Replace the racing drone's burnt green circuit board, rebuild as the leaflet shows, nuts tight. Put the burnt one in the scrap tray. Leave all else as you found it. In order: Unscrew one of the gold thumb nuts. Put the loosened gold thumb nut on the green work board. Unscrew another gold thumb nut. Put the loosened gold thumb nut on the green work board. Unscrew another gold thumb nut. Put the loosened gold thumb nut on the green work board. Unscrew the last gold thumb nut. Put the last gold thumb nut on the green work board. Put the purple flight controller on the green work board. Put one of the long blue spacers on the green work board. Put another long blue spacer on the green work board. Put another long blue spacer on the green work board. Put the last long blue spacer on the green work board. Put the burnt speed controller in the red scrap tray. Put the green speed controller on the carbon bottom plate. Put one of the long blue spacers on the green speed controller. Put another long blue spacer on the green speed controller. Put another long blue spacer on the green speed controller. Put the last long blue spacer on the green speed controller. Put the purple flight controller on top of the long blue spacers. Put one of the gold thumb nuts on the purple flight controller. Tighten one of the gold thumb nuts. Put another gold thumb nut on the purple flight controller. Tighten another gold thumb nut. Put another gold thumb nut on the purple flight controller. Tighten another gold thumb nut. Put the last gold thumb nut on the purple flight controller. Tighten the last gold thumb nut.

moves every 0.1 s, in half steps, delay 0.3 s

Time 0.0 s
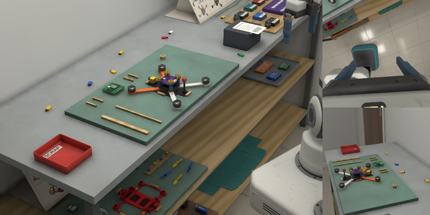C532 R604681644499600500578501562110e608593556

hold
B504500500
B514500501
B526500502
B533500503
B535500504
B531500505
B521500506
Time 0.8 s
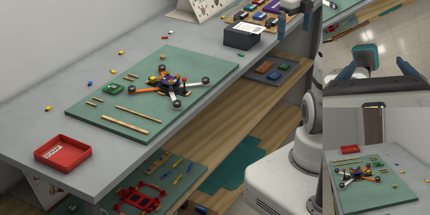C532 R599681650499600500578501562110e604593561

hold
hold
hold
hold
hold
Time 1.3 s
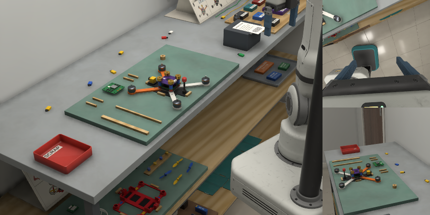C532 R592681659499600500578501562110e596593571

hold
hold
R483502500500498500500 B500500500
R463506499501496497500
R444508498501494497500
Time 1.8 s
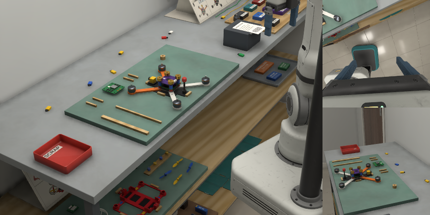C532 R592681659499600500578501562110e596593571

R428510497500494500500
R415512496501492502500
R404514495501492502500
R398514496500492500500
R396514496498492501500
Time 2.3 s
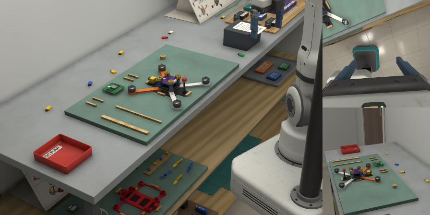C532 R578683658501600500575500566110e595593572

R396516496499492503500
R396516496501492502500
R395516494501492502500
R395514494501492502500
R398514496501492502500
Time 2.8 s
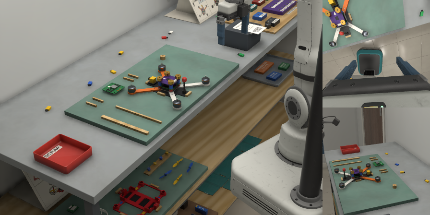C532 R551687657501600500570500571110e590594579

R396514496498492501500
R396516496498492501500
R398516496501492502500
R406514495501492502500
R413512496501492502500
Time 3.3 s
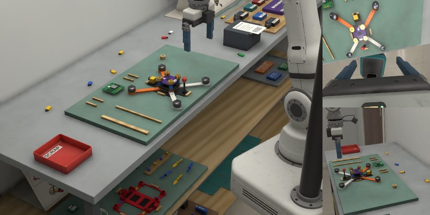C532 R522691655501600500565500576110e578597588

R425512498501492502500
R435508497501492502500
R448506498500494500500
R461506498500496500500
R478504500
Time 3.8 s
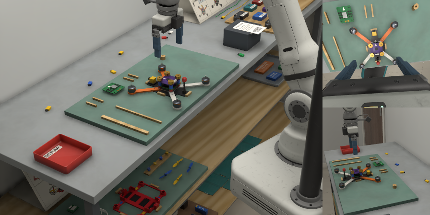C532 R499694654500600500559500581110e564603595

hold
hold
hold
hold
R502516499498520501460
R502534499499546503460
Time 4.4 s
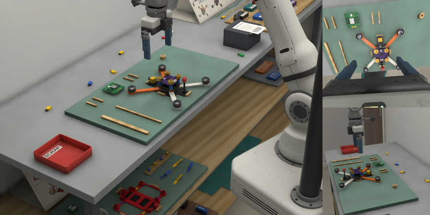C532 R492695653500600500556500583110e558606597

R500550500501574502460
R501558497500594500500
R501564497500604500460
R501564497500602500460
R501554497501584502460
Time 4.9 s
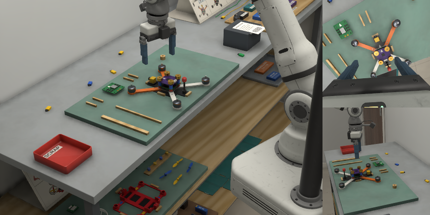C532 R492703653500600500585500553096e557607598

R501546497501560502460
R502534499500532500466
R502526499500510500460
R500514500500502500460
R500502500500500500463
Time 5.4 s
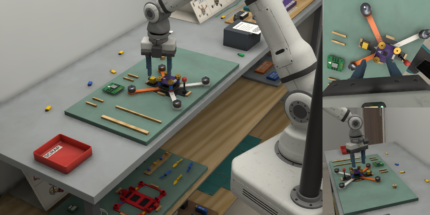C532 R492719653500600500598500481051e553611602

hold
hold
hold
R500498500500492500500
R500498500500450500500
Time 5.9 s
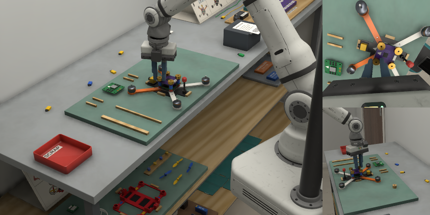C532 R492721653500600500598500479018e552612603

R500498500500406500500
R500498500500384500500
R498498501500380500500
R498498501500380500500
R498498501500382500500
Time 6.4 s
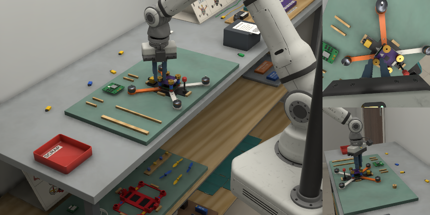C532 R492721653500600500597500525018e552612603

R498498501500382500500
R498498501500382500500
R497498499500380500500
R497500499500380500500
R497500499500380500500
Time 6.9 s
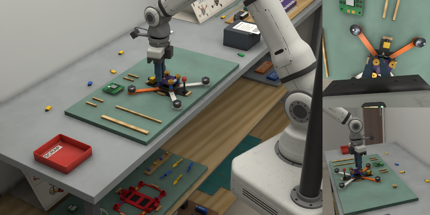C532 R493721653500600499521501598018e552612603

R499498498500382500500
R499500498500382500500
R499500496500380500500
R499500496500380500500
R499500496498382501500
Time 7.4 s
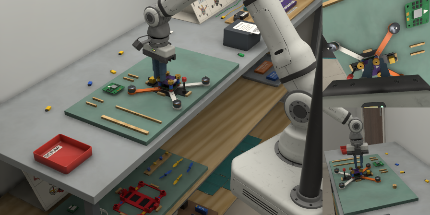C532 R492721653500600500422500562018e552612603

R501500497498382501500
R501500497500388500510
R501500497500430500508
R501500497500474500500
hold
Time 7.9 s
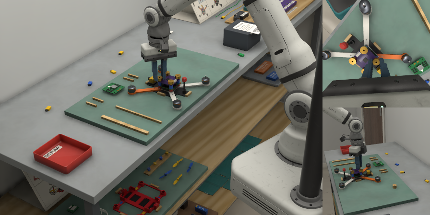C532 R492721653500600500409500458018e552612603

R499498498500508500500
R500498500500552500500
R500500500500596500500
R500500500498616501500
R500500500498618501500
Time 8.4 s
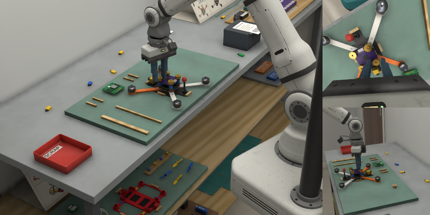C532 R492721653500600500416500445026e552612602

R502500499500620500500
R502500499500620500500
R500498500500620500500
R500498500500620500500
R499500498500620500500
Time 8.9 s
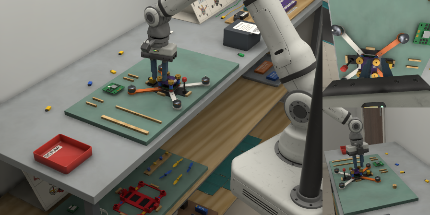C532 R492721653500600500412500548026e552612603

R500500500500620500500
R500500500500620500500
R500500500500620500500
R500500500500620500500
R500500500500620500500
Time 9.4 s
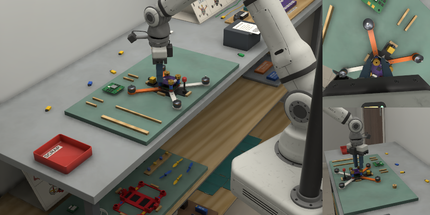C532 R492721653500600500505500600026e552612603

R500500500500620500500
R500498500501620502500
R500498500501620502500
R502500499500620500500
R500500500500620500500
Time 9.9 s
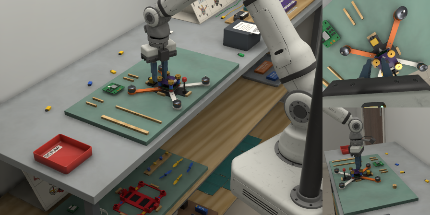C532 R492721653500600500592500539026e552612603

R500500500500620500500
R500498500501620502500
R500500500501620502500
R500500500500620500500
R500500500500620500500
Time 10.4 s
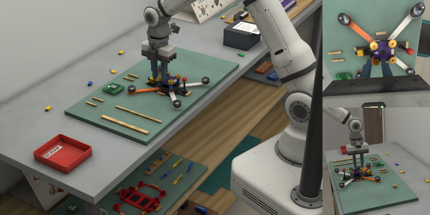C532 R492721653500600500575500434026e552612603

R500500500500618500500
R502498499501610502489
R500498500501570502500
R500500500500526500500
hold
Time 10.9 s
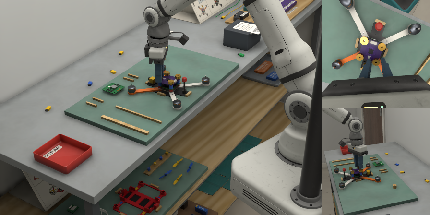C532 R492721653500600500474500403026e552612603

hold
hold
R499500498500500500495
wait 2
R499500498500450500500
R499500498500400500500
R499500498500380500500
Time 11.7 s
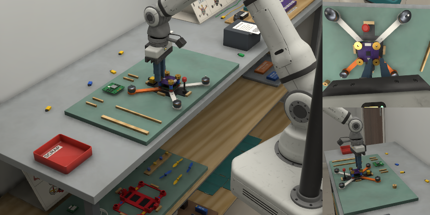C532 R492721653500600500454500411019e552612603

R499500498500380500500
R500500500499380498500
R500500500499380498500
R499500498500380500500
R499500498500380500500
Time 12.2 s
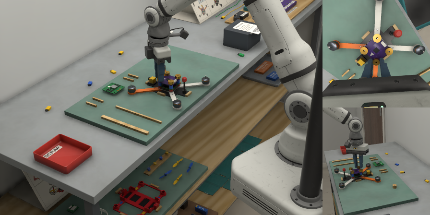C532 R492721653500600500543500410019e552612602

R499500498500380500500
R499500498499380498500
R500500500499380498500
R500500500500380500500
R500500500498380501500
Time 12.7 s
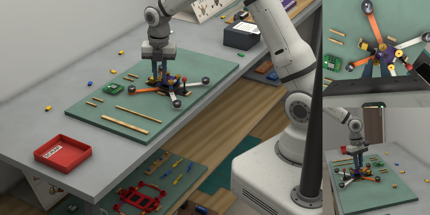C532 R492721653500600500600500499019e552612602

R499500498499380498500
R499500498500380500500
R499500498500380500500
R499500498500380500500
R499500498500380500500
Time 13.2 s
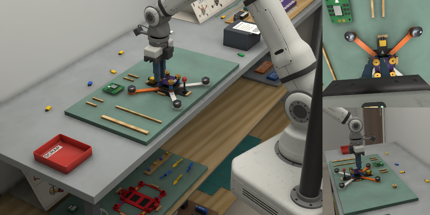C532 R492721653500600500544500590019e552612603

R499500498500380500500
R499500498500380500500
R499500498500380500500
R499500498500380500500
R499500498500380500500
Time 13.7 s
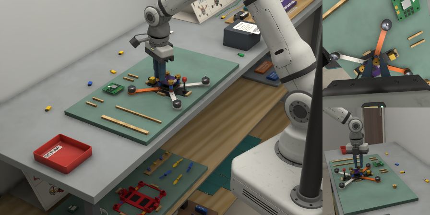C532 R492721653500600500438500579019e552612603

R499500498500380500500
R500500500500380500500
R500500500500388500510
R500500500500428500507
hold
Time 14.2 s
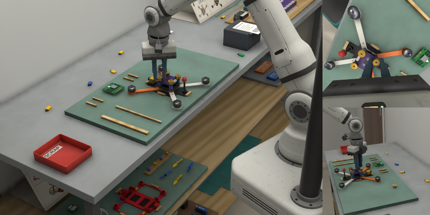C532 R492721653500600500402500479019e552612603

hold
R500500500500508500500
R500500500500550500500
R500500500500594500500
R500500500500616500500
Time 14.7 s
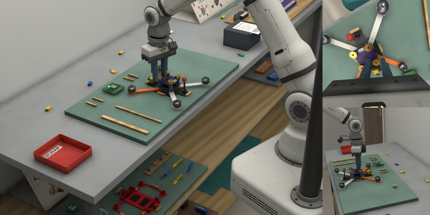C532 R492721653500600500420500440026e552612603

R500500500500620500500
R500500500500620500500
R500498500500620500500
R500498500500620500500
R500500500500620500500
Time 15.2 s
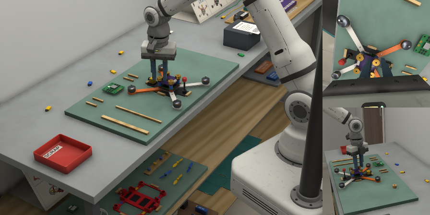C532 R492721653500600499404500527026e552612603

R500500500500620500500
R502500499500620500500
R502500499500620500500
R500500500500620500500
R500498500500620500500
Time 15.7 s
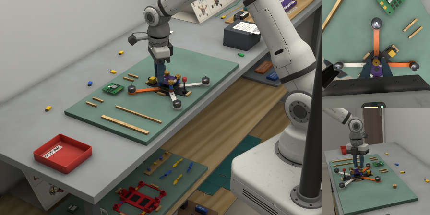C532 R492721653500600499483501598026e552612603

R499498498500620500500
R499500498500620500500
R500500500500620500500
R500500500500620500500
R500498500500620500500
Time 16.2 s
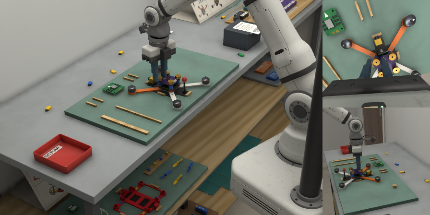C532 R492721653500600499581500558026e552612603

R500500500501620502500
R500500500501620502500
R500500500500620500500
R500500500500620500500
R500500500500620500500
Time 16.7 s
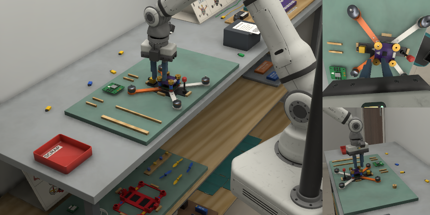C532 R492721653500600500588500452026e552612603

R500498500500620500500
R500498500500620500500
R500500500500610500489
R502500499500570500500
hold
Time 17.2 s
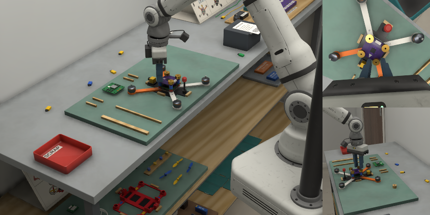C532 R492721653500600500495500400026e552612603

hold
hold
R499500498500500500500
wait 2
R499500498500450500500
R499500498500400500500
R499500498500382500500
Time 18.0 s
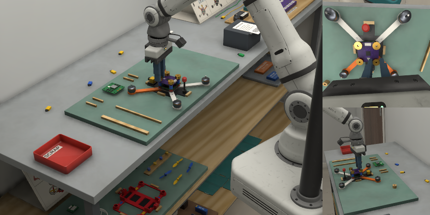C532 R492721653500600500454500411019e552612603

R500500500500380500500
R500500500500378500500
R500500500500380500500
R500500500500380500500
R500500500500380500500
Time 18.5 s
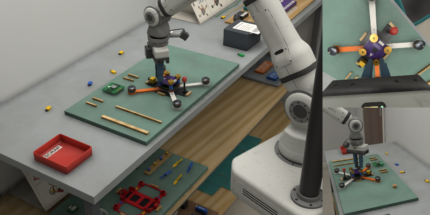C532 R492721653500600500532500405019e552612603

R500500500500380500500
R500500500500380500500
R500500500500380500500
R500500500502380499500
R500500500502380499500
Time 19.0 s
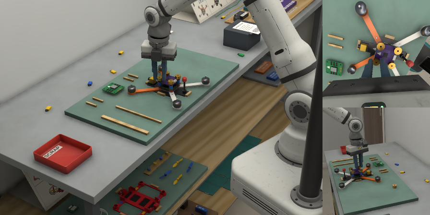C532 R492721653500600500599500488019e552612603

R500500500499380498500
R500500500499380498500
R499500498500380500500
R499500498500380500500
R499500498500380500500
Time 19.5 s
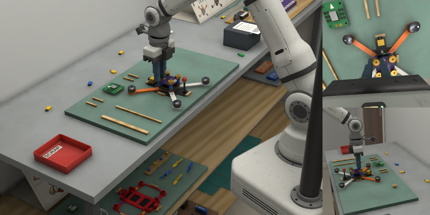C532 R492721653500600500554500584019e552612603

R499500498500380500500
R499500498500380500500
R499500498500380500500
R499500498500380500500
R499500498500380500500
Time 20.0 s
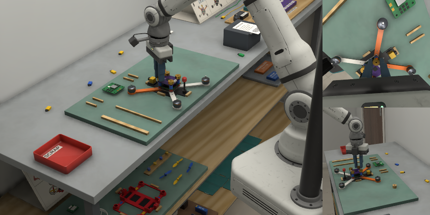C532 R492721653500600500447500585019e552612603

R499500498500380500500
R499500498500380500500
R499500498500388500510
R499500498500428500508
hold
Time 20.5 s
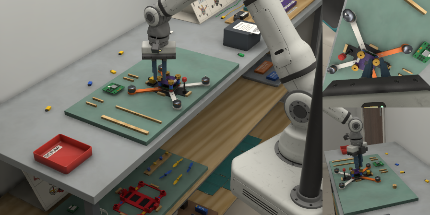C532 R492721653500600500401500490019e552612603

hold
R500498500500508500500
R500498500500550500500
R500500500500596500500
R501500502500616500500
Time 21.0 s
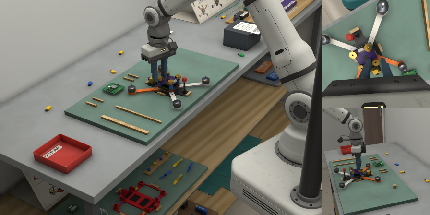C532 R492721653500600500420500440027e552612602

R501500502500618500500
R502500499500620500500
R501500497500620500500
R500498500501620502500
R500498500501620502500
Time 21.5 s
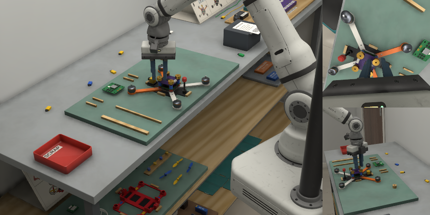C532 R492721653500600500401500516027e552612603

R500500500500620500500
R500500500500620500500
R500500500500620500500
R500498500500620500500
R500500500500620500500
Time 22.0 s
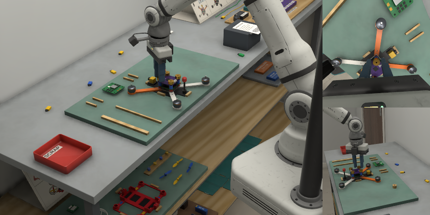C532 R492721653500600500472500596027e552612602

R500500500500620500500
R500500500501620502500
R500500500501620502500
R502500499498620501500
R500498500498620501500
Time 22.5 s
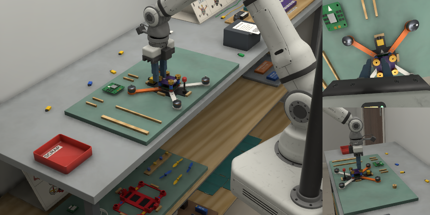C532 R492721653500600500574500567027e552612603

R500498500500620500500
R499500498500620500500
R500500500501620502500
R500500500500620500500
R500498500500620500500
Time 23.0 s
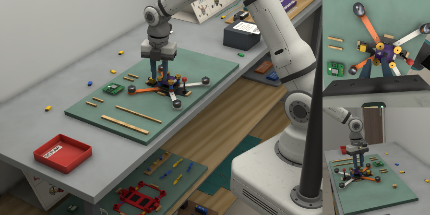C532 R492721653500600499593500462027e552612603

R500500500500620500500
R502500499500618500500
R500500500500610500488
R500500500500570500500
R500500500500526500500
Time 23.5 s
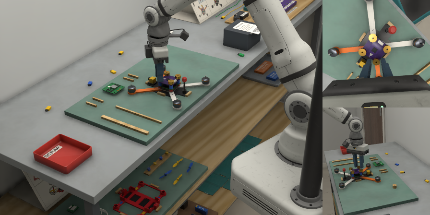C532 R492721653500600499506499400027e552612603

hold
hold
hold
R499500498502450499500
R499500498502400499500
R500500500500382500500
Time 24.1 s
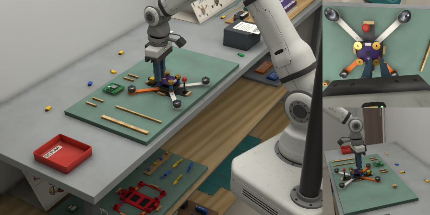C532 R492721653500600499454499411019e552612603

R500500500498380501500
R500500500500380500500
R500500500500380500500
R500498500500380500500
R500498500500380500500
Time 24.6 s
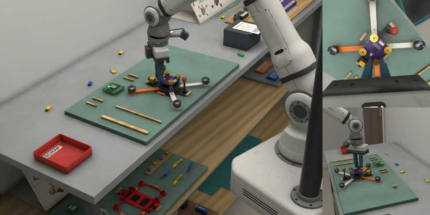C532 R492721653500600500533500406019e552612603

R500500500500380500500
R500500500500380500500
R500498500502380499500
R500498500502380499500
R500500500500380500500
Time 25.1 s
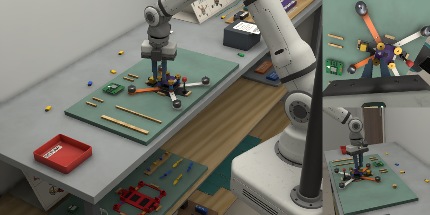C532 R492721653500600499599500489019e552612603

R500500500499380498500
R500498500499380498500
R500498500500380500500
R499500498500380500500
R499500498500380500500
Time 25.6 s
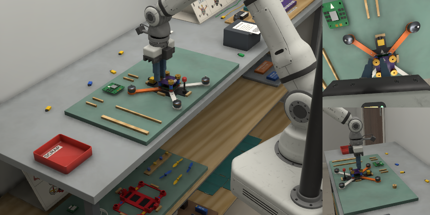C532 R492721653500600500554501584019e552612603

R499500498500380500500
R499500498500380500500
R499500498500380500500
R499500498500380500500
R499500498500380500500
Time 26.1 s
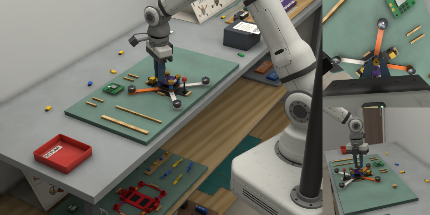C532 R492721653500600500447500585019e552612603

R499500498500380500500
R499500498500380500500
R499500498500388500510
R499500498500430500507
R499500498500474500500
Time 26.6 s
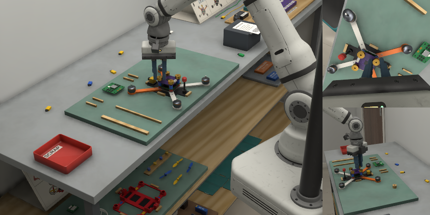C532 R492721653500600500401500489019e552612603

hold
R503498501500508500500
R502498499500550500500
R500500500500594500500
R500500500500612500500
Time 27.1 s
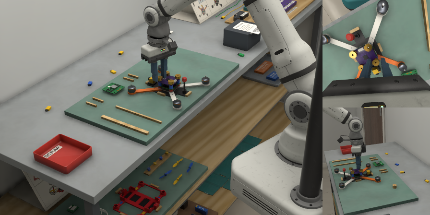C532 R492721653500600500420500440026e552612602

R500500500500616500500
R500498500501618502500
R500500500501618502500
R500500500500616500500
R500500500500616500500
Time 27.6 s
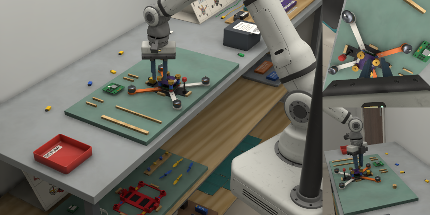C532 R492721653500600500401500514026e552612602

R500500500500616500500
R502498499500618500500
R500500500500618500500
R500500500501616502500
R500500500501616502500
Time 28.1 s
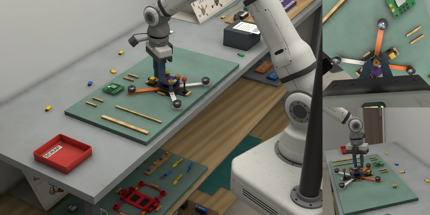C532 R492721653500600500467500594026e552612602

R500498500500618500500
R500500500498618501500
R500500500501616502500
R502500499500616500500
R499498498500616500500
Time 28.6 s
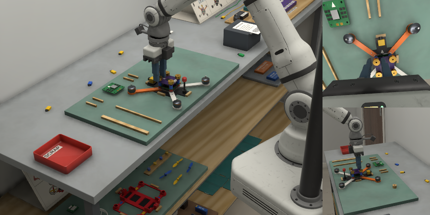C532 R492720653500600500569500572026e552612602

R500500500500616500500
R500500500501618502500
R500500500501618502500
R500498500500608500489
R500498500500568500500
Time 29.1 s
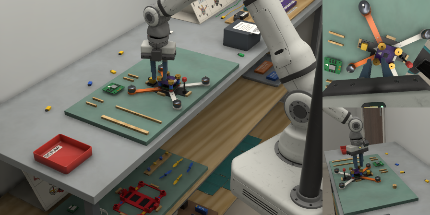C532 R492721653500600500596500473026e552612602

hold
R502500499500504500500
hold
hold
R500500500500450500500
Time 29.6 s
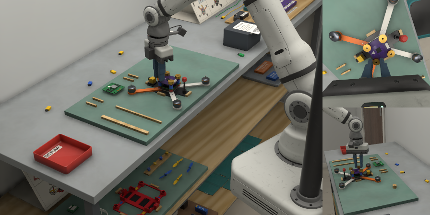C532 R492720653500600500552500415019e552612602

R500500500500402500500
R500500500500386500500
R500500500500384500500
R500500500500382500500
R500500500500384500500
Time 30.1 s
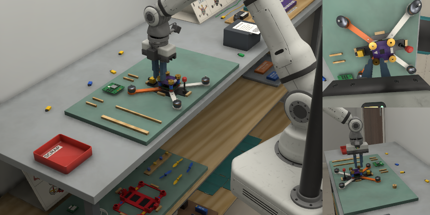C532 R492720653500600500585500447019e552612602

R500500500500384500500
R498500501500382500500
R498500501500382500500
R498500501502384499500
R498500501502384499500
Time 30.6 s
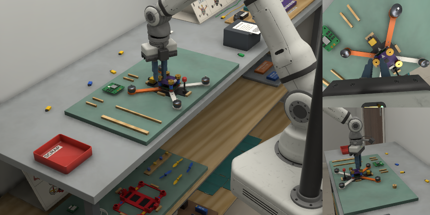C532 R492720653499600500586501550019e552611602

R498500501500382500500
R497500499500382500500
R497500499500384500500
R497500499500384500500
R499500498500382500500
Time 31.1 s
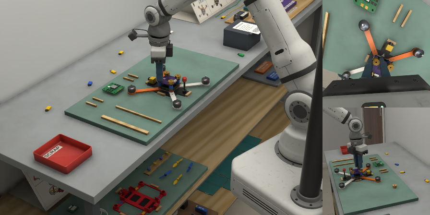C532 R493720653500600499495501600019e552612603

R499500498500382500500
R499500498500382500500
R499500498500384500500
R499500498500384500500
R499500498500382500500
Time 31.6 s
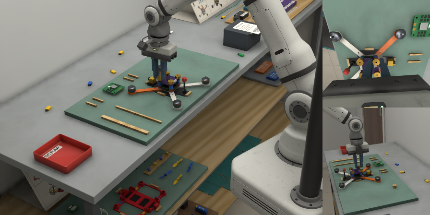C532 R492720653500600500409500541019e552612603

R499500498500390500500
R499498498500432500500
R501496497500476500500
R502494499
R500494500
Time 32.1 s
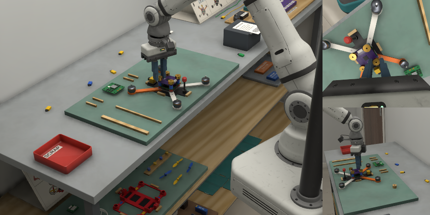C532 R492720653500600500417500444019e552612602

hold
hold
hold
R498486494500548500500
R493474488500596500500
R482478470500612500500
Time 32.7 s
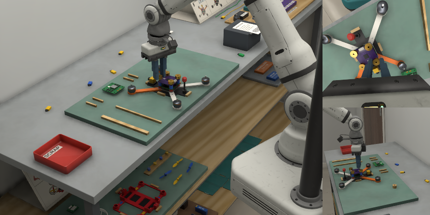C532 R492719653500600500420500440019e552611602

R473496457500614500500
R468514448500614500500
R470526449500614500500
R478538465498614501500
R489546483499616503500
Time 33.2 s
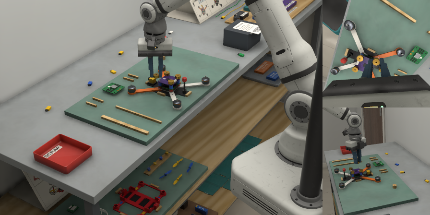C532 R489716647500600500401500513019e552610599

R498546494501616502500
R499536498500608500500
R500526500500568500500
R501518502500524500511
R502508499
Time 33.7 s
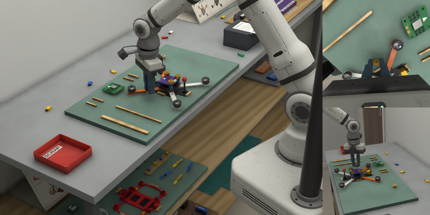C532 R484726639500600500464500593019e547613598

R502502499500500500500
R500500500
hold
hold
hold
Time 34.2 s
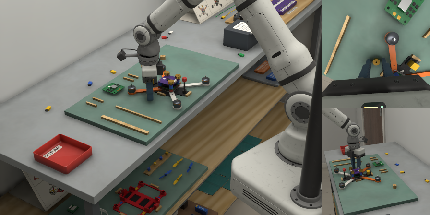C532 R484730639500600500494500600030e545614599

R500488500
R500474500500506500503
R502460499500542500500
R507452502500578500500
R520450507500596500500
R533452515500600500500
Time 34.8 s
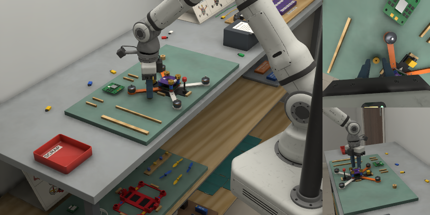C532 R484727639500600500499500600033e546613598

R546468519500600500500
R550484520500600500500
R548494519500600500500
R540500517500598500500
R533500515500598500500
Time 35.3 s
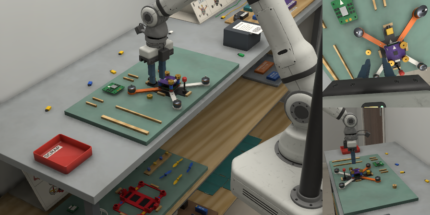C532 R492716643500600500578500563033e554608596

R528500511500592500500
R517500504500558500500
R504500500500522500500
hold
hold
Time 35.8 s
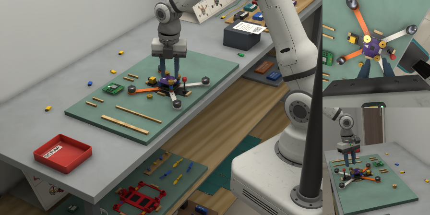C532 R502716647500600500598500481033e560605596

R500512500500498500497
R501524502
R501526502
R503520501500500500470
R502512499
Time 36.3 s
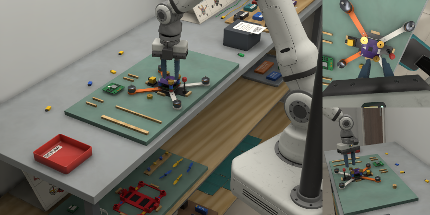C532 R502717647500600500597500477030e560605597

hold
hold
R500504500500492500500
R500504500500450500500
R500502500500406500500
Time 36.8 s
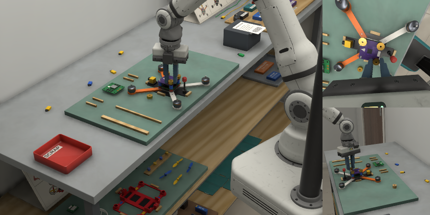C532 R502721647500600500597500477018e558607598

R500502500500384500500
R500502500500380500500
R500502500502380499500
R500502500502380499500
R500502500500380500500
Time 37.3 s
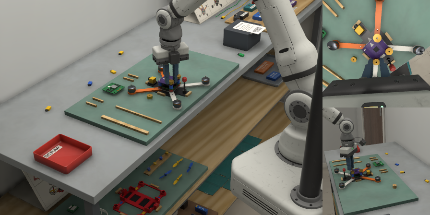C532 R502721647500600500590500544018e558607598

R500502500499380498500
R500502500501380497500
R500502500502380499500
R500502500500380500500
R500502500500380500500
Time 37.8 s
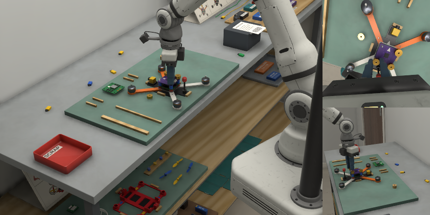C532 R502721647500600500501500600018e558607598

R500502500502378499500
R500502500502378499500
R500502500500380500500
R500502500500380500500
R500502500500380500500
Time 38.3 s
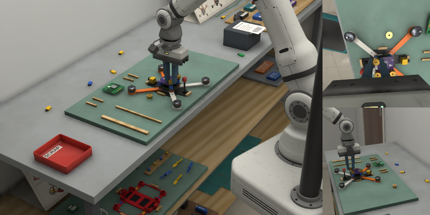C532 R502721647500600500411500545018e558607598

R500502500500388500510
R500502500500430500508
R500502500500474500500
R500502500500494500500
R500500500500506500500
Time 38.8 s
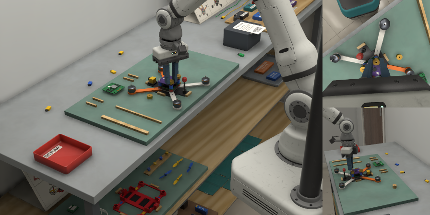C532 R502721647500600500416500446018e558607598

R500500500500550500500
R500500500500596500500
R500498500500616500500
R500498500500618500500
R500500500500620500500
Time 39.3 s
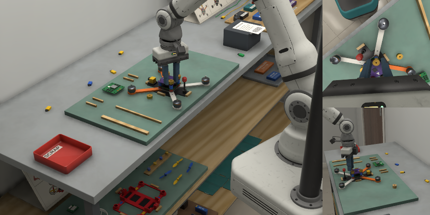C532 R502721647500600500407500464026e558607598

R500500500500620500500
R500500500500620500500
R500498500500620500500
R500500500500620500500
R500500500500620500500
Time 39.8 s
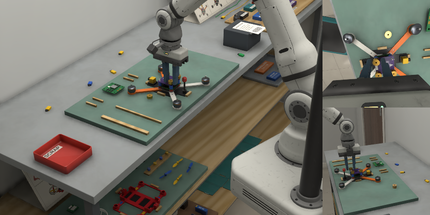C532 R502721647500600499426500568026e558607598

R500500500500620500500
R500500500500620500500
R499500498500620500500
R499500498500620500500
R500498500500620500500
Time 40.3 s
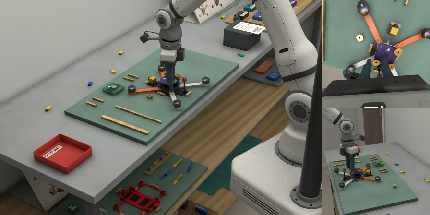C532 R502721647500600500529500596026e558607598

R500498500501620502500
R500500500501620502500
R502500499500620500500
R500500500500620500500
R500500500500620500500
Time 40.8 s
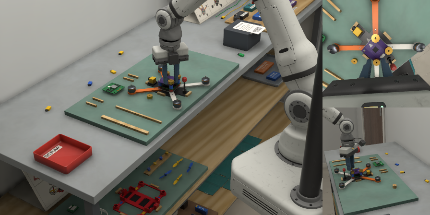C532 R502721647500600500599500515026e558607598

R500500500500618500500
R500500500501618502500
R500500500501620502500
R502498499500620500500
R500498500500620500500
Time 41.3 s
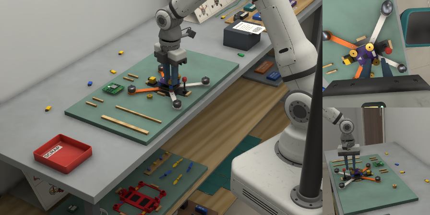C532 R502721647500600500557500418026e558607598

R500500500501612502489
R500500500501570502500
R500500500500526500500
hold
hold
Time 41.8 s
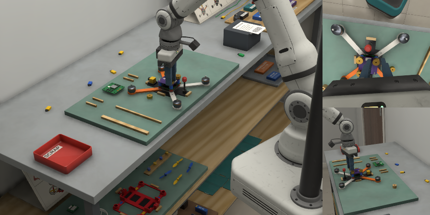C532 R502721647500600500457500410024e558607598

R500500500500500500495
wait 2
R500500500500450500500
R500500500500400500500
R500500500500380500500
R500500500500380500500
R500500500500380500500
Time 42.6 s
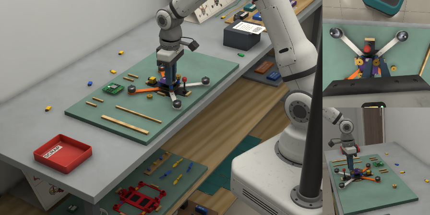C532 R502721647500600500465500406019e558607598

R500500500501380497500
R500500500501380497500
R500500500500380500500
R500500500500380500500
R500500500500380500500
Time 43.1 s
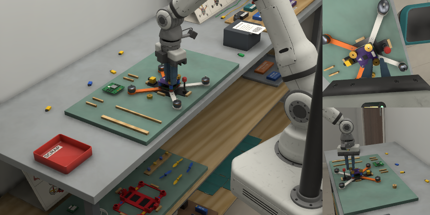C532 R502721647500600500569500428019e558607598

R500500500500380500500
R500500500499380498500
R500500500499380498500
R500500500500380500500
R500500500500380500500
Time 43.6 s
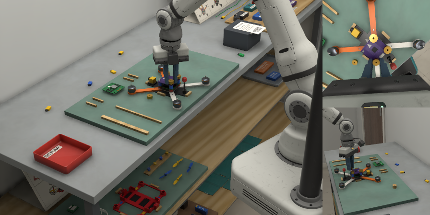C532 R502721647500600500595500531019e558607598

R500498500502380499500
R500500500502380499500
R500500500500380500500
R500500500499380498500
R500500500500380500500
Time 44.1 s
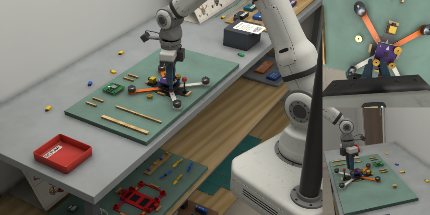C532 R502721647500600500514500599019e558607598

R500500500500380500500
R500500500500380500500
R500500500502380499500
R500500500500380500500
R500500500500380500500
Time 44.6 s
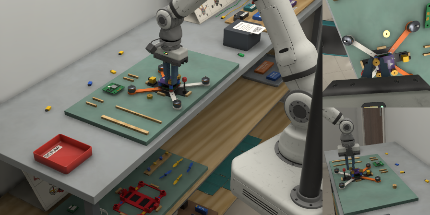C532 R502721647500600500417500555019e558607598

R500500500500388500510
R500500500500430500507
R500500500500474500500
hold
R500498500500508500500
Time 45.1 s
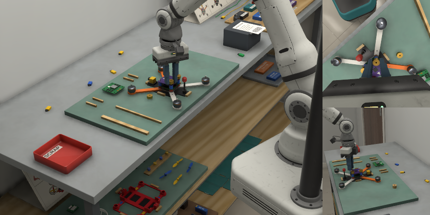C532 R502721647500600500413500451019e558607598

R500498500500552500500
R500500500500596500500
R500500500500616500500
R500500500500618500500
R500500500500620500500
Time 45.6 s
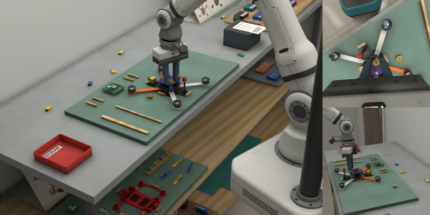C532 R502721647500600500411500455026e558607598

R500500500500620500500
R500498500500620500500
R500498500500620500500
R500500500501620502500
R500500500500620500500
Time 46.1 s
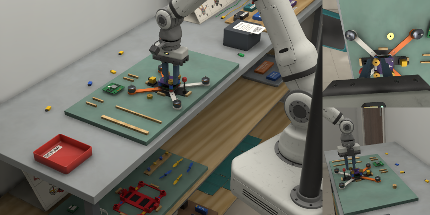C532 R502721647500600500419500559026e558607598

R502500499500620500500
R500500500500620500500
R500500500500620500500
R500500500500620500500
R500500500501620502500
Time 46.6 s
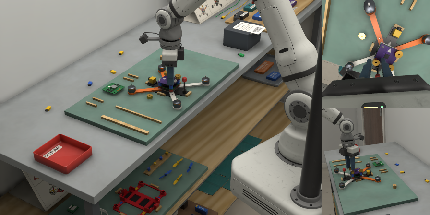C532 R502721647500600500518500598026e558607598

R499498498501620502500
R500498500500620500500
R500500500500620500500
R500500500500620500500
R502500499501620502500
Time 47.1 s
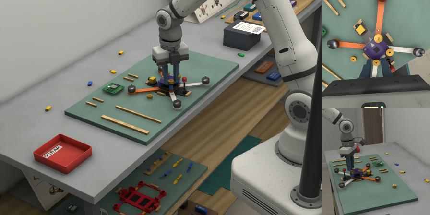C532 R502721647500600500597500526026e558607598

R500500500501620502500
R500500500501620502500
R500498500500620500500
R500498500500620500500
R500500500501618502500
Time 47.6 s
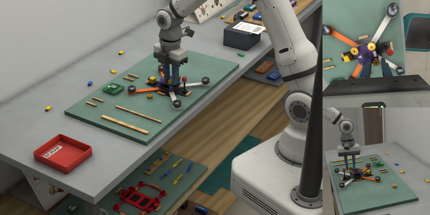C532 R502721647500600500565500424026e558607598

R500500500501610502489
R500500500500570500500
R500500500500526500500
hold
hold
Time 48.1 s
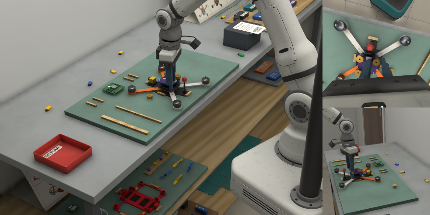C532 R502721647500600500463500407026e558607598

hold
R500500500500450500500
R500500500500400500500
R500500500500382500500
R500500500499382498500
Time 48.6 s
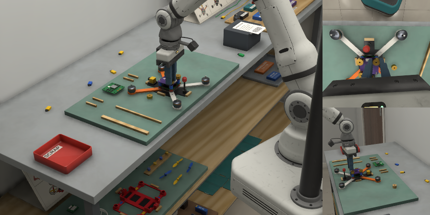C532 R502721647500600500456500410019e558607598

R500500500499380498500
R500500500500380500500
R500500500500380500500
R500500500500380500500
R500500500500380500500
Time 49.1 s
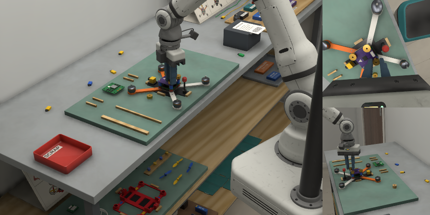C532 R502721647500600500560500420019e558607598

R500500500500380500500
R500500500499380498500
R500500500502380499500
R500500500502380499500
R500500500500380500500
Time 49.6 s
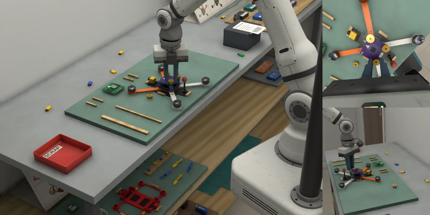C532 R502721647500600500598500520019e558607598

R500500500499380498500
R500500500499380498500
R500500500500380500500
R500500500500380500500
R500500500500380500500
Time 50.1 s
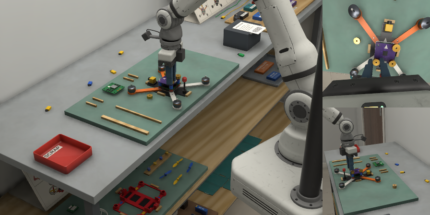C532 R502721647500600500525500597019e558607598

R500500500502380499500
R500500500502380499500
R499500498500380500500
R499500498500380500500
R499500498499380498500
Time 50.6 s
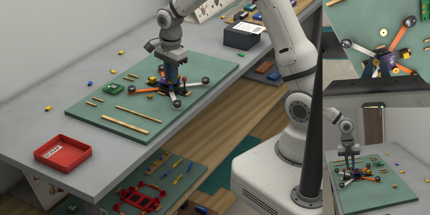C532 R502721647500600500424500565019e558607598

R500500500499380498500
R500500500500388500510
R500500500500430500508
R500500500500474500500
hold
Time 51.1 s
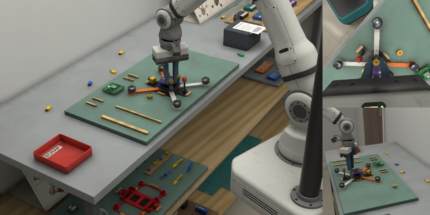C532 R502721647500600500408500460019e558607598

R500498500500508500500
R500498500500550500500
R500500500500596500500
R500500500500616500500
R500500500501620502500
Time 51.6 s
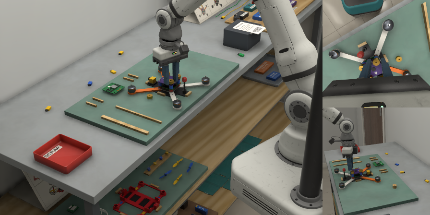C532 R502721647500600500415500447027e558607598

R500500500501620502500
R502500499500620500500
R500500500500620500500
R500500500500620500500
R500498500500620500500
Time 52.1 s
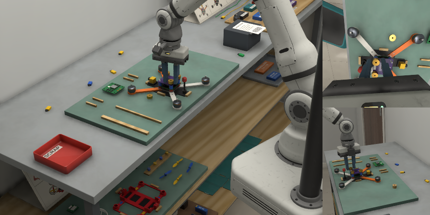C532 R502721647500600500413500550027e558607598

R500498500500620500500
R500500500501620502500
R500500500501620502500
R500500500500620500500
R500500500498620501500
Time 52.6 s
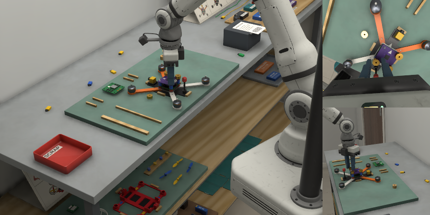C532 R502721647500600500507500600027e558607598

R500500500501620502500
R502498499501620502500
R499498498500618500500
R500500500500618500500
R500500500501620502500
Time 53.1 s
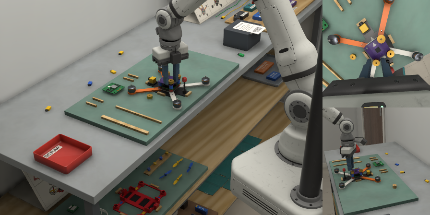C532 R502721647500600500593500537027e558607598

R502500499501620502500
R500500500500620500500
R500500500498620501500
R500500500501620502500
R500498500501620502500
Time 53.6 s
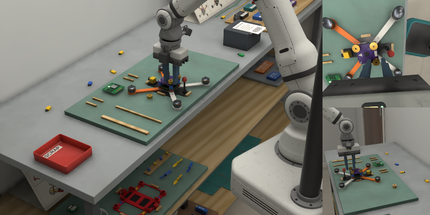C532 R502721647500600500574500433027e558607598

R499498498500620500500
R500500500500612500488
R500500500500570500500
R500500500500526500500
hold
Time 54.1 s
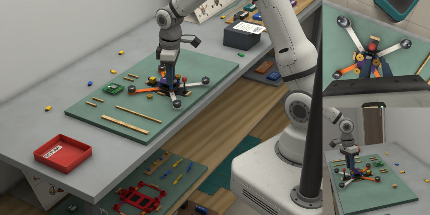C532 R502721647500600500472500404027e558607598

hold
hold
R500500500500450500500
R500500500500400500500
R500500500500382500500
R500500500500380500500
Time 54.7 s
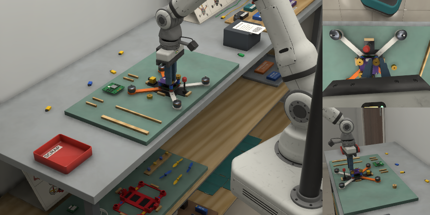C532 R502721647500600500452500412019e558607598

R500500500500380500500
R500500500500380500500
R500500500500380500500
R500500500500380500500
R500500500502380499500
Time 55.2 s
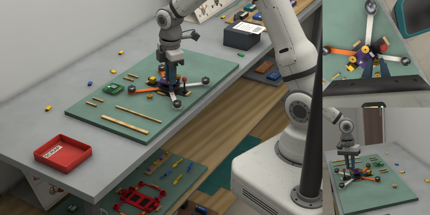C532 R502721647500600500551500414019e558607598

R500500500502380499500
R500500500499380498500
R500500500499380498500
R500500500500380500500
R500500500500380500500
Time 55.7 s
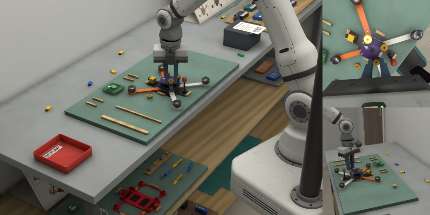C532 R502721647499600500600501509019e558606598

R500500500502380499500
R500500500502380499500
R500500500500380500500
R500500500499380498500
R500500500502380499500
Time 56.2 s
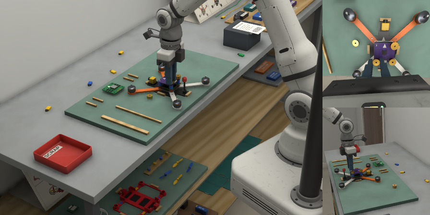C532 R502721647500600500536500593019e558607598

R500500500500380500500
R500500500500380500500
R500500500500380500500
R500500500502380499500
R500500500502380499500
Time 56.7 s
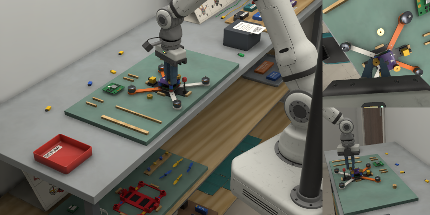C532 R502721647500600500431500573019e558607598

R500500500499380498500
R500500500499388498510
R500500500500430500507
R500500500500474500500
hold
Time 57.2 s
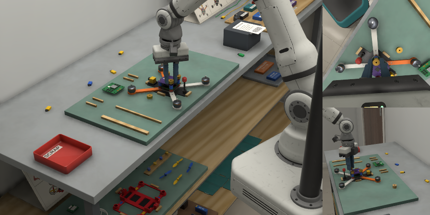C532 R502721647500600500405500470019e558607598

R500498500500508500500
R500498500500550500500
R500500500500592500500
R500500500500612500500
R500500500501616502500
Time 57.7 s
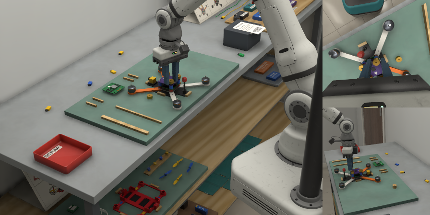C532 R502721647500600500418500443026e558607598

R500500500501618502500
R502500499500618500500
R500498500500618500500
R500498500500616500500
R500500500500616500500
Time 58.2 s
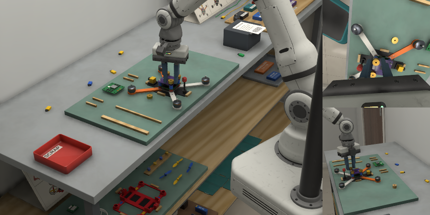C532 R502721647499600500407499537026e558607598

R500500500500618500500
R500500500500618500500
R500500500500616500500
R500500500501616502500
R500500500501618502500
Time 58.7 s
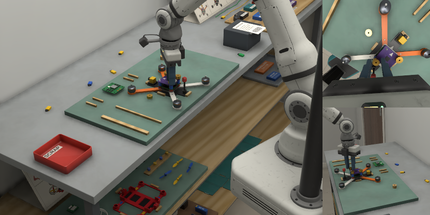C532 R502721647500600500491500600026e558607598

R501498497500618500500
R500500500498616501500
R500500500501616502500
R500500500501618502500
R499498498500618500500
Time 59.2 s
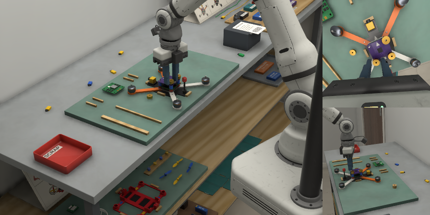C532 R502721647500600500584500554026e558607598

R500500500500616500500
R500500500500616500500
R500500500501610502489
R500498500501568502500
R500498500500524500500
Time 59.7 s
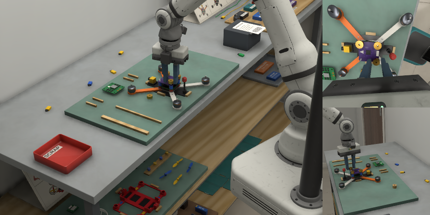C532 R502721647500600500587500450026e558607598

hold
R500500500
hold
hold
R500500500500452500500
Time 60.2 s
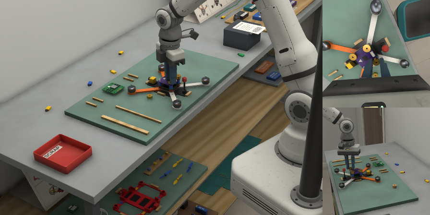C532 R502721647500600500550500413019e558607598

R500500500500404500500
R500500500500384500500
R500500500500382500500
R500500500499382498500
R500500500499384498500
R500500500500384500500
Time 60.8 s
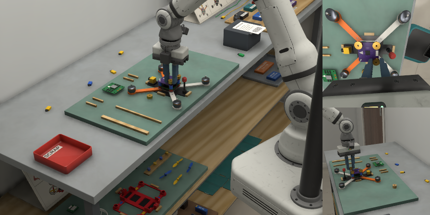C532 R502721647500600500593500464019e558607598

R500500500500384500500
R500500500500382500500
R500500500500382500500
R500500500502382499500
R500500500502384499500
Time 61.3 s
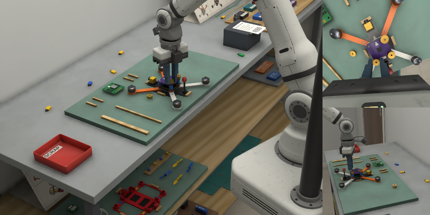C532 R502721647500600500575500566019e558607598

R500500500499384498500
R500500500499382498500
R500500500500382500500
R500500500500384500500
R500500500500384500500
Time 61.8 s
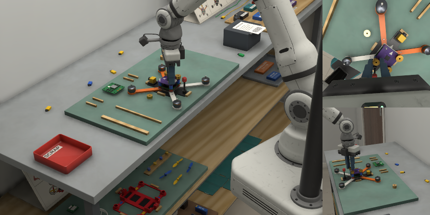C532 R502721647500600500476500597019e558607598

R500500500500382500500
R500500500500382500500
R500500500500382500500
R500500500500384500500
R500500500500392500500
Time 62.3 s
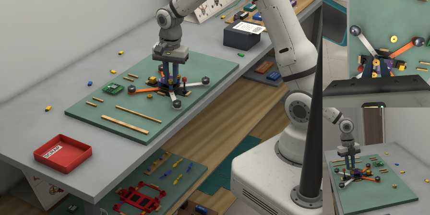C532 R502721647500600500403500523019e558607598

R500498500500432500500
R500496500500474500500
R500494500
R500494500
hold
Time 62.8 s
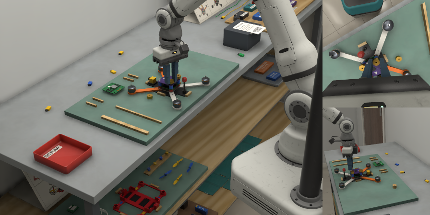C532 R502720647500600500419500442019e558607598

hold
hold
R498486494500548500500
R493474488500596500500
R481478471500614500500
R469496456500614500500
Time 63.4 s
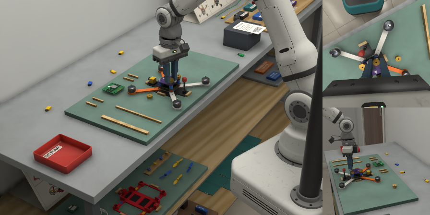C532 R502719647500600500419500441019e559606598

R462514450500614500500
R465526453500614500500
R477538468500616500500
R489548483501616502500
R496546495501614502500
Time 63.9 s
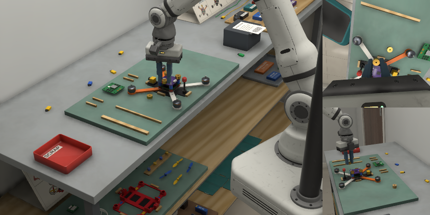C532 R496717638500600500406500535019e557605593

R499536498499608503500
R500526500498568501500
R500518500500524500511
hold
hold
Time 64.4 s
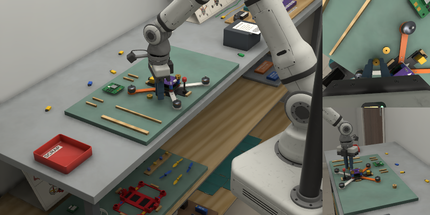C532 R492728634500600500485500599019e551609595

R500500500
hold
hold
hold
R500484500
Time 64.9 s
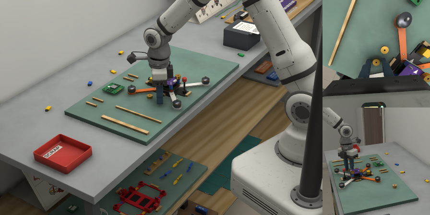C532 R492731634500600500495500600030e550610596

R500466500500508500503
R503450503500544500500
R509444512500582500500
R523448532500598500500
R538460550500602500500
R544478560500604500500
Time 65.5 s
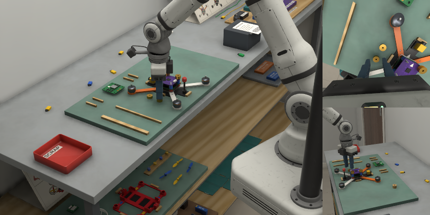C532 R492724634500600500509500600033e553608594

R542492561500604500500
R537500554500602500500
R534502545500602500500
R527500537501602502500
R519500529501596502500
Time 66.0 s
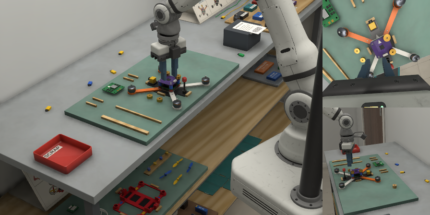C532 R501715647500600500586500550033e560605596

R512500515500560500500
R504500505
hold
R500500500500500500500
R500502500500500500497
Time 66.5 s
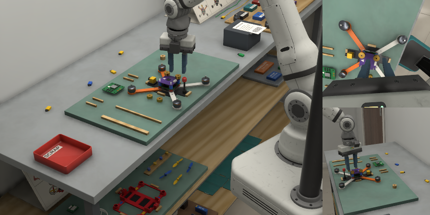C532 R508716656500600500595500470033e562606600

R500512500
R500524500
R500526500
R500520500502500499470
R500510500
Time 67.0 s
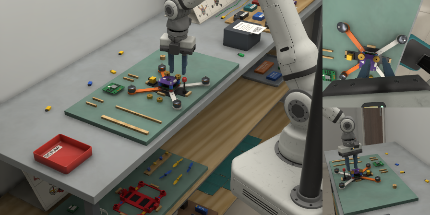C532 R508718656500600500595500469030e562606601

R500504500500500500500
R500502500
R500502500500492500500
R500502500500450500500
R500502500500406500500
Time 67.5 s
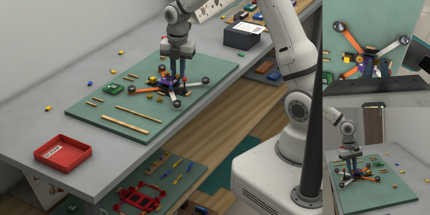C532 R508721656500600500595500469018e560608602

R500502500499384498500
R500502500499380498500
R500502500499380498500
R500502500499380498500
R500502500500380500500
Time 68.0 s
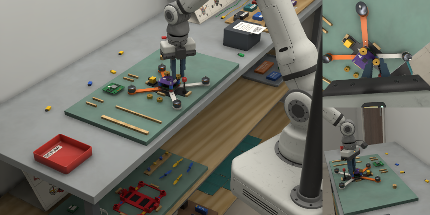C532 R508721656500600500593500536018e560607602

R500502500500380500500
R500502500499380498500
R500502500501380497500
R499502498500380500500
R499502498500380500500
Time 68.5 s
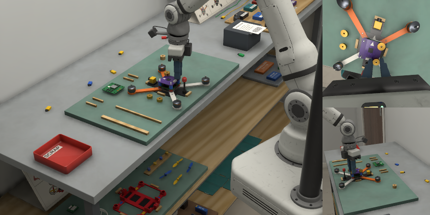C532 R508721656500600500510500600018e560607602

R499502498500380500500
R499502498500380500500
R499502498500380500500
R499502498499380498500
R499502498499380498500
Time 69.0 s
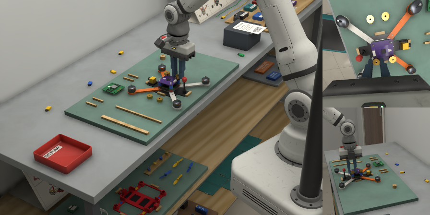C532 R508721656500600500415500553018e560607602

R499502498499388498510
R499502498500428500508
hold
hold
R501498502500508500500
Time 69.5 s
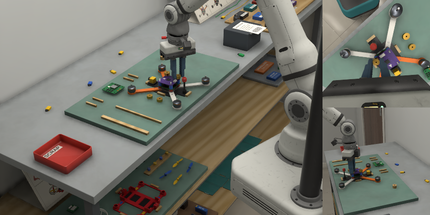C532 R508721656500600500411500454022e560608602

R500500500500550500500
R500500500500594500500
R500500500500614500500
R500498500500620500500
R502498499500620500500
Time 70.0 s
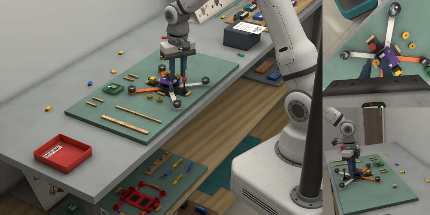C532 R508721656500600500404500473026e560608602

R500500500500620500500
R500500500500620500500
R500500500500620500500
R500500500501620502500
R500500500501620502500
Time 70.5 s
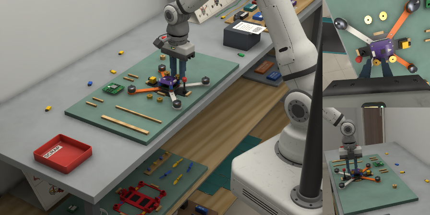C532 R508721656500600500433500574026e560608602

R500500500500620500500
R500498500500620500500
R500500500500620500500
R502500499500620500500
R500500500501620502500
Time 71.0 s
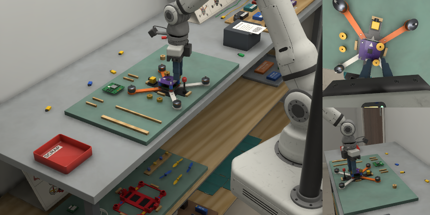C532 R508721656500600500538500593026e560608602

R500498500501620502500
R500498500500620500500
R500500500500620500500
R500500500501620502500
R502500499501620502500
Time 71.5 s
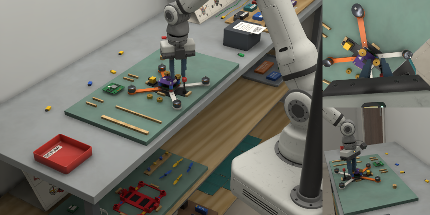C532 R508721656500600500600500506026e560608602

R502500499501620502500
R500500500500618500500
R500500500500618500500
R500500500501620502500
R499500498501620502500
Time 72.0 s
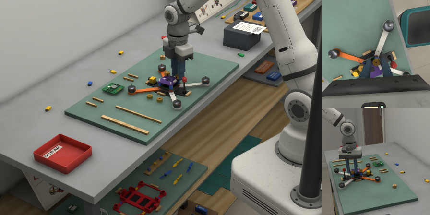C532 R508721656500600500549500413026e560608602

R499498498500612500488
R500500500500570500500
R500500500500526500500
hold
hold
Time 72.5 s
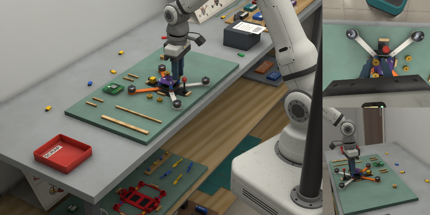C532 R508721656500600500449500414022e560608602

hold
R500500500500450500500
R500500500500400500500
R500500500500382500500
R500500500500380500500
R500500500500380500500
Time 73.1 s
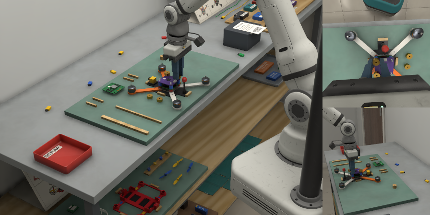C532 R508721656500600500457500410019e560608602

R500500500499380498500
R500500500499380498500
R500500500500380500500
R500500500500380500500
R500500500500380500500
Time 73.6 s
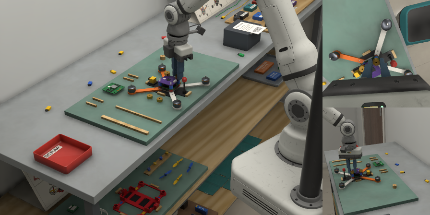C532 R508721656500600500562500422019e560608602

R500500500500380500500
R500500500499380498500
R500500500501380497500
R498500501502380499500
R498500501500380500500
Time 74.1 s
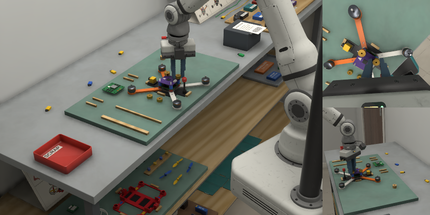C532 R508721656500600500598501522019e560607602

R500500500500380500500
R500500500500380500500
R500500500499380498500
R500500500499380498500
R500500500500380500500
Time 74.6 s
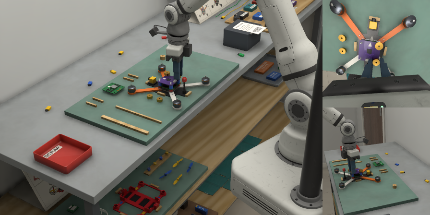C532 R508721656500600500523500597019e560607602

R500500500500380500500
R500500500500380500500
R500500500500380500500
R499500498500380500500
R499500498500380500500
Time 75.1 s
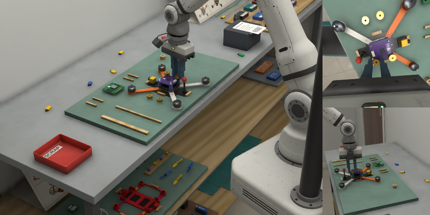C532 R508721656500600500422500563019e560608602

R500500500500388500510
R500500500500430500507
R500500500500474500500
hold
R500498500500508500500
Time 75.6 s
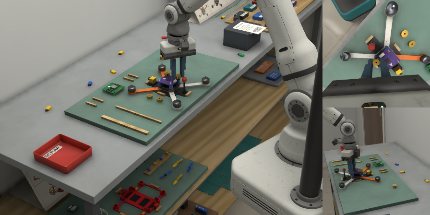C532 R508721656500600500409500459019e560608602

R500498500500550500500
R500500500500596500500
R500500500500616500500
R500500500500620500500
R500500500500620500500
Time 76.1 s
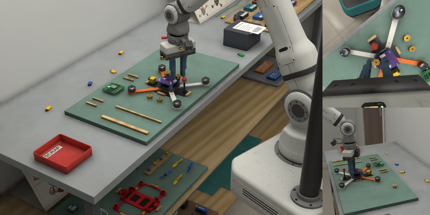C532 R508721656500600500407500463026e560608602

R500500500500620500500
R500498500500620500500
R502498499500620500500
R502500499500620500500
R500500500500620500500
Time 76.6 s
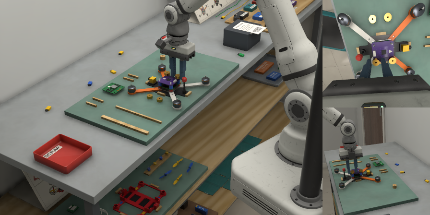C532 R508721656500600500425500566026e560608602

R500500500500620500500
R499500498501620502500
R499500498501620502500
R500498500500620500500
R500500500500620500500
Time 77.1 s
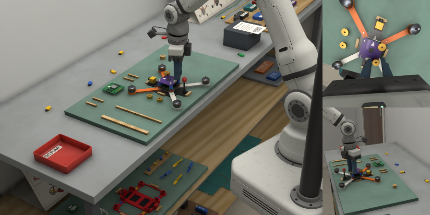C532 R508721656500600500527500596026e560608602

R500500500500620500500
R500500500500618500500
R500500500501618502500
R500500500501620502500
R502498499501620502500
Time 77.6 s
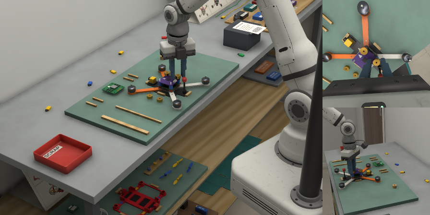C532 R508721656500600500598500517026e560608602

R500500500500620500500
R500500500500620500500
R500500500501620502500
R500498500501620502500
R500498500500620500500
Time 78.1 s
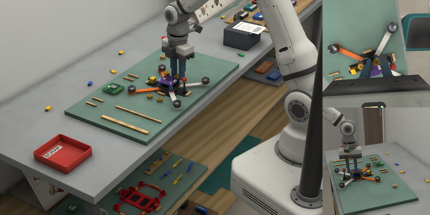C532 R508721656500600500559500419026e560608602

R500500500500612500489
R500500500500570500500
R502500499500526500500
R500500500
hold
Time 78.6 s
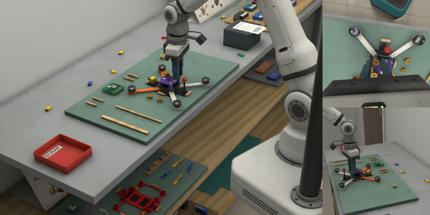C532 R508721656500600500455500411026e560608602

hold
hold
hold
R500500500500500500496
hold
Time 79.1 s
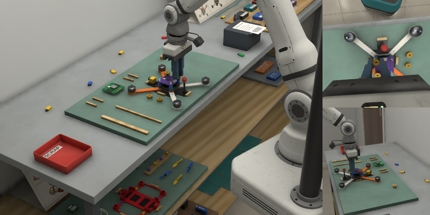C532 R508721656500600500445500417019e560608602

hold
R500500500500450500500
R500500500500400500500
R500500500500382500500
R500500500500380500500
R500500500500380500500
R500500500500380500500
R500500500499380498500
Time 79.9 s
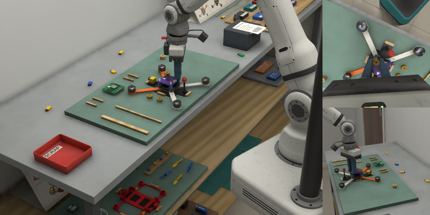C532 R508721656500600500500500400019e560608602

R500500500499380498500
R500500500500380500500
R500500500500380500500
R500500500500380500500
R500500500500380500500
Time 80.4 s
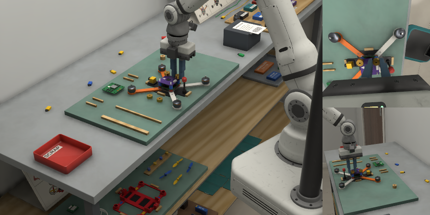C532 R508721656500600500590500456019e560608602

R500500500499380498500
R500500500501380497500
R500500500502380499500
R500500500500380500500
R500500500500380500500
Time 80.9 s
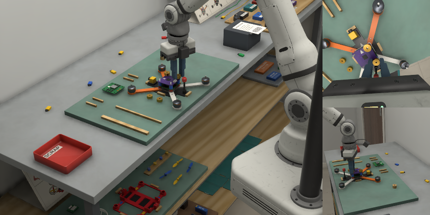C532 R508721656500600500578500562019e560608602

R500500500500380500500
R500500500499380498500
R500500500499380498500
R500500500500380500500
R500500500500380500500
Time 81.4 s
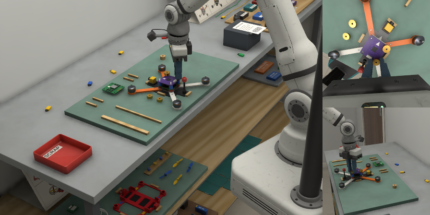C532 R508721656500600500478500598019e560607602

R499500498500380500500
R499500498500380500500
R500500500500380500500
R500500500500388500510
R500500500500430500507
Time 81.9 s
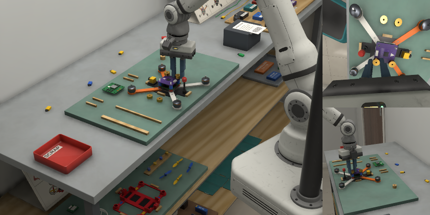C532 R508721656500600500403500523019e560607602

R500500500500474500500
hold
R500500500500508500500
R500498500500550500500
R500498500500596500500
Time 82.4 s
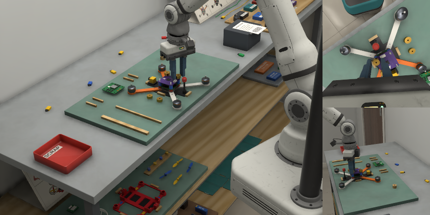C532 R508721656500600500414500449028e560608602

R500500500500616500500
R500500500500620500500
R500500500500620500500
R500498500500620500500
R500500500500620500500
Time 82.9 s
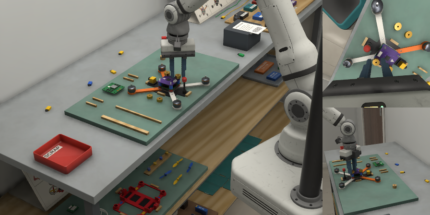C532 R508721656500600500400500505026e560608602

R502500499500620500500
R501500497500620500500
R500498500500620500500
R500500500500620500500
R500500500501620502500
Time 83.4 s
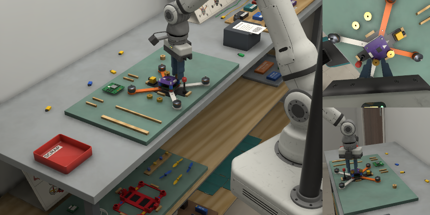C532 R508721656500600500461500592026e560608602

R500500500501620502500
R500498500500620500500
R500500500500620500500
R500500500500620500500
R500500500500620500500
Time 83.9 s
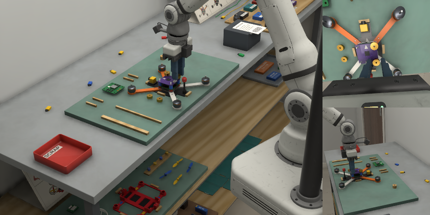C532 R508721656500600500566500575026e560607602

R500500500501620502500
R500500500501618502500
R502498499501620502500
R500500500500620500500
R500500500500620500500
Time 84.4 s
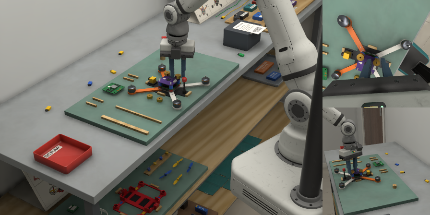C532 R508721656500600500596500473026e560608602

R500500500501620502500
R500498500501620502500
R500498500500620500500
R500500500500612500489
R499500498500570500500
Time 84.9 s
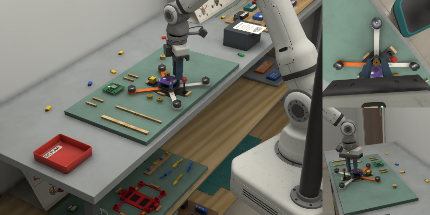C532 R508721656500600500518500402026e560607602

hold
R500500500
R500500500500500500500
hold
hold
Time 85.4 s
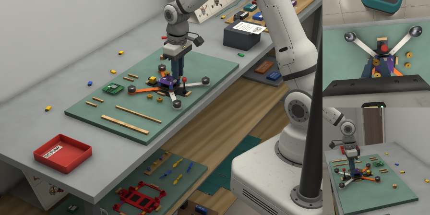C532 R508721656500600500445500417019e560608602

hold
R500500500500450500500
R500500500500400500500
R500500500500382500500
R500500500500380500500
R500500500500380500500
R500500500500380500500
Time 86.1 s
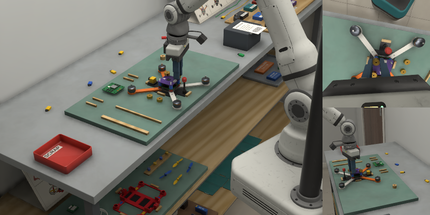C532 R508721656500600500478500402019e560608602

R500500500500380500500
R500500500499380498500
R500500500501380497500
R500500500500380500500
R500500500500380500500
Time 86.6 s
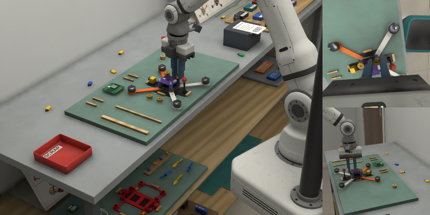C532 R508721656500600500578500438019e560607602

R500500500500380500500
R500500500499380498500
R500500500499380498500
R500500500500380500500
R500500500500380500500
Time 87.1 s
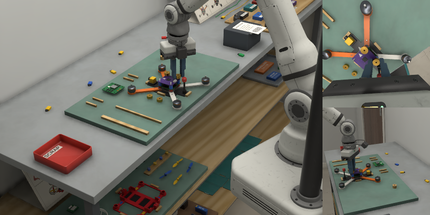C532 R508721656500600500590500543019e560607602

R500500500500380500500
R500500500500380500500
R500500500502380499500
R500500500502380499500
R500500500500380500500
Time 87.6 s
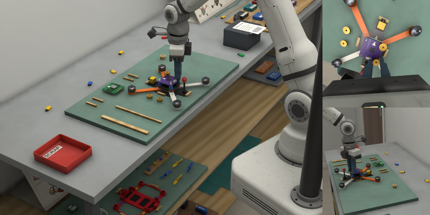C532 R508721656500600500500500600019e560607602

R500500500499380498500
R500500500499380498500
R500500500500380500500
R500500500500380500500
R500500500500388500510
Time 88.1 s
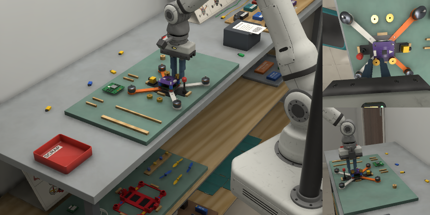C532 R508721656500600500410500544019e560607602

R500500500500430500507
R500500500500474500500
hold
R500500500500508500500
R500500500500550500500
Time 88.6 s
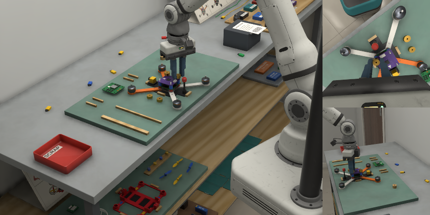C532 R508721656500600500413500451024e560607602

R500500500500594500500
R500498500500614500500
R500498500500616500500
R500500500500616500500
R500500500500618500500
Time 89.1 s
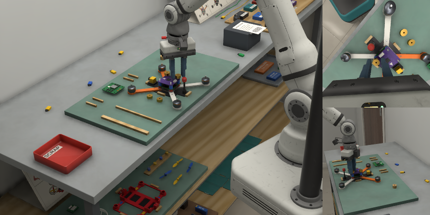C532 R508721656500600500402500482026e560608602

R500500500501618502500
R502500499501616502500
R502500499500616500500
R500500500500618500500
R499500498500618500500
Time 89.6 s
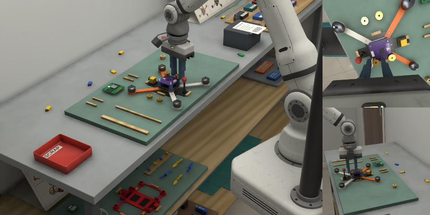C532 R508721656500600500439500579026e560607602

R499498498500616500500
R500498500500616500500
R500500500500618500500
R500500500501618502500
R500500500501616502500
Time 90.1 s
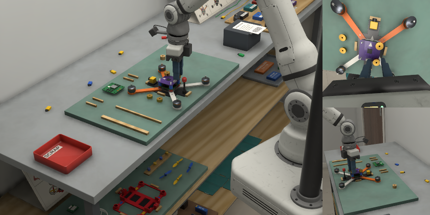C532 R508721656500600500542500591026e560607602

R500500500500616500500
R500500500500618500500
R500500500501618502500
R502498499501616502500
R500498500501616502500
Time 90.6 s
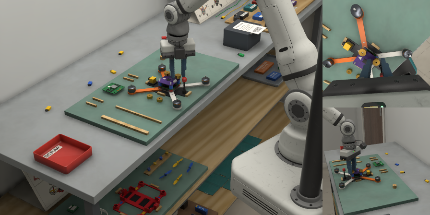C532 R508721656500600500600500504026e560607602

R500500500500610500489
R500500500500570500500
hold
hold
hold
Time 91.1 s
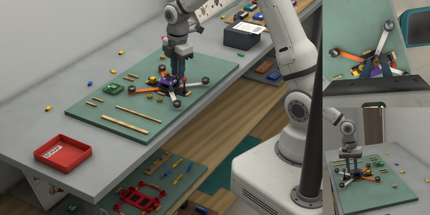C532 R508721656500600500551500414026e560607602

R500500500500500500500
R500500500500500500496
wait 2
R500500500500452500500
R500500500500402500500
R500500500500384500500
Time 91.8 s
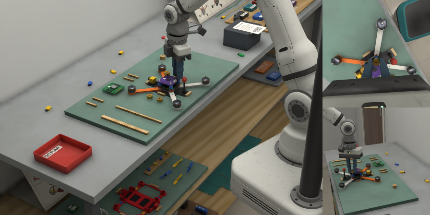C532 R508721656500600500542500409019e560607602

R500500500500384500500
R500500500499384498500
R500500500499382498500
R500500500499382498500
R500500500500384500500
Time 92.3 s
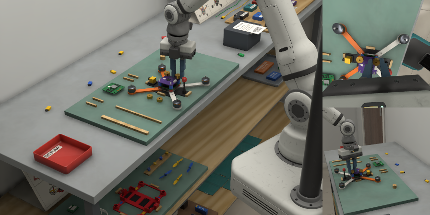C532 R508721656500600500597500476019e560607602

R500500500500384500500
R500500500500382500500
R500500500499382498500
R500500500501382497500
R500500500500382500500
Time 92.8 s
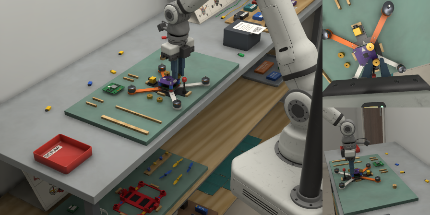C532 R508721656500600500566500575019e560607602

R500500500500384500500
R500500500500384500500
R500498500500382500500
R500500500500382500500
R500500500500382500500
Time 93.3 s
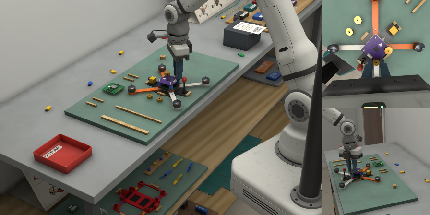C532 R508721656500600500464500593019e560607602

R500498500500384500500
R500498500502384499500
R500500500502382499500
R499500498499390498500
R500498500499432498500
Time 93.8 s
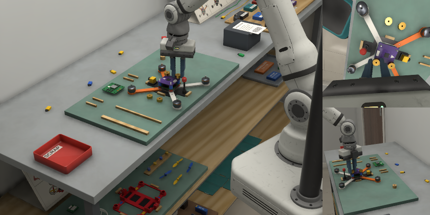C532 R508720656500600500401500510019e560607602

R500496500500476500500
R502494499
R502494499
R500496500
hold
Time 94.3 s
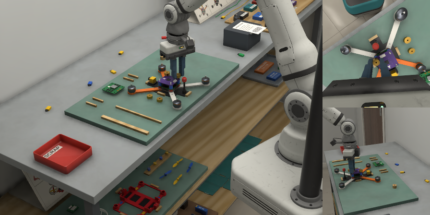C532 R508720656500600500414500449019e560607602

hold
hold
R503486503500548500500
R508476510500594500500
R519480529501612502500
R528494545500614500500
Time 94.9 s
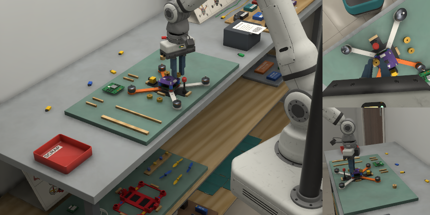C532 R508719656500600500412500453019e561607602

R532512552500616500500
R531528548500614500500
R523540532500614500500
R511546517502614499500
R504544505502614499500
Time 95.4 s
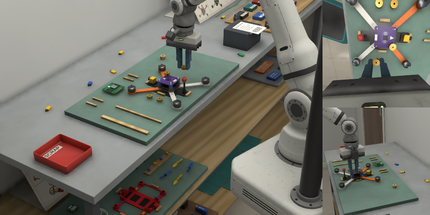C532 R514718666500600500415500553019e563608605

R502536499501608502500
R502528499501568502500
R500518500500524500510
R500508500
R500502500500500500500
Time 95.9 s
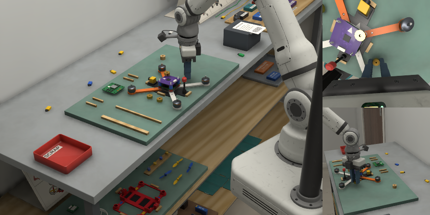C532 R517729669500600500500500600019e561612611

hold
hold
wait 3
R500486500
R500472500500506500503
R497460499500540500500
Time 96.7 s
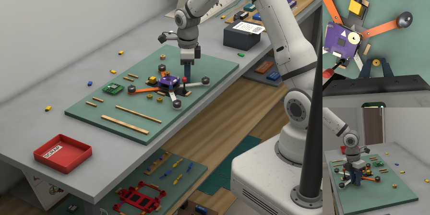C532 R516731670500600500505500600029e560613613

R493454498500578500500
R482450492500594500500
R467452487500596500500
R454468481501598502500
R450486480501598502500
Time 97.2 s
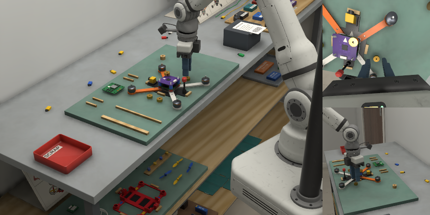C532 R516723669500600500533500594032e562610609

R452496481500598500500
R458500484500598500500
R465500485501598502500
R474500488501590502500
R485500493499556503500
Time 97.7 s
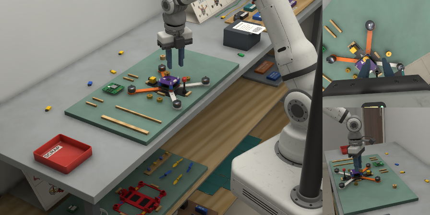C532 R505716665500600500595500531032e559610606

R495500498498520501500
R500500500500504500500
hold
hold
R502510499
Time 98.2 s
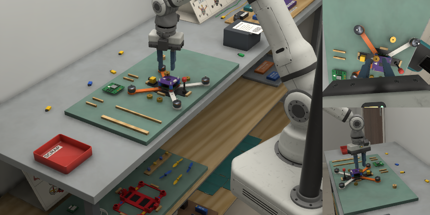C532 R499716662500600500596500471032e556611605

R500522500
R500526500
R500520500500500500468
R500510500
R500504500
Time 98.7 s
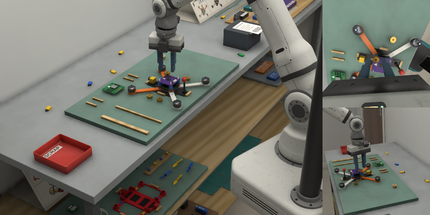C532 R499718662500600500595500470032e555612606

hold
hold
hold
R500500500500492500500
R500500500500450500500
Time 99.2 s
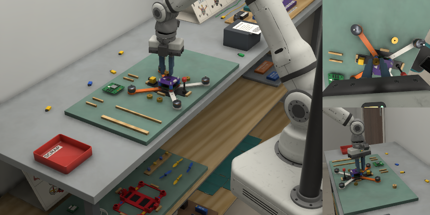C532 R498721662500600500595500470018e554613607

R500500500500406500500
R500500500500384500500
R500500500499380498500
R500500500499380498500
R500500500500382500500
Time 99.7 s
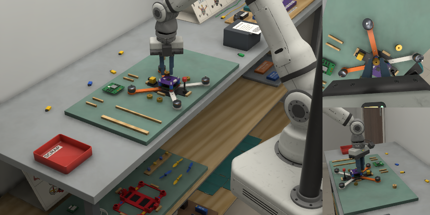C532 R498721662500600500599500516018e554613607

R500500500500382500500
R500500500501380497500
R500500500502380499500
R500500500500382500500
R499500498499382498500
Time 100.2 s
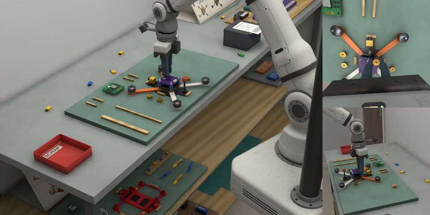C532 R499721662500600500529500596018e554613607

R499500498502380499500
R499500498500380500500
R499502498499382498500
R499500498500382500500
R499500498500380500500
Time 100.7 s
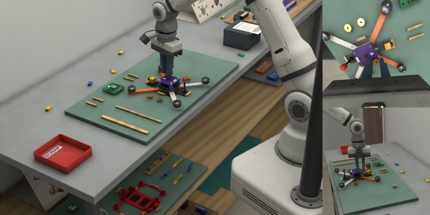C532 R499721663500600500427500568018e554613607

R501500497499380498500
R501500497499390498510
R501500497499430498508
hold
R500500500500496500500
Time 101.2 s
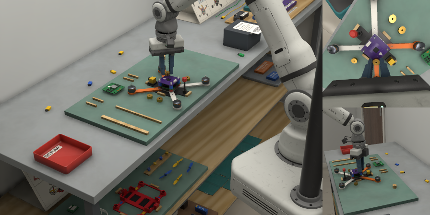C532 R498721663500600500406500465018e554613607

R500500500500508500500
R500500500500550500500
R500500500500596500500
R500500500501616502500
R502500499501620502500
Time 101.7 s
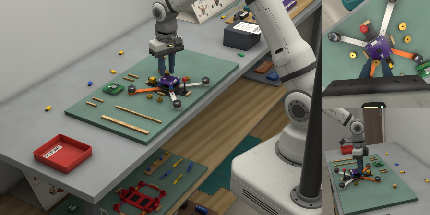C532 R498721662500600500412500453026e554613607

R502498499500620500500
R500498500500620500500
R500500500500620500500
R500500500500620500500
R500500500501620502500
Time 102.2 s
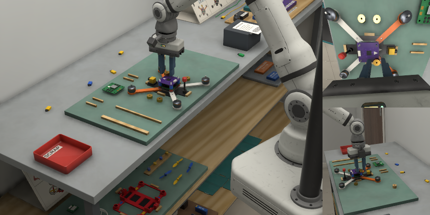C532 R499721662500600500417500555026e554613607

R500500500501620502500
R500498500500620500500
R500500500500620500500
R500500500500620500500
R500500500501620502500
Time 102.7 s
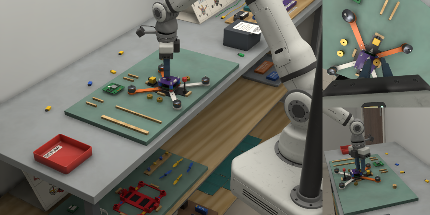C532 R499721662500600500514500599026e554613607

R500500500501620502500
R502500499501618502500
R500498500500618500500
R500498500498620501500
R500500500501620502500
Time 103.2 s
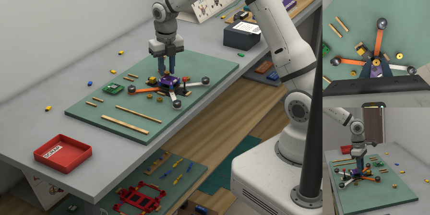C532 R498721662500600500595500531026e554613607

R502500499501620502500
R499500498501620502500
R500500500500620500500
R500500500500620500500
R500500500501620502500
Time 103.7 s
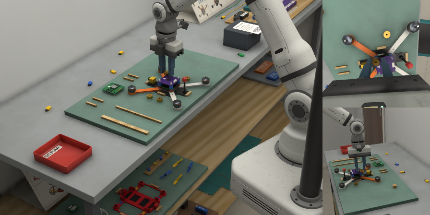C532 R499721662500600500569500428026e554613607

R500498500501620502500
R500498500500612500488
R500500500500570500500
R500500500500526500500
hold
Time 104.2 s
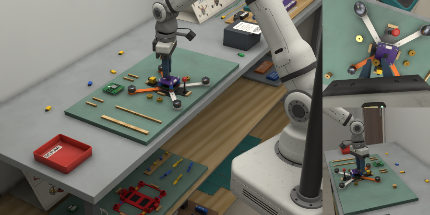C532 R498721662500600500466500406026e554613607

hold
hold
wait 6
R500498500500450500500
R500498500500400500500
R499498498500382500500
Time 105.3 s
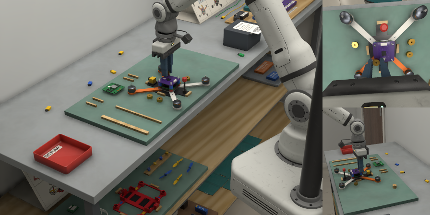C532 R498721662500600500447500415019e554613607

R501498497500380500500
R501498497499380498500
R502498499499380498500
R500498500499380498500
R500498500499380498500
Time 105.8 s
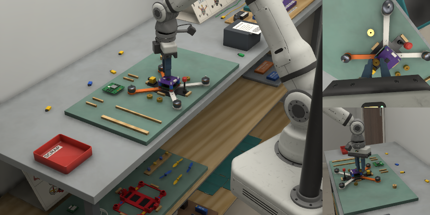C532 R498721662500600500536501407019e554613607

R500498500499380498500
R502498499500380500500
R502498499500380500500
R502498499499380498500
R499500498499380498500
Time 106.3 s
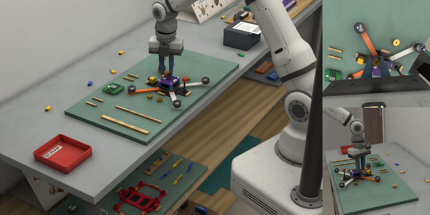C532 R498721662500600500600500491019e554613607

R499498498499380498500
R502498499499380498500
R502498499499380498500
R502498499500380500500
R499498498500380500500
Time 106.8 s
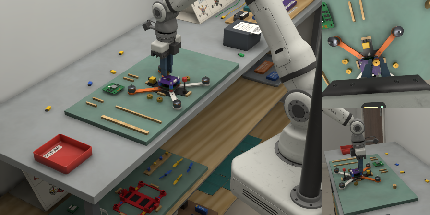C532 R498721662500600500551500586019e554613607

R499498498500380500500
R500498500499380498500
R502498499500380500500
R502498499500380500500
R502498499500380500500
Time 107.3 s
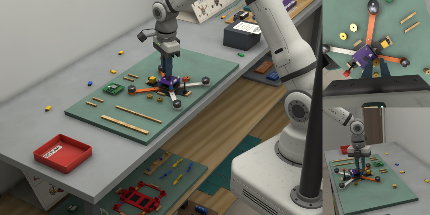C532 R498721662500600500445500583019e554613607

R500498500499380498500
R500498500499380498500
R500498500500388500510
R500498500500430500507
R500498500500474500500
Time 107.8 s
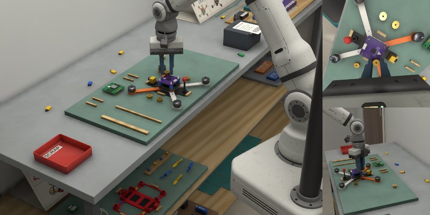C532 R498721662500600500401500487019e554613607

hold
R502500499500508500500
R502500499500552500500
R500500500501596502500
R500500500501616502500
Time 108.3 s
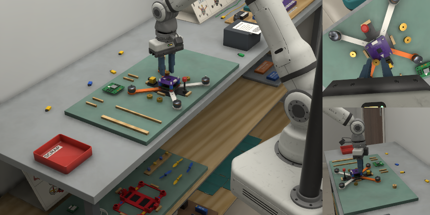C532 R498721662500600500415500447026e554613607

R499498498500620500500
R500498500500620500500
R500500500500620500500
R500500500500620500500
R500500500500620500500
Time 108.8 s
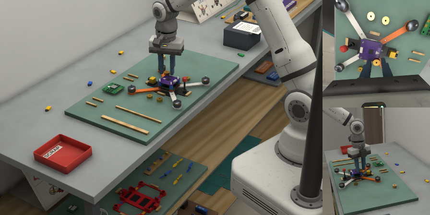C532 R498721662500600500406500535026e554612607

R500500500501620502500
R502500499501620502500
R502498499500620500500
R500500500500620500500
R500500500500618500500
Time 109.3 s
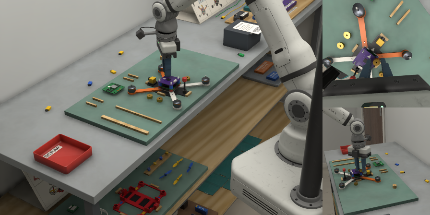C532 R498721662500600500491500600026e554613607

R500500500501618502500
R500500500501620502500
R500500500500620500500
R500498500500620500500
R499498498501620502500
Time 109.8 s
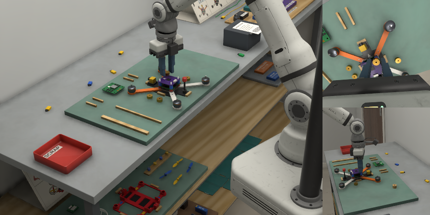C532 R499721662500600500586500552026e554613607

R499498498501620502500
R500500500501620502500
R500500500501620502500
R502500499500620500500
R500500500498620501500
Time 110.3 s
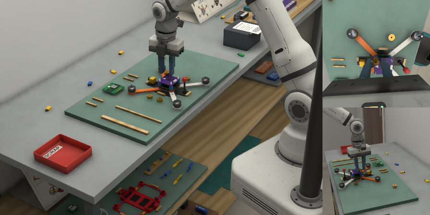C532 R498721662500600500584500445026e554612607

R500500500501620502500
R500500500501620502500
R500498500500612500489
R500500500500570500500
R500500500500526500500
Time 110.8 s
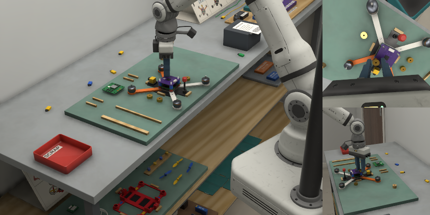C532 R499721662500600500487500401026e554613607

hold
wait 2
R500498500500498500496
hold
hold
R500498500500450500500
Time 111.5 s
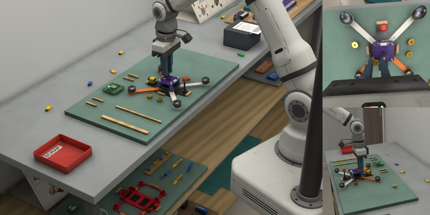C532 R499721662500600500447500415019e554613607

R500498500500400500500
R500498500500382500500
R499498498500382500500
R499498498500380500500
R501500497500380500500
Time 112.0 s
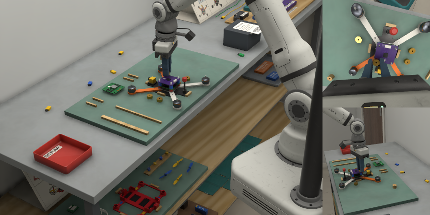C532 R498721662500600500481500402019e554613607

R501500497499380498500
R501500497499380498500
R501500497499380498500
R501500497499380498500
R501500497499380498500
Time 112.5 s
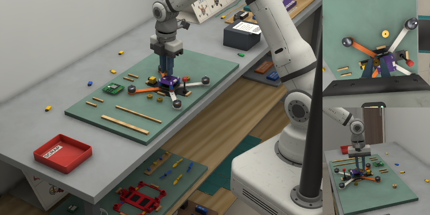C532 R498721663500600500580500440019e554612607

R501500497499380498500
R501500497499380498500
R502500499499380498500
R502500499499380498500
R502500499499380498500
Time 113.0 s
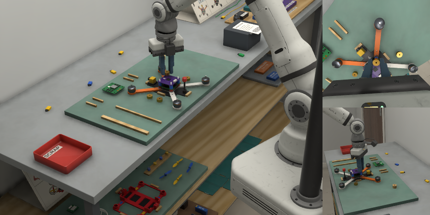C532 R498721663500600500589500546019e554612607

R502500499499380498500
R502498499500380500500
R502498499500380500500
R502498499502380499500
R501500497501380497500
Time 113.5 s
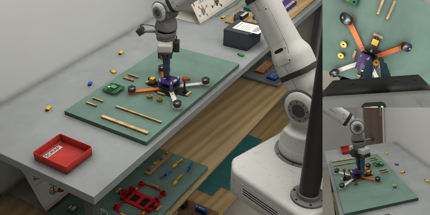C532 R498721662500600500498500600019e554613607

R502498499499380498500
R500498500499380498500
R500498500500380500500
R500498500500380500500
R500498500500388500510
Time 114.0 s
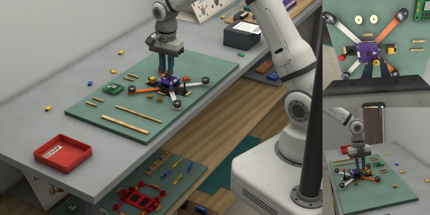C532 R498721662500600500409500541019e554613607

R500498500500430500507
R500498500500474500500
hold
hold
hold
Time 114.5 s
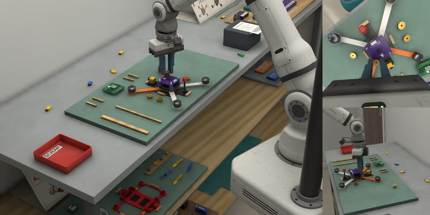C532 R498721662500600500414500448019e554612607

R501500497500510500500
R501500497500550500500
R500500500500594500500
R500500500500616500500
R500500500500620500500
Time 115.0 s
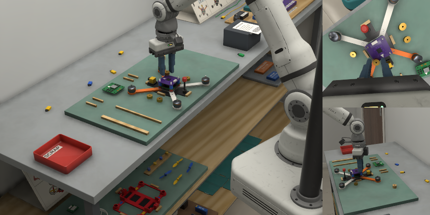C532 R498720662500600500414500449026e555612607

R500500500500620500500
R500500500501620502500
R500500500501620502500
R502498499500620500500
R500500500500620500500
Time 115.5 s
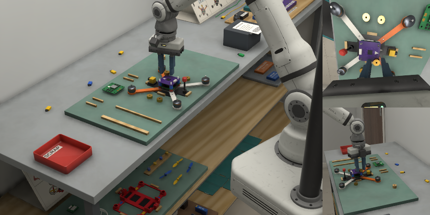C532 R498721662500600500411500545026e554613607

R500500500500620500500
R500500500500620500500
R500500500501620502500
R500500500501620502500
R500498500500620500500
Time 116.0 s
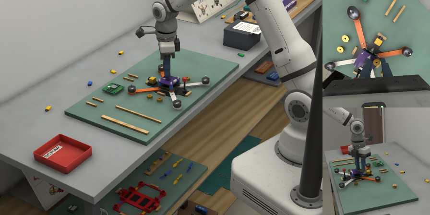C532 R498721662500600500502500600026e554612607

R500498500500620500500
R500500500501620502500
R502500499501620502500
R502500499501620502500
R500500500500618500500
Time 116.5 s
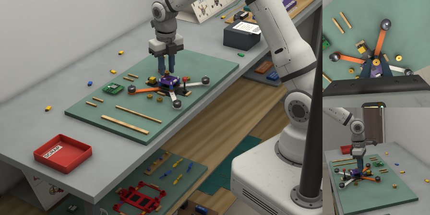C532 R498721662501600500591499541026e554613607

R500498500498618501500
R500500500501620502500
R500500500501620502500
R499498498501620502500
R500500500500620500500
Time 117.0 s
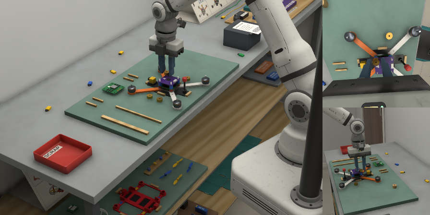C532 R499721662500600500577500436026e554613607

R500500500500620500500
R500500500500612500489
R500498500500570500500
R500498500500526500500
R500500500
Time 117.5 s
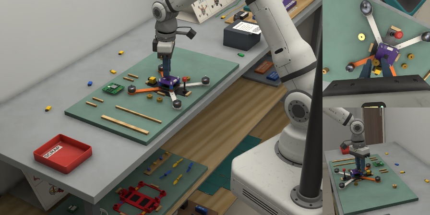C532 R498721662500600500476500403026e554613607

hold
hold
R500500500500500500496
hold
hold
R500502500
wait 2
R500502500500450500500
R500502500500400500500
R500502500500380500500
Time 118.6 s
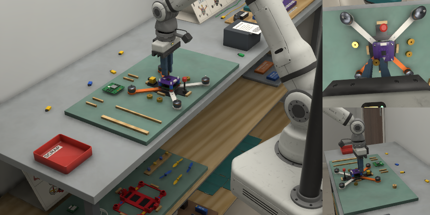C532 R499721662500600500447500415019e554613607

R499502498500378500500
R499502498500378500500
R499502498500380500500
R499502498499380498500
R501502497499378498500
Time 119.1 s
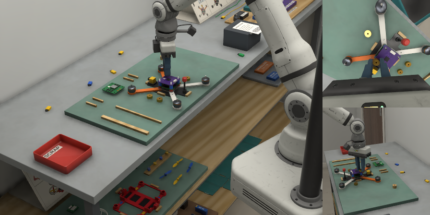C532 R499720663500600500524500403019e554613607

R501502497500378500500
R501502497499378498500
R501502497499378498500
R501502497499378498500
R501502497499378498500
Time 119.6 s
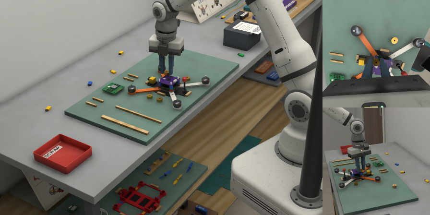C532 R498720663499600500598501479019e555612607

R501502497499378498500
R501502497499380498500
R501502497499380498500
R502502499499378498500
R502502499499378498500
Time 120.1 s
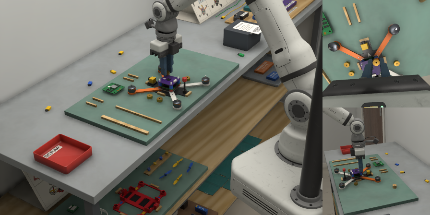C532 R498720663499600500561500579019e554612607

R502502499499378498500
R502502499500378500500
R502502499500378500500
R502502499501380497500
R502502499501380497500
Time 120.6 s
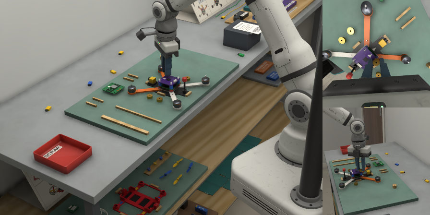C532 R498720662500600500455500589019e554613607

R502500499500378500500
R502500499500378500500
R500502500499388498510
R500502500499430498507
R500502500500474500500
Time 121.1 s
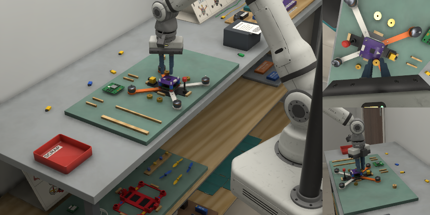C532 R498720662500600500400500498019e554612607

hold
R502498499500508500500
R500498500500550500500
R500498500500594500500
R500500500501612502500
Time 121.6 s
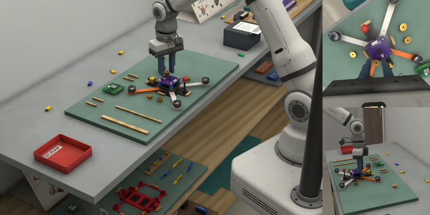C532 R498721662500600500416500446029e554613607

R500500500501616502500
R500500500500618500500
R500500500500616500500
R500500500500616500500
R500498500500618500500
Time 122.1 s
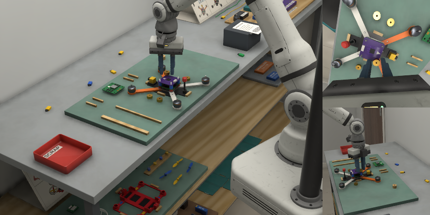C532 R499721662500600500403500522026e555612607

R500500500500618500500
R500500500501616502500
R502500499501616502500
R502498499500616500500
R500500500500616500500
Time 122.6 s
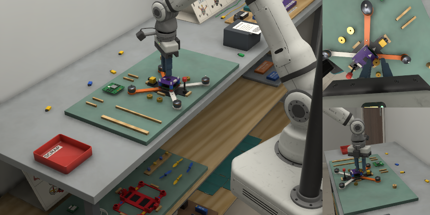C532 R498721662500600500476500597026e554613607

R500500500500618500500
R500500500501618502500
R500500500501616502500
R500498500501616502500
R500498500500618500500
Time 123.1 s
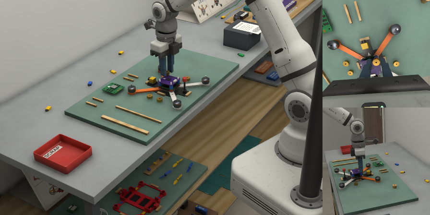C532 R499721662500600500575500567026e554613607

R500500500498618501500
R499500498501616502500
R500500500501616502500
R500498500500608500489
R500500500500568500500
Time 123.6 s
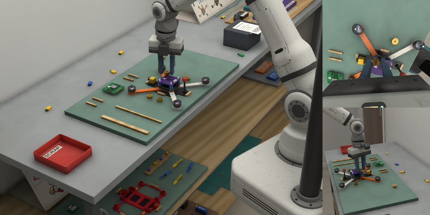C532 R498721662500600500593500464026e554613607

R500500500500526500500
hold
hold
hold
hold
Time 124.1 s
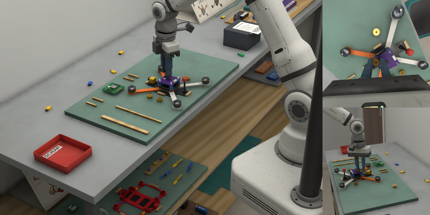C532 R498721662500600500544500410019e554613607

hold
R502500499500450500500
R502500499500402500500
R502500499500384500500
R500500500500384500500
R500500500499384498500
R500500500499384498500
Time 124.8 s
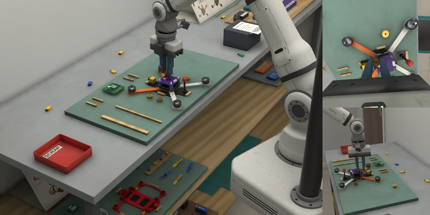C532 R498721662500600500580500440019e554613607

R500500500500382500500
R500498500500382500500
R499500498500384500500
R499500498500384500500
R500500500499382498500
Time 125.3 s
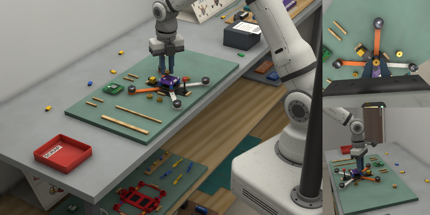C532 R499721662500600500590500543019e554613607

R500500500499382498500
R500500500500384500500
R499500498500384500500
R499500498500382500500
R499498498500382500500
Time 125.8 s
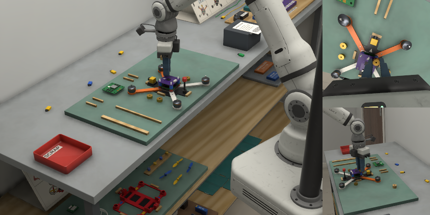C532 R498721662500600500503500600019e554613607

R499500498500384500500
R501500497500384500500
R501500497500382500500
R501500497499382498500
R500500500499384498500
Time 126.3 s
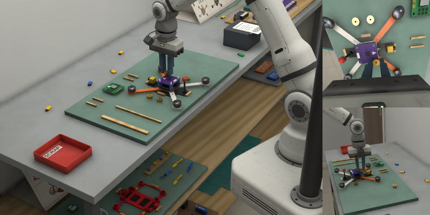C532 R498721663500600500413500549019e554613607

R500498500500392500500
R502498499500432500500
R502496499500474500500
R499494498
R502492499
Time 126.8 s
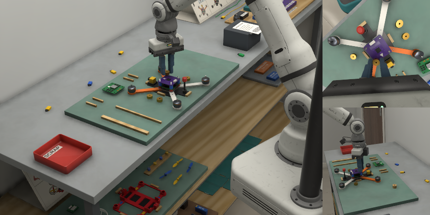C532 R498720662500600500413500451019e554613607

hold
hold
hold
R501486504500548500500
R506476511500596500500
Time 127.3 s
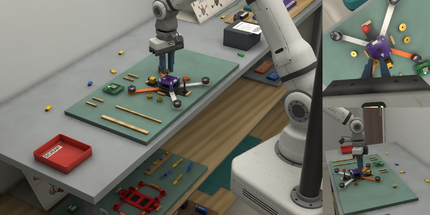C532 R499719662500600500416500446019e555612606

R521480526500614500500
R534494541500614500500
R538512550500614500500
R535526547501614502500
R525542531502614499500
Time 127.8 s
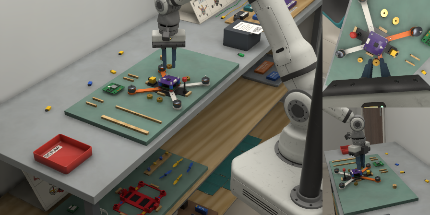C532 R502716666500600500401500511019e556611607

R514548514502614499500
R504544505500616500500
R501536502501608502500
R500526500501568502500
R499518498500524500510
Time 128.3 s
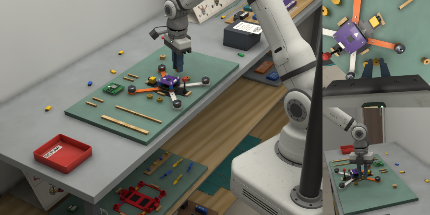C532 R508725675500600500462500592019e557615614

R500510500
hold
hold
hold
hold
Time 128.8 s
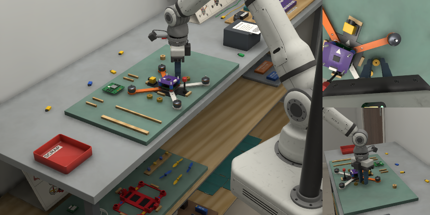C532 R508731675500600500502500600028e555618616

R501482497
R501462497500502500500
R496446489500510500500
R490442478500522500540
R481452456500536500540
R477470438500546500540
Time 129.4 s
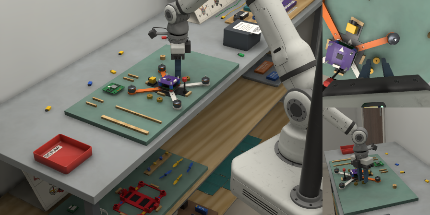C532 R508727675500600500502500600029e557616615

R475488434500550500535
R478498442500548500500
R482500451500540500500
R486502463498528501500
R492500479498514501500
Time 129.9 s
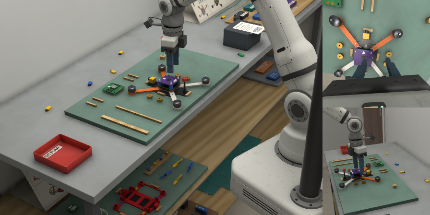C532 R503717663500600500536500593056e558610605

R498500494
hold
hold
R500518500501498502497
R500534500501496502500
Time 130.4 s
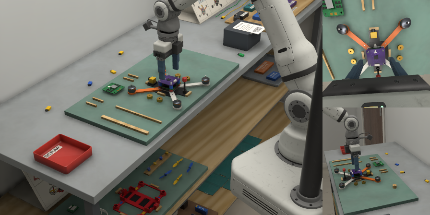C532 R500717654500600500555500583073e558608601

R498538501
R500530500
R500516500
R500504500
hold
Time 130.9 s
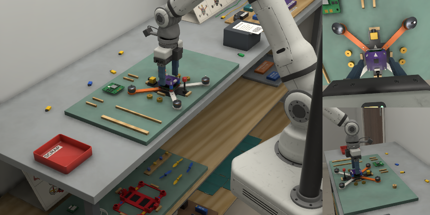C532 R500723655500600500554500584070e556610603

R500500500500500500481
hold
hold
hold
hold
hold
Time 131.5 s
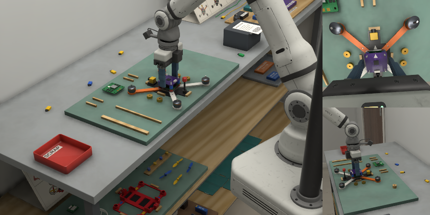C532 R500725655499600500554500584063e555611604

R502498499500500500493
R502490499500500500504
R502480499
R502472499
R502474499
R500484500
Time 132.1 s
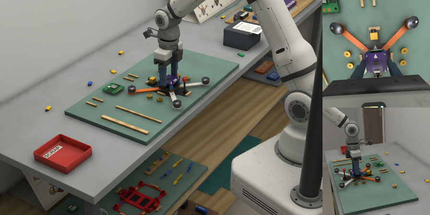C532 R500724655499600500554500584057e555610603

R498494501
hold
hold
R486500507
R468500518
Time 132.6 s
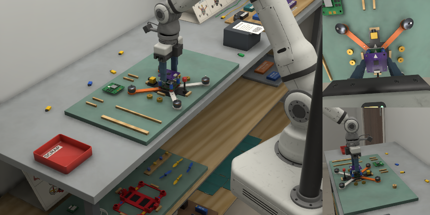C532 R500719655500600500554500584057e557609602

R451500529
R437500536500502500500
R424500543
R418502548
R418504548
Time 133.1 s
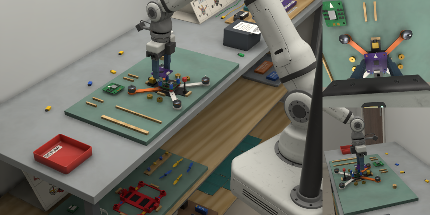C532 R492719659500600500554500584057e553612605

R423510546503502501500
R439524536
R456536525
R474542516
R486540509
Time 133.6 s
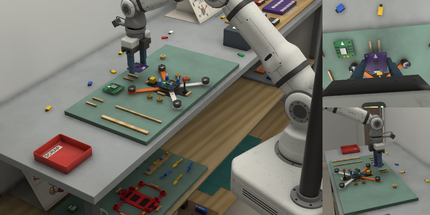C532 R471721671500600500555500583057e539628614

R495530504500502500500
R498520501500502500513
R500512500500500500500
hold
hold
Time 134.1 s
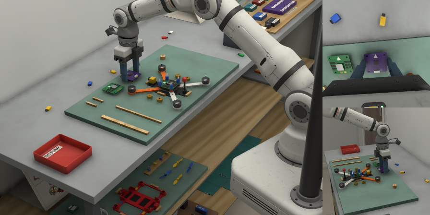C532 R466731675500600500556500583057e533638619

hold
hold
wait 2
R499482498
R503462497
R512444491
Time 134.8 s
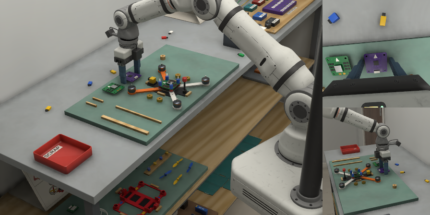C532 R466732675500600500556500583070e532639619

R525442482
R546454463500498500500
R565474446500498500460
R570488442500498500460
R567496445499498498460
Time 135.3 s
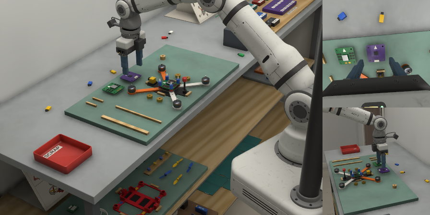C532 R469720672500600500556500583070e536632616

R559500452497498499460
R550500458
R541502466
R531504474
R518502485
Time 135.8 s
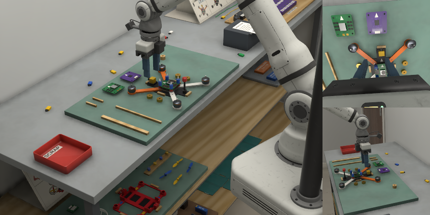C532 R487718657500600500554500584042e548615606

hold
hold
hold
R500514500500500500497
R500528500
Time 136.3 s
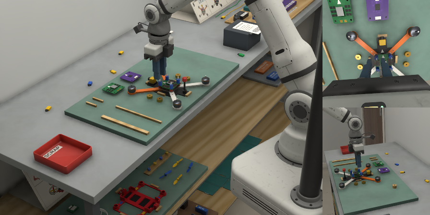C532 R492719653500600500554500584025e553611602

R500532500
R500524500
hold
R500504500
hold
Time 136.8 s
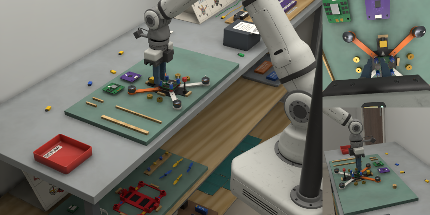C532 R492724653500600500554500584022e551612603

R500500500500500500485
hold
hold
hold
hold
hold
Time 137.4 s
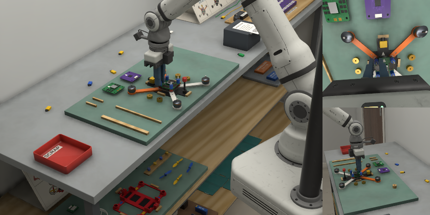C532 R492725653500600500554500584011e551613604

R500494500500500500496
R500486500
R500478500
R502474499
R502474499
R500474500
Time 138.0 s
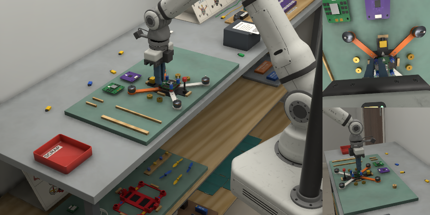C532 R492723653500600500554500584011e551613603

R500480500
hold
R500498500
hold
hold
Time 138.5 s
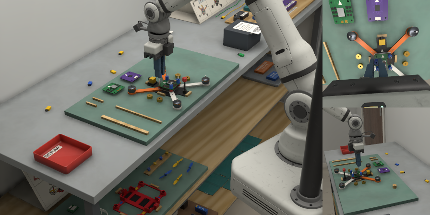C532 R492717653500600500554500584011e553611602

R490500485
R480500469
R470500454
R464500443
R458502434
R456510433
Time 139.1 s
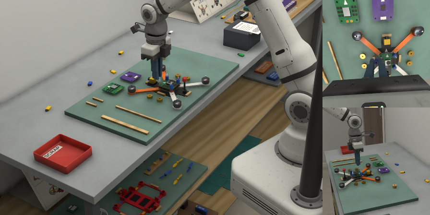C532 R490717648500600500554500584011e552610600

R466526449
R478542465
R489546483
R497542493
R500530500
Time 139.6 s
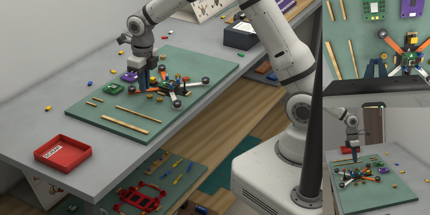C532 R480721633500600500554500584011e547611594

R500520500501500502512
R500510500
hold
hold
hold
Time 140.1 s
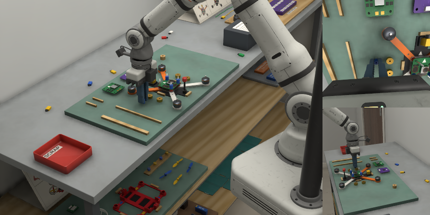C532 R479730632500600500554500584011e543614595

hold
R500480500
R505460502
R519446512
R537446525
R557464538
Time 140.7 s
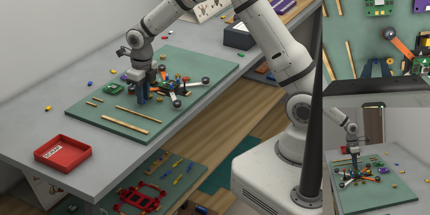C532 R479729632500600500554500584023e543614595

R571484546
R568496545
R561500537501500497500
R550502530
R537502525
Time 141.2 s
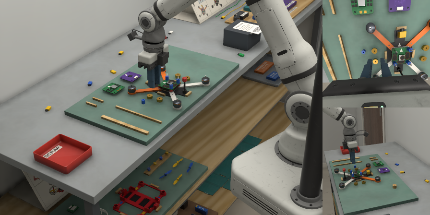C532 R490718639499600500554501584023e554608595

R520502514
hold
hold
R500514500
R502528499
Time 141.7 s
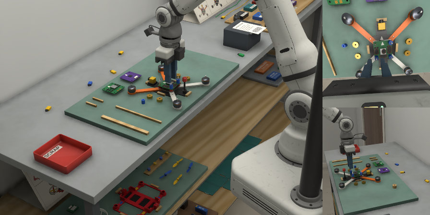C532 R502719647500600500554500584023e559606597

R502530499
R500522500
R500514500
hold
hold
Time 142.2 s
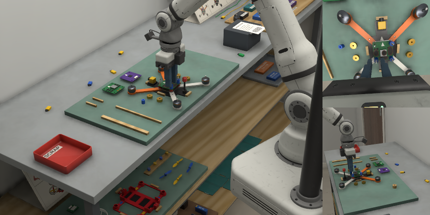C532 R502723647500600500554500584023e557607599

R500500500500500500484
hold
hold
hold
hold
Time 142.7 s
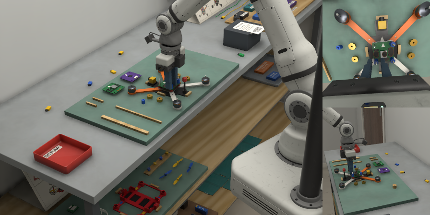C532 R502725647500600501554499584020e557608599

hold
R502494499
R502486499
R500480500
R499474498
R499472498
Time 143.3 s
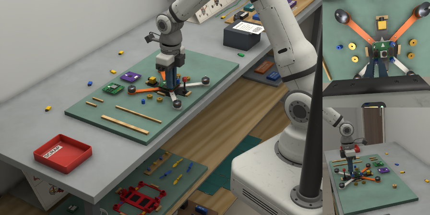C532 R502724647500600501554499584011e557608599

R500472500
R500480500
hold
hold
R500500500
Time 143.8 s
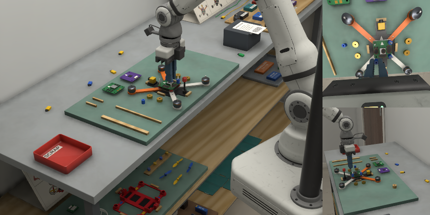C532 R502718647500600500554499584011e559606597

hold
R495500493
R486500480
R473500463
R464498449
R456500440
R452504435
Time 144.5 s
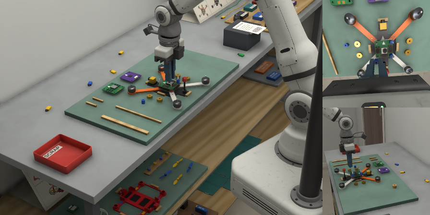C532 R501717645500600500554500584011e559605596

R457518441
R469536456
R482546475
R492544490
R499536496
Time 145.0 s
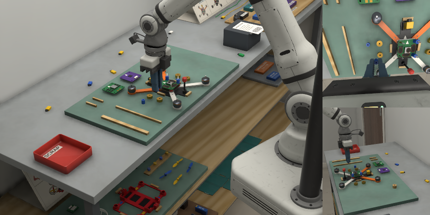C532 R489719629501600501554499584011e554606590

R502526499
R502516499498500501512
hold
hold
hold
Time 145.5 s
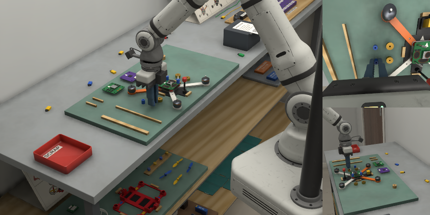C532 R487729626500600500554499584011e548609592

hold
hold
R500482500
R501462504
R510448515
R523448532
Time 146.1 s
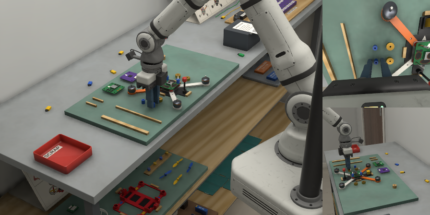C532 R487730626500600500554500584023e548610592

R538464556
R551482575
R555494580
R553498572
R545502564502500499500
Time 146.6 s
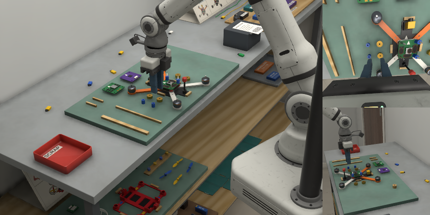C532 R492719633500600500554500584023e555606592

R538502556
R531502544
R523502534
R511502519
hold
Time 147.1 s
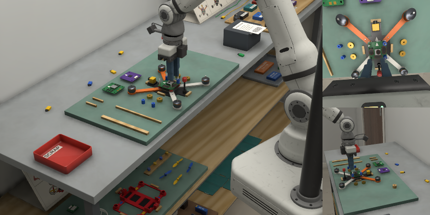C532 R505718652500600500554500584023e560606599

hold
hold
R502514499
R501526497
R500530500
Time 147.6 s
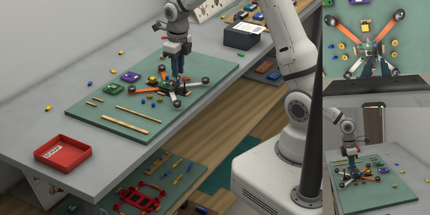C532 R508719656500600500554500584023e561607602

R500524500
R502512499
hold
R500500500
R500500500500500500484
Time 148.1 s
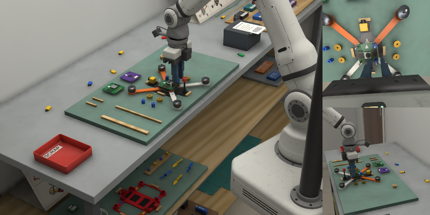C532 R508724656500600500554500584023e559609604

hold
hold
hold
hold
hold
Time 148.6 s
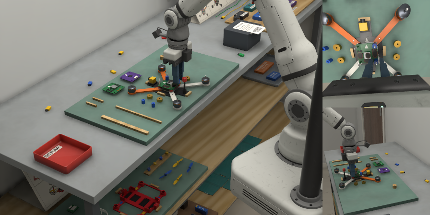C532 R508725656500600500554500584013e559609604

R500496500
R500488500
R500478500
R500474500
R500472500
R500474500
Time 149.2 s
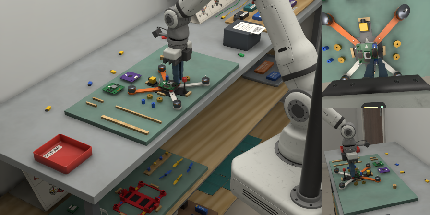C532 R508724656500600500554500584011e559608603

R500480500
hold
hold
hold
R509500514
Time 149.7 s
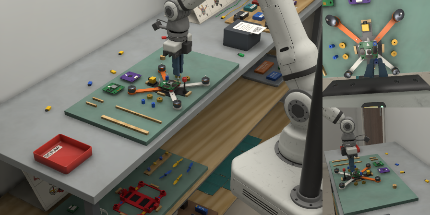C532 R508717656500600500554500584011e562606601

R519500529
R530500546
R538500556
R544504565
R544510565
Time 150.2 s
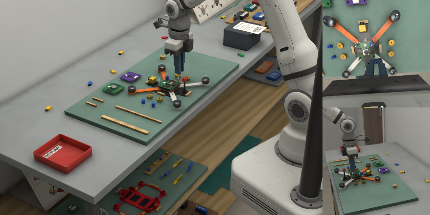C532 R510717659500600500554500584011e562607602

R533526554
R522542535
R511546517
R506540504
R502530499
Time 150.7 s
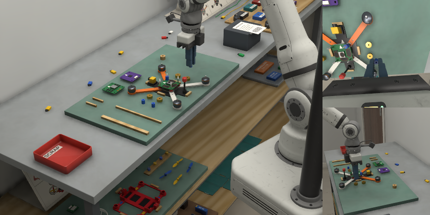C532 R520720675500600500554500584011e564610611

R500522500500500500512
hold
R500502500
hold
hold
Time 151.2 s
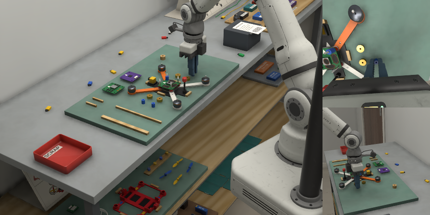C532 R522730678500600500554500584014e562614616

hold
R499480498
R497460497
R482446487
R464446477
R442464464
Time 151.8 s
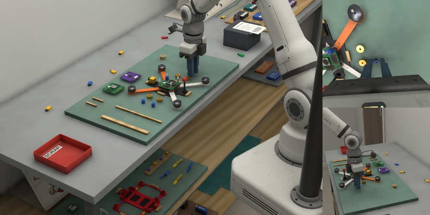C532 R522729678500600500554500584023e563614616

R429486454
R430498456
R440500460
R452502469
R464504477
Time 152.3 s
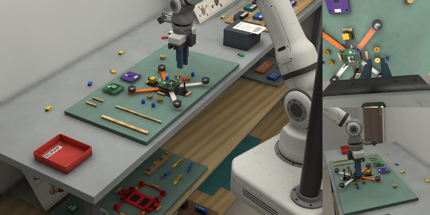C532 R510718670500600500554500584023e560611609

R481502488
hold
R500498500
hold
R500502500
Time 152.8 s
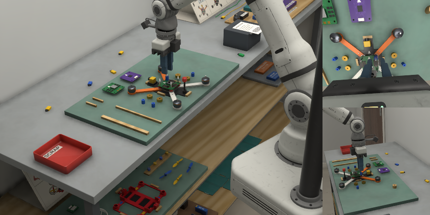C532 R498719662500600500554500584023e555612606

R499514498
R499526498
R500528500
R502524499
R502514499
hold
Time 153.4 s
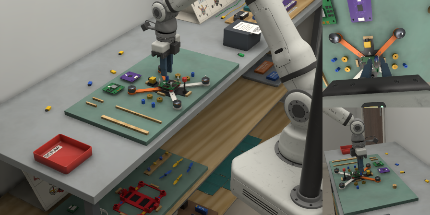C532 R498722662500600500554500584023e554613607

hold
R500500500500500500484
hold
hold
hold
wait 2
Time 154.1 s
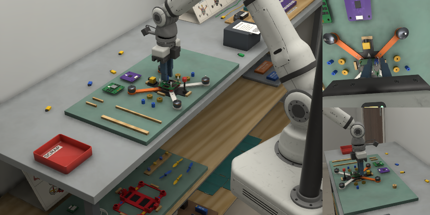C532 R498725662500600500554500584021e553614608

R499498498
R499490498
R499482498
R499474498
R500472500
R500472500
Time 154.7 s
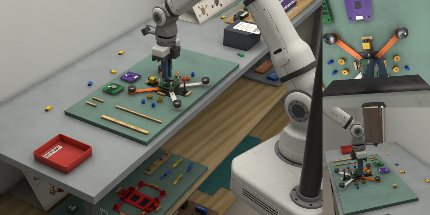C532 R498724662500600500554500584011e553614608

R500476500
R500486500
R500494500
hold
hold
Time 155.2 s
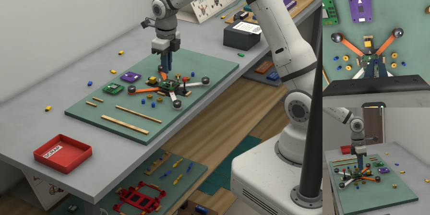C532 R498718662500600500554500584011e555612606

R511500513
R522500530
R534500545
R540500555
R545504564
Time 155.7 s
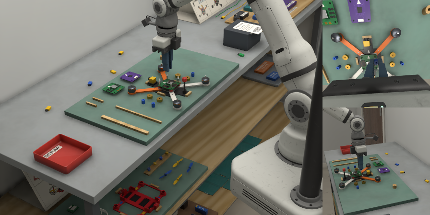C532 R500717664500600500554500584011e556612606

R547512563
R536526551
R523540534
R513546517
R507542506
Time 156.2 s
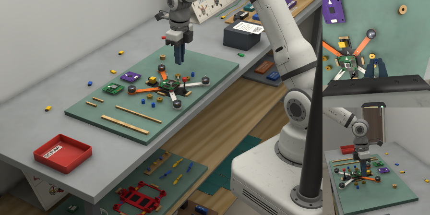C532 R511719680500600499554501584011e559614614

R502530499
R499520498500500500512
R500510500
R500504500
hold
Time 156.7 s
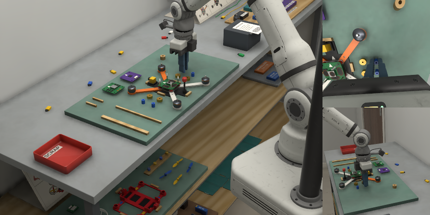C532 R513729683500600500554500584011e558619620

hold
hold
R500482500
R499464498
R495450487
R488448474500500500540
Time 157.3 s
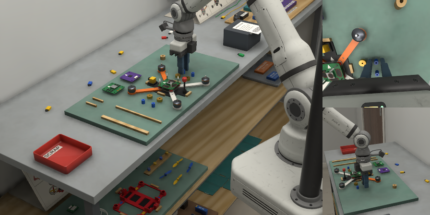C532 R513730683500600500554500584023e558619620

R477458451500500500540
R468474431500500500540
R463488424500500500537
R467496429
R472500438
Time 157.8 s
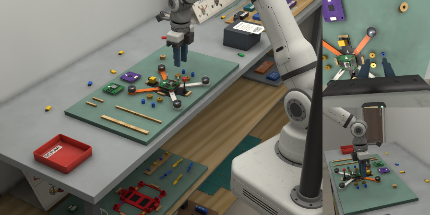C532 R510718675500600500554500584039e560614613

R475502445
R479504456
R484504468
R491502482
R498500494
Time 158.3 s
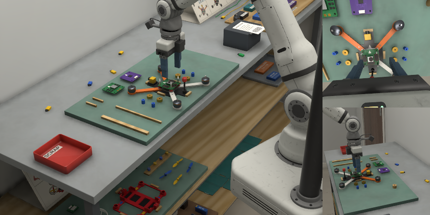C532 R502718658500600500554500584071e558609603

hold
R500500500
R500502500500500500497
R500514500
R500526500
R500534500
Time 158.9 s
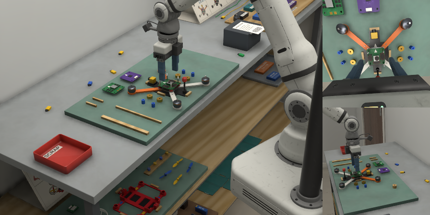C532 R500718655500600500554500584071e557609602

R500536500
R502530499
R502522499
R500510500
R500502500
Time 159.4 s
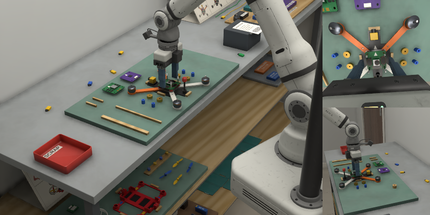C532 R500726655500600500554500584068e555611604

hold
R500500500500500500485
hold
hold
hold
hold
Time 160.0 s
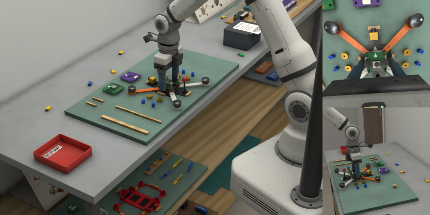C532 R500728655500600500554500584068e554612605

hold
R500498500500500500495
R500488500
R500478500
R502472499
R502470499
R500470500
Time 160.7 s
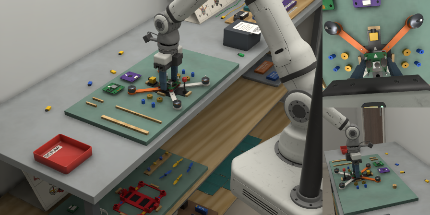C532 R500727655500600500554500584057e554612605

R500474500
R500484500
hold
hold
hold
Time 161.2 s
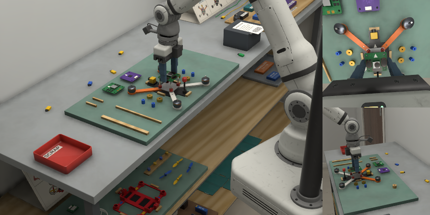C532 R500720655500600500554500584057e557609602

R491490488
R478478474
R466472459
R455476448500502500500
R444486436
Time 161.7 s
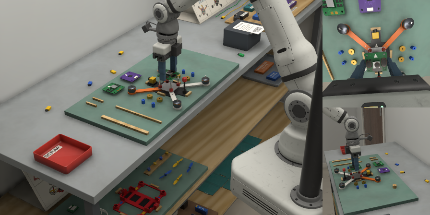C532 R499718653500600500554500584057e557609601

R435494424
R432498421
R432498421
R431500419
R431500419
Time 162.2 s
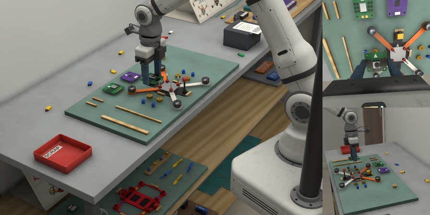C532 R485713636501600500555500584057e553608594

R431500419
R430500422
R431500419501500502500
R431500419
R432500421
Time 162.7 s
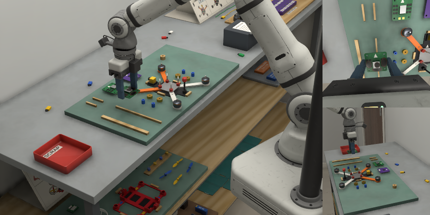C532 R466713614501600500555499584057e543611586

R430500422
R431500419498500501500
R431500419
R432502421
R433506423
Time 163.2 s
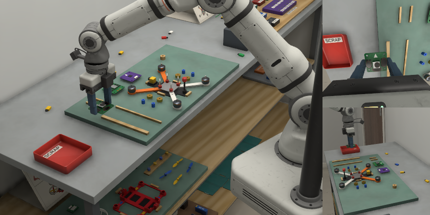C532 R447713593500600501555499584057e532617578

R438516427
R444528436
R456538450501502502500
R466540461
R476536470
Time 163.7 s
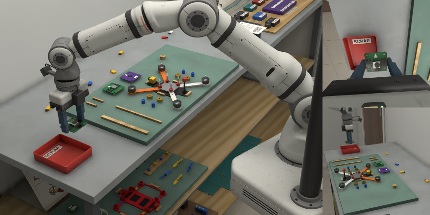C532 R430716572501600500555499584057e520629569

R482530479498500501500
R489518489
hold
hold
hold
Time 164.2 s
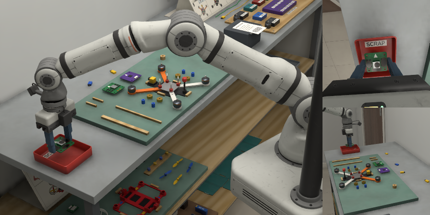C532 R422725563500600500556500583057e512640564

R507512502
R511526502
R509534501
R503534501
R500526500
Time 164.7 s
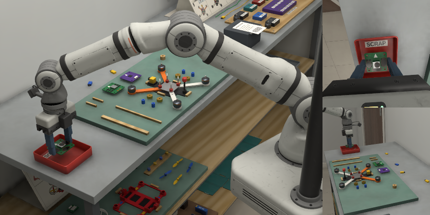C532 R423728563500600500556500583057e511640564

R500518500500500500511
hold
hold
hold
hold
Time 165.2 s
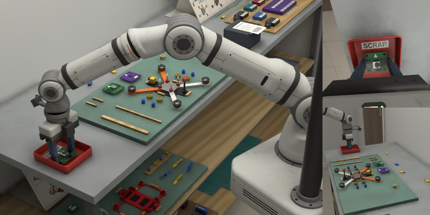C532 R423735563500600500556500583057e510642564

R500500500
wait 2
R500480500
R500458500
R501436502
R503426507500500500506
R509426531
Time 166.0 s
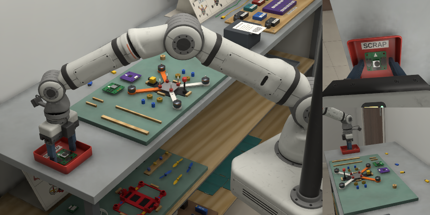C532 R423733563500600500556500583068e510642564

R520436559
R527460584
R532484597
R534498603
R533500605
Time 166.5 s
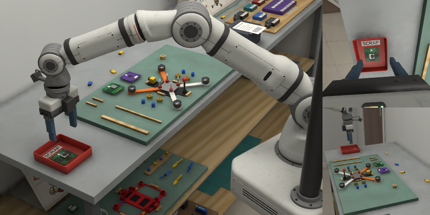C532 R426715570500600500556500583074e516634567

R533500605
R533500605
R535500604
R534500603
R532500603
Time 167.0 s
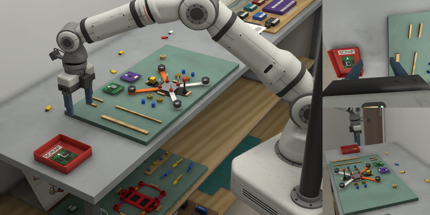C532 R434713597500600499556501583074e522628580

R532500603
R535500604
R534500603
R532502597
R529508588
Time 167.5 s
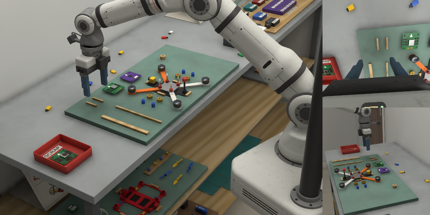C532 R443713626500600499556501583074e526628593

R522524569
R516540548
R507544525
R504538509
R501522502502500499500
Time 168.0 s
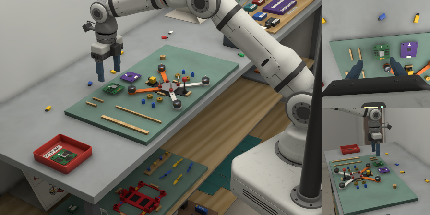C532 R451716650499600499556501583074e528632605

R500508500
hold
hold
R502516499500500500496
R502532499
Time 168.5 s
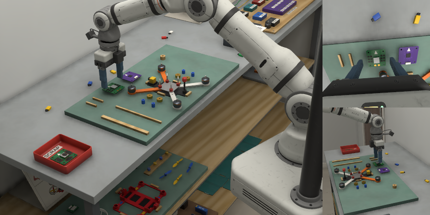C532 R452724654500600500556500583074e527635608

R502534499
R502526499
R502514499
hold
hold
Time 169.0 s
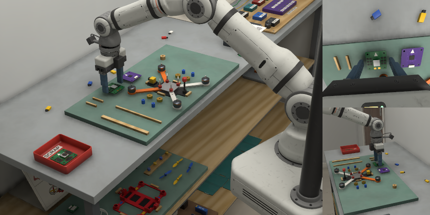C532 R452729654500600500556500583070e526637608

R500498500500500500481
hold
hold
hold
hold
hold
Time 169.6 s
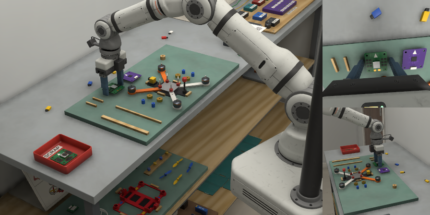C532 R452731654500600500556500583070e526637609

hold
R500500500500500500493
R500500500500500500504
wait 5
R502480499
R504460499
R521442499
R545440500
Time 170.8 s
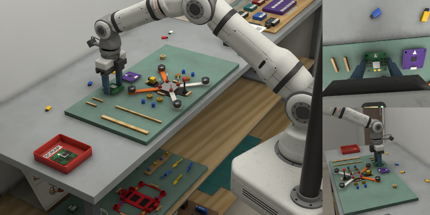C532 R452731654500600500556500583057e526638609

R577458501
R601480503
R612494503
R610498502499498498500
R601500501
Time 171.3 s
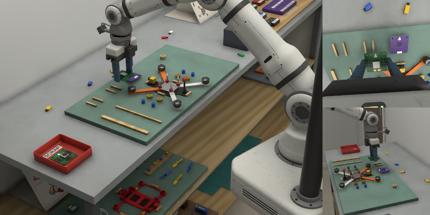C532 R464719654500600500556500583057e534626606

R590500500
R577500501
R562500500
R543508501
R528514500500498500500
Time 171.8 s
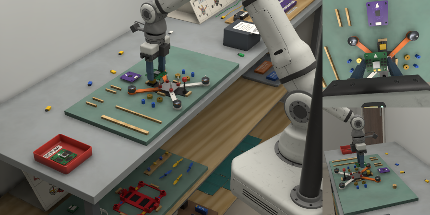C532 R492718654500600500555500584057e551612603

R513510500
hold
R500500500
hold
hold
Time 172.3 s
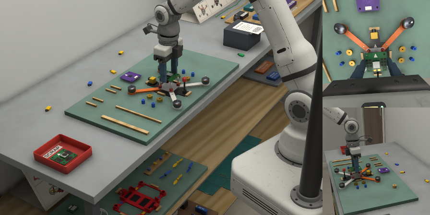C532 R500720655500600500554500584057e556609602

R500502500
R500504500
R500506500
R500508500
R500510500
R500510500
R500508500
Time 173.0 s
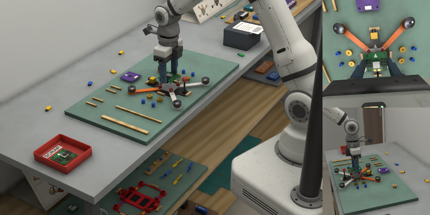C532 R500721655500600500554500584057e556610602

R502508499
R502510499
R500510500
R500510500
R500510500
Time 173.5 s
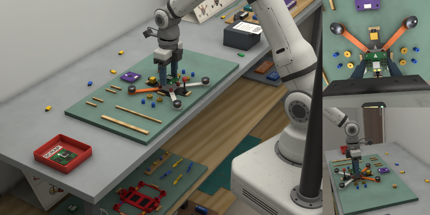C532 R500724655500600500554500584057e555610603

R500510500
R500510500
R500508500
R500508500
hold
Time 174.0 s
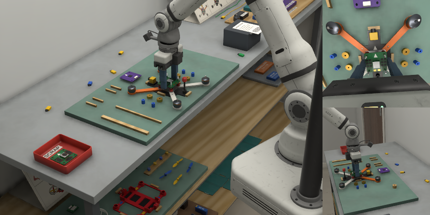C532 R500727655500600500554500584057e554611604

hold
R500502500500500500513
hold
hold
hold
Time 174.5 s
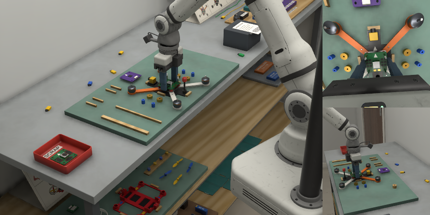C532 R500729655500600500554500584057e554612605

R500496500
R500480500
R499462498
R496450489
R488450473
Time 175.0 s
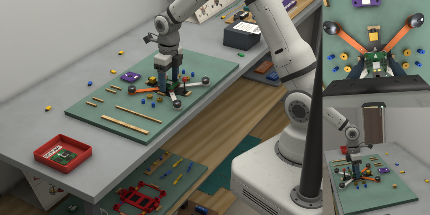C532 R500728655500600500554500584070e553612605

R475468443
R464490420500500500460
R459500413500500500460
R461502419500500500460
R468510431498500501466
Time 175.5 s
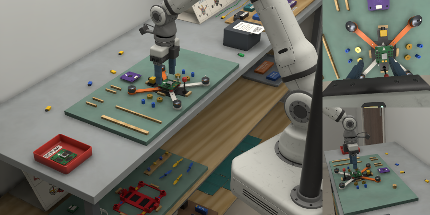C532 R496718646500600500554500584070e557608598

R475522445
R485532465
R492532484
R498520494
R499508498
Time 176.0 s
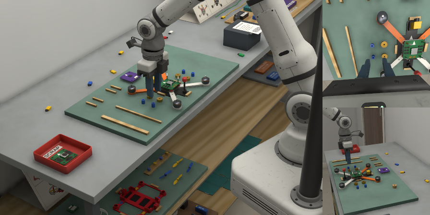C532 R488721627500600500554500584029e553607590

hold
hold
R502510499500500500496
R502522499
R502524499
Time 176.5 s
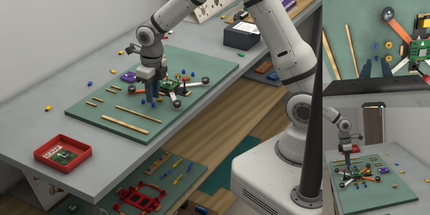C532 R487725626500600500554500584026e550608591

R500518500
R500510500
hold
hold
R500498500500500500484
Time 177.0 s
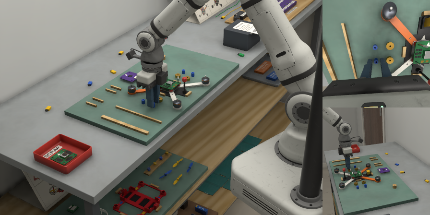C532 R487730626500600500554500584022e548609592

hold
R500500500
hold
hold
hold
hold
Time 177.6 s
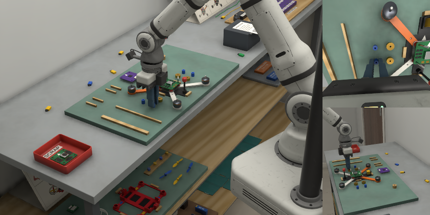C532 R487730626500600500554500584011e548610592

hold
R500484500
R501464502
R507448506
R513442518
R527450539
R540462555
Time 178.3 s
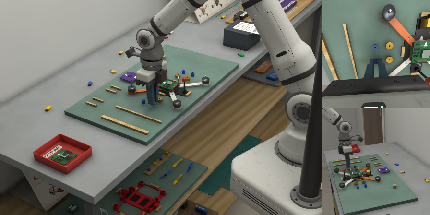C532 R487726626500600500554500584010e550608591

R544480560
R541494557
R533502549
R528504541
R521508528
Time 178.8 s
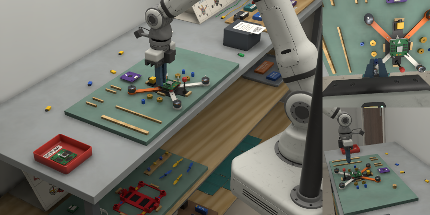C532 R495715637500600499554501584010e558605592

R513514517
R505510507
R501504502
hold
hold
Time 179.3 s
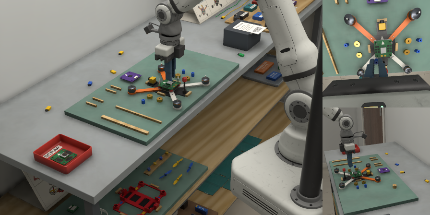C532 R502717647500600500554500584010e560605597

hold
R502502499
R502506499
R500508500
R500508500
R500510500
R500510500
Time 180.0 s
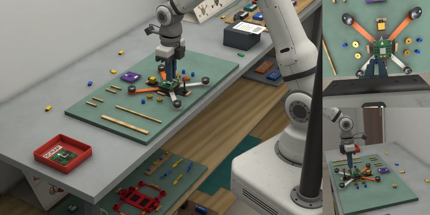C532 R502718647500600500554500584010e559606597

R500510500
R500510500
R500510500
R500514500
R500500500
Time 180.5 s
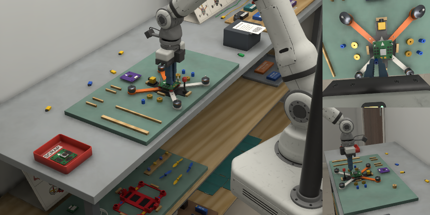C532 R502721647500600500554500584010e558607598

hold
hold
hold
hold
hold
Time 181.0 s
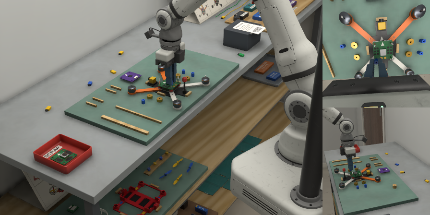C532 R502721647500600500554500584010e558607598

hold
R497500499
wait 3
R500504500
R500506500
R500508500
R500508500
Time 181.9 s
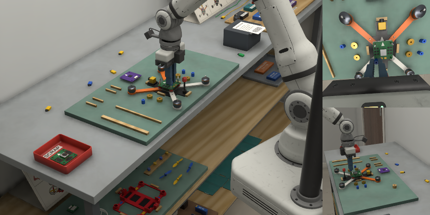C532 R502721647500600500554500584010e558607598

R500510500
R500510500
R500508500
R500506500
hold
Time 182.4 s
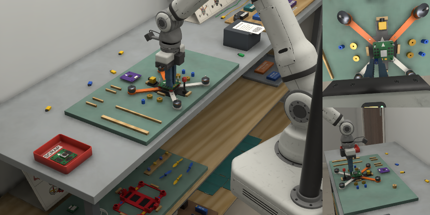C532 R502723647500600500554500584010e557608599

hold
hold
R500500500500500500512
hold
hold
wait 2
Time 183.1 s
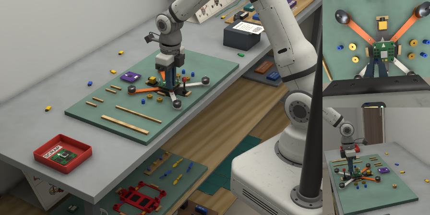C532 R502725647500600500554500584010e556608600

hold
R502492499
R502476499
R505464509
R519468529
R536478555
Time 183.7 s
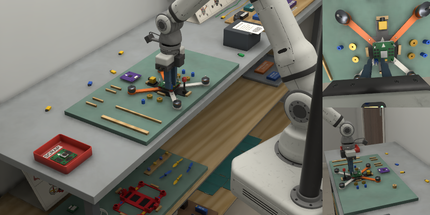C532 R502724647500600500554500584022e557608599

R549490574
R554498582502502499504
R554502582
R549506574
R542514561
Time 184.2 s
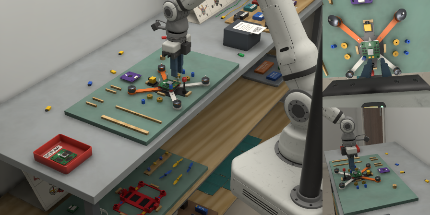C532 R509718657500600500554501584022e562607602

R530524546
R519532527
R509530514
R504516505500500500500
hold
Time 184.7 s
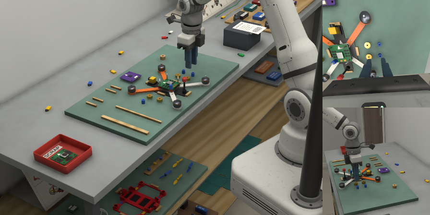C532 R520721676500600500555500584026e564611612

R499500498
hold
hold
R500510500500500500496
R500522500
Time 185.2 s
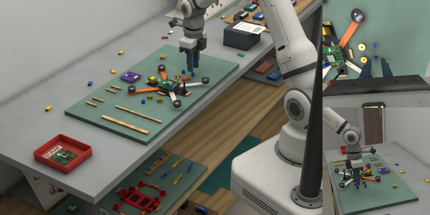C532 R522725677500600500555500584026e564612614

R500524500
R500518500
R500510500
hold
hold
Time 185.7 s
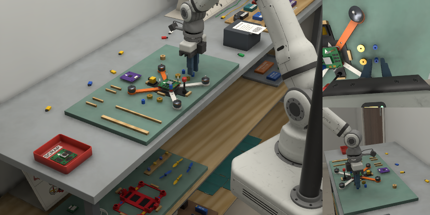C532 R522729677500600500555500584022e563614616

R500498500500500500484
hold
hold
hold
hold
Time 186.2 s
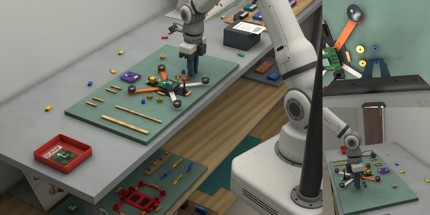C532 R521730678500600500555500584014e562614616

hold
R500484500
R499466498
R496448491
R489442481
R475448462
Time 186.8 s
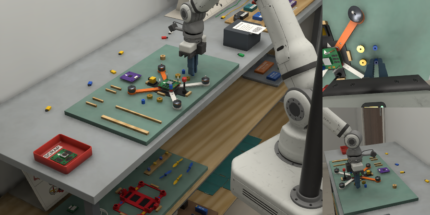C532 R521728678500600500555500584011e563614616

R464462445
R460480438
R463494441
R468502450
R474504459
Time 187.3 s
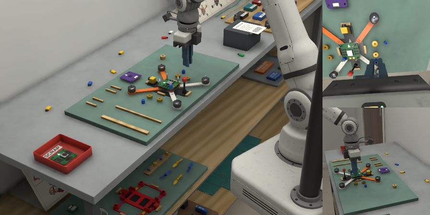C532 R515715668500600500555500584011e565608607

R481508471
R487512483
R495510493
hold
hold
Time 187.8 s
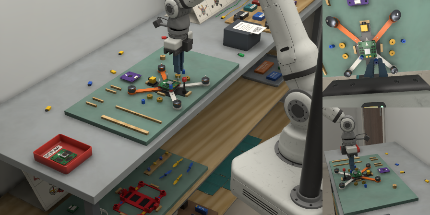C532 R508716657500600500555500584011e562606601

R500500500
hold
R499502498
R497504499
R498508501
R501508502
R502508499
R500510500
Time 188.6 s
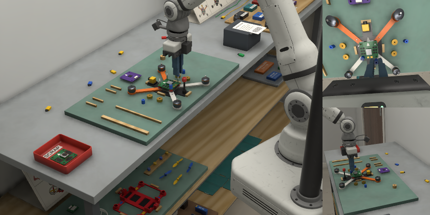C532 R508718656500600500555500584011e561607601

R500512500
R500512500
R500510500
R500512500
R500512500
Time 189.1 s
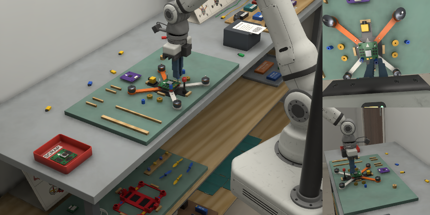C532 R508720656500600500555500584011e560607602

R500510500
R500510500
R500510500
hold
hold
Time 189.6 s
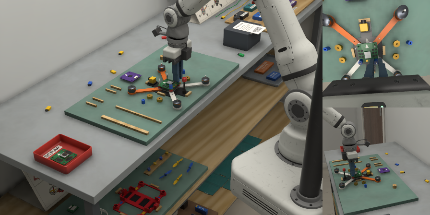C532 R508724656500600500555500584011e559608603

R499502498500500500512
hold
hold
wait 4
R500500500
R499496498
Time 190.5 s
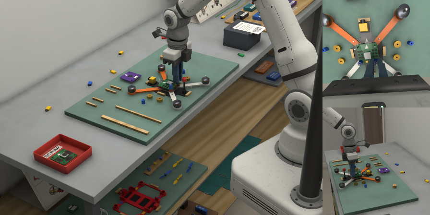C532 R508725656500600500555500584011e559609604

R499480498
R501462504
R507462529
R512476562
R516492584
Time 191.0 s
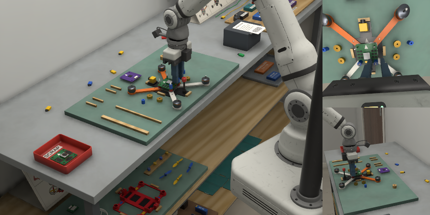C532 R508724656500600500555500584022e559608603

R518498589500500500504
R518510581
R516522566
R510530543
R504532522
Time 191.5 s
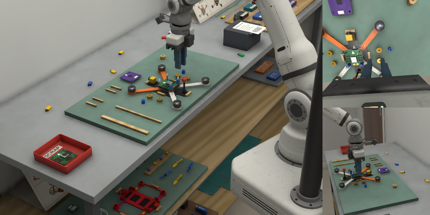C532 R511718673500600500555500584023e561611610

R500522506
R501508502
hold
hold
R499500498
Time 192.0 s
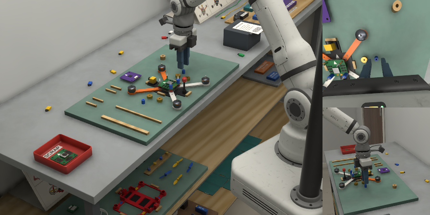C532 R513725683500600500555500584027e559617618

hold
hold
hold
R502510499500500500496
R502522499
R502524499
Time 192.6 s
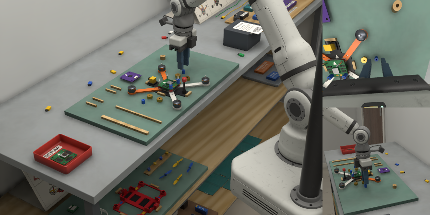C532 R513725683500600500555500584027e559617618

R500518500
R500510500
hold
hold
R500500500500500500484
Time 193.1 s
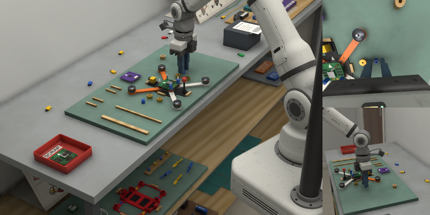C532 R513730683500600500555500584023e558619620

R500500500
hold
hold
hold
hold
hold
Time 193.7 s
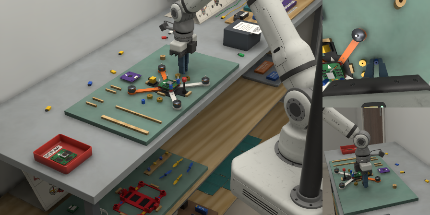C532 R513730683500600500555500584011e558619620

hold
R500482500
R499464498
R495448491
R487442482
R473450463
R463462446
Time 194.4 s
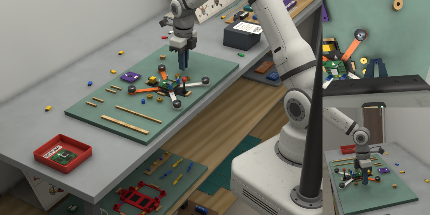C532 R513725683500600500555500584011e559618619

R457480441
R460492445
R465502451
R470504460
R479508472
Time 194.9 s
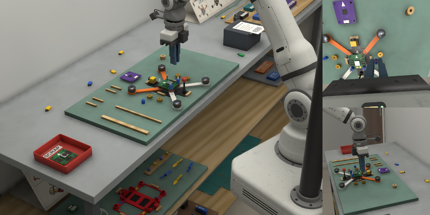C532 R505715671500600500555500584011e558612610

R487514483
R495510493
R499504498
hold
hold
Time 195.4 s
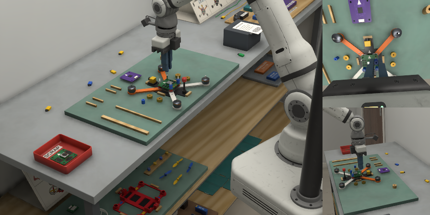C532 R498717663500600500555500584011e555611606

hold
R502502499
R501504497
R499506498
R500506500
R500508500
R500510500
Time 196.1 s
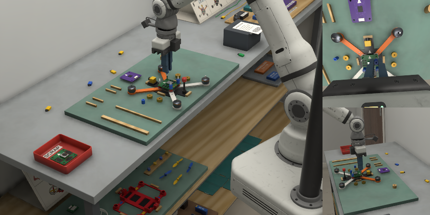C532 R499718662500600500555500584011e555612606

R500512500
R500512500
R502512499
R500512500
R500500500
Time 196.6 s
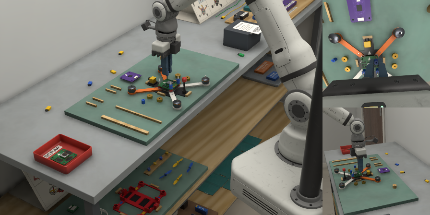C532 R499721662500600500555500584011e554612607

hold
hold
hold
hold
hold
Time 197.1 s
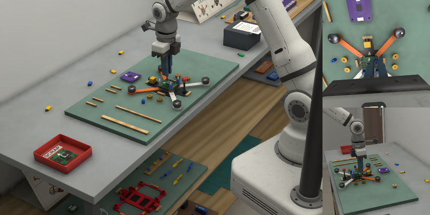C532 R499721662500600500555500584011e554613607

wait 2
R502500499
hold
R503502501
hold
R500504500
R500508500
R500512500
R500500500
hold
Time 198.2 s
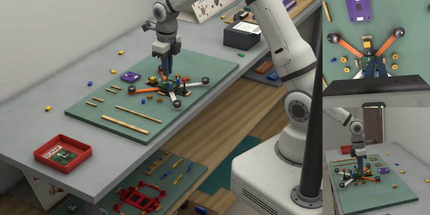C532 R499721662500600500555500584011e554613607

hold
hold
hold
hold
hold
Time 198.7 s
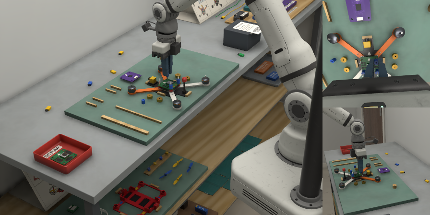C532 R499721662500600500555500584011e554613607

R499500498
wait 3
R500500500
hold
hold
R499502498
hold
R500504500
R500506500
R500508500
R500508500
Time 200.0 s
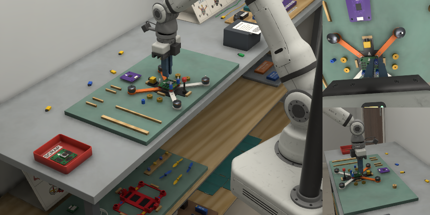C532 R499722662500600500555500584011e554613607

R502508499
R502508499
R500508500
hold
hold
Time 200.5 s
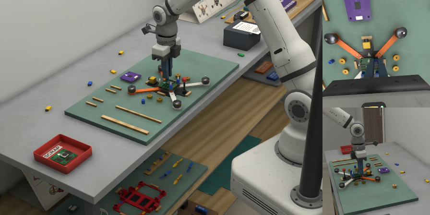C532 R499724662500600500555500584011e553614608

hold
R500500500500500500512
hold
hold
hold
R500494500
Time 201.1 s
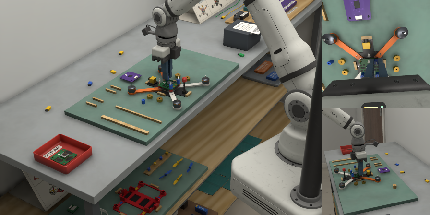C532 R499725662500600500555500584012e553614608

R502478499
R497464493
R483466472
R467478451
R453488430
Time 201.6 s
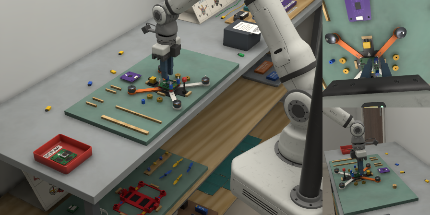C532 R499722662500600500555500584023e554613608

R446496418500502500504
R445500416
R450504423
R459512436
R467522451
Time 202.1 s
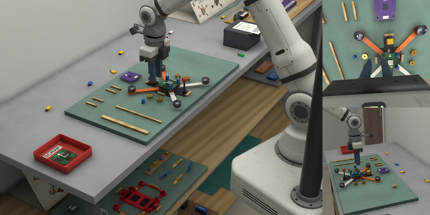C532 R488718646500600500556500583027e552610599

R480530469
R490532485
R497520493
R499506498
hold
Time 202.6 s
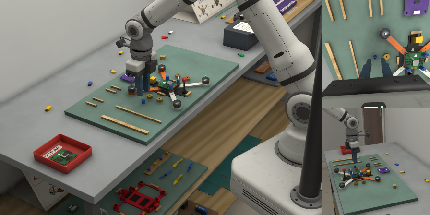C532 R479723632501600500556500583027e546612594

hold
R500512500500500500496
R500522500
R500524500
R500518500
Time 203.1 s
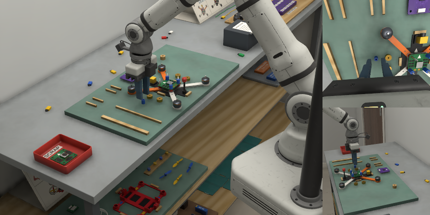C532 R479725632500600500556500583027e545612594

R499510498
hold
hold
R502500499500500500484
hold
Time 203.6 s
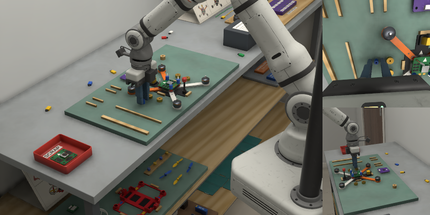C532 R479730631500600500556500583023e543614595

hold
hold
hold
hold
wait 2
R501482502
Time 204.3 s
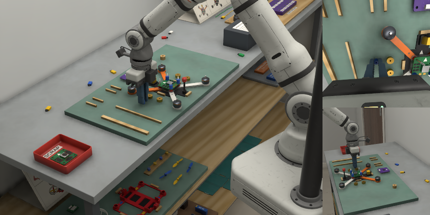C532 R479730631500600500556500583011e543614595

R501464502
R505448509
R511442519
R526448540
R538464556
R540482562
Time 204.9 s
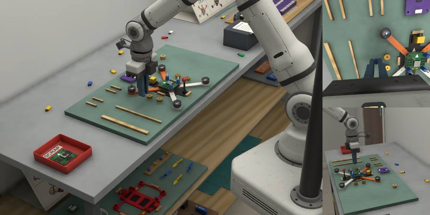C532 R479722633500600500556500583011e545612594

R537494559
R532500550
R529502543
R519508529
R511514517
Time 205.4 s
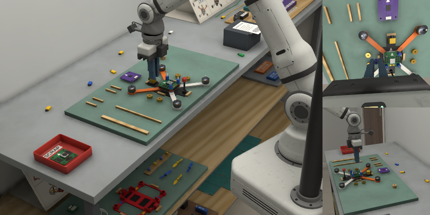C532 R489715647500600500556500583011e552610598

R505512509
hold
hold
hold
hold
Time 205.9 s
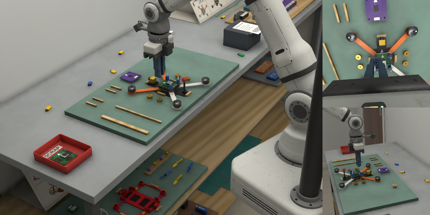C532 R493717653500600500556500583011e553611602

R499500498
R499504498
R499506498
R502508499
R502508499
R500510500
R500512500
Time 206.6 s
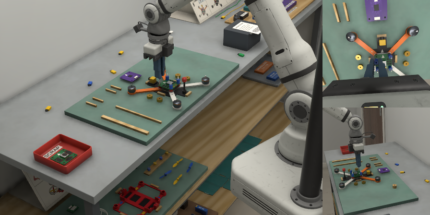C532 R492718653500600500556500583011e553611602

R500512500
R500510500
R500510500
R500514500
R500500500
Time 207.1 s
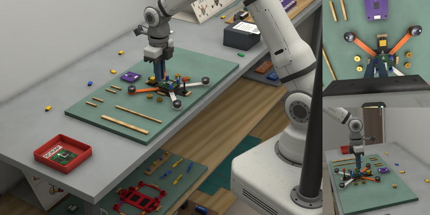C532 R492721653500600500556500583011e552612603

hold
hold
hold
hold
hold
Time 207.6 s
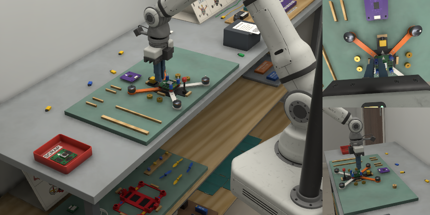C532 R492721653500600500556500583011e552612603

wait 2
R501500502
hold
R502502499
R502504499
R500506500
R500508500
R500508500
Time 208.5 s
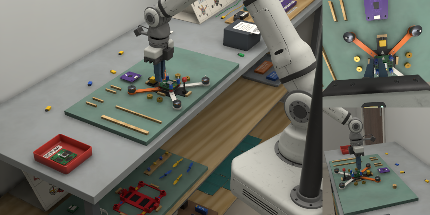C532 R493722653500600500556500583011e552612603

R502508499
R502508499
R500508500
R500508500
hold
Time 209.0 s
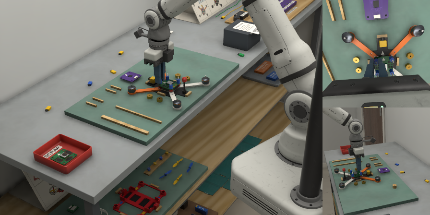C532 R493723653500600500556500583011e551612603

hold
hold
R500498500500500500512
hold
hold
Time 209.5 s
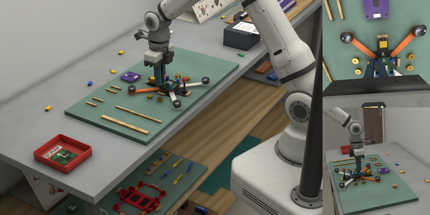C532 R493725653500600500556500583011e551613604

hold
R500490500
R500474500
R490464508
R474464521
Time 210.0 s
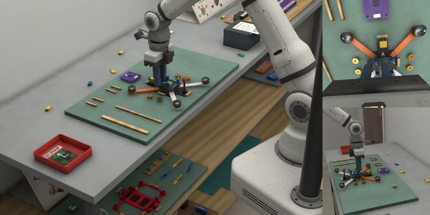C532 R493725653500600500556500583023e551613604

R451476540500500500540
R433490555500500500540
R426500560500498500540
R427502557500498500540
R436506552501498502537
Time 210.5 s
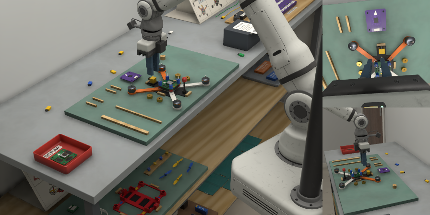C532 R485717659500600500556500583023e549614605

R448516543
R464526530
R478532517
R490526508
R497512503
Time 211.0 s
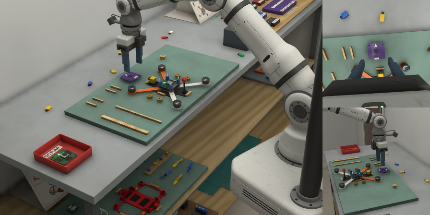C532 R468719673500600500554500584068e537631615

R500502500
hold
hold
R500516500500502500496
R500532500
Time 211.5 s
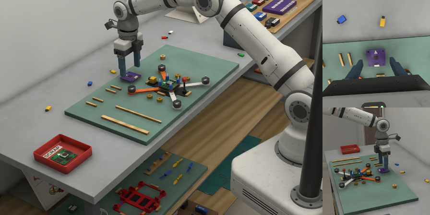C532 R466724674500600500554500584074e534636618

R500536500500502500500
R499526498
R501514497
hold
hold
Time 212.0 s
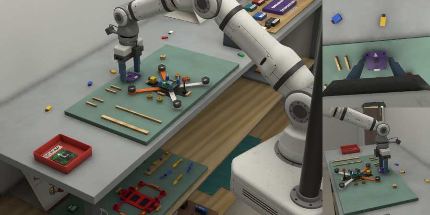C532 R466730674500600500556500583070e533638619

R500498500500500500481
hold
R500500500
hold
hold
hold
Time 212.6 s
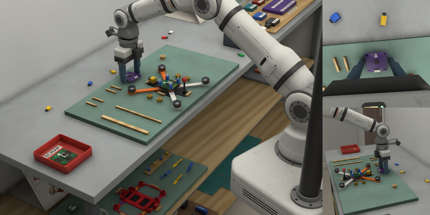C532 R466731674500600500556500583067e532638619

R500500500500500500493
R500500500500500500504
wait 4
R500482500
R504464499
R512448493
R527444486
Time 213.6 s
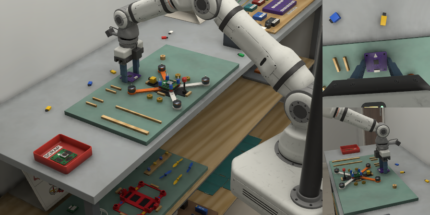C532 R466731674500600500556500583057e532638619

R551456470
R574474457
R584488451
R582496450
R575500455
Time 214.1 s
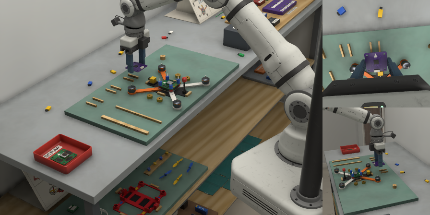C532 R474719670499600500556500583057e539628614

R567500462
R555500469
R543502473
R531508480
R521512488
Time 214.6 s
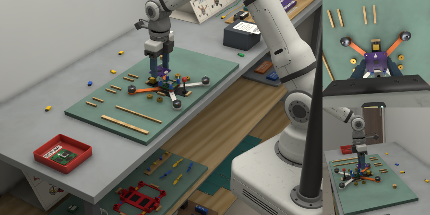C532 R494718658499600500556500583057e552613605

R509510496
R502504499
hold
hold
hold
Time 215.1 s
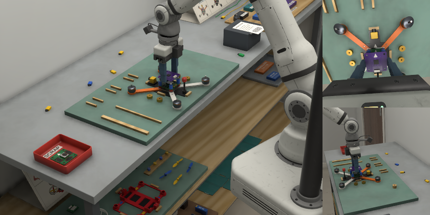C532 R500720655500600500556500583057e557609602

R500502500
R501504502
R501506502
R500508500
R500508500
R500508500
R500508500
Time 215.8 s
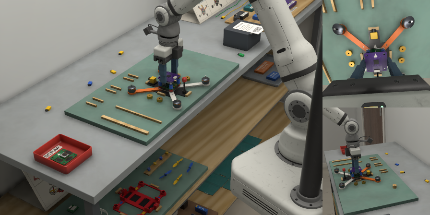C532 R500721655500600500556500583057e556609602

R500508500
R500506500
R500506500
hold
hold
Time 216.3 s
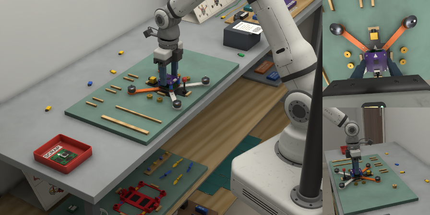C532 R500724655500600500556500583057e555610603

R501502497500498500500
R501500497500496500500
R500500500500498500500
R500498500500506500500
hold
R502500499500498500500
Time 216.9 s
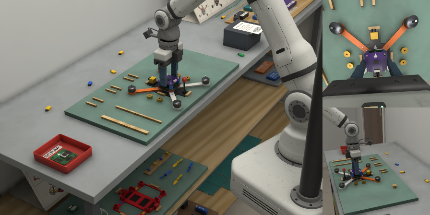C532 R500724655500600500554500584057e555610603

hold
R500500500500500500500
hold
R500502500
hold
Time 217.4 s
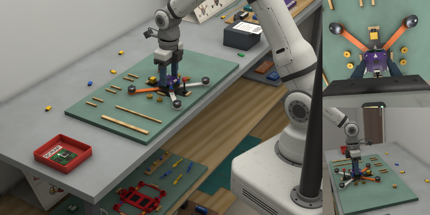C532 R500724655500600500555500583057e555610603

hold
hold
R500500500500500500513
hold
hold
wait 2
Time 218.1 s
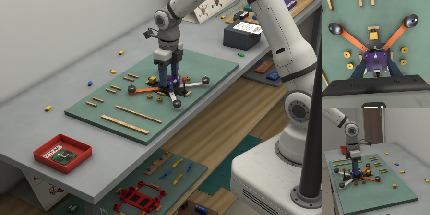C532 R500724655500600500556500583057e555610603

hold
R500490500
R500472500
R490464491500498500500
R473466474500494500500
R454480457500490500500
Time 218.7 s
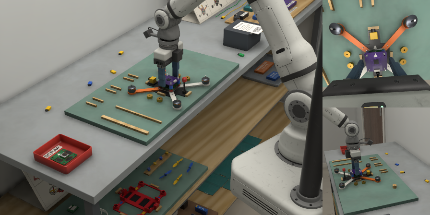C532 R500723655500600500556500583070e555610603

R442492449500486500500
R442508449500482500463
R453524456500482500500
R468534471500484500500
R484536485500488500500
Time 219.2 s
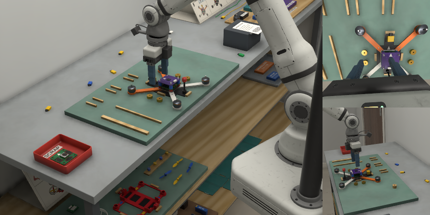C532 R490717645500600500548500588070e554609598

R493528494498492501500
R497514499
R500502500
hold
hold
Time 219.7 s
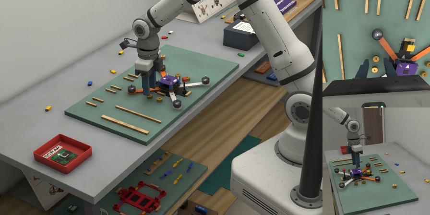C532 R484725640500600500538500593036e547612598

R500512500500500500496
R499522498
R499524498
R500518500
R502510499
hold
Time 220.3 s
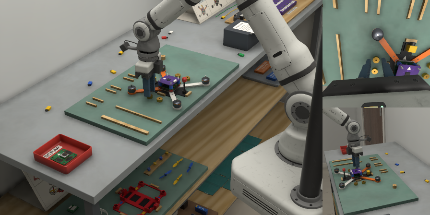C532 R484728639500600500538500593029e546613598

hold
R500500500500500500486
hold
hold
hold
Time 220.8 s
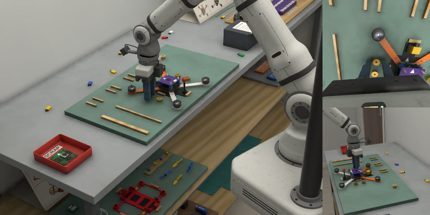C532 R484730639500600500538500593029e545614599

hold
R500498500500500500496
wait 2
R500500500
R500498500
R500482500
R500462500500498500500
R503444503500486500500
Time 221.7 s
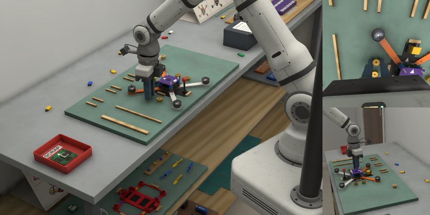C532 R484730639500600500538500593019e545614599

R506436511500470500500
R518448530500454500500
R531470548502440499500
R535488553502434499500
R530498546499436498500
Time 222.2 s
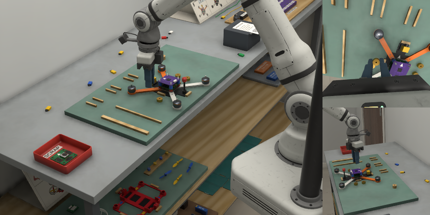C532 R485718641500600500523500597019e549611597

R521508533499446498500
R512516521500460500500
R505510509502480499500
R503504501
hold
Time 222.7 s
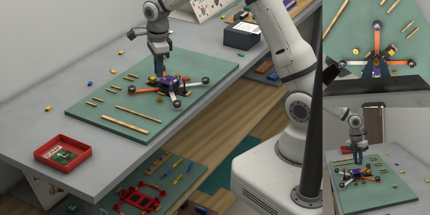C532 R492717653500600500469500595019e553610601

hold
hold
R499502498
R499504498
R499506498
R500508500
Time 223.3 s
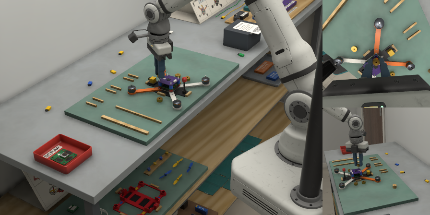C532 R493718653500600500464500593019e553611602

R500510500
R502508499
R500504500
hold
R500500500
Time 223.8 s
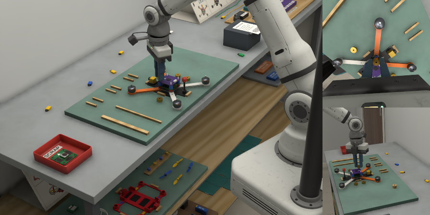C532 R493720653501600500464500593019e552611602

hold
R500500500501508502500
R500500500501548502500
R500500500500592500500
R499500498500614500500
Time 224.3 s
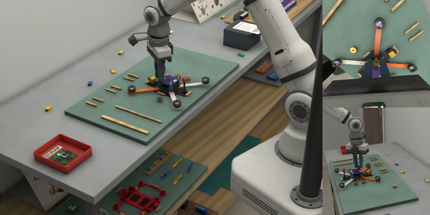C532 R492720653500600500464500593019e552612602

R499500498501618502500
R500500500501618502500
R500500500499618503500
R500500500499618503500
R500500500500618500500
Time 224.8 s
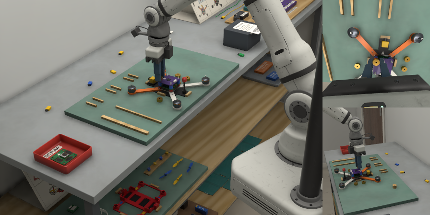C532 R492720653500600501551500586019e552611602

R500500500500620500500
R500500500501620502500
R500500500501618502500
R500500500501618502500
R500500500501618502500
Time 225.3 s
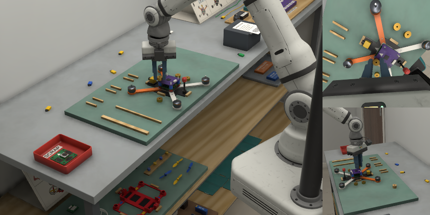C532 R492721653500600500600500493019e552612602

R500500500501618502500
R500500500501618502500
R500500500501620502500
R500500500501620502500
R500500500500610500510
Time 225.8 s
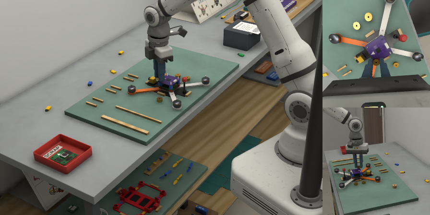C532 R492721653500600500539500408019e552612602

R502500499500570500508
hold
hold
R500498500500492500500
R500498500500450500500
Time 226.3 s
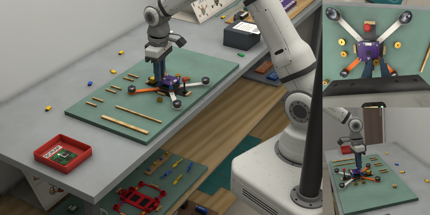C532 R493721653500600500454500411024e552612602

R500500500500404500500
R500500500500384500500
R500500500499382498500
R500500500499380498500
R499500498500380500500
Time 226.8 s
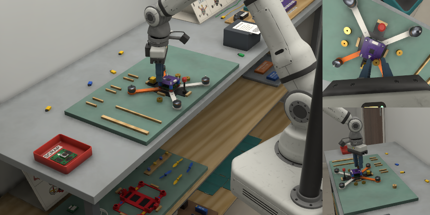C532 R493721653500600500500500400027e552611602

R500498500500380500500
R500498500499380498500
R500500500499380498500
R500500500500380500500
R500500500500380500500
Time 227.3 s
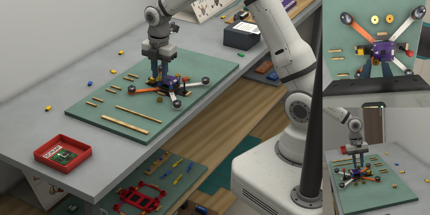C532 R493720653500600500590500456027e552611602

R500500500499380498500
R500500500499380498500
R500498500500380500500
R502498499500380500500
R500500500500380500500
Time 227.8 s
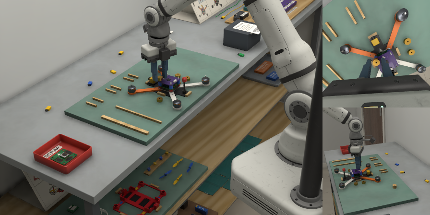C532 R492721653500600500578500562027e552612602

R500500500500380500500
R500500500502380499500
R500500500502380499500
R499500498499380498500
R500500500499380498500
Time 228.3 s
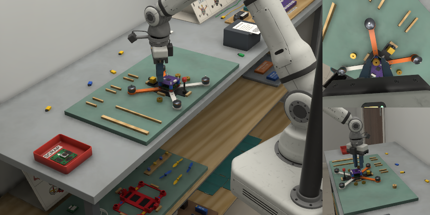C532 R492721653500600500478500598027e552612603

R500498500500380500500
R502498499500380500500
R500500500500382500500
R500500500500382500500
R500500500500388500488
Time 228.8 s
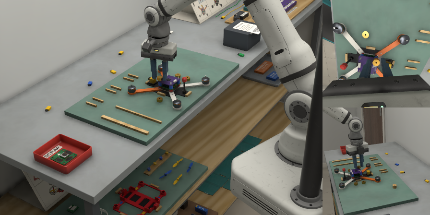C532 R492720653500600500403500522027e552612602

R500500500502430499500
R500500500500474500500
hold
R500498500500500500500
hold
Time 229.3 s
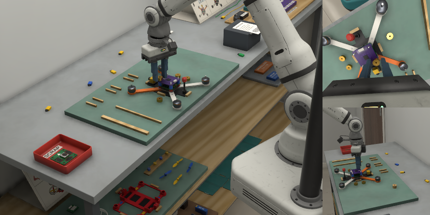C532 R492721653500600500420500440022e552612602

hold
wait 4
R500496500
hold
hold
hold
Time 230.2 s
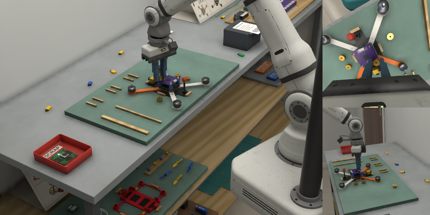C532 R492721653500600500420500440019e552612602

R502498499500550500500
R502498499500600500500
R500498500500618500500
R500498500500618500500
R500498500500620500500
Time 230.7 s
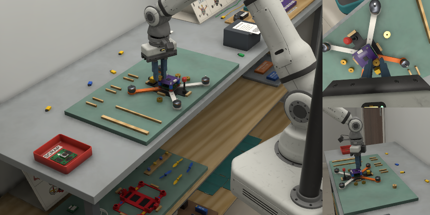C532 R492720653500600500408500462019e552611602

R499498498500620500500
R499498498500620500500
R500498500500620500500
R502498499500620500500
R502498499501620502500
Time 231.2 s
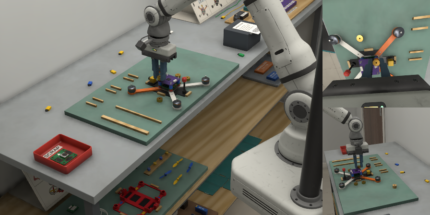C532 R492720653500600500425500566019e552612602

R500498500501620502500
R500498500500620500500
R500500500500620500500
R499498498500620500500
R501498497501620502500
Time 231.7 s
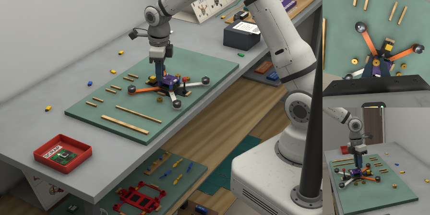C532 R492720653500600500527500596019e552611602

R500498500501620502500
R500498500500620500500
R500498500500620500500
R500498500501620502500
R502498499501620502500
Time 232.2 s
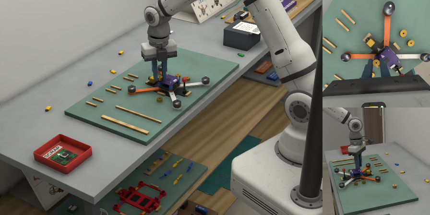C532 R492721653500600500598500518019e552611602

R500498500501620502500
R500498500500620500500
R499498498500620500500
R499498498501620502500
R499498498501620502500
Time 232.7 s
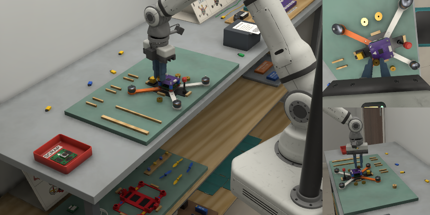C532 R492721653500600500559500419019e552612602

R500498500501612502510
R500498500500570500507
R500498500500526500500
hold
R502500499500492500500
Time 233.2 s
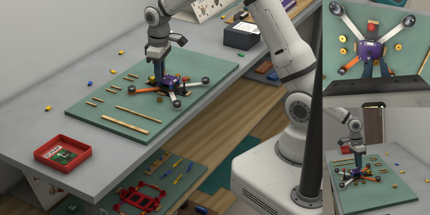C532 R492721653500600500459500409021e552612602

R502500499500450500500
R500500500500404500500
R500500500499384498500
R500498500499382498500
R500498500500380500500
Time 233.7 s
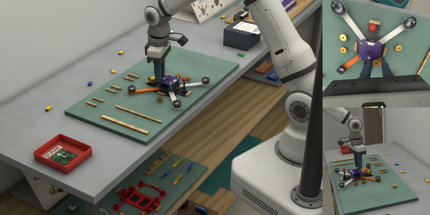C532 R492721653500600500478500402026e552611602

R500500500500380500500
R500500500499380498500
R500500500499380498500
R500500500500380500500
R502500499500380500500
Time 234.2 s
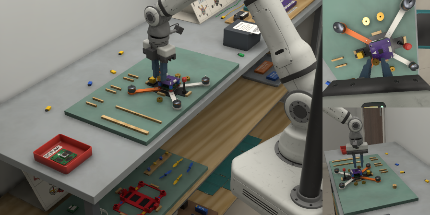C532 R492720653500600500578500437026e552611602

R500498500499380498500
R500498500499380498500
R500500500500380500500
R500500500500380500500
R500500500500380500500
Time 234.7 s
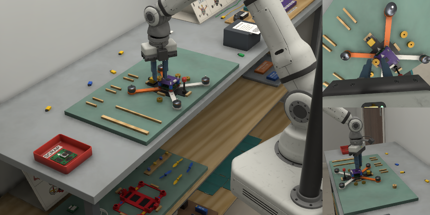C532 R492720653500600500590500543026e552611602

R499500498499380498500
R502500499499380498500
R500498500500380500500
R500498500500380500500
R500500500502380499500
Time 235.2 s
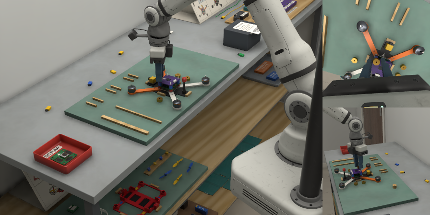C532 R492720653500600500500500600026e552612602

R500500500502380499500
R500500500500380500500
R500500500499380498500
R500500500499380498500
R500498500500380500500
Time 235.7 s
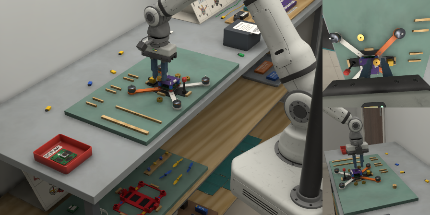C532 R492720653500600500410500544026e552611602

R502498499500390500489
R502500499500430500500
R500500500500474500500
hold
hold
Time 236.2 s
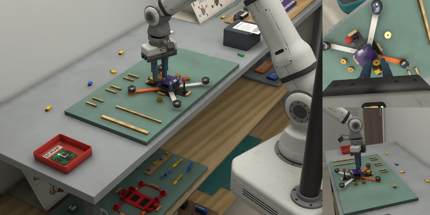C532 R493720653500600500417500444025e552611602

hold
R500500500500550500500
R500500500500600500500
R500500500500618500500
R500500500501620502500
R502500499501620502500
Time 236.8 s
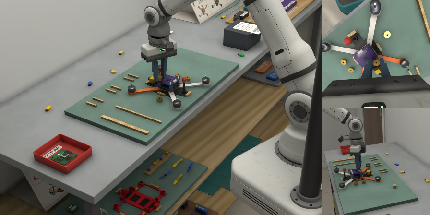C532 R492720653500600500408500462019e552612602

R502500499500620500500
R500500500500620500500
R502500499500620500500
R502500499500620500500
R502500499500620500500
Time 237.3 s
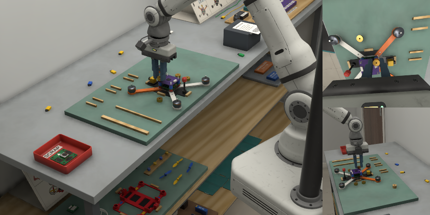C532 R492721653500600500425500566019e552611602

R502500499500620500500
R504500499501620502500
R504500499501620502500
R503500497498620501500
R501500497498620501500
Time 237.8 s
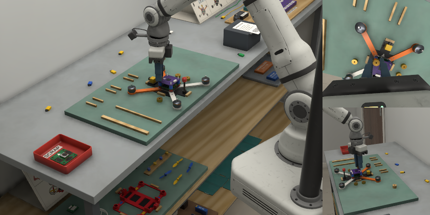C532 R492721653500600500527500596019e552612602

R501500497498620501500
R501500497498620501500
R501500497498620501500
R501500497500620500500
R500500496501620502500
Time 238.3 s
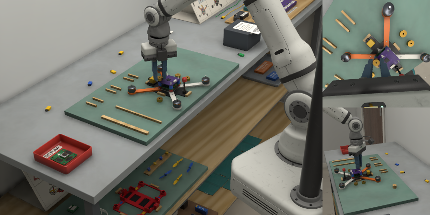C532 R492721653500600500598500518019e552612602

R499500496501620502500
R499500498499620503500
R499500498499620503500
R499500498500620500500
R497498499500620500500
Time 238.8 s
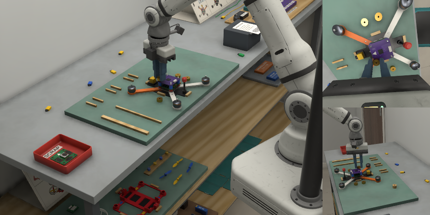C532 R493721653500600501559500419019e552611602

R497498499501612502510
R499498498501570502507
hold
R500500500500504500500
R501500502500492500500
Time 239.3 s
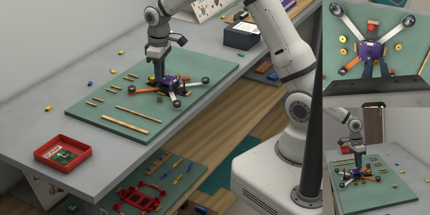C532 R492721653500600500458500409022e552612602

R500500500500450500500
R500500500500406500500
R500500500500384500500
R500500500499380498500
R500500500499380498500
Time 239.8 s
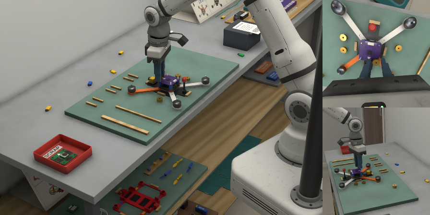C532 R492721653500600500478500402026e552611602

R500500500500380500500
R500498500500380500500
R500498500500380500500
R500500500499380498500
R502500499499380498500
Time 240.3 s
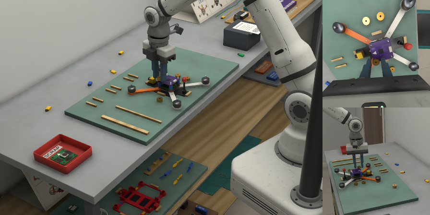C532 R492721653500600500578500437026e552612602

R500500500500380500500
R500500500500380500500
R500500500500380500500
R500500500499380498500
R500498500501380497500
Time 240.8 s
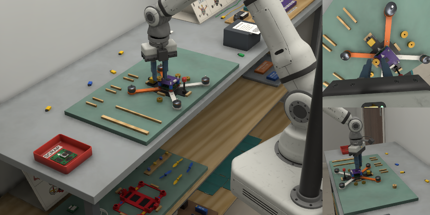C532 R492721653500600500590500543026e552612602

R500498500500380500500
R500498500500380500500
R500500500500380500500
R499500498500380500500
R502500499500380500500
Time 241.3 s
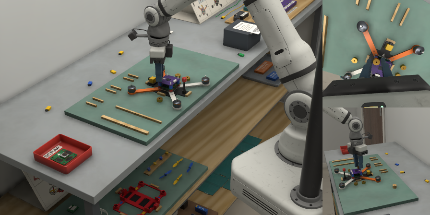C532 R492720653500600500500500600026e552612602

R500500500502380499500
R500500500502382499500
R500500500499382498500
R502500499499380498500
R500500500500380500500
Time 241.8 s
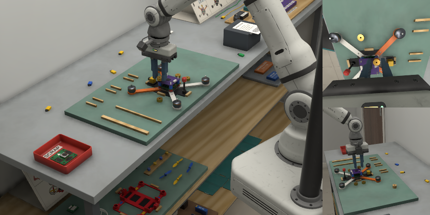C532 R492721653500600500410500544026e552611602

R500498500500388500489
R500498500500430500500
R500500500500474500500
hold
hold
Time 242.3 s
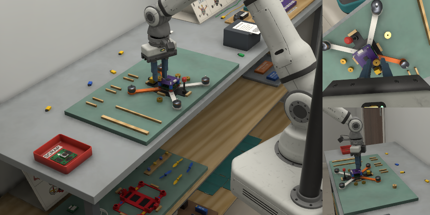C532 R492721653500600500417500444024e552612602

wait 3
R500502500
hold
hold
R500502500500550500500
R500502500500600500500
R500502500500618500500
R500502500501620502500
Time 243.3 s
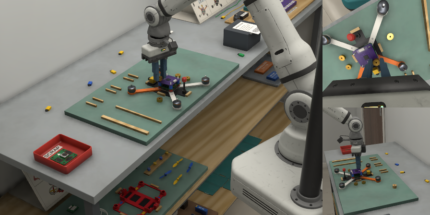C532 R492721653500600500418500443019e552612602

R502502499501622502500
R502502499500622500500
R502502499500620500500
R502502499500620500500
R502502499498620501500
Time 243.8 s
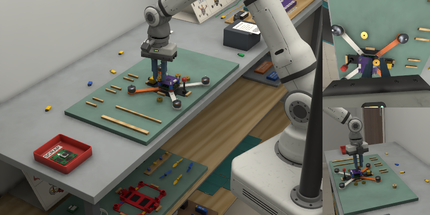C532 R492721653499600500412499548019e552611602

R502502499498620501500
R502502499500620500500
R504502499500620500500
R504502499498620501500
R501502497498620501500
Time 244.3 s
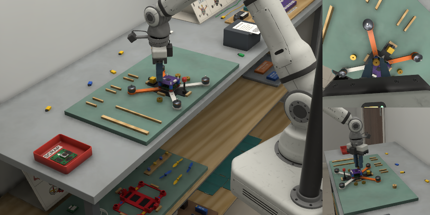C532 R492721653500600500505500600019e552612602

R501502497498620501500
R501502497500620500500
R501502497500620500500
R501502497498620501500
R501502497499620503500
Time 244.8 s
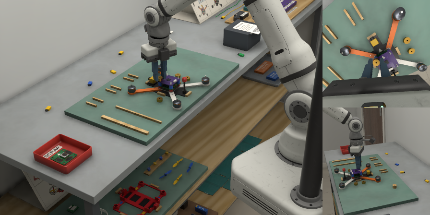C532 R492721653500600500592500539019e552612602

R501502497501620502500
R499502498500620500500
R499502498498620501500
R499502498501620502500
R499502498501620502500
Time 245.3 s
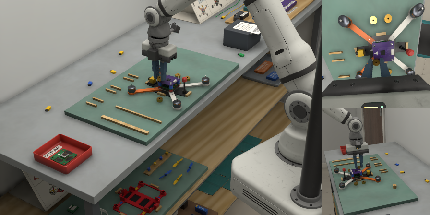C532 R493721653500600501575500434019e552612602

R499502498501620502500
R499500498501612502510
R500500500500570500508
R500500500500526500500
hold
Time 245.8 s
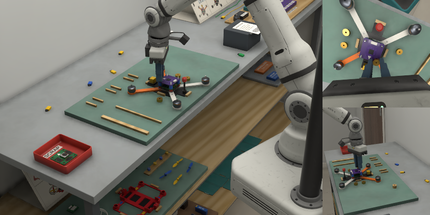C532 R493721653500600500474500404019e552612602

R500500500500492500500
R500500500500452500500
R500500500500410500500
R500498500500390500500
R500500500499386498500
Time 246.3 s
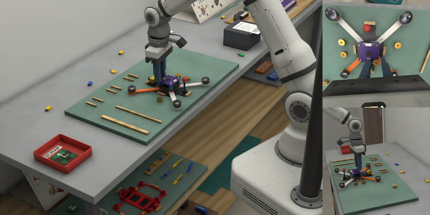C532 R493721653500600500460500408027e552612602

R500500500499386498500
R500500500500386500500
R500498500500386500500
R500500500499386498500
R499500498499386498500
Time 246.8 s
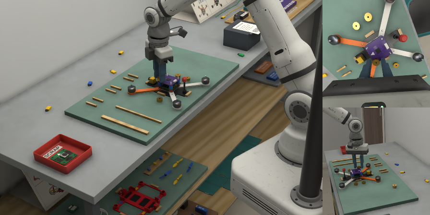C532 R492721653500600500557500418027e552612603

R500500500500386500500
R500498500500386500500
R500500500499386498500
R500500500499386498500
R500500500500386500500
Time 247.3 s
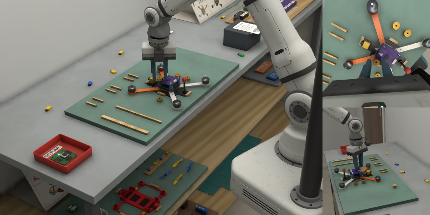C532 R492721653500600500599500511027e552612602

R500498500500386500500
R500498500500386500500
R500500500500386500500
R502500499500386500500
R502500499501386497500
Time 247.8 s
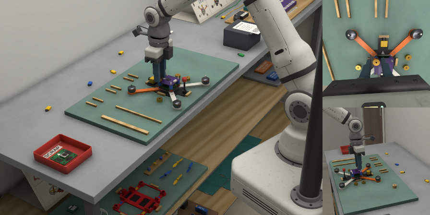C532 R492721653500600500539500592027e552612603

R500500500501386497500
R500500500500386500500
R500500500500386500500
R500498500500386500500
R499500498499392498474
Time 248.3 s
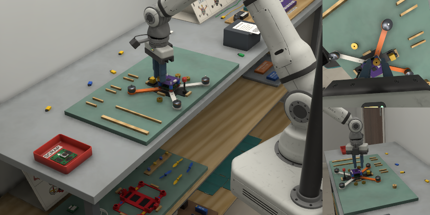C532 R492721653500600500438500578027e552612602

R500500500500432500500
hold
hold
hold
R500498500500500500500
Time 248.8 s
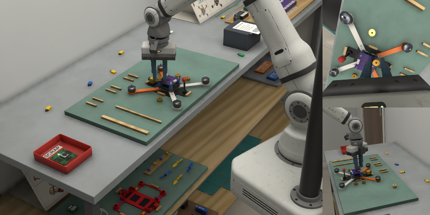C532 R492721653500600500400500506020e552612603

hold
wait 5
R502498499500546500500
R502498499500594500500
R500498500500610500500
R500498500500612500500
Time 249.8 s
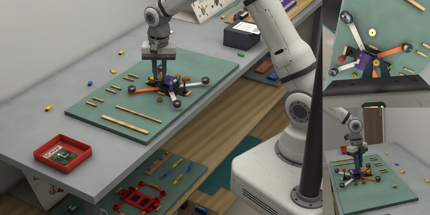C532 R492721653500600500401500510018e552612603

R502498499500612500500
R502498499500612500500
R502498499500612500500
R502498499500612500500
R502498499500612500500
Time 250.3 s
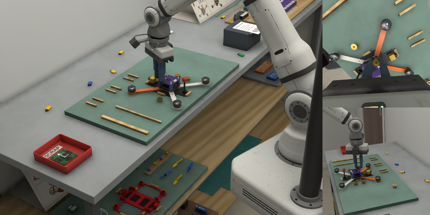C532 R492721653500600500458500591018e552612602

R500498500500612500500
R500500500500612500500
R499498498500612500500
R501498497501612502500
R502498499501612502500
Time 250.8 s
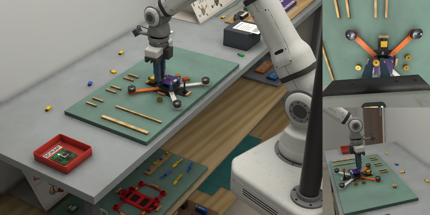C532 R492721653500600500557500582018e552612603

R500498500500612500500
R500500500500612500500
R500498500501612502500
R501498497501610502500
R499498498500598500500
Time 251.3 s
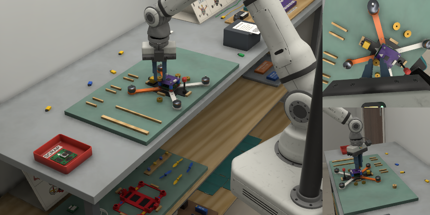C532 R492721653500600500600500491018e552612603

R499498498500584500500
R499498498500566500500
R499498498500548500500
R501498497498526501500
hold
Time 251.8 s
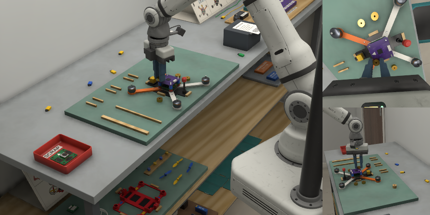C532 R492721653500600500556500417018e552612602

hold
hold
R502498499500526500500
R502498499500554500500
R502500499500564500500
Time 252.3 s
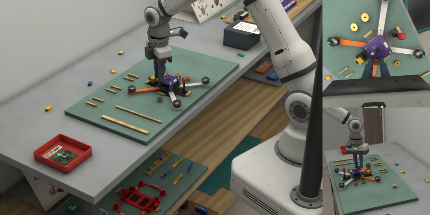C532 R492721653499600500541500409018e552612602

R503500497499560498500
R503500497499540498500
hold
hold
R501500497498500501500
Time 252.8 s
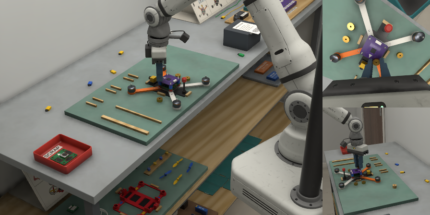C532 R492721653500600501498501400019e552612602

hold
hold
R501500497500520500500
R501500497500542500500
R501500497500550500500
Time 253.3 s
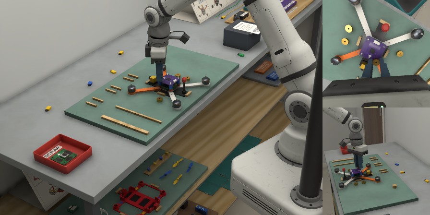C532 R492721653500600500494500400018e552612603

R501498497498548501500
R501498497498532501500
hold
hold
R499498498500502500510
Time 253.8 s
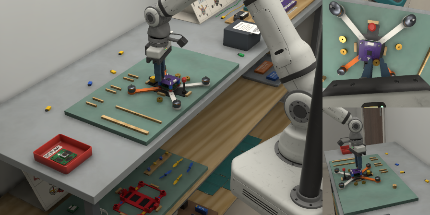C532 R493721653500600500461500408019e552612602

hold
hold
hold
hold
R500490500
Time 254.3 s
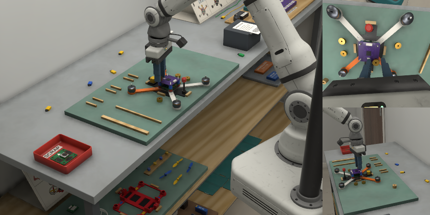C532 R492721653500600500458500409029e552612602

R503480501500492500500
R511480507500454500500
R523486515499414498500
R534492523499396498500
R544496531500392500504
R549498535500390500500
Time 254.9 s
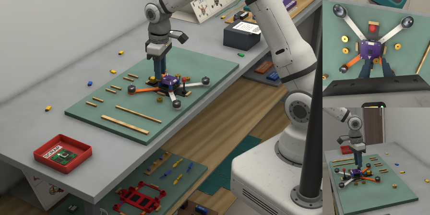C532 R493718654500600500471500404029e554610602

R551500534499390498500
R551502532499390498500
R548504531500392500500
R540510528500392500500
R534516523501390497500
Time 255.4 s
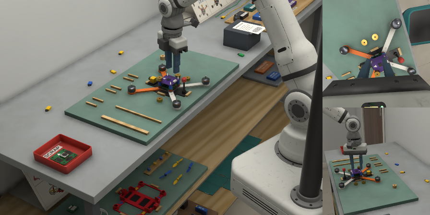C532 R505717662500600500565500424033e559609604

R525524516501390497500
R517528511500390500500
R509528507500390500500
R503522503499398498500
R502512499499436498500
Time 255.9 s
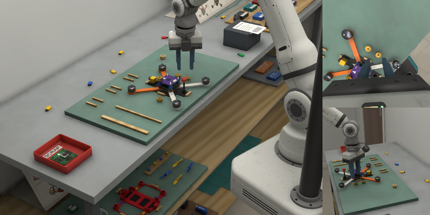C532 R515720669500600500599500516033e563609608

R500504500
hold
hold
R500512500500500500496
R502522499
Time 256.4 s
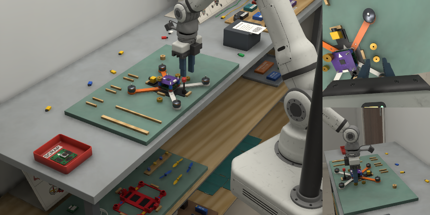C532 R516725670500600500566500575033e562611610

R502524499
R499518498
R500510500
R500504500
hold
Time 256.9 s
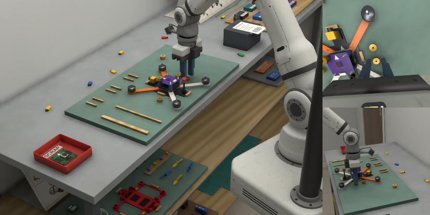C532 R516729670500600500566500575029e561612612

R500498500501500502486
hold
hold
hold
hold
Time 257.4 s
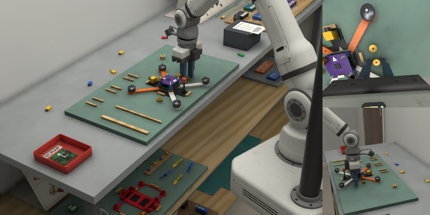C532 R516730670500600500566500575029e560613612

hold
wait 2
R500482500
R499462498500498500500
R499442496502482499500
R495436491499462498500
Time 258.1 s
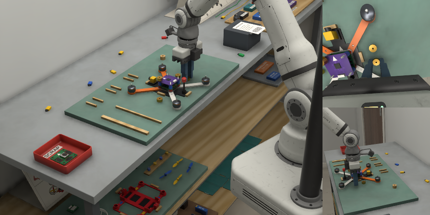C532 R516730670499600500566500575019e560613612

R482450470499440498500
R470470454500422500500
R466486449500412500500
R472500455499414498500
R480510469500430500500
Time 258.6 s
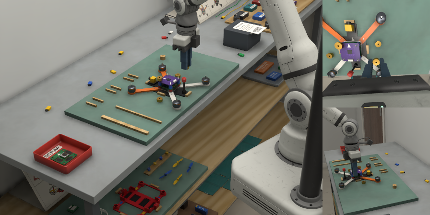C532 R515717667500600500543500590019e564608606

R486514480500450500500
R494510489500474500500
R499504496
hold
hold
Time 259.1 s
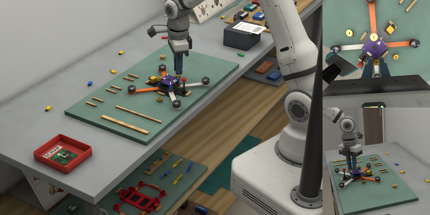C532 R508717656500600500476500597019e562606601

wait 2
R500500500
R500504500
R500506500
R500506500
R500508500
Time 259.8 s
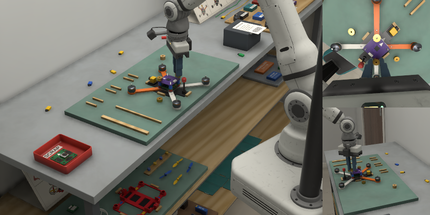C532 R508718656500600500473500596019e561606601

R500510500
R500510500
hold
R499502498
hold
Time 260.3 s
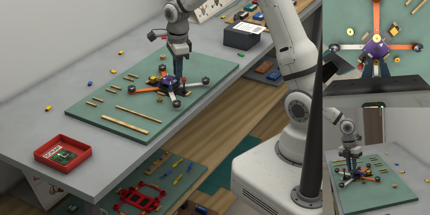C532 R508720656500600501473499596019e561607601

hold
R499502498498548501500
R500502500498598501500
R500502500501618502500
R500502500501620502500
R500502500498620501500
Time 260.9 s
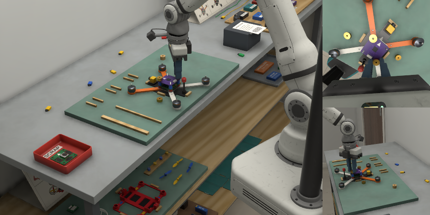C532 R508720656500600500497500600019e560607602

R500502500498618501500
R501502502501618502500
R503502501501620502500
R503502501500620500500
R502502499500620500500
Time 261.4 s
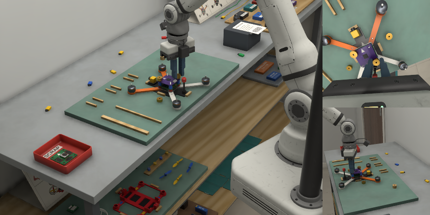C532 R508720656500600500588500548019e560607602

R502502499500618500500
R502502499501618502500
R502502499501620502500
R502500499500620500500
R502500499500618500500
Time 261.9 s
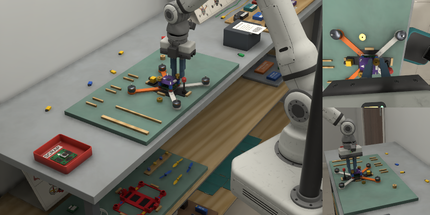C532 R508720656500600500582500443019e560607602

R502500499501618502500
R501500497501618502500
R501500497500610500510
R501500497500570500507
hold
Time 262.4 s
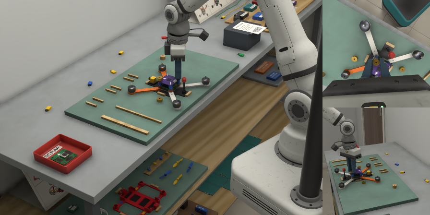C532 R508720656500600500485500401019e561607602

R500500500500504500500
R500500500500492500500
R498500501500450500500
R498500501500404500500
R498500501499384498500
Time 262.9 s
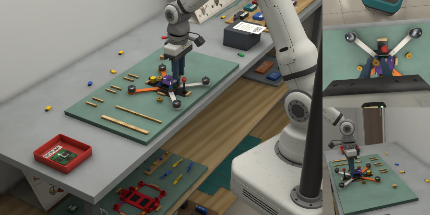C532 R508720656500600500446500416026e561607602

R500500500499380498500
R500498500500380500500
R500498500500380500500
R500500500500380500500
R500500500499380498500
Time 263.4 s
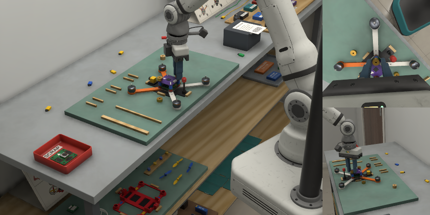C532 R508721656500600500535500406026e560607602

R500500500499380498500
R500500500500380500500
R500500500500380500500
R500500500499380498500
R500500500499380498500
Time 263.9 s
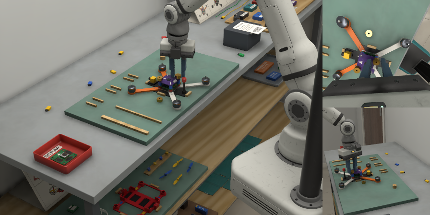C532 R508720656500600500600500490026e560607602

R500500500500380500500
R502498499500380500500
R500498500500382500500
R500500500500382500500
R500500500502380499500
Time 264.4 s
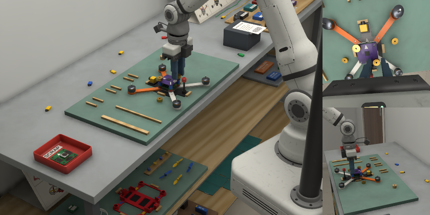C532 R508721656500600500552500586026e560607602

R500500500502380499500
R500500500499380498500
R500500500499380498500
R500500500500380500500
R502498499500380500500
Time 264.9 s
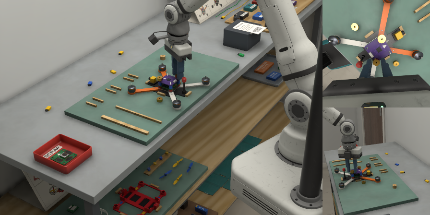C532 R508720656500600500446500584026e561607602

R502498499500380500500
R500500500500380500500
R500500500500388500489
R500500500500430500500
R500500500500474500500
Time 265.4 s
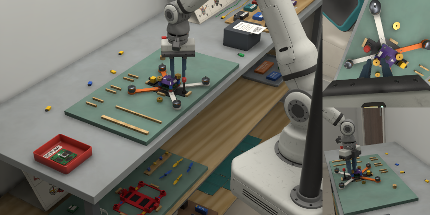C532 R508720656500600500401500488026e561607602

hold
hold
hold
hold
hold
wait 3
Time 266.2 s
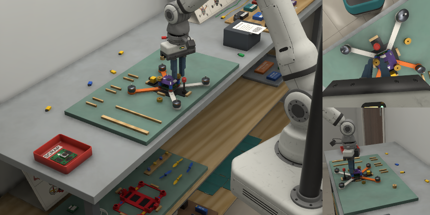C532 R508720656500600500415500448019e561607602

R500502500
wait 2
R500502500500550500500
R500502500500600500500
R500502500500620500500
R500502500500620500500
R500502500500620500500
R500502500500622500500
R500502500500622500500
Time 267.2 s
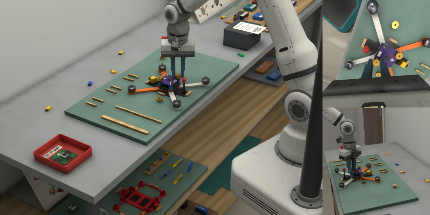C532 R508720656500600500401500514019e561607602

R500502500500622500500
R500502500500622500500
R500502500501620502500
R500502500501620502500
R499502498500622500500
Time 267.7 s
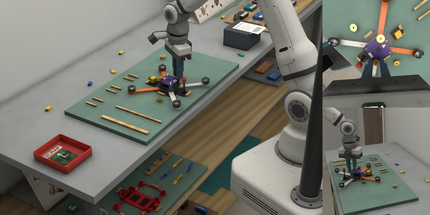C532 R508720656500600500470500595019e560607602

R499502498500620500500
R499502498500620500500
R499502498499620503500
R499502498499620503500
R499502498500620500500
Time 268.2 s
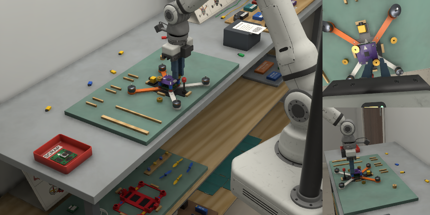C532 R508721656500600500573500568019e560607602

R499502498500620500500
R499502498501620502500
R499502498499620503500
R499502498499620503500
R499502498500620500500
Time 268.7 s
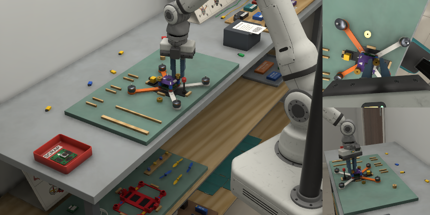C532 R508721656500600500593500464019e560607602

R499502498500620500500
R499502498501620502500
R499502498501620502500
R499500498500612500510
R500500500500570500507
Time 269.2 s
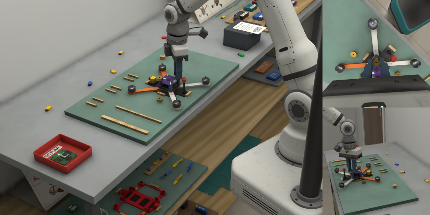C532 R508721656500600500508500400019e560607602

hold
R500500500500504500500
R500500500500492500500
R500500500500450500500
R500500500500406500500
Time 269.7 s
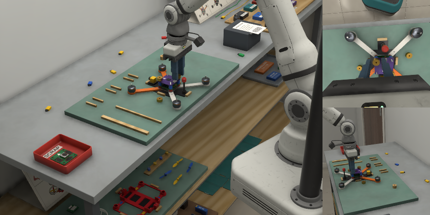C532 R508721656500600500446500416029e560607602

R500500500500384500500
R500500500500380500500
R500498500499380498500
R500498500499380498500
R500500500500380500500
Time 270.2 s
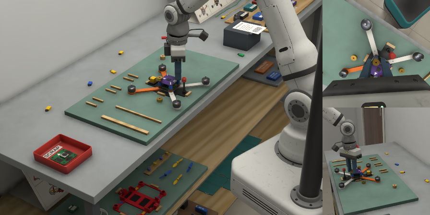C532 R508721656500600500513500401026e560607602

R502500499500380500500
R500500500499380498500
R500500500499380498500
R500500500500380500500
R500500500500380500500
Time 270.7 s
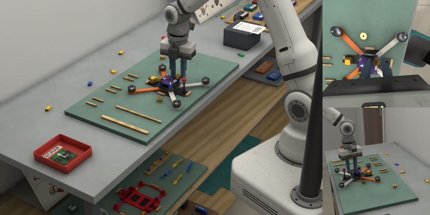C532 R508721656500600500595500468026e561607602

R500500500499380498500
R500500500499380498500
R499498498500380500500
R499498498500380500500
R500500500500380500500
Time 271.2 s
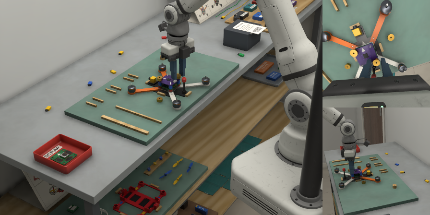C532 R508721656500600500570500572026e560607602

R500500500500380500500
R502500499502380499500
R502500499502380499500
R500500500499380498500
R500500500499380498500
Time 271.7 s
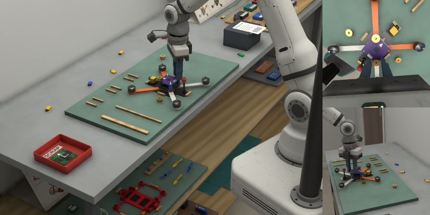C532 R508721656500600500466500594026e560607602

R500500500500380500500
R500498500500380500500
R500498500500380500500
R500500500500390500489
R500500500500430500500
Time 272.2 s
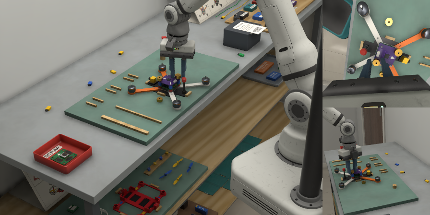C532 R508721656500600500400500510026e560607602

hold
hold
hold
R500500500500500500500
hold
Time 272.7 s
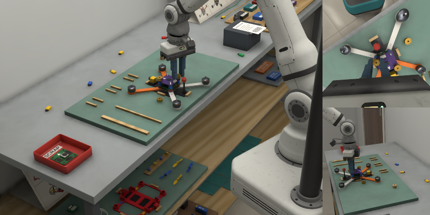C532 R508721656500600500415500448019e560607602

hold
R500500500500550500500
R500500500500600500500
R500500500500618500500
R500500500500620500500
R500500500500620500500
R500500500501620502500
R500500500501620502500
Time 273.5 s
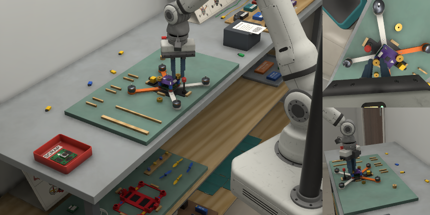C532 R508721656500600500400500503019e560607602

R500500500500620500500
R500500500500620500500
R500500500500620500500
R500500500500620500500
R500500500501620502500
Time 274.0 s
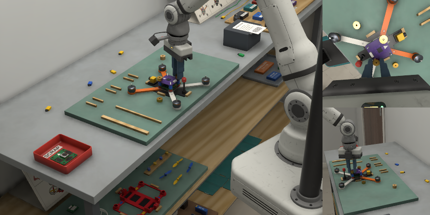C532 R508721656500600500460500592019e560607602

R500500500501620502500
R499500498500620500500
R499500498500620500500
R499500498501620502500
R499500498499620503500
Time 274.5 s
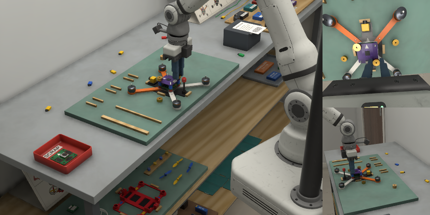C532 R508721656500600500565500576019e560607602

R499500498499620503500
R499500498501620502500
R499500498501620502500
R499500498499620503500
R499500498499620503500
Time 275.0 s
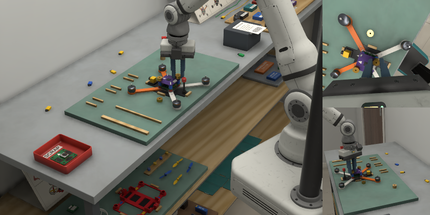C532 R508721656500600500597500474019e560607602

R499500498500620500500
R499500498500620500500
R499500498501620502500
R499500498501612502510
R500500500500570500508
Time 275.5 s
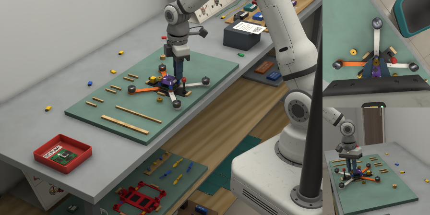C532 R508721656500600500519500402019e560607602

R500500500500526500500
hold
R500498500500490500500
R500500500500448500500
R500500500500406500500
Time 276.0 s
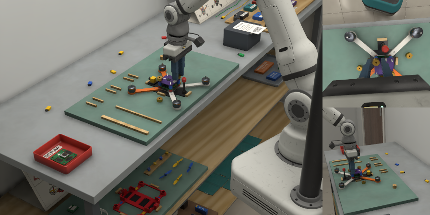C532 R508721656500600500446500416027e560607602

R500500500500386500500
R500498500500380500500
R500500500499380498500
R500500500499380498500
R500500500500380500500
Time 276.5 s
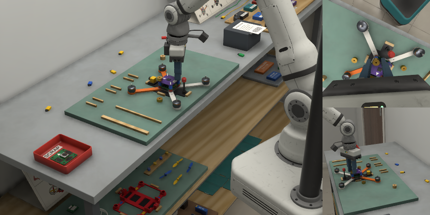C532 R508721656500600500501500400027e560607602

R500498500500380500500
R500500500500380500500
R500500500499380498500
R502500499499380498500
R499500498500380500500
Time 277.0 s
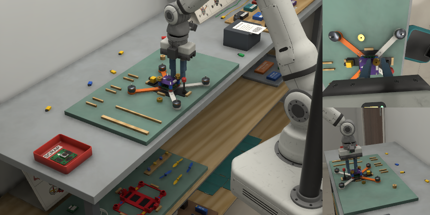C532 R508721656500600500591500458027e560607602

R500500500500380500500
R500498500500380500500
R500498500500380500500
R500500500502380499500
R500500500501380497500
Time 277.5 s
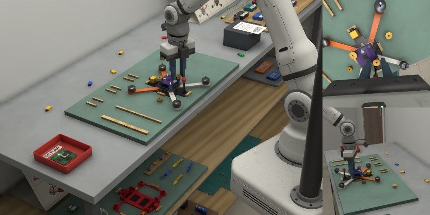C532 R508721656500600500577500563027e560607602

R500500500499380498500
R500500500500380500500
R502500499500380500500
R502498499500380500500
R500500500500380500500
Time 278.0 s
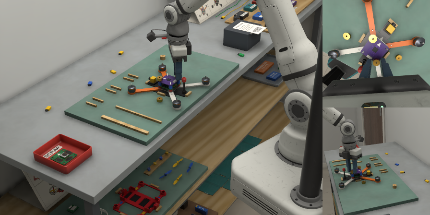C532 R508721656500600500476500597027e560608602

R500500500502380499500
R499500498502380499500
R500500500499380498500
R500500500499390498488
R500500500500430500500
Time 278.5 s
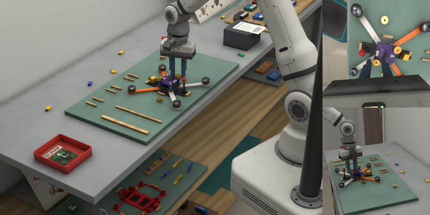C532 R508721656500600500402500521027e560607602

hold
R500498500500496500500
hold
hold
hold
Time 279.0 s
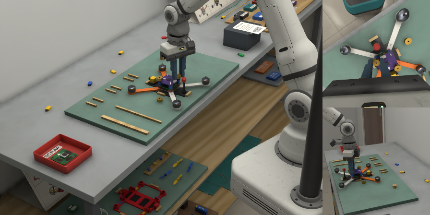C532 R508721656500600500415500448019e560607602

R500500500
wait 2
R500498500500550500500
R500498500500600500500
R500500500500618500500
R500500500501620502500
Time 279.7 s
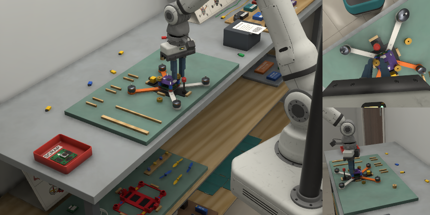C532 R508721656500600500415500448019e560607602

R500498500501620502500
R500498500500620500500
R500498500500620500500
R500498500500620500500
R500498500500620500500
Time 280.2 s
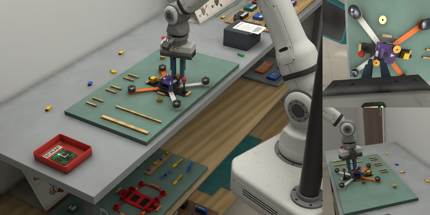C532 R508721656500600500411500546019e560607602

R500500500501620502500
R500500500501620502500
R502498499500620500500
R500498500500620500500
R499498498501620502500
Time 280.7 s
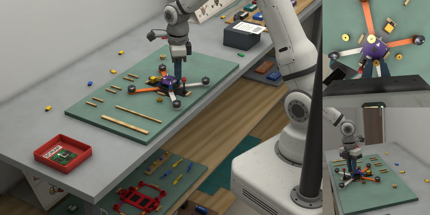C532 R508721656500600500503500600019e560608602

R499498498501620502500
R499500498499620503500
R500500500499620503500
R499500498498620501500
R499500498500620500500
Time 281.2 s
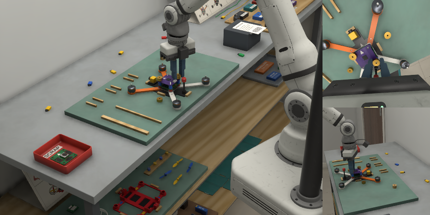C532 R508721656500600501591500540019e560607602

R499500498501620502500
R499500498501620502500
R499500498501620502500
R499500498501620502500
R499500498501620502500
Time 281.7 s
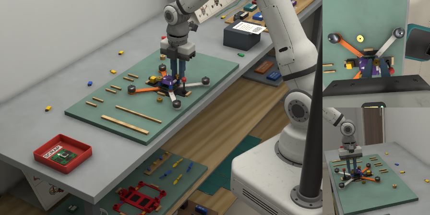C532 R508721656500600500576500435019e560608602

R499500498501620502500
R500500500500612500510
R500500500500570500507
R500500500500526500500
R500498500
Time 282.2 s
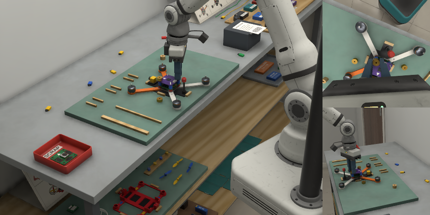C532 R508721656500600500475500403019e560607602

R500498500500492500500
R500500500500452500500
R500500500500410500500
R500500500500390500500
R500500500500386500500
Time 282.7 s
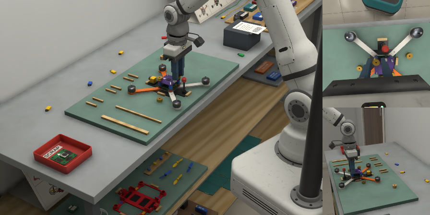C532 R508721656500600500448500415026e560608602

R500500500500386500500
R500500500499386498500
R500498500499386498500
R499498498500386500500
R500500500500386500500
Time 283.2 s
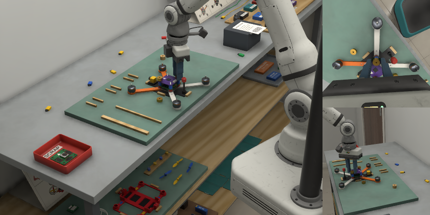C532 R508721656500600500540500408026e560607602

R502500499499386498500
R500500500499386498500
R500500500500386500500
R500500500500386500500
R500500500500386500500
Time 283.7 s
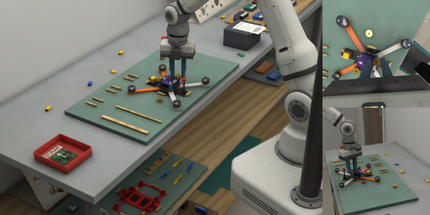C532 R508721656500600500600500491026e560607602

R500498500499386498500
R500498500499386498500
R500500500500384500500
R500500500500386500500
R502500499500386500500
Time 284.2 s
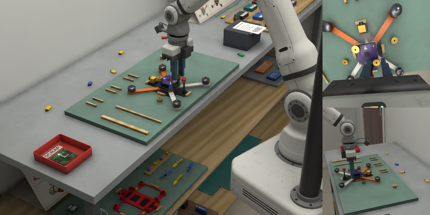C532 R508721656500600500556500583026e560608602

R500500500500386500500
R500500500502386499500
R500500500502386499500
R499498498500386500500
R500498500499394498474
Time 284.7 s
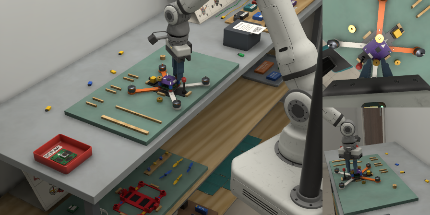C532 R508721656500600500454500589026e560608602

R500500500500432500500
hold
hold
hold
hold
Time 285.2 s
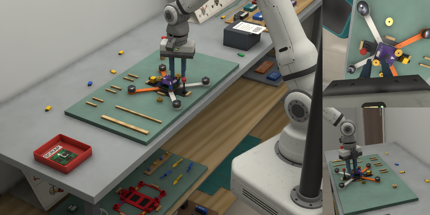C532 R508721656500600500401500517026e560608602

R500498500500500500500
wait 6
R500498500500546500500
R500498500500594500500
R500498500500610500500
R500498500500612500500
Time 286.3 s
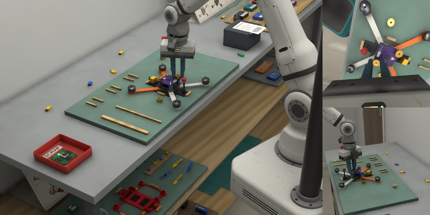C532 R508721656500600500402500520018e560607602

R500498500500612500500
R502498499501612502500
R502498499501612502500
R502498499500612500500
R500498500500612500500
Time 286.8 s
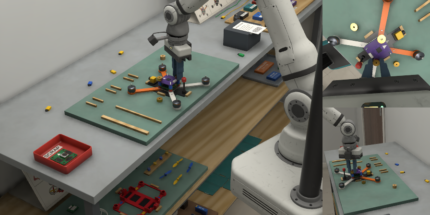C532 R508721656500600500466500594018e560608602

R500498500500612500500
R502498499501612502500
R502498499501612502500
R500498500501612502500
R500498500500612500500
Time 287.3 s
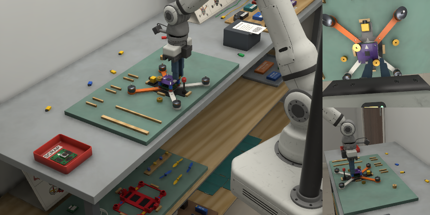C532 R508721656500600500565500576018e560608602

R499498498500612500500
R499498498501612502500
R499498498501612502500
R500498500499610503500
R500500500499600503500
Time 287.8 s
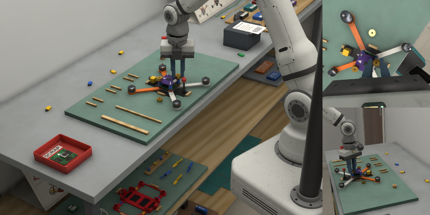C532 R508721656501600500598499482018e560608602

R500498500501586502500
R499498498501566502500
R499498498500546500500
R500498500500526500500
hold
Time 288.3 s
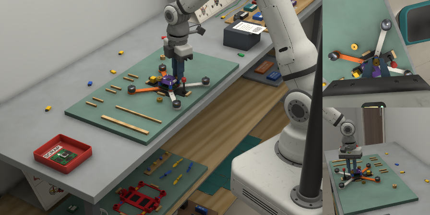C532 R508721656500600500547500412019e560608602

hold
R500498500500516500500
R500498500500534500500
R500498500500542500500
R500498500500540500500
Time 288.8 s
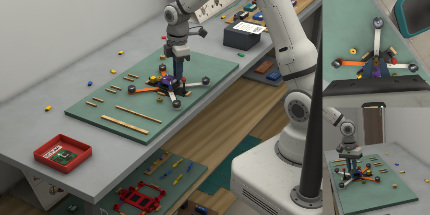C532 R508721656500600500531500405018e560608602

R500498500500526500500
hold
hold
R502498499500502500510
hold
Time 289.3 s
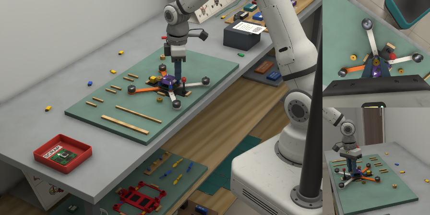C532 R508721656500600500503500400019e560608602

hold
hold
hold
R500492500
R501482502500492500500
R500480511500456500500
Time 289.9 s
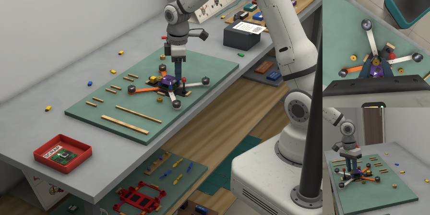C532 R508721656500600500503500400029e560607602

R500484523500416500500
R499492537500396500500
R500496547500392500504
R500502551500392500500
R501504549502392499500
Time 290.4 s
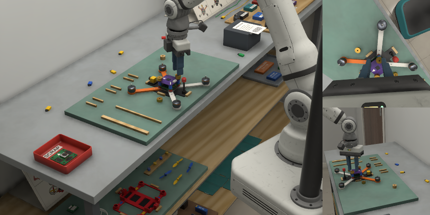C532 R508717659500600500543500410029e561607602

R501512542502392499500
R501518536500392500500
R499524526499394498500
R499526515499394498500
R500524506502392499500
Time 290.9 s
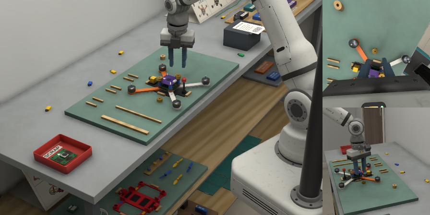C532 R508719672500600500599500489033e559612610

R501522504500398500500
R501512502500436500500
hold
hold
hold
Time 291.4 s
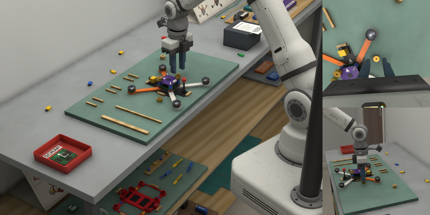C532 R508725675500600500567500574033e557616614

R501512497500500500496
R501522497
R499524498
R500520500
hold
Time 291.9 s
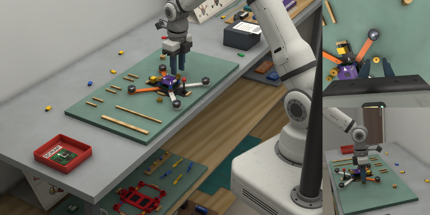C532 R508727675500600500564500577032e557616615

R502502499
R502500499500500500486
R500500500
hold
hold
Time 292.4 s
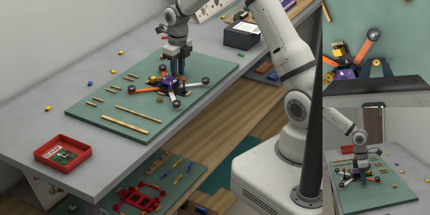C532 R508730675500600500564500577024e556618616

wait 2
R500482500
R499462498500498500500
R499442496500482500500
R495436493500462500500
R480448475500438500500
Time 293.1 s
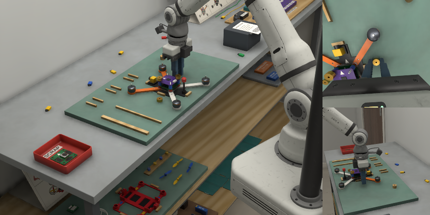C532 R508729675500600500564500577019e556617616

R467470457500420500500
R465488451499414498500
R469498458500416500500
R478508470500430500500
R487514482500450500500
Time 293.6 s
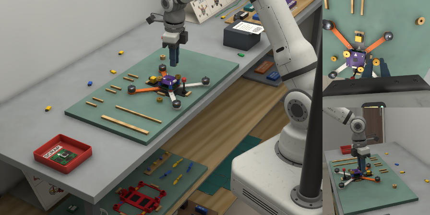C532 R504716670500600500526500597019e558612609

R495512491500474500500
hold
hold
R500498500500500500500
hold
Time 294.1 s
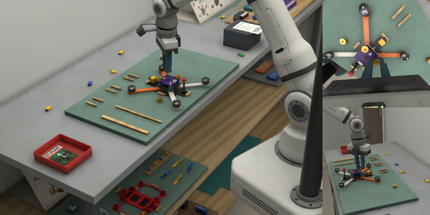C532 R499718663500600500471500596019e555611606

R500502500
R500506500
R500508500
R500506500
R500508500
R500510500
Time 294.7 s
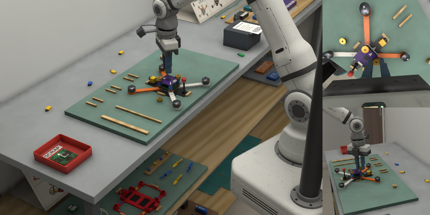C532 R499719662500600500471500596019e555612606

hold
R500494500
hold
hold
hold
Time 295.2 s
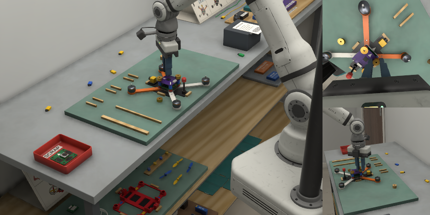C532 R499720663500600500471500596019e555612607

hold
R500500500
hold
R499500498
R499500498
hold
R499502498
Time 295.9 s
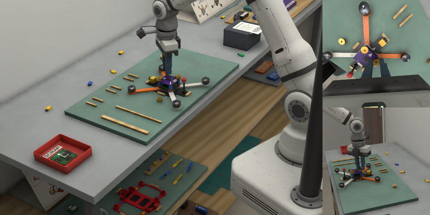C532 R499719663500600500471500596019e555612606

R499504498
R499506498
R500506500
hold
R499502498
hold
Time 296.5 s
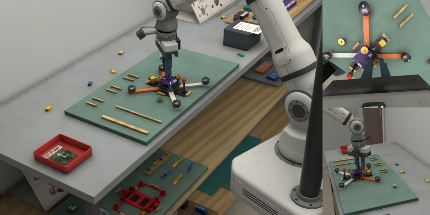C532 R499720663500600500471500596019e555612606

hold
R500502500500548500500
R500502500498598501500
R500502500498618501500
R499502498500620500500
R499502498500620500500
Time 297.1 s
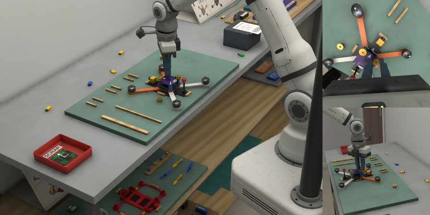C532 R499720663500600500495500600019e555612607

R499502498501618502500
R500502500501618502500
R500502500501618502500
R500502500498620501500
R499502498498620501500
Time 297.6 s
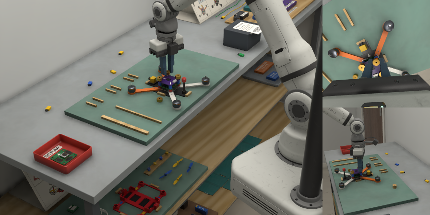C532 R499720663500600500587500549019e554612607

R499502498501618502500
R499502498501618502500
R499502498501620502500
R499502498500620500500
R499502498500618500500
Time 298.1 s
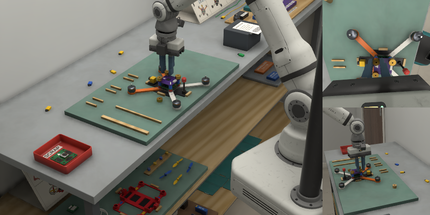C532 R499720663500600500583500444019e554612607

R499502498501618502500
R499502498501618502500
R499502498501610502510
R499502498498570501507
R499502498498526501500
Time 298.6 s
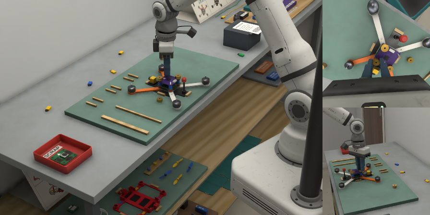C532 R499720663500600500486500401019e554612607

hold
R502498499500492500500
R502498499500450500500
R500500500500404500500
R498500501500384500500
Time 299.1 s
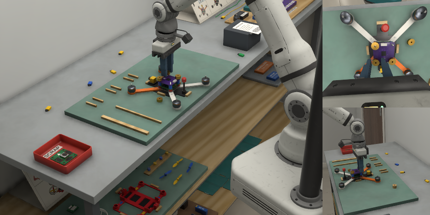C532 R499721662500600500447500415026e554613607

R500500500500380500500
R500500500500380500500
R500498500500380500500
R500498500500380500500
R500500500499380498500
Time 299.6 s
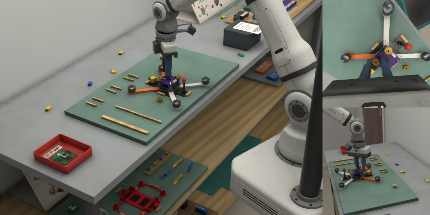C532 R499721662500600500536500407026e554613607

R500500500499380498500
R500500500500380500500
R502500499500380500500
R502500499500380500500
R500500500500380500500
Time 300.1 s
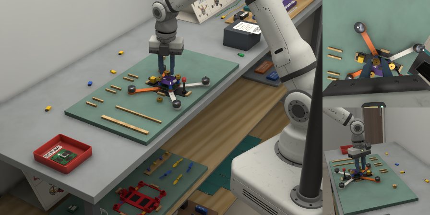C532 R498721662500600500600500491026e554613607

R500498500500380500500
R500498500501380497500
R500500500501382497500
R500500500500380500500
R500500500500380500500
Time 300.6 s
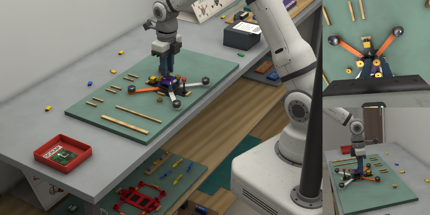C532 R499721662500600500551500586026e555612607

R500500500500380500500
R500500500499380498500
R500500500499380498500
R500500500500380500500
R500498500500380500500
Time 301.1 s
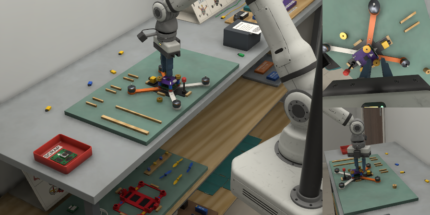C532 R499721662500600500445500583026e554612607

R502498499500380500500
R500500500500380500500
R500500500500390500489
R500500500500430500500
R500500500500474500500
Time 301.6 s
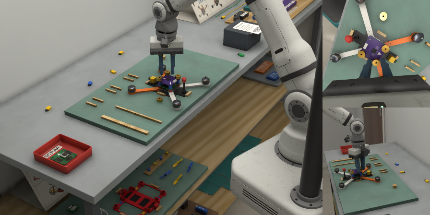C532 R499721662500600500401500486026e554612607

hold
hold
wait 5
R499502498500550500500
R499502498500600500500
R499502498500618500500
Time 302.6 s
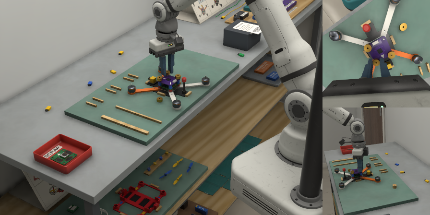C532 R499721663500600500415500447019e554613607

R499502498500620500500
R500502500500620500500
R500502500501620502500
R500502500501620502500
R500502500500620500500
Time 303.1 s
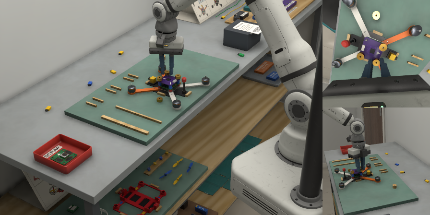C532 R499721663500600500403500524019e554613607

R502502499500620500500
R501502497500620500500
R501502497500620500500
R501502497501620502500
R501502497501620502500
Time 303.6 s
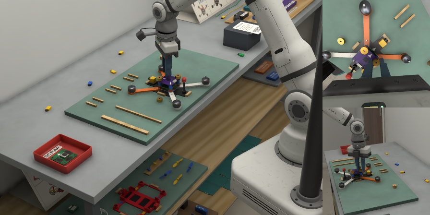C532 R499721663500600500480500598019e554613607

R501500497498620501500
R501500497498620501500
R499500498498620501500
R499500498501620502500
R499500498501620502500
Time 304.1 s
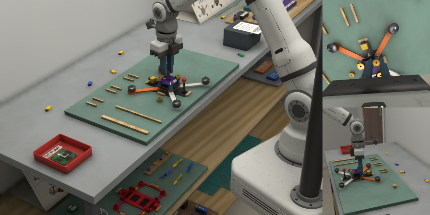C532 R499721663500600500579500561019e554613607

R499500498501620502500
R499502498499620503500
R499500498499620503500
R499500498500620500500
R499500498500620500500
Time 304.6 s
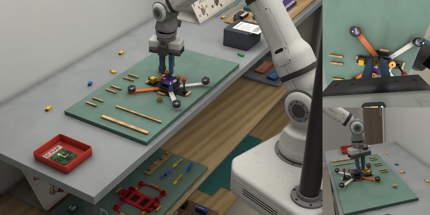C532 R499721663500600501589500455019e554613607

R499500498501620502500
R499500498501620502500
R499500498501612502510
R499500498500570500507
R499500498500526500500
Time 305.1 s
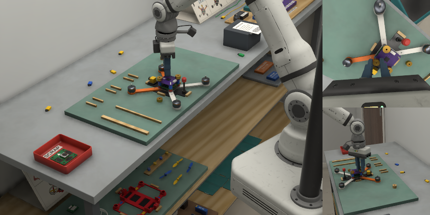C532 R499721663500600500498500400019e554613607

hold
R500500500500492500500
R501500502500450500500
R500500500500404500500
R502500499500384500500
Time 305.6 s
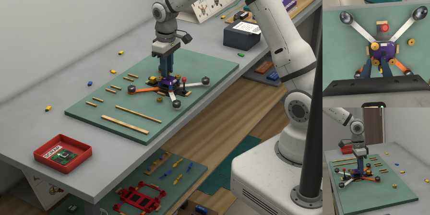C532 R499721662500600500447500415026e554613607

R500500500500380500500
R500498500499380498500
R500498500499380498500
R500500500500380500500
R500500500500380500500
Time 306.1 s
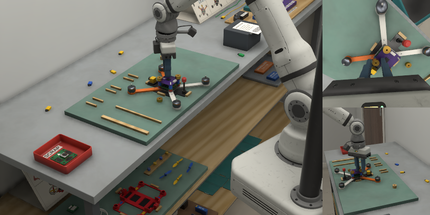C532 R499721662500600500525500403026e554613607

R500500500499380498500
R500500500499380498500
R500500500500380500500
R502498499500380500500
R502498499499380498500
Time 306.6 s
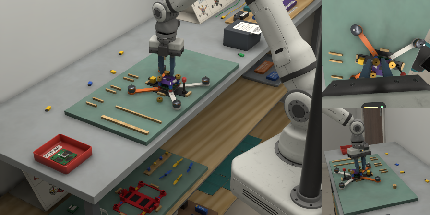C532 R499721662500600500598500480026e554613607

R500500500499380498500
R500500500500380500500
R500500500500380500500
R500500500500382500500
R500500500499382498500
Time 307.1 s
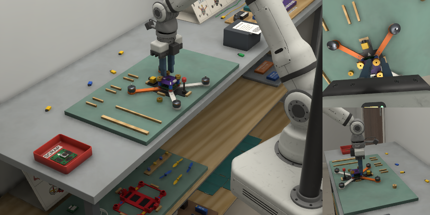C532 R499721662500600500560500580026e554613607

R500500500499380498500
R500500500500380500500
R500500500500380500500
R502498499500380500500
R500498500500380500500
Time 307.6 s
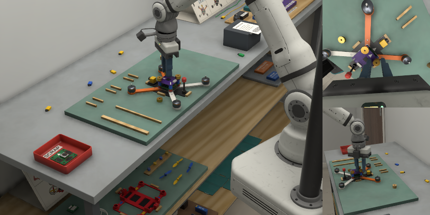C532 R499721662500600500455501589026e554613607

R500500500500380500500
R500500500500380500500
R500500500500388500489
R500498500500430500500
R500500500500474500500
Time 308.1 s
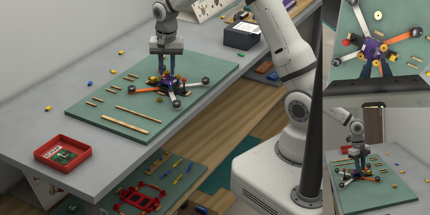C532 R499721662500600500400500498026e554613607

hold
hold
hold
R500500500500550500500
R500500500500600500500
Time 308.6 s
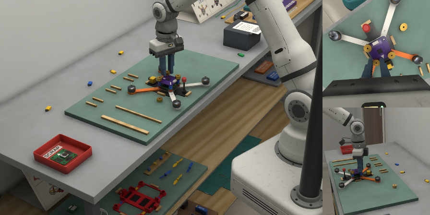C532 R499721662500600500415500447019e554613607

R500500500501618502500
R500500500501620502500
R500500500500620500500
R502500499500620500500
R502500499500620500500
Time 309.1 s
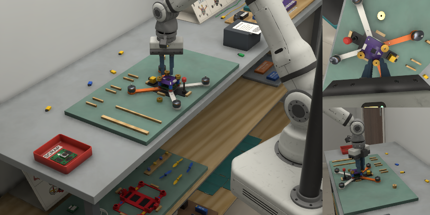C532 R499721662500600500401500513019e554613607

R500500500500620500500
R499500498500620500500
R499500498501620502500
R499500498501620502500
R499500498500620500500
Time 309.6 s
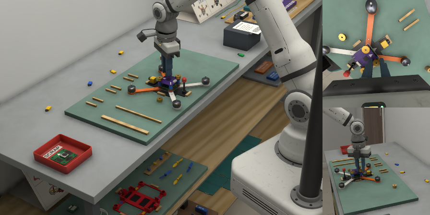C532 R499721663500600500469500595019e554613607

R499500498498620501500
R499500498501620502500
R499500498501620502500
R499500498501620502500
R499500498499620503500
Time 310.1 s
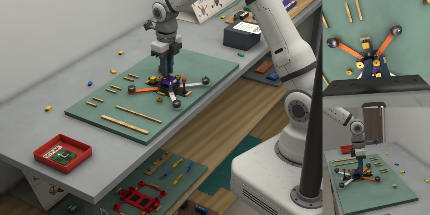C532 R499721663500600500572500569019e554613607

R499500498499620503500
R499500498499620503500
R499500498500620500500
R499500498500620500500
R499500498501620502500
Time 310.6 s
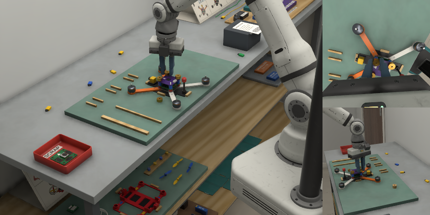C532 R499721663500600500594500465019e554613607

R499500498501620502500
R499500498501620502500
R499500498501620502500
R499500498501612502510
R499500498500570500508
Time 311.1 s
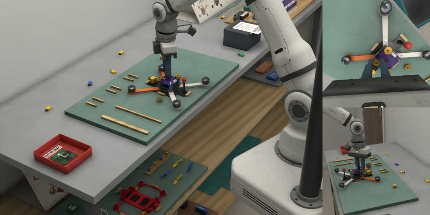C532 R499721663500600500509500400019e554613607

R499500498500526500500
hold
R500498500500492500500
R500498500500450500500
R501500502500404500500
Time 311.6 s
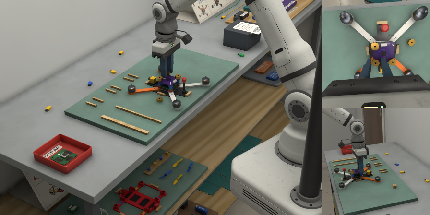C532 R499721662500600500447500415027e554613607

R500500500500384500500
R500500500500380500500
R500500500500380500500
R500500500499380498500
R500500500499380498500
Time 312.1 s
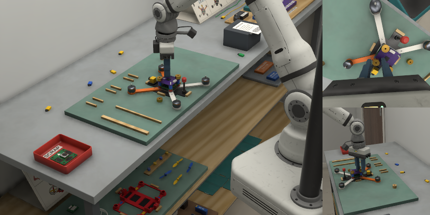C532 R499721662500600500514500401027e554613607

R500500500500380500500
R502498499500380500500
R502498499499380498500
R500500500499380498500
R500500500500380500500
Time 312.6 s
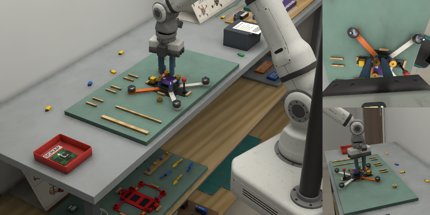C532 R499721662500600500595500469027e554613607

R500500500500380500500
R500500500500380500500
R500500500499380498500
R500498500499380498500
R500498500500380500500
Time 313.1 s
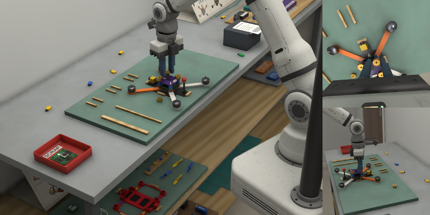C532 R499721662500600500569500573027e554613607

R500500500500382500500
R502500499500382500500
R500500500500380500500
R500500500502380499500
R500500500502380499500
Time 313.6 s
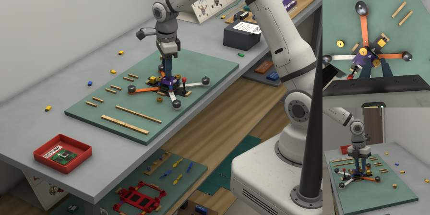C532 R499721662500600500465500594027e554613607

R500498500500380500500
R500498500499380498500
R500500500499380498500
R499500498500388500488
R502500499500430500500
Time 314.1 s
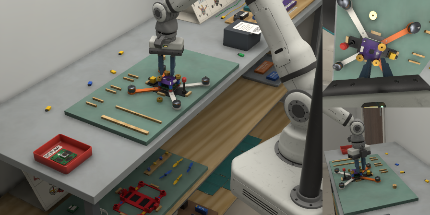C532 R499721663500600500400500509027e554613607

R502500499500474500500
R500500500
hold
hold
R500500500500550500500
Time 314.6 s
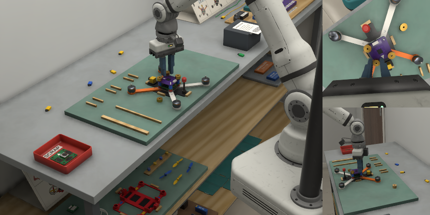C532 R499721662500600500415500447019e554613607

R500500500500600500500
R500500500501618502500
R500500500501620502500
R500500500500620500500
R500500500500620500500
R500500500500620500500
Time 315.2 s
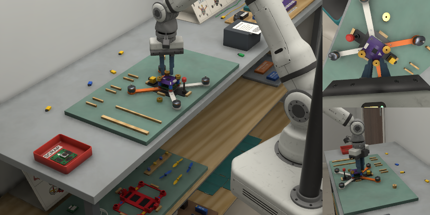C532 R499721662500600500400500502019e554613607

R502500499500620500500
R502500499501620502500
R502500499501620502500
R502500499500620500500
R501500497500620500500
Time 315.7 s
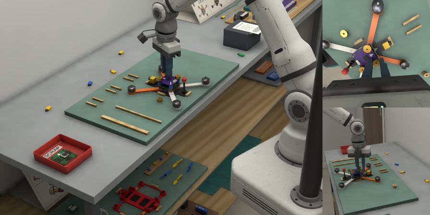C532 R499721662500600500459500591019e554613607

R501500497500620500500
R501500497500620500500
R501500497498620501500
R501500497499620503500
R499500498501620502500
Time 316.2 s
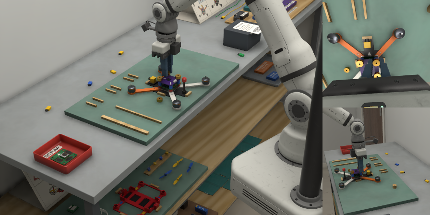C532 R499721663500600500564500577019e554613607

R499500498500620500500
R499500498500620500500
R499500498501620502500
R499500498501620502500
R499500498501620502500
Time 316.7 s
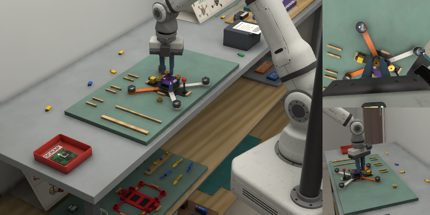C532 R499721663500600500597500476019e554613607

R499500498501620502500
R497500499501620502500
R497500499501620502500
R497500499501612502510
R500500500501570502507
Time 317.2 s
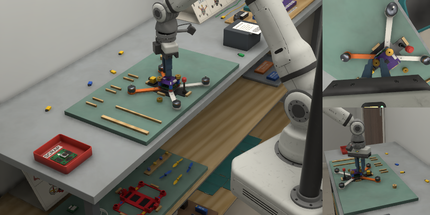C532 R499721663500600500520500402019e554613607

R500500500500526500500
hold
R500500500500492500500
R500500500500452500500
R500498500500410500500
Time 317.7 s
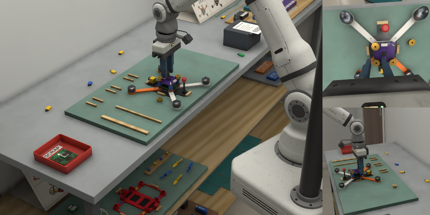C532 R499721662500600500447500415026e554613607

R500498500500390500500
R500500500500386500500
R500500500500386500500
R500500500499386498500
R502500499499386498500
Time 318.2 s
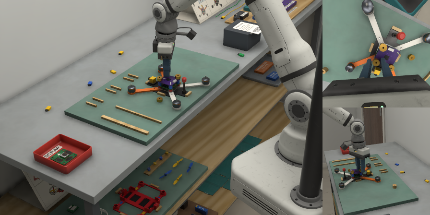C532 R499721662500600500499500400026e554613607

R500500500500386500500
R500498500500386500500
R500498500500386500500
R500500500500386500500
R500500500499386498500
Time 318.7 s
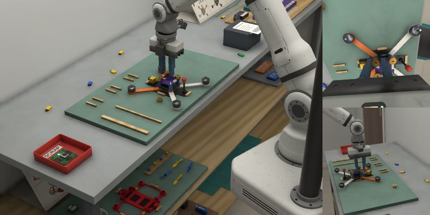C532 R499721662500600500587500451026e554613607

R500500500499386498500
R500500500500386500500
R502500499500386500500
R502498499500386500500
R500500500499386498500
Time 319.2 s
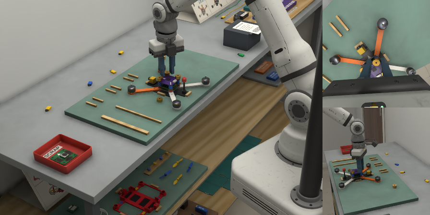C532 R499721662500600500585500553026e554613607

R500500500502386499500
R499500498500386500500
R499498498500386500500
R500500500500386500500
R500500500500386500500
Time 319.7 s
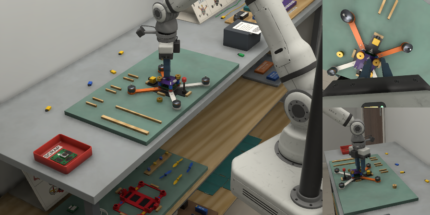C532 R499722663500600500495500600026e554613607

R500500500501388497500
R500500500502394499474
R500500500500432500500
hold
hold
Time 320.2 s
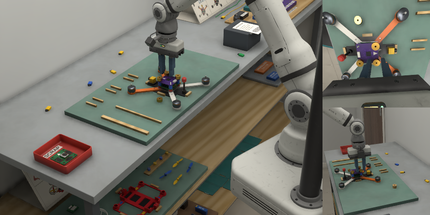C532 R499721662500600500410500544026e554613607

hold
hold
R500500500500546500500
R500500500500592500500
R500500500500610500500
R500500500500612500500
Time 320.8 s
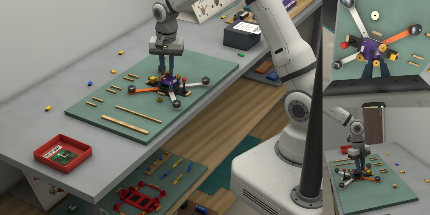C532 R499721662500600500401500516018e554613607

R502500499501612502500
R502500499501612502500
R502500499500612500500
R500500500500612500500
R502500499501612502500
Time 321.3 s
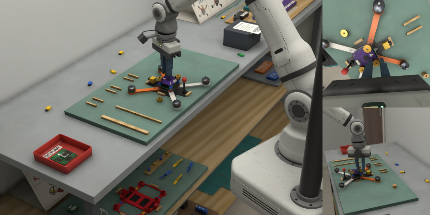C532 R499721662500600500456500590018e554613607

R501500497501612502500
R501500497500612500500
R501500497500612500500
R501500497500612500500
R501500497500612500500
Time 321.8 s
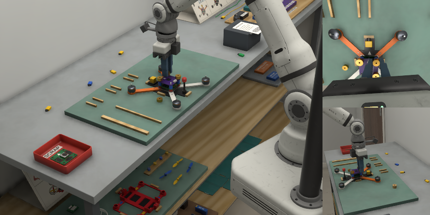C532 R499721663500600500556500583018e554613607

R499500498501612502500
R499500498501610502500
R499500498501610502500
R499500498501610502500
R499500498501600502500
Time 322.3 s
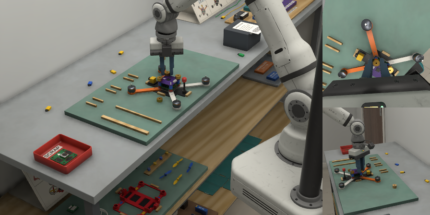C532 R499722663500600500600500493018e554613607

R499500498501584502500
R499500498501564502500
R499500498501546502500
R499498498501526502500
hold
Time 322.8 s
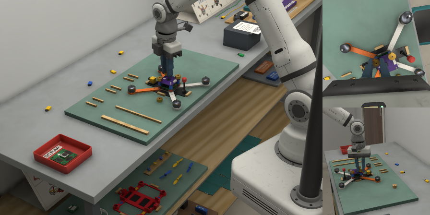C532 R499722663501600500553500415018e554613607

hold
R500500500500518500500
R500500500498536501500
R500500500500544500500
R499498498500542500500
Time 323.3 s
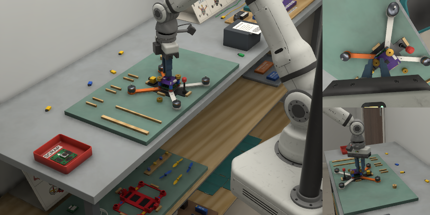C532 R499721662500600500533500406018e554613607

R499498498500526500500
hold
hold
R499500498500520500500
R499500498500538500500
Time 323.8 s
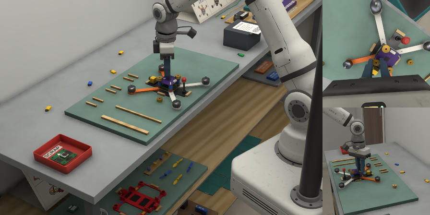C532 R499722663500600500502500400018e554613607

R499500498500530500500
hold
hold
R501500497500502500511
hold
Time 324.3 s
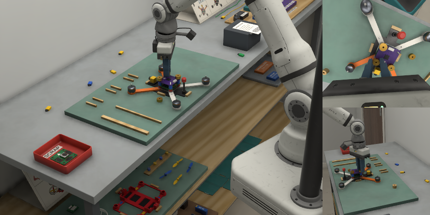C532 R499722663500600500485500401019e554613607

hold
hold
hold
hold
R500496500
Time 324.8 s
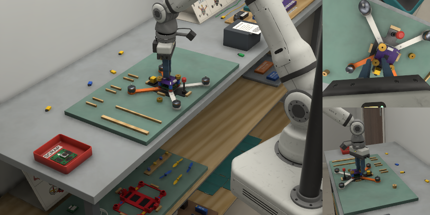C532 R499722662500600500483500401030e554613607

R500488500
R499480498500492500500
R497480486500454500500
R494484472500412500500
R491492459500392500500
R487498449499388498504
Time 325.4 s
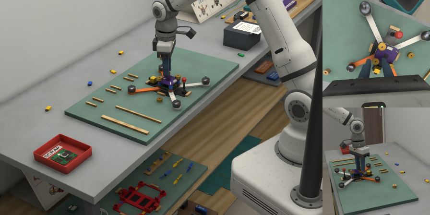C532 R499719662500600500485500401030e555612606

R487500443499388498500
R486500439498388501500
R486500441498388501500
R488502445499390498500
R490510450499390498500
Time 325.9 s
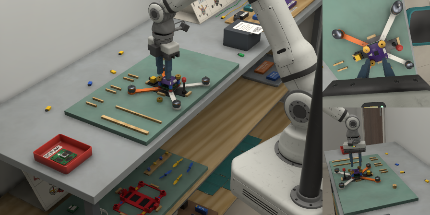C532 R496717651500600501571500430034e555609600

R491516459500388500500
R493522471500388500500
R495528481499388498500
R496528491499388498500
R499524496500396500500
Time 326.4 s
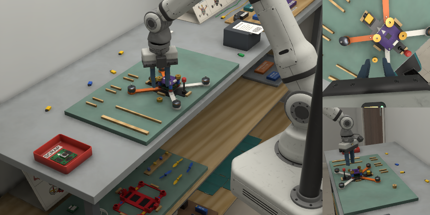C532 R493720637500600500596500527034e555607594

R501512497500436500500
R502504499500478500500
R500500500500496500500
hold
hold
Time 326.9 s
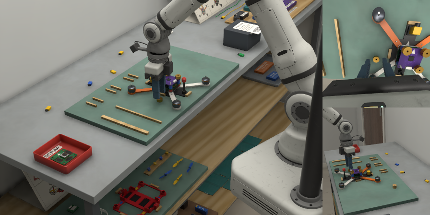C532 R492726634500600500539500592034e552608594

R500510500500500500496
R499520498
R499522498
R502518499
R502510499
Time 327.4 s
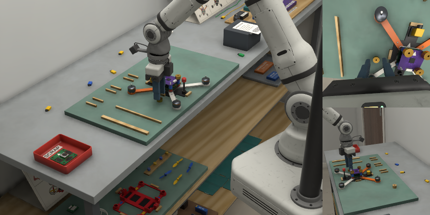C532 R492727634500600500537500593030e552608594

hold
hold
R500500500500500500485
hold
hold
R500498500
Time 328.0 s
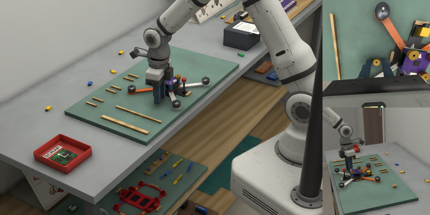C532 R492730634500600500537500593030e550610595

hold
hold
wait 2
R500482500
R501462502500498500500
R503442503500486500500
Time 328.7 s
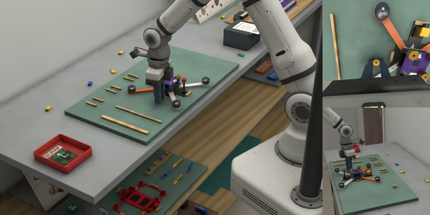C532 R492730634500600500537500593019e550610595

R505436509500472500500
R521450526500454500500
R532470546499440498500
R536488551499434498500
R531498544500436500500
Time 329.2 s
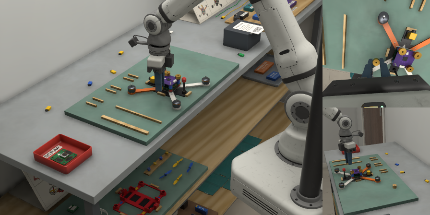C532 R493718635500600500523500597019e555606592

R524508530500448500500
R513516518502462499500
R505512509502478499500
hold
hold
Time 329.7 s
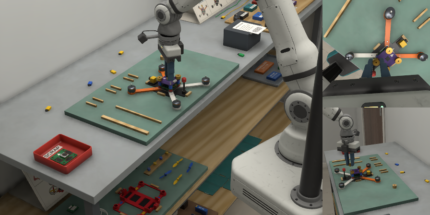C532 R501717646500600500469500595019e560605596

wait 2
R502502499
R502506499
R501508502
R500508500
R500508500
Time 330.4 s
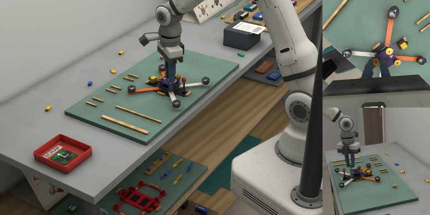C532 R501718647500600500463500593019e559606597

R500508500
R500506500
hold
hold
R500500500500550500500
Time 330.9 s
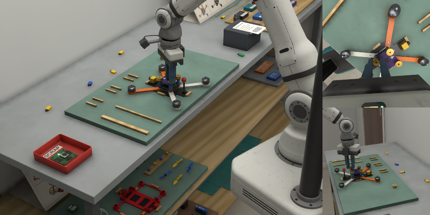C532 R502720647500600501463499593019e558606598

R499500498498600501500
R499500498498618501500
R499500498500618500500
R499500498500618500500
R499500498501618502500
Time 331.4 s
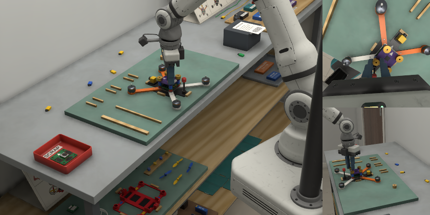C532 R502721647500600500499500600019e558607598

R499500498501620502500
R499500498500620500500
R499500498498618501500
R499500498499618503500
R499500498501620502500
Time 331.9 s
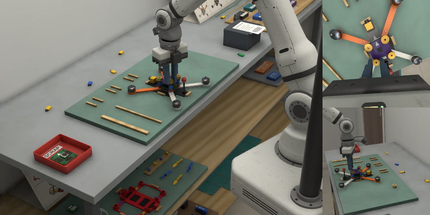C532 R502721647500600501589500546019e558607598

R499500498500620500500
R500500500500618500500
R500500500501618502500
R500500500501620502500
R500500500501620502500
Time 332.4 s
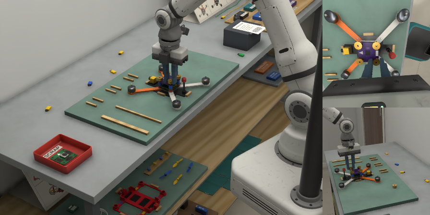C532 R501721647500600500580500440019e558607598

R500500500500618500500
R500500500500610500510
R500500500500570500508
R500500500501526502500
hold
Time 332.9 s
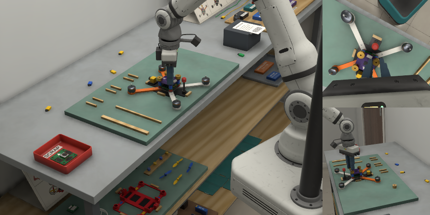C532 R501721647500600500483500402019e558607598

R500498500500492500500
R499498498499450498500
R499500498500404500500
R502500499500384500500
R502500499500380500500
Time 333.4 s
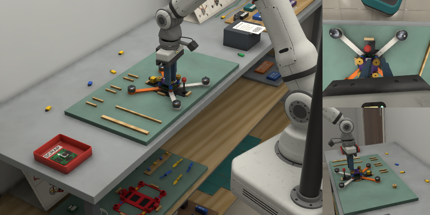C532 R501721647500600500455500411027e558607598

R500500500500380500500
R500498500500380500500
R500498500500380500500
R500500500499380498500
R500500500499380498500
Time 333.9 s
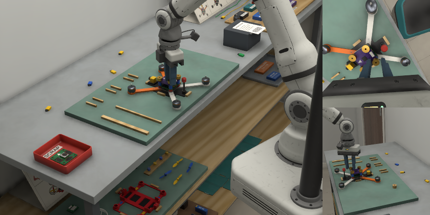C532 R501721647500600500552500414027e558607598

R500500500500380500500
R500500500500380500500
R500500500500380500500
R500500500500380500500
R500498500500380500500
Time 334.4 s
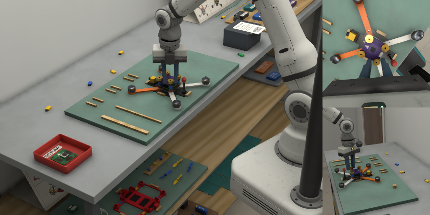C532 R501721647500600500600500510027e558607598

R500498500500380500500
R500500500502380499500
R500500500502380499500
R500500500499380498500
R500500500499380498500
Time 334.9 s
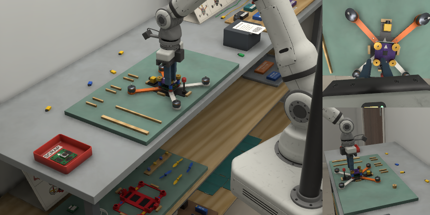C532 R501721647500600500534501594027e558607598

R500500500500382500500
R502498499500380500500
R502500499500380500500
R500500500500380500500
R500500500500380500500
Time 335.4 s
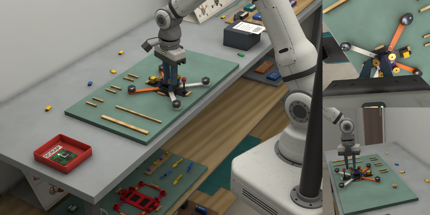C532 R501721647500600500431500572027e558607598

R500498500500380500500
R500500500500388500488
R500500500500430500500
hold
R500498500500496500500
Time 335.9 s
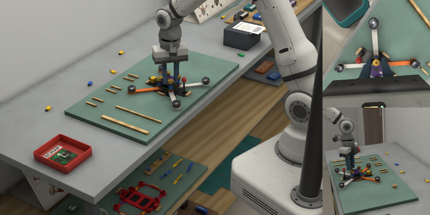C532 R501721647500600500405500469027e558607598

hold
hold
hold
hold
hold
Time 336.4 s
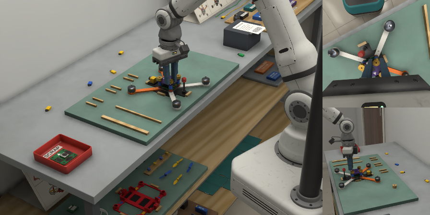C532 R502721647500600500419500441019e558607598

R500498500500550500500
R500498500500600500500
R500500500501618502500
R500500500503620501500
R500498500500620500500
R500498500500620500500
R500498500500620500500
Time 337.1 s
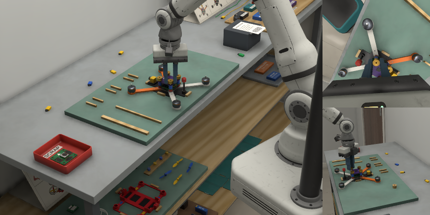C532 R501721647500600500400500506019e558607598

R499500498500620500500
R500500500500620500500
R500498500501620502500
R499498498501620502500
R499498498501620502500
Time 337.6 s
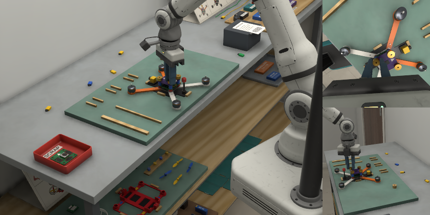C532 R501721647500600500462500593019e558607598

R499498498500620500500
R499500498498620501500
R499500498499620503500
R499500498501620502500
R499498498500620500500
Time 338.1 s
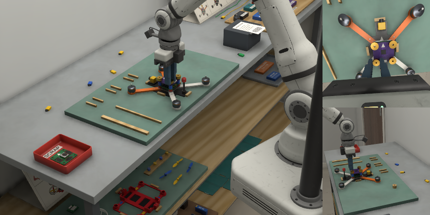C532 R501721647501600500567499574019e558607598

R499498498498620501500
R499500498501620502500
R499500498501620502500
R499500498501620502500
R499500498501620502500
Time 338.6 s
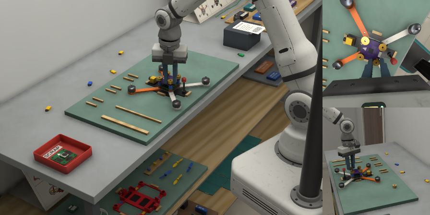C532 R501721647500600500596500472019e558607598

R499498498501620502500
R499498498501620502500
R499498498499620503500
R499498498499612503510
R499498498500570500507
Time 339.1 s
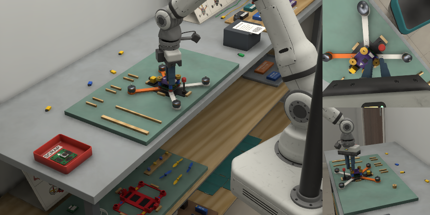C532 R502721647500600500516500401019e558607598

R499498498500526500500
hold
R501500502500492500500
R500500500500450500500
R500500500500404500500
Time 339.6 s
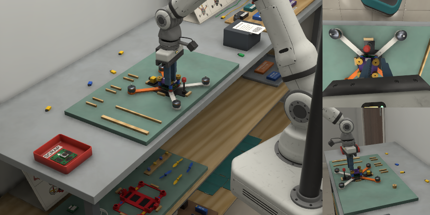C532 R501721647500600500453500412026e558607598

R500500500500384500500
R500500500499380498500
R500500500499380498500
R500500500500380500500
R502500499500380500500
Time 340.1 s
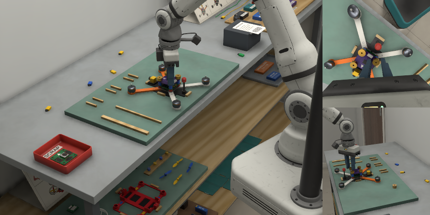C532 R501721647500600500520500402026e558607598

R502498499500380500500
R500498500500380500500
R500500500500380500500
R500500500499380498500
R500500500499380498500
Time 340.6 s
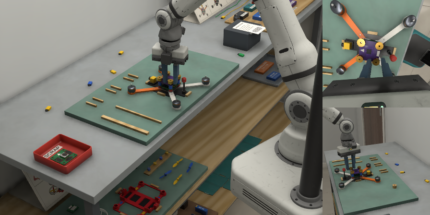C532 R501721647500600500597500476026e558607598

R500500500500380500500
R500500500500380500500
R500498500500380500500
R500500500500380500500
R500500500500380500500
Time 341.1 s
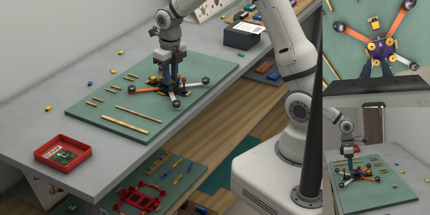C532 R501721647500600500564500577026e558607598

R500500500502380499500
R500500500502380499500
R500498500499380498500
R500498500499380498500
R500500500500380500500
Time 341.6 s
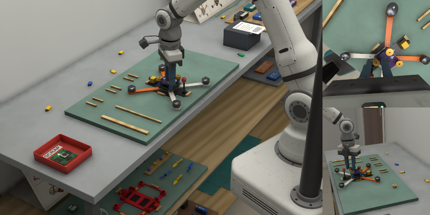C532 R501721647500600500458500591026e558607598

R501500497500380500500
R500500500500382500500
R500500500500382500500
R500500500500388500489
R500498500500428500500
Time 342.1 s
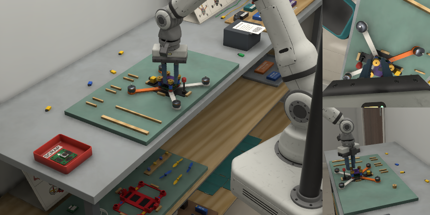C532 R501721647500600500400500502026e558607598

hold
hold
hold
hold
hold
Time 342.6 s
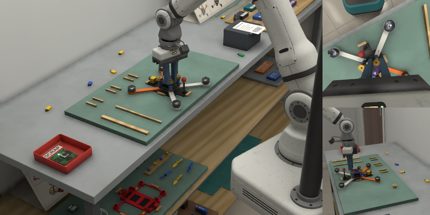C532 R501721647500600500419500441019e558607598

hold
R500500500500550500500
R500500500500600500500
R499500498500618500500
R499500498500618500500
R499500498501620502500
R500500500501620502500
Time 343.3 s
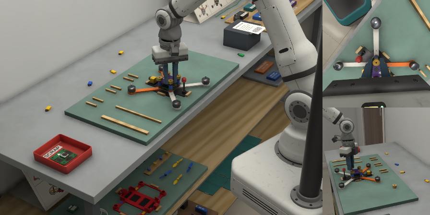C532 R501721647500600500401500485019e558607598

R500500500500620500500
R500500500500620500500
R500500500500620500500
R500500500500620500500
R500500500501620502500
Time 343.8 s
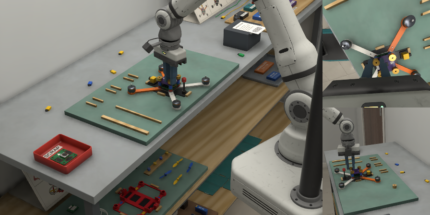C532 R501721647500600500443500582019e558607598

R499500498501620502500
R501500497498620501500
R501500497498620501500
R501500497500620500500
R499500498500620500500
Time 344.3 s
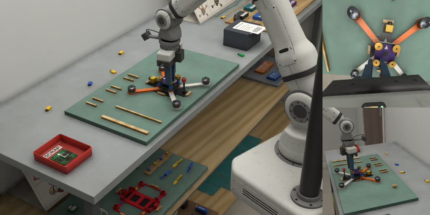C532 R501721647500600500549500587019e558607598

R499500498501620502500
R499500498501620502500
R499500498499620503500
R499500498499620503500
R499500498500620500500
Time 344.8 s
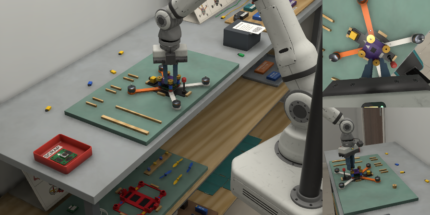C532 R501721647500600501600500494019e558607598

R499500498500620500500
R499500498501620502500
R499500498501620502500
R499500498501620502500
R499500498501612502510
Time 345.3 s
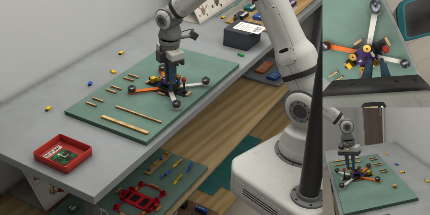C532 R502721647500600500538500407019e558607598

R499500498500570500507
hold
R499500498500504500500
R500498500500492500500
R500498500500450500500
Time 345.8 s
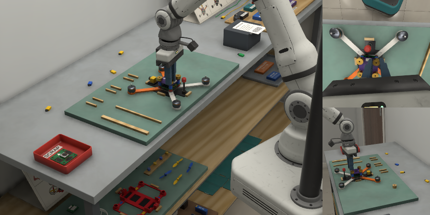C532 R501721647500600500453500412023e558607598

R500500500500406500500
R500500500500384500500
R501500502500380500500
R500500500500380500500
R500500500499380498500
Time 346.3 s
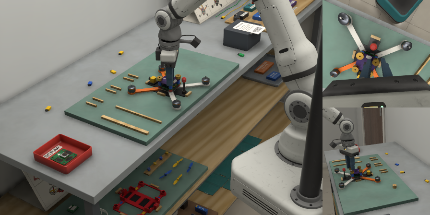C532 R501721647500600500498500400026e558607598

R500498500499380498500
R500498500499380498500
R500500500500380500500
R500500500500380500500
R502500499499380498500
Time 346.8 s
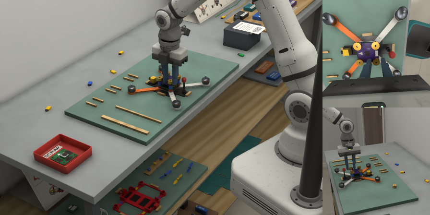C532 R501721647500600500589500455026e558607598

R502500499499380498500
R500500500500380500500
R500500500500380500500
R500498500500380500500
R500498500499380498500
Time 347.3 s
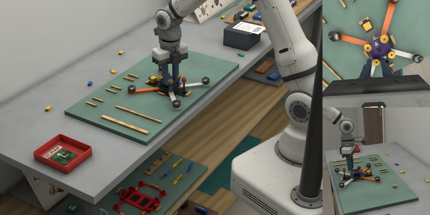C532 R501721647500600500579500561026e558607598

R500500500499380498500
R500500500500380500500
R500500500500380500500
R500500500500380500500
R500500500500380500500
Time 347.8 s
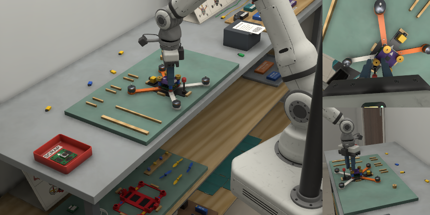C532 R501721647500600500479500598026e558607598

R500500500500380500500
R500498500500380500500
R500500500500380500500
R500500500500380500500
R500500500500390500489
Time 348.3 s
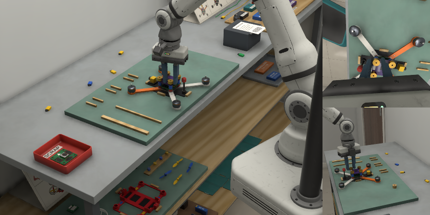C532 R501721647500600500403500524026e558607598

R500498500500430500500
hold
hold
R499500498
hold
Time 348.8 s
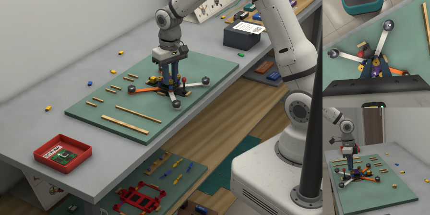C532 R501721647500600500419500441020e558607598

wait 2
R499500498500550500500
R499500498500598500500
R499500498500618500500
R499500498500622500500
R499500498500622500500
R499500498500622500500
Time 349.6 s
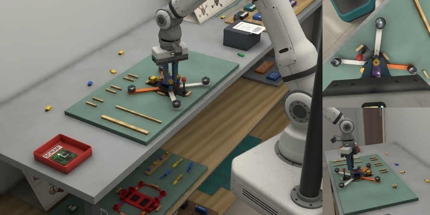C532 R501721647500600500404500473019e558607598

R499500498500622500500
R499500498501622502500
R499500498501622502500
R499500498500622500500
R499500498500620500500
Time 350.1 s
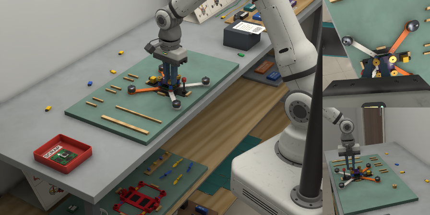C532 R501721647500600500434500575019e558607598

R499500498500620500500
R499500498499622503500
R499500498499622503500
R499500498500622500500
R499500498500622500500
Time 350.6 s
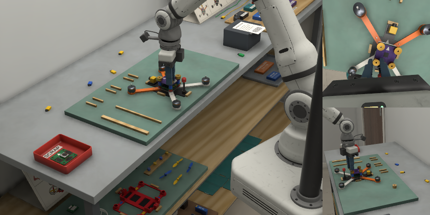C532 R501721647500600500538500592019e558607598

R499500498501622502500
R499500498499622503500
R499500498499620503500
R499500498500620500500
R499500498500622500500
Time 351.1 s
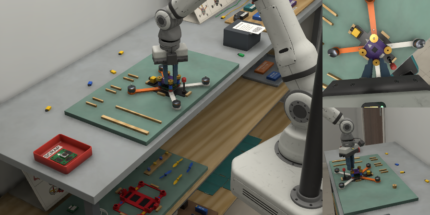C532 R501721647500600500600500505019e558607598

R499500498501622502500
R499500498501622502500
R499500498501622502500
R499500498500622500500
R499500498500612500510
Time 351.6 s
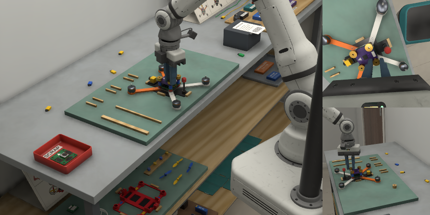C532 R501721647500600500548500413019e558607598

R499500498501570502508
R500500500501528502500
hold
R500500500500492500500
R500500500500452500500
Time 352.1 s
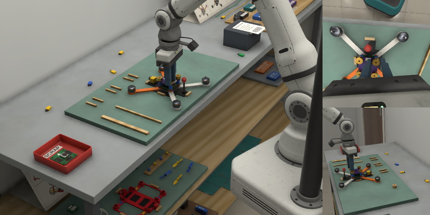C532 R501721647500600500455500410029e558607598

R500498500499410498500
R500498500499390498500
R500500500500386500500
R502500499500386500500
R502500499500386500500
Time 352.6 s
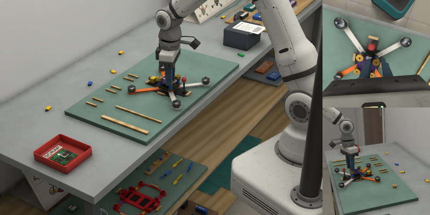C532 R501721647500600500486500401027e558607598

R500500500499386498500
R500500500499386498500
R500500500500386500500
R500498500500388500500
R500498500499388498500
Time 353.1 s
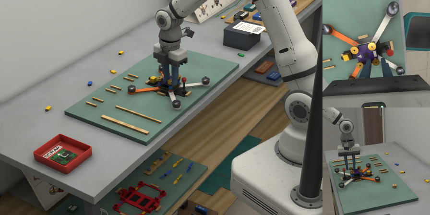C532 R502721647500600500580500439027e558607598

R500500500499386498500
R500500500500386500500
R500500500500386500500
R500500500500386500500
R500500500500386500500
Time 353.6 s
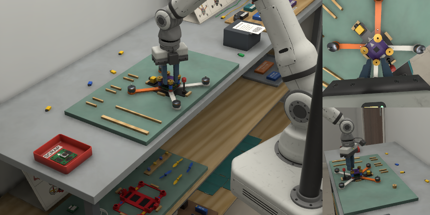C532 R501721647500600500592500540027e558607598

R500500500500386500500
R500498500499386498500
R500500500499386498500
R499500498500386500500
R501500497500388500500
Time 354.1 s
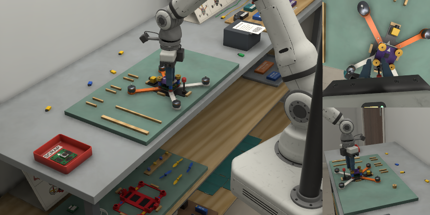C532 R501721647499600500509500600027e558607598

R500498500500388500500
R500500500500386500500
R500500500500394500474
R500500500500434500500
R500500500500476500500
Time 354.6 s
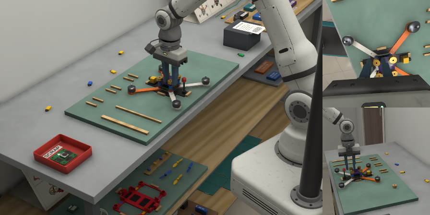C532 R501721647500600499418500557027e558607598

R500500500
hold
hold
R500500500500546500500
R500500500501592502500
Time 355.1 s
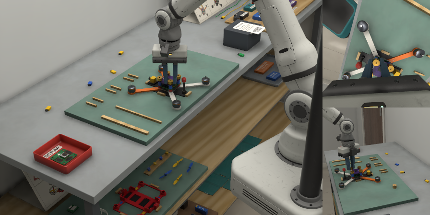C532 R501721647500600499400500509018e558607598

R500500500501610502500
R500500500500612500500
R500500500500612500500
R502500499500612500500
R502500499500612500500
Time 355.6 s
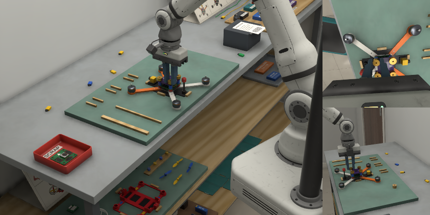C532 R501721647500600500426500567018e558607598

R502500499500610500500
R502500499500610500500
R502500499500612500500
R501500497500612500500
R501500497500612500500
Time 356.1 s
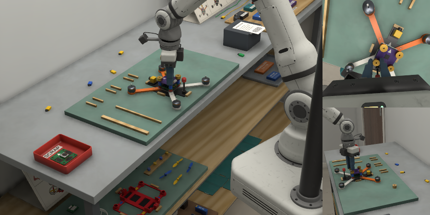C532 R501721647500600500521500598018e558607598

R501500497500612500500
R501500497500612500500
R501500497500612500500
R499500498500612500500
R499500498500612500500
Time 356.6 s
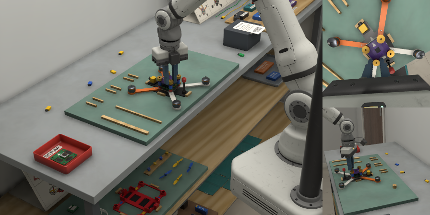C532 R501721647500600500595500531018e558607598

R499500498501608502500
R499500498501598502500
R499500498500584500500
R499500498500564500500
R499500498501546502500
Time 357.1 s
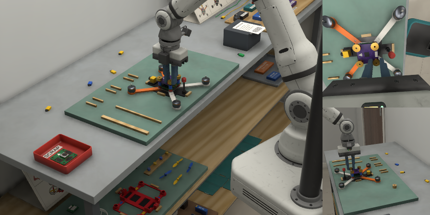C532 R502721647500600500576500435018e558607598

R499500498501526502500
hold
hold
R500500500500524500500
R500500500500542500500
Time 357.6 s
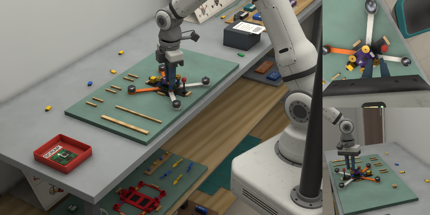C532 R501721647500600500540500408018e558607598

R500500500500532500500
hold
hold
R502500499500502500511
hold
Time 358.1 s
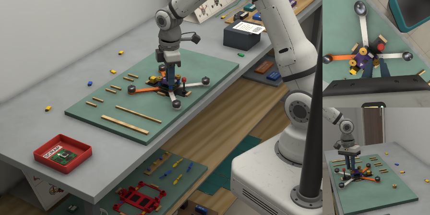C532 R501721647500600500522500402018e558607598

hold
R500498500
hold
R500490500
R500480500500494500500
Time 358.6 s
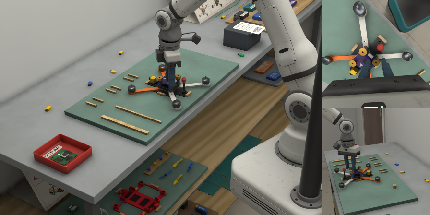C532 R502721647500600500521500402029e558607598

R500472500500458500500
R501468502500420500540
R500464506499402498540
R501460508499398498540
R500462511500396500540
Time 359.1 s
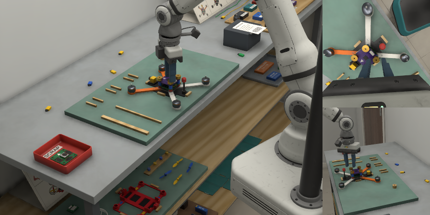C532 R501717647500600500541500409029e559606597

R503464514500396500540
R504468516499398498540
R501472515499398498540
R500478513500398500535
R502482512500398500500
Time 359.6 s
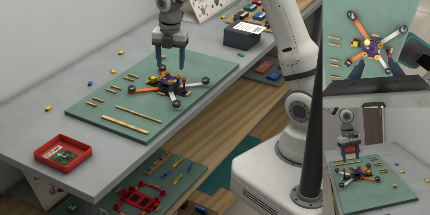C532 R502707650500600500598500481070e563604595

R504484509499396498500
R501488508499404498500
R500494504500440500500
hold
hold
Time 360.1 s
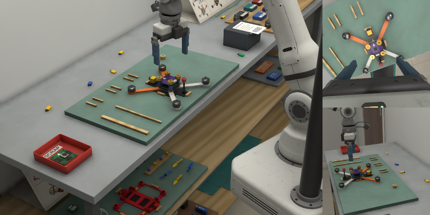C532 R502701653500600500572500570110e564603595

R500500500500500500500
hold
hold
hold
hold
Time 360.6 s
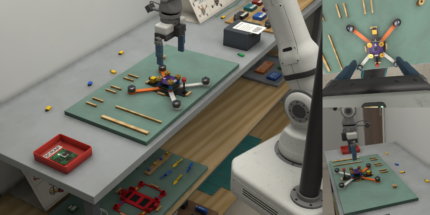C532 R502701653500600500558500581110e564603595

hold
hold
hold
hold
hold
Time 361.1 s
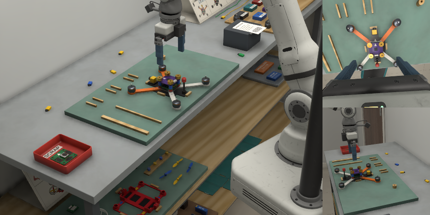C532 R502701653500600500558500581110e564603596

done
